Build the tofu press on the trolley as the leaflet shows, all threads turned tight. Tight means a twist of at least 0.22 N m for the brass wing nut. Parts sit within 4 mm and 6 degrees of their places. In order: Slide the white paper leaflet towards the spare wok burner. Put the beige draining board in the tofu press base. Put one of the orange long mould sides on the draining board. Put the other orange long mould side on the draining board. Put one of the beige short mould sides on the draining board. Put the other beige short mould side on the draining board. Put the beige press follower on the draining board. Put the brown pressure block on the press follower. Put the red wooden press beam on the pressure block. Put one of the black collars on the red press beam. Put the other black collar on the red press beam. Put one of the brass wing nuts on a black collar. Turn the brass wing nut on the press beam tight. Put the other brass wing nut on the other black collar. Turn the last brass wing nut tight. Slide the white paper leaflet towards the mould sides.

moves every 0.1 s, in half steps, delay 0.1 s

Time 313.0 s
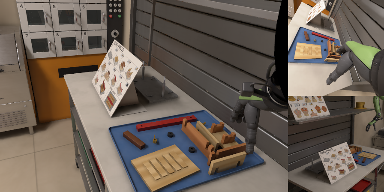C528 R566577353500600500509500600096t515488623i521606624m504606625r487607622e591461320

hold
B500500502
B500500508
B500500518
B500500528
R498500502 B500500536
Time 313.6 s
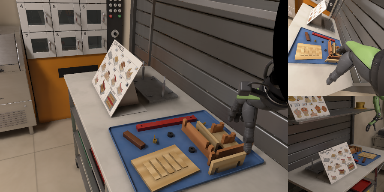C528 R564577354500600500507500600096t515488623i521606624m504606625r487607622e590461322

B500500543
B500500551
B500500559
B500500566
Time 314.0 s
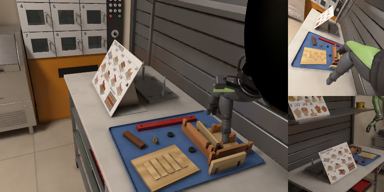C528 R551577361500600500495500600096t515488623i521606624m504606625r487607622e581461332

B500500571
R497498501 B500500576
B500500579
B500500583
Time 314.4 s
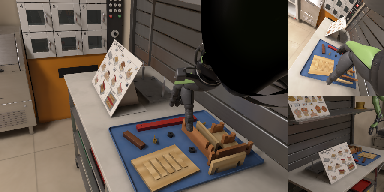C528 R524577371500600500473500596096t515488623i521606624m504606625r487607622e557461351

B500500586
B500500588
B500500589
B500500588
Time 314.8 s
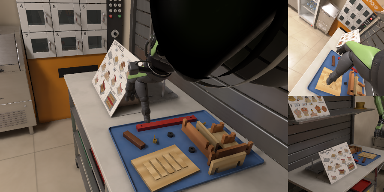C528 R494577375500600500450500587096t515488623i521606624m504606625r487607622e530461363

B500500587
B500500583
B500500580
B500500577
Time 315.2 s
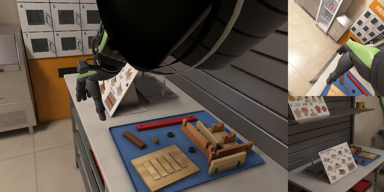C528 R467577371500600500433500574096t515488623i521606624m504606625r487607622e508461368

B500500572
B500500566
B500500559
B500500552
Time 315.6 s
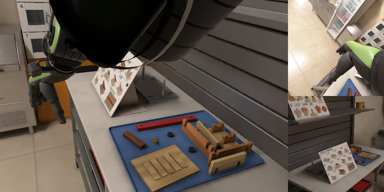C528 R442577363500600500419500559096t515488623i521606624m504606625r487607622e484461368

B500500545
R502500499 B500500536
B500500527
B500500519
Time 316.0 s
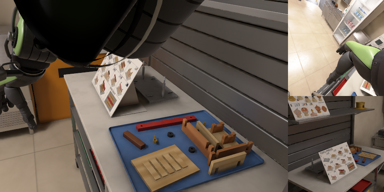C528 R428577355500600500412500547096t515488623i521606624m504606625r487607622e468461365

B500500510
B502500502
B508500493
R500500502 B517500486
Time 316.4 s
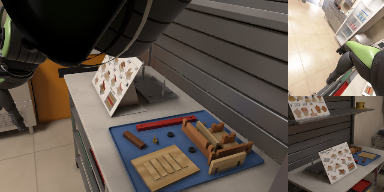C528 R424577353500600500410500544096t515488623i521606624m504606625r487607622e464461365

B527500479
B535499473
B542499467
R499502503 B549498462
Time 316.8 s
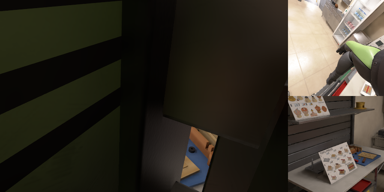C528 R421577362500600500413500550096t515488623i521606624m504606625r487607622e461461373

B556498458
B562497453
B567497451
B571497447
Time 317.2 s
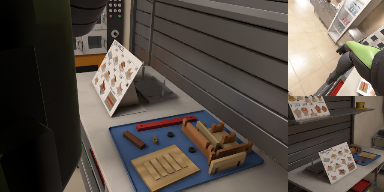C528 R416576382500600500420500560096t515488623i521606624m504606625r487607622e456461389

B573496446
B575496444
B575496444
B574496446
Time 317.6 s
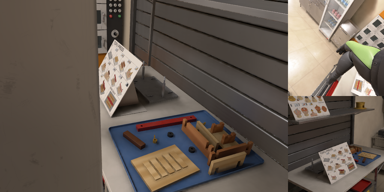C528 R411577405500600500429500571096t515488623i521606624m504606625r487607622e454461404

B573496445
B571496448
B567497450
B562497454
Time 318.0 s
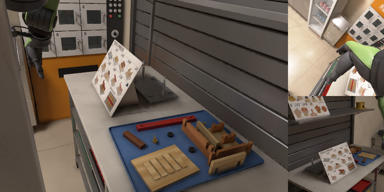C528 R411577432500600500441500581096t515488623i521606624m504606625r487607622e452461424

B557497458
B551498462
B543498469
B535499475
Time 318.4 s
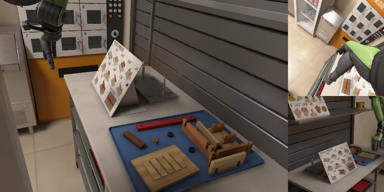C528 R414577455500600500453500588096t515488623i521606624m504606625r487607622e454461443

B528499480
R501498496 B519499487
R500498497 B510499492
hold
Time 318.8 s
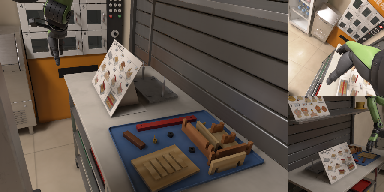C528 R416577464500600500457500590096t515488623i521606624m504606625r487607622e455461449

hold
hold
hold
hold
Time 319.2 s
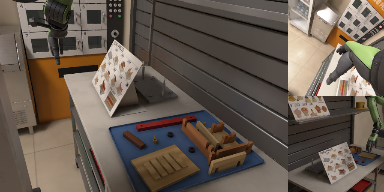C528 R416577464500600500457500590096t515488623i521606624m504606625r487607622e455461449

hold
hold
hold
B500500500 E498500
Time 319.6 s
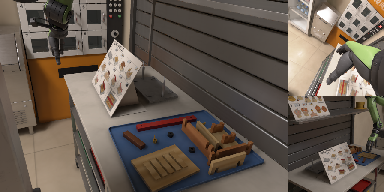C528 R416577464500600500458500591096t515488623i521606624m504606625r487607622e455461449

E483499
E456497
E422495
E389492
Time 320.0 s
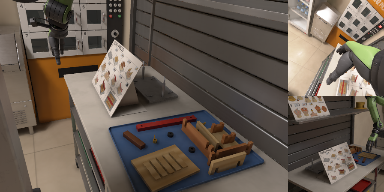C528 R416577464500600500458500591096t515488623i521606624m504606625r487607622e455461449

E363491
E347490
E343489
E350490
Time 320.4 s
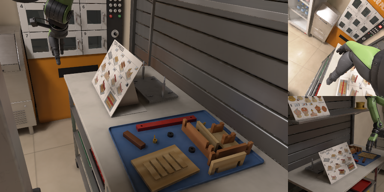C528 R416577464500600500458500591096t515488623i521606624m504606625r487607622e455461449

E369491
E397493
E433495
hold
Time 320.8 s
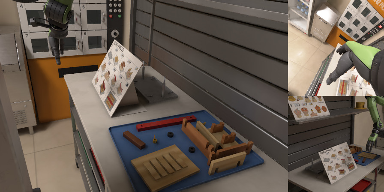C528 R416577464500600500458500591096t515488623i521606624m504606625r487607622e455461449

hold
hold
hold
hold
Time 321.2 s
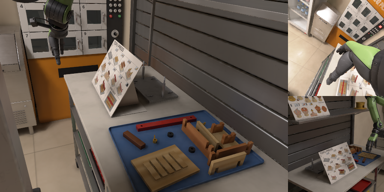C528 R416577464500600500458500591096t515488623i521606624m504606625r487607622e455461449

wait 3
Ri501500500r500487501
Ri502500500m501500500r500460494
Rm502500500r502439468
Ri502500500m502500500r503449451
Rr503475453
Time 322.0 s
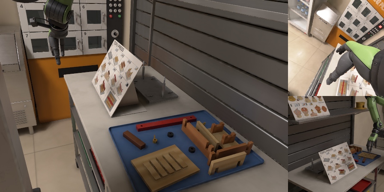C528 R416577464500600500458500591096t515488623i523605624m505606625r488552604e455461449

hold
Rr500501491
Rt500501501i500497501m500498500r500500497
R508490529504500502500t500510501i500487501m500490500
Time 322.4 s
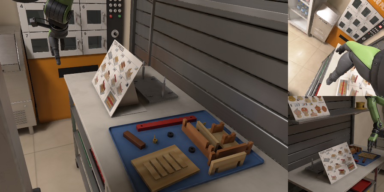C528 R416577464500600500458500591096t515488623i524605624m506606625r490540567e455461449

R520474567512502506500t500511501i500486501m500488500r500500499
R535462591516504508500t500515501i500489500m500488500
R543460592517504510500t500513500i500491499m500488500
R549458590519504509500t500506500i500496500m500490500
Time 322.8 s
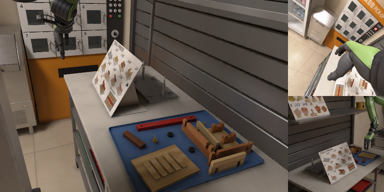C528 R421571478495600508459491591075t515502624i524590626m506593625r490540566e471462443

R552456588519504509500t500505500i500495500m500495500
R556458583519504509500t500503500i500498500m501500500
R564460577519504509500t500510500i500495500m500498500r500500498
R574462573519504509500t500501500i500499500m500499500r499500500
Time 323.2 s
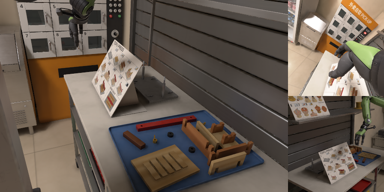C528 R431563496489597520463477590062t515509624i524584625m506586625r490540566e489469435

R581466570519504509500m500498500r500500501
R587472564519504509500r500500501
R590480559520504511500i500501500
R596490550521506512500
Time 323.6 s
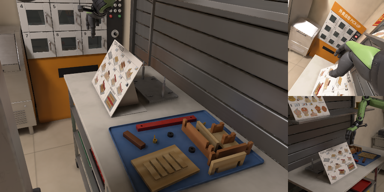C528 R446557509484594531466465587059t515510624i524584625m506585625r490540566e501478427

R600500545522506511500
R602510541522510511500
R602518541524516510500
R593512542522524507500
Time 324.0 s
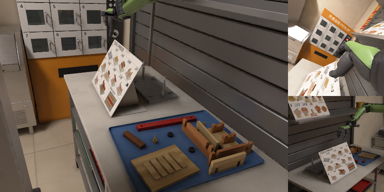C528 R469557520478585548475448582060t515509624i524584625m506584625r490540566e513506414

R586502545520530503500
R577492543515534504500
R574488539512536504500
R570486534510538503500
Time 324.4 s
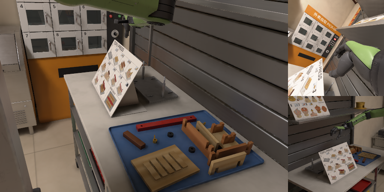C528 R486557530487578561494438578060t515509624i524584625m506584625r490540566e511519412

R570486529507540503500
R567490526505540504500
R564492521503538505500
R560496516502538506500
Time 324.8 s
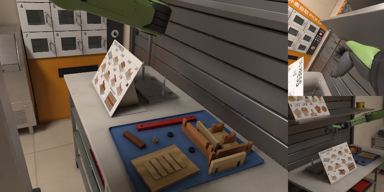C528 R501554535503575566517435574060t515509624i524584625m506584625r490540566e508526414

R559500515500538507500
R553506509497538510500
R548510505495536511500
R541514503493536510500
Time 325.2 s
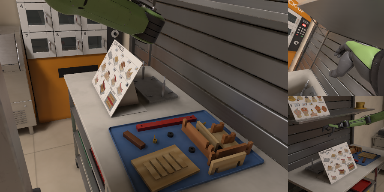C528 R512555537514576564537437568060t515509624i524584625m506584625r490540566e504531416

R534518500491536511500
R525522497489534515500
R517524496487532516500
R507528493484530516500
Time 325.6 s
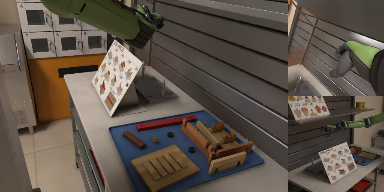C528 R520559537521582554558445560060t515509624i524584625m506584625r490540566e497536422

R497530492483528517500
R486530490479526519500
R476530490479524522500
R463528489479522522500
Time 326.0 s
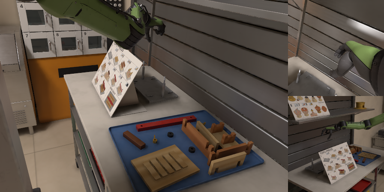C528 R519566535519590539576461553060t515509624i524584625m506584625r490540566e489538429

R453528489476520522500
R443522489475516523500
R433518488473514524500
R424512490473510524500
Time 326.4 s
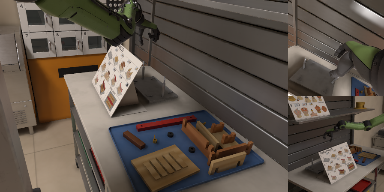C528 R508572532506598520588485545060t515509624i524584625m506584625r490540566e477538438

R416506488471508525500
R409498489471506525500
R405490486471502525500
R429488489478500518500
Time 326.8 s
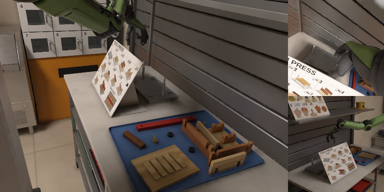C528 R493574530492600502591507541060t515509624i524584625m506584625r490540566e469535444

R467492494
hold
hold
hold
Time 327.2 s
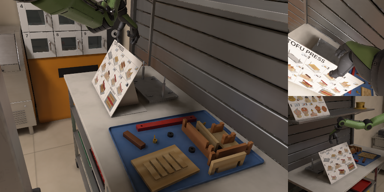C528 R483572528484598493590518540060t515509624i524584625m506584625r490540566e464532448

hold
R497506500e500506500
R499516498e500516500
R500524500e500524500
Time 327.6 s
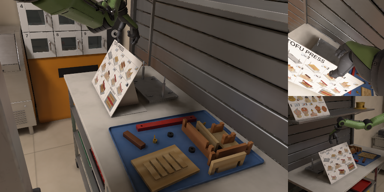C528 R483573528484598493590518540060t515509624i524584625m506584625r490540566e464533447

R501518502e500520503
hold
hold
R499498498
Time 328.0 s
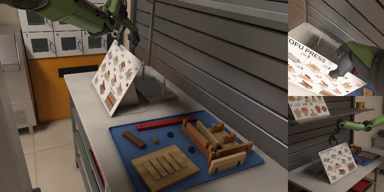C528 R483576528484598493590518540060t515509624i524584625m506584625r490540566e464536448

hold
hold
R502520503
R503536505500500503500
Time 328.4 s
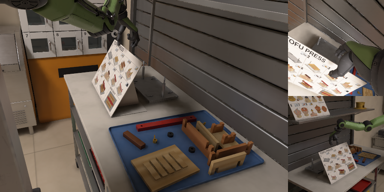C528 R483576528484598493590518540060t515509624i524584625m506584625r490540566e464536448

R501542504
R498532501
R499526498
R499520498
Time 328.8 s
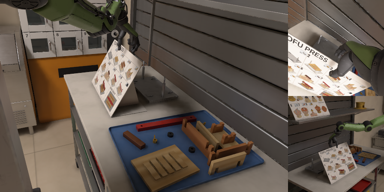C528 R484584529483598493590519540060t515509624i524584625m506584625r490540566e463537448

R500512500
hold
hold
hold
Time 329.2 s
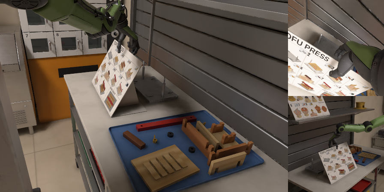C528 R484586529483598493590519540060t515509624i524584625m506584625r490540566e462537448

hold
hold
hold
R499498498
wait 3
Rt500505500i500495500m500495500
R500500500
Rt500505500i500495500m500495500
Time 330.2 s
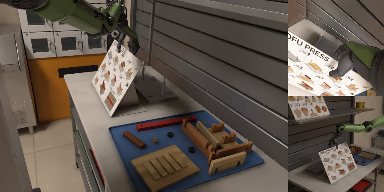C528 R484586529483598493590519540055t515511624i524582625m506582625r490540566e462537447

Rt500504500i500495500m500495500
Rt500504500i500495500m500495500
Rt500504500i500495500m500495500
Rt500504500i500495500m500495500
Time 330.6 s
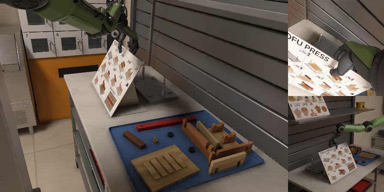C528 R484586529483598493590519540044t515516624i524575625m506576625r490540566e462537448

Rt500504500i500495500m500495500
Rt500504500i500495500m500495500
Rt500504500i500495500m500495500
Rt500504500i500495500m500495500
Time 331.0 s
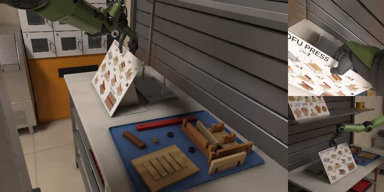C528 R484586529483598493590519540035t515520624i524570625m506570625r490540566e462537448

Rt500505500i500495500m500495500
Rt499505500i500495500m500495500
Rt499505500i500495500m500495500
Rt500505500i500495500m500495500
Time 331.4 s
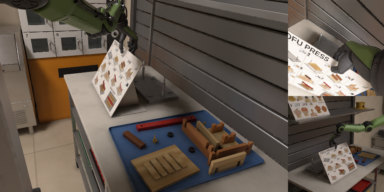C528 R484586529483598493590519540022t515526625i524563626m506563625r490540566e462537448

Rt500505500i500494500m500495500
Rt500505500i500494500m500494500
Rt500505500i500494500m500494500
Rt500505500i500494500m500494500
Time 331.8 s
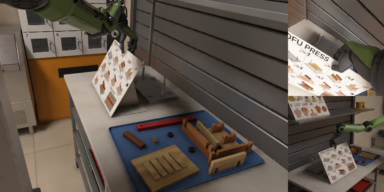C528 R484586529483598493590519540009t515532625i524556626m506557626r490540566e462537448

Rt500505500i500495500m500495500
Rt500501499i500498499m500499499
Rt500506498i499498498m500498498r500500499
Rt501512496i498495497m499496497r500500497
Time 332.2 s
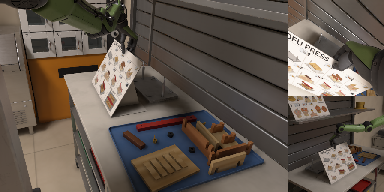C528 R483586529483598493590519540002t515535625i524552626m506552626r490540566e462537448

Rt502517494i498493497m499493496
Rr500500497
Ri498492497m500492496r500500497
hold
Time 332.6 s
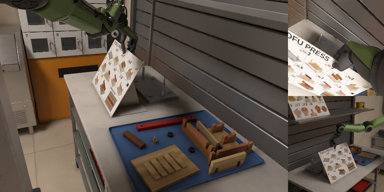C528 R484586529483598493590519540000t515538624i524552625m506552625r490540563e462537448

Rr500500497 B503500500
Rt501514495r500501497 B512500500
B525500500
Rr500501497 B538500500
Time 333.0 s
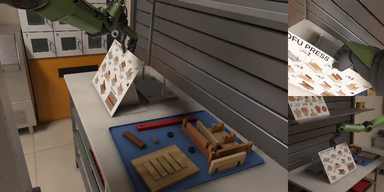C528 R483585529482598493590519540000t515538624i523551625m507552625r490541559e462537449

B549500500
B558500500
Ri498494498m498492496r500501499 B564500500
B567500500
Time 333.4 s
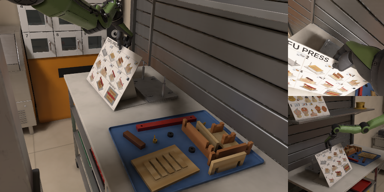C528 R475586547482598493590519540000t514538624i523550625m507552625r490542557e454537466

B568500499
R500498500t504514495m499491495r500501500 B564500499
B558500499
B550500500
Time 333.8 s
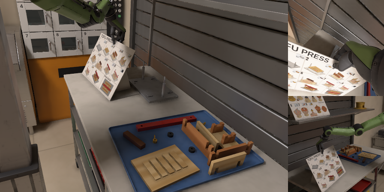C528 R464586572483598493590519540000t513538623i522550625m506553625r490543556e443537490

B540500500
B528500500
B514500500
hold
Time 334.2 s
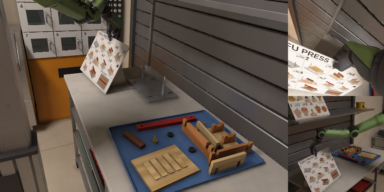C528 R457586588483598493590519540000t513538623i522550625m506553625r490543556e436537506

hold
hold
hold
hold
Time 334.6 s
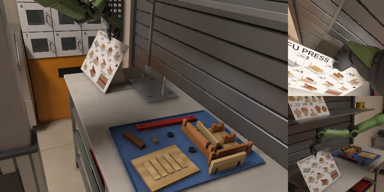C528 R457585588483598493590519540000t513538623i522551625m506553625r490543556e435537507

Rt505514495m499490494
hold
hold
Rt503509497i500496498m499493497
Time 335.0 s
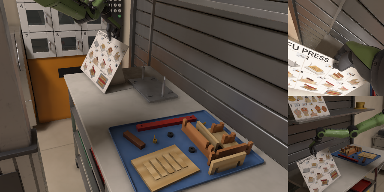C528 R457586588483598493590519540000t514538624i522551625m506552625r490543556e435537507

Rt501502499i500499499m500498499
Rt500499500i500501500m500501500
Rt500498500i499502500m500502500
Rt500497500i499503500m500503500
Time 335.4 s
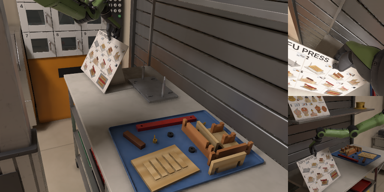C528 R457585588483598493590519540002t514536624i523553625m506554626r490543556e435537507

Rt500494500i500507500m500507499r500499501
Rt501486501i501517500m500517500r500498505
Rt501479501i501525500m500519500r500499505
Rt501477500m500523500r500499505
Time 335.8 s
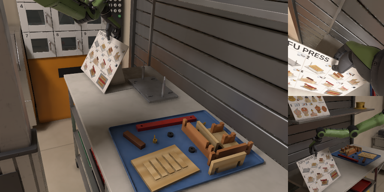C528 R457585588483598493590519540031t514524624i523569625m507570626r490542560e435537507

Rt501486500i500516500m500515500r500499505
Rr500499504
Rr500499503
hold
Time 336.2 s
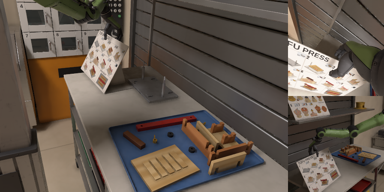C528 R457585588483598493590519540060t515509624i523584625m507585625r490540565e435537507

hold
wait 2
R500468500
R500440500
R500446500
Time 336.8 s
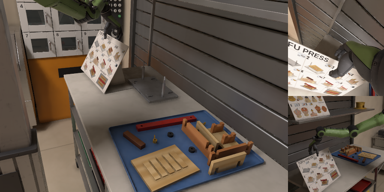C528 R457580588483598493590519540060t515509624i523585625m507585626r490540566e436535507

R499478498
hold
hold
hold
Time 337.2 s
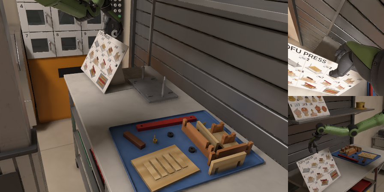C528 R457577588483598493590519540060t515509624i523585625m507585626r490540566e436535508

hold
R510498503509506496500t500493500i500507500m500507500
R522498507520512491500
R529498506526514489500
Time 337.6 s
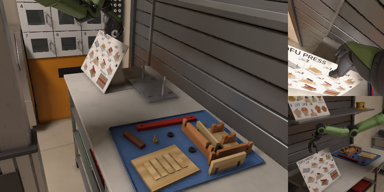C528 R458577589484599497591516538067t515506625i523588625m507588626r490540566e437535507

R527496508527514490500
R522492507529512492500t500499500
R515490504529510492500
R508494501518506494500
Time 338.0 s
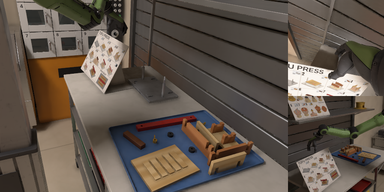C528 R464575591493598521595501530074t515502624i523591625m507591625r490540566e444543500

hold
hold
R498500501500500500500
hold
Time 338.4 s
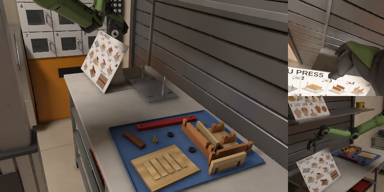C528 R464575591493597524596499529074t515502624i523591625m507591625r490540566e445544499

B500500496
B500500488
B500500477
R503500498 B500500467
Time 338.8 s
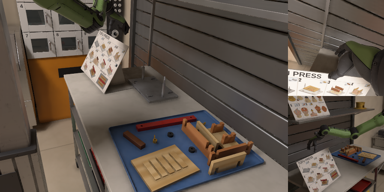C528 R468575590494597524596499528074t515502624i523591625m507591625r490540566e446544498

B500500459
B500500451
R502498499 B500500443
R501498499500502500500 B500500436
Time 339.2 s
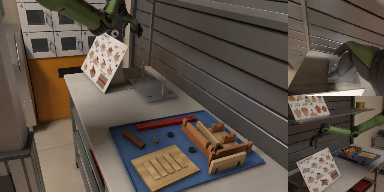C528 R491575577497597524599499516074t515502625i523591625m507591625r490540566e456544490

B500500430
R501500499 B500500424
B500500420
B500500417
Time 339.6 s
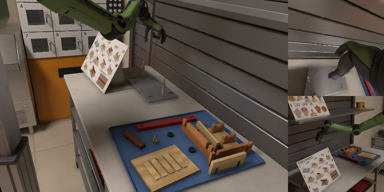C528 R525575551502597524600499494074t515502625i523591625m507591625r490540566e473544473

B500500414
B500500413
B500500413
B500500413
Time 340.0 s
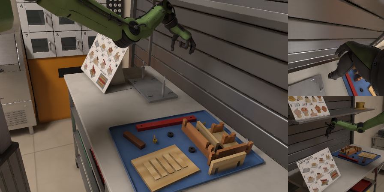C528 R557575511508597523596499470074t515502625i523591625m507591625r490540566e488544449

B500500415
B500500418
B500500421
B500500427
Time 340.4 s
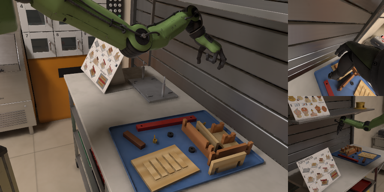C528 R580575460514597520584499446074t515502625i523591625m507591625r490540566e497544415

B500500432
B500500439
B500500446
R498500502 B500500454
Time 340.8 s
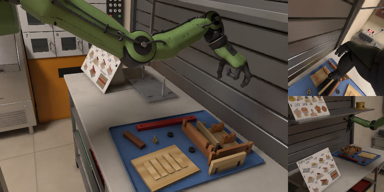C528 R588575427517597518575499433074t515502625i523591625m507591625r490540566e499544398

B500500463
B500500471
R498498502 B500500481
R499498504500500500500 B500500490
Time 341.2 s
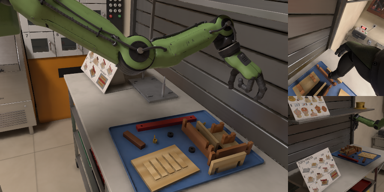C528 R589575406518597516568500426074t515502625i523591625m507591625r490540566e498544385

R499500504
hold
hold
hold
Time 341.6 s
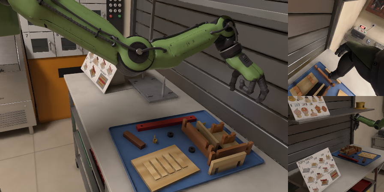C528 R589575405519597516567500426074t515502625i523591625m507591625r490540566e497544383

hold
R500502500
R500512500e500512500
R500530502e500530500
R500546502e500544500
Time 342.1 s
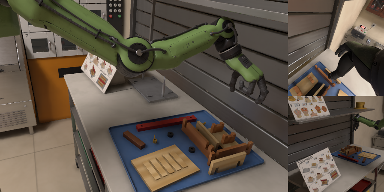C528 R589578405519597516567500426074t515502625i523591625m507591625r490540566e497547383

R500554500e498548500
R500552500e498546500
R498546500e500544500
R498532502e502540500
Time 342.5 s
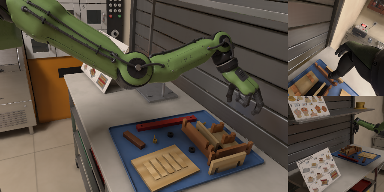C528 R589589405518597516567500426074t515502625i523591625m507591625r490540566e497556383

R498516500e502528500
hold
R500498500
hold
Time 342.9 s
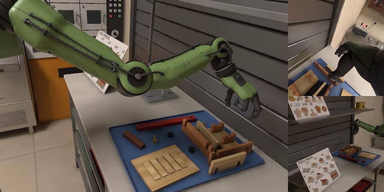C528 R589591405519597516567500426074t515502625i523591625m507591625r490540566e497560383

hold
R474532501496504503500
R445564500493506507500
R426580497492508510500
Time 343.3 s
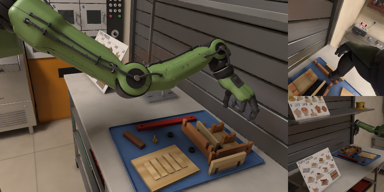C528 R584597405517598514565500424074t515502625i523591625m507591625r490540566e495564381

R426574493494508509500
R423570489494508509500
R421568488492508510500
R420566484494508509500
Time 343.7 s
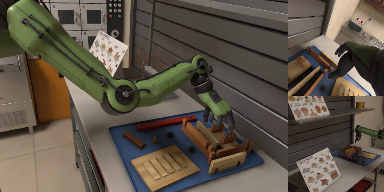C528 R568611402512599508561499421074t515502625i523591625m507591625r490540566e487573375

R418564482494510509500
R415560479494510509500
R415554477492508510500
R414550473491508508500
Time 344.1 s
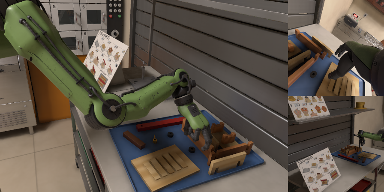C528 R551624398506600502556498417074t515502625i523591625m507591625r490540566e478580368

R412548471493510507500
R409544469493510507500
R415538468493508507500
R446522479495506507500
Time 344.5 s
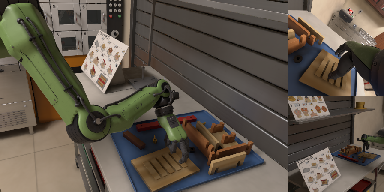C528 R535632392502600497551497414074t515502625i523591625m507591625r490540566e471584361

R478510492
hold
hold
R500498502500500500500
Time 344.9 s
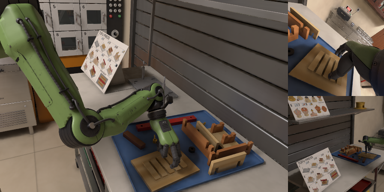C528 R530634390500600496549496413074t515502625i523591625m507591625r490540566e467585359

hold
R500508500502500500500
R500524502504498499500
R500532502506498499500
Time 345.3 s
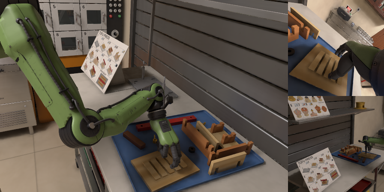C528 R530636390500600497550497413074t515502625i523591625m507591625r490540566e467586359

R500530500
R500520500
hold
R498502502500500500500
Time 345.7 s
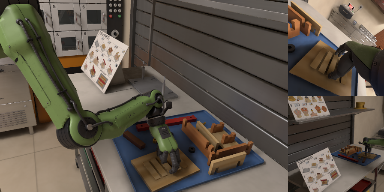C528 R530640390500600499550499413074t515502625i523591625m507591625r490540566e465587359

hold
hold
R500502500
R500508500e500510500
R500514500e500514500
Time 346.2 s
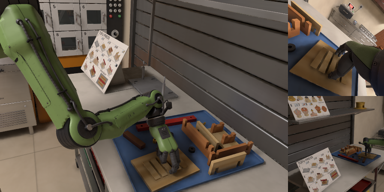C528 R530641390500600499550499413074t515502625i523591625m507591625r490540566e465587359

hold
R500510500
Ri501500500
hold
hold
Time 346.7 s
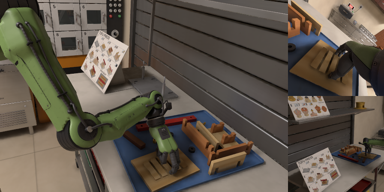C528 R530641390501600499550499413075t515502624i524592625m506592625r490540566e466588359

R500508500
R500504500m500500501
R500500500e498492500
R500498500e498490500
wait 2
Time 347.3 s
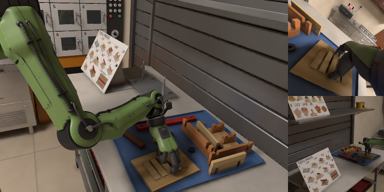C528 R530641390500600499550499413075t515502624i524592625m506592626r490540566e466587359

hold
R500502500
R500504500
Rm500500499
hold
R500502500500502500500
R500502500
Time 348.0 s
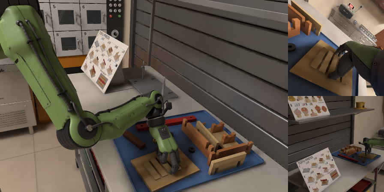C528 R530641390500600499550499413075t515502624i524592625m506592625r490540566e465587359

Ri499500500
hold
R500506498m500499501
R500512498e500510498
R500514498t501499500
hold
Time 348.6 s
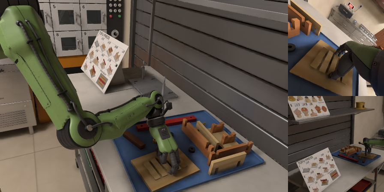C528 R530641390501600499549499413075t515502624i523592625m506592625r490540566e466589359

Ri500499500
Rt501500500
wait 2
R500512500
R500508500t501501500
R500506500
Rm500500501
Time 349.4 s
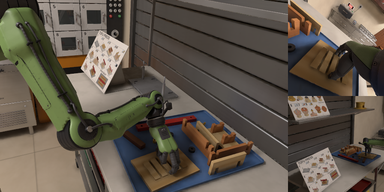C528 R530641390501600499549499413075t515502624i523591625m506591625r490540566e466589359

hold
Rm500500501
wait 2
Rt500507500i500494500m500495500
hold
Ri500495500
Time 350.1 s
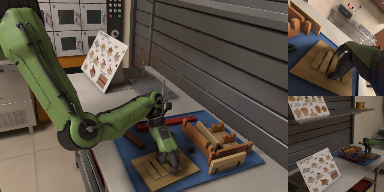C528 R530641390501600499549499413071t515504624i523588625m506591625r490540566e466588359

Rt500502500i500499500m500495500
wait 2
Rt501512500i500494500
Rt501526498i499488500m500489499r500500497
Rt502538495i499481499m499482498
Rt503539494r500500497
Rr500500497
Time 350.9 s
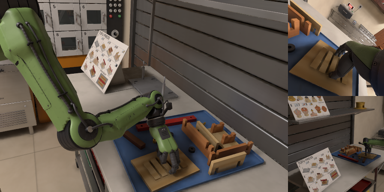C528 R530641390501600499549499413068t515505624i523587625m506590625r490540563e466588359

hold
Rt503538493r500500497
hold
Rr500501497
hold
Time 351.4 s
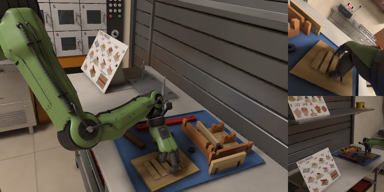C528 R530641390501600499549499413068t514506625i523588626m506591625r490540559e466589359

hold
Rr500501499
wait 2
R500496500500498500500r500501499
R500482502500496498500
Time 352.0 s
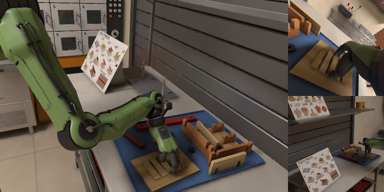C528 R530641390501600499549499413068t514506625i523588626m506591625r490542557e466589359

R505460505498490498500
R508444511495484497500
R511434514495474497500
R512434520495468497500
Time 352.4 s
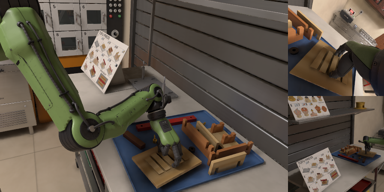C528 R531633392503600497556496417068t514506624i523588626m507591625r490543556e467587357

R512436520495464497500
R510440521493464497500
R505442519493464497500
R502442520491464495500
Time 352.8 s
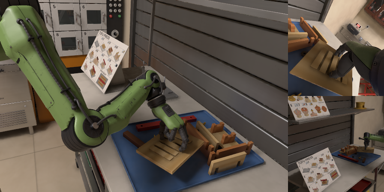C528 R534620395506600493575491434068t514506624i523587626m507591625r490543556e470583354

R500444520491464495500
R498444521489466496500
R495444519489466496500
R493444518489466494500
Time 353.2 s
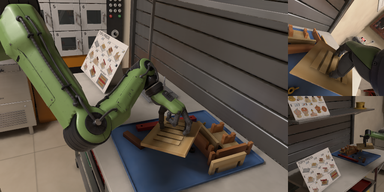C528 R534607400513598487589483459068t514506624i523587626m507591625r490543556e474578350

R491446518489466494500
R489448518487466494500
R487450517487466494500
R486452515486470492500e508474486
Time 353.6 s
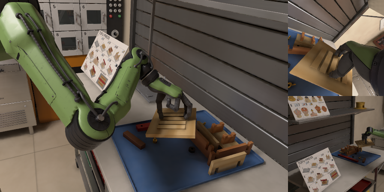C528 R532597403521596482596476483068t514506624i524587626m507591625r490543556e476573346

R490468510491482495500
R495490505496492499500
hold
hold
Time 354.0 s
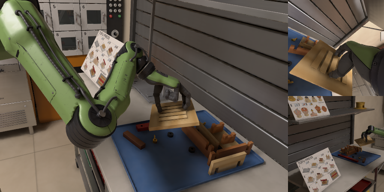C528 R531593404525595480596473493068t514506624i524587626m507591625r490543556e477572345

hold
hold
B500500502
B500500511
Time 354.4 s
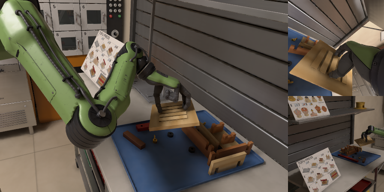C528 R531593404525595480596473493068t514506624i524587626m507591625r490543556e477572345

B500500524
R498498502 B500500538
R499498504 B500500549
B500500559
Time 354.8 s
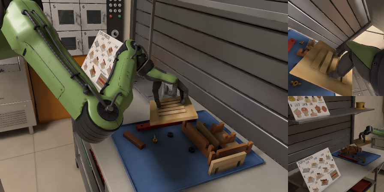C528 R530593415526595482596473500068t514506624i524587626m507591625r490543556e480572351

R500496502 B500500568
B500500575
R498498502 B500500579
B500500582
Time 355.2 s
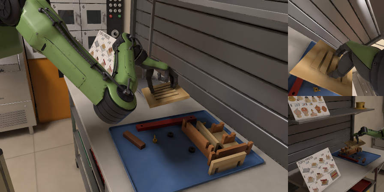C528 R523593449529595488594474521068t514506624i524587626m507591625r490543556e488572377

B500500582
B500500581
B500500577
B500500571
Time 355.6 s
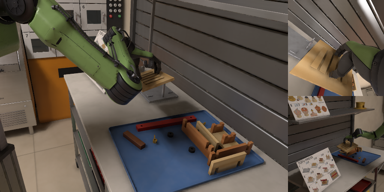C528 R508593481531595495587474542068t514506624i524587626m507591625r490543556e490572402

B500500563
B500500553
B500500542
R501498498 B500500530
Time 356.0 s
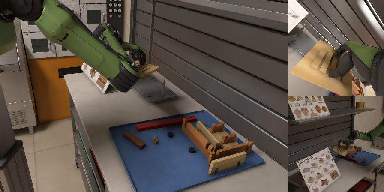C528 R493593500531595500579474555068t514506624i524587626m507591626r490543556e489572420

B500500518
hold
R499500497
hold
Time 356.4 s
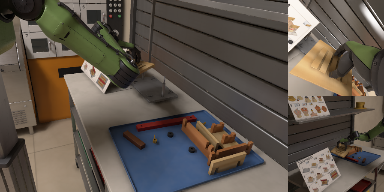C528 R490593503532595501577473558068t514506624i524587626m507591626r490543556e488572423

hold
hold
R526502530502506501500
R554506558502510504500
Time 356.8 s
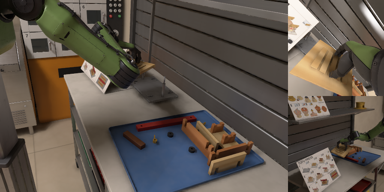C528 R492593505531595501578473557068t514506624i524587626m507590626r490543556e488572424

R569510575501512505500
R571512576503512507500
R570510573502512508500
R568510569504512509500
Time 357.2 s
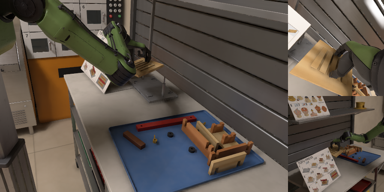C528 R506596520527596499584477549068t514506624i524587626m507591626r490543556e484575436

R565510567503510511500
R561514565503508511500
R553514563502508513500
R545516560503506514500
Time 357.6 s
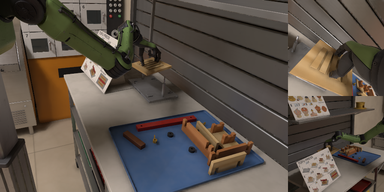C528 R517599532519598499588483544068t514506624i524587626m507591626r490543556e480574447

R536516557502504515500
R527518556501502514500
R516516554502500515500
R508516552502498515500
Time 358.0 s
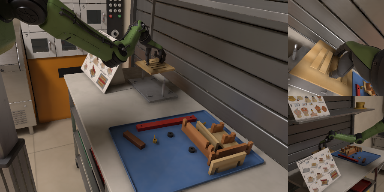C528 R523603543508600499591493541068t514506624i524587626m507591626r490543556e475569461

R502510532
R500502512
R498498499
hold
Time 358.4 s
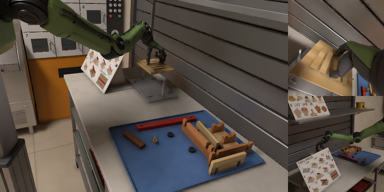C528 R524605549503600499591498542068t514506624i524587626m507591626r490543556e472564470

hold
hold
hold
R497498501
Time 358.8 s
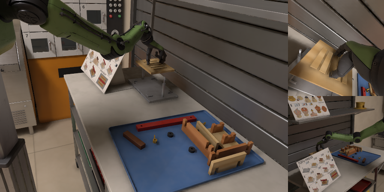C528 R524605549503600500591498542068t514506624i524587626m507591626r490543556e472564469

hold
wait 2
R497496501
R496496500499500502500
R496496500
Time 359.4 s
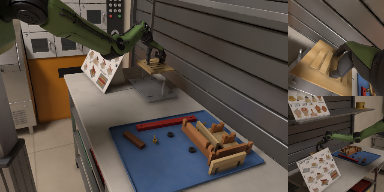C528 R523605549503600500591498542068t514506624i524587626m507591626r490543556e472564470

hold
hold
hold
R500506500e500508500
R498518499e500522500
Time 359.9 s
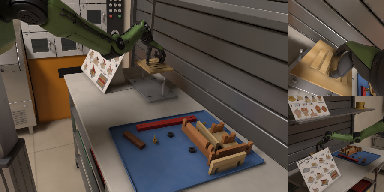C528 R523604549502600499591498542068t514506624i524587626m507591626r490543556e472564470

R498534499e500536500
R500546500e500544500
R500554500e498548499
R500552500e498548499
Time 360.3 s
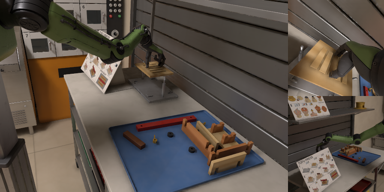C528 R523613549502600499591498542068t513506624i524587626m507591626r490543556e472573470

R498546499e500546500
R498540499e500544500
R500540500e500542500
R500540500e500542500
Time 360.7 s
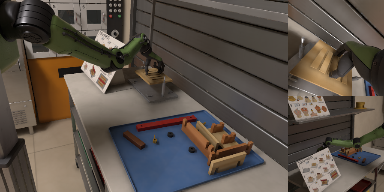C528 R523621549502600499591498542068t513506624i524587626m507591626r490543556e472580470

R500538500e500542500
R498540499e500544500
R498540499e500544500
R500530500e502540501
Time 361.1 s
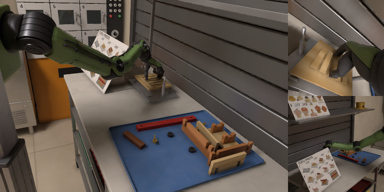C528 R523632549502600499591498542068t513506624i524587626m507591626r490543556e472591470

R500516500e502528501
hold
hold
R498496499
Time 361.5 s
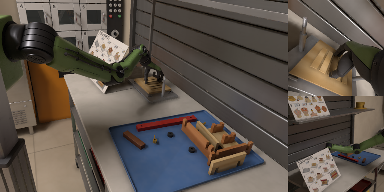C528 R523635549502600499591498542068t513506624i524587626m507591626r490543556e472594470

hold
hold
R498500499
R497500498501500498500
hold
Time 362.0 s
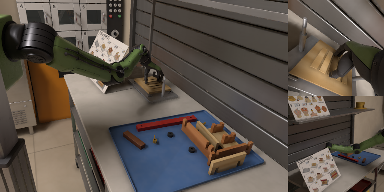C528 R523635549502600499591498542068t513506624i524587626m507591626r490543556e472595470

hold
hold
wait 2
R498500499
R498502499
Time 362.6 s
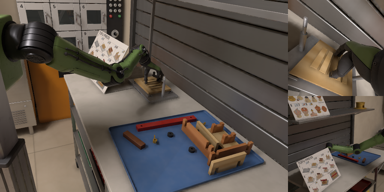C528 R523635549503600500591498542068t513506624i524587626m507591626r490543556e472595469

R498504499e501506498
R500506500e500508500
R500506500e500510500
R500506500e500508500
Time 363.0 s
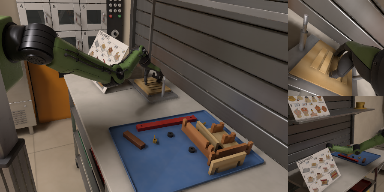C528 R523636549503600500591498542068t513506624i524587626m507591626r490543556e472596469

R498506499e500508500
R498506499e500508500
hold
R500502500
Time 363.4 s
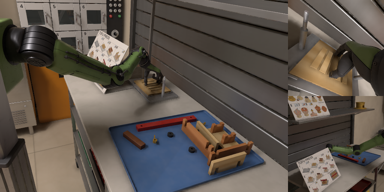C528 R523638549503600500591498542068t513506624i524587626m507591626r490543556e472598469

hold
hold
hold
Rt503531496i499484499m499485498r500500501
Rt502513500i500496500m500494499r500499505
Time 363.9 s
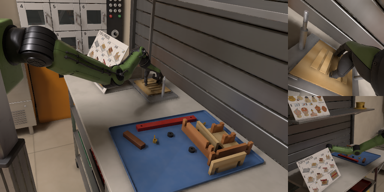C528 R523638549502600500591498542068t513506624i524587626m507591626r490543556e472598469

Rt502495501i500506500m500503500r500500507
Rt502491500i500509500m500506500r500498508
Rt502489499i500510499m499507499r500498506
Rt502490499i500505500m500504500
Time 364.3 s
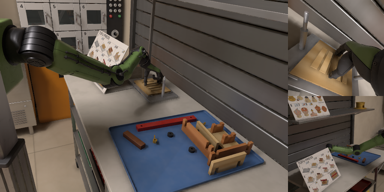C528 R523638549503600500591498542081t515499625i524596626m506596625r490541565e472598469

Rt501494499i500501500m500501500
Rt500499500
R498490499t500503500
R500480500
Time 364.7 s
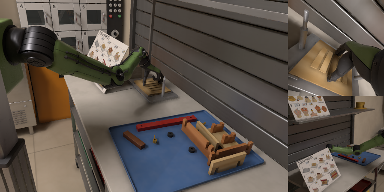C528 R523638549503600500591498542087t515494624i524597626m506597625r490540566e472598469

R505464499500502500500
R513452494498504499500
R534442483498510499500t499500500
R555436470496514500500
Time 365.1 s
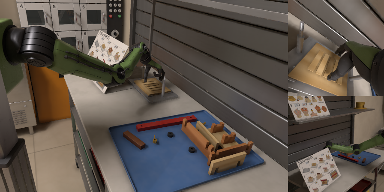C528 R525630548503600499592497540084t516497624i524596626m506597625r490540566e473596470

R569436460495518501500
R572436455496520502500
R570438449496520502500
R567438443496520502500
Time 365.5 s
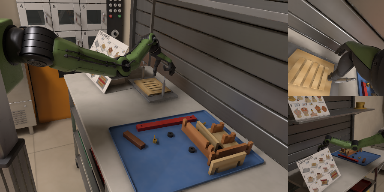C528 R540616539502600496597500526084t515497624i524596626m506597625r490540566e481584470

R563440438497522505500
R561442434498522508500
R558444430498522508500
R554446425499522509500
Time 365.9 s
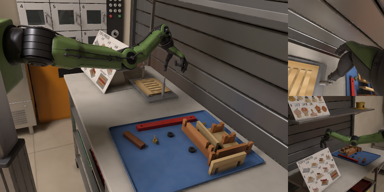C528 R551605527497600494599504513084t515497624i524596626m506597625r490540566e486577469

R551448419500522512500
R549450415499522513500
R542454411501522514500
R537460408502522515500
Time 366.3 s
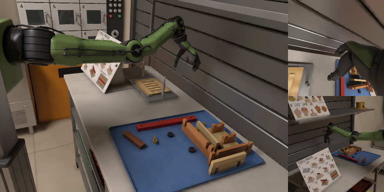C528 R561595511487599495599513498084t515497624i524596626m506597625r490540566e492566464

R525472431502516513500e520470475
R510488468
hold
hold
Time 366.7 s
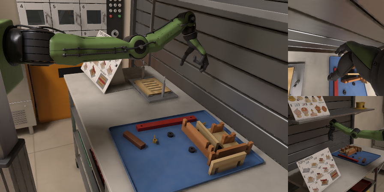C528 R566590499480598498597520489084t515497624i524596626m506597625r490540566e496560459

R499500502
hold
Rt500507500i500495500m500494500
R498498499t500513500i500489500m500488500
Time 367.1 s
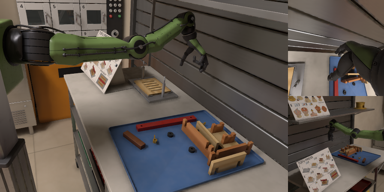C528 R566590500480598497597520489084t515497624i524596626m506597625r490540566e495560459

R498496499t500513500i500489500m500488500
Rt500512500i500489500m500488500
R500498500t500511500i500489500m500488500
Rt500510500i500489500m500488500
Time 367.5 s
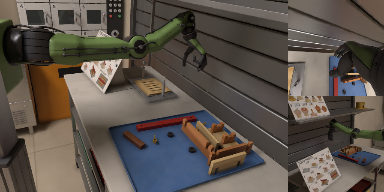C528 R565590500480598497597520489051t515514624i524581626m506580626r490540566e496560459

Rt500509500i500488500m500488500
Rt500509500i500492500m500495500
Rt500507500i500494500m500494500
Rt500503500i500496500
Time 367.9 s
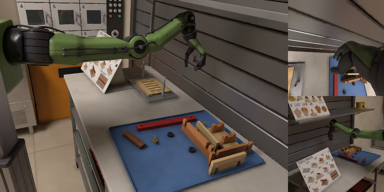C528 R565590500480598497597520489029t515525624i524569626m506569626r490540566e496560459

Rt500499500i500498500m500499500 B500500502
Rt501507498i500494498m500496498r500500499 B500500510
Rt501500500i500499500m500499500r500501500 B500500525
R498500503t500506499i500497499m500496499r500500499 B500500543
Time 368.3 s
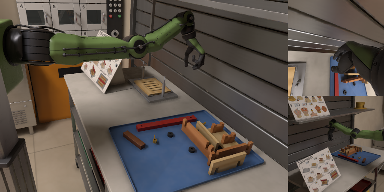C528 R564590502480598497598520490022t515528624i524564625m506566625r490540566e495560460

R494500506t500509498i499496499m500495499r500500497 B500500558
Rt499499500i500502500m500501500r500500501 B500500567
R496498502t500496501r500500501 B500500572
Rm500504501 B500500573
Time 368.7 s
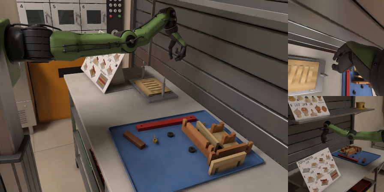C528 R540590536481598493598520509020t515530623i523565625m506565625r490540566e480560482

Rt500497501 B500500570
B500500562
B500500550
R502500499 B500500533
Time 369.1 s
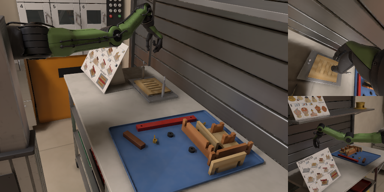C528 R513590563483598490594520526024t515527624i524566625m506566625r490540566e464560499

B500500516
R505500497 B498500504
R507498495 B492500499
R503498498 B485500499
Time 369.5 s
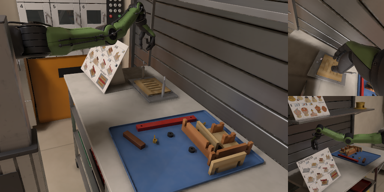C528 R509590566483598489594520529024t515527624i524567625m506566625r490540566e462560500

B478500500
B472500500
B465500500
B458500500
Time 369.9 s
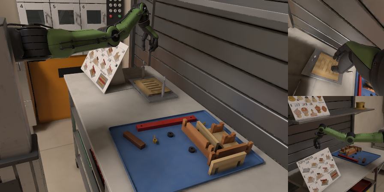C528 R513590558483598489594520529024t515527624i524567625m506566625r490540566e465560494

B452500500
B447500500
B443500501
B438500501
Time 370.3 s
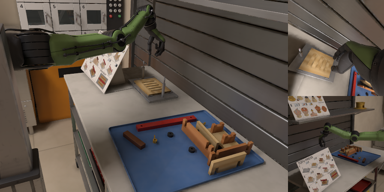C528 R523590537483598489594520529024t515527624i524567625m506566625r490540566e475560471

B434500501
B430500500
B428500500
B425500500
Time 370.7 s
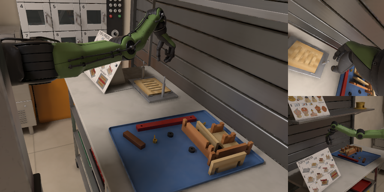C528 R533590515483598489594520529024t515527624i524567625m506566625r490540566e484560453

B424500501
B423500501
B422500501
B422500500
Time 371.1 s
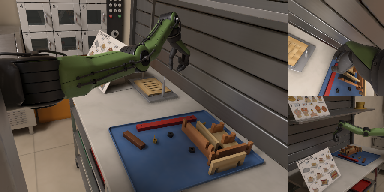C528 R546590487483598489594520530024t515527624i524567625m506566625r490540566e497560425

B423500500
B424500500
B427500501
B429500501
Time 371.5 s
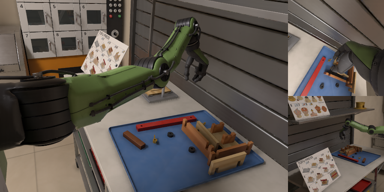C528 R560590458483598490593520530024t515527624i524567625m506566625r490540566e510560397

B433500501
B437500500
B441500500
B446500500
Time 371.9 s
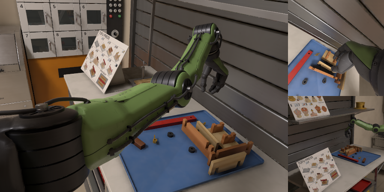C528 R571590434483598490593520530024t515527624i524567625m506566625r490540566e522560372

B451500500
B457500500
B463500500
B469500501
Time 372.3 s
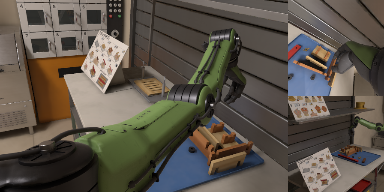C528 R580590415483598490593520530024t515527624i524567625m506566625r490540566e533560350

B476500501
B483500500
B490500500
hold
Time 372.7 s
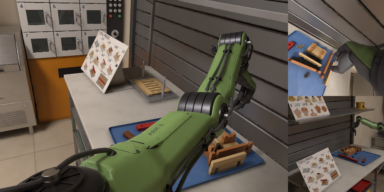C528 R583590408483598490593520530024t515527624i524567625m506566625r490540566e536560343

hold
hold
hold
hold
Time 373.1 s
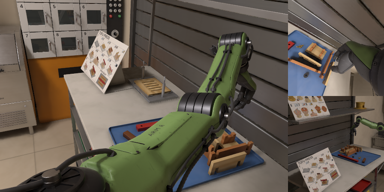C528 R583590408483598489593520530024t515527624i524567625m506566625r490540566e536560343

hold
hold
R498514518505504487500
R496528537513508474500
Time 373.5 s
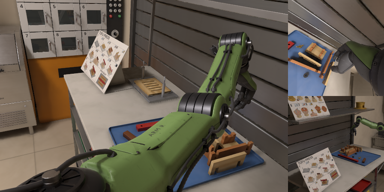C528 R583590409485599491594517529024t515527624i524567625m506566625r490540566e536561343

R489542547518508466500
R480548548522504468500
R470558548524500469500
R459568543527496472500
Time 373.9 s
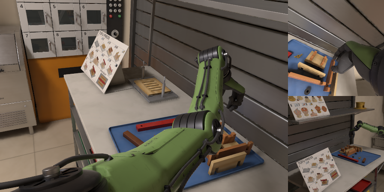C528 R581600419509599506596490526024t515527624i524567625m506566625r490540566e535575340

R447580536528492478500
R439586525529488485500
R434592514525486490500
R436586503522484497500
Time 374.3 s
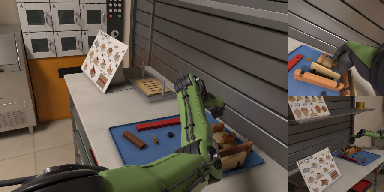C528 R569617425520595526592473530024t515527624i524567625m506566625r490540566e536590331

R457556498
R483522500506496501500
hold
hold
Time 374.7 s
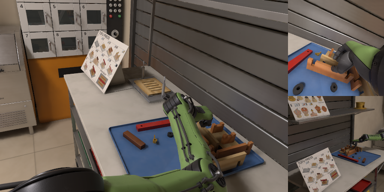C528 R564625425518593532590471532024t515527624i524567625m506566625r490540566e538595327

hold
hold
R500498500
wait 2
R502520499498500501500
R502538499498500504500
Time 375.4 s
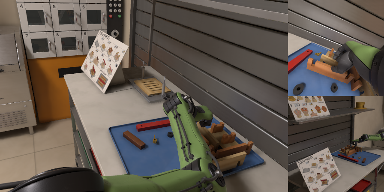C528 R564625426518593532590471532024t515527624i524567625m506566625r490540566e537595327

R500546500499500506500
R501536502
R500528500499500503500
R500520500499500503500
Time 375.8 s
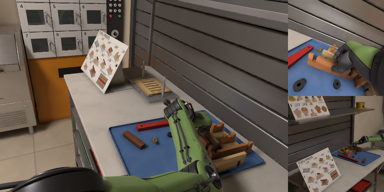C528 R564632426515594531591474533024t515527624i524567625m506566625r490540566e536597327

R500512500498500501500
hold
hold
hold
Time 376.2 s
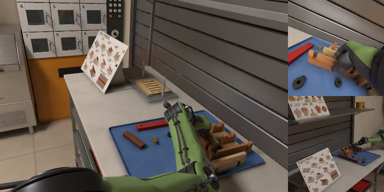C528 R564635426514594531591475533024t515527624i524567625m506566625r490540566e535598327

Rt500506500i500496500m500495500
hold
Ri500496500m500495500
Rt500505500i500496500m500495500
Rt500504500i500496500m500495500
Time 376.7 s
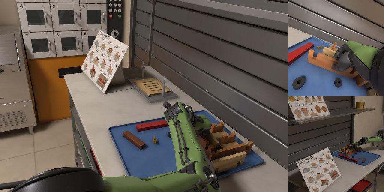C528 R564635426514594531591475533013t515533624i524562625m506560625r490540566e535598327

Rt500504500i500496500m500495500
Rt500499500i500495500m500500499
Rt500502499i500499500m500498499
Rt501508497i499499499m500496498
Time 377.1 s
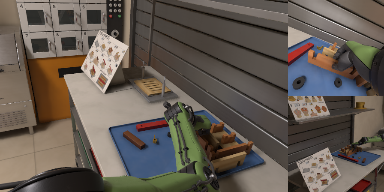C528 R564635426514594531591475533010t515533625i524558626m507559625r490540566e535598327

Rt501513496i499498498m499494498r500500497
Rt501514496i499495498m499493498
R499500498r500500497
R497494499m500494497r500500497
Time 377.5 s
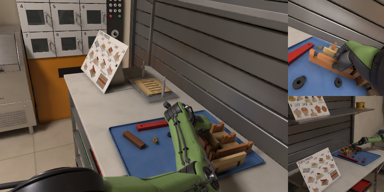C528 R564635426514594531591476533008t515536624i523559625m506558626r490540563e535598327

R498482501502500499500
R499462503502500496500r500500497
R499446503501500494500
R497426502503500493500r500501497
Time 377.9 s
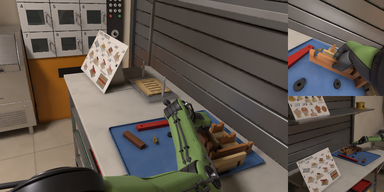C528 R564629426516594531591473533008t515536624i524559625m506558625r490540560e536596328

R493408500502500492500
R491394497502500492500
R488392494502502492500t500512496r500501498
R485390489502502492500
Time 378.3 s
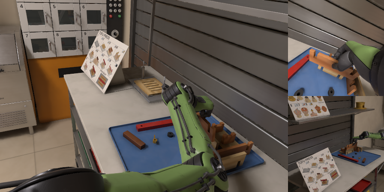C528 R563612426521592533589468532008t515536624i524559625m506558625r490541557e538592329

R481392484
R480394478501502494500
R478398472501502494500
R477398463501502494500
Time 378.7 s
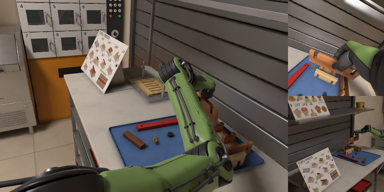C528 R559587421526591533588463531008t515536624i524559625m507558625r490542556e541584331

R476402458499502496500
R476404451499502496500
R477408445
R481430455501502497500
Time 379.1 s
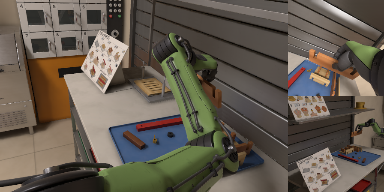C528 R554567412529590533587461530008t515536624i524559625m507558625r490542556e542578333

R490464475
hold
hold
hold
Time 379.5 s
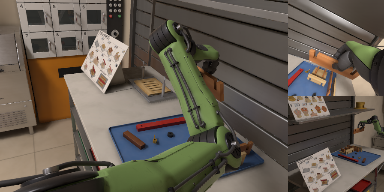C528 R553563409530590533587460529008t515536624i524559625m507558625r490542556e543576333

hold
R498500497
hold
hold
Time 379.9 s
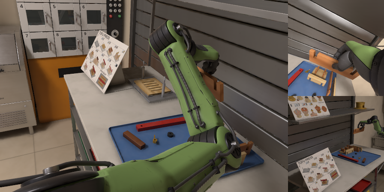C528 R553563409530590533587460529008t515536624i524559625m507558625r490542556e543576333

hold
R456498506500486500500
R413496514501470502500
R387490515501462502500
R386486511503462501500
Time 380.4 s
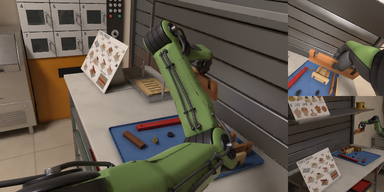C528 R542563410525590537583461540008t515536624i524559625m506558625r490542556e537580337

R389480504506462501500
R396478501507464500500
R432484501506478501500
R471494500503492501500
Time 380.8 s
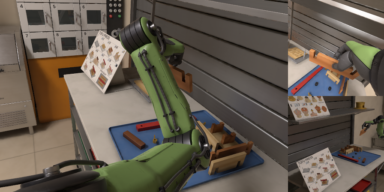C528 R522560412515588544571459557008t515536624i524559625m507558625r490542556e529584341

hold
R503500501500500500500
hold
hold
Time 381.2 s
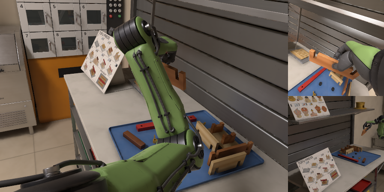C528 R519559412513588546569459559008t515536624i524559625m507558625r490542556e527585341

hold
R500498500
hold
hold
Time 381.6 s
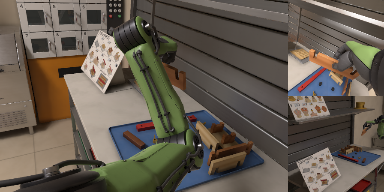C528 R519559412513588546569459559008t515536624i524559625m507558625r490542556e527585342

hold
B502500500
B506500500
B513500500
B521500500
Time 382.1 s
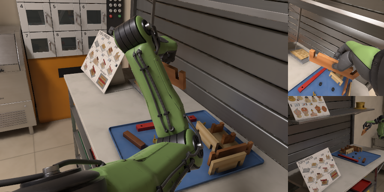C528 R518558412513588546569459559008t515536624i524559625m507558625r490542556e527585342

B529500499
B536500499
B543500499
B549500499
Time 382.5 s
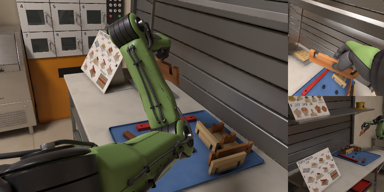C528 R514559422513588546569459559008t515536624i524559625m507558625r490542556e522585352

B554500498
B559500498
B564500498
B568500498
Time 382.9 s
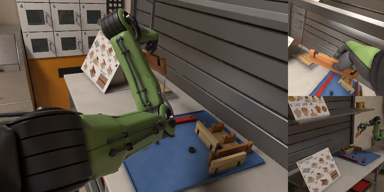C528 R505559441513588546570459559008t515536624i524559625m507558625r490542556e513585371

B571500498
Rt499512496i499494498m499495498r500501500 B574500498
B576500498
B577500498
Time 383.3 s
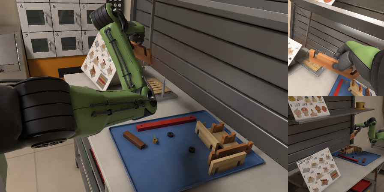C528 R494559467514588546570459558008t515536624i524559625m506558625r490542556e502585397

B577500498
B577500498
B576500498
B574500498
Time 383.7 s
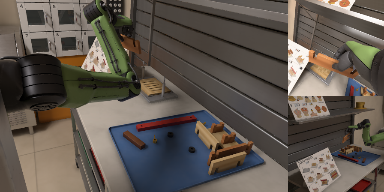C528 R481559496514588546570459558008t514536624i523558625m506558625r490543556e489585425

B571500498
B567500498
B564500498
B559500498
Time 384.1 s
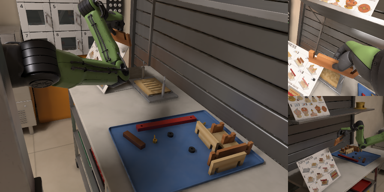C528 R470559522514588546571459558008t514536624i523558625m506558625r490543556e477585451

B553500498
R500498497 B548500499
B542500499
B536500499
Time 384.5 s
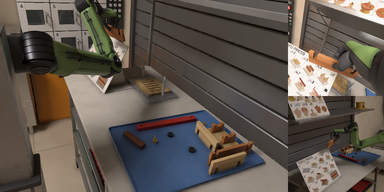C528 R461559544514588546571459557008t514536624i523558625m506558625r490543556e467585475

B528500499
Rt501512496m500494498 B521500500
B513500500
hold
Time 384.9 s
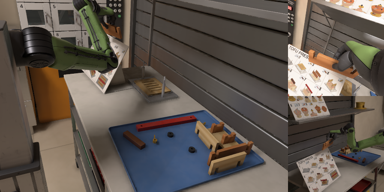C528 R457559554515588545571459557008t514536624i523558625m506558626r490543556e463585484

B501500493
B500500480
R502498496 B500500462
B500500447
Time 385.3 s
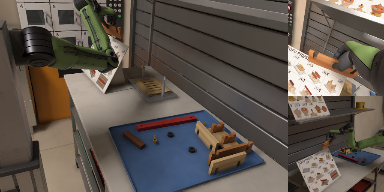C528 R462559552516588545573458554008t514536624i523558625m506558626r490543556e468585480

B500500436
R503498497 B500500428
R501498499500500500500 B500500425
B500500426
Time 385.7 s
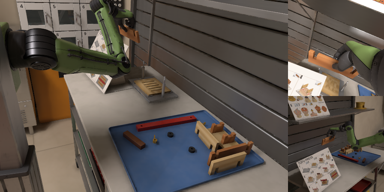C528 R488559538523588542581459542008t514536624i523558625m506558626r490543556e481585468

B501500431
B500500440
B500500452
B500500467
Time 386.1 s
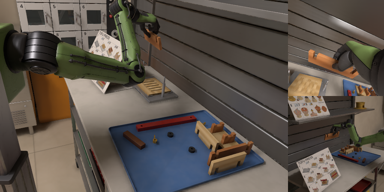C528 R517559515531588536587459525008t514536624i523558625m506558626r490543556e495584448

R496498500 B500500484
R495500504
Rt502512496
hold
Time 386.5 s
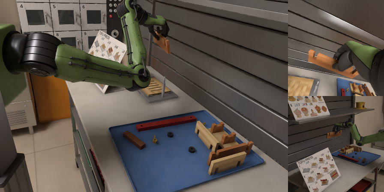C528 R524559507533588535589459520008t514536624i523558625m506558626r490543556e499585441

hold
hold
R500532530498496504500
R499564561495490509500
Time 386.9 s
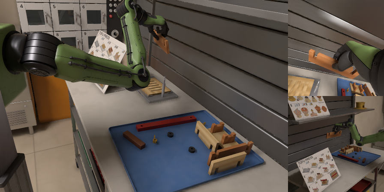C528 R524559508533588535589459520008t515536624i523558625m506558626r490543556e499585441

R498588576494488511500
R496588572496488512500
R490590565496488512500
R486590561496488512500
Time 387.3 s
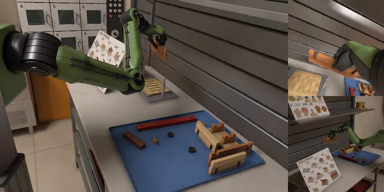C528 R523574521524591534590466528008t515536624i523558625m506558626r490543556e493591444

R482594556497488510500
R481596553497490510500
R477596547496490512500
R475598543496490512500
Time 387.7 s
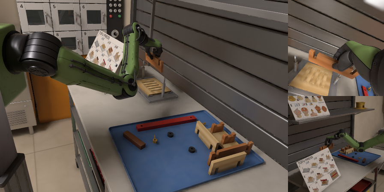C528 R520594532514593533589474536008t515536624i523558625m506558626r490543556e486598447

R470598539497490510500
R469594533497492510500
R473582524498494508500
R481566515499496506500
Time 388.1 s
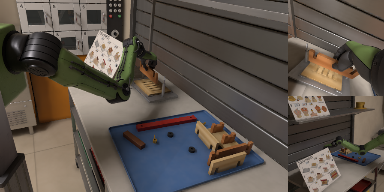C528 R513616541504595530588483543008t515536624i523558625m506558626r490543556e478606448

R489550508500498504500
R496536503
R499518502
R500506500500500500500
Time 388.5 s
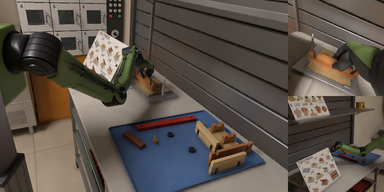C528 R511625542501595530588485545008t515536624i523558625m506558626r490543556e476608447

hold
hold
R502498501496502503500
R504496502494504506500
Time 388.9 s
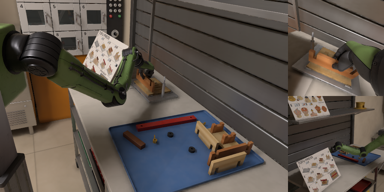C528 R511626542501595530588485545008t515536624i523558625m506558626r490543556e476608447

R504496502495504504500
hold
hold
hold
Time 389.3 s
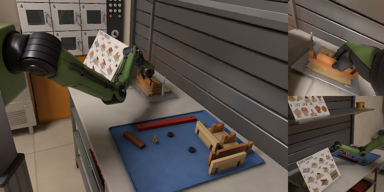C528 R512626543499596527590489543008t515536624i523558625m506558626r490543556e476606449

R500486500
R501474498
R504458497501502498500
R510454490499504497500
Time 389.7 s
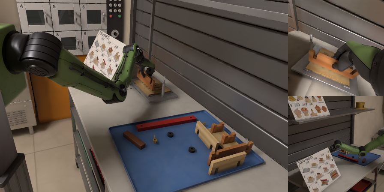C528 R512623542499596527590489543008t515536624i523558625m506558626r490543556e476606450

R528468472502506492500
R541490456503510490500
R532504465502508492500t501511497m500493497
hold
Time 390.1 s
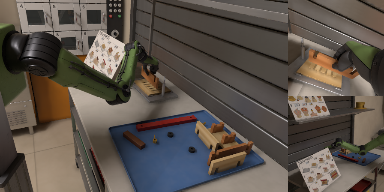C528 R519618536506596528591483538008t515536624i523558625m506558626r490543556e482605445

hold
R497500501
B500500501
B500500508
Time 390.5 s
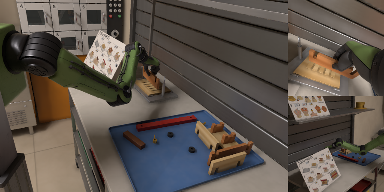C528 R519618536507596528591483538008t515535625i523558625m506557625r490543556e482605445

B500500519
B500500525
R496498503 B500500518
hold
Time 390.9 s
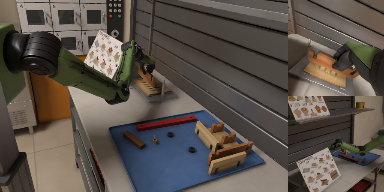C528 R511618542505596529589483542008t515535625i523558625m506557625r490543556e479605448

hold
hold
R500500500
hold
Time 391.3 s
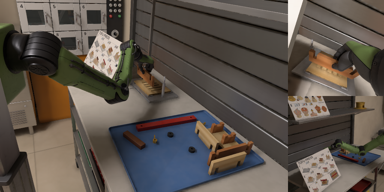C528 R511618543505596529589483542008t515535625i523558625m506557625r490543556e479605450

hold
hold
R500492500e500492500
R500476500e500478500
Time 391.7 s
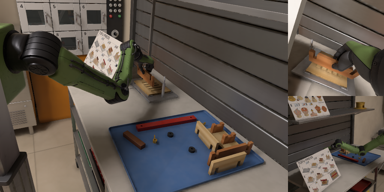C528 R511618542505596529589483542008t515535625i523558625m506557625r490543556e479605449

R498458499t501513496e499462502
R498448499e501454503
R498446499e501452503
R500452500e499454502
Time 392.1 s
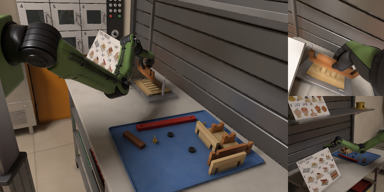C528 R511609542505596528589483542008t515535625i523558625m506557625r490543556e479599450

R500464500e499458497
Re499476497
hold
hold
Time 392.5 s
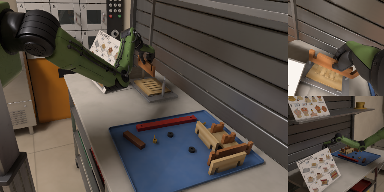C528 R511603542505596529589483542008t515535625i523558625m506557625r490543556e479591449

R499498502
hold
R498502499
R498532499499498502500
R499564502495498504500
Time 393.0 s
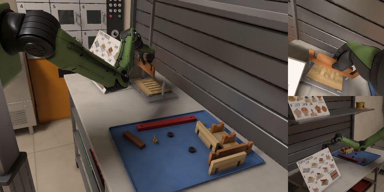C528 R511604542505596529589483542008t515535625i523558625m506557625r490543556e479591449

R501578503
R501570503500500504500
R500558500500500504500
R501544498
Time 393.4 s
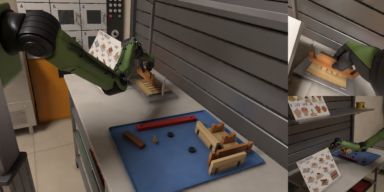C528 R511619543502596527589487543008t515535625i523558625m506557625r490543556e476595447

R500530500
R501524498
R500512500500500500500
hold
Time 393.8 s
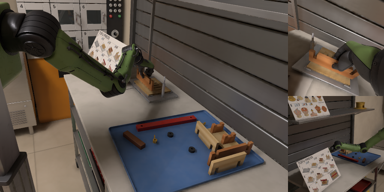C528 R511626543500596526589488544008t515535625i523558625m506557625r490543556e476596446

hold
R500498500
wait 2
R500498500500500500500
R499498502
hold
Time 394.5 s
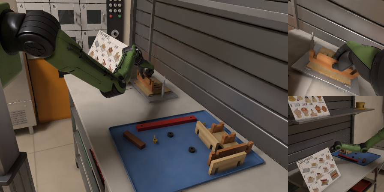C528 R511626543500596526589488544008t515535625i523558625m506557625r490543556e476596447

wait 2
R499500497
R499502497
hold
R501500498
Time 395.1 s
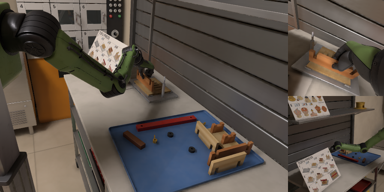C528 R511626543500596526589488544008t515535625i523558625m506557625r490543556e476596446

hold
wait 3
R500502500
R500504500i499496499
R500508500e500508500
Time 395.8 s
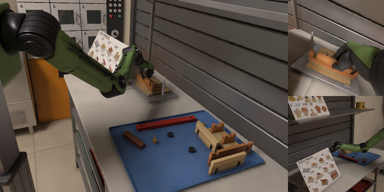C528 R512626542500596526589488544008t515535625i523558625m506557625r490543556e476596446

R497508501e500512500
R497508501e500512500
R499506502e500508500
R500506500e500506500
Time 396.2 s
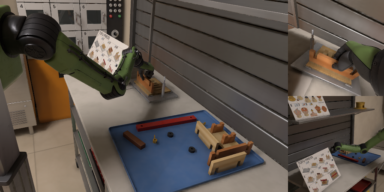C528 R511628543500596526589488544008t515535625i523559625m506558625r490543556e476598446

R500504500e500506500
R498502499
R500502500
hold
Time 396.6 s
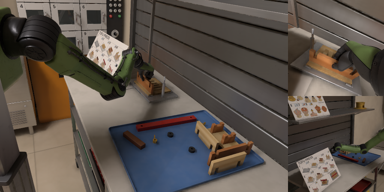C528 R511629543500596526589488544008t515535625i523559625m506558626r490543556e476599446

hold
R498498499
R498496499
R500496500501498498500
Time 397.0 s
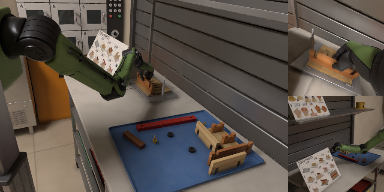C528 R511629543500597526589488544008t515535625i523559625m506558625r490543556e476599446

hold
R500500500501498498500
R498502499
hold
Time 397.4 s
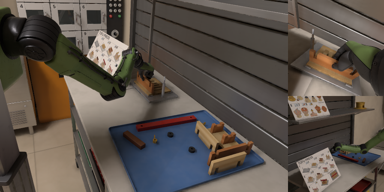C528 R511629543501596527588487545008t515535625i523559625m506558625r490543556e476599446

R500502500
hold
hold
hold
hold
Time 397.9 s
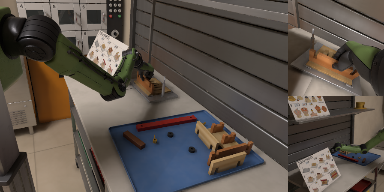C528 R511629543501596527588487545008t515535625i523559625m507558625r490543556e476599446

Rt500509497i500496499m500496498
Rt500503499i500499499m500498499
Rt500499500i500501500m500501500
Rt500498500i500502500m500502500
Rt500497500i500504500m500503500
Rt500496500i500505500m500504500
Rt500495500m500505500r500498504
Rt500497500r500499505
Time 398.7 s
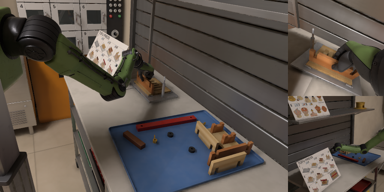C528 R512629543501596527588487545017t515531625i523563625m507562626r490543556e476600446

Rr500499505
Rr500499506
R500498500
R500486500r500499504
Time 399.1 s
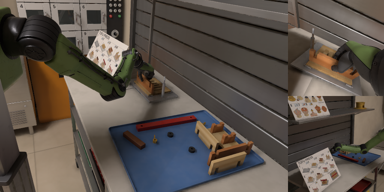C528 R511629543501596527588487545021t515529625i523565625m507565626r490541563e476600446

R502472501498502499500
R503454499
R509440496498506496500
R529430482495512497500
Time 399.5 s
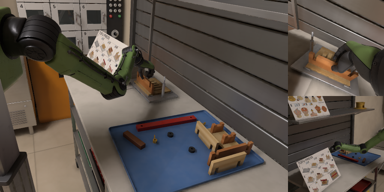C528 R512623542502597526589486544021t515529625i523565625m507565626r490540566e477597447

R551428470492520498500
R571440456489526498500
R580456448488530500500
R584468441488532500500
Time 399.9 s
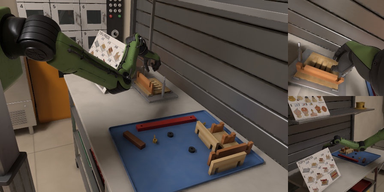C528 R523610536507598520594487531021t515529625i523565625m507565626r490540566e484590449

R583474435490534501500
R582474430490534501500
R578472428490534501500
R576470424490534501500
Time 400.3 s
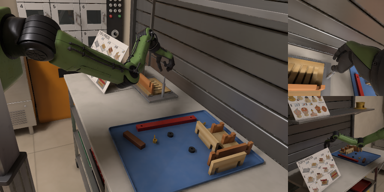C528 R540604522509599511599490509021t515529625i523565625m507565626r490540566e491582447

R572470422492536502500
R567468419492536502500
R559468421493534503500
R538478448496522502500
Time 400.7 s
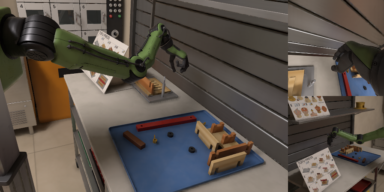C528 R555598506509600503598491485021t515529625i523565625m507565626r490540566e497575444

hold
hold
R497500501499500497500
hold
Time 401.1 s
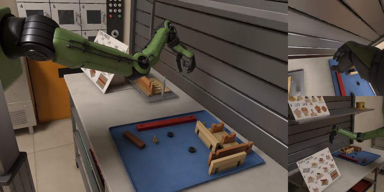C528 R558596502508600501597492478021t515529625i523565625m507565626r490540566e498574443

hold
B500500499
B500500489
B500500472
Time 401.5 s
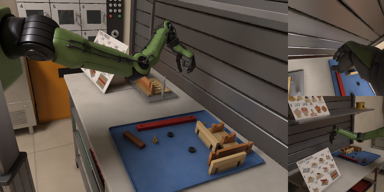C528 R558596502509600501597491478021t515529625i523565625m507565626r490540566e498574443

R502500497 B500500453
B500500443
B500500443
R500498500 B500500455
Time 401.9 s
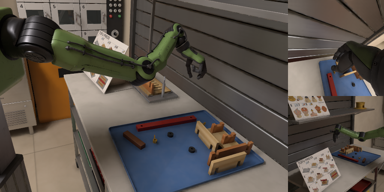C528 R570596482509600500594491467021t515529625i523565625m507565626r490540566e504574430

R497498503 B500500475
hold
R496500505
R497500503
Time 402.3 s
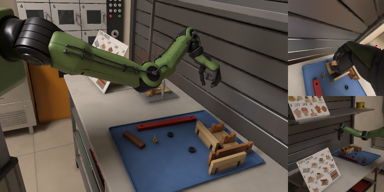C528 R578596465509600499591491459021t515529625i523565625m507565626r490540566e508574420

hold
hold
hold
hold
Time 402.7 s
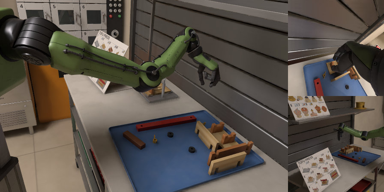C528 R577596466509600499591491460021t515529625i523565625m507565626r490540566e507574420

R500506500
R500518500e500518500
R498536499e500536500
R497550501e500548500
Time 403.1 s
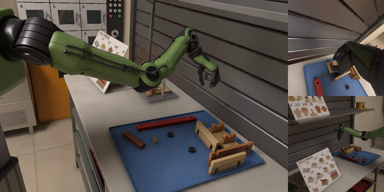C528 R578598466509600499591491460021t515529625i523565625m507565626r490540566e507575420

R500552500e498548499
R500548500e500546500
R500540500e500544500
R500526500e502536501
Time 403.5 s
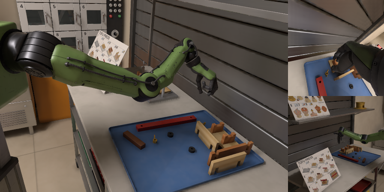C528 R577608466509600499591491459021t515529625i523565625m507565626r490540566e507585420

hold
hold
hold
hold
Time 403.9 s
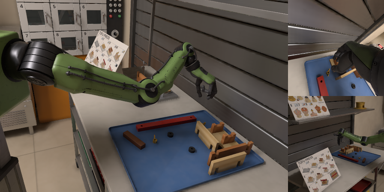C528 R578611466509600499591491460021t515529625i523565625m507565626r490540566e507589420

hold
R516516467497514501500t500499500i500501500m500502500
R531530430495528502500
R539536408493538502500
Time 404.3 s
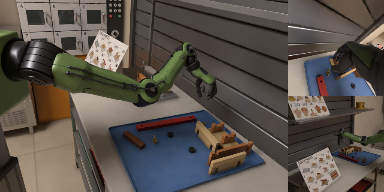C528 R578612465509600499590491457021t515529625i523565625m507565626r490540566e508589420

R538532407494538500500i500501500
R534528406494536498500
R530524405492536497500
R525520401492536497500
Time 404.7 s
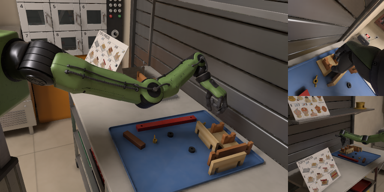C528 R587620443507599492574489433024t515528625i523566625m507567626r490540566e511586413

R521518399492536497500
R519514400491536495500
R515512399492536493500
R511508398492536493500
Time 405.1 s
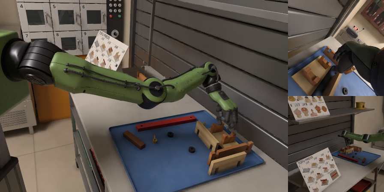C528 R592623422507599485554483418024t515528625i523566625m507567626r490540566e512584409

R509504403492532493500
R505500438493520495500
R501500475
hold
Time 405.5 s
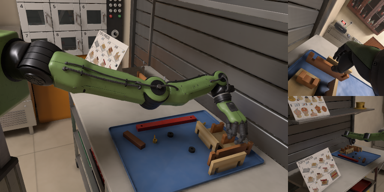C528 R594624406507597479537478410024t515528625i523566625m507567626r490540566e514581406

hold
hold
hold
R500520500
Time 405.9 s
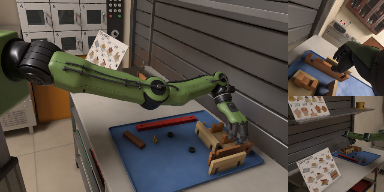C528 R593624406507597479537477410024t515528625i523566625m507567626r490540566e514582406

R500540500503500499500
R500546500
R500538500503500499500
R498528499502500501500
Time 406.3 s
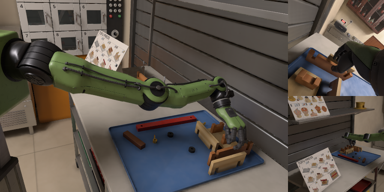C528 R594630406508598480537478410024t515528625i523566625m507567626r490540566e513583407

R500520500502500501500
R500512500
hold
R500500500
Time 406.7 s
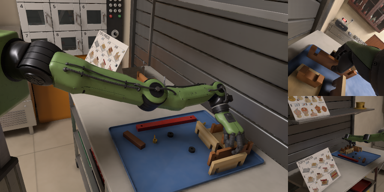C528 R593635406508598481537480409024t515528625i523566625m507567626r490540566e512585408

R500498500500500500500
hold
hold
Rt500505500i500497500m500495500
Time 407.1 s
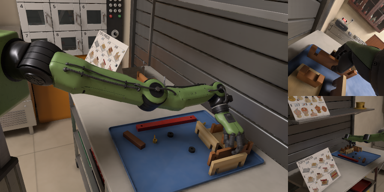C528 R593635406508598481537480409024t515528625i523566625m507567626r490540566e512585408

Rt500506500i500496500m500494500
Rt500506500i500496500m500494500
Rt500506500i500496500m500494500
Rt500505500i500496500m500494500
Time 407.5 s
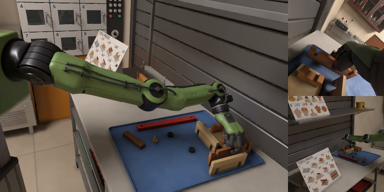C528 R593635406508598481537480409013t515534625i523562625m507561626r490540566e512585408

Ri500495500m500499499
Rt500500499i500495500
Rt500505499i500499500m499496499
Rt501510497i499498499m499493498r500500499
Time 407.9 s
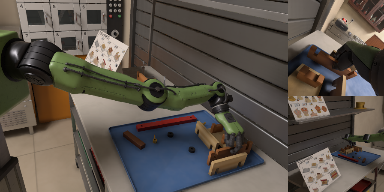C528 R593635406508598481537480409010t515534625i524559626m507559625r490540566e512585408

Rt501515496i499497498m499492498r500500497
Rt501515495i499495498m500492497
R500490500r500500497
R500480500i499494498r500500497
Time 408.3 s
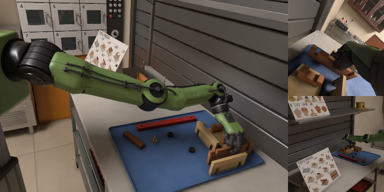C528 R593635406507598481537480409007t515536625i523559625m507558626r490540563e512585408

R502468501498500499500
R502458501r500500497
R500442500498500499500
R499426502r500501497
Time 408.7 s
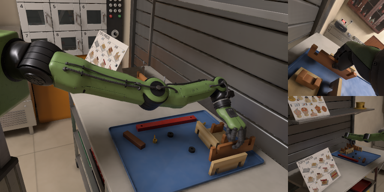C528 R594627406508598480537478410007t515536625i523559625m507558626r490540559e513582406

R497416501498500499500
R496418499
R495446496r500501498
R496478499
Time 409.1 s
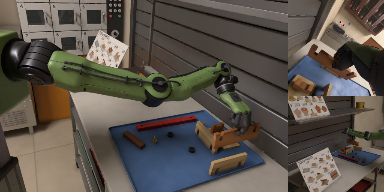C528 R594612406508597479537478410007t515536625i523559625m507558626r490542557e515577403

hold
R500500500500500500500
hold
hold
hold
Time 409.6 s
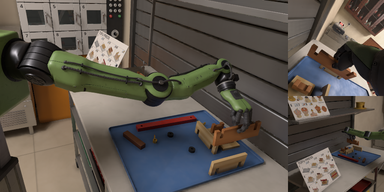C528 R594611406508597479537478410007t515536625i523559625m507558626r490542556e515577403

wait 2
R501496526502486505500
R503494552506472508500
R505490568507464509500
R505486568507464509500
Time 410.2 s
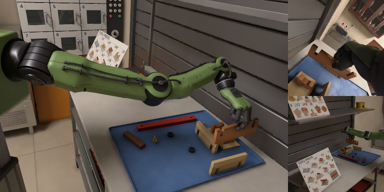C528 R594611411506598481546480413007t515536625i523559625m507558626r490542556e515577405

R505482568507464509500
R504480567506464506500
R504478567505464504500
R503474569505462504500
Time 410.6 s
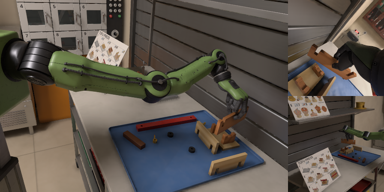C528 R595608425505599487567488427007t515536625i523559625m507558626r490542556e514577409

R501470568504462501500
R501470562504464501500
R500480540502478501500
hold
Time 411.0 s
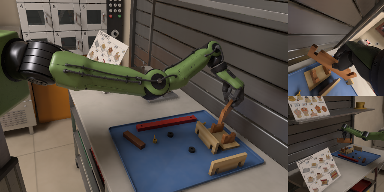C528 R595603438506599491584490447007t515536625i523559625m507558626r490542556e514577413

hold
R500498500500500500500
R500498500
B500500501
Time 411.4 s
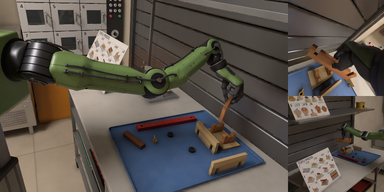C528 R595601441506600492586491450007t515536625i523559625m507558626r490542556e513577413

B500500509
B500500523
R497500503 B500500541
B500500556
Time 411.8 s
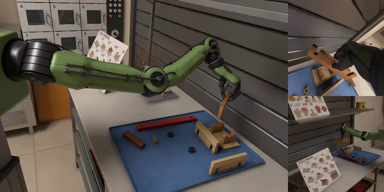C528 R592602452506600493589491455007t515536625i523559625m507558626r490542556e512576421

R495498507 B500500567
B500500572
R497498501 B500500574
B500500571
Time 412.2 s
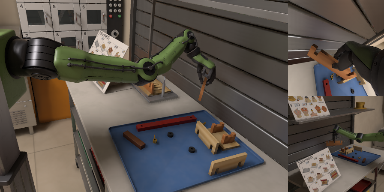C528 R574602491508600494596491474007t515536625i523559625m507558626r490542556e502577444

B500500564
B500500552
R501498498 B500500536
R504498496 B500500519
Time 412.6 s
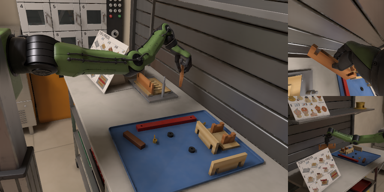C528 R555602519509599495599491489007t515536625i523559625m507558626r490542556e492577461

Rt500513496r500501500
R506498497
hold
hold
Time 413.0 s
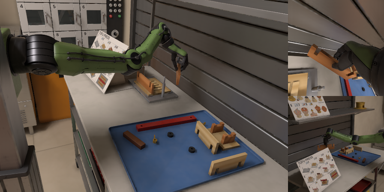C528 R555601520509600495599491490007t515536625i523559625m507558626r490543556e491576462

hold
R486516529500484500500
R474534559499470499500
R462546574500462497500
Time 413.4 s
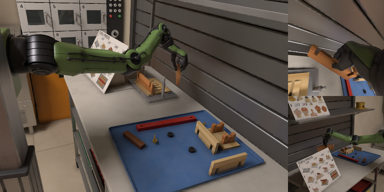C528 R553603523509600496600491496007t515536625i523559625m507558626r490543556e490577463

R459544577500462497500
R456542575501462499500
R454540575503462497500
R449540573503462494500
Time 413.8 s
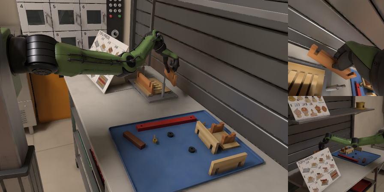C528 R545613539511599498597489523007t515536625i523559625m507558626r490543556e485582467

R449538570503464494500
R456538558503470497500
R466536542503480497500
R481534523501488499500
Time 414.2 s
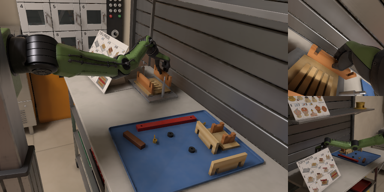C528 R536621552514599503589486544007t515536625i523559625m507558626r490543556e479586471

R493532510
R500518503
hold
R500498500
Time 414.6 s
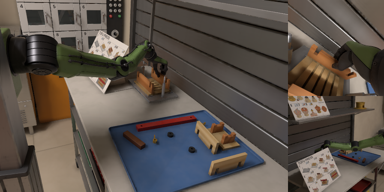C528 R534626554515599504587486548007t515536625i523559625m507558626r490543556e477588472

hold
hold
hold
R500498500500500500500
R499498501
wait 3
R500500500501502501500
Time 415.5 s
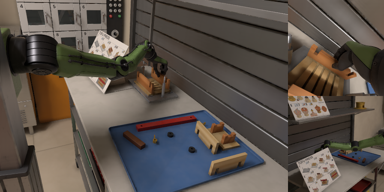C528 R534626554514599504587486548007t515536625i523559625m507558626r490543556e477588472

R500500500500502503500
hold
hold
hold
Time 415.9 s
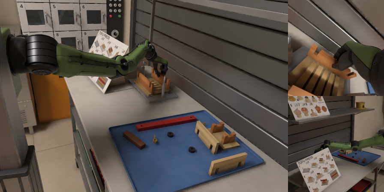C528 R534626554513599504587487547007t515536625i523559625m507558626r490543556e477587473

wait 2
R500502500
R500506500e500508500
R497508500
R497508500
R500506500e500508500
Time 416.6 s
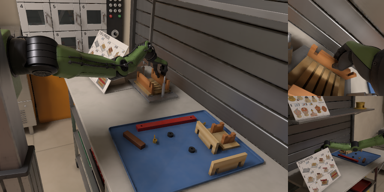C528 R534627554513599504587487547007t515536625i523559625m507558626r490543556e477589473

R500508500e500510500
R500506500
R500502500
hold
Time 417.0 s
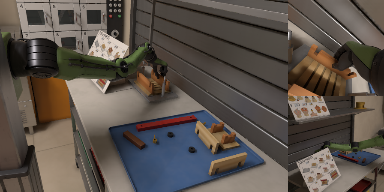C528 R534629554513599504587487547007t515536625i523559625m507558626r490543556e477590473

hold
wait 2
R497500500
hold
hold
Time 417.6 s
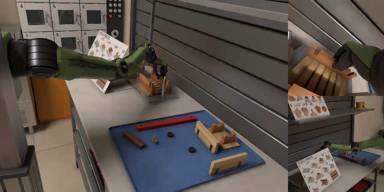C528 R534629554513599504587487547007t515536625i523559625m507558626r490543556e477590472

hold
R500500500t499510497i500496499m499494498
Rt500503499i500499499m500498499
Rt500499500i500501500m500501500
Rt500498500i500502500m500502500
Rt500497500i500503500m500503500
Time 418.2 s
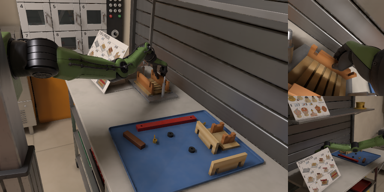C528 R534629554513599504587487547010t515534625i524560625m507559626r490543556e477590472

Rt500496500i500504500m500504500
Rt500494499i500505500m500506499r500498504
Rt500496499i500502500m499504499r500499505
Rr500499505
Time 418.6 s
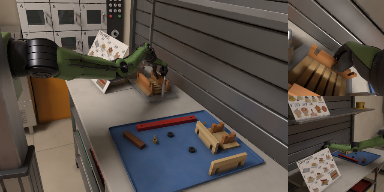C528 R534629554513599504587487547020t515530625i524565625m507564626r490542558e477590472

Rr500499506
R500498500
R500488500m500499500r500499504
R497472500
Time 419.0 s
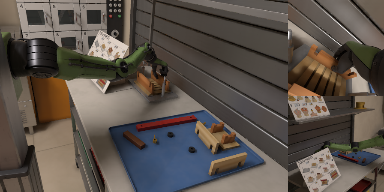C528 R534629554513599504587487547022t515528624i524564625m506565625r490541565e477590472

R493452504
R482440510500498503500
R455442524500494508500
R434454534500490511500
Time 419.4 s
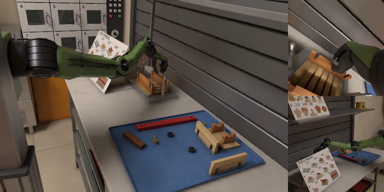C528 R530618557511599504587489548021t515528624i524564625m506565625r490540566e476587475

R448474525
R479488510
hold
hold
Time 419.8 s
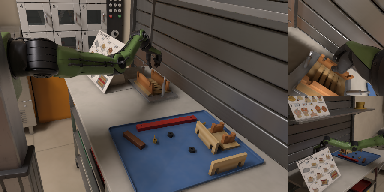C528 R523614560507600505586491551021t515528624i524564625m506565625r490540566e474586477

hold
hold
hold
R500502500
hold
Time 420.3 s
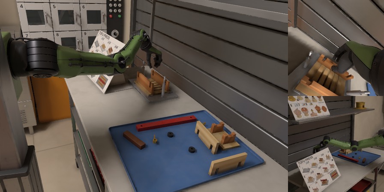C528 R523615560507600505586491551021t515528624i524564625m506565625r490540566e473586477

hold
hold
hold
B500500494
B500500483
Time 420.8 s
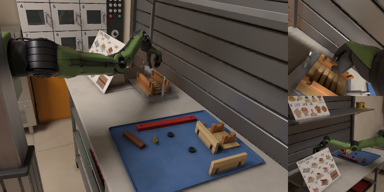C528 R523615560507600505586491551021t515528624i524564625m506565625r490540566e474586477

B500500469
R503498497 B500500456
B500500445
R503498497 B500500435
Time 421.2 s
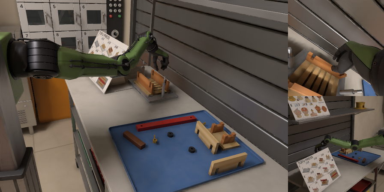C528 R536615549508600504589491545021t515528624i524564625m506565625r490540566e480586470

B500500429
R501500498 B500500423
B500500419
B500500417
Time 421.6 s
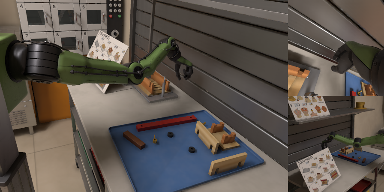C528 R566615517508600502596491526021t515528624i524564625m506565625r490540566e495586450

R500498500 B500500418
B500500422
B500500427
R498500501500500500500 B500500433
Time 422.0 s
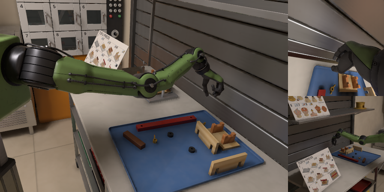C528 R591615472508600500600492503021t515528624i524564625m506565625r490540566e507585424

B500500443
B500500453
R498498502 B500500465
R498498504 B500500478
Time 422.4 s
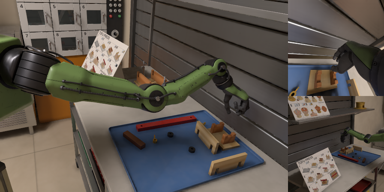C528 R604615434508600499599492485021t515528624i524564625m506565625r490540566e513585401

B500500491
R498500506
R498500504500500500500
hold
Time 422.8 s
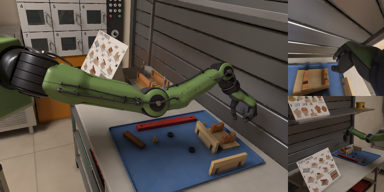C528 R605615429508600499598492482021t515528624i524564625m506565625r490540566e513585399

hold
hold
R482506505488490499500t500499500i500502500m500502500
R464512508476480501500
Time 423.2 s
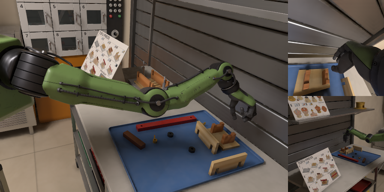C528 R605615429508600499598492483021t515528624i524564625m506565625r490540566e513586399

R451516510470476500500
R450516505472476503500
R446518505472476503500
R442518505472474503500
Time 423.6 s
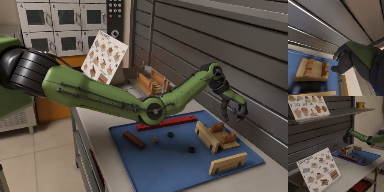C528 R595618430510598480600491502024t515527624i524566625m506566625r490540566e510596394

R438520505472474503500
R436522503472474505500
R434522501472474507500
R436522497474476507500
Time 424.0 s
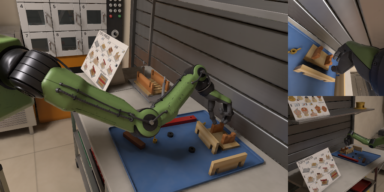C528 R584621430513593465598493519024t515527624i524566625m506567625r490540566e507602390

R458514498484486503500
R484506499494494502500
hold
hold
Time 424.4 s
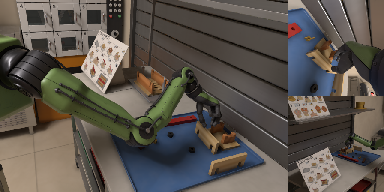C528 R575624429516588455595499531024t515527624i524566625m506567625r490540566e505607386

hold
R498498500
R498510500
R500530500
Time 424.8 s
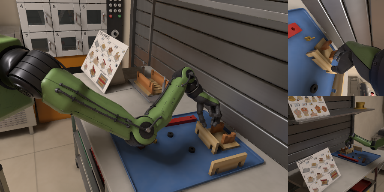C528 R575624429515588455595499531024t515527624i524566625m506567625r490540566e505607387

R500544498502500502500
R500542498
R500534500
R500526500
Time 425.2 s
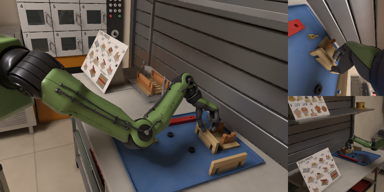C528 R576631429515588455595500530024t515527624i524566625m506567625r490540566e503609386

R500516502
R500508500
R498502500
hold
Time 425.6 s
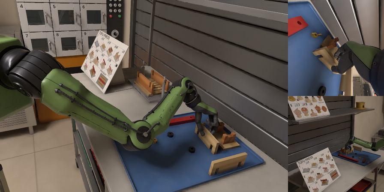C528 R576635429514589456595500531024t515527624i524566625m506567625r490540566e502610385

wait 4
R500500498
hold
hold
hold
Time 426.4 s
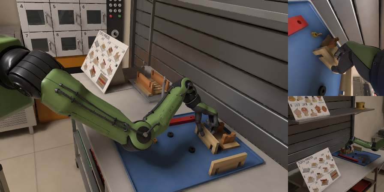C528 R576635429515589456595500531024t515527624i524566625m506567625r490540566e502610385

Rt500504500i500496500m500495500
hold
Rt500504500i500496500m500495500
Rt500504500i500496500m500495500
Ri500496500m500495500
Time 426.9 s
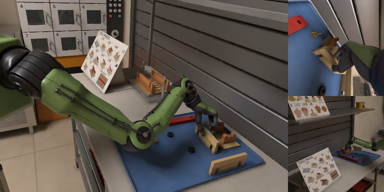C528 R576635429515589456595500531015t515531624i524562625m506561625r490540566e502610385

Rt500503500i500496500m500495500
Rt500504500i500496500
Rt500499500i500496500m500500499
hold
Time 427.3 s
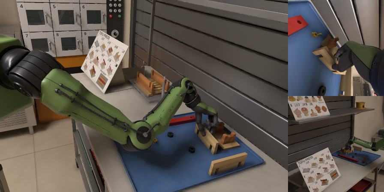C528 R576635429515589456595500531009t515533625i524558625m506558626r490540566e502610385

Rt501505498i499499499m500496498
Rt501512497i499498499m500494498r500500497
Rt502515496i499496498m500493498
R500494500t501513496r500500497
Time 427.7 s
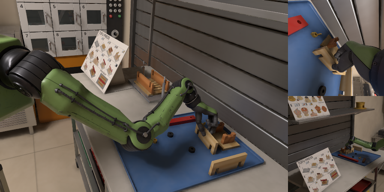C528 R576635429515589456595500531008t515534624i523557625m507557625r490540564e502610385

R500486500r500500497
R500476502500502500500m499493497r500500497
R500466502r500500497
R500468500
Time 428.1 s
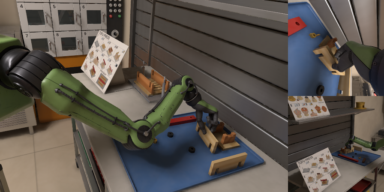C528 R576632429514589456595500530007t515535624i524558625m507557625r490540561e503609385

Rt500511497i499494498r500501497
hold
R500498500
Ri499495498r500501498
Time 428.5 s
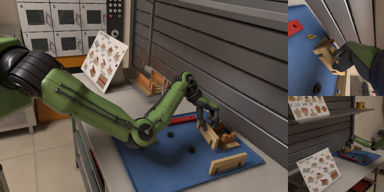C528 R576629429514588455595500530008t515534624i524557625m506556625r490541557e504608386

R498494500
R498482500e500484498
R500464500e500466498
R500452500e500454498
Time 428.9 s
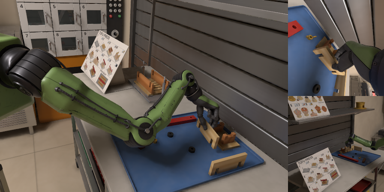C528 R576625429514588455595500530008t515534624i524557625m506556625r490542556e504605386

R498454500e500454498
R498462500e498460498
R500478500
hold
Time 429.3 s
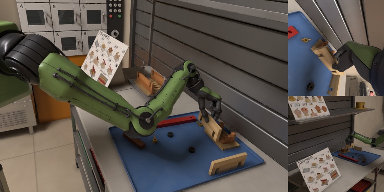C528 R575618429514588455595500530008t515534624i524557625m506556625r490542556e504598386

R500500500
hold
hold
R518494467497504490500
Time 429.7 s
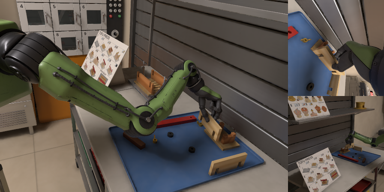C528 R576618429514588455596500530008t515534624i524557625m506556625r490542556e504597386

R539490434495506480500
R550484414493508474500
R548476418495506474500
R546466422493504472500
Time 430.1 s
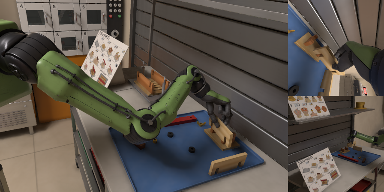C528 R584616416524584452596488526008t515534624i524557625m506556625r490542556e505594377

R546458428492500470500
R543450434492496470500
R543444442492492470500
R538438458492488470500t500512496i499496499m499492496r500501500
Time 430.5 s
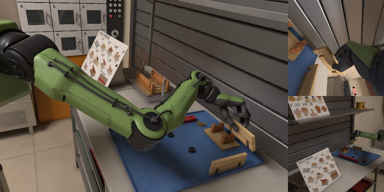C528 R595605400543573447590467529008t515534624i524557625m506556625r490542556e508582358

R533436474491484472500
R524436493491480476500
R520440507491476478500
R513448525491474482500
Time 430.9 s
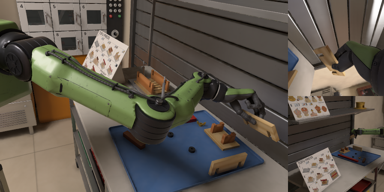C528 R601592397563560451578453542007t515534624i523558625m506556625r490543556e511565349

R506456536491472488500
R503476528494482494500
Rt499511496
R500500500
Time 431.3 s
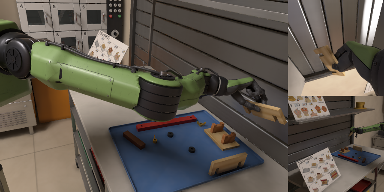C528 R603586403573554457568451554007t515534624i523558625m506556625r490543556e512553349

R500500498500500500500
hold
hold
hold
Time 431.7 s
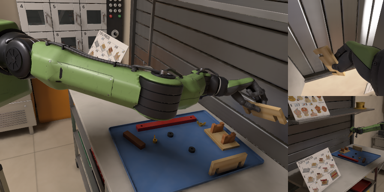C528 R603586403573554457568451554008t515534624i523557625m506556625r490543556e512553349

B500500507
B500500520
R498498502 B500500536
R498498506 B500500550
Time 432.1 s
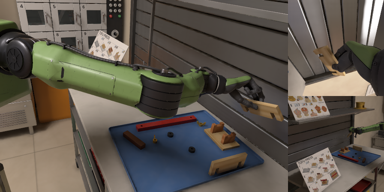C528 R602586409574554459567451556008t515534624i523557625m506556625r490543556e513553351

B500500562
R497498504 B500500570
B500500576
B500500579
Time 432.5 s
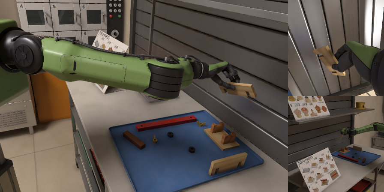C528 R592586453581554475554451569008t515534624i523557625m506556625r490543556e517554379

R498500501 B500500579
B500500575
B500500568
Rt498511497 B500500558
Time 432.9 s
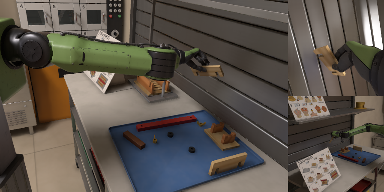C528 R573586495584554493538451579007t515534624i523557625m506556625r490543556e515554407

B500500546
R501498498 B500500532
B500500517
R502500497
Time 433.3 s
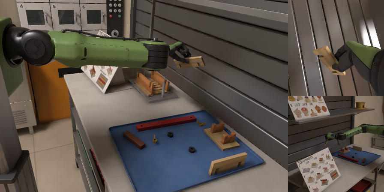C528 R561586514584554501530451582008t514534624i523557625m506556625r490543556e513554420

R502500497
hold
hold
hold
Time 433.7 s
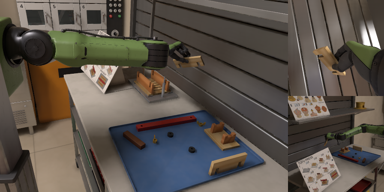C528 R561586513584553501530451582008t514534624i523557625m506556625r490543556e513553420

R498502520497486501500
R495506538494470501500
R491510548492462502500
R485512546491462503500e497454518
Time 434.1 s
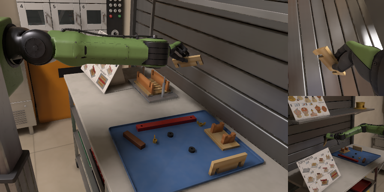C528 R560587520583554513516454587008t514534624i523557625m505556625r490543556e513550420

R480516542491464506500
R475518539489464509500
R472522534486464510500
R470522530486464510500
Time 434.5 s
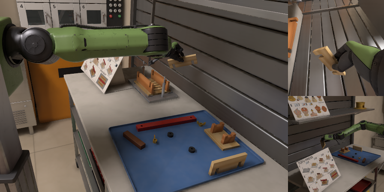C528 R556590527576559527498461592008t514534624i523557625m505556625r490543556e512544423

R466524525485466511500
R464526521484468513500
R461528517481468514500
R458528512480470515500t500511497m500492496
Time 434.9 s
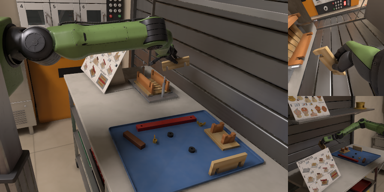C528 R548597533561570537476472593008t514534624i523557625m505556625r490543556e510537429

R457528506478470514500
R456526501478472514500
R456528496477474516500
R457528492477474516500
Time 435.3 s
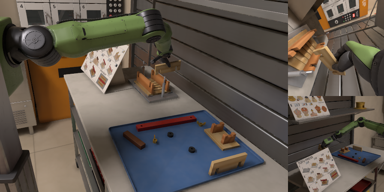C528 R538603533546581536460483590008t514534624i523557625m506556625r490543556e507533434

R460530492476478510500
R465534490478484504500
R477534494481492496500
R490532498487500491500
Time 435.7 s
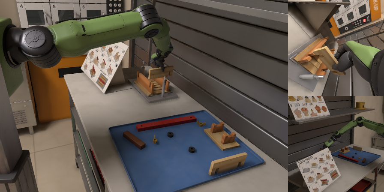C528 R531610532539588528450495586008t514534624i523557625m506556625r490543556e504531440

R497518501493502493500
R498506499
hold
hold
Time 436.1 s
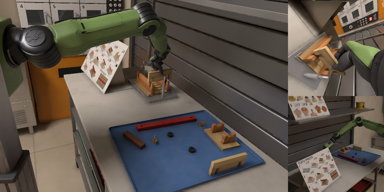C528 R531613531542587525450499587008t514534624i523557625m506556625r490543556e503531443

hold
R497496501e499492502
R498490499e499488502
R498490499
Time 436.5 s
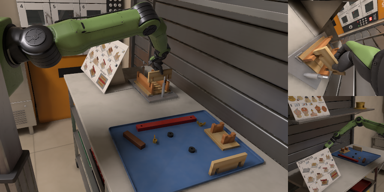C528 R531612532542587525451499587008t514534624i523557625m506556625r490543556e503530443

hold
hold
hold
R499502502497502501500
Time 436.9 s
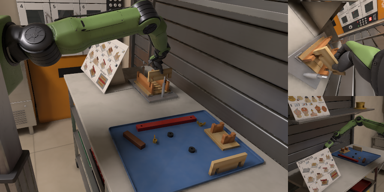C528 R531612531542587525450499587008t514534624i523557625m506556625r490543556e503529443

R499506502493504503500
hold
hold
hold
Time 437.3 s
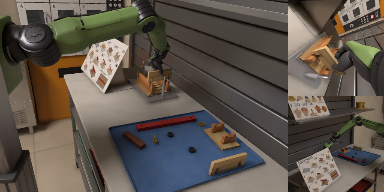C528 R531612532541589522452501588008t514534624i523557625m506556625r490543556e502529445

hold
R498504499
R497518501e500516500
R500534500e499534502
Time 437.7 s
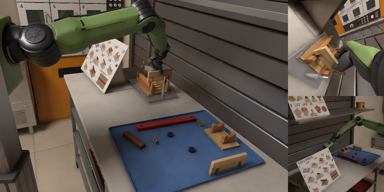C528 R531614531541588522452501588008t514534624i523557625m506556625r490543556e502530445

R502548501e499544502
R502554501e498548503
R499552502e499548502
R499540502e500544500
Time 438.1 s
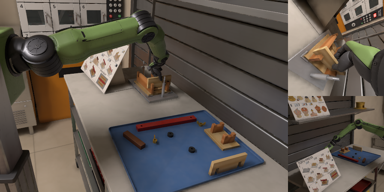C528 R531623531542588521452501588007t513534624i523557625m506556625r490543556e502537445

R500526500t503511497i500497499e501528498
hold
hold
hold
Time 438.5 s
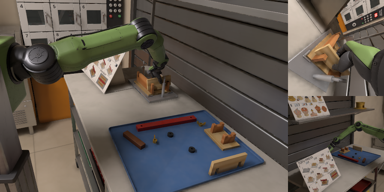C528 R531627532541588522452501588008t513533624i523556625m506556625r490543556e502543445

hold
R500504500t504512496
R500506500
R500508500
R500510500
R500510500
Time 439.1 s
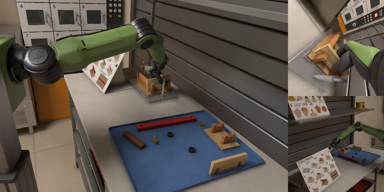C528 R531627531542588522452501588008t514533624i524556625m506555625r490543556e502544445

R500512500
R501514498
R501516498
R500516500
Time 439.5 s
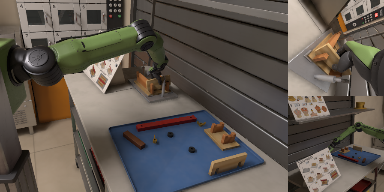C528 R531629531542588522452501588008t515533624i524556625m506555624r490543556e502545445

R500514500
R500514500e500510500
R502514501e501508498
R503514499e501512498
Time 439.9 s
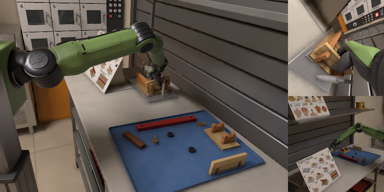C528 R530631531542588522452501588007t515533624i524556625m506555624r490543556e502547445

R503512499e501508498
R500510500
R500510500
R500512500
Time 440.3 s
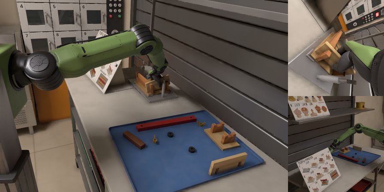C528 R531632532542588522452501588007t515533624i524556625m506555624r490543556e502549445

hold
R502502501500500500500t500513497i500498499m500494497
hold
hold
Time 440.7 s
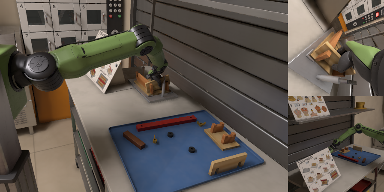C528 R531632532542588522452501588008t515533624i524556625m506555624r490543555e502549445

hold
hold
hold
hold
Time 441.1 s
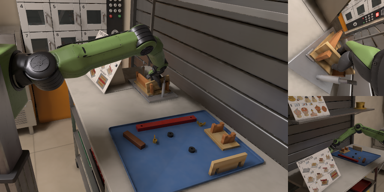C528 R531633532542588522452501588008t515533625i524557625m506556624r490543556e502549445

hold
R502498501
R503500502498500499500
R505500503
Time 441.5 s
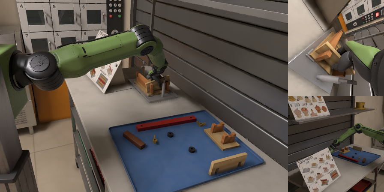C528 R531632532542588522452501588008t515534625i524557625m506556624r490543556e502549445

R502498504498502499500
R503498502
hold
hold
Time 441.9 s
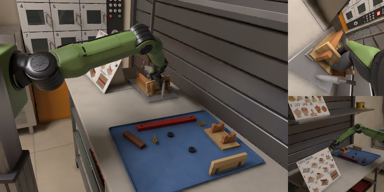C528 R532632532542588520453502588008t516534625i524557625m507556624r490543556e501549446

hold
R502500501
hold
R502504501e500506500
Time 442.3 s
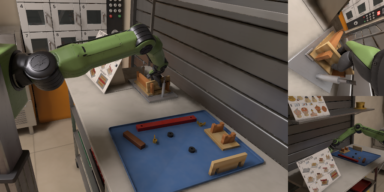C528 R532633532543588520453502588008t516534625i524557625m507556624r490543556e501549446

R502506501e500510500
R502508501e500510500
R500506500t499512496e500508500
R500506500e500506500
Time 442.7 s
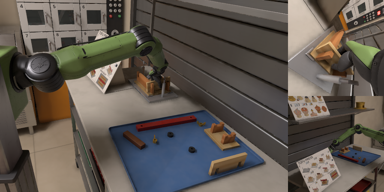C528 R532634533542588520453502588008t516534625i524557625m507556624r490543556e501551446

R500504500
hold
hold
hold
R498502499
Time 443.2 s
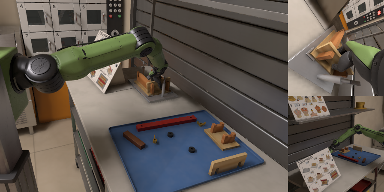C528 R532634533543588520453502588008t515534625i524557625m507556624r490543556e501551446

R498504499
R500506500e500508500
R500508500e500510500
R500508500e500510500
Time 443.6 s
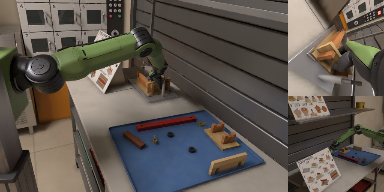C528 R532636532542588520453502588008t515534624i524557625m507556625r490543556e501552446

R500506500e500508500
R500506500e500508500
R498506499
hold
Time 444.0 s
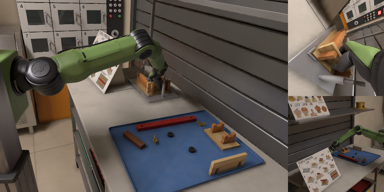C528 R532636532543588521453502588007t515534624i524556625m507556625r490543556e501554446

hold
hold
R500500500
hold
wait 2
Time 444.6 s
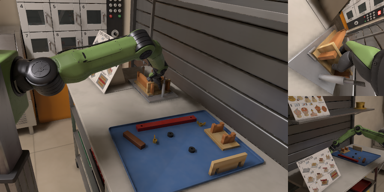C528 R532636533542588521453502588007t515534624i524556625m507556625r490543556e501553446

R500500500500500500500
Rt499513496i499499500
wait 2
Rt500509498m499495498
Rt500503500i500499500m500498500
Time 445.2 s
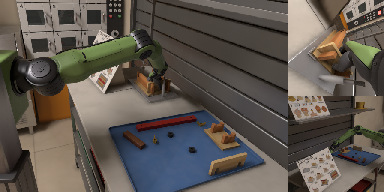C528 R532636533542588521453502588008t514534624i523557625m507556625r490543556e501553446

Rt500499500i500501500m500501500
Rt500498500i500502500m500502500
Rt500497499i500504500m500503499
Rt500496499i501505500m500505499
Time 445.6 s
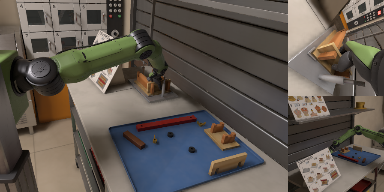C528 R532636533542588521453502588011t514531625i523558625m506558625r490543556e501553446

Rt500495499i501510500m500508500r500498505
Ri501510500m500507501r500497506
Ri500509501r500498508
Ri500506501
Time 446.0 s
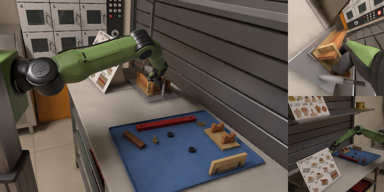C528 R532636533542588521453502588023t514527624i524566624m506565625r490541560e501553446

Rt501500501m500501500r500500504
hold
hold
Ri500501501
hold
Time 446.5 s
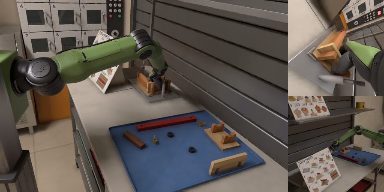C528 R532636533542588521453502588027t515526625i523569626m506567625r490540566e501553446

R500500500
R500490500i501500500e500490500
R500474500e499472502
R499456502i500498500e500458500
R498444499i500498500e501452498
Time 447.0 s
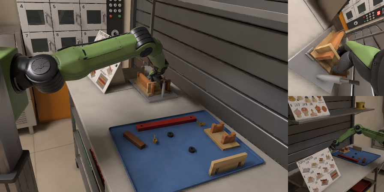C528 R532632533542588521453502588026t515526625i524569626m506567625r490540566e501549446

R498440499e502452497
R499446497e501452498
R498452499e500452500
R497462498e499456502
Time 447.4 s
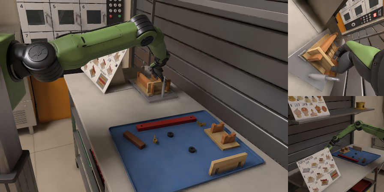C528 R532622533541588521452501588026t515526625i524567626m506567625r490540566e501541446

R497476498e499470502
hold
hold
hold
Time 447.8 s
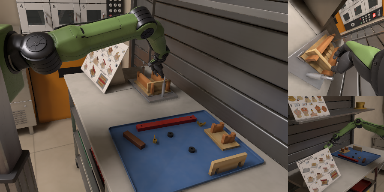C528 R532618532542588521453502588026t515526625i524567626m506567625r490540566e501535446

hold
R502462501502492508500t500501500i500499500
R503432499503486517500
R504442498504490515500
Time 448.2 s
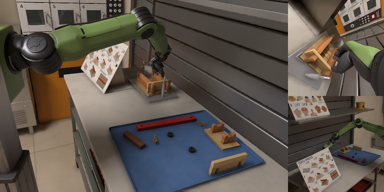C528 R532613533538590523450499586025t515527625i524567626m506567625r490540566e501534446

hold
R499498502499500502500
hold
hold
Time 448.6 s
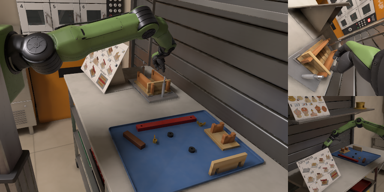C528 R532609533533591524447496585024t515527625i524566626m506567625r490540566e502533443

B500500499
B500500492
B500500479
R501500498 B500500462
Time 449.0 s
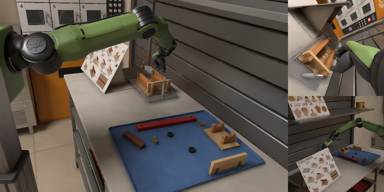C528 R535609530534591523449497586024t515527625i524566626m506567625r490540566e503533441

R503500495 B500500448
B500500436
R502498497 B500500428
R501498498 B500500424
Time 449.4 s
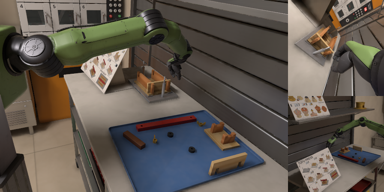C528 R555609507536591519462496592024t515527625i524566626m506567625r490540566e509533427

B500500424
B500500427
B500500433
B500500443
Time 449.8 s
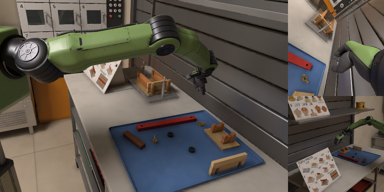C528 R577609468539591511482496598024t515527625i524566626m506567625r490540566e516534400

B500500456
R497500504 B500500470
B500500486
R497498506
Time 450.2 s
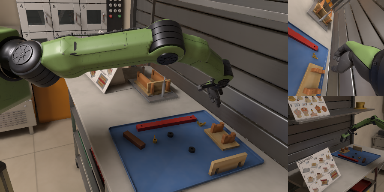C528 R585609446540591506494496600024t515527625i524566626m506567625r490540566e516534383

R497498506
hold
hold
hold
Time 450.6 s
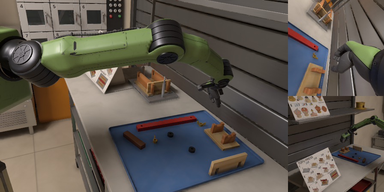C528 R585608447540591506494496600024t515527625i524566626m506567625r490540566e516533382

hold
R500508500e500510500
R500524500e500524500
R500538500e500538500
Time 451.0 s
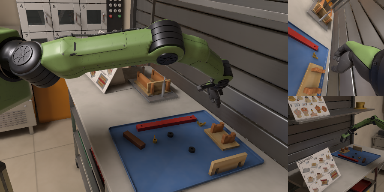C528 R585610447541591506494496600024t515527625i524566626m506567625r490540566e516534382

R500540500e500540500
R500528502e500530500
hold
hold
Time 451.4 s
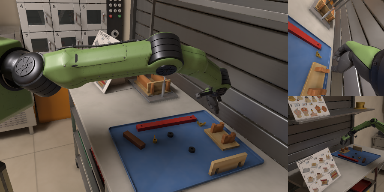C528 R585617447540591506494496600024t515527625i524566626m506567625r490540566e516541382

R498498500
hold
hold
R508510465497494506500
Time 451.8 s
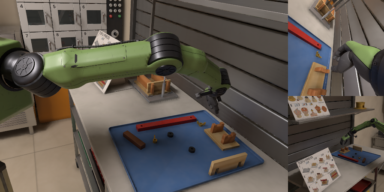C528 R585617447541591506494496600024t515527625i524566626m506567625r490540566e516541382

R514518427493486509500
R515522405493484511500
R511520405495484511500
R502518406495484511500
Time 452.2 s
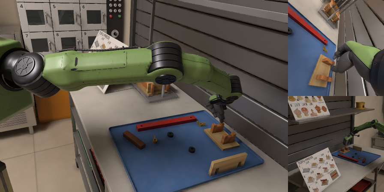C528 R587620433534594506485499599024t515527625i524566626m506567625r490540566e517546378

R498514405497482510500
R494510407497484510500
R491510404499484510500
R484508406499484512500
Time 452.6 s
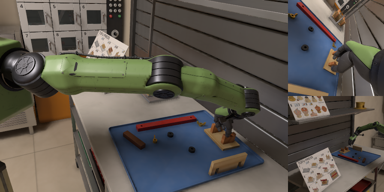C528 R586623413527596508474500596024t515527625i524566626m506567625r490540566e517552372

R480506405501486510500
R478502407501486510500
R476500413501486510500
R482498446
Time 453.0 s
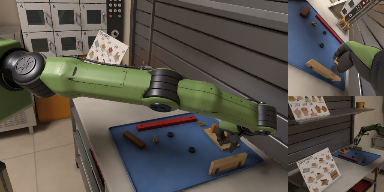C528 R582624392518598512463496593024t515527625i524566626m506567625r490540566e517559364

hold
hold
hold
R500500500500500500500
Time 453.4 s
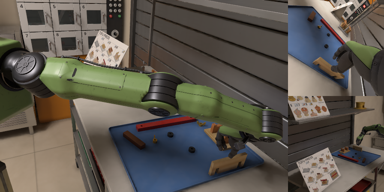C528 R581624389517598512462496592024t515527625i524566626m506567625r490540566e516560363

hold
R500512498
R500532498498502496500e499510492
R500544496499504494500
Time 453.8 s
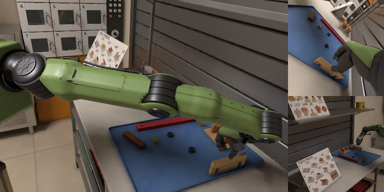C528 R581627389518598511462496592024t515527625i524566626m506567625r490540566e516562363

R498540498499504494500
R496536498498502496500
R500526500496500496500
R500518502
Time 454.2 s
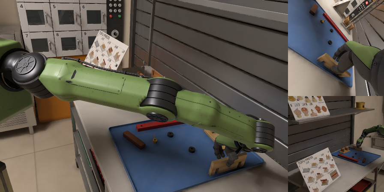C528 R581634388521597510463499593024t515527625i524566626m506567625r490540566e516563361

R500508500498500498500
hold
hold
hold
Rt500506500i500494500m500495500
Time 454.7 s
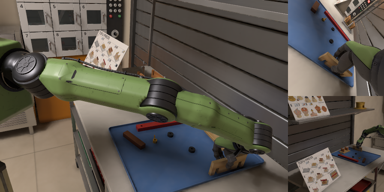C528 R581635388522597509463500593024t515527625i524566626m506567625r490540566e516563361

hold
Rt500506500i500493500m500495500
Rt500506500i500493500m500495500
Rt500506500i500493500m500495500
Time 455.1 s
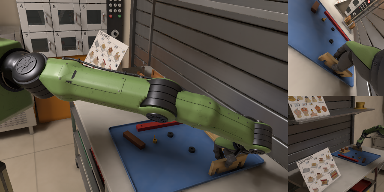C528 R581635388522597509463500593012t515533625i524560626m506562625r490540566e516563361

Rt500501499i499498499m500495500
Rt500503499i499496499m500499500
Rt501510497i498494498m500498499r500500499
Rt501516495i499492497m500496497r500500497
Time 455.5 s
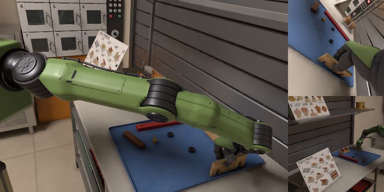C528 R581635388522597509463500593009t515534625i524557626m506558626r490540566e516563361

Rt502519494i498491497m499494497
R500494502m499493497r500500497
R502484502502502502500i498491497m499493497r500500497
R506470501502504504500t502516494i498490496
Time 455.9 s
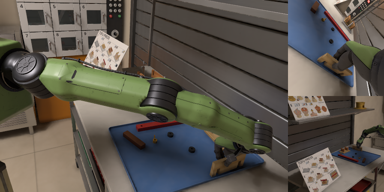C528 R581634389522597509464499593007t515536625i524557626m506559625r490540562e516563361

R508456501499508506500r500500497
R516448504497514508500
R523446507495524508500i498491497r500501497
R531450510493530505500
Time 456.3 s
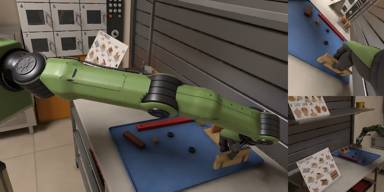C528 R583626389518598507471499596007t514536624i524557626m506559625r490540559e516561363

R533456512493532505500
R533460514494532503500t503516495r500501498
R533462514496534504500
R527468513496528502500
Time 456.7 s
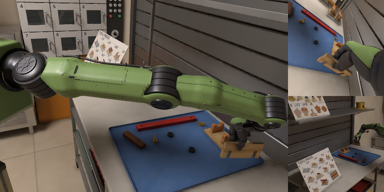C528 R590617391515599499493502600007t514536624i524557626m506559625r490542556e517558368

hold
hold
hold
hold
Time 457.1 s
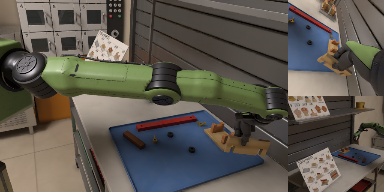C528 R592614392514599496502504600007t514536625i524557626m506559625r490542556e518556370

hold
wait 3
R496484504502498502500
R493470507502498504500
R493474505
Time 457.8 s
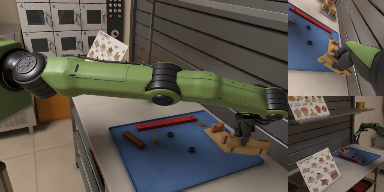C528 R592612392513599497501503600007t514536625i524557626m506559625r490542556e518556371

Rm500492496r500501500
R498500500
R500500500
hold
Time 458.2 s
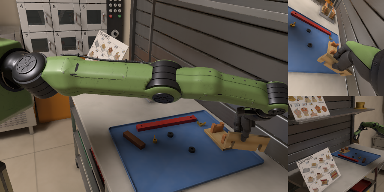C528 R591610393512599497501503600007t515536625i524557626m507559625r490543556e518555371

R498488502e500490500
R498472500e500474500
R500456500e500458500
R498446500e500452500
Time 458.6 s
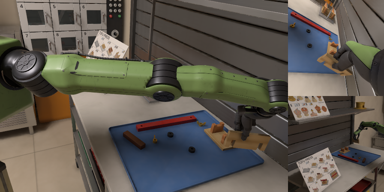C528 R591608393512599497501503600007t515536625i524557626m507559625r490543556e518553371

R498444502e500450502
R498448502e500452500
R500460500e500454498
R498478500e500470496
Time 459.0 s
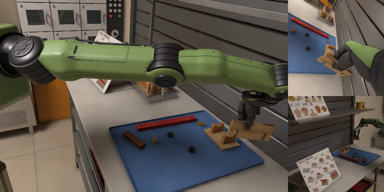C528 R591596393512599497501503600007t515536625i524557626m507559625r490543556e518541371

hold
hold
R500498500
hold
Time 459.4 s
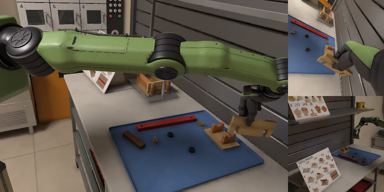C528 R591595393512599497501503600007t515536625i524557626m507559625r490543556e518539371

Rt504517494
B500500503
B500500511
B500500523
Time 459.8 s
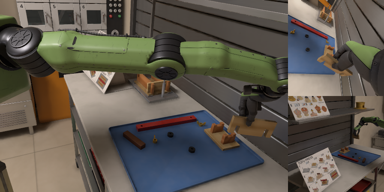C528 R591594393512599497501503600007t515536625i524557626m507558625r490543556e518539371

R500500504 B500500535
B500500545
R499498506500498500500 B500500555
B500500564
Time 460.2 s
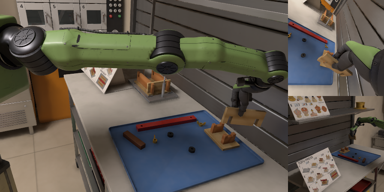C528 R590594411512599498492503600007t515536625i524557626m507558625r490543556e518539382

B500500571
R499498502 B500500577
B500500581
R497498501 B500500583
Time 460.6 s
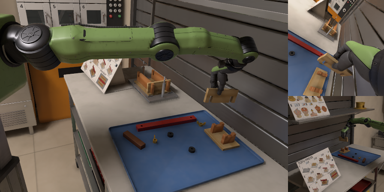C528 R579594456513599501469503595007t515536625i524557626m507558625r490543556e515539416

R497498501 B500500584
B500500584
B500500582
B500500578
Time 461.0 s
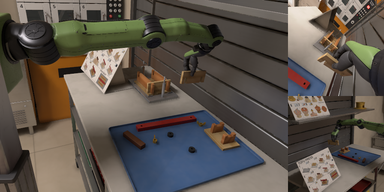C528 R556594499512599504448503585007t515536625i524557626m507558625r490543556e504539445

B500500572
B500500565
R501500499 B500500556
R503500497 B500500546
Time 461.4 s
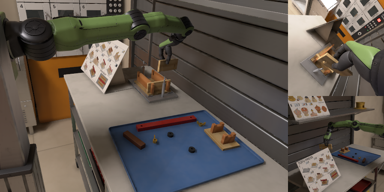C528 R530594530511599506432503573007t515536625i524557626m507558625r490543556e491539465

B500500536
R503498498 B500500524
B500500513
R505498497
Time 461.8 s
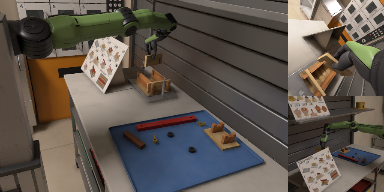C528 R516594543511599507425503567007t515536625i524557626m507558625r490543556e484539473

Re502502499
Rt502516495m499492496e502494499
R497496502e503482498
hold
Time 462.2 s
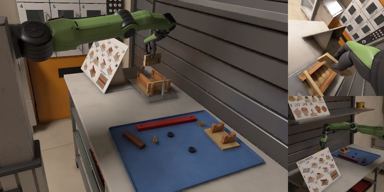C528 R517594543510599507425503566007t515536625i524557626m507558625r490543556e484541473

hold
hold
hold
hold
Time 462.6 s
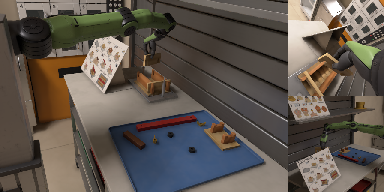C528 R516594543510599507425503566007t515536625i524557626m506558625r490543556e484539473

R500498500
R498502504500504500500
R492518527502516499500
R486532549505528497500
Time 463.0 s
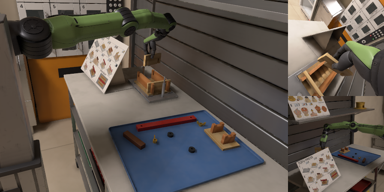C528 R516595543511599507427503568007t515536625i524557626m506558625r490543556e484539473

R481538560507534495500
R478536559508534497500
R479534557510536498500
R478532552512534499500
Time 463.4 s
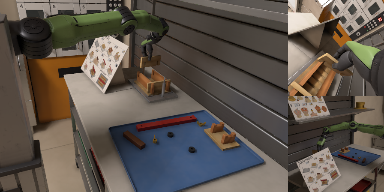C528 R513602554514599508442502581007t515536625i524557626m506558625r490543556e483538475

R480536541513530498500
R482538530512522496500
R490536517510514493500
R495528506507506493500
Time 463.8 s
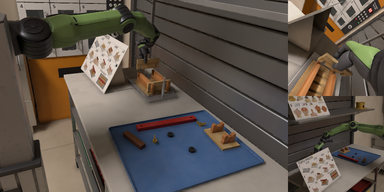C528 R509610563518598513461495592007t515536625i524557626m506558625r490543556e482537475

R499516498504502495500
R499506498
hold
hold
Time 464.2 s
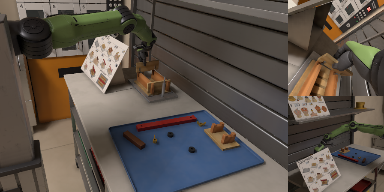C528 R509613563521597515462494592007t515536625i524557626m506558625r490543556e482538475

R501488502497498500500
R503478500494496502500
R503476500494496502500
R500482500496498501500
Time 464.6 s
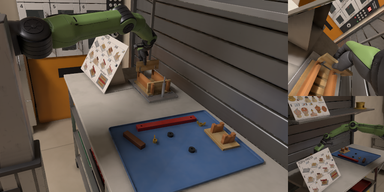C528 R509611563521597513461496592007t515536625i524557626m506558625r490543556e482537476

R501488502
R500494500
hold
hold
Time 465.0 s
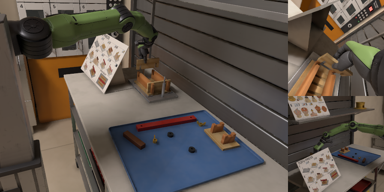C528 R509609563520597511460497592007t515536625i524557626m506558625r490543556e481537477

R499504498
R499516498e500518500
R499530498e500534500
R500536500e498542501
R501528502e498532501
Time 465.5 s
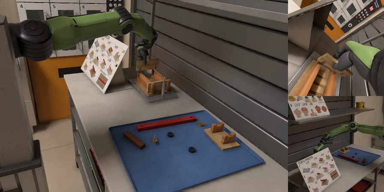C528 R509613563520597511460497592007t515536625i524557626m506558625r490543556e481542477

R498512501500500500500
hold
hold
hold
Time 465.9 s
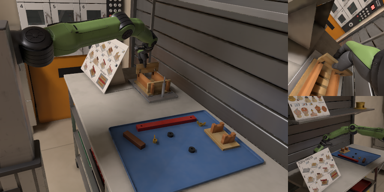C528 R509616563520597511460497592007t515536625i524557626m506558625r490543556e481544477

hold
R500502500
R500512500e500514500
R500524500e500528500
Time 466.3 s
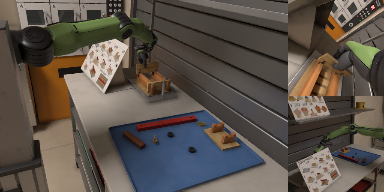C528 R509616563520597511460497592007t515536625i524557626m506558625r490543556e481544477

R500532500e500534500
R501522502e500524500
hold
hold
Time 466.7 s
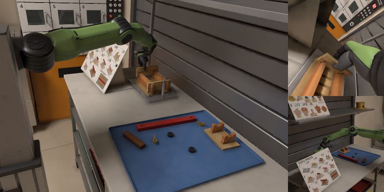C528 R509621564520597511460497592007t515536625i524557626m506558625r490543556e481550477

hold
R499500498
hold
hold
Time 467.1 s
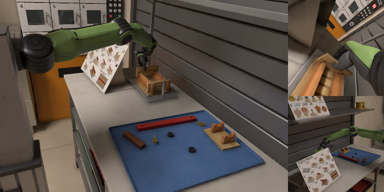C528 R509621563520597511460497592007t515536625i524557626m506558625r490543556e481549477

R499500498
R499502498
R499504498
R499506498
R500506500502500499500
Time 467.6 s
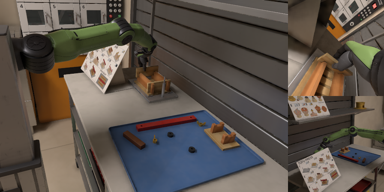C528 R509622563520597511460497592007t515536625i524557626m506558625r490543556e481550476

R500506500
R499506498
hold
R500502500
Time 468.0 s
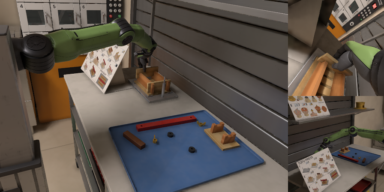C528 R509623563520597512460497592007t515536625i524557626m506558625r490543556e481550476

hold
R500500500500500497500
hold
R497500500500500500500
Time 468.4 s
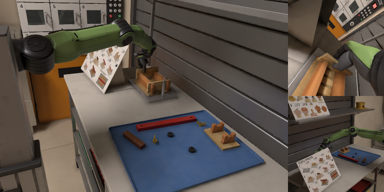C528 R509623563521597512460497592007t515536625i524557626m506558625r490543556e481550476

hold
hold
Rt502517494i499492497m499493497
hold
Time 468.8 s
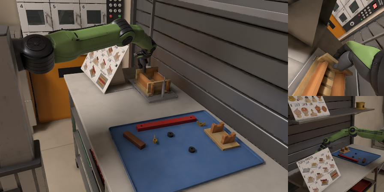C528 R509624563521597512460497592007t515536625i524557626m506558625r490543556e481550476

R499500498
R500504500
R500506500
R500506500
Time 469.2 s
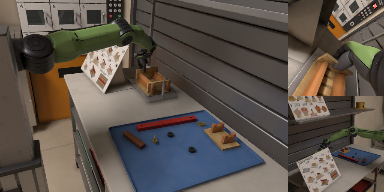C528 R509624563521597512460497592007t515536625i525557626m506559625r490543556e481551476

R500506500
R499508498
R500510500
R500508500
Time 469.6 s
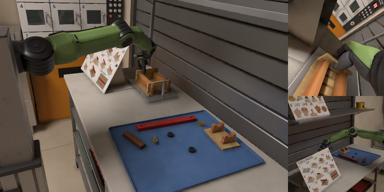C528 R509626563521597512460497592007t515536625i525557626m506559625r490543556e481552476

R500510500
R500508500
R500508500
R500506500
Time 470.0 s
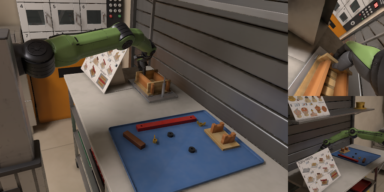C528 R509628563521597512460497592007t515536625i525557626m506559625r490543556e481554476

R500508500
R498506501
R498504501
hold
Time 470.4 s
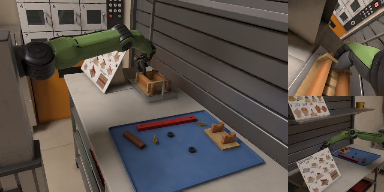C528 R509629563521597512460497592007t515536625i525557626m506559625r490543556e481556476

R499502498
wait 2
Rt502513496i498493498m500494498
Rt501505498i499497499m500498499
Rt500499500i500501500m500501500
Rt500498500i500502500m500502500
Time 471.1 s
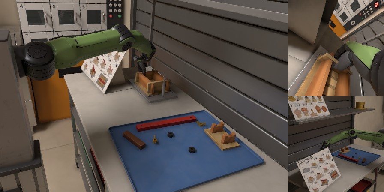C528 R509629563521597512460497592008t515535625i525557626m506559625r490543556e481556476

Rt500497500i500503500m500503500
Rt500496500i500504500m500504500
Rt500495500i500507500m500506500r500498504
Ri499505499m500503500r500497506
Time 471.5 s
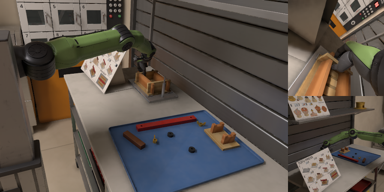C528 R509630563521597512460497592016t515531625i525561626m506563625r490543556e481556476

Rr500497507
Rr500499506
R500498500r500500504
R501490502
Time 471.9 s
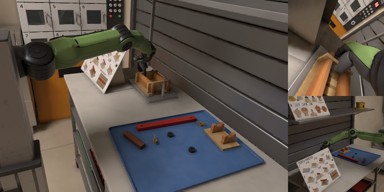C528 R509630563521597512460497592022t515528625i524565625m506565625r490540564e481556476

R501478502500498503500i500499500r500500501
R501466502496496505500r500500501
R500456500495496506500
R501438502495496506500
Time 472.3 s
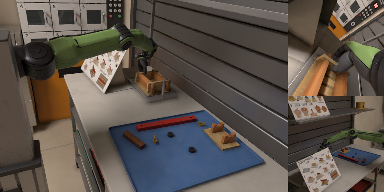C528 R509625563518598511459498591021t515528625i524565625m506565625r490540566e481555477

R501420502493496507500
R500408500493496507500
R497410500493496505500
R497440500
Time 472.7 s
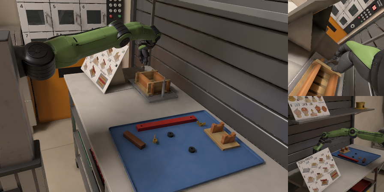C528 R509609563513599507456499590021t515528625i524564625m506565625r490540566e478553479

R497476500
hold
hold
R500500500
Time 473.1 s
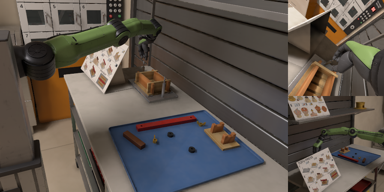C528 R509603563513599506456500590021t515528625i524564625m506565625r490540566e476552481

hold
Rt500493499i500508500m500507500
R500498500t500485499i500516500m500515500
Rt500477500i500523500m500522500
Rt500474500i500524500m500525500
Rt501474499i500525500m500526500
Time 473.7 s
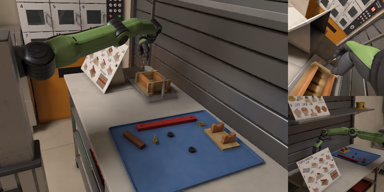C528 R509603563513599506456500590058t515511625i524584625m506583625r490540566e476552481

R500498500
Rt500491499
hold
hold
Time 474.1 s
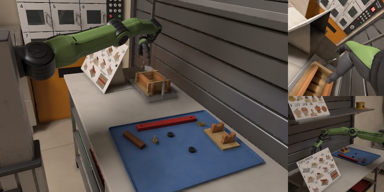C528 R509603563513599506456500590096t515489623i524604625m506605625r490540566e476552481

B498500500
B492500500
B483500499
B473500499
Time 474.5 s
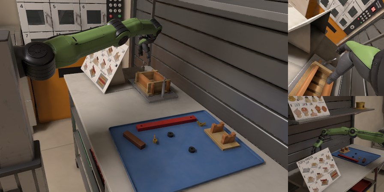C528 R509603563513599506456500590096t515489623i524604625m506605625r490540566e476552480

B463500498
B454500498
B447500498
B441500498
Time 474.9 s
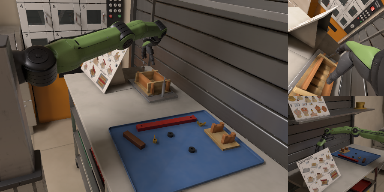C528 R517603547513599506456500590096t515489623i524604625m506605625r490540566e485552462

B435500498
B431500498
B428500497
B426500497
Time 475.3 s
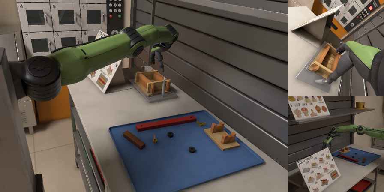C528 R529603522513599506457500590096t515489623i524604625m506605625r490540566e497552436

B427500497
B428500497
B431500497
B435500498
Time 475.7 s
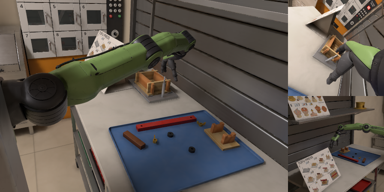C528 R542603497513599506457500590096t515489623i524604625m506605625r490540566e507552415

B441500498
B446500498
B454500498
B463500499
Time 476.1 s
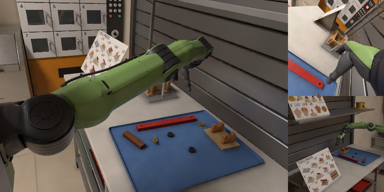C528 R554603471513599506458500591096t515489623i524604625m506605625r490540566e520552387

B472500499
B482500499
hold
B498500492
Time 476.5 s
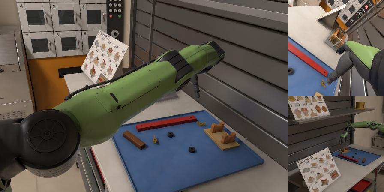C528 R559603461513599506458500591096t515489623i524604625m506605625r490540566e523552379

B501500479
R502500499 B500500469
B500500472
hold
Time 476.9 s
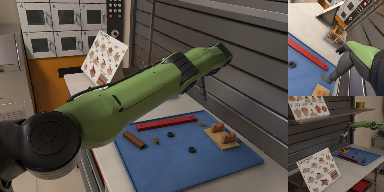C528 R569603453514599505464500593096t515489623i524604625m506605625r490540566e530552373

R494500502
R492500507
hold
hold
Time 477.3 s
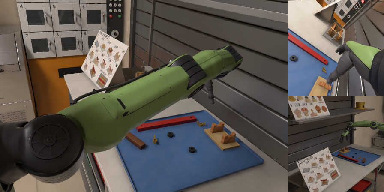C528 R571603451513599505465500594096t515489623i524604625m506605625r490540566e530552372

hold
hold
hold
R524520488503500495500
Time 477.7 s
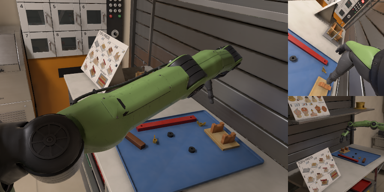C528 R571603452514599505465500594096t515489623i524604625m506605625r490540566e530552373

R549538471505498490500
R561550461505498488500
R561550461505498488500
R557550462504500486500
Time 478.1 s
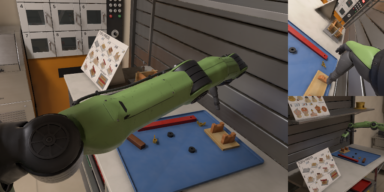C528 R579609447519598508464500593096t515489623i524604625m506605625r490540566e533555369

R554550459504500486500
R553550457503498485500
R549548458502498487500
R531530471501500492500
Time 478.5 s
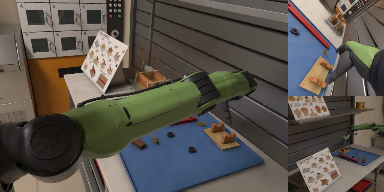C528 R592621438529595511463501593096t515489623i524604625m506605625r490540566e539561362

hold
R500498500
hold
hold
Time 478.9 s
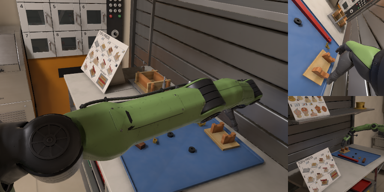C528 R595623435532594511463502593096t515489623i524604625m506605625r490540566e540562361

R500500500
hold
hold
hold
R500526500503500495500
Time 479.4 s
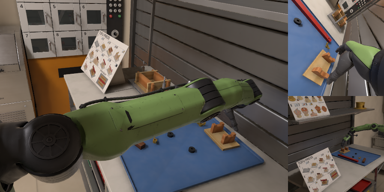C528 R595624435532594511464502593096t515489623i524604625m506605625r490540566e540562361

R498550501506502492500
R499558498505502490500
R500548500505502490500
R499536498505502490500
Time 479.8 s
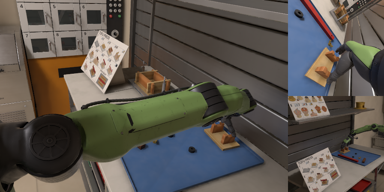C528 R595634435538592513465501594096t515489623i524604625m506605625r490540566e541563358

R497526500505502493500
R497514500
hold
hold
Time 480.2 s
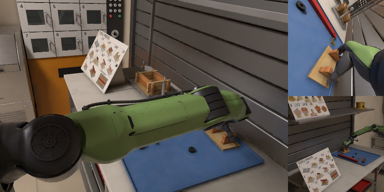C528 R595637435541590515466500594096t514488623i524605624m506605625r490540566e542564357

Rt502501500
R500500500t502500500i500497501m500496500
Rt501499500m500495500
hold
Rm500495500
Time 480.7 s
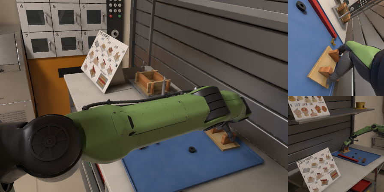C528 R595637435540590515466500594096t515487623i524603625m506601625r490540566e542564357

Rm500495500
Rm500495500
Rm500495500
Rm500495500
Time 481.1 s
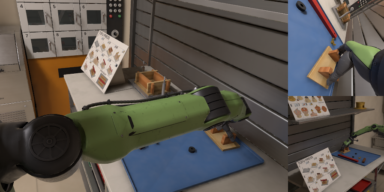C528 R595637435540590515466500594096t514487623i524603625m506596625r490540566e542564357

Rm500495500
Rt501506502i500497501m500499500
Rt500514504i499493502m500496500r500500498
Rt500522504i499490502m500492499r500500497
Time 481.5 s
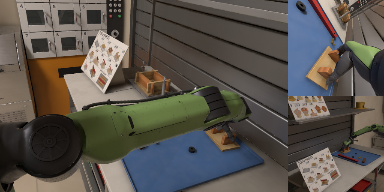C528 R595637435540590515466500594095t515488623i524601626m506593625r490540566e542564357

Rt500522504i499490502m500490499
Rt501522504i500490501m500489499r500500497
Rr500500497
Ri500493501
Ri500495501m500488499r500500497
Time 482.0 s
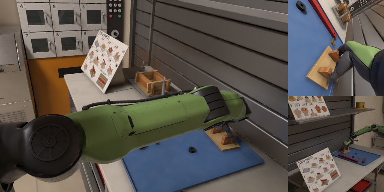C528 R595637435541590515466500594089t514490624i524596626m506593625r490540561e542564357

hold
Rr500501497
R500496500
R500486500e502486499
R500470500r500501499e502470499
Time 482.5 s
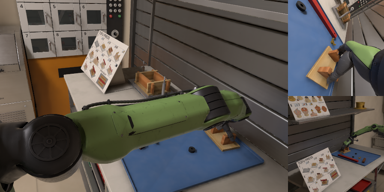C528 R595637435540590515466500594089t515490624i524596626m506593625r490541557e542564357

R499454498e500458500
R497442497e498452501
R499440498t499520503r500501499e498450504
R497444500e500450503
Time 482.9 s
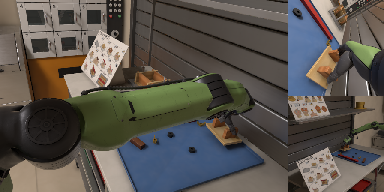C528 R595626436540590515465500594089t515491624i524596626m506593625r490542556e542554357

R497450500e498452501
R497450497e498452501
R497450497e498452501
R497450497e500452500
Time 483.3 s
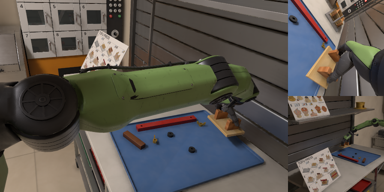C528 R595617436540591515465500594089t515491624i524596626m506593625r490543556e542546357

R499456498e500454500
R499466498e500458497
R499480498e502474499
hold
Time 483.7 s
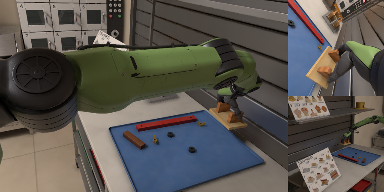C528 R595609435541590515466500594089t515491624i524596626m506593625r490543556e542537357

hold
R484510490501494510500
R465518477500488521500
R455524470501486528500
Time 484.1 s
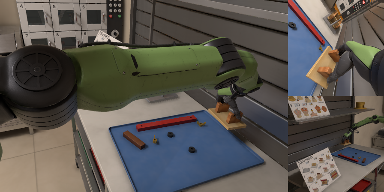C528 R593610434536592516463498593089t515491624i524596626m506593625r490543556e542536356

R452520472504484529500
R451520476505484527500
R449518478505484527500
R448514479507484526500
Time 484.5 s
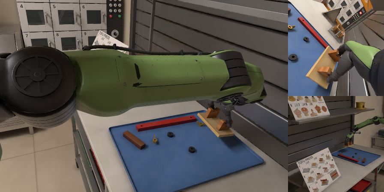C528 R581616429513597522454487588089t515491624i524596626m506593625r490543556e545542350

R446512480507482526500
R445508482509482526500
R449506483510484523500
R467502489506490516500
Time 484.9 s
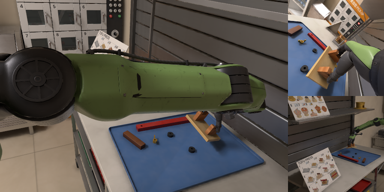C528 R571618426495596527447474581089t515491624i524596626m506593625r490543556e546546346

R485500495t499519504i500495501m500488500
hold
hold
R500498500t502516501i499493500m500493499
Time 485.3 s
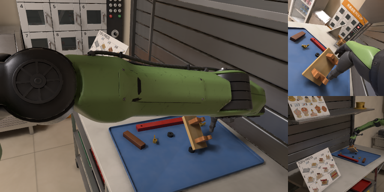C528 R568618425489595528446470579069t514504627i524592627m506584625r490543556e546548345

Rt502510500i499493500m500496499
Rt501485496i500505498m500497500r500497510
Rt500484497i501504498m500496501
R500494500t500487498i501503499m500496501e500494500
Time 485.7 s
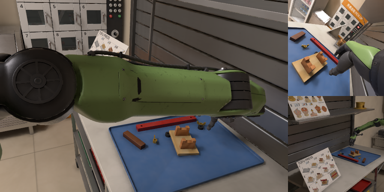C528 R568618425489595528446470579062t515507626i523590626m506578625r490540561e546548345

R500500500t500499499i500497500m500496501
Rt500503500i500495500m500495500
Rm500495500
Rt500504500i500496500m500494500
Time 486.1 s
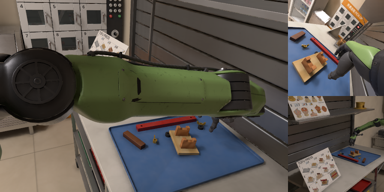C528 R568618425489595528446471579064t515502625i524588626m506573626r490540566e546549345

Ri500495500m500495500
Ri500495500m500494500
Rt500503500i500495500m500494500
Rt500504500i500495500m500494500
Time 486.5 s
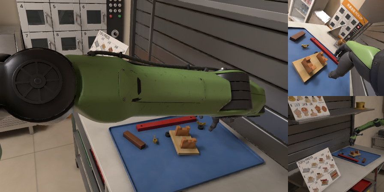C528 R568618425489595528446471579054t515505625i524582625m506566626r490540566e546548345

Ri500495500m500494500
Rt500504500i500495500m500494500
Rt500505500i500495500m500494500
Rt500505500i500495500m500494500
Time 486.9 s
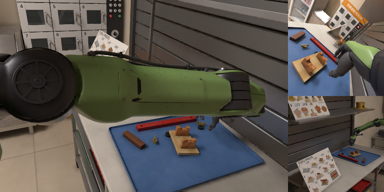C528 R568618425489595528446471579043t515510625i524576626m506558626r490540566e546548345

Rt500506500i500495500m500494500
Rt500507500i500495500m500495500
Rt500507500i500494500
Rt500507500i500494500
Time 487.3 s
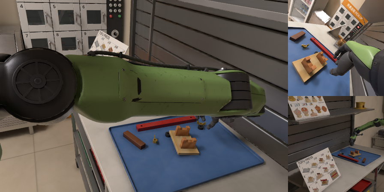C528 R568618425489595528446471579029t515517625i524570626m506552626r490540566e546548345

Rt500507500i500494500
Rt500507500i500494500
Rt500507500i500494500
Rt499507500i500494500
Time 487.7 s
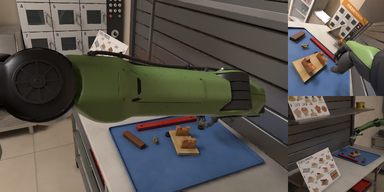C528 R568618425489595528446471579016t516525625i524562626m506551626r490540566e546548345

Rt499507500i500494500
Rt500507500i500494500
Rt500507500i500494500
Rt500504500i500497500m500504500
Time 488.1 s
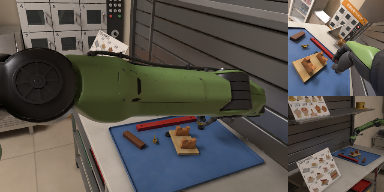C528 R568618425489595528446471579004t515533625i524555626m506551626r490540566e546548345

R500498500t500493499i500514500m500515499
R500496500t500483500i501520500m500522500
Rt500476500i500529500m500521500
Rt500473500i499522500m500527500
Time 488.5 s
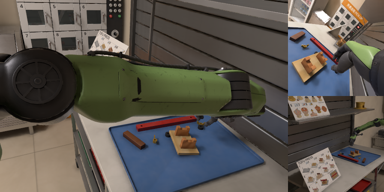C528 R568618425489595528446471579035t515521625i525573626m506571626r490540566e546548345

Rt500473499i499527499m500525500
Rt500477499i499520500m500527500
Rt500485498
Rt500493499i500506499m500509499
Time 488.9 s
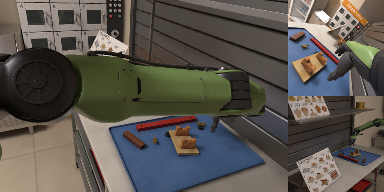C528 R568618425489595528446471579091t515493624i524600626m506600626r490540566e546548345

Ri500504499
hold
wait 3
B500500494
B500500481
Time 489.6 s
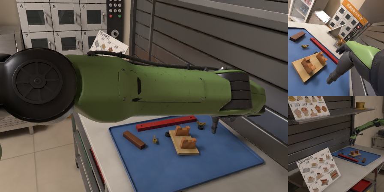C528 R568618425489595528446471579096t515489623i524605625m506605625r490540566e547548345

B500500470
R502500496 B500500472
hold
R496498501
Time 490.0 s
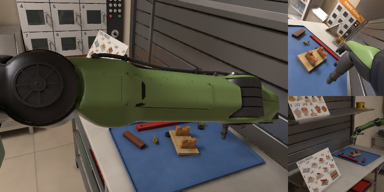C528 R577618416491595529452471582096t515489623i524605625m506605625r490540566e550548338

hold
hold
R500500497500500500500
hold
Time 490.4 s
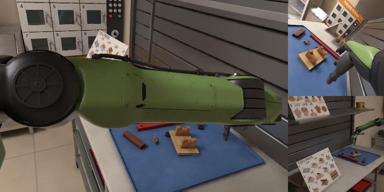C528 R577618416491595529452471582096t515489623i523605625m506605625r490540566e550548337

hold
hold
hold
R500492500e500494500
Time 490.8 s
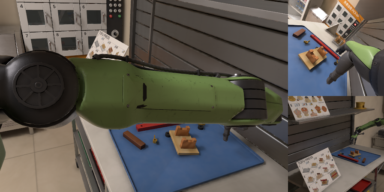C528 R577618415491595529452470582096t515489623i523605625m506605625r490540566e550548337

R500478500e500478500
R500462500e500462500
R497452500e500454500
R496454499e500454500
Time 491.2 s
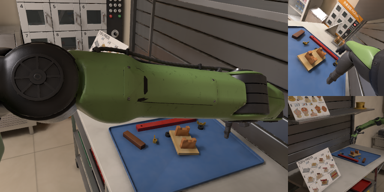C528 R577614416491595529452470582096t515489623i524605625m506605625r490540566e550544337

R499464499e500462500
R500482497
R500496500
hold
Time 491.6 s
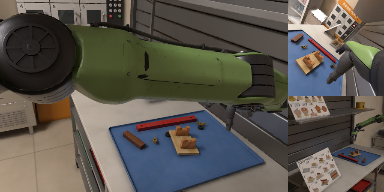C528 R577606415491595529452470582096t515489623i523605625m506605625r490540566e550537337

hold
hold
R481512518490510499500
R463528536482520498500
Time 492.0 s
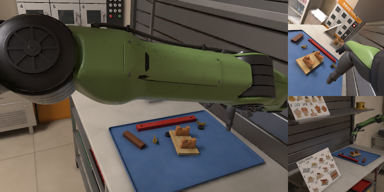C528 R577607415491595529452470582096t515489623i523605625m506605625r490540566e550537337

R446540542477524497500
R442542535479526496500
R438544525480526497500
R436544515482526496500
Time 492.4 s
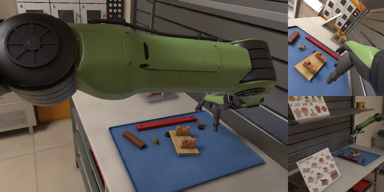C528 R566615423497599514467485593096t515489623i523605625m506605625r490540566e549530343

R433546507484526496500
R436542501487524496500
R458526497492516497500
R484510498
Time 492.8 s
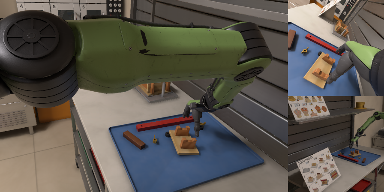C528 R553624423501600504483496599096t515489623i523605625m506605625r490540566e547526348

hold
R501500499
hold
hold
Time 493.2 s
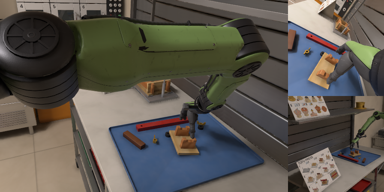C528 R553625423501600503485497599096t515489623i523605625m506605625r490540566e547526348

hold
R500498500500498500500
R500498500
hold
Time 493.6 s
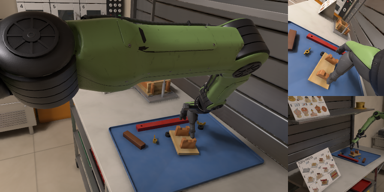C528 R553624423501600503484497599096t515489623i523605625m506605625r490540566e547526348

hold
R499504501
R500518500e499516501
R500534500e499534501
R500546500e500544500
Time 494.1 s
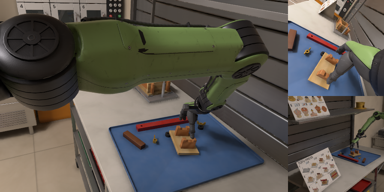C528 R552627423501600503484497599096t515489623i523605625m506605625r490540566e547529348

R500548500e499548501
R499538501e499538501
R499520501e499520501
hold
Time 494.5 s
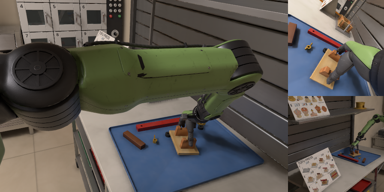C528 R552635423501600503484497599096t515489623i523605625m506605625r490540566e547536348

hold
hold
hold
R500502500500502497500t500505501i500498501m500497500
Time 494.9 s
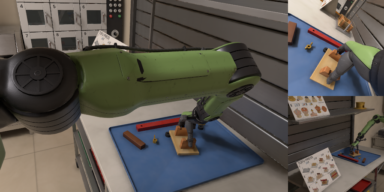C528 R552635423501600503484497599096t515489623i523605625m506605625r490540566e547537348

R499504499t500507501i500495501m500494500
R499502499
Rt500499500i500497500m500494500
Rt500503501m500498501
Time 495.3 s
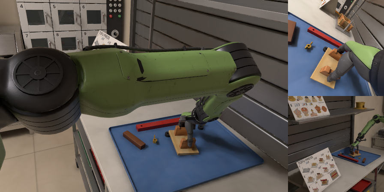C528 R552636423502600503484497599091t515494624i523601625m506600625r490540566e547537349

Rt500513502i500496501m500495501r500501498
Rt500523502i500492502m500492500r500500497
Rt501523502i500490502m500490500
Ri499488503m500488500r500500497
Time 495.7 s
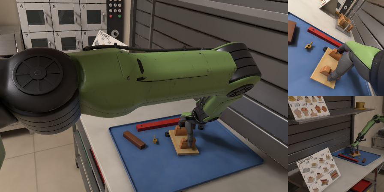C528 R552636423502600503484497599089t515496625i523600625m506600625r490540564e547537349

Rt501519501r500500497
Ri499488502
Rr500500497
R500490500e500490500
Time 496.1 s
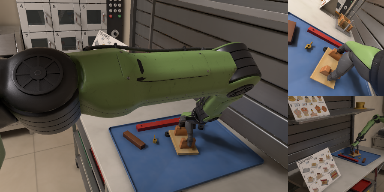C528 R552636423502600503484497599088t515496625i523599626m506599626r490540560e547537348

R500474500t500521502i500491502m500490500r500501497e500472500
R499454499e499458501
R499444499e499452501
R499442499r500501499e500452500
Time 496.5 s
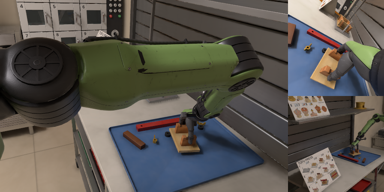C528 R552630423502600503484497599088t515496625i524599626m506599626r490541557e547529349

R500448497e500454500
R499462496e501460499
Rt501521502r500501499
hold
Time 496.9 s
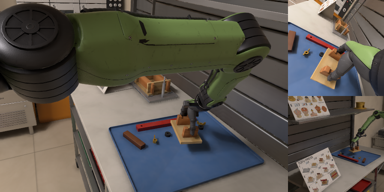C528 R553621423502600503484497599088t515496625i524599626m506599626r490542556e547522349

hold
R500498503
hold
R506496500
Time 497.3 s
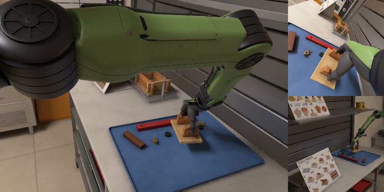C528 R553621423502600503484497599088t515496625i524599626m506599626r490543556e547522348

R537484500501496499500
R572468499503490500500
R591456492504486499500
R591452484504486499500
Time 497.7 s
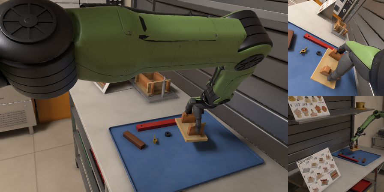C528 R559618424502600504481497598088t515496625i524599626m506599626r490543556e547522348

R585450478504486499500
R581446471504486499500
R578444462504486501500
R572442457504486501500
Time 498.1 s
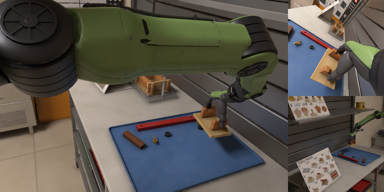C528 R580606418502600508470493595088t515496625i524599626m506599626r490543556e549525344

R567442448504486499500
R561440443504486499500
R553440437506488500500
R543442438506488500500
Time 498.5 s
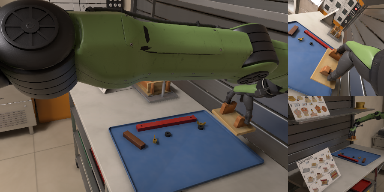C528 R593595408501599512461490591088t515496625i524599626m506599626r490543556e549527342

R524464456
R507486482
hold
hold
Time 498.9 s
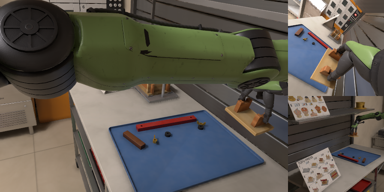C528 R598589400501599514457488589088t515496625i524599626m506599626r490543556e550528341

R499498501
hold
R500502500
R500512500e500512500
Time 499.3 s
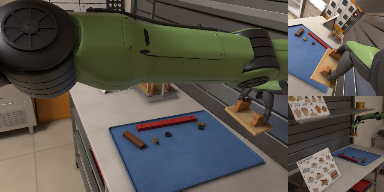C528 R598589401501599514457488589088t515496625i524599626m506599626r490543556e550528341

R499520499e500522500
R500520500e501520499
hold
hold
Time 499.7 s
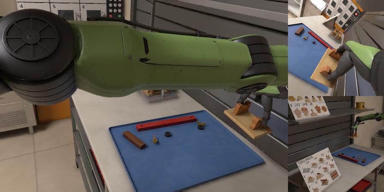C528 R598592401501599514457488590088t515496625i524599626m506599626r490543556e550532341

hold
B500500503
B500500516
B500500535
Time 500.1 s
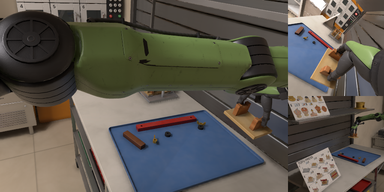C528 R597592401501599514457488589088t515496625i524599626m506599626r490543556e549531343

R496498504500498500500 B500500549
B500500550
B500500538
B500500519
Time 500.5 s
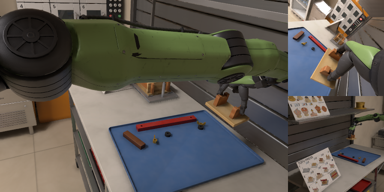C528 R581592422499599514445488583088t515496625i524599626m506599626r490543556e540531357

B503500503
R505500494 B509500498
R503500498 B517500498
R498500504500500500500 B524500500
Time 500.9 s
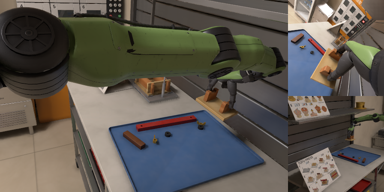C528 R578592425499599514444488582088t515496625i524599626m506599626r490543556e539531359

B530500500
B537500501
R500498500 B543500500
B549500500
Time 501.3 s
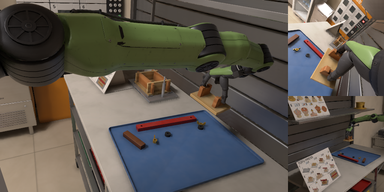C528 R574592436499599514444488582088t515496625i524599626m506599626r490543556e535532370

Rt502522502i499490502 B554500500
B559500501
B563500501
B567500500
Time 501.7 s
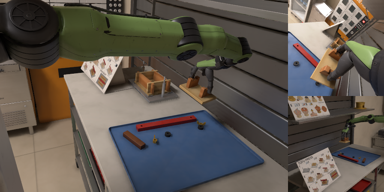C528 R565592455499599514444488582088t516496625i524600626m506599626r490543556e526532389

B571500500
B573500500
B576500501
Rt500521502 B577500501
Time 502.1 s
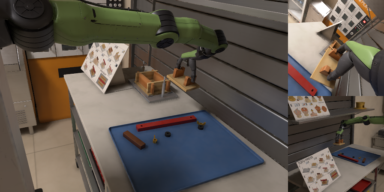C528 R553592481499599514444488582088t516496625i523600626m506599626r490543556e514532415

B578500501
B577500500
B577500500
B576500500
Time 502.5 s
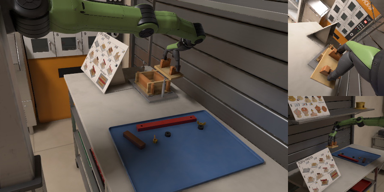C528 R539592511499599514444488582088t516496625i523600626m506599626r490543556e501532444

B575500500
Rt499522502 B573500500
B569500501
B566500501
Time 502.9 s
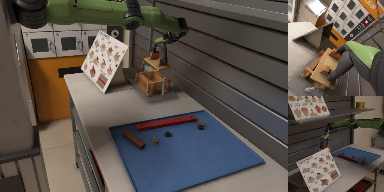C528 R525592542499599514444488582088t516496625i523600626m506599626r490543556e485531479

B562500501
B557500500
B551500500
B545500500
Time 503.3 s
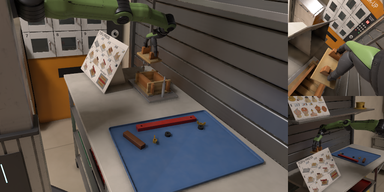C528 R516592563499599514443488582088t515496625i524600626m506599626r490543556e477531496

B540500500
B534500500
B527500500
B520500500
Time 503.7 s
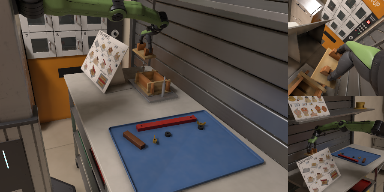C528 R508592579499599514443488582088t515496625i524600626m506599626r490543556e469531514

B513500500
B506500500
B502500492
B500500476
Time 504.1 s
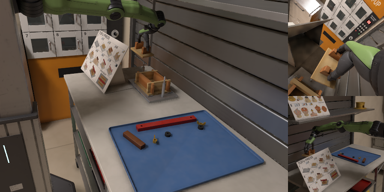C528 R506592584499599514443488582088t515496625i524600626m506599626r490543556e468531517

B500500459
R504498495 B500500454
B500500464
R500498500 B500500483
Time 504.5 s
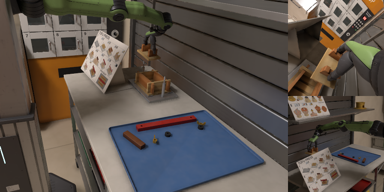C528 R521592567500599514452488587088t515496625i524600626m506599626r490543556e476532504

R493498507
hold
hold
hold
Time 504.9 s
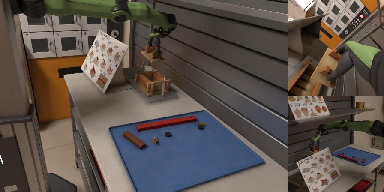C528 R522592565501599514454488588088t515496625i524600626m506599626r490543556e476531503

hold
hold
hold
R499504496
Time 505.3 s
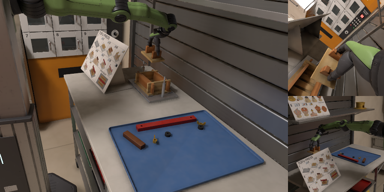C528 R522592565500599514454488588088t515496625i524600626m506599626r490543556e476531503

R502530476493502498500
R505558452486504499500
R505572438483504499500
R504568439485504498500
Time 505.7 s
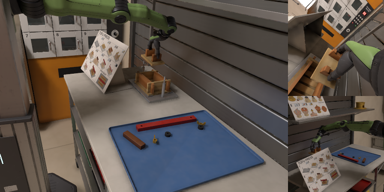C528 R523600558501600508455494589088t515496625i524600626m506599626r490543556e477534500

R503556453489502497500t501521502
R501548469493502495500
R499538484497502494500
R500530494500502494500
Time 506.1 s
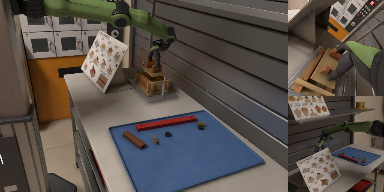C528 R523612549503600501457501590088t515496625i524600626m506599626r490543556e478536497

R500516500
hold
hold
hold
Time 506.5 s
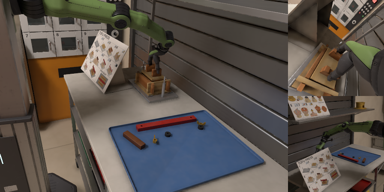C528 R524615549505600501457501590088t515496625i524600626m506599626r490543556e478537496

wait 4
R500498500499500499500
R501498499
hold
hold
hold
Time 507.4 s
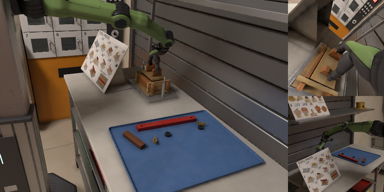C528 R524615549506600501457502590088t515496625i524600626m506599626r490543556e478537496

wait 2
R500502500
R500506500e500508500
R500508500500498500500e500510500
R500508500e500510500
R499506501e500508500
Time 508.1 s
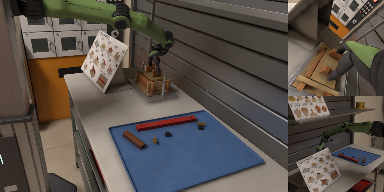C528 R524616549506600501457502590088t515496625i524600626m506599626r490543556e478538496

R497506500
R499504499
R500504500
hold
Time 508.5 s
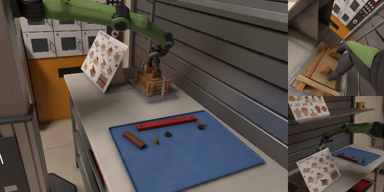C528 R524618549506600501457502590088t515496625i524600626m506599626r490543556e478540496

hold
hold
R499498499
hold
hold
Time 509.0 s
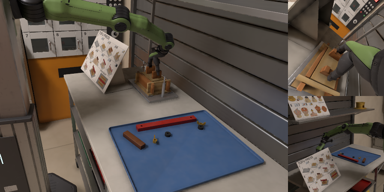C528 R524618549506600501456502590088t515496625i524600626m506599626r490543556e478540496

R500504500
R500518500e500518500
R499536499e500538500
R500548500e500548500
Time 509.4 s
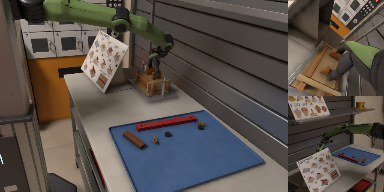C528 R524622549506600501456502590088t515496625i524600626m506599626r490543556e478544496

R501548501e500548500
R500540503e500542500
R499522501e500526500
hold
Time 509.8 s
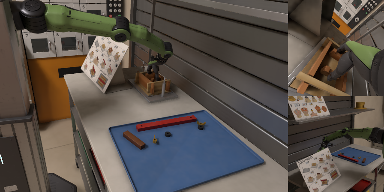C528 R524630549506600501456502590088t515496625i523600626m506599626r490543556e478552496

R499498499
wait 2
Rt501520502i499490502m500490500
Rt501510501i499495501m500495500
Rt500499500i500501500m500501500
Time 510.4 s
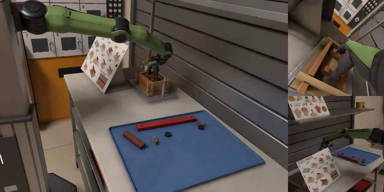C528 R524630549506600501456502590088t515496625i523600626m506599626r490543556e478552496

Rt500498500i500502500m500502500
Rt500498500i500502500m500503500
Rt500499500i500501500
Rm500502500
hold
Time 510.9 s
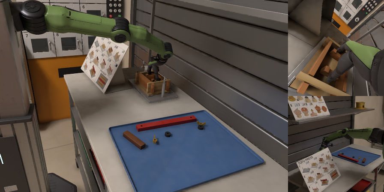C528 R524630549506600501456502590096t515492624i523603625m506602626r490543556e478552496

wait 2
R500490500i500501500e501490499
R500474500e500474500
R497456500m500501500e500460500
R497446500t500499500r500498505e499452501
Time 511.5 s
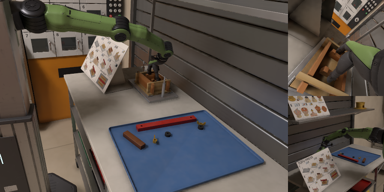C528 R524626549506600501456502590096t515492624i523603625m506603626r490543556e478548496

R499444499t500498499m500501500r500499505e499452501
R499448499r500499505e500452500
R499450499r500499506e500454500
R499452499e500454500
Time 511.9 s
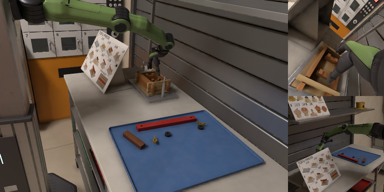C528 R524617549506600501456502590096t515490624i523603625m506604626r490541560e478540497

R497460500e500456497
R497476500r500500502e502468496
Re500486497
hold
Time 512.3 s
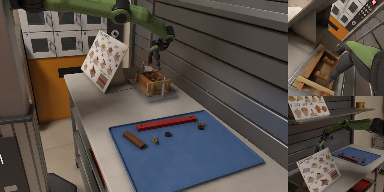C528 R524609549506600501456502590096t515490623i523603625m506604626r490540565e478531496

hold
hold
hold
R483490529505504506500t500510501i500491500m500492500
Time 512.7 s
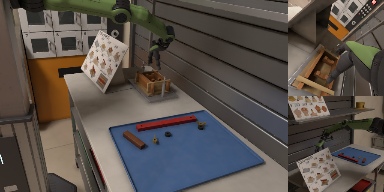C528 R524609549506600501457502590096t515490623i523603625m506604626r490540566e478531496

R466482561511508512500t500513501i500488500m500489500
R459474579514510515500i500489500m500489500
R459472579514510515500i500489500m500489500
R459468573512510516500i500488500m500488500
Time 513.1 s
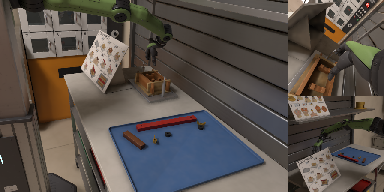C528 R517605561499600507462493592073t515504627i523591625m506592626r490540566e477530499

R457462572512510516500t500502498i500489500m500488500
R459458570512510516500t500508500i500489500m500488500
R462460565512508513500t500511500i500495500m500495500
R474474540508504509500t500511500i500495500m500494500
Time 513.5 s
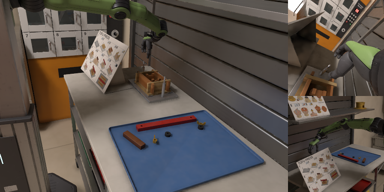C528 R510599574489598515468483593057t515506625i523578626m506579626r490540566e476528502

R489490515504502504500t500510500
Rt500505499i500494499m500494499r500500499
Rt500501500i500499500m500499500r499500500
Rt500506499i500497500m500497499r500500499
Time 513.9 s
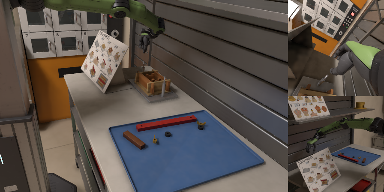C528 R506595580485597519471478593038t515519624i523571625m506572625r490540566e476527503

Rt500501500i500502500m500502500r500500501
Rm500501500 B496500505
B486500519
R499498499 B472499538
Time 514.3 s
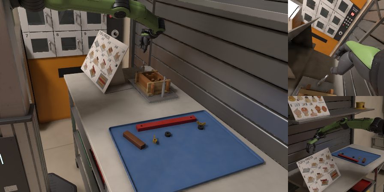C528 R506595580485597519471478593036t515521624i523572625m506573625r490540566e476527503

R497496497 B461498554
Rr500500499 B454497562
R498498497 B454497561
B461498552
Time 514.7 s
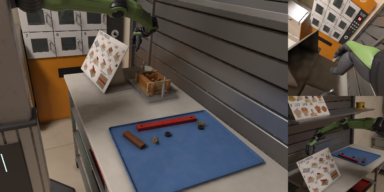C528 R491595585483597516459478588038t515520624i523573625m506573625r490540567e472527505

B473499536
R502502503 B488500515
R501502502 B498500499
B501500487
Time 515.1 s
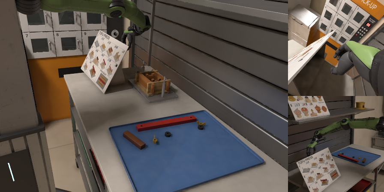C528 R480595587481597515449478583038t515520624i523573625m506573625r490540566e469527505

B501500479
R503498496 B500500469
R504498495 B500500461
R503498498 B500500453
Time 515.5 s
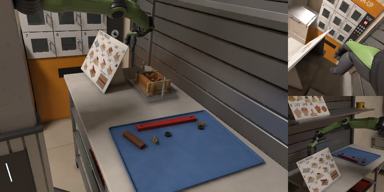C528 R488595582482597515454478586038t515520624i523573625m506573625r490540566e473527500

B500500446
R500500500 B500500439
R500500497 B500500433
B500500427
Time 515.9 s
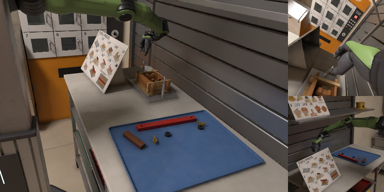C528 R511595563485597518467478592038t515520624i523573625m506573625r490540566e484527484

B500500422
R501498499 B500500419
B500500416
B500500413
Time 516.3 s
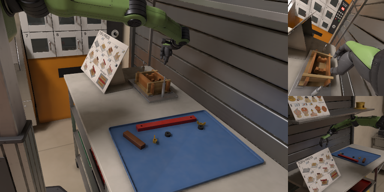C528 R542595524489597521490478597038t515520624i523573625m506573625r490540566e497527451

B500500412
B500500412
B500500413
B500500414
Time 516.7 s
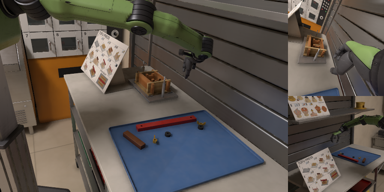C528 R562595479495597523515478596038t515520624i523573625m506573625r490540566e501527419

B500500416
B500500419
B500500424
B500500429
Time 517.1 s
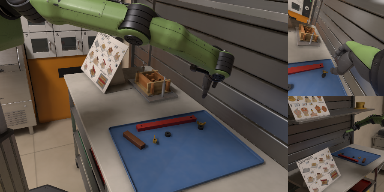C528 R570595438500597524534478591038t515520624i523573625m506573625r490540566e498527396

B500500435
B500500442
R500500504 B500500449
B500500456
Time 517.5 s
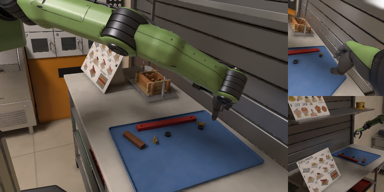C528 R569595397505597523552478582038t515520624i523573625m506573625r490540566e490527369

B500500465
B500500474
R500498504 B500500482
R501498506 B500500491
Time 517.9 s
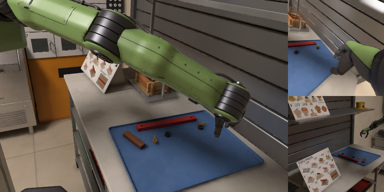C528 R566595380507597523559478577038t515520624i523573625m506573625r490540566e486527361

hold
R498500502
hold
hold
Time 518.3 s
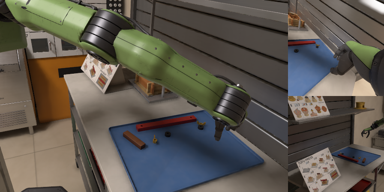C528 R566595377507597523561478576038t515520624i523573625m506573625r490540566e485527359

hold
R491534523498502500500
R481566547496504503500
R468584561494504503500
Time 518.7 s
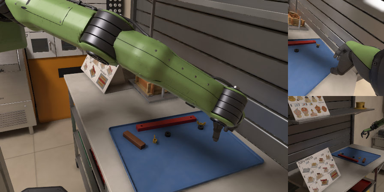C528 R565600380507597522561479576038t515520624i523573625m506573625r490540566e485527359

R464578560494504501500
R456574561494504501500
R450568562494504503500
R442564561494504503500
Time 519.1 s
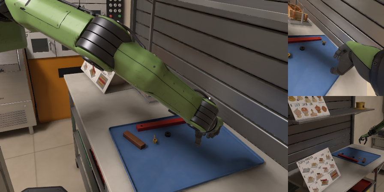C528 R557615393506598518564483575038t515520624i523573625m506573625r490540566e483530357

R436560560494504503500
R430552559494506501500
R423546555494506501500
R417540554494504503500
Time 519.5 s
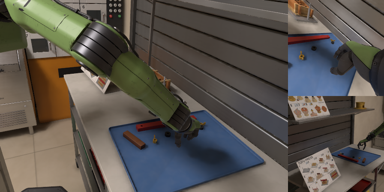C528 R541629406505599513567487573038t515520624i523573625m506573625r490540566e480533354

R414534551492504503500
R412526551492504503500
R408518548492504503500
R405508544494504503500
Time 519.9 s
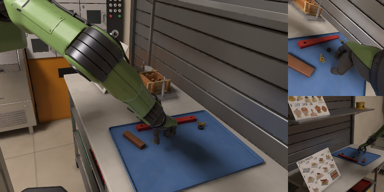C528 R526634415504600508569492572038t515520624i523573625m506573625r490540566e479535353

R402500538494504503500
R400492535492504503500
R407488527492504503500
R440490517
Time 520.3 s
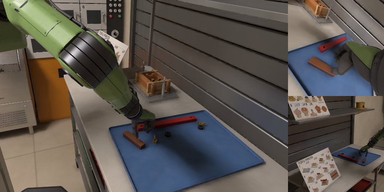C528 R503633423502600502572497570038t515520624i523573625m506573625r490540566e476537350

hold
hold
hold
hold
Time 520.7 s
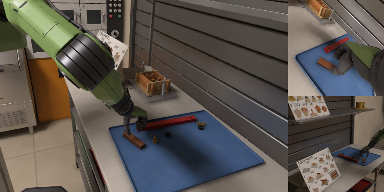C528 R500633424501600502572498569038t515520624i523573625m506573625r490540566e475537350

hold
hold
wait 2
R500504500e500506500
R500518500e500520500
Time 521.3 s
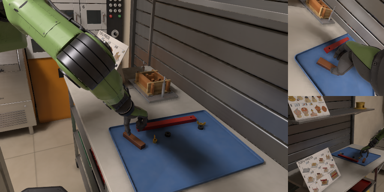C528 R500633424501600502572498570038t515520624i523573625m506573625r490540566e475537350

R500534500e498536498
R500546502e493550497
R500548502e498550498
R500540502e505538503
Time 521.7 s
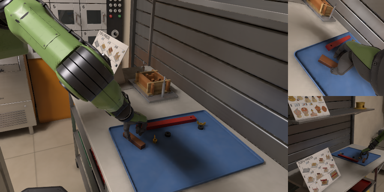C528 R500642423502600502572497569038t515520624i523573625m506573625r490540566e474546349

R498522502e507518503
Re502504502
hold
R500498498
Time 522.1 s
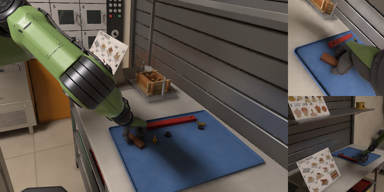C528 R500644424501600502572498570038t515520624i523573625m506573625r490540566e475549350

hold
Rt500501500m500498500
Rt500505500i500496500m500495500
hold
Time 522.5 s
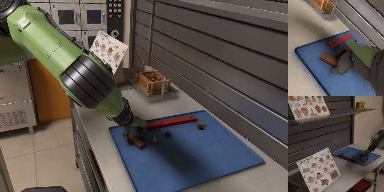C528 R500644424501600502572498569035t515521624i523572625m506571625r490540566e475548350

Rt500504500i500496500m500495500
Rt500504500i500496500m500495500
Ri500496500m500495500
Rt499504500i500496500m500495500
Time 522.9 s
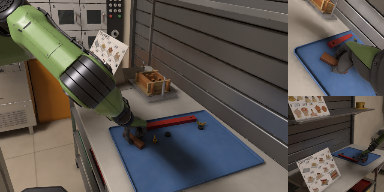C528 R500644424501600502572498569025t516526624i523567625m506565625r490540566e475548350

Rt499499500i500496500m500500499
Ri500496500m500501500
Rt500504499i500499500m500497499
Rt501512497i500499499m500494498r500500498
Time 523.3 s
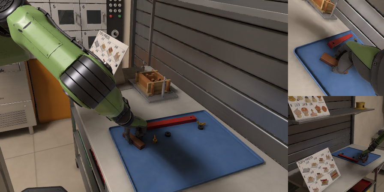C528 R500644424501600502572498569024t515525624i523564625m506565625r490540566e475548350

Rt502517496i499496498m500492497r500500497
Ri499495498r500500497
Ri499494498r500500497
Rm499492497r500500497
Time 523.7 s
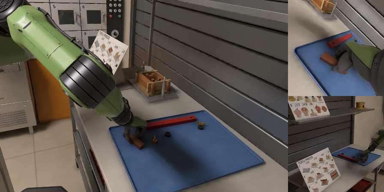C528 R500644424501600502572498569021t516528624i523565625m507564625r490540563e475548350

hold
Rr500501497
hold
R500492500e498496498
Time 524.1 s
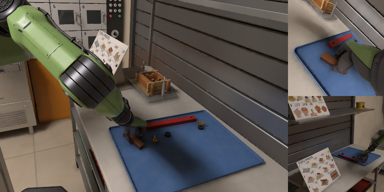C528 R500644424501600502572498569021t516528624i523565625m506564625r490541559e475548350

R500478500r500501498e498480498
R500464500e498466498
R498460500e500462500
R498468500t500514497r500501499e498470500
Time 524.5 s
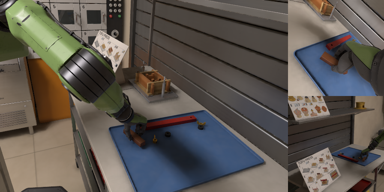C528 R501639424501600502572498569021t516528624i523565625m506564625r490542557e475545350

hold
hold
hold
hold
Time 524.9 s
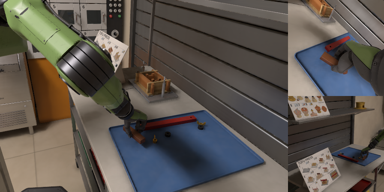C528 R500637424501600502572498569021t515528625i523564625m506564625r490543556e475541349

hold
R541492502501506490500
R585484504501514480500
R609480502502518473500
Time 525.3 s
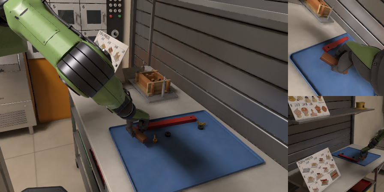C528 R509635424508600502574492566021t515528625i523564625m506564625r490543556e475543350

R607478501503520475500
R605476497503522475500
R607474497503524475500
R606474495503526477500
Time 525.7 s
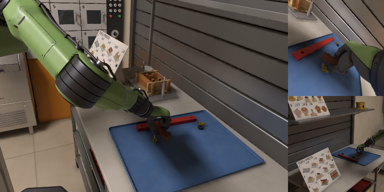C528 R531630423525597501581478554021t515528625i523564625m506564625r490543556e472551351

R606474493503528479500
R606474493505530481500
R609474497506532483500
R607476501506536487500
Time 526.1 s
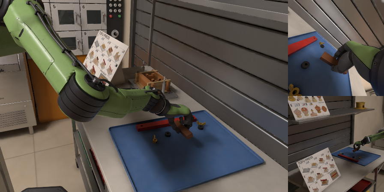C528 R553625421537593498587466536021t515528625i523564625m506564625r490543556e471564357

R602480508507538493500
R592486523508536501500
R579490541511532506500
R562492564512528512500
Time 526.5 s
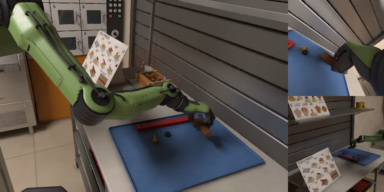C528 R571623425537593494593464511021t515528625i523564625m506564625r490543556e474578378

R548492582513522518500
R530490599511514521500
R517484607511506521500
R506478610511500519500
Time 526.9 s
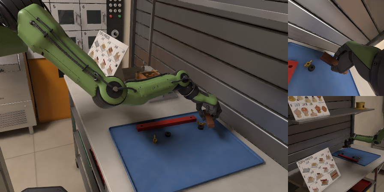C528 R578622442524597498597476499021t515528625i523564625m506564625r490543556e479580399

R499474607510498517500
R493468606508494517500
R490466598506492515500
R491476564
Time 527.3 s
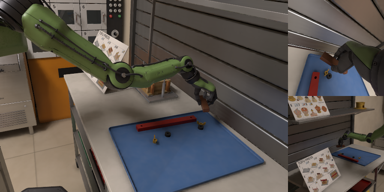C528 R577616466511599505599489501021t515528625i523564625m506564625r490543556e484572424

R495492525503498504500
Rt499514495i500495499
hold
R500500500
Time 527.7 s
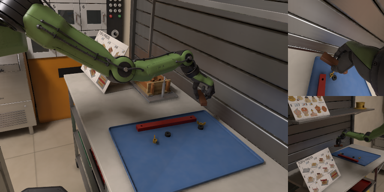C528 R576615469509599506600491501021t515528624i524564625m506564625r490543556e484571426

hold
B500500504
B500500515
Rt501514497 B500500532
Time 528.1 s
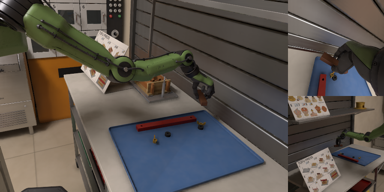C528 R576615471509599506600491502021t514528624i524564625m506564625r490543556e484571426

R499498504 B500500549
R497498506 B500500561
R496498506 B500500570
B500500574
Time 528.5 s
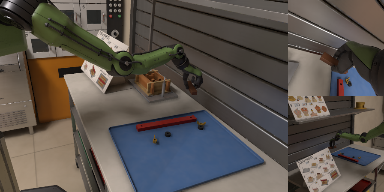C528 R566615500508599507598491516021t515528624i524564625m506564625r490543556e483571440

B500500574
B500500568
B500500559
R500500498 B500500546
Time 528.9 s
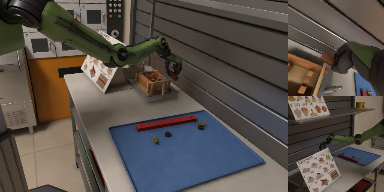C528 R546615537506599509593491536021t515528624i524564625m506564625r490543556e476571463

B500500530
R503500497 B500500513
R503500497
hold
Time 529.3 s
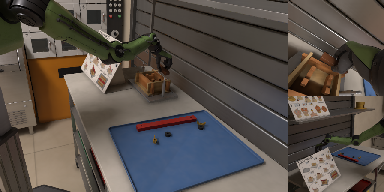C528 R537615550506599509590491542021t515528624i524564625m506564625r490543556e472571472

R500500500
Rt502514496i499495499
hold
hold
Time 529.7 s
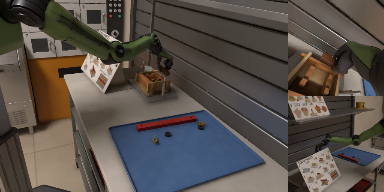C528 R538615549506599509590491542021t516528624i523565625m506564625r490543556e472571472

R462502501490496505500
R429508502483492510500
R424516503482490511500
R448520500487492509500
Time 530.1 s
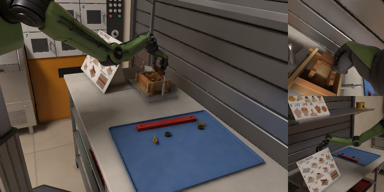C528 R529616549501600502589498546021t516528624i523565625m506564625r490543556e470573472

R473526499
R490528499497498503500
R498520501
hold
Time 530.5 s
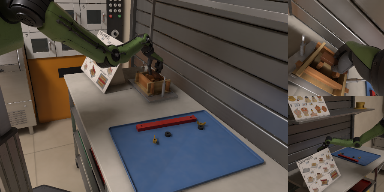C528 R524621549498600497587503548021t516528624i523565625m506564625r490543556e467575473

hold
hold
R501496498506500495500
R499494498510498493500
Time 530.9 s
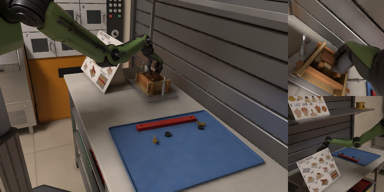C528 R524622549498600498587503548021t516528624i523565625m506564625r490543556e467575473

R497496497508498494500
hold
hold
Rt500514496i499494498
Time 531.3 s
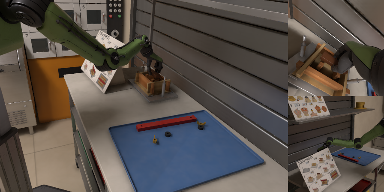C528 R523621549501600502587498549021t516528624i523565625m506564625r490543556e467578470

hold
hold
hold
R498500499
hold
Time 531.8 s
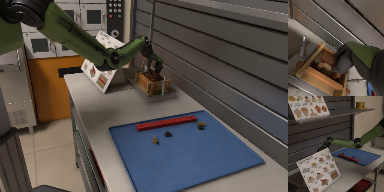C528 R523621549501600502587498549021t516528624i523565625m506564625r490543556e467578470

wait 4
R500502500
R500504500
R498506499e500508500
R498506499e501512498
R500508500e500514500
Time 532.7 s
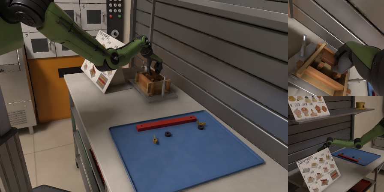C528 R523622549501600502587498549021t516528624i523565625m506564625r490543556e467579470

R502508501t499514496e500510500
R500508500e500510500
R498510499e500510500
R500512500e501510498
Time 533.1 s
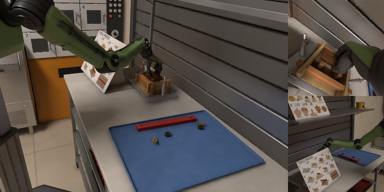C528 R523623549502600502587498549021t515528624i523565625m506564625r490543556e467581470

R500500500500500500500
R500498500
hold
hold
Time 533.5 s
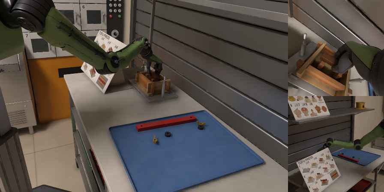C528 R523624549502600502587498549021t515528624i523565625m506564625r490543556e467582470

hold
hold
R500494500e500490500
R500486500e500480500
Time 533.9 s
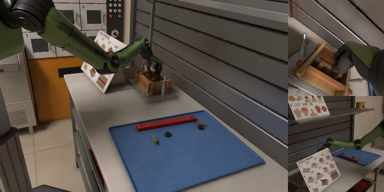C528 R523624549502600502587497549021t515528624i523565625m506564625r490543556e467582470

R500480500e499478502
R498488499e500488500
hold
hold
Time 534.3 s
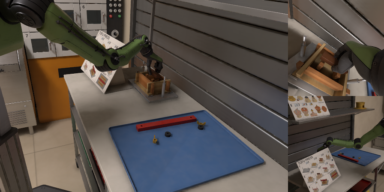C528 R523621549502600502587497549021t515528624i523565625m506564625r490543556e467578470

hold
hold
R498480499501500498500
R498462499503500497500
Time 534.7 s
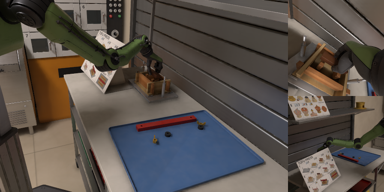C528 R523621549502600502587498549021t515528624i523565625m506564625r490543556e467579470

R498458499503500497500t501513497
R499468498503500497500
R500474500
R500480500
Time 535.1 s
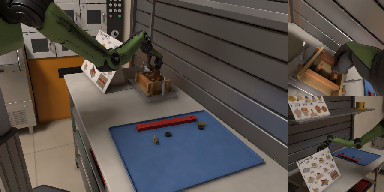C528 R523614549504600504587495549021t515528624i523565625m506564625r490543556e468579468

hold
R500494500500500500500
hold
hold
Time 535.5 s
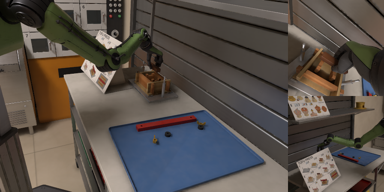C528 R523611549505600504587494549021t515528624i523565625m506564625r490543556e468578468

R500502500
hold
hold
R500500500
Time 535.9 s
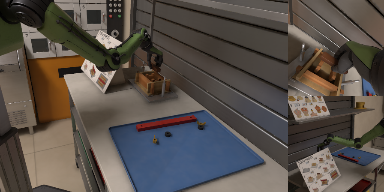C528 R523611549505600504587494549021t515528624i523565625m506564625r490543556e468578468

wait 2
R500500500
R500510500e499508502
R500526500e499524502
R500540500e499538502
R500544500e500544500
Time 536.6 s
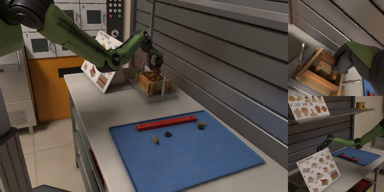C528 R523614549505600504587494549021t515528624i523565625m506564625r490543556e468580468

R500536500e501542502
R498520499e501526502
hold
hold
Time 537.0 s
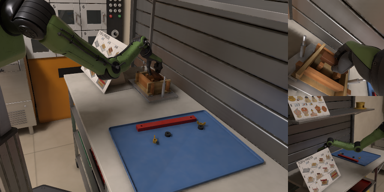C528 R523621549504600504587494549021t515528624i523565625m506564625r490543556e468588468

R500500500
hold
hold
hold
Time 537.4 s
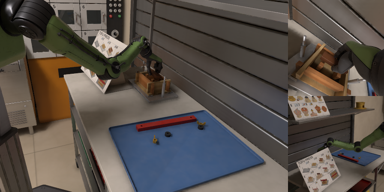C528 R524621549505600504587494549021t515528624i523565625m506564625r490543556e468588469

R498502499
Rt502514496
R500506500e500508500
R500506500e501510502
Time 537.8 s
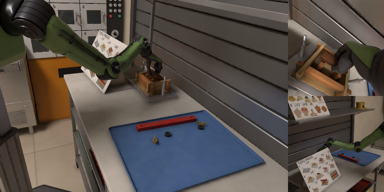C528 R523622549505600504587494549021t515528624i523565625m506564625r490543556e468588468

R500508500e501510502
R500506500e500508500
R500510500e500510500
R500510500e500510500
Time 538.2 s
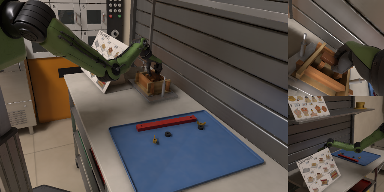C528 R523624549505600504587494549021t516528624i523565625m506564625r490543556e468590469

R500508500e500510500
R500506500e500508500
R498506499e500508500
R498506499e500506500
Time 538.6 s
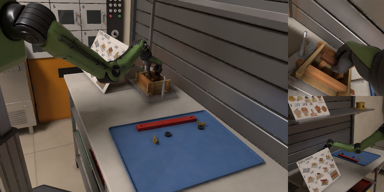C528 R523625549505600504587494549021t516528624i523565625m506564625r490543556e468592469

hold
R500502500
hold
hold
Rt500508498i500497499m500496498
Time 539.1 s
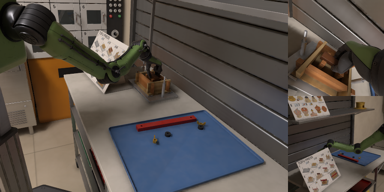C528 R523626549505600504587494549021t516528624i523565625m506564625r490543556e468593469

Rt500501500i500499500m500499500
Rt500499500i500501500m500501500
Rt500498500i500503500m500503500
Rt500497500i500504500m500504500
Rt500495500i500505500m500506500r500499502
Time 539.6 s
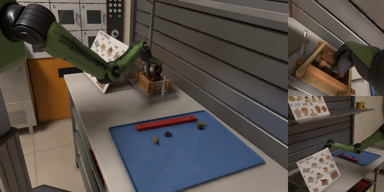C528 R523626549505600504587494549026t515525624i523567625m506566625r490543556e468593469

Rt500496500r500499505
Rt500498500r500498506
Rm500502500r500498506
Rm500501500r500499505
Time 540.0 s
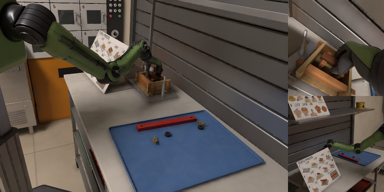C528 R523626549504600504587494549034t515522624i523571625m506571625r490541561e468593469

R500494500
R500482500500502500500
R500464500i501501500r500500501
R499448502498502499500
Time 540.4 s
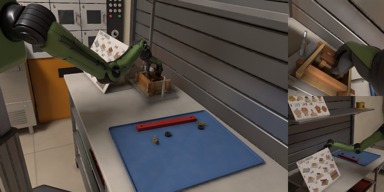C528 R523625549504600504587494548035t515522624i523571625m506572625r490540565e468592469

R499430502
R500408500
R499416498499500498500
R501450498
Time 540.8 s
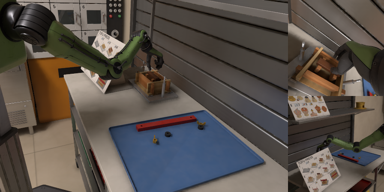C528 R524608549505600503588494547035t515522624i524572625m506572625r490540566e471587472

R500486500
hold
hold
hold
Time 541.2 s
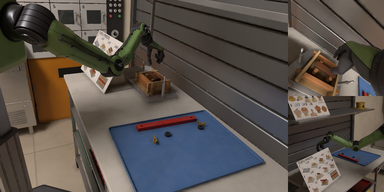C528 R524605549506600503588493548035t515522624i524572625m506572625r490540566e471586473

R498498499t500497500i500503500m500504500
hold
R500498500m500503500
hold
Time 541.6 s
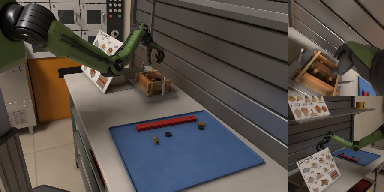C528 R523605549506600503588493548041t515519624i524575625m506575625r490540566e471586473

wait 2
B500500495
B500500481
R501500498500502500500 B500500462
R503500497 B500500447
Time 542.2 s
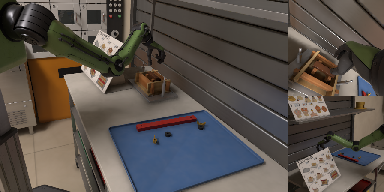C528 R527604544506600503589493545041t515519624i524575625m506576625r490540566e474586468

B500500445
B500500454
B500500472
hold
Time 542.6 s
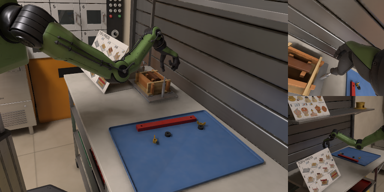C528 R543605522506600502594494532041t515519624i524575625m506576625r490540566e479586456

R496500504
R498500502
R500500500500500500500
hold
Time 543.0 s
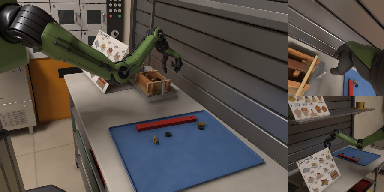C528 R544605520506600502595494531041t515519624i524575625m506576625r490540566e479586454

hold
hold
R500490500e500490500
R500472500e500474500
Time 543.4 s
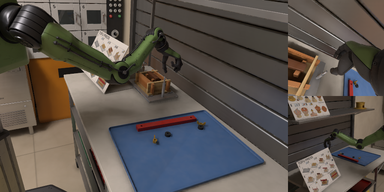C528 R544604520506600502595494531041t515519624i524575625m506576625r490540566e479585454

R500456500e500460500
R498448500e502454502
R498450500e500454502
R500460500e500458500
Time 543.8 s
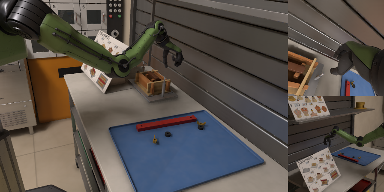C528 R544594520506600502595494531041t515519624i524575625m506576625r490540566e479577455

R500478500e498470498
hold
hold
hold
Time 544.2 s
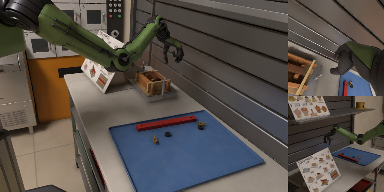C528 R544592520506600502595494531041t515519624i524575625m506576625r490540566e479573454

hold
R500500498500502500500
R498518484501514506500
R497538468501526512500
R498550458501532514500
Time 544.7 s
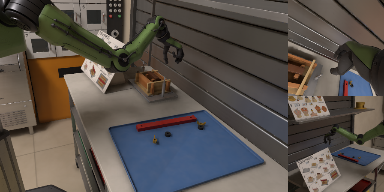C528 R544593519505600503596495528041t515519624i524575625m506576625r490540566e479573454

R499548456501534514500
R497548453501536512500
R497546453501536512500
R497544453499536510500
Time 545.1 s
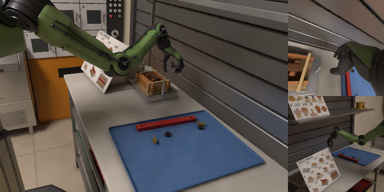C528 R543604509494600504600505501041t515519624i524575625m506576625r490540566e479577448

R497540451499536508500
R495540449499536508500
R495540449497536506500
R495538449497536506500
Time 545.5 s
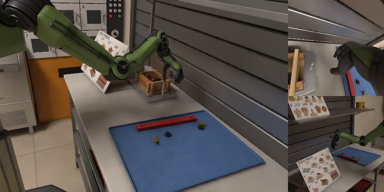C528 R542613499489599506596512476041t515519624i524575625m506576625r490540566e479579444

R497536449498536504500
R495534447496536504500
R495532447496536502500
R495530447496536500500
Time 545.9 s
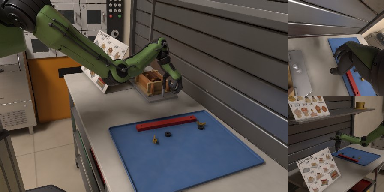C528 R541620489488599506587513452041t515519624i524575625m506576625r490540566e479581439

R494528445494536499500
R494526443494536499500
R494526443494536497500
R494524443492536495500
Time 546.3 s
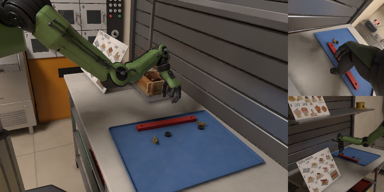C528 R540626478491599506571511431041t515519624i524575625m506576625r490540566e479582435

R494522443492536495500
R494520443493536493500
R492518443491536493500
R492516443491534491500
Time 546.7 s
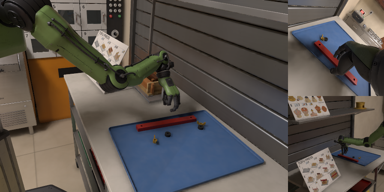C528 R539631466496600503552504414041t515519624i524575625m506576625r490540566e479583430

R492514445491532491500
R494510463493520493500
hold
hold
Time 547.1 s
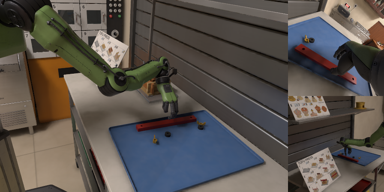C528 R538633457502600498535497406041t515519624i524575625m506576625r490540566e478584427

hold
R500520500502500502500
R500542500
R500548500504500502500
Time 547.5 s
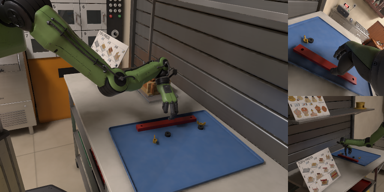C528 R538634457501600498535497406041t515519624i524575625m506576625r490540566e478584428

R500538500
R500528500502500502500
R498522500
R500512502502500500500
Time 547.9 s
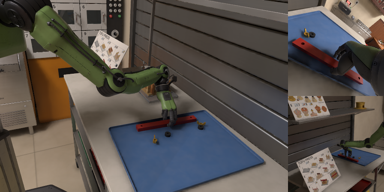C528 R538643457499600500535500406041t515519624i524575625m506576625r490540566e477585430

hold
R500500500
hold
Rt500505500i500497500m500496500
Rt500506500i500496500m500495500
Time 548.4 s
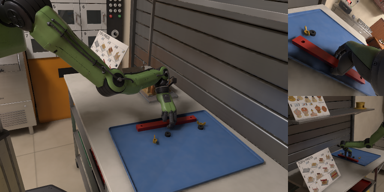C528 R538644457499600500535500406040t515519624i524574625m506575625r490540566e476586430

hold
Rt500505500i500496500m500495500
Rt500504500i500496500m500495500
Rt500504500m500495500
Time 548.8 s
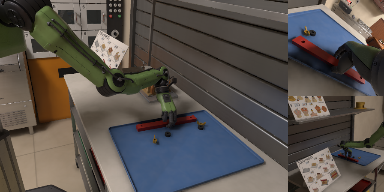C528 R538644457499600500535500406028t515526625i524569625m506569625r490540566e476586430

Rt500499500i500496500m500501500
Rt500504499i499500500m500499499
Rt500511497i499497499m500495498r500500498
Rt501518495i499495498m500492497r500500497
R500498500t501518495i499492498m500491497
R498488500498500500500r500500497
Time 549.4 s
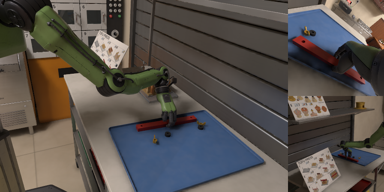C528 R538644457499600500535500406025t515528624i524568625m506568625r490540563e476586430

R498474500r500500497
R500460502496500498500
R500452500r500500497
R500464500
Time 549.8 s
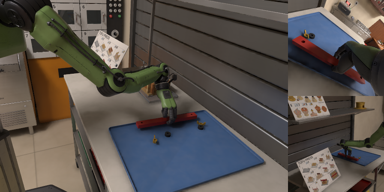C528 R538638457500600498535498406025t515528624i524568625m507568625r490540560e478585428

hold
Rr500501498
hold
R498498500
R498488500r500501499e500490500
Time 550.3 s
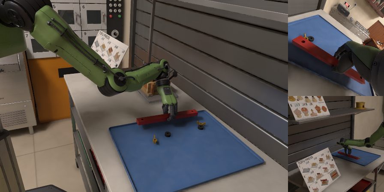C528 R538636457500600498535498406025t515528624i524568625m507568625r490541557e478584428

R498472500e500472500
R500454500500500500500e500456500
R498446500r500501499e502452500
R498444500e502452498
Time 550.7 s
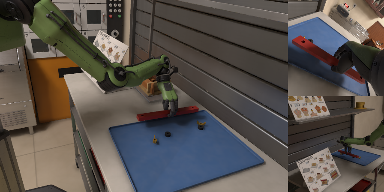C528 R538629457500600498535498406025t515528624i524568625m507568625r490542557e478579428

R500450500e500454500
R500464498e498456500
R500482500
hold
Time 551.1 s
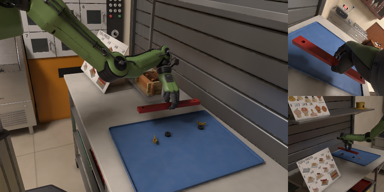C528 R538620457500600498535498406025t515528624i524568625m507568625r490543556e478568428

hold
hold
hold
R504496519504486504500
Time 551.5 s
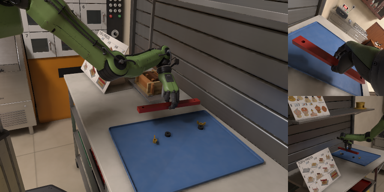C528 R538620457500600498535498406025t515528624i524568625m507568625r490543556e478569428

R508496539507472507500
R509494551509464507500
R509494551507464507500
R511492549507464507500t502516495m499491497
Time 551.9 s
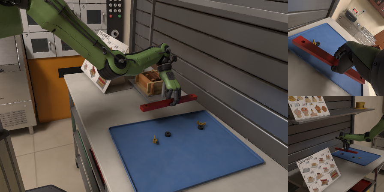C528 R540619466495600502555505416025t515528624i524568625m507568625r490543556e478569431

R511490549507464507500
R509488551506462505500
R507488551506462503500
R509486551506462501500
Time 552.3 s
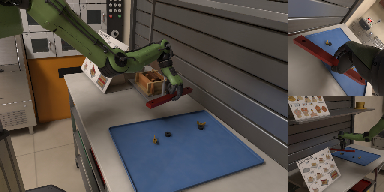C528 R542618476490599505574510434025t516528624i524568625m506568625r490543556e478568434

R509484549506462501500
R509484549504464500500
R507482549504464498500
R507480549502462496500
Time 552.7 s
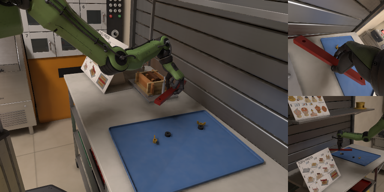C528 R543614486489599505589512456025t516528624i524568625m506568625r490543556e478567438

R507480549502462496500
R507478547500464496500
R507476547501464494500
R507476547501464492500
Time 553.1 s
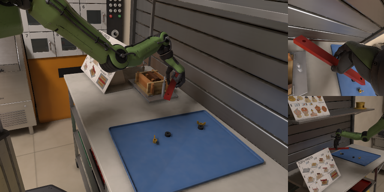C528 R545611494490599503597510478025t516528624i524568625m506568625r490543556e478566440

R507474549501462492500t500515496
R507472547499464490500
R505472545499464490500
R507468545499464488500
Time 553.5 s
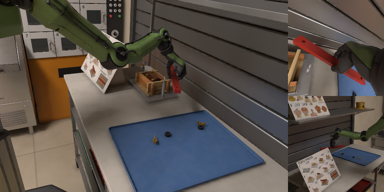C528 R547605505497600500600503507025t515528624i523568625m506568625r490543556e477565444

R506470543499468488500
R503480528499480492500
R501492512500492496500
hold
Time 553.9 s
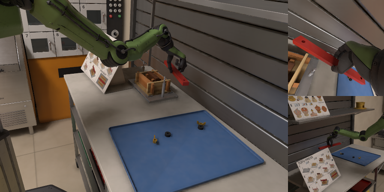C528 R548601511503600500597497522025t515528624i523568625m506568625r490543556e477564447

hold
B500500501
B500500511
B500500528
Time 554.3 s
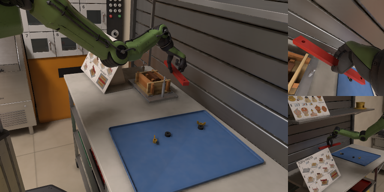C528 R548601512503600500597497523025t515528624i523568625m506568625r490543556e477564447

R498498504 B500500548
R495498505500498500500 B500500559
R495498505 B500500562
B500500556
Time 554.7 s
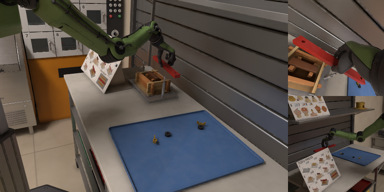C528 R534601534503600500593497536025t515528624i523568625m506568625r490543556e474564458

B500500541
R502498494 B500500521
hold
R503498497500502500500
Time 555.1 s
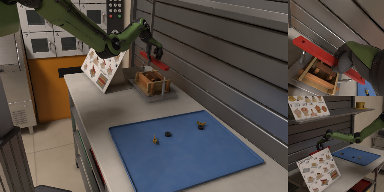C528 R522601550503600500589497545025t515528624i523568625m506568625r490543556e468564471

R503498499
R500498500500500500500
R497500501
hold
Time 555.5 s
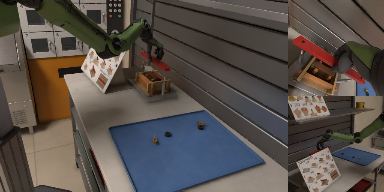C528 R522601549503600500590497544025t515528624i523568625m506568625r490543556e469564470

hold
hold
R501520498
R501538498502498501500
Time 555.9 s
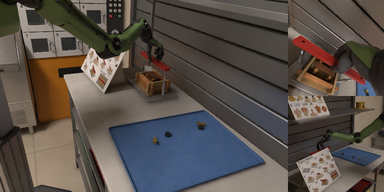C528 R523602549503600501590497544025t515528624i523568625m506568625r490543556e468564470

R501542498
R500530500
R500516500
hold
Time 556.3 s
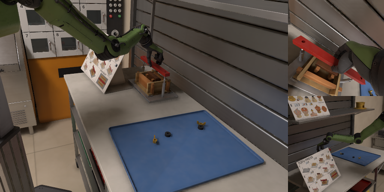C528 R523609549503600501589497545025t515528624i523568625m506568625r490543556e468565469

hold
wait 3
R501498498
hold
R500498500
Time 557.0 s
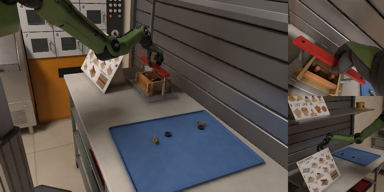C528 R523609548503600501589497545025t515528624i523568625m506568625r490543556e467565469

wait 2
R497498501499502502500
hold
R497498501
hold
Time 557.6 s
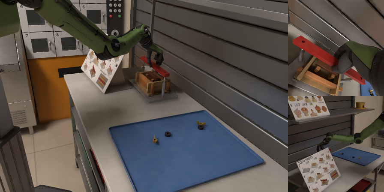C528 R523609549502600501590498544025t515528624i523568625m506568625r490543556e467565470

hold
hold
hold
R501500498501498498500
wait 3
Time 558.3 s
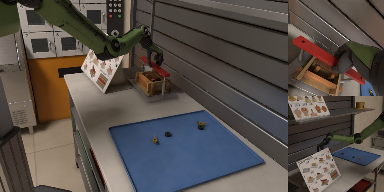C528 R523609548503600501589497545025t515528624i523568625m506568625r490543556e467565469

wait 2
R500500500
R500504500
R498506499e499508502
R497508501e499512502
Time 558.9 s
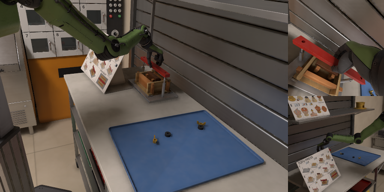C528 R523610548503600501589497545025t515528624i523568625m506568625r490543556e467565469

R498508499e501512503
R500506500e501508503
R500506500e499506502
Re499506502
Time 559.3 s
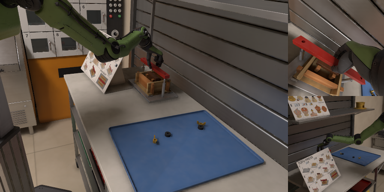C528 R523611549503600501589497545025t515528624i523568625m506568625r490543556e467568469

R498502499
R498500499
hold
hold
R500502500
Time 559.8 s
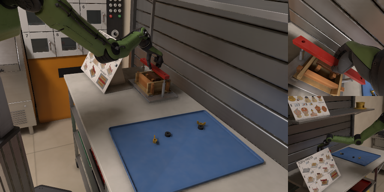C528 R523612548503600501589497545025t515528624i523568625m506568625r490543556e467568469

R500512500e501512503
R500528500e501528503
R498540499e499540502
R499538502e499540502
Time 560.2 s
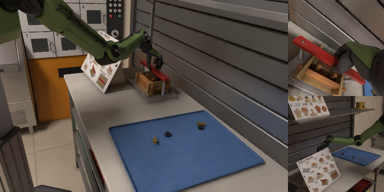C528 R523617548503600501589497545025t515528624i523568625m506568625r490543556e467573469

R499528502e501532503
hold
hold
hold
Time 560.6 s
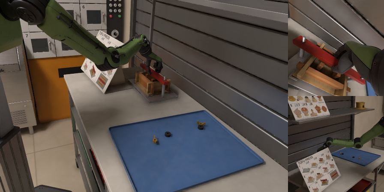C528 R523621549503600501589497545025t515528624i523568625m506568625r490543556e467577470

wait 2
Rt500509498i500496499m500495498
Rt500502500i500499500m500499500
Rt500499500i500501500m500501500
Rt500498500i500503500m500503500
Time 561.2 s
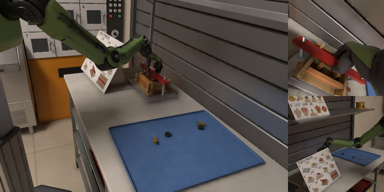C528 R523621549503600501589497545027t515526624i524569625m506569625r490543556e467577470

Rt500497500i500504500m500504500
Rt500495500i500505500m500504500r500499502
Rt500495500i500502500r500499505
Ri500501500r500497506
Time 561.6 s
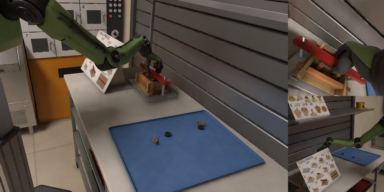C528 R523621549503600501589497545035t515523624i524573625m506573625r490542557e467577470

Rr500498506
Rr500499505
R500496500
R498486499r500500502
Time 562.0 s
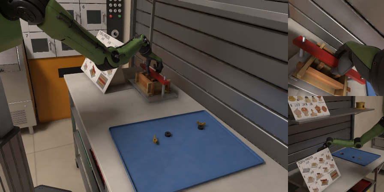C528 R523621549503600501589497545038t515520624i524573625m506573625r490540564e467577470

R499472497498502499500
R498460495498504499500r500500501
R495456485498508499500
R487468464499518502500
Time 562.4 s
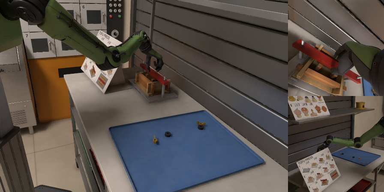C528 R523615548503600501590497543038t515520624i524573625m506573625r490540566e468576469

R480482442498528506500
R475494432500534506500
R471498431501534504500
R468502427499534504500
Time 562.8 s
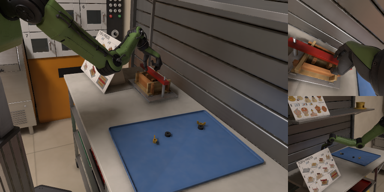C528 R518611536500600500597500525038t515520624i524573625m506573625r490540566e470579462

R466498427499534502500
R463498424499534502500
R462494421500534500500
R460494420499534497500
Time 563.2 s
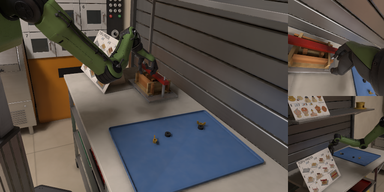C528 R510611519500600501600500499038t515520624i524573625m506573625r490540566e472584449

R465492430499530497500
R480496461
hold
R500502500
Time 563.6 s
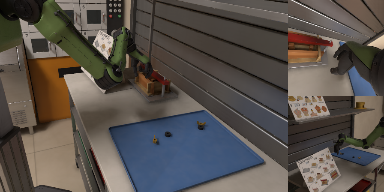C528 R506610510501600501599499486038t515520624i524573625m506573625r490540566e472584443

hold
R498500499 B500500497
B500500487
B500500470
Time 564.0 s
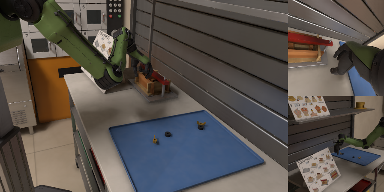C528 R506610509501600500599499485038t515520624i524573625m506573625r490540566e472584442

R503500499500502500500 B500500452
R503500497 B500500438
B500500431
B500500430
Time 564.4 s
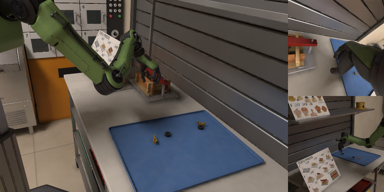C528 R519610486501600500595499468038t515520624i524573625m506573625r490540566e475584425

B500500434
B500500444
B500500457
B500500475
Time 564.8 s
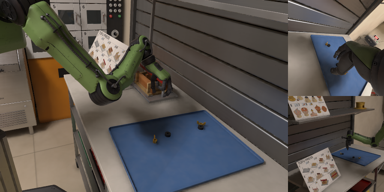C528 R528610461501600500588499453038t515520624i524573625m506573625r490540566e474584409

hold
R498500504
hold
hold
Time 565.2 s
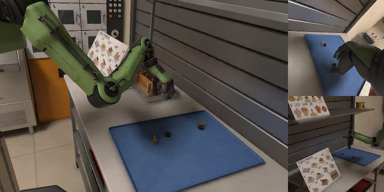C528 R528610458501600500588500452038t515520624i524573625m506573625r490540566e474584407

hold
hold
R510520488500514502500t500501500
R522542474502528502500
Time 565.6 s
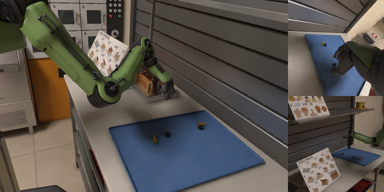C528 R529611458500600500586500449038t515520624i524573625m506573625r490540566e474584407

R526554466502536502500
R526554462500536502500
R521552460500536500500
R519552458498536500500
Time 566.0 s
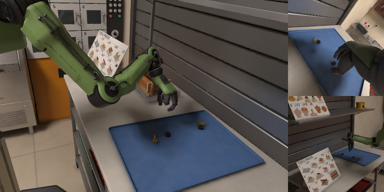C528 R534622451499600501571501429037t515521624i524573625m506573625r490540566e474585408

R515552454498536498500
R513550452496536498500
R511550448496536496500
R509544450496534496500
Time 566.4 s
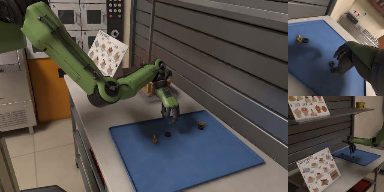C528 R537633441500600499550499413037t515521624i524573625m506573625r490540566e474585408

R504528466496522498500
hold
R498500498
hold
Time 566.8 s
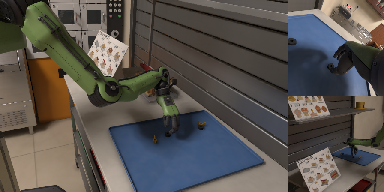C528 R537637437501600497541497409037t515521624i524573625m506573625r490540566e474585409

hold
hold
R500516502502500500500
R498532502504500500500
R498536502504500500500
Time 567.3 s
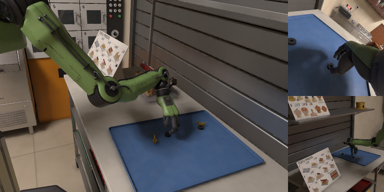C528 R537638436501600498541498409037t515521624i524573625m506573625r490540566e474585409

R500528500
R500522500502500500500
R500518502
hold
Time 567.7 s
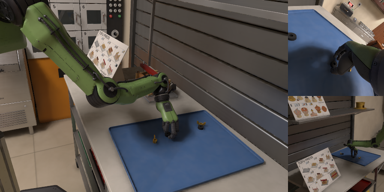C528 R537644437501600500541500409037t515521624i524573625m506573625r490540566e472586410

R500504500500500500500
Rt501499500m501499500
Ri500499500
Rt501503500i500497500m500496500
Rt501504500i500496500m500496500
Ri500496500m500496500
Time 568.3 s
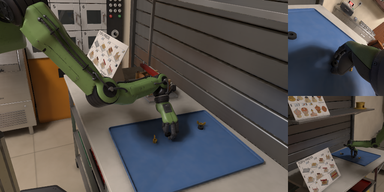C528 R537645437501600501541500409036t514521624i524573625m507572625r490540566e472586410

Rt501504500i500496500m500496500
Rt501504500i500496500m500496500
Rt501504500i500496500m500496500
Rt501505500i500496500m500496500
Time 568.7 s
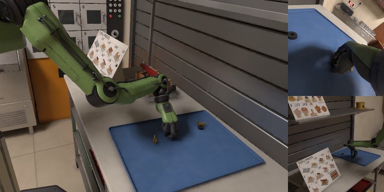C528 R537645437501600501541501409028t514524624i524567625m506566625r490540566e472586410

R498504496i500496500m500496500
Rt501505500i500496500m500496500
Rt501503500i500496500m500498500
Rt501501500i500496500m500501500
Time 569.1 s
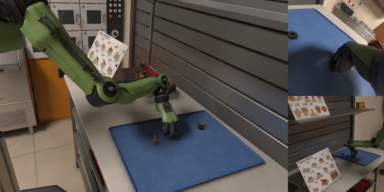C528 R537645438501600501541501409022t514526625i524563625m506563625r490540566e472586410

Ri500495500
Rt501504499i500499500m500499500
Rt501510498i499498499m500496499r500500499
Rt501515496i499497498m500494498r500500497
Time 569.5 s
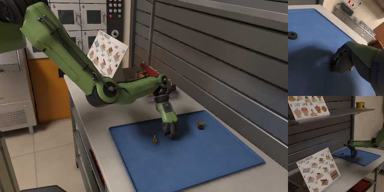C528 R537645437501600501541501409021t515525625i524560626m506563625r490540566e472586410

Ri499496498
R500502496t501513497i499495498r500500497
R500492496m499495498r500500497
R500478500496500502500
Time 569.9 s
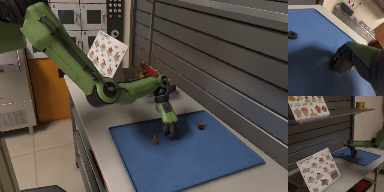C528 R537645437501600501541501409018t515528624i524561625m507562625r490540563e472586410

R500460512498494502500r500500497
R500454528500488504500
R501464546504478508500r500501497
R503480560506470510500
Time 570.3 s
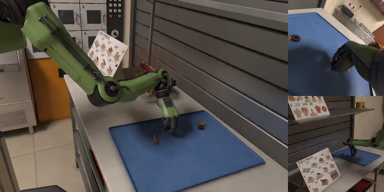C528 R537638440499600500545500411018t515528624i524561625m506562625r490540559e473585410

R503488568508466512500
R503490570508464510500m500494498r500501498
R501488570508464510500
R501486572508464508500
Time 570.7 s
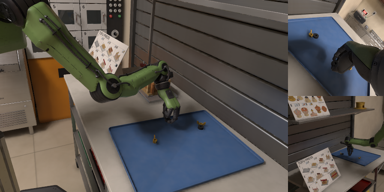C528 R538635452491600503564508423018t515528624i524561625m506562625r490542557e474585416

R501484570508464506500
R501482570508464506500
R501480570508464504500
R501478570506464502500
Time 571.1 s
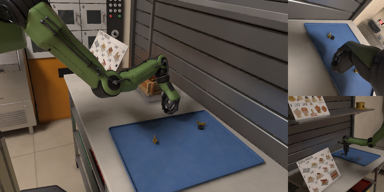C528 R538631468484599505582516445018t515528624i524561625m506562625r490542556e474584425

R499476570506462502500t500511498r500501500
R499472568506462500500
R499470568506464500500
R499470566504464498500
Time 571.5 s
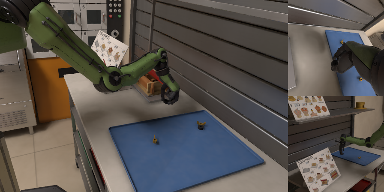C528 R538627481482598505592519466018t515528625i524561625m506562625r490543556e474583431

R499466566504462496500
R499466566504462494500
R499462566504464494500
R497462566504464494500t499512497
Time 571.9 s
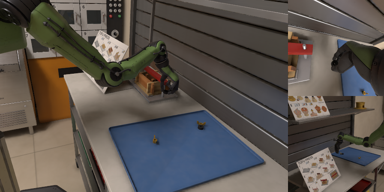C528 R538619495484599503599517495018t515528625i524561625m506562625r490543556e473580440

R497460564504464492500
R497458562504464490500
R497454562502464488500t500508498i499496499m501496498
R497454560502464488500
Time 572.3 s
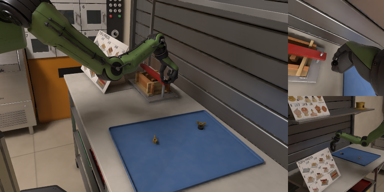C528 R537611508489599501597510521018t514528625i524561625m506562625r490543556e473577447

R497458560502466486500
R497464556502468486500
R496476536502480492500
hold
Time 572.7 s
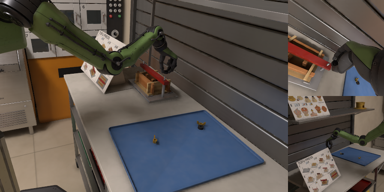C528 R537603520498600500590501543019t513528625i523561625m507562625r490543556e472574453

hold
R500500500500500500500
hold
hold
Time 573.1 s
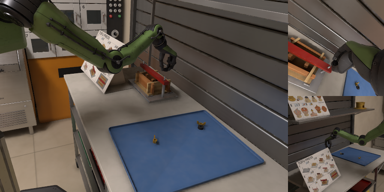C528 R537602520499600500590501544019t513528625i523561625m507562625r490543556e472574453

hold
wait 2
R500502500
Rt502508498
hold
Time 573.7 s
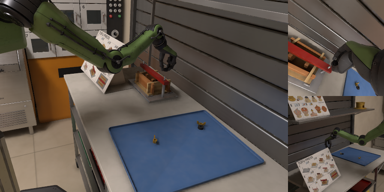C528 R537602520499600500590501544019t514528625i523561625m507562625r490543556e472573453

R500502500
R500504500e500508500
R498506500
R500506500
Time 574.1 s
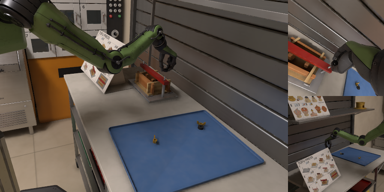C528 R537603520498600500590501544019t515528625i524561625m507562625r490543556e472574453

R500506500
R500508500e500508500
R498508500e500512500
R500508500e500512500
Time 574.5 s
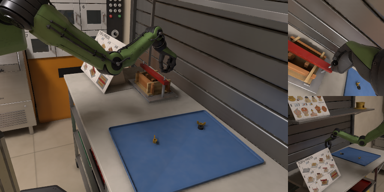C528 R537605520498600500590501544019t515528625i524561625m507562625r490543556e472576453

R500508500e500508500
R500508500e500510500
R500508500e500510500
R500510500e500510500
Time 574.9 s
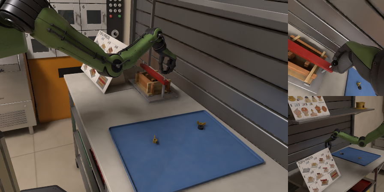C528 R537607520499600500590501544019t515528625i524561625m507562625r490543556e472578453

R500510500e500510500
R500512500e500512500
R498510500e500512500
R500510500e500510500
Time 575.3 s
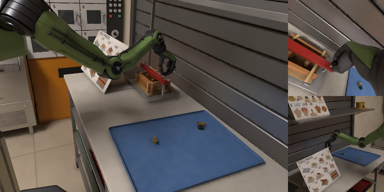C528 R537609520499600500590501544019t515528625i524561625m507562625r490543556e472580453

R500510500e500510500
R500512500e500512500
R500510500e500512500
R500510500e500510500
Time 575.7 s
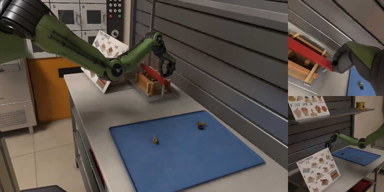C528 R537611520499600500590501544019t515528625i524561625m507562625r490543556e472583453

R500510500e500510500
R498510500e500510500
R498510500e500510500
R500508502e500508500
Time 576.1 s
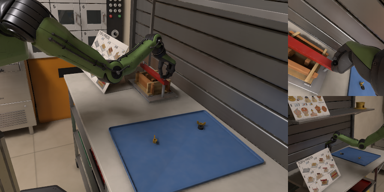C528 R537613520499600500590501544019t515528625i524561625m507562625r490543556e472584453

R500510500e500510500
R500508500e500508500
R498508500e500508500
R500506500t500509498i500497499m499496499e500506500
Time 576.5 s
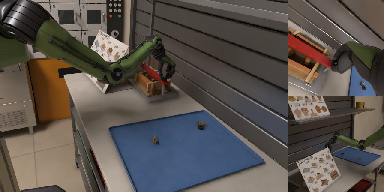C528 R537615520499600500590501544019t515528625i524561625m507562625r490543556e472586453

R500506500e500506500
R500504500e500506500
R500504500
hold
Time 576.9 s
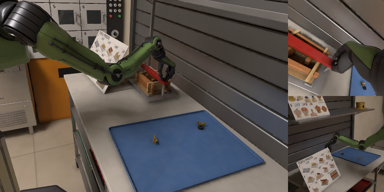C528 R537616520499600500590501544019t514528624i524561625m506562625r490543556e472587453

R500502500
hold
R498502500
hold
hold
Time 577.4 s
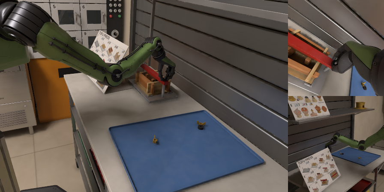C528 R537616520499600500590501544019t514528624i524561625m506562625r490543556e472588453

hold
Rt500504499i500498500m500497499
Rt500501500i500500501m500500501
Rt500498500i500502500m500502500
Rt500497500i500503500m500503500
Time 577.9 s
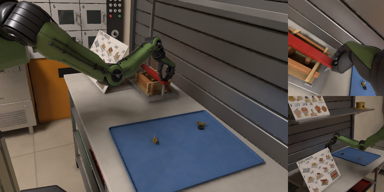C528 R537616520499600501590501544020t514527625i524562626m506563626r490543556e472588453

Rt500496500i500504500m500504500
Rt500495500i500507500m500508500r500499502
Rt501497500m500508500r500499505
Rt501499500r500499505
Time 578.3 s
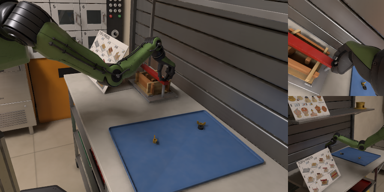C528 R537616520499600500590501544030t514523625i524568626m506569625r490542557e472588453

Rm500501500r500499506
Ri499501500r500499505
R500492500r500499504
R500480502
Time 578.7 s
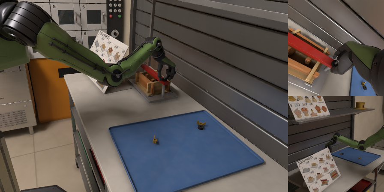C528 R537617520498600500590501544034t515522625i524570626m506572625r490541564e472588453

R504466498
R512458490498504500500
R528474470498514502500
R547512447498524504500
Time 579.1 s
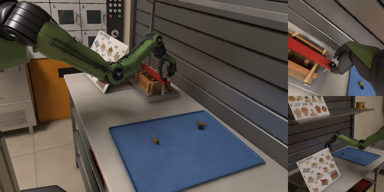C528 R539610519499600500591501542034t515522625i523571626m506571625r490541565e475585453

R561542429498530504500r500500501
R565552421498532502500
R563548415498532502500
R559544413498532500500
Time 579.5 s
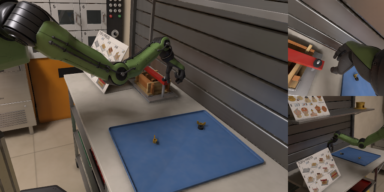C528 R551618505496600499597504522034t515522625i523571626m506571625r490541566e480584446

R557540409500534500500
R555540407500532498500
R553536405498532498500
R551532403498532498500
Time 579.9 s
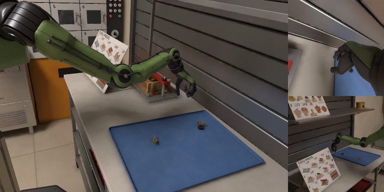C528 R562626487496600500600504500034t515522625i523571626m506571625r490541566e484583437

R547526401498532496500
R545526399498530496500
R543522397498530494500
R541518395500530494500
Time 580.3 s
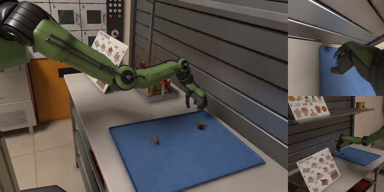C528 R571631469497600500598503480034t515522625i523571626m506571625r490541566e486582432

R531512416500524494500
R513506456500514498500
hold
R498498502
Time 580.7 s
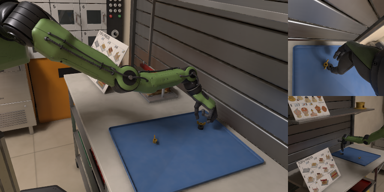C528 R577634453500600500593500464034t515522625i523571626m506571625r490541566e489580426

hold
hold
R498522498500496500500t500498500i500502500m500501500
R496542498500492500500
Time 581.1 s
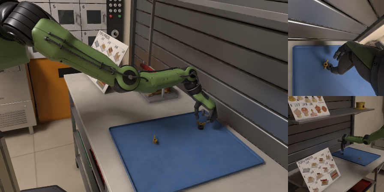C528 R577634453500600500593500464034t515522625i523571626m506571625r490541566e489580426

R496548500500492500500
R500538500500494500500
R500530500502494500500
R500522502
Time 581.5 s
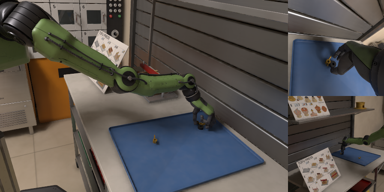C528 R577643453500600500595500469037t515521625i523573626m506572625r490541566e488581427

R500512502
hold
Rm501501500
R498506500498500500500
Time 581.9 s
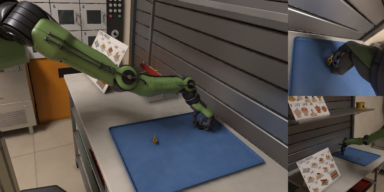C528 R577645453500600501596500470037t515520625i523572625m506572625r490541566e488580428

Rt501501500i501501500
hold
Rt501505500i500496500m500496500
Ri500495500
Rt500506500i500495500m499495500
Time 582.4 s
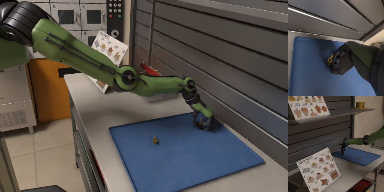C528 R577645453500600501596500471035t515521625i524571625m507571625r490541566e488581428

Rt500506500i500495500m500495500
R500506498t500506500i500495500m500495500
Rt501506500i500495500m500495500
Rt501507499i500494500m500495500
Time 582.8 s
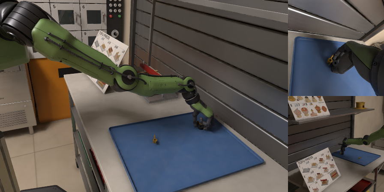C528 R577645453500600501596500471025t514525625i524565626m507565625r490541566e488580428

Rt501507499i500495500m500495500
Rt501502499i500494500m500499500
Rt501503499i500499499m500499499
Rt501508498i499498499m500497499r500500499
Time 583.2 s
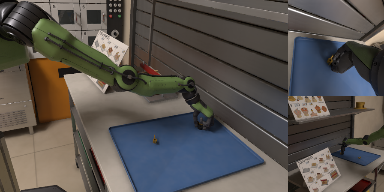C528 R577645453500600501596500471019t515527625i524560626m507562626r490541566e488580428

Rt501513497i499496498m499495498r500500497
R498504498t501515496i499495498m499494498
R500494498t501513497i499494498r500500497
R502480500498504500500r500500497
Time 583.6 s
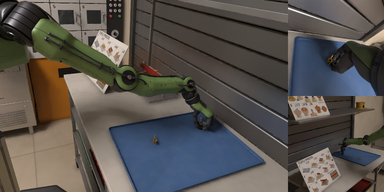C528 R577645453500600501596500471017t515528624i524560625m506562625r490541564e488581428

R502458500498508500500t500510498i499495499m500495498
R498442506498508500500t500508498i499496499m500496498r500500497
R494428522r500500497
R489424542498496502500
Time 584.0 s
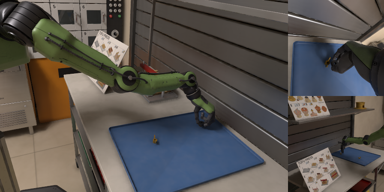C528 R577636454500600500594500467018t515528624i524560625m506562625r490541560e489580426

R483440570500484504500t500509498r500501497
R477464590500472504500
R473480600502466504500
R471484602502464502500r500501499
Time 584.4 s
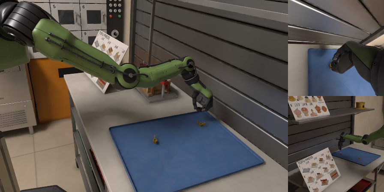C528 R573625468498600500598502480018t514528624i524560625m506562625r490542557e488579433

R471484602502464502500
R469482602502464500500
R469478602502464500500
R467476600502466498500
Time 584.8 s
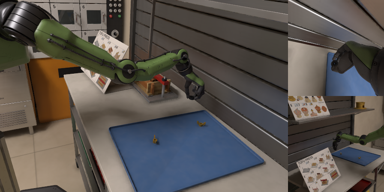C528 R568622487497600500600503502018t514528624i524560625m506562625r490542556e486578441

R465470598502466496500
R465470590502468496500
R479480558500478496500
R492492524
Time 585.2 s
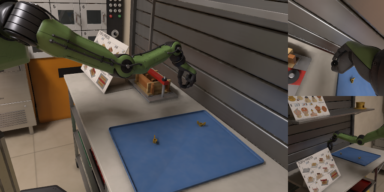C528 R561617506499600500597501526018t514528624i524560625m506562625r490542556e483576450

hold
hold
hold
hold
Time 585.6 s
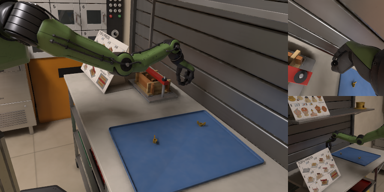C528 R560616509500600500596500530018t514528624i524560625m506562625r490542556e482575452

R498500502
hold
R500500502500500500500
hold
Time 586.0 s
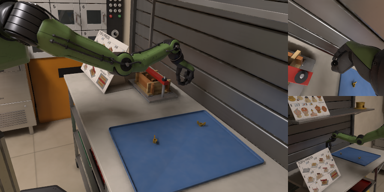C528 R560616509500600500596500530018t514528624i524560625m506562625r490542556e482575452

hold
R498500500
R498496500
R500484500e500486500
R500464500e500468500
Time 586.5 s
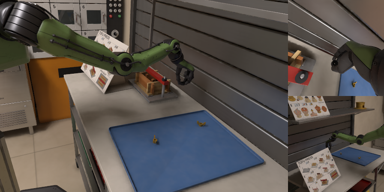C528 R560615509500600500596500530018t514528624i524560625m506562625r490542556e482574452

R500450500e502454500
R498446498e500452500
R500452498e500454500
R500466500e500458500
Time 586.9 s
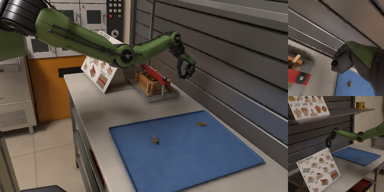C528 R560605509500600500596500530018t514528624i524560625m506562625r490542556e482567452

R500484500e498474500
hold
hold
hold
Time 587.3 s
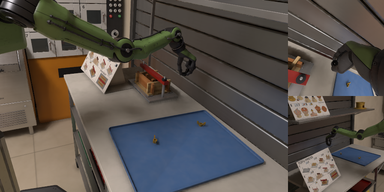C528 R560602509500600500596500530018t514528624i524560625m506562625r490542556e482561452

hold
hold
B500500507
B500500521
R498500504 B500500540
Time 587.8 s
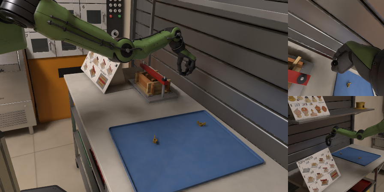C528 R558602513500600500595500531018t514528624i524560625m506562625r490542556e482562454

B500500555
R496500506 B500500566
B500500572
R498498500500500500500 B500500573
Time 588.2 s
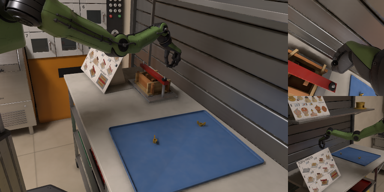C528 R542602540499600500589500545018t514528624i524560625m506562625r490542556e477561468

Rt499509498 B500500571
B500500563
B500500552
B500500537
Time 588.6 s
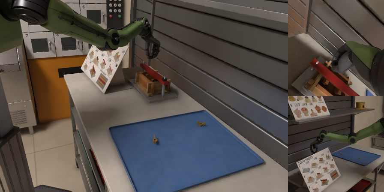C528 R516602571499600500579500562018t513528624i524560625m506562625r490542556e465562488

R503500499 B500500520
R503500497
R503498497
hold
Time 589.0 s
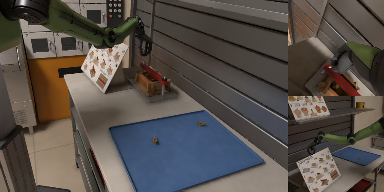C528 R508602578500600500575500566018t513528624i524560625m506562625r490542556e460562494

Rt502509498
R499500502
hold
hold
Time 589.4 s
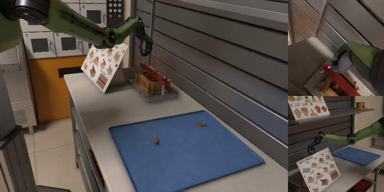C528 R509602578500600500576500566018t514528624i524560625m506562625r490542556e460561494

R500502500
R500518500
R500534500501498498500
R500538500
R500528500
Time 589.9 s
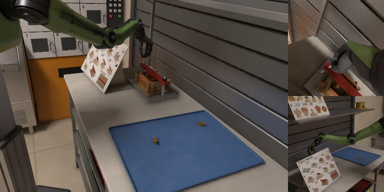C528 R509606578500600500575500566018t514528624i524560625m506562625r490542556e460562494

R500514500500500500500
R497506501
R497500501
hold
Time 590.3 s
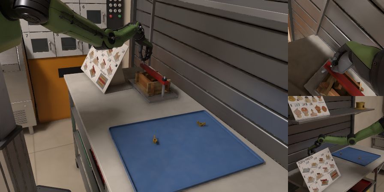C528 R509609578500600501575500566018t514528624i524560625m506562625r490542556e460563494

hold
hold
R500502500
hold
R500504500e500506500
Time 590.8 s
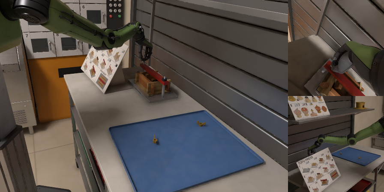C528 R509610578500600501575500566018t514528624i524560625m506562625r490542556e460563494

R500506500e500508500
R500508500e500510500
R500506500e500508500
R500508500e500510500
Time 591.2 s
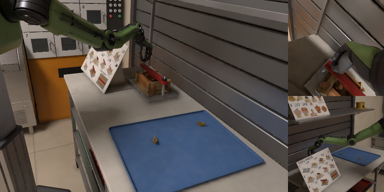C528 R509611578500600501575500566018t514528624i524560625m506562625r490542556e460565494

R500510500e500510500
R500510500e500510500
R499510502e500508500
R499510502e498508499
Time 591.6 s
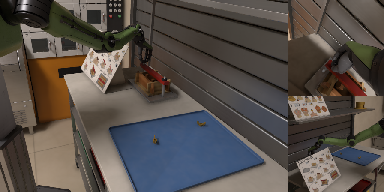C528 R509613578500600501575500566018t514528624i524560625m506562625r490542556e460566494

R498510499e500510500
R498508499e500510500
R498508499e500508500
R500506500e500508500
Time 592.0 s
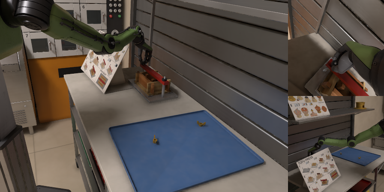C528 R509615578500600501575500566018t514528624i524560625m506562625r490542556e460569494

R500506500
R500506500
hold
hold
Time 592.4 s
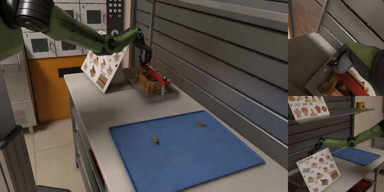C528 R509616578500600501575500566018t514528624i524560625m506562625r490542556e460569494

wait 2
Rt501505499i499497499m500498499
Rt500501500i500499500m500499500
Rt500499500i500501500m500501500
Rt500497500i500503500m500503500
Rt500496500i500504500m500504500
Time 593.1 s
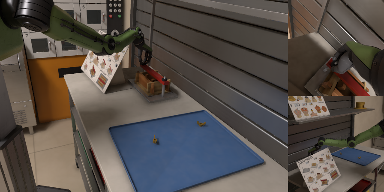C528 R509616578500600501575500566021t514526625i524561625m506564625r490542556e460569494

Rt500494500i500509500m500507500r500499502
Rt501497500i500508500r500499505
Rt501499500r500498506
Rr500499506
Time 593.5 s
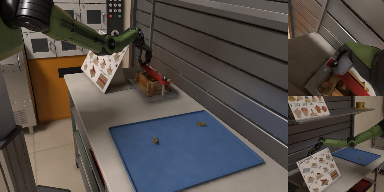C528 R509616578500600501575500566033t514522625i524570625m506570625r490541561e460569494

Rr500499505
R500496500
R500488500r500500502
R500478500
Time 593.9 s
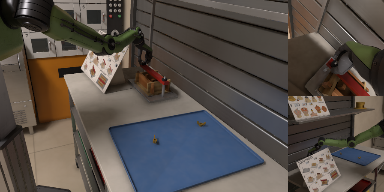C528 R509616578500600501575500566033t514522625i524570625m506571625r490540565e460569494

R499470502
R500460500
R500448500
R498450499
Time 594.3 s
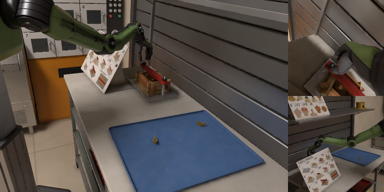C528 R509609578500600501575499566033t514522625i524570625m506571625r490540566e460568494

R498470499500500500500
hold
hold
R500500500
hold
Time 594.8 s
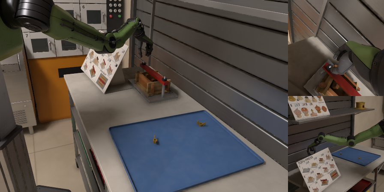C528 R509604578500600500575499566033t515522625i524570625m506571625r490540566e461567494

R500498500i500502500
Rt500493501i499510502m500491495
Rt500481502i496521502m499478480
Rt501471499i496529499m499476463
Rt501473497i495524496m500484459
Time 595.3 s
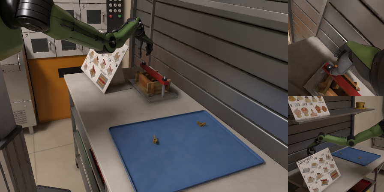C528 R509604578500600500575499566050t515505626i521591627m505549604r490540566e461567494

Ri495514496m501494471
Rm501498489
Rm501499495
hold
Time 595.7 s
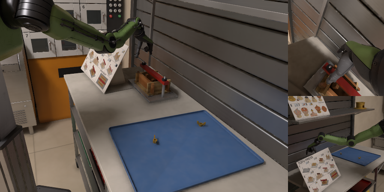C528 R509604578500600500575499566071t515488623i516605623m506543576r490540566e461567494

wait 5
R500498500t500510501i500488502
Rt500517501i500481502
Ri499483501
Rt499513500i499487500
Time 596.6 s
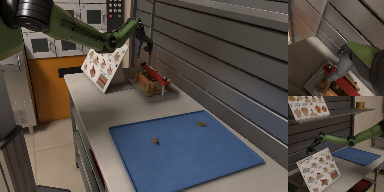C528 R509604578500600500575499566051t515500624i516591625m506543575r490540566e461567494

R500498500t500514500i500488500
Rt500515500i500487500
Rt500512500i500488500
Rt500509500i500488500
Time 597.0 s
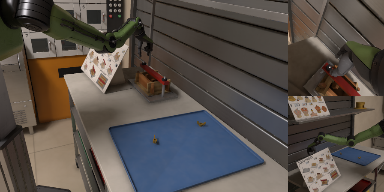C528 R509604578500600500575499566027t515517624i515575625m506543575r490540566e461567494

Rt500508500i500488500
Rt500509500i500495500
Rt500504500
Rt501508498i502489497m500500498r500500499
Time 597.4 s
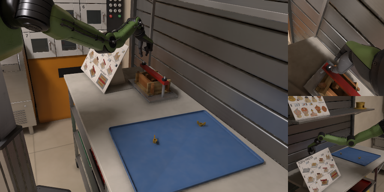C528 R509604578500600500575499566011t515528624i515565625m506543575r490540566e461567494

R498492499t500504500i500497500m500501500r500500501
R498476499e500482500
R500460500t500502500i500499500r500500501e500464500
R500450500t501515495i502485494m500500497r500500497e500452500
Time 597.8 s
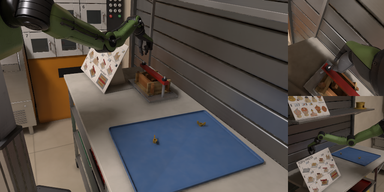C528 R509600578500600500575499566006t515531624i515561625m507544574r490540567e461566494

R499456497t499500500i500501500m500499500r500500499e500456500
R500468500t499497501i499506502e499462497
R500486500
Rt500497501r500500501
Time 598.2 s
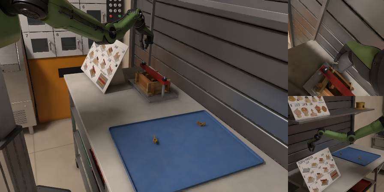C528 R509592578501600501575499566004t515533624i516560625m507543574r490540565e461556494

hold
Ri500501500
hold
R506500496501502498500
R536512476503506493500
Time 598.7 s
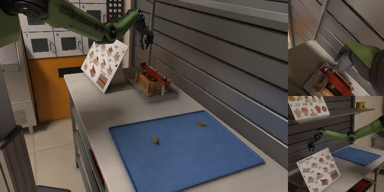C528 R509592578500600500575499566005t515532624i516561625m507543574r490540566e461556494

R570524454505512487500
R589528440508514482500
R590522436510512481500
R587516433509510478500
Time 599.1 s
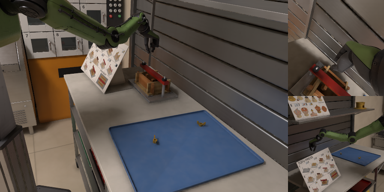C528 R523597569510599504579489560005t515532624i516562625m507543574r490540566e468562484

R586508430509510478500
R585500427508506475500
R584492425509504473500
R580484423510500472500
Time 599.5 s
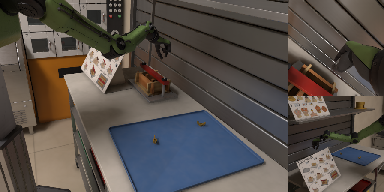C528 R539598557524597509580475555005t515532624i516562625m507543574r490540566e474566473

R570476428510496472500
R542482453506496481500
R517492481
hold
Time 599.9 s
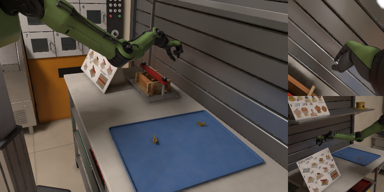C528 R553594543541590516573457554005t515532624i516562625m507543574r490540566e482566456

hold
B500500501
R499498497 B500500508
B500500518
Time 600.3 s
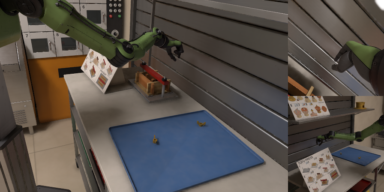C528 R554594543541590515573457554005t515532624i516562625m507543574r490540566e482566456

B500500524
B500500516
hold
hold
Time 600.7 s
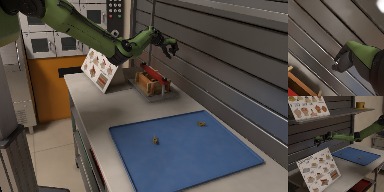C528 R547594553540590517570457557005t515532624i516562625m507543574r490540566e480566462

hold
R500500500
hold
hold
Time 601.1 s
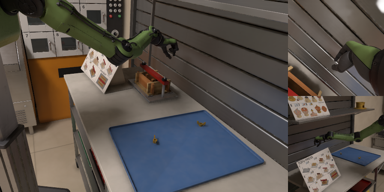C528 R548594552540590517570457557005t515532624i516562625m507543574r490540566e480566462

hold
hold
R513528473495498496500
R528556447488496492500
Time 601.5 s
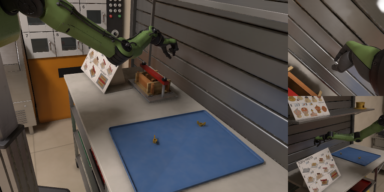C528 R548594552541590517570457557005t515532624i516562625m507543574r490540566e481566460

R537570429486494491500
R535566428486492491500
R533564423486492491500
R530560424485492490500
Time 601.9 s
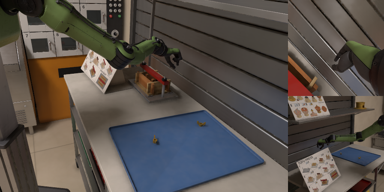C528 R554607539545589512565458563005t515532624i516562625m507543574r490540566e483567452

R530556419484490492500
R529554416484490492500
R528550414484488492500
R527546411483488494500
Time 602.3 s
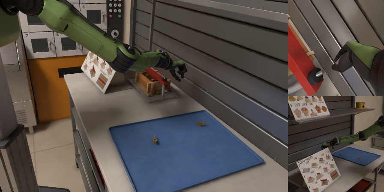C528 R561618523550587505558462572005t515532624i516562625m507543574r490540566e485565441

R526542408483486494500
R525536408482486496500
R522534404482486496500
R521530401479484497500
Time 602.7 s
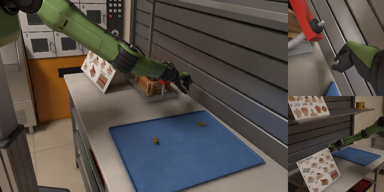C528 R566627504553585500549469581005t515532624i516562625m507543574r490540566e488562432

R519524400479482499500
R518518398479482499500
R516512399478482500500
R514510398477482502500
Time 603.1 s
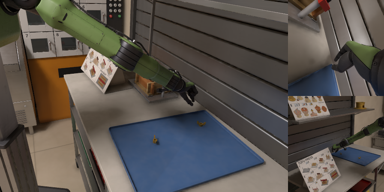C528 R571632483555583494538481590005t515532624i516562625m507543574r490540566e491556423

R512504397476480504500
R509500402475480506500
R504496437
hold
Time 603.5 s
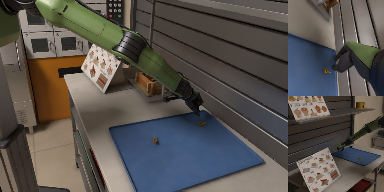C528 R574633463555583488525497597005t515532624i516562625m507543574r490540566e493548417

hold
R499500502498500499500
hold
hold
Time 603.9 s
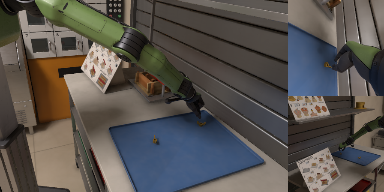C528 R574633460554583487524500597005t515532624i516562625m507543574r490540566e494546417

hold
hold
R500498500
hold
R500498500
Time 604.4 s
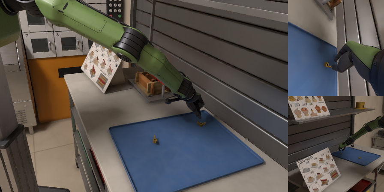C528 R574633460554583487524500597005t515532624i516562625m507543574r490540566e494546417

hold
hold
R500504500
R500518500e500520500
R500534500e500536500
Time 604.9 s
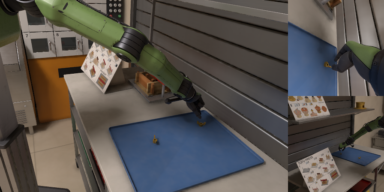C528 R574633460554583487524500597005t515532624i516562625m507543574r490540566e494546417

R500546500e500548500
R502544501e500546500
R500534500e500536500
R500516500e502518501
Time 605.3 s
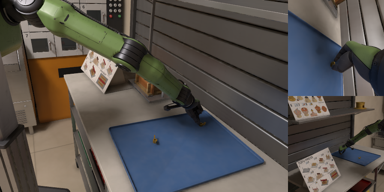C528 R574642459554583487524500597005t515532624i516562625m507543574r490540566e493554417

hold
hold
hold
hold
Rt500504500i500496500
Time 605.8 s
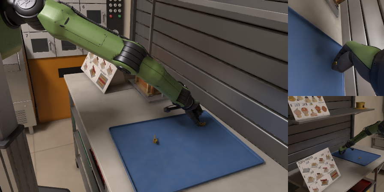C528 R574643459554583487524500597005t515532624i516562625m507543574r490540566e494556417

Rt500505500i500495500
Ri500495500
Rt500504500i501495500
Rt500504500i501495500
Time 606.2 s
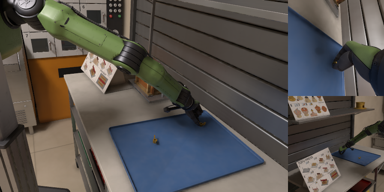C528 R574643459554583487524500597000t515537624i516556626m507543574r490540566e494556417

Rt500504500i501494500
Rt500501499i500498499
Rt501505498i501494498m500500499r500500499
Rt501510496i501490496m500500497r500500497
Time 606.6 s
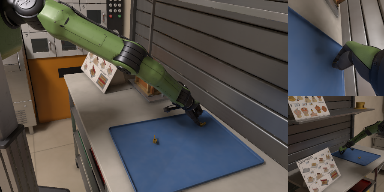C528 R574643460554583487524500597000t515538624i516554626m507543574r490540566e494556417

Rt501512496i502489496
Rm500500497r500500497
Ri502489496m500500497r500500497
R499490502m500500497e500492500
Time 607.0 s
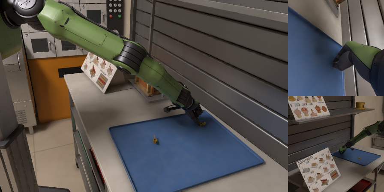C528 R574643459554583487524500597000t515539624i517553626m507543570r490540562e494556417

R499476502m500500497r500500497e500478500
R500460500e500460500
R498448499m500500497r500501497e504448502
R498440499e505440503
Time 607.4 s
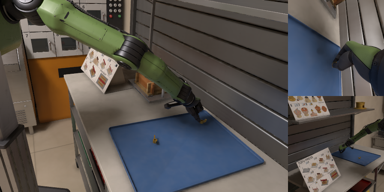C528 R574638460554583486524500597000t515539624i517553626m507543567r490540559e494552417

R497444501t502510497m500500497r500501498e504442502
R496450498e502450501
R496452498m500501498r500501499e500452500
R498448499e500450500
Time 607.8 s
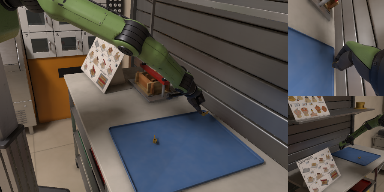C528 R574627460554583486524501597000t515539624i517553626m507543564r490542557e494541417

R498450499e500454500
R496460498e496464498
R496476498e495480497
hold
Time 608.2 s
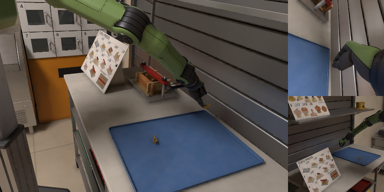C528 R574618459554583486524500597000t515539624i517553626m507544564r490542557e494530417

hold
hold
hold
hold
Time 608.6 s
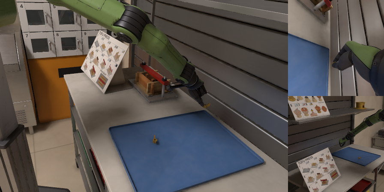C528 R574618460554583487524500597000t515539624i517553626m507544564r490542557e494531417

R499502530503508490500
R499504562504518482500
R491504582503524479500
R486498584500524482500
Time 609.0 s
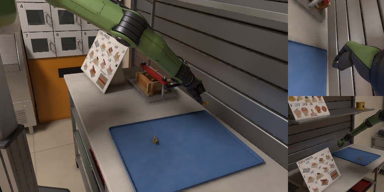C528 R574618467559579483531496595000t515539624i517553626m507544564r490542557e493534418

R478494583500524487500
R472488582498526490500
R464480583496524494500
R456472586495524497500
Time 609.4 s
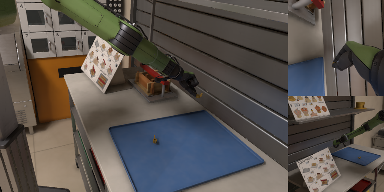C528 R568616485562573470549494587000t515539624i517553626m507544564r490542557e488545427

R450466585496522500500
R445460582494520504500
R440454578492518507500
R436450573493518510500
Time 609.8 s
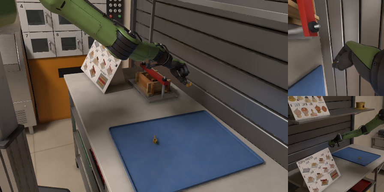C528 R557608502555573459561499579000t515539624i517553626m507544564r490542557e485552439

R434446568494516513500
R437446561494512513500
R458464535496506509500
hold
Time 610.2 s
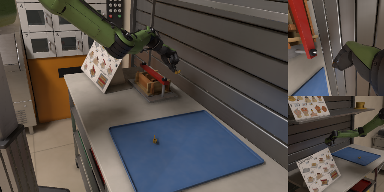C528 R545599514545575452567507574000t515539624i517553626m507544563r490542557e481554450

hold
hold
R500500500
B500500499
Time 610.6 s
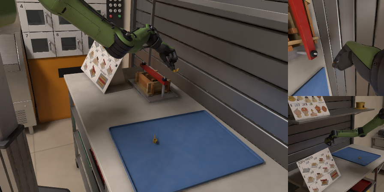C528 R545599513545575451567507573000t515539624i517553626m507544563r490542557e481554450

B500500492
B500500483
B500500480
B500500487
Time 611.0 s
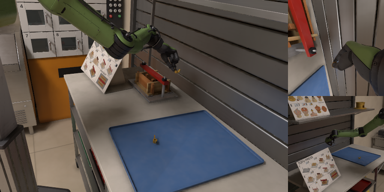C528 R547599509544575450569507572000t515539624i517553626m507544563r490542557e482554448

hold
hold
hold
hold
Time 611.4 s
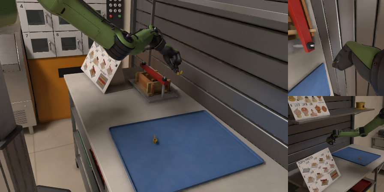C528 R548599506543575449571507570000t515539624i517553626m507544563r490542557e482554445

hold
Rt503511496m500501499r500501499
hold
hold
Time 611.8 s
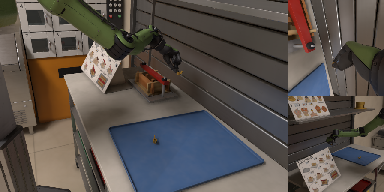C528 R549599506543575450570507571000t516539624i517553626m507545563r490543556e482554445

R473508528506492502500
R448516554513484506500
R437520566515480506500
R441516562515482506500
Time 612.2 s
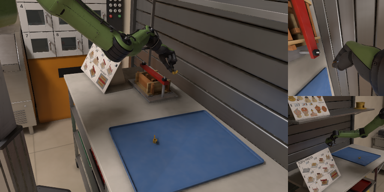C528 R541601515545579458564504577000t516539624i517553626m507545563r490543556e479558446

R451520548510486507500
R466524533508488506500
R481528518505490504500
R492528508
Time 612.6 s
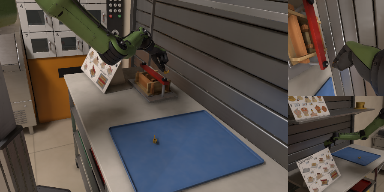C528 R533606522545583467557502582000t516539624i517553626m507545563r490543556e476561448

R497518501
R500506500502498501500
hold
R500500500
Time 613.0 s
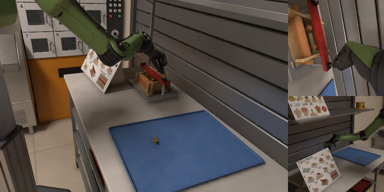C528 R533608523545584469555501583000t516539624i517553626m507545563r490543556e475562448

R500498500500500500500
R500488500e499490502
R500472500e500474500
R500458500e500460500
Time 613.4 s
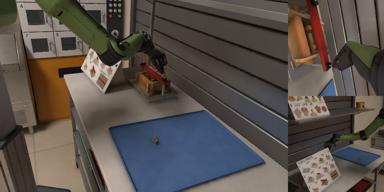C528 R533607523545584469555502583000t516539624i517553626m507545563r490543556e475561448

R498456499e500456500
R498464499e500464500
R498482499e500480500
hold
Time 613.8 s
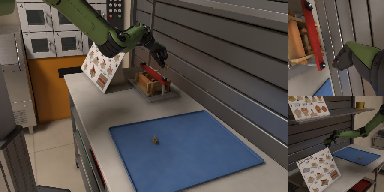C528 R533599523545584469555501583000t516539624i517553626m507545563r490543556e475553448

hold
hold
Rt501510497
R500500500
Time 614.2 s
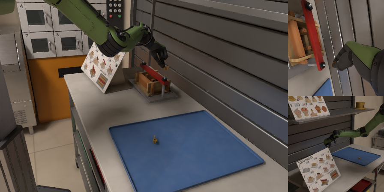C528 R533599523545584469555502583000t516539624i517553626m507545563r490543556e475553448

R503512499501502503500
R503528497505504504500
R501534498
R501532498503500503500
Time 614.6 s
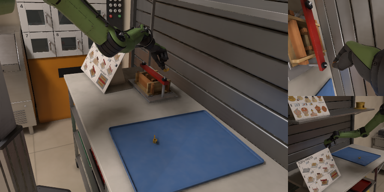C528 R534603522543585469557501582000t515539624i517553626m507545563r490543556e474553448

R501524498501498503500
R501518498
R498510499500498500500
hold
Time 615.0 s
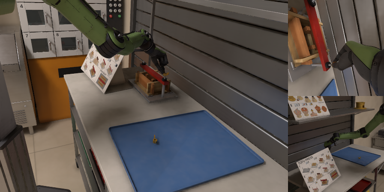C528 R534608522542586470556501583000t515539624i517553626m507545563r490543556e473554448

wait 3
R500500500
R500504500
R500506500e500506500
R500508500e500510500
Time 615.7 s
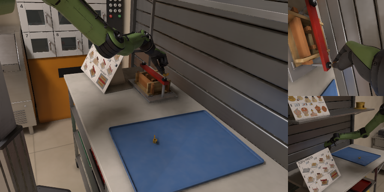C528 R534608522542586471555501583000t515539624i517553626m507545563r490543556e473554448

R500508500e501510498
R500506500e500508500
R498508499e500508500
R500510500e500508500
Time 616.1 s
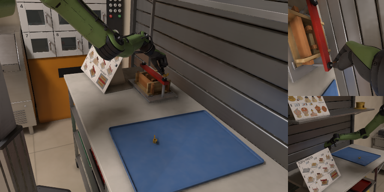C528 R534610522542586471556501583000t515539624i517553626m507545563r490543556e473556448

R501510498
hold
R501506498
R500502500
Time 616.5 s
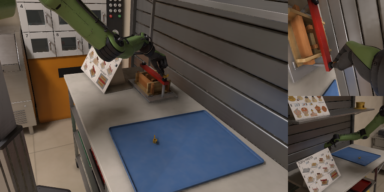C528 R534611522542586471556501583000t515539624i517553625m507545563r490543556e473557448

hold
Rt503511496
hold
Ri501490496
Rt501505498i501495498
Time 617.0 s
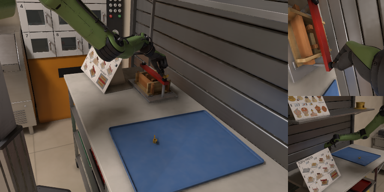C528 R534611522542586471556501583000t515539624i516553625m507545563r490543556e473557448

Rt499500500i501500500
Rt500498500i500502500
Rt500497500i499503500
Rt500496500i499504500
Rt500496500i499506500m500499503r500499503
Rt500498500r500498506
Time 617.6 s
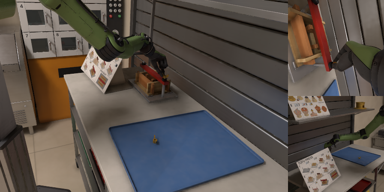C528 R534611522542586471556501583000t515535624i516556625m507545563r490543556e473557448

Rm500499507r500497507
Rm500499504r500498506
Rr500499504
R500492500m500500502r500500503
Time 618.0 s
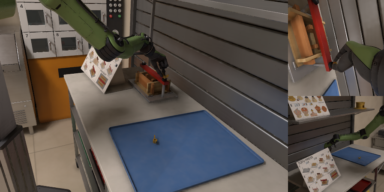C528 R534611522542586471556501583004t515533624i516561626m507544569r490540563e473557448

R499482502499500497500
R498470499500502496500m500500502
R497460501500502496500m499500502
R498466499m499500502
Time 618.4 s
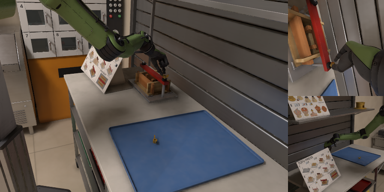C528 R534607522543585470556501583004t515533624i516561626m507544571r490540566e474556447

Rm500500502
Rm500500502
Rm500500502
R500500500500500500500
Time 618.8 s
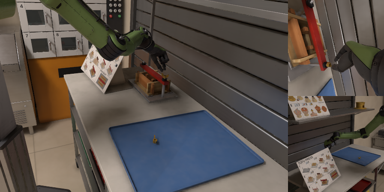C528 R533604522544584470556500583004t515533624i516561626m506543574r490540566e475556447

hold
Rt500495500i499505500
Rt500486500i499513500
Rt500479500i499521500
Rt500474500i499526500
Rt500473500i500527500
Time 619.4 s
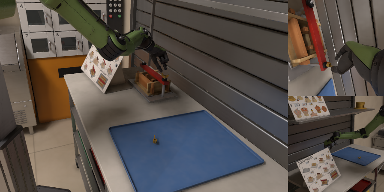C528 R533604522544584470556500583022t515521624i515573626m506544574r490540566e475556447

Rt501476499i501521499
Rt500484498i501515497
Rt500492498
Ri500503499
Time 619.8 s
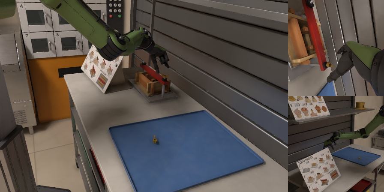C528 R533604522544584470556500583068t515490624i515603625m506544574r490540566e475556447

hold
hold
hold
hold
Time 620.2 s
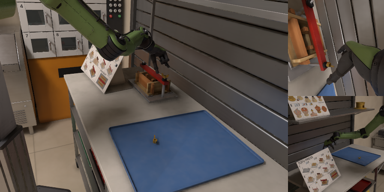C528 R533604522544584470556500583071t515488623i515605624m506544574r490540566e475556447

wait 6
R500500500
R500508500e500510500
R500516500e500520500
R500520500e500522500
Re500512500
hold
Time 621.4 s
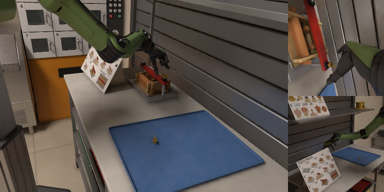C528 R534607522544584470556500583071t515488623i515605624m506544574r490540566e475559447

hold
hold
hold
hold
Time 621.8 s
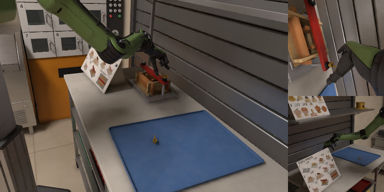C528 R534607522544584470556500583071t515488623i515605624m506544574r490540566e475559447

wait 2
R494500499507512505500
R490500498513524510500
R488500497517532512500
R488500497517532512500
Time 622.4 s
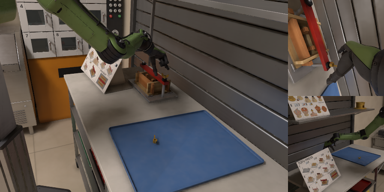C528 R532607522537588470565498576071t515488623i515605624m506544574r490540566e475559448

R490500498517532512500
R489500500518532510500
R488498497516534509500
R488498497516534509500
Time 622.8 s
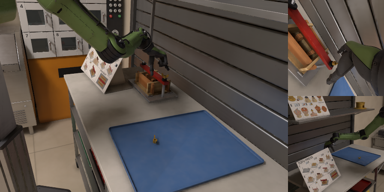C528 R530608522526593474579495561071t515488623i515605624m506544574r490540566e474559449

R489498500516534509500
R489498500517532507500
R490496498515532506500
R491496496515534506500
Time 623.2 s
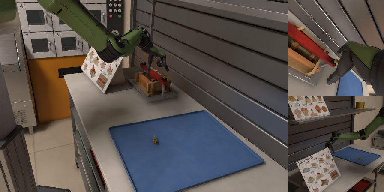C528 R527607522513597481593495537071t515488623i515605624m506544574r490540566e474559451

R490496498515534506500
R492496499515534504500
R492496499515534504500
R492496499514534504500
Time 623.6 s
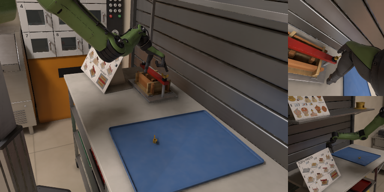C528 R525607521506599488599496516071t515488623i515605624m506544574r490540566e473559452

R491496496514534504500
R491494496512532503500
R494496498508522501500
hold
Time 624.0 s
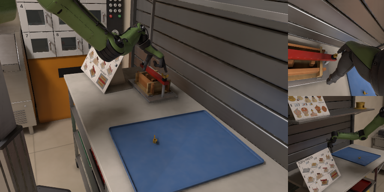C528 R523606521502600497600498492071t515488623i515605624m506544574r490540566e473559453

hold
hold
hold
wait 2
R510508513502496501500
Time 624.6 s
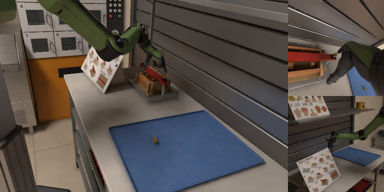C528 R523606521501600499599499488071t515488623i515605624m506544574r490540566e473559454

R521518522501492503500
R518528519501492503500
R508530506
R505520493
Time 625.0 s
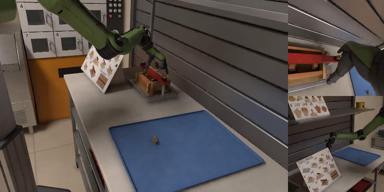C528 R526610525500600500600500493071t515488623i515605624m506544574r490540566e472559457

R508508486501504498500
R508502482499506497500
R502502479499506497500
R497500481499504497500
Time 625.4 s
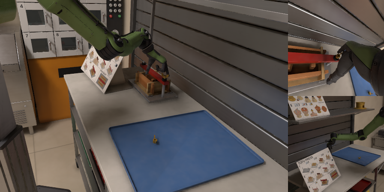C528 R527612522500600500600499490071t515488623i515605624m506544574r490540566e472559456

R491500481499504497500
R486500481
R481500483498502499500i498500500
R477500488
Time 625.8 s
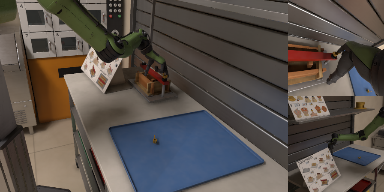C528 R526612519502600499599498489072t515488623i517606624m506544574r490540566e472560452

R475500493i497499500
R475500498499500502500i496497500
R476500505501498503500i496495501
R478500510501496503500
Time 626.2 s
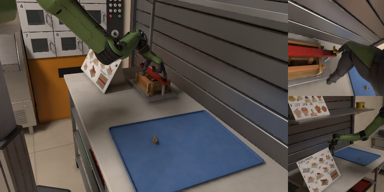C528 R522612518502600499599498489074t515488623i515610622m506544574r490540566e472561450

R482500516501496503500i500494502
R489498521501496503500
R493500525501494503500i502494502
R500500524501494503500i503495502
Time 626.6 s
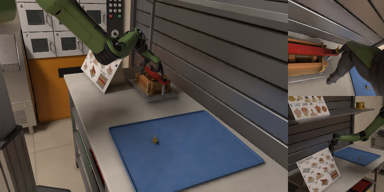C528 R519612520500600499600500491072t515488623i511606623m506544574r490540566e471562451

R507500525
R514500523502496501500i504499501
R517502521i505501500
R520502513i505503500
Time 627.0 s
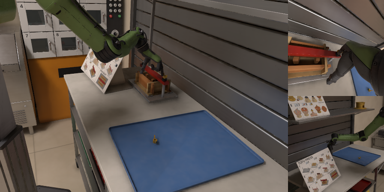C528 R521612524499600500600501494069t515488623i514600625m506544574r490540566e470561454

R523500508i504503499
R522500499501502498500i502502500
R521500492501504498500i501502499
R517502486499504497500i500502500
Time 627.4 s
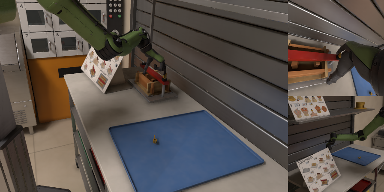C528 R525612525499600501600501493068t515488623i518598626m506544574r490540566e471560457

R513502484496504498500
R509502480496504498500i499501500
R502502479499506497500
R495502476499506497500
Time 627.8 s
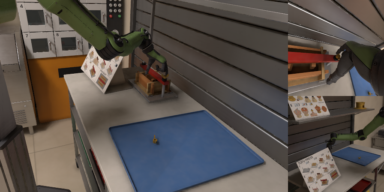C528 R527612522501600499600499491068t515488623i519598626m506544574r490540566e472559456

R489502476
R484502478498504499500i496498500
R477500483i496495501
R474500489i496494501
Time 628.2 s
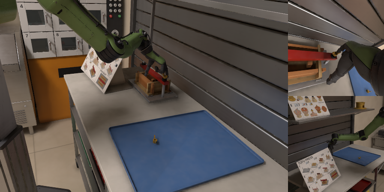C528 R525612518502600499599498489070t515488623i518602625m506544574r490540566e472560451

R471500496500500500500i495493501
R472500503501498503500i496492501
R474500510501496503500i497492501
R480498515501496503500i500493502
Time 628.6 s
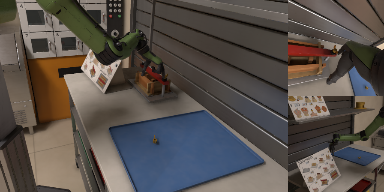C528 R521612517501600499599498489068t515488623i513598625m506544574r490540566e472562449

R486498518501496503500
R493498521501494503500i502496501
R499500522501494503500i502503500
R507502520i502511498
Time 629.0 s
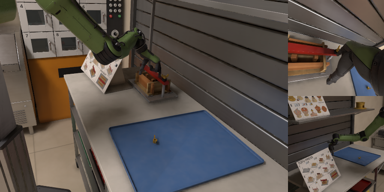C528 R519612522499600500600501493065t515488623i514592627m506544574r490540566e470562452

R512500518502498501500i501513497
R515498515i501509498
R518500510500498500500
R522500505
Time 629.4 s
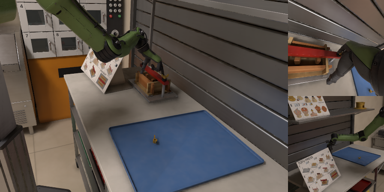C528 R522612525499600501600502495072t515488623i515605624m506544574r490540566e470561456

R522500501
R513498499501502498500
hold
hold
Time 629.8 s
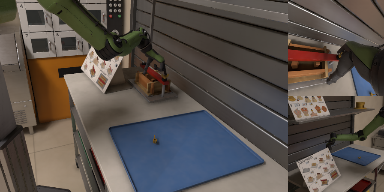C528 R525612525499600501600501494071t515488623i515604624m506544574r490540566e471560457

hold
R500500500
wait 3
R506500496
R513500490498502499500
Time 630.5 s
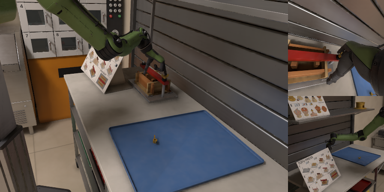C528 R525612525499600501600501494071t515488623i515604624m506544574r490540566e471560457

R515502485498504499500
R512502483499506497500
R504502480499506497500
R499500478499506497500i498504498
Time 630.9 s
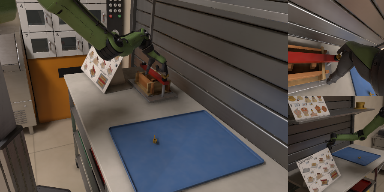C528 R527612522501600500600499491070t515488623i517603625m506544574r490540566e472559455

R494500478
R490502478498504499500
R482502481498504499500i497504498
R478500486
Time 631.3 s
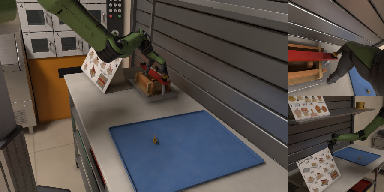C528 R526613518502600499599498489071t515488623i517605624m506544574r490540566e472560452

R475500492500500500500
R473502497
R473502502501498503500
R475502509501498503500i497498500
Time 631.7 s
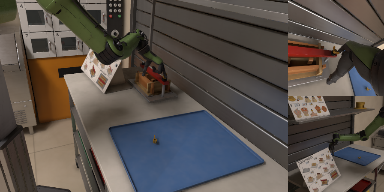C528 R522612517502600499599498490073t515488623i514609622m506544574r490540566e472562449

R480500515501496503500
R487500520501496503500i500499500
R494500524501494503500i502500500
R500500524501494503500
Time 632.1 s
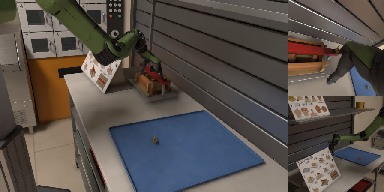C528 R519612520500600500600500492071t515488623i512604624m506544574r490540566e470562451

R506500522501496503500i503503499
R511500520i503505499
R517500516i504506498
R522500514500498500500i504507498
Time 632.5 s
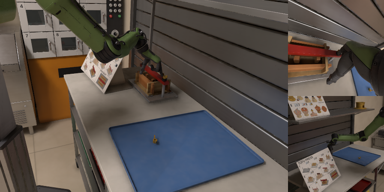C528 R521612524498600500600502494070t515488623i514602625m506544574r490540566e470561455

R525500507i504507497
R524500500499500497500
R523500492499502497500i502509496
R521500487499504497500
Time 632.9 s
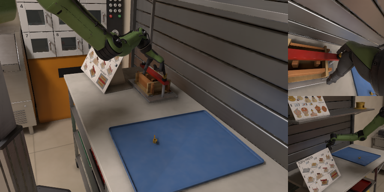C528 R524612525499600500600501494070t515488623i517602625m506544574r490540566e471560457

R514500482499506497500i499509496
R509502480499506497500i499509496
R503502477499504497500i498509496
R499500478499504497500i498508496
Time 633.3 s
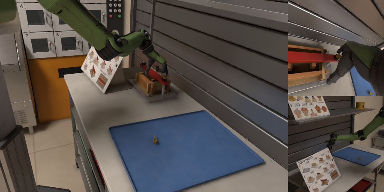C528 R527613522501600500600499491072t515488623i518606624m506544574r490540566e472559455

R492500479499504497500i497506496
R486500481498504499500
R480500485i496504497
R477500488i495503497
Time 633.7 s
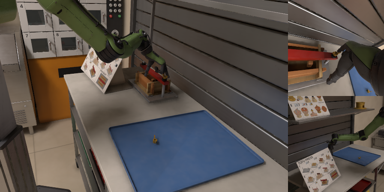C528 R526613518502600499599498489073t515488623i518609623m506544574r490540566e472560452

R475500493i495502498
R475500498502500501500
R476502505501498503500i497500499
R479500513501496503500i499499500
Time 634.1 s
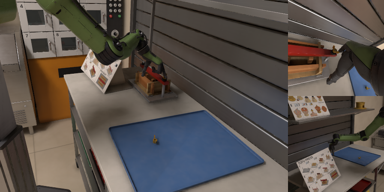C528 R522613517502600499599498489074t515488623i513611621m506544574r490540566e472562449

R483500519501496503500i501499500
R488500523501494503500i502499500
R496500524501494503500i503499500
R502500525501496503500i504500500
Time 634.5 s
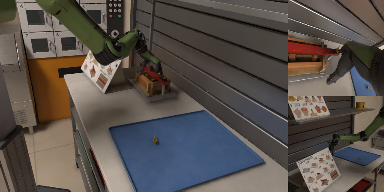C528 R519613520500600500600500492072t515488623i511607622m506544574r490540566e470562451

R509500525502496501500
R516502524502496501500i505504498
R521502518i505505498
R523502512i505508497
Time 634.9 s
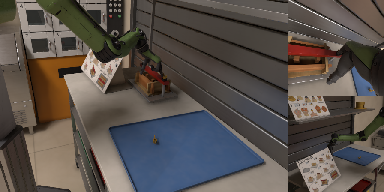C528 R521613524498600501600502494069t515488623i515601625m506544574r490540566e470561455

R524500504
R523500497499500497500i502509496
R521500492499502497500i501510495
R519500486499504497500i500511495
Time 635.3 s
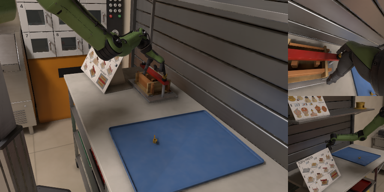C528 R525613525499600500600501494070t515488623i518603625m506544574r490540566e471560457

R514500482499506497500i499510495
R507500479499506497500i499510495
R501500478499506497500
R496500479499504497500i498507496
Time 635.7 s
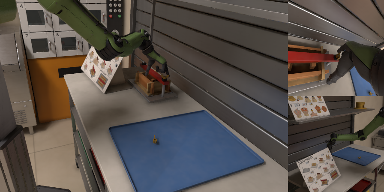C528 R527613522501600500600499491073t515488623i518609623m506544574r490540566e472559456

R496500485i497505497
Ri496504497
Ri496502498
hold
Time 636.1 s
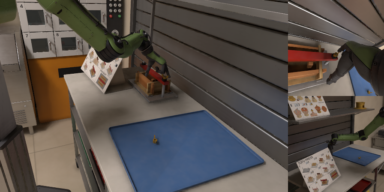C528 R527613519502600499599498490074t515488623i516611622m506544574r490540566e472560453

Ri497501498
hold
Ri498501499
Ri498500499
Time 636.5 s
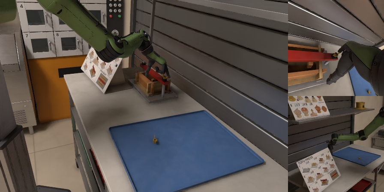C528 R527613519502600499599498490074t515488623i514609622m506544574r490540566e472560453

Ri499500499
hold
hold
Ri500501499
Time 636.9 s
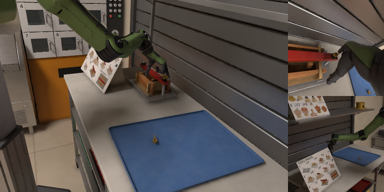C528 R527613519502600499599498489073t515488623i514608622m506544574r490540566e472560453

Ri500501499
Ri500501499
Ri500501499
Ri500500499
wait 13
R494500498
R492500494500502500500
R488502493
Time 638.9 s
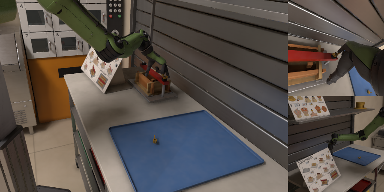C528 R527613519502600499599498489073t515488623i515608623m506544574r490540566e472560453

R488502493i500500499
R485500494
R485500496
R486502496
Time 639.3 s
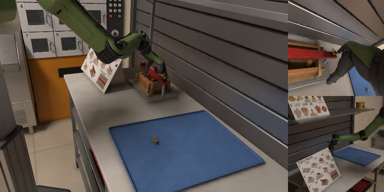C528 R524613518502600499599498489072t515488623i516607623m506544574r490540566e472561450

R486502498
R485502500i498501499
R482500501499500502500
R484500502499498502500
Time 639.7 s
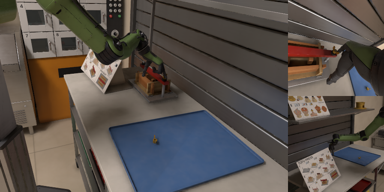C528 R522613517502600499599498489073t515488623i515608623m506544574r490540566e472562450

R485500504
R487500510502498501500i500500499
R488500512501498503500
R491500511501496503500i501501499
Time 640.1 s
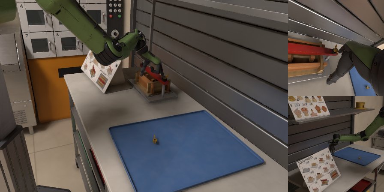C528 R520613518501600500599499490072t515488623i513606623m506544574r490540566e471562449

R493500512
R494500513502496501500
R497500516i502503498
R500500515499496502500i502504498
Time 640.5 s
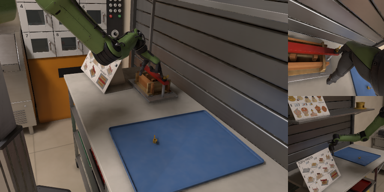C528 R519613520500600500600500492071t515488623i513605624m506544574r490540566e470562451

R503498514i503505498
R503498514500496500500
R503500514i504506497
Ri505507497
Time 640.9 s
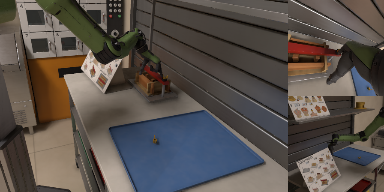C528 R519613522499600500600501494071t515488623i512604624m506544574r490540566e470562453

R498500499500500500500i506508497
R499500497i507508497
Ri506508497
hold
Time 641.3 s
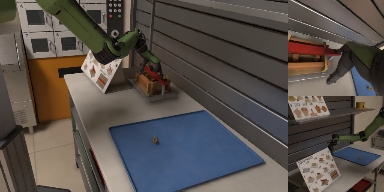C528 R519613522499600500600501493072t515488623i516606624m506544574r490540566e470562453

hold
Ri504508496
hold
hold
Ri503509496
hold
hold
hold
hold
hold
Ri503509495
hold
hold
Ri502510495
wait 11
R506494502501498498500
R504470502500500496500
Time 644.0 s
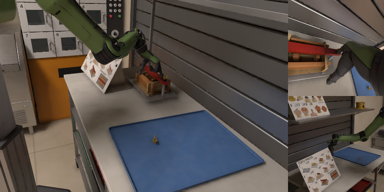C528 R518613522499600500600501493072t515488623i515607623m506544574r490540566e470562453

R503446503
R503452503500500496500i503510495
R501480498i499500500
Ri498495502
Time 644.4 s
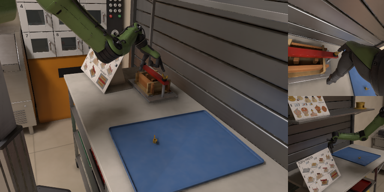C528 R519606522501600500600499493075t515488623i517612621m506544574r490540566e471561453

Ri498494502
Ri499495502
hold
hold
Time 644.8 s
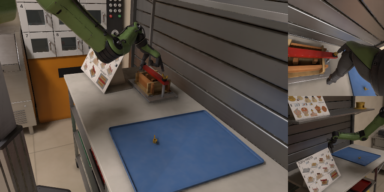C528 R519605522501600499600499493072t515488623i515606623m506544574r490540566e472561452

hold
R500498500500500500500
hold
hold
R500500500
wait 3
Rt500515502r500499504
Rr499501507
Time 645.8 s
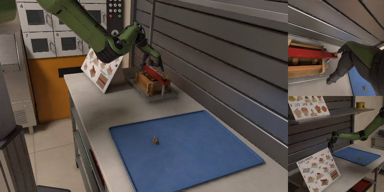C528 R519605522501600499600499493069t515491623i515606624m506544574r490540567e472561452

Rr498501507
Rr498502508
Rr499503508
Rr500503508
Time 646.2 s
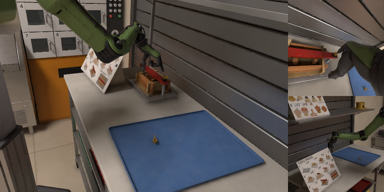C528 R519605522501600499600499493057t515503625i515606624m506544574r488542577e472561452

Rr500504508
Rr500504507
Rr500505507
Rr500506507
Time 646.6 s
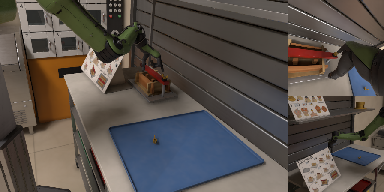C528 R519605522501600499600499493057t515503625i515606624m506544574r488546585e472561452

Rr500506507
Rr500507507
R503500499500498500500r500507507
R517502501497488497500r500508506
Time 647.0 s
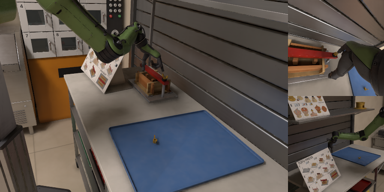C528 R519605522502600499600498493057t515503625i515606624m506544574r488555596e472561452

R532504503495476491500r500508506
R540506504496470489500r500509505
R540506504494470489500r500508505
R538504503494470489500r500506504
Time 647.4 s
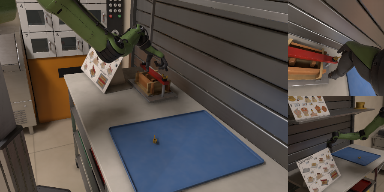C528 R526606523507600497599493509057t515503625i515606624m506544574r488564602e473560451

R538502503495470487500r500504504
R537502501495470487500r500503503
R537504501494472489500r500503503
R524528500496482494500r500503503
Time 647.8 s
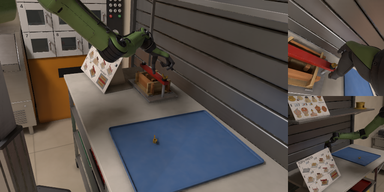C528 R534607523517598495594486530057t515503625i515606624m506544574r488570607e476558448

R511550500499492502500r500503503
R502542501r500502503
R500514500502500501500r500503503
Rr500503503
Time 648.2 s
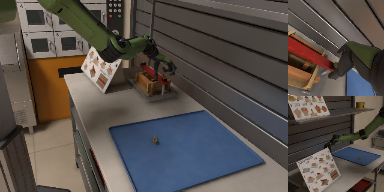C528 R536614523517598495592486536057t515503625i515606624m506544574r488573611e475559449

Rr500503503
Rr500503503
Rr500503503
R499500502t500514500r497494503
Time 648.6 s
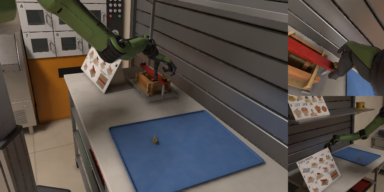C528 R536614523517598496592486536057t515503625i515606624m506544574r488577615e475559449

Rt500528500r497494503
Rt499525500r498494502
Rt500522499r500494502
Rt502520497r501494502
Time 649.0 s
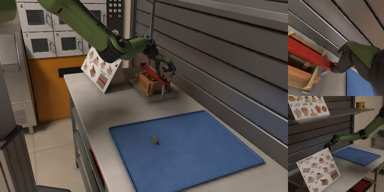C528 R536614523517598495592486536032t514528625i515606624m506544574r485572618e475559449

Rr501494502
Rt504524493r501493501
Rt504524492r501491499
Rt505522493r501491498
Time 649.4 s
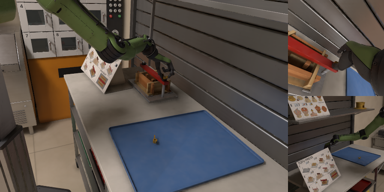C528 R535614523517599495592486536021t515539625i515606624m506544574r487562620e475559448

Rr501490498
Rr501490497
Rr501489496
hold
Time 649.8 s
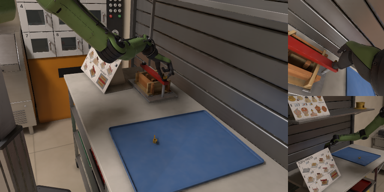C528 R535614523516599495592486536020t517540625i515606624m506544574r487558620e475559449

Rt501519492
Rt499519492
Rt498518492
R506498501502504501500t497518492
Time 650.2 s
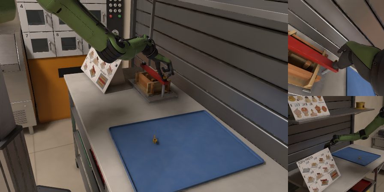C528 R535614523516599495592486536019t518541625i515606624m506544574r486557620e474559449

R508498501502514505500t496518492
R511496500503524508500
R513496501504530511500t496518492
R513496499504532511500t498519492
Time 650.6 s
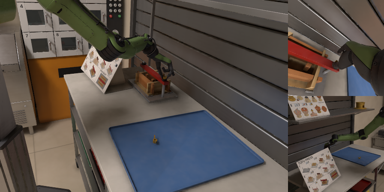C528 R536614523511599495596490526019t515540624i515606624m506544574r486556620e474559452

R512496497507532509500t499519492
R511494496507534509500t502519492
R511496496507534509500t503519492
R511496494507534509500t504519493
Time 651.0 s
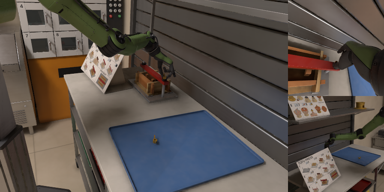C528 R537614524503600497600497504019t514540624i515606624m506544574r487557620e474557458

R509496493508532508500t505518493
R509496495508532508500r501494498
R509496495508534508500
R509496495508530506500
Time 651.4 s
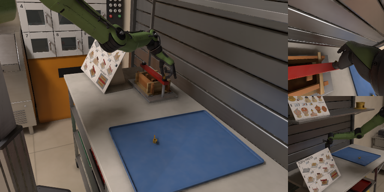C528 R538614523496600503598504479019t516541624i515606624m506544574r487555619e474553466

R506496496506520502500
hold
hold
R506496496504512502500
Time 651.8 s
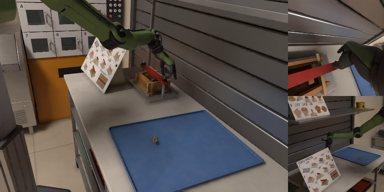C528 R538614523495600505596506472019t516540625i515606624m506544574r487556619e474552467

R507496494506524502500
R507496494507530503500
R507496494507528503500
R505496493506520502500
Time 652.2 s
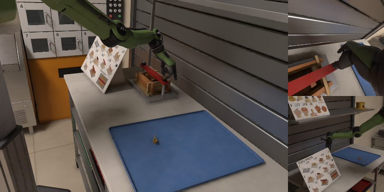C528 R538614523494599509591509459020t516540625i515606624m506544574r487556619e474550469

hold
hold
Rt499493501r500507500
Rt501482501r501506499
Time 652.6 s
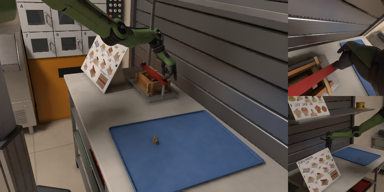C528 R539614523494599511588510454020t515539625i515606624m506544574r487557620e474549471

R503498497t503481501r502506499
Rt503483500r502507499
Rt499487498r500510501
Rt497495499r499511502
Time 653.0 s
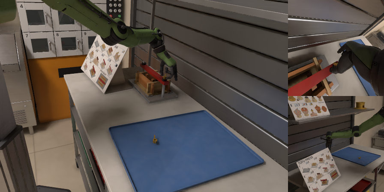C528 R539613523494599511588511453042t518517625i515606624m506544574r489567619e474549471

Rt497501499r499507503
Rt499504500
hold
Rt500502500
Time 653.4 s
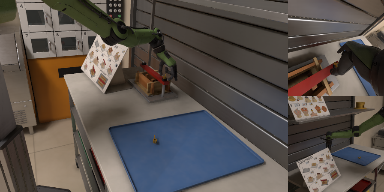C528 R539613523494599512588511453041t515518625i515606624m506544574r488574621e474549471

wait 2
R500464500496502498500
R500434500494502498500
R500444500
R496480498498500499500
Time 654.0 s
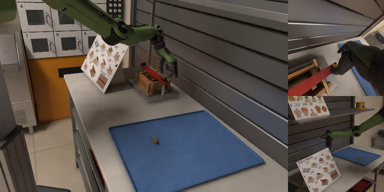C528 R539605523496599509587508452040t515519625i515606624m506544574r488574622e475548470

R498498499
hold
Rt500480500i500490502r501481490
Rt500472499i500497501r502464458
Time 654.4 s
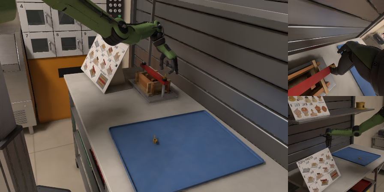C528 R539604523496600509587508452040t515519625i515606624m506544574r488574622e476548469

Rt501473498i500503499r502471451
Rr501488460
Rt500493499i500503499r500501485
Rr500500493
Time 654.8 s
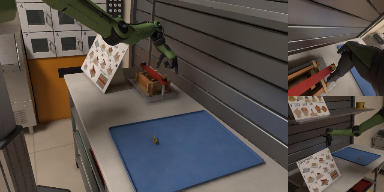C528 R539604523496600509587508452068t515491624i515605624m506544574r490540573e476548470

hold
hold
hold
hold
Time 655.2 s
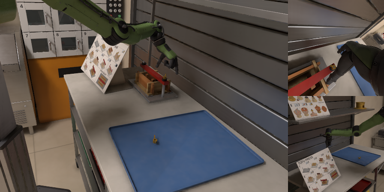C528 R539604523496600509587508452071t515488623i515605624m506544574r490540566e476548470

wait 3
R500498500t500512502i500488502
Rt500516502i500483502
R500496500t500514501i500485501
Rt500509500i500489500
Rt500508499i500490499
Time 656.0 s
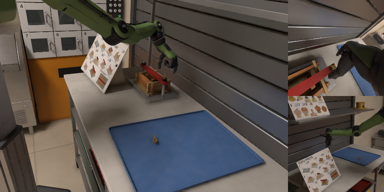C528 R539604523496600509587508452046t515504625i515587626m506544574r490540566e476548470

Rt500510500i500489500
Rt500510500i500488500
Rt500511500i500488500
Rt500509500i500488500
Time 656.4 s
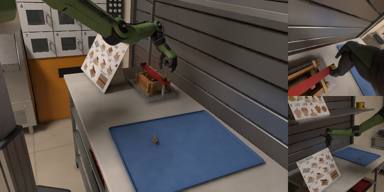C528 R539604523496600509587508452027t515516625i515573626m506543574r490540566e476548470

Rt500509500i500489500
Rt500510500i500495500 B500500498
Ri500498500 B500500492
Rt501507498i501491498m500500499r500500499 B500500482
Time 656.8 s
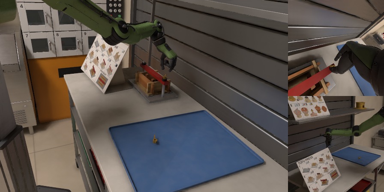C528 R539604522496600509587508452013t515526625i515564626m506543574r490540566e476548469

Rt500502500i500498500m500501500r501500500 B500500470
R502500496t500505499i500495499m500500499 B500500459
Rt501516495i502487495m500500498r500500498 B500500449
R501500496t499500500i500501500m500500501r499500500 B500500440
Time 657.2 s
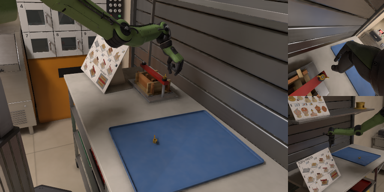C528 R548604507497600509583508444005t515532624i516559625m506544574r491540566e479548462

R501500498500500500500t499497501i499506501m500500501r500500501 B500500433
R500500498t499493503i498509503 B500500427
Ri499504501 B500500422
B500500418
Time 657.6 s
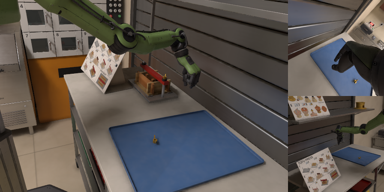C528 R561604471498600509570508429005t515532624i515561625m506544574r490540566e485548441

B500500415
R500500498 B500500415
B500500415
B500500418
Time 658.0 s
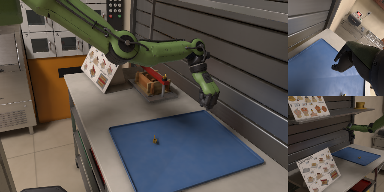C528 R568604418501600509549508413006t515532625i515561625m506544574r490540566e486548407

B500500422
B500500428
R499498502 B500500434
B500500441
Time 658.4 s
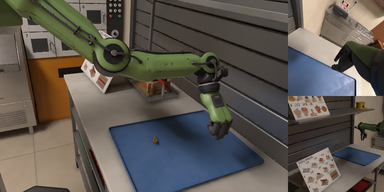C528 R563604377503600509529508405006t515532625i515561625m506544574r490540566e481548384

B500500452
R499500503 B500500462
B500500472
R500498504 B500500483
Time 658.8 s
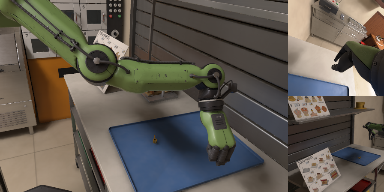C528 R557604355504600509518508402006t515532625i515561625m506544574r490540566e475548371

R500498504
hold
R499500503
hold
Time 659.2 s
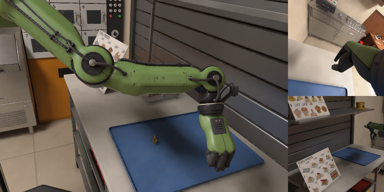C528 R556604354504600509517508402006t515532625i515561625m506544574r490540566e475548370

hold
hold
R499514523499484503500
R498528547499470503500
R494538560499462503500
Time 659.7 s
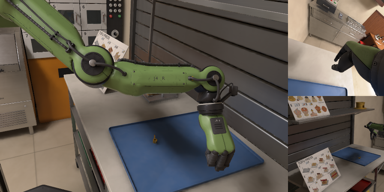C528 R556606356502600509524508403006t515532625i515561625m506544574r490540566e473550371

R494536560499460503500
R491536559500460504500
R489536560500462504500
R485536560499462503500
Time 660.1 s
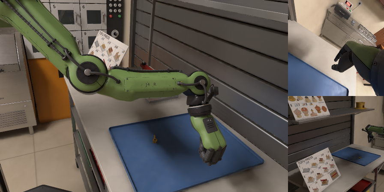C528 R554612367498600508546508412006t515532625i515561625m506544574r490540566e470555373

R481534562499460503500
R478534561498460501500
R477532562500462500500
R475532563500462500500
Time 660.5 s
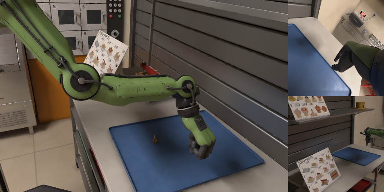C528 R550620380494600506571508430006t515532625i515561625m506544574r490540566e462563375

R473532564500462500500
R469530564498462501500
R466528564500462500500
R463526563499460498500
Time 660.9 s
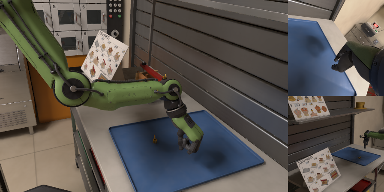C528 R545626391492600504585508449006t515532625i515561625m506544574r490540566e457567376

R460526562499460498500
R457524564501462497500
R454522563500462496500
R452518562499462494500
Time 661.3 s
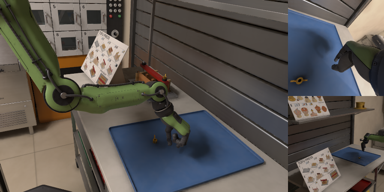C528 R537631404493600501596507474006t515532625i515561625m506544574r490540566e449573378

R452516562501462493500
R449512561501462493500
R449510557501464493500
R466506538500478496500
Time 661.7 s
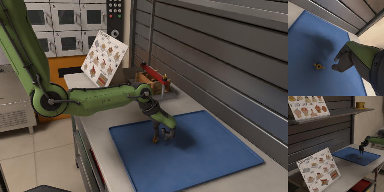C528 R526634417499600499600501505006t515532625i515561625m506544574r490540566e437578380

R486502516501492497500
hold
hold
hold
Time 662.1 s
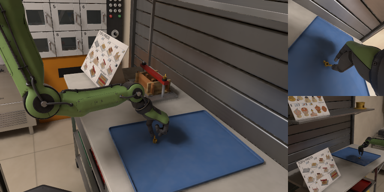C528 R523634420501600500599499511006t515532625i515561625m506544574r490540566e435579380

hold
R501516502500498500500
R501534502
R501538502501498502500
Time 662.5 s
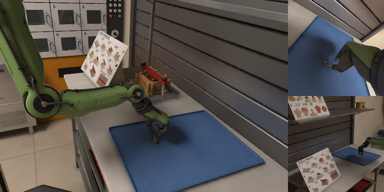C528 R523635421501600500599499512006t515532625i515561625m506544574r490540566e435579380

R500530500
R500522500500498500500
R500518500
R500510500
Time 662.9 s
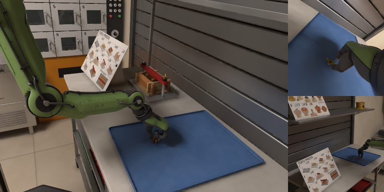C528 R523643421500600500599500513006t515532625i515561625m506544574r490540566e435579382

hold
hold
hold
Rt500507500i500496501
hold
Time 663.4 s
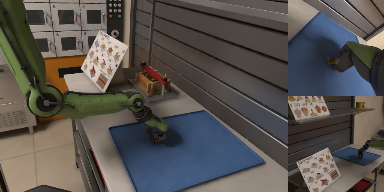C528 R523643421500600500599500513004t515533625i515561626m506544574r490540566e435579382

Rt501507500i501495500
Rt500506499i501492499
R500494500t500502499i500496499
R500482500t500506498i501492498m500500499r500500499
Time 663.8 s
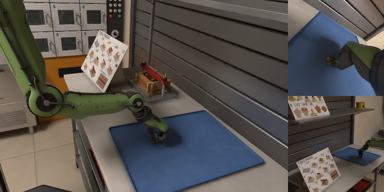C528 R523643421500600500599500513000t515539625i516555626m506544574r490540566e435579382

R509470495500504500500t501511496i502490496m500500497r500500497
R523464488498508501500t502513496i502489496
R544464472497514499500i502489496m500500497r500500497
R568468457496520500500m500500497r500500497
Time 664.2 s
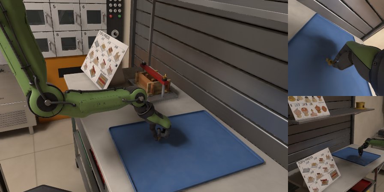C528 R526637419500600499600500509000t515540624i517554626m506544571r490540564e437579381

R581470443496524500500m500500497
R584466437496526500500m500500497r500500497
R580462433496526500500
R577458432497528499500m500500497r500500497
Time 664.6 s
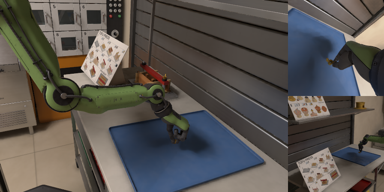C528 R544630406499600496600500490000t515541624i516554626m506544567r490540560e452571381

R572454430497528499500
R567450426499530498500i502488495m500500497r500501498
R563448423499530498500
R558446422499530498500
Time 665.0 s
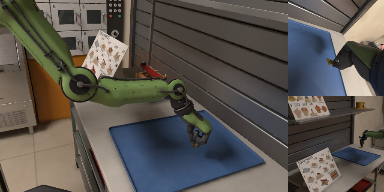C528 R558621391499600495595500470000t515540624i517554625m506544564r490541557e464563380

R552442420501532497500m500501498r499501499
R545442419504534498500
R542440417504534498500
R536438415504534498500
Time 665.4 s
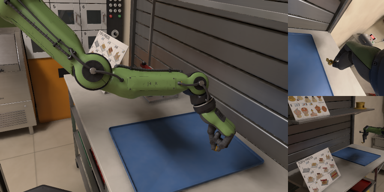C528 R567611377499600497587500451000t515540624i517554625m506545563r490542557e472555378

R524450430504528498500
R510472463
hold
hold
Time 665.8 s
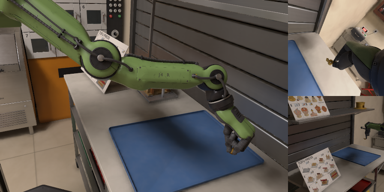C528 R572603366500600500579500438000t515540624i517554625m506545563r489542556e478546377

R498500501
R503502523503496496500
R514504565508490489500
R520504601511484483500
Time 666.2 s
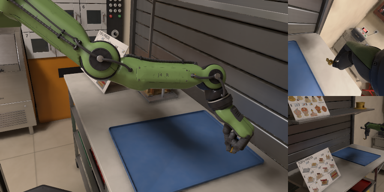C528 R572603369501600501580500440000t515540624i517554625m506545563r489542556e478547377

R517500613515482481500
R511498589512486484500
R505500547
R502500512
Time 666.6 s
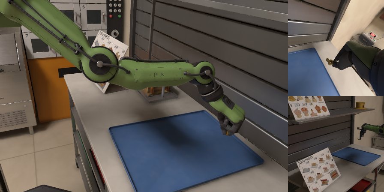C528 R575603389512599510585495448000t515540624i517554625m506545563r489542556e475552383

hold
hold
hold
hold
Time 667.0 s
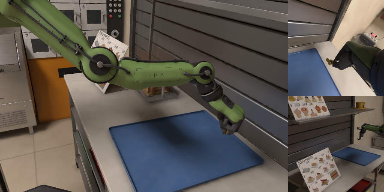C528 R576603389512599510585495448000t515540624i517554625m506545563r489542556e475552383

hold
R500500500
hold
hold
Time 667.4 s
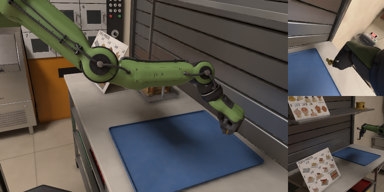C528 R576603389512599510585495448000t515540624i517554625m506545563r489542556e475552383

hold
B500500505
B500500514
B500500525
R500498504 B500500535
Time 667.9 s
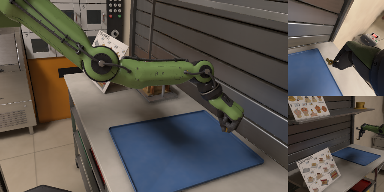C528 R576603394512599511587495450000t515540624i517554625m506545563r489542556e476552385

R501498506 B500500545
B500500554
R499500503 B500500561
Rt503511496r500501499 B500500569
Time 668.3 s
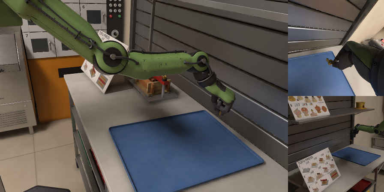C528 R578603422510599512592495462000t515540624i517554625m506545563r489542556e480551398

R499500503499498498500 B500500574
B500500579
R498498502500500500500 B500500583
B500500585
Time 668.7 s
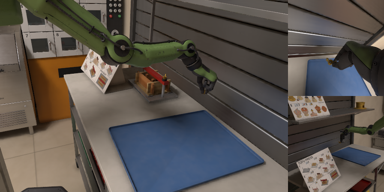C528 R572603472507599515599495486000t516540624i517554625m506545563r489543556e482552426

B500500587
B500500585
B500500585
B500500582
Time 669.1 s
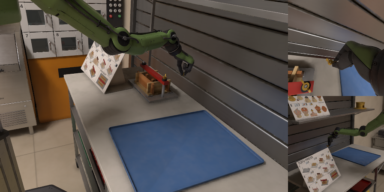C528 R556603513504599516600495508000t516540624i517554625m506545563r489543556e479552447

B500500578
B500500571
R501500498 B500500565
B500500557
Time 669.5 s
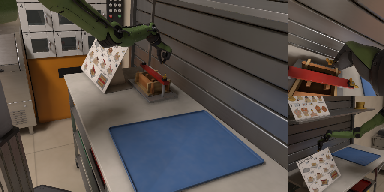C528 R532603551500599516596495529000t516540624i517554625m506545563r489543556e471552470

B500500549
B500500540
R501500498 B500500531
B500500520
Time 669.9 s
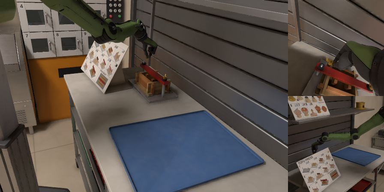C528 R512603572498599516591495542000t516540624i517554625m506545563r489543556e461552485

B500500509
R503498499
hold
hold
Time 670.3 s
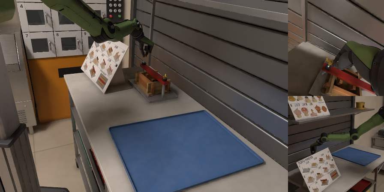C528 R510603574498599516590495543000t516540624i517554625m506545563r489543556e460552487

hold
R498500499500500500500
R498500499
hold
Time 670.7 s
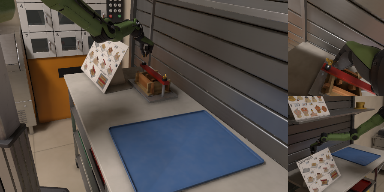C528 R510603574498599516590495543000t516540624i517554625m506545563r489543556e460552486

hold
R503512499
R505524498501498498500
R505526498
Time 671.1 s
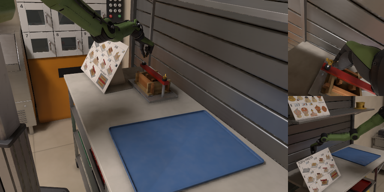C528 R511605574498599516590494544000t516540624i517554625m506545563r489543556e460552487

R503522499500498500500
R500512500
hold
hold
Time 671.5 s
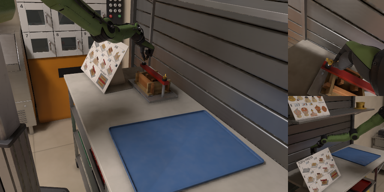C528 R511608574498599516589495545000t516540624i517554625m506545563r489543556e460551487

hold
hold
hold
R501500498
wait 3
R499498502
R497498501501498498500
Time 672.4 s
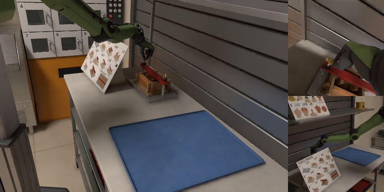C528 R511608573498599516589494545000t516540624i517554625m506545563r489543556e460551487

hold
hold
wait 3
R500502500
R500504500
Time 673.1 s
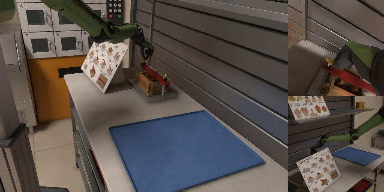C528 R511608574499599517589494545000t516540624i517554625m506545563r489543556e460552487

R500506500e499506502
R499506502e500510500
R499508502e500512500
R500508500e500508500
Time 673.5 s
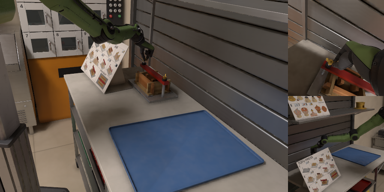C528 R511610574498599517589494545000t516540624i517554625m506545563r489543556e460553487

R498508499e500508500
R498506499e500508500
R500504500e500506500
R500504500
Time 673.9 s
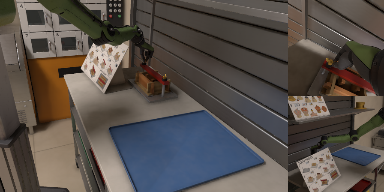C528 R511611574498599517589494545000t516540624i517554625m506545563r489543556e460555487

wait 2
Rt501508497i501492497
Rt500502499i500498499
Rt500499500i500501500
Rt500498500i500502500
Rt500497500i500503500
Rt500495500i499504500m500500501
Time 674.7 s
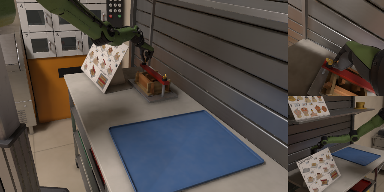C528 R511612574498599517589494545000t515538624i516556625m506545563r489543556e460555487

Rt500495500i499505500m500500502r500498505
Ri499503500m500499507r500499505
Rm500499504r500499505
Rm500499507r500499505
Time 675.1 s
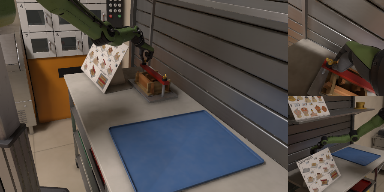C528 R511612574498599517589494545004t515533624i516561625m506544567r490542560e460555487

R500496500m500500505r500499505
R500488500m500500505
R500476500500502500500r500499502
R500464500499502497500m500500502
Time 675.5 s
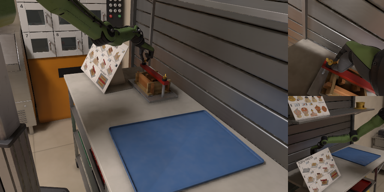C528 R511610574499599517589494545004t515533624i515561625m507544573r490541565e460555486

R498460499
R498474499
hold
R499500502
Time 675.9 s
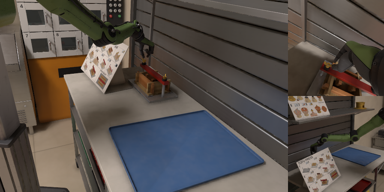C528 R511604573500599516589492544004t515533624i515561625m507544574r490540566e461555485

hold
Rt500495500i500505500
Rt500486500i500514500
Rt500479500i500521500
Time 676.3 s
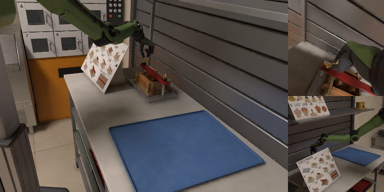C528 R511604574500599516589493544008t515530624i516563625m507544574r490540566e461555485

Rt500475500i500526500
Rt500473500i500526500
Rt500476499i500521499
Rt500483498i500514498
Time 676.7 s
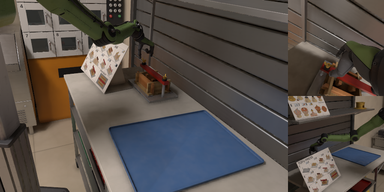C528 R511604574500599516589493544054t515500625i515595626m507544574r490540566e461555485

Ri500507498
Ri500504499
hold
hold
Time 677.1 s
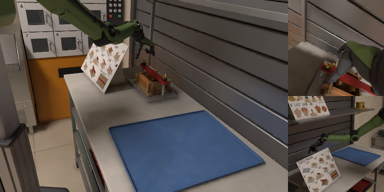C528 R511604574500599516589493544072t515488623i515606624m507544574r490540566e461555485

hold
R505476471497512501500
R508454443496524500500
R504440425495528497500
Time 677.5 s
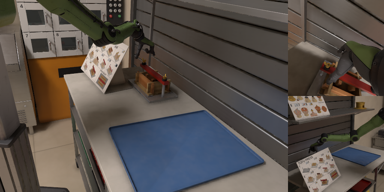C528 R511601570501599515592493540072t515488623i515606624m507544574r490540566e463557481

R495440422495528497500
R486440422495528497500
R477442421495526497500
R472444418494526494500
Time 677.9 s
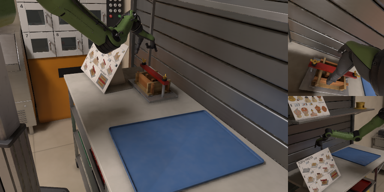C528 R510589555505599512597492522072t515488623i515606624m507544574r490540566e469559470

R468448417497524494500
R464450416497522494500
R463456423497520494500
R475472450497514496500
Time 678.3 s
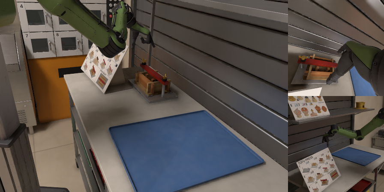C528 R505580540511599509599488508072t515488623i515606624m507544574r490540566e473559462

hold
R499500497497502501500
hold
B500500501
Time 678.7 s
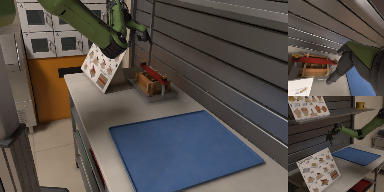C528 R502576534513599508599487502072t515488623i515606624m507544574r490540566e475558460

R498498499 B500500508
B500500522
B500500540
R498500503 B500500555
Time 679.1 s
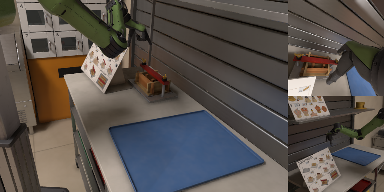C528 R499576536513599508599487504072t515488623i515606624m507544574r490540566e474558462

R495500504500498500500 B500500566
R496500502 B500500573
B500500575
B500500572
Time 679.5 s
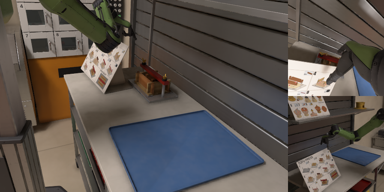C528 R473577560511599510596487525072t515488623i515606624m507544574r490540566e462558484

B500500566
B500500557
B500500544
B500500527
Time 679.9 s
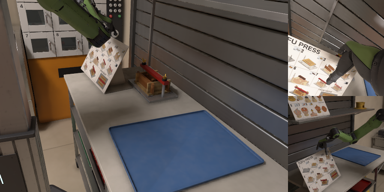C528 R446577576509599512590487542072t515488623i515606624m507544574r490540566e450558498

R503500498 B501500511
R503500498500502500500 B505500502
B512500499
B522500499
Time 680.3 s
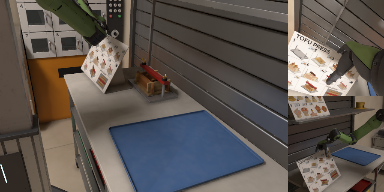C528 R441576579509599512589487544072t515488623i515606624m507544574r490540566e448558502

R496502505 B531500499
B539500499
B547500500
B554500500
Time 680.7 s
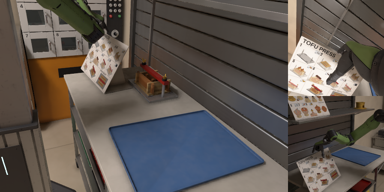C528 R435576591509599512589487544072t515488623i515606624m507544574r490540566e442558515

B560500500
B565500499
B569500499
B572500500
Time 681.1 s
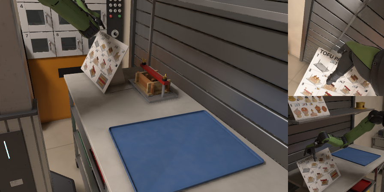C528 R427576610509599512589487544072t515488623i515606624m507544574r490540566e434558533

B574500500
B575500500
B575500499
B574500499
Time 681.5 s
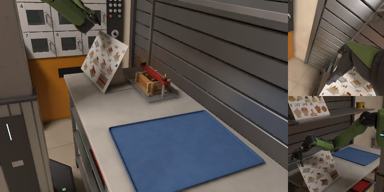C528 R413576642509599512589487544072t515488623i515606624m507544574r490540566e419558567

B571500499
B568500500
B563500500
B558500500
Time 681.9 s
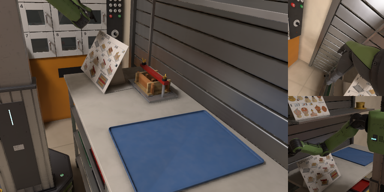C528 R402577668509599512589487543072t515488623i515606624m507544574r490540566e408558593

B551500500
B545500500
B537500500
B529500500
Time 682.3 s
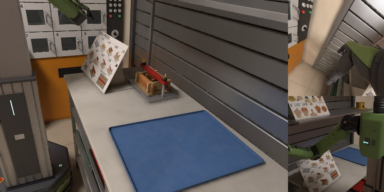C528 R394577685509599512589487543072t515488623i515606624m507544574r490540566e401558607

B520500500
B511500500
B503500497
B500500489
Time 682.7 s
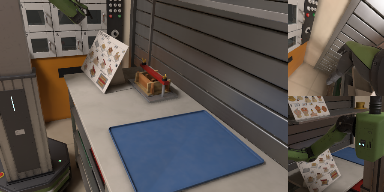C528 R391577694509599512589487543072t515488623i515606624m507544574r490540566e398558615

B499500478
B500500465
R501502502 B500500454
B500500444
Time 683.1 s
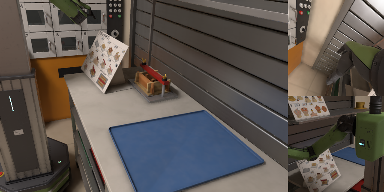C528 R399576689510599511591487539072t515488623i515606624m507544574r490540566e402558611

R501500499 B500500436
B500500428
B500500422
R501500498 B500500418
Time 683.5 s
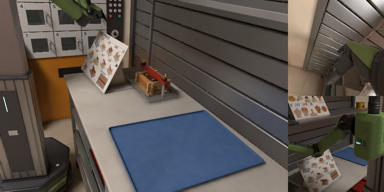C528 R429577670512599509597487519072t515488623i515606624m507544574r490540566e417558590

B500500416
R501498498500500500500 B500500417
B500500418
R498498499 B500500421
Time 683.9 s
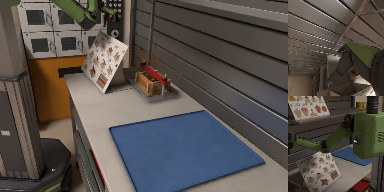C528 R457577641514599506599486496072t515488623i515606624m507544574r490540566e427558566

B500500427
B500500434
B500500441
B500500451
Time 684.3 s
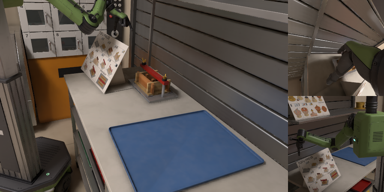C528 R476577611515599503596486476072t515488623i515606624m507544574r490540566e431558545

R498500502 B500500462
B500500473
B500500485
R499498504
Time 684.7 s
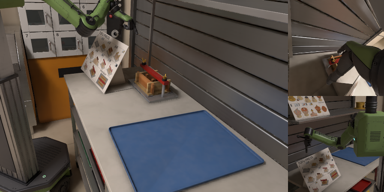C528 R482577595515599502593487466072t515488623i515606624m507544574r490540566e431558535

hold
hold
hold
hold
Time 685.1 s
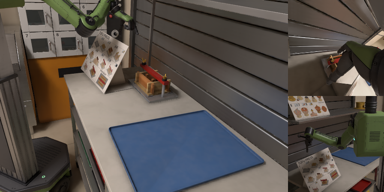C528 R482576595515599502593487466072t515488623i515606624m507544574r490540566e431558536

R500500500500500500500
R500506500e500506500
R500512502e500514500
R498514500e500516500
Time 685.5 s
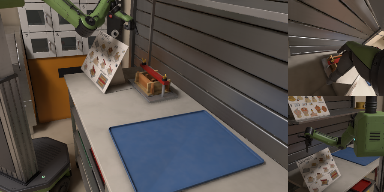C528 R482577595515599502593487466072t515488623i515606624m507544574r490540566e431559536

hold
R500500500
hold
hold
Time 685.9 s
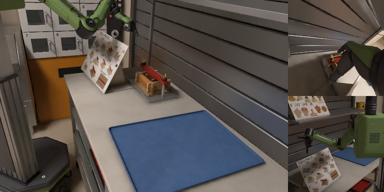C528 R483578595515599502593487466072t515488623i515606624m507544574r490540566e431560536

hold
R525534493499512506500
R550568485501522510500
R559588478500528512500
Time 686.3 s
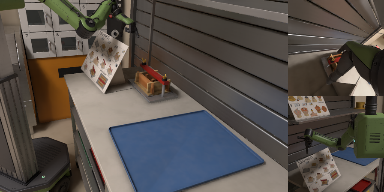C528 R485583594512599501592489461072t515488623i515606624m507544574r490540566e431560536

R554588473500528512500
R545590466498528512500
R533586464498526512500
R520554474
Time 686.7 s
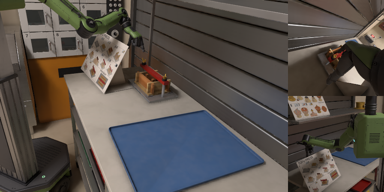C528 R496601588503600499583497444072t515488623i515606624m507544574r490540566e430561541

R508520489500506502500
R500500498
hold
hold
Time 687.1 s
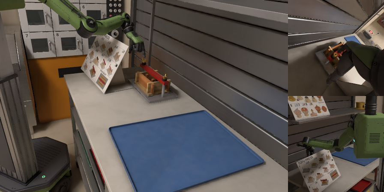C528 R497606586501600498580498440072t515488623i515606624m507544574r490540566e430561543

hold
R516506504502496500500
R531514508504494501500
R525524507504494503500
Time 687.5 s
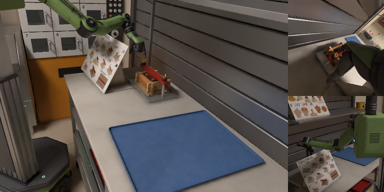C528 R500607586501600500581499442072t515488623i515606624m507544574r490540566e431560544

R510530501502496502500
R501522492500498500500
R500508484498502498500
R497500479498506498500
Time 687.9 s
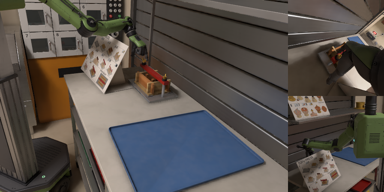C528 R502612586500600500582500443072t515488623i515606624m507544574r490540566e430561545

R492500481498506498500
R488500484498506498500
R483502488498504500500
R479502491498504500500
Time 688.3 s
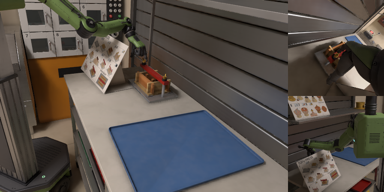C528 R500612583502600498580498440072t515488623i517606624m507544574r490540566e430561542

R474502495i498499500
R474500501500500500500i497499500
R475500507i497498500
R478500511502498502500i497496501
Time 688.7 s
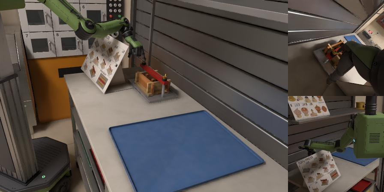C528 R496612582502600498580497440074t515488623i516609622m507544574r490540566e428563539

R482500518502498502500i497495501
R487500520504496503500i498494502
R493498523504494503500i499494502
R501498524504494503500i501494502
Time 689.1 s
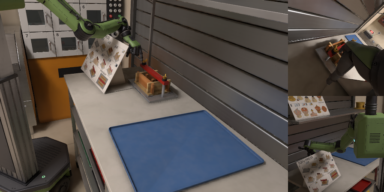C528 R493612585501600499581499441073t515488623i513608622m507544574r490540566e427564540

R507498523504494503500
R512500520i503496502
R516500514502496502500i503498501
R521500509502496500500i504500500
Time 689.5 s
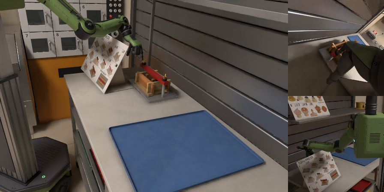C528 R495611589499600501583501444070t515488623i512602624m507544574r490540566e428564543

R524500505i504501500
R525500497i504503499
R523500491i503502500
R518500486498502500500i502501500
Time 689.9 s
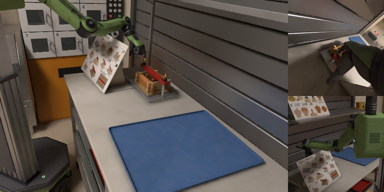C528 R499612589499600501583501445069t515488623i516599625m507544574r490540566e429562545

R514500484498504500500
R509502479498504498500i500502500
R505502476496506497500i499502499
R497502477496506497500i499502499
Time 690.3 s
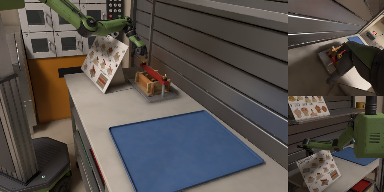C528 R501612586500600500582500443068t515488623i518597626m507544574r490540566e430561545

R491502479496506499500i498502499
R482502482496506499500i498502500
R478502483i498500500
R473502490498504500500i497496501
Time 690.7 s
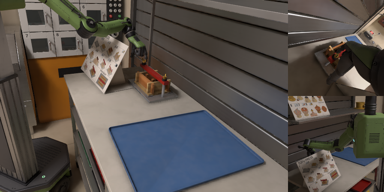C528 R500612583501600498580498441070t515488623i519602625m507544574r490540566e430561542

R470502496
R471502506i496493501
R472502510502500500500i496492501
R478500515502498500500i496491502
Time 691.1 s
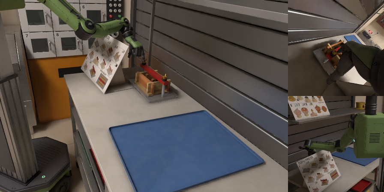C528 R496612582502600498580497440070t515488623i516601625m507544574r490540566e429563540

R481498520502496502500
R491498523502494502500i500494501
R497500524504494503500
R505500521504494503500i502499500
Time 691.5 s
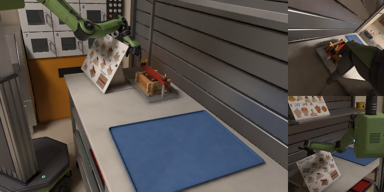C528 R493612586501600500582499442065t515488623i513592626m507544574r490540566e427564541

R510500517i502509499
R515500512502496502500i502512498
R517498510502496500500i501510498
R520500505i500505498
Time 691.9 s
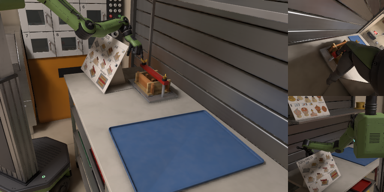C528 R496612589499600501584501445071t515487623i515603625m507544574r490540566e428563544

R520498499i500503499
R521500493
R519500490
R511500493500502500500
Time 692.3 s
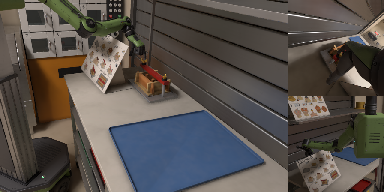C528 R500612589499600501584501445072t515488623i515605624m507544574r490540566e429562545

hold
hold
hold
hold
R505500493498502500500
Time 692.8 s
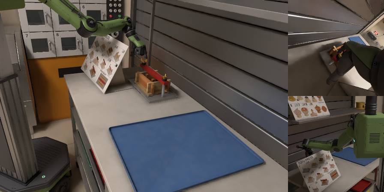C528 R500612588499600501583501444072t515488623i515606624m507544574r490540566e430561546

R508500485
R507500481498504498500
R501502480498506498500
R493502479496506497500
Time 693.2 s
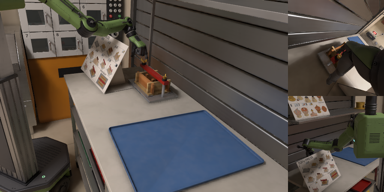C528 R502612585500600500582499442072t515488623i516604624m507544574r490540566e430561544

R488502480496506497500
R484502484i498502499
R479502489498504500500
R476502495i497501499
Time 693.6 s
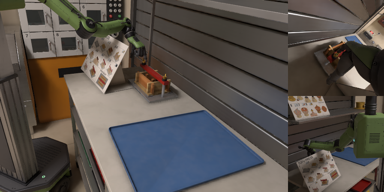C528 R499612582502600498580497440072t515488623i517606624m507544574r490540566e429562541

R474500501
R475500505
R475502509502500502500i496499500
R478502515502498502500
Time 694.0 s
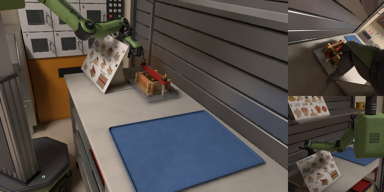C528 R495612582502600498580497440073t515488623i515608623m507544574r490540566e428564539

R483500522504496503500
R493498525504496503500i500497501
R501498524504494503500
R507500523504494503500i502496502
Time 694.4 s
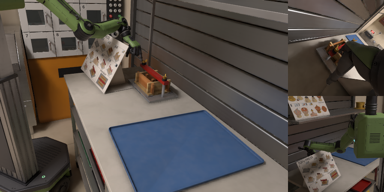C528 R493612586500600500582500442073t515488623i512607623m507544574r490540566e427564541

R512500520i503497502
R516500516502496500500
R521500511502496500500i505499501
R524500505500496500500
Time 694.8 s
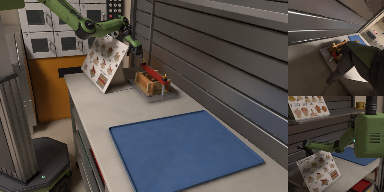C528 R495612589499600501583501444070t515488623i512602625m507544574r490540566e428564544

R524500499i504504499
R523500493i503505499
R520500487498502498500i502506498
R517500482498504498500i502508497
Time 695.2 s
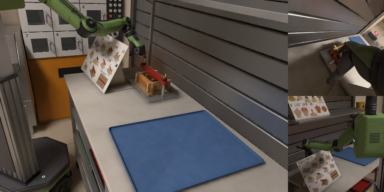C528 R500612588499600501583501445069t515488623i517600626m507544574r490540566e429561546

R511502479498504498500i501509497
R505502478496504497500i499509497
R499502478496506499500
R493500479496506499500i498504498
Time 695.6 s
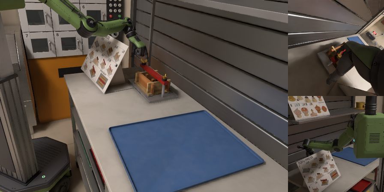C528 R502612585500600499582499442073t515488623i518608623m507544574r490540566e430561544

R486502482498506498500
R479502489498504498500i497500500
R477502493498504500500i497500500
R474500499i496499500
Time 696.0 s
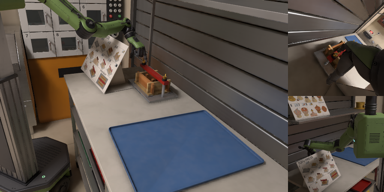C528 R499613582502600498580497440074t515488623i517609622m507544574r490540566e429562541

R475500503
R477500509502498500500i497496501
R480500514i498495502
R484498518502496502500i499493502
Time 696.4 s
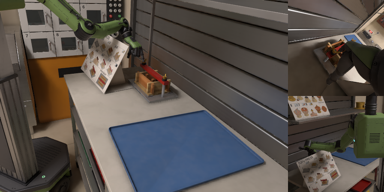C528 R495613582502600498580497440074t515488623i514610622m507544574r490540566e428564539

R489498521502496502500i500493503
R497498524504494503500i501493503
R503498525504494503500i502494502
R509500521504494503500
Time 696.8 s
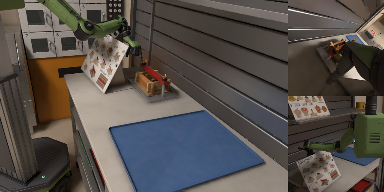C528 R493612586500600500582500443072t515488623i512606623m507544574r490540566e427564541

R514500518i503497501
R519500513502496500500i503500500
R521500507502496500500i504502500
R522500501
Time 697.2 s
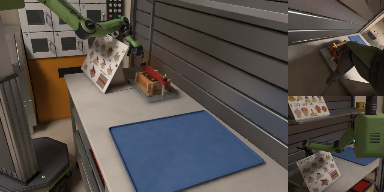C528 R496613589499600501584502445069t515488623i514600625m507544574r490540566e428563545

R523498497
R521500491498500500500i502502499
R520500487498502498500i501501499
R515502482498504498500i501502499
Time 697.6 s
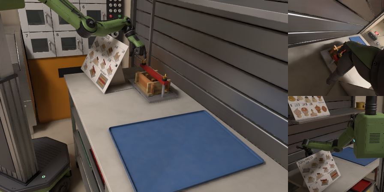C528 R500612588499600501583501445068t515488623i517598625m507544574r490540566e429561546

R509502477498506498500i500503500
R503502476496506499500i499501500
R497502477496506499500
R490502481496506497500
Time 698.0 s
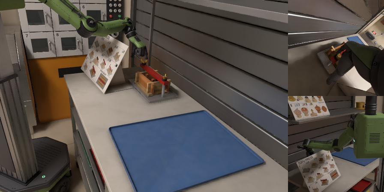C528 R502613584500600499581499442068t515488623i519597626m507544574r490540566e430561544

R484502482
R485502488498504500500i497499500
R489500494i497496501
Ri496494501
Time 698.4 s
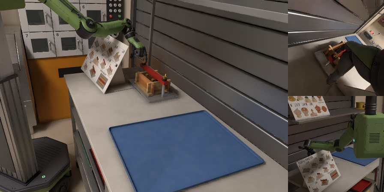C528 R500613582502600498580498441070t515487623i518601625m507544574r490540566e430562542

Ri496493501
Ri496493501
Ri497492501
Ri498492502
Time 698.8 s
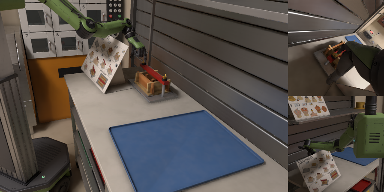C528 R500613582501600498580498440069t515487623i515599625m507544574r490540566e430562542

hold
hold
hold
hold
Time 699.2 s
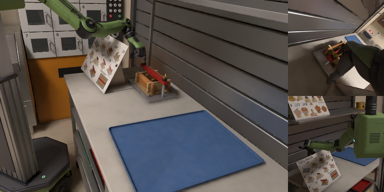C528 R500613582501600498580498440068t515487623i514597626m507544574r490540566e430562542

Ri501495501
Ri501496501
hold
Ri501497500
hold
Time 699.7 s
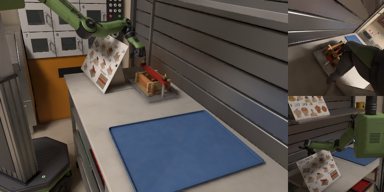C528 R500613582501600498580498440068t515487623i514597626m507544574r490540566e429562541

Ri501498500
hold
Ri501497501
Ri501496501
Ri501495501
hold
Ri502495501
Ri502494502
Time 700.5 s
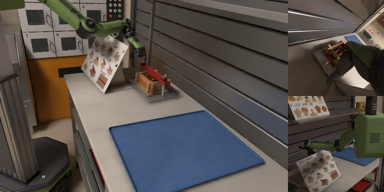C528 R500613582501600498580498440068t515487623i515598625m507544574r490540566e429562542

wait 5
Ri501495501
hold
Ri501495501
Ri501496501
hold
hold
Ri501496501
Rt500509502i501490503r501497501
Rt500514502r500501507
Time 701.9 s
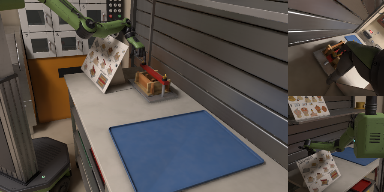C528 R500613582501600498580498440069t515487623i516598626m507544574r490540566e429562542

Rt500513501r499501507
Rt500508500r498502508
Rr499502508
Rr499503508
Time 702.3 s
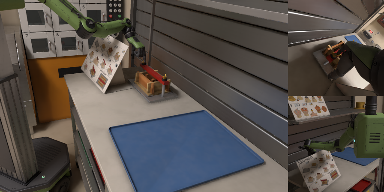C528 R500613581501600498580498440054t515502625i516597626m507544574r489540573e430562541

Rr500504508
Rr500504508
Rr500505508
Rr500505507
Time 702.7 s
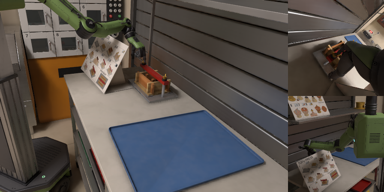C528 R500613581501600498580498440053t515503624i516597626m507544574r488544585e430562541

Rr500506507
Rr500507507
Rr500507507
R497502504500498500500r500508506
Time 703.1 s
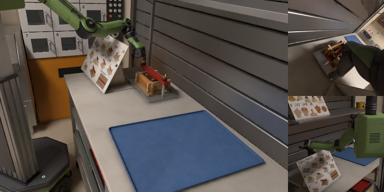C528 R500613581501600498580498440053t515503624i516597626m506544574r488552594e430562541

R508502499498492500500r500508506
R519504494496484497500r500509506
R527504493494478497500r500509505
R529504494494476497500r500508505
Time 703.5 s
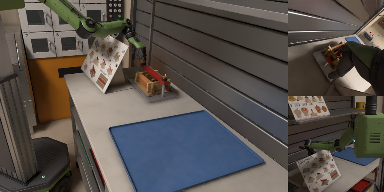C528 R502613580502600496583496444050t515503624i516592627m506544574r488561601e430562540

R536504499498484500500r500506504
R542502502502492502500r500504504
R532498504r500503503
Rr500503503
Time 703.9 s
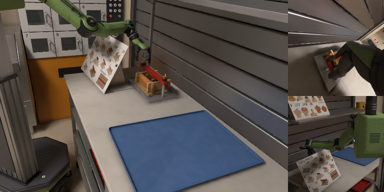C528 R510614580503600495589495454048t515503624i517588628m507544574r488570608e432559543

R500500498r500503503
Rr500503503
Rr500503503
R500500502r500503503
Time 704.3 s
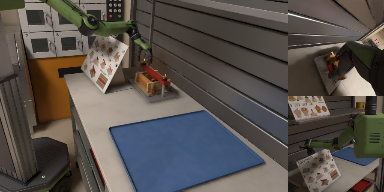C528 R511614580503600495589495454048t515503624i517588628m507544574r488574611e432559543

R499500504t500513500r497494503
Rt499527500r497494503
Rt498524500r498494502
Rt500522499r500494502
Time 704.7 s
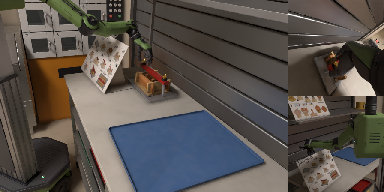C528 R511614580503600495589496454031t515520625i517588628m507544574r486570615e432559543

Rt502521497r501494502
Rr501494502
Rt502513498r501494501
Rt503519494r501494501
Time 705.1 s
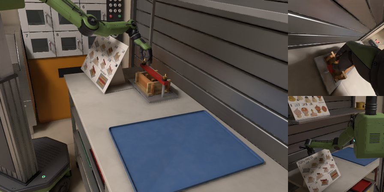C528 R510614580503600495589496454013t515538624i517588628m507544574r486564618e432559543

Rt504523491r501494501
Rt504521491r501493500
Rr501492499
Rt499502498r501491498
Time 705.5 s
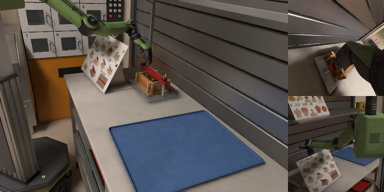C528 R510614581503600495589496454000t519556618i517588628m507544574r487557619e432559543

Rt495487504r501493498
Rt493481506r501492496
Rt492476507r501492495
R500500498504510503500t493473506r501493495
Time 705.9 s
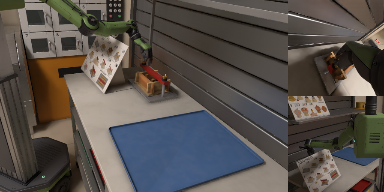C528 R511614580503600495589495454001t517550619i517588628m507544574r489547616e432558543

R498500498506522503500t493471507r501495497
R496502497507530505500t494477506r500501500
R498498498510532503500t499498502r499506504
R502498498510532503500t504516498r498510505
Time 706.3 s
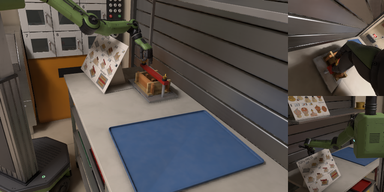C528 R511614580501600499582499443027t511524626i517588628m507544574r489543614e433557546

R503500496510532501500t505519497r497511506
R503500496506522501500t504516496r499505503
Rr500499500
Rt502507497r502495497
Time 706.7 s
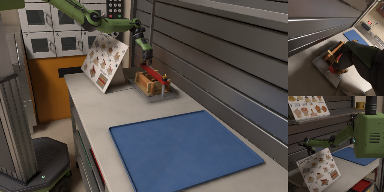C528 R512614580499600505569504428010t515541624i517588628m507544574r487554620e434554551

Rr501499500
Rt500483502r501509502
Rt502479502r502509502
R500500502t503475503r502508501
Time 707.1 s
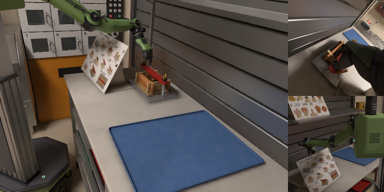C528 R512614579499600505569504428013t517538623i517588628m507544574r488556620e434554551

Rt499479500r500509501
Rt496490500r498509501
Rt496498499r498509501
Rt498503500r499508500
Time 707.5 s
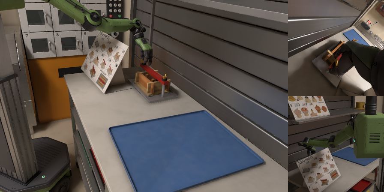C528 R512614580499600505569504428035t517516624i517588628m507544574r489566621e434554551

Rt499503500
hold
hold
Rt500501500
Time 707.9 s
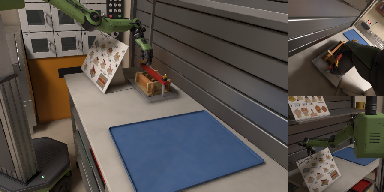C528 R512614580499600505569504428032t515519624i517588628m507544574r488574621e434554551

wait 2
R500478500498502500500
R500444500496502499500
R500438502
R498466500498500500500
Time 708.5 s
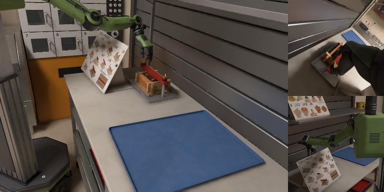C528 R512607580500600503568502427031t515519624i517588628m507544574r488574621e435553551

hold
hold
R500500500500500500500t500495500r500496499
Rt500481500i498508497r501467472
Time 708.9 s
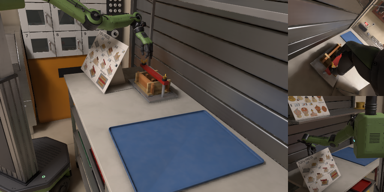C528 R512605580500600502568502427032t515519624i517588628m507544574r488574621e436553550

Rt500473500i498516496r502467446
Rt500475499i499516496r502477454
Rr501497474
Rt500494498
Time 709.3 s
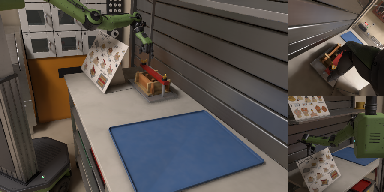C528 R512604579500600502568502427067t515492624i515604624m507544574r490540571e436553550

Rt500497499r500501496
hold
hold
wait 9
R476502515498490500500
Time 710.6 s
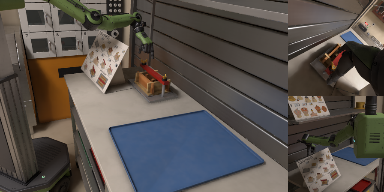C528 R512604579500600502568502427072t515487623i515605624m507544574r490541566e436553550

R450504530494480497500
R427508533494474497500
R428506527494476499500
R452504516
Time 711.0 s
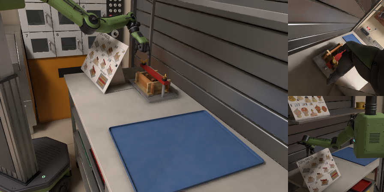C528 R501605584501600499577498437072t515488623i515605624m507544574r490541566e431560543

R483502508500494500500
R499502504
hold
hold
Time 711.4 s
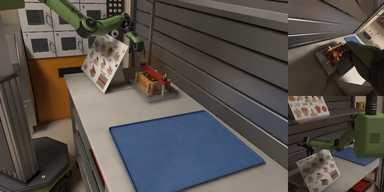C528 R497606586502600499580498440072t515488623i515605624m507544574r490541566e430561542

hold
hold
hold
R499502504500500502500
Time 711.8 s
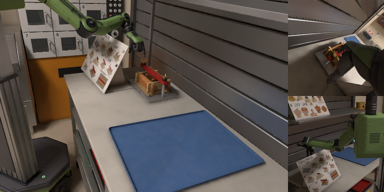C528 R497606586501600499580498440072t515488623i515605624m507544574r490541566e430561543

R499504506500498502500
R499506510502496502500
R501508510
R501508510502496500500
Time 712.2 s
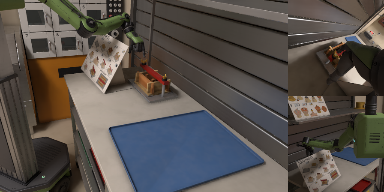C528 R497607587500600499581500442072t515488623i515605624m507544574r490541566e430561544

R501508508502496500500
R499508508
R499506510502498502500
R499508508502498502500
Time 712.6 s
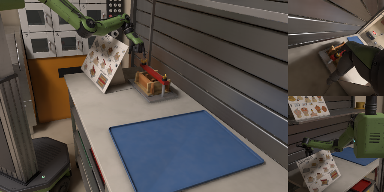C528 R497608589500600501582501443072t515488623i515605624m507544574r490541566e429562545

R499510504
R500512502500498500500
R500512500
R498512500500498500500
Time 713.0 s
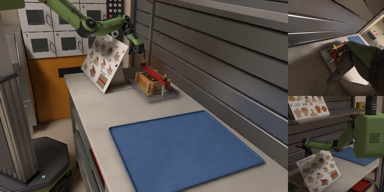C528 R497611590499600501583502445072t515488623i515605624m507544574r490541566e429562546

R498512500
R502508498
R508504497
R510500497
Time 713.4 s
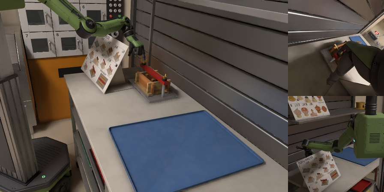C528 R497613590498600501584502445072t515488623i515605624m507544574r490541566e429562546

R510500497
R511500495
R511500493
R509498493
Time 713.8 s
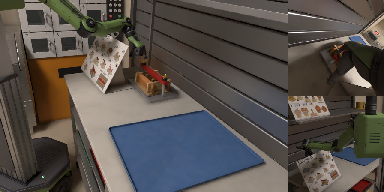C528 R500613589498600501584502445072t515488623i515605624m507544574r490541566e429561546

R507500491500502500500
R506500489498504500500
R504500486
R504500486498504498500i499503499
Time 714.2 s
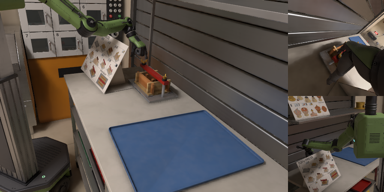C528 R501613588499600501583501444071t515488623i516603625m507544574r490541566e430561546

R502500486i499504498
R500500486498504498500i499504498
R498500486498504500500
R494500487498504500500i498506498
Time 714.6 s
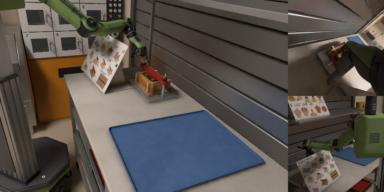C528 R502613585500600500582500443071t515487623i516603625m507544574r490541566e430561545

R491500489498504500500
R489500490498504500500i497507497
R489500490
Ri497501499
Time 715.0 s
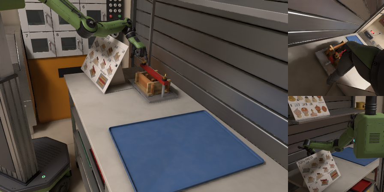C528 R501613583500600498581499441073t515487623i516608623m507544574r490541566e430562543

R495500495500502500500
Ri498497501
R498500500i498497501
Ri499496501
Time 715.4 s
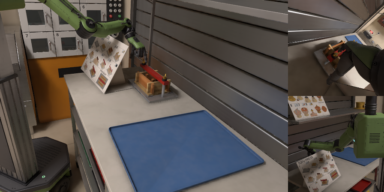C528 R500613582500600498580498440074t515487623i515610622m507544574r490541566e429562542

Rt500511502i499493503r500496501
Rt500514502r499500506
Rt500513501r499501507
Rr499502508
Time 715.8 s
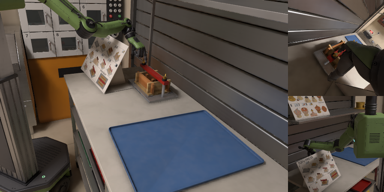C528 R500613582500600498580498440062t515499625i515607623m507544574r490539570e430562542

Rr499502508
Rr499503508
Rr500504508
Rr500504508
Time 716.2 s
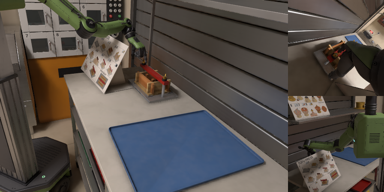C528 R500613582500600498580498440058t515503624i515607623m507544574r488542580e430562542

Rr500505508
Rr500505507
Rr500506507
Rr500507507
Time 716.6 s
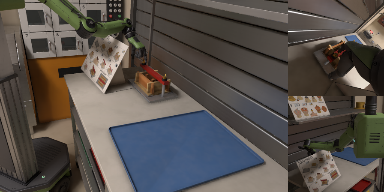C528 R500613582500600498580498440058t515502624i515607623m506544574r488549591e430562542

Rr500507507
R498500502500498500500r500508506
R504502497498488498500r500508506
R511502493495476495500r500509506
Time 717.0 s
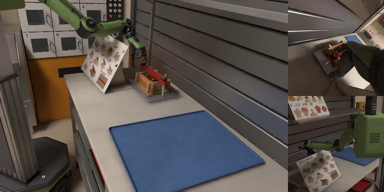C528 R501613582501600497582498443057t515502624i514605624m507544574r488558599e430562541

R513502490493470493500r500509505
R513502492493470493500r500508505
R511502491493470493500r500506504
R509502493493470493500r500504504
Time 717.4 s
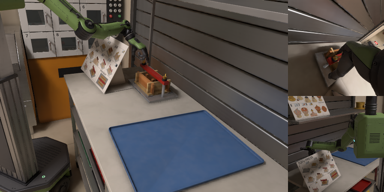C528 R503614580506600493591492459056t515502624i514603624m507544574r488568605e429562537

R507500495491468493500r500503503
R510500497491470495500r500503503
R523500507494476497500r500503503
R532502514496484501500r500503503
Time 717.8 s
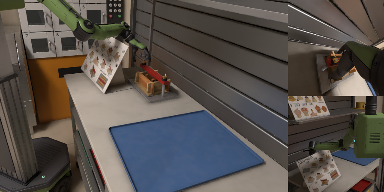C528 R506614579512599489597486481056t515502624i514603624m507544574r488571609e430562531

R526502516r499504503
Rr499504503
Rr500503503
Rr500503503
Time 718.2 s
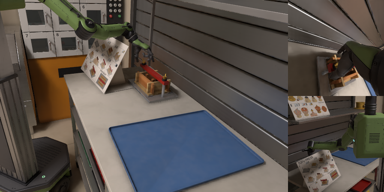C528 R510614581511599488598487485056t515502624i514603624m507544574r488576613e430561534

Rr500503503
Rr500504502
Rt500516500r498494503
Rt499526501r497494503
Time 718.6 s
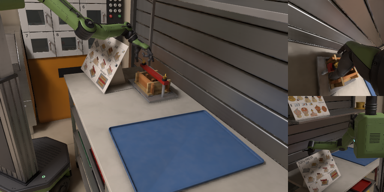C528 R510614581511599488598487485053t515505625i514603624m507544574r487579617e430561534

Rt499524500
Rt500521499r500494502
Rt502521497r501494502
Rr501493501
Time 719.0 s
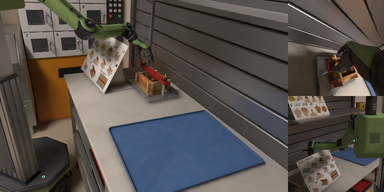C528 R509614581511599488598487485026t514532625i514603624m507544574r486570620e430561534

Rt504524493r501492500
Rt504526491r501491499
Rt504526490r501491498
Rt503525489r501490498
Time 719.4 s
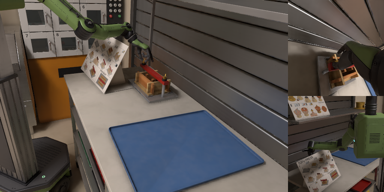C528 R509615581511599488598487485016t517542623i514603624m507544574r487561620e430561534

Rt502524489r501491498
Rt500521490r501491497
Rt498518492
R510496497502506500500t496514493
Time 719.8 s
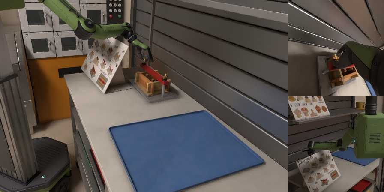C528 R508615581511599488598487485013t517545623i514603624m507544574r487557620e430562534

R510496497506518503500t495510495
R513496496507528505500t493507496
R511496493507532507500t493506496
R509496493507534507500
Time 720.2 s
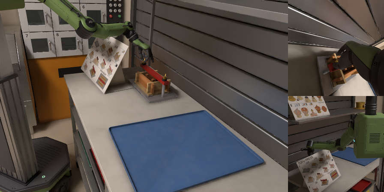C528 R510614581506599492595492470018t513540624i514603624m507544574r487556620e431560539

R507496493509534505500
R505496493509532505500
R503496490507532505500
R503496490507532505500
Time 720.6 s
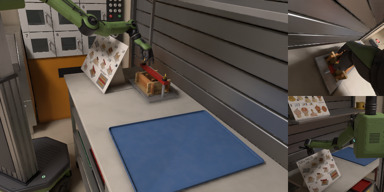C528 R511614581501600497587497452021t510538624i514603624m507544574r487557620e432558544

R503498490510534503500t508510498
R503498492510534501500t514517495
R501496492510534501500t517521493
R501498494506526501500t517524491
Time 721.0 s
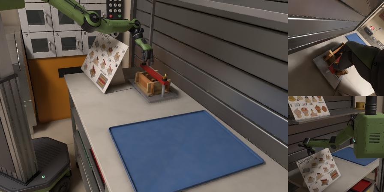C528 R511614580499600503574503433020t515538625i514603624m507544574r487556619e434555550

R503498496t513524490
Rt507523491
R503500496500502500500
R498498500t480485505
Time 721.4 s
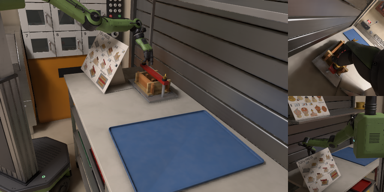C528 R512614579499600505568505427000t528562616i514603624m507544574r487553618e435554552

Rt484483506r501496498
Rt492495500r502489493
Rt494492501
Rt495489502
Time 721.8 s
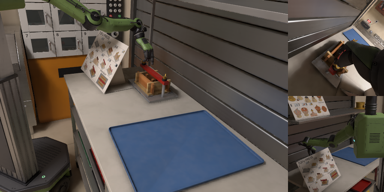C528 R513613579499600506568505427001t518557616i514603624m507544574r488550616e435553552

R491504505t495489502r501491495
Rt497491501
Rt498493502
Rt501496503
hold
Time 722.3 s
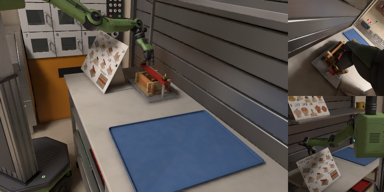C528 R513613579499600506568505427003t517555614i514603624m507544574r487548615e435553552

hold
hold
R489502505t499487507r498511505
Rt498470510r499510503
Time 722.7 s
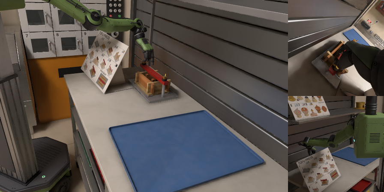C528 R513613579499600506568505427002t518556615i514603624m507544574r487549616e435553552

Rt503472509r500510503
Rt505469510r500509501
Rt506468509r499509501
R488506515t506468508r498509501
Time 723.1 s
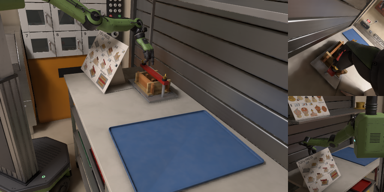C528 R513613577499600505567505426009t520550618i514603624m507544574r486562620e435553552

R487506519t504468507r498510501
Rt500468506r498508501
Rt490473500
R501498494t489486498r501502500
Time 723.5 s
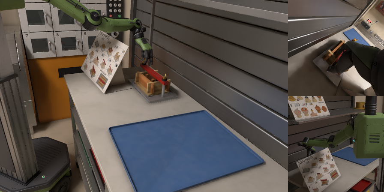C528 R511614581499600505568505427045t522513626i514603624m507544574r484574621e435554552

R501498492t492498498r502501500
R501500494t497509499r503501500
R500494500t500511500
R499464504496502499500t501508500
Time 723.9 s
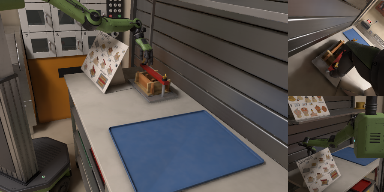C528 R512614579499600505568505427046t514512624i514603624m507544574r486574621e435554552

R499438504496502499500t501505500
R500448500r501500501
R498478500498500500500
Rt500501500
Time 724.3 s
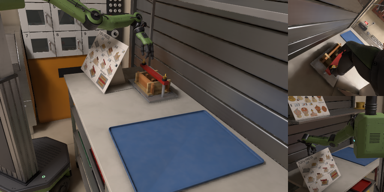C528 R512604579499600503567503426039t515519624i514603624m507544574r487575622e436552551

hold
hold
hold
Rt500481500i501494501r501468474
Rt500471500i501501500r502466447
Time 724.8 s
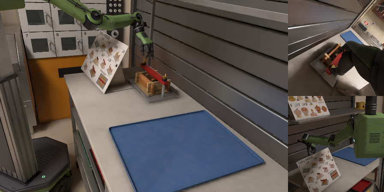C528 R512605579499600503567503426039t515519624i514603624m507544574r488575622e436552550

Rt500473499i501504499r501474449
Rr500495473
Rt500494498r501499493
Rr501501497
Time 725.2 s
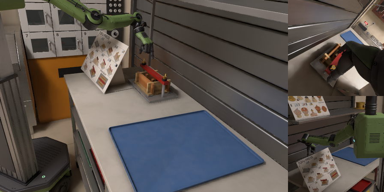C528 R512605579499600503567503426069t515490624i515605624m507544574r489540569e436552550

hold
hold
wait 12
R500502500
R500508500e500508500
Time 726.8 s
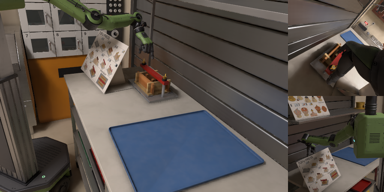C528 R512605579499600503567503426072t515488623i515605624m507544574r490541566e436552550

R500512500e500512500
R500508502
hold
hold
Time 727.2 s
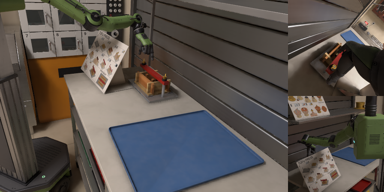C528 R512606580499600503567503426072t515488623i515605624m507544574r490541566e436554551

hold
R498500500
hold
hold
hold
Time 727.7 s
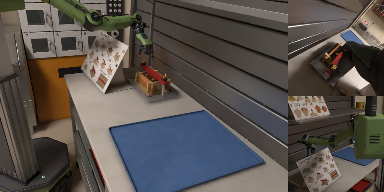C528 R512606580499600503567503426072t515488623i515605624m507544574r490541566e436554550

R496500503500498500500
R476498515498492500500
R452496528496486499500
R433494535496482497500
R431494531496482499500
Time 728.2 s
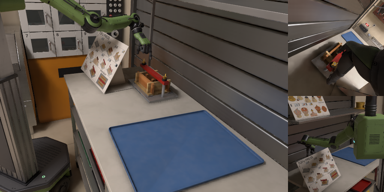C528 R505606583500600501572501431072t515488623i515605624m507544574r490541566e433559547

R453498518
R483500508
hold
R502500502500500500500
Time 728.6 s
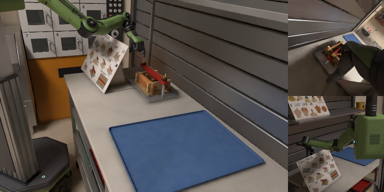C528 R497605586500600499576500435072t515488623i515605624m507544574r490541566e431562545

hold
hold
R500500500
hold
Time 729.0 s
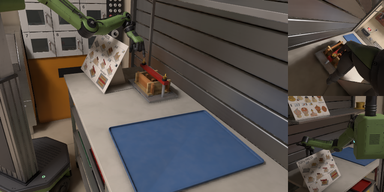C528 R498605586500600500576500436072t515488623i515605624m507544574r490541566e431562545

hold
Rt500506502r500496500
Rt500515502r499500506
Rr499501507
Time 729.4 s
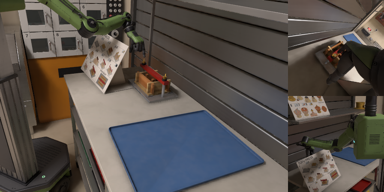C528 R498605586500600500576500436071t515489623i515605624m507544574r490540566e431562545

Rr498501508
Rr499502508
Rr499503508
Rr500503508
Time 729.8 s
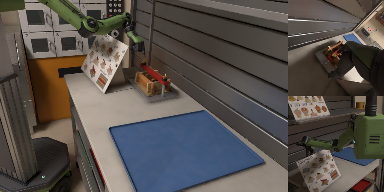C528 R498605586500600500576500436057t515503625i515605624m507544574r489540576e431562545

Rr500504508
Rr500505508
Rr500505508
Rr500506507
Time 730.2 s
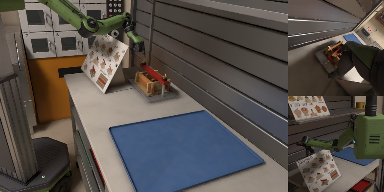C528 R498605586500600500576500436057t515502625i515605624m507544574r489546587e431562545

Rr500507507
R502500498500498500500r500507507
R515502494496488497500r500508506
R530504486492476497500r500508506
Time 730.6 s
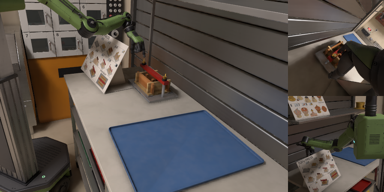C528 R498605586500600500577500436057t515502625i515605624m507544574r489553595e431562545

R539504483491470495500r500509506
R539502483491470495500r500509505
R537502483489470494500r500509505
R534506484489472494500r500506504
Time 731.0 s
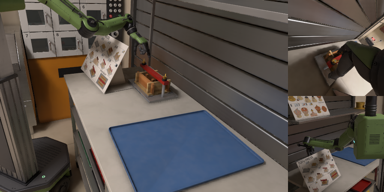C528 R506606583504600493588494454057t515502625i515605624m507544574r488565604e432560540

R524528489496480497500r500504504
R511550495502490500500r500503503
R500542498r499503503
R500516500r499503503
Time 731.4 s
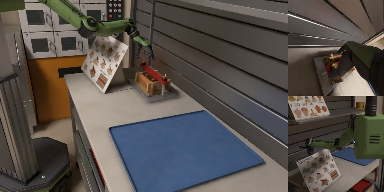C528 R510612581506599491593491465057t515503625i515605624m507544574r489570608e432561539

R500500500r500503503
Rr500503503
Rt500507500r499494502
Rt500522500r498494503
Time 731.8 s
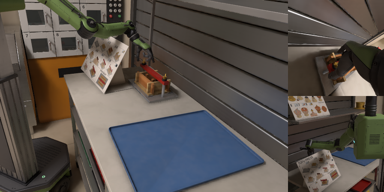C528 R510614580506599492593492465057t515503625i515605624m507544574r488574612e432561539

Rt498524501r498494502
Rt499523500r500494502
Rt501521498r500494502
Rt502519497r501494502
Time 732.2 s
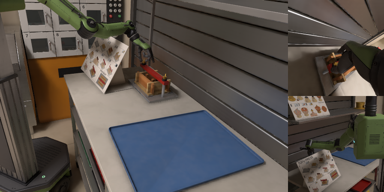C528 R510614580506599492593492465034t514526626i515605624m507544574r486567615e432561539

Rr501494501
Rt503520494r501494501
Rt504518494r501494501
Rt505517494r500494501
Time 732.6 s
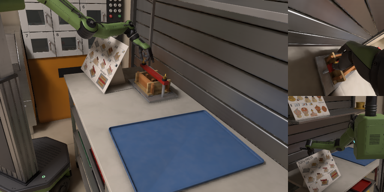C528 R510614581506599492593492465022t515538625i515605624m507544574r487561618e432561539

Rt505514495r500494501
Rr500494501
Rr501493500
R504498501502502500500t502513495r501492498
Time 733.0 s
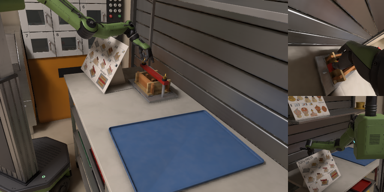C528 R510614580506599492593492465019t517541624i515605624m507544574r487557621e432561539

R504498499504512501500
R506498499508524503500
R506498497509532505500
R506498497509534505500
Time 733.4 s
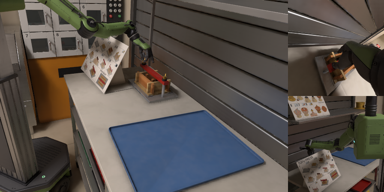C528 R510614580503600494589495456019t517541624i515605624m507544574r487555621e432560543

R506498497510532503500
R505498495510532503500
R505498495510534501500
R505498495510534501500t502514495
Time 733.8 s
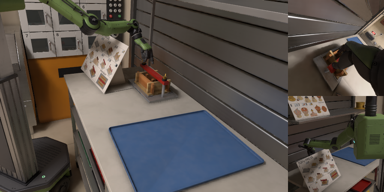C528 R511614580500600500580500439019t517540624i515605624m507544574r487556621e434558547

R505498495510534501500t501514495
R503498494510534501500t501515494
R503498494508532501500
R501498494508530499500
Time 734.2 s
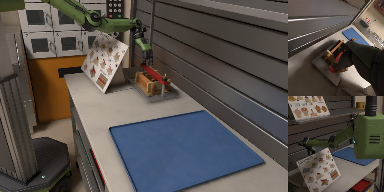C528 R511614579499600506564505423021t515538625i515605624m507544574r486557621e435554553

R501498496506520499500
hold
hold
R498500498504514499500
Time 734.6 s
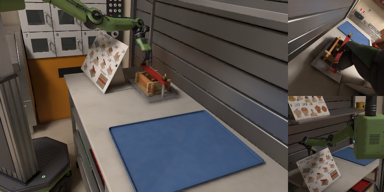C528 R512613579500600510553508416022t514537625i515605624m507544574r486557621e436552555

R499500496506524499500
R499498496508530499500
R499498496506528499500
R499500496504520499500
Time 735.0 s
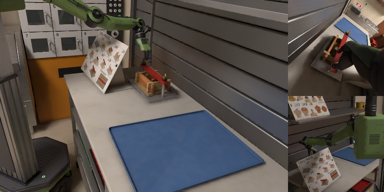C528 R512613579502599513540511409023t514536625i515605624m507544574r486558622e437549558

R498500498
hold
hold
Rt503485500r500507500
Rt507485500r502506499
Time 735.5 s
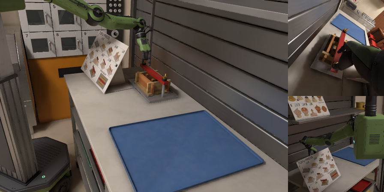C528 R512613578503599514535512407024t514536625i515605624m507544574r486559622e437548559

Rt510485499r503507499
Rt502484498r501507499
Rt496494499r499509500
Rt494499500r498509501
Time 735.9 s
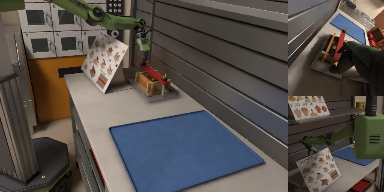C528 R512613578504599515534512407043t521517624i515605624m507544574r489567620e437548559

Rt496504501r499505501
hold
Rt499502500
hold
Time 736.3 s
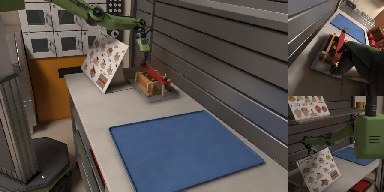C528 R512613578504599515534512407041t515519625i515605624m507544574r487574621e437548559

hold
hold
R500464500498500500500
R500434500494502501500
R500444500
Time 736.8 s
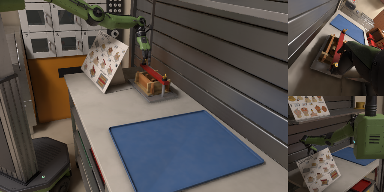C528 R512609578504599513534511407040t515520624i515605624m507544574r487574622e437548558

R498478500
hold
hold
hold
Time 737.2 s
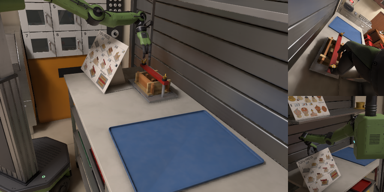C528 R512604578503599512533510406040t515520624i515605624m507544574r487574622e438548557

hold
Rt500499500m500500501
Rt500492501i503500500m499501511r501495498
Rt500485502i506500501m498510532r501481487
Rt500475500i507501500m499539546r502466464
Rt501479499i506502500m501559538r502473454
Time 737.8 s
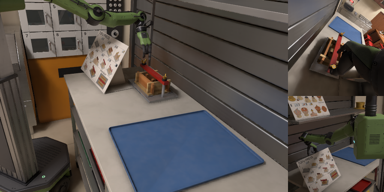C528 R512604578503599512533510406052t515509626i519604625m505547597r488560613e438547557

Rt500484497i503501500m502552518r502486463
Rt500491498m501528503
Rm500509499r501499493
Rr500501496
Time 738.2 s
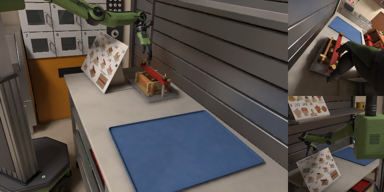C528 R512604578503599512533510406096t515490624i523605624m506604626r490539571e438547557

Rt500512501i500492501m500492499r500501497
R500498500t500515501i500488501m500488500
Rt500515501i500487500m500488500
Rt500512500i500489500m500488500
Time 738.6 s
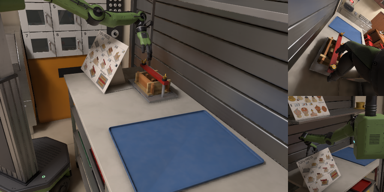C528 R512604578503599512533510406081t515500624i523595626m506596625r490540567e438547557

Rt500507500i500496500m500490500
Ri500495500m500495500
Rt500504500i500499500
R500502500t500501500i500498500m500498500
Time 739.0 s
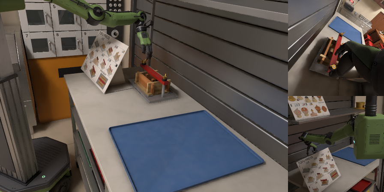C528 R512604578503599512533510406062t515509624i523587625m506586625r490540567e438547557

R500508500t500506500i500498500m500496500r500501499e500510500
R498512502t501514499i500493500m500492499r500500497e500516500
R498510502t500498500i500498500m501500500r499500500
R500502500m500502500r500500501
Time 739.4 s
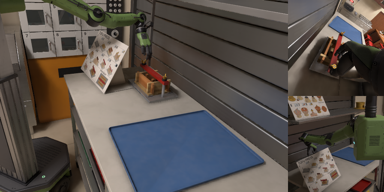C528 R512606578503599512533510406049t516518624i523583626m506581625r490540565e438549557

hold
hold
Rt500499500
R500498502
R500480518501490494500
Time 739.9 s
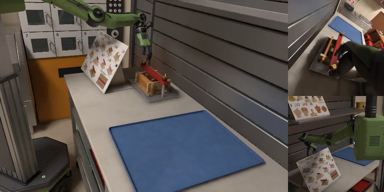C528 R512606578503599512533510406060t515509624i523584626m506584625r490540566e438549557

R499454538502478488500
R491438549502470484500
R483434550502468484500
R473436549500468484500
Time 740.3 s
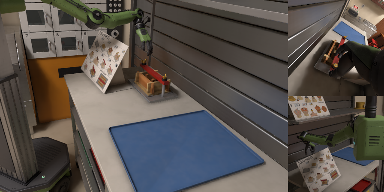C528 R512598584509599513546508411060t515509624i523584626m506584625r490540566e437552554

R466438546500468486500
R456442543500470486500
R450442542500470486500
R440444539500468486500
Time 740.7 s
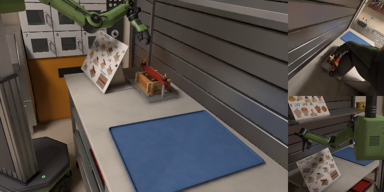C528 R505586594516597516565502424060t515509624i523584626m506584625r490540566e436557549

R435446534500468486500
R428450529500468486500
R424454522500468488500
R446470515499478492500
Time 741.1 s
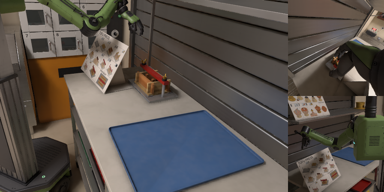C528 R492574600522595521580494440060t515509624i523584625m506584625r490540566e434560543

R475486507
hold
R501502504
hold
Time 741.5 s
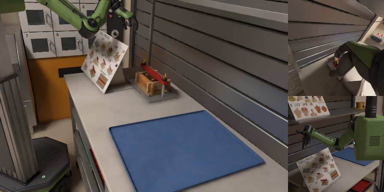C528 R485570602524595522585491449060t515509624i523584625m506584625r490540566e433561541

hold
B500500502
B500500508
B500500519
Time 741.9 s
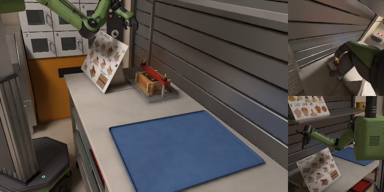C528 R485570602523595523585491449060t515509624i523584626m506584625r490540566e433561541

B500500532
R497500504 B500500544
B500500555
R497498503500500500500 B500500563
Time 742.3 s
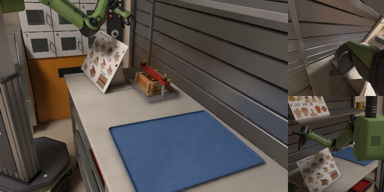C528 R478570618521595525590492457060t515509624i523584625m506584625r490540566e432561555

B500500570
B500500576
B500500580
R497500501 B500500582
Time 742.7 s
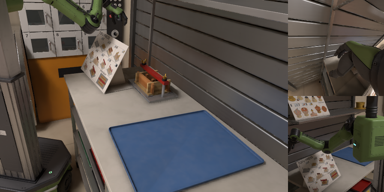C528 R458570649515595529597492476060t515509624i523584626m506584625r490540566e425561578

B500500583
B500500584
B500500581
B500500575
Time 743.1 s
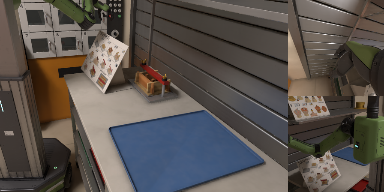C528 R432570674509595531600492497060t515509624i523584625m506584625r490540566e416561595

B500500568
B500500560
B500500552
R501500499 B500500541
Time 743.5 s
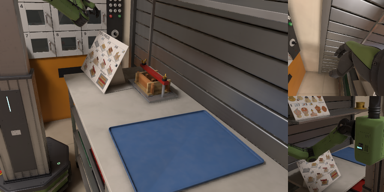C528 R402570694503595532598492517060t515509624i523584626m506584625r490540566e402561613

B500500530
B500500518
B499500507
R502500499 B495500501
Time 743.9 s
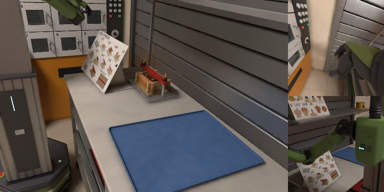C528 R387570701500595532596491526060t515509624i523584625m506584625r490540566e395561621

B489500499
B480500499
B472500500
B465500500
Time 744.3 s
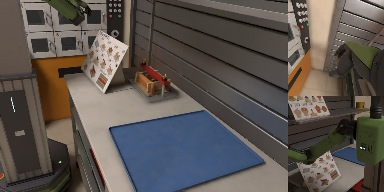C528 R389571697500595532596491526060t515509624i523584625m506584625r490540566e397561617

B459500500
B452500500
B446500500
B440500500
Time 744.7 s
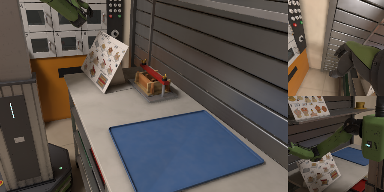C528 R395571682500595532596491526060t515509624i523584626m506584625r490540566e403561602

R502496496 B435500499
B431500499
B428500499
B426500500
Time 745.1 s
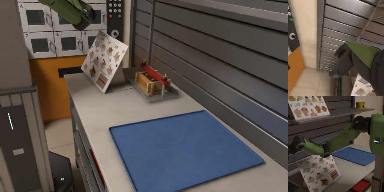C528 R406570658500595532596491526060t515509624i523584625m506584625r490540566e414561578

B425500500
B424500500
B423500500
B424500500
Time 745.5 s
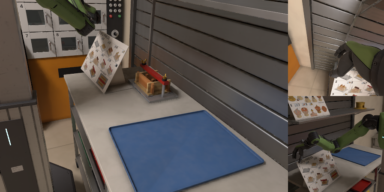C528 R420570627500595532596491525060t515509624i523584626m506584625r490540566e430561543

B426500500
B427500499
B431500499
B435500499
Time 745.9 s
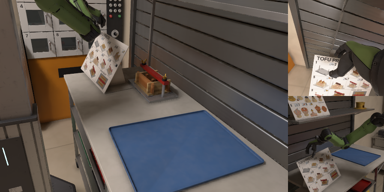C528 R431570602500595532596491525060t515509624i523584625m506584625r490540566e439561522

B439500500
B444500500
B450500500
B457500500
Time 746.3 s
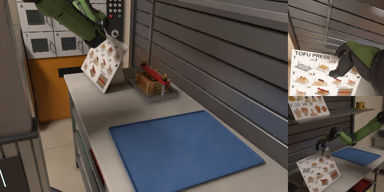C528 R443570576500595533596491525060t515509624i523584626m506584625r490540566e451561494

B464500500
B471500500
B479500500
B486500500
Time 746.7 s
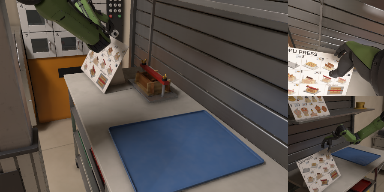C528 R448570564500595533596491525060t515509624i523584626m506584625r490540566e455561484

hold
hold
hold
hold
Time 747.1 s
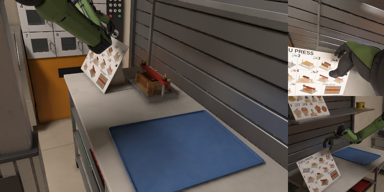C528 R449570561500595532596491525060t515509624i523584626m506584625r490540566e457561481

hold
hold
R514502532491496502500
R528504564481492501500
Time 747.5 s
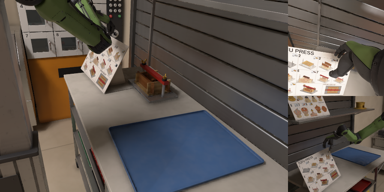C528 R449570561500595532596491525060t515509624i523584625m506584625r490540566e456561482

R533508578477490502500
R531508572476488505500
R528508561478486507500
R525506554479484508500
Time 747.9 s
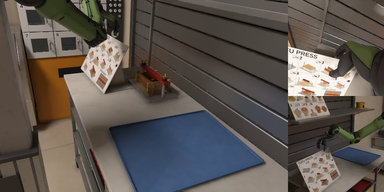C528 R455572576495599516594499533060t515509624i523584625m506584625r490540566e448553494

R516510548479482508500
R508512544480478510500
R500512537480476510500
R495510531483476510500
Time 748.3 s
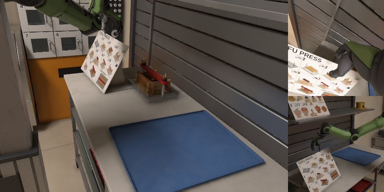C528 R458574584489599501590510543060t515509624i523584625m506584625r490540566e443546501

R495506516490484507500
R496502505497494502500
hold
R500498500500500500500
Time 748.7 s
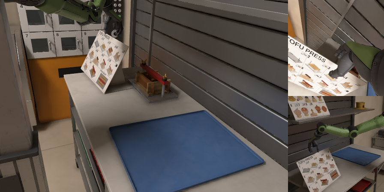C528 R457576587484598491583518552060t515509624i523584625m506584625r490540566e439538506

hold
hold
R500520500
R498538501
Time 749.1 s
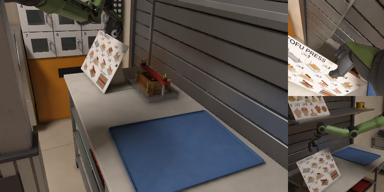C528 R457575588484598491583518552060t515509624i523584625m506584625r490540566e439539506

R498544501
R500534503
R500526500
R499520498
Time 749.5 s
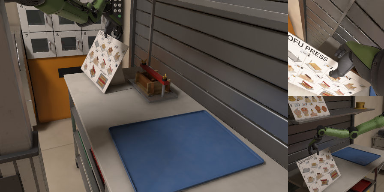C528 R457583588484598491583518552060t515509624i523584625m506584625r490540566e438540505

hold
R498504501
hold
hold
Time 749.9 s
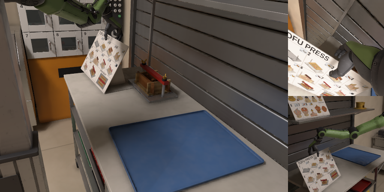C528 R457586588484598491583518552060t515509624i523584626m506584625r490540566e438541505

Rt500505500i500496500m500496500
Rm500495500
Rt500505500i500495500
Rt500504500i500495500m500495500
Rt500504500i500495500m500495500
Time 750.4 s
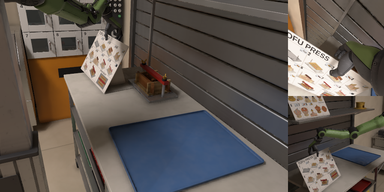C528 R457586588484598491583518552051t515513624i523580626m506580625r490540566e438541505

Rt500504500i500495500m500495500
Rt500504500i500495500m500495500
Rt500504500i500495500m500495500
Rt500504500i500495500m500495500
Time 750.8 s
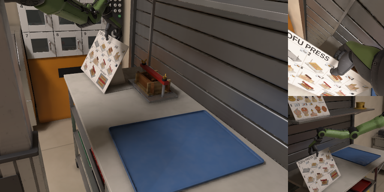C528 R457586588484598491583518552039t515519624i523573626m506573625r490540566e438541505

Rt500504500i500495500m500495500
Rt500504500i500494500m500495500
Rt500504500i500495500m500495500
Rt500505500i500494500m500495500
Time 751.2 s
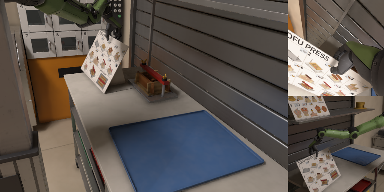C528 R457586588484598491583518552030t515523624i523567626m506567625r490540566e438541505

Rt500505500i500494500m500495500
Rt499505500i500494500m500495500
Rt499505500i500494500m500495500
Rt500505500i500494500m501495500
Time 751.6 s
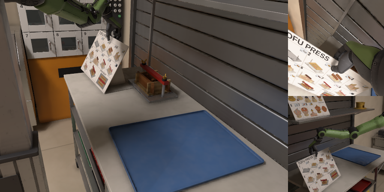C528 R457586588484598491583518552018t515528625i523560626m506561625r490540566e438541505

Rt500505500i500494500m501495500
Rt500505500i500494500m500495500
Rt500505500m500495500
Rt500505500i500497499m500495500
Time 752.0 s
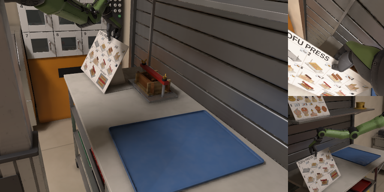C528 R457586588484598491583518552005t515534625i524554626m507555625r490540566e438541505

Rt500501500i500496499m500499500
R499500498t501507497i499493497m499498498r500500499
Rt501514495i498491497m499495497r500500497
Rt502518493i497489496m499493496
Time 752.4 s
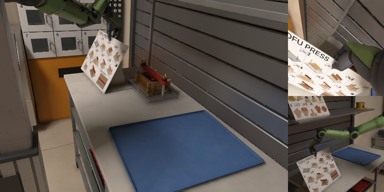C528 R457586588484598491583518552000t515537624i524551626m506552625r490540565e438541505

Rr500500497
Rr500500497
hold
Rr500500497
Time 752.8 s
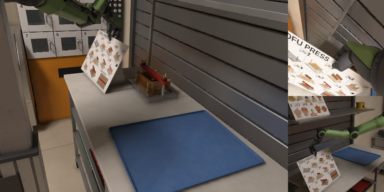C528 R457585588484598491583519552000t515537624i525551626m506551624r490540561e437540505

hold
Rr500500497 B493500500
B482500500
B467500500
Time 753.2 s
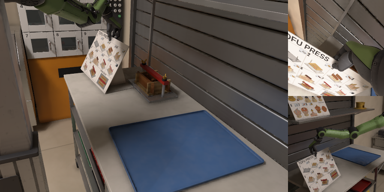C528 R457586587484598490583519552000t515536624i525551626m506551624r490540559e438540505

Ri496489496m500495498r500501498 B455500500
B445500500
B438500500
Rm500496498r499502499 B433500500
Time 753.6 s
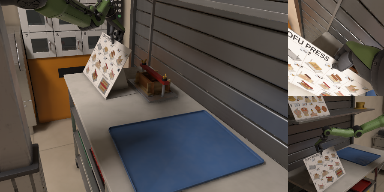C528 R465586569484598490583519552000t515536624i525550626m506550624r490541556e444541489

B432500500
B435500500
B440500500
B448500501
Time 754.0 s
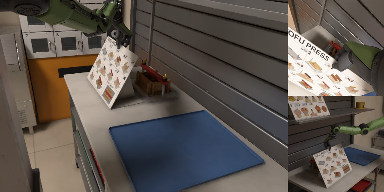C528 R476585544484598491583519552000t516536624i525550626m506550624r489543556e455541465

B458500501
B471500500
B485500500
R498502504
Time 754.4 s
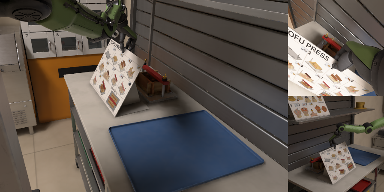C528 R483585529484598491583519552000t516536624i525550626m506550624r489543556e462541448

hold
hold
hold
hold
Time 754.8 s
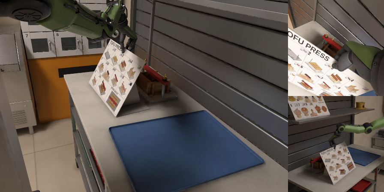C528 R482586530484598491583519552000t516536624i525550626m506550624r489543556e463540447

R500498497500500500500t500513496i497492497m500498499
Rt500504499i499498499m500499500
Rt500499500i500501500m500501500
Rt500498500i500503501m500502500
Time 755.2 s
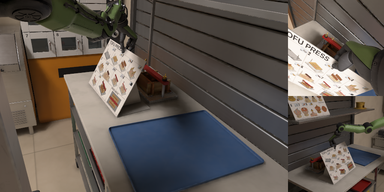C528 R482585530483598490583519552000t515536624i524551626m507551625r489543556e463540447

Rt500496500i500504500m500503499
Rt500495500i501508501m500505499
Rt500488500i500515499m500515500r500498505
Rt500481500i501527497m500518501r500499505
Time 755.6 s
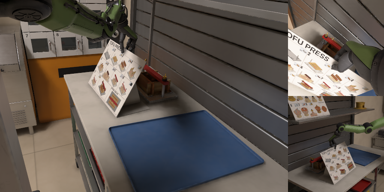C528 R483585530484598490583519552009t515531624i524555627m507555624r489543556e463540447

Rt500476500i500530495m500521501r500499505
Rt500485500i499519498m500519500r500499505
Rt500494500i499507501m500513500r501499505
Rr501499504
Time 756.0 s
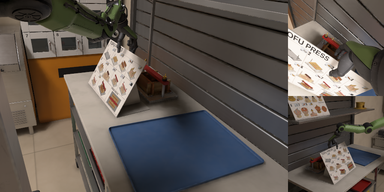C528 R482585530484598491583519552060t515509625i524586625m507582625r490541564e463540447

hold
hold
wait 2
R500466500
R500438500
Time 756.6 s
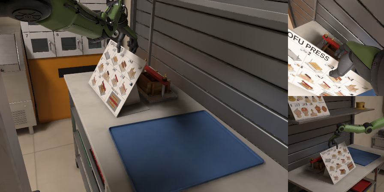C528 R482585530484598491583519552060t515509625i524585626m507584625r490540566e463540447

R500446500
R499480498500500500500
hold
hold
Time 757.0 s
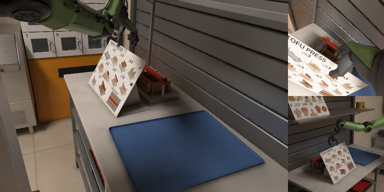C528 R482577529484598491583519552060t515509625i524585626m507584625r490540566e464538448

hold
hold
R495474494508500494500
R490450490514500489500
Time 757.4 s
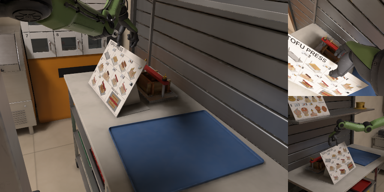C528 R482577530484598491583519552060t515509625i524585626m507584625r490540566e464539447

R486440481518498487500
R481442474518496487500
R473446467518496487500
R467448462516494488500
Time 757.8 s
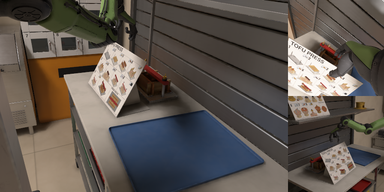C528 R480565526493600504583503555060t515509625i524585626m507584625r490540566e469547442

R463450453516494488500
R458454447517492490500
R455458439517492490500
R456464438514492492500
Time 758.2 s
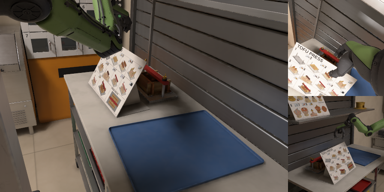C528 R472555517501599516580490559060t515509625i524585626m507584625r490540566e474553436

R472478459508494494500
R488492484
hold
hold
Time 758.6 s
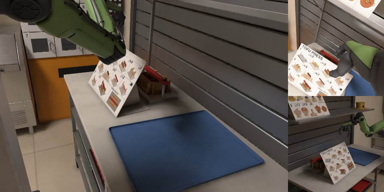C528 R468551509504597522578483560060t515509625i524585626m507584625r490540566e475555433

hold
hold
R497498500
hold
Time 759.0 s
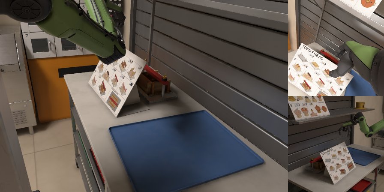C528 R468551510504598521578484561060t515509625i524585626m507584625r490540566e475555434

R498500501500500500500
hold
hold
hold
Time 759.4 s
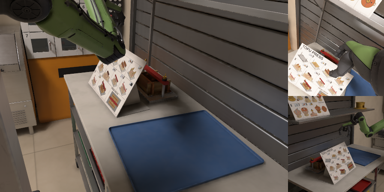C528 R468551510503598521578484561060t515509625i524585626m507584625r490540566e475555434

hold
hold
hold
hold
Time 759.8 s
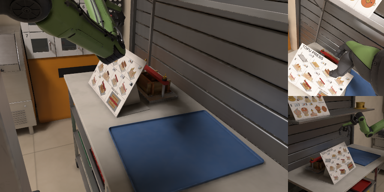C528 R468551510503598522578484561060t515509625i524585626m507584625r490540566e475555434

done
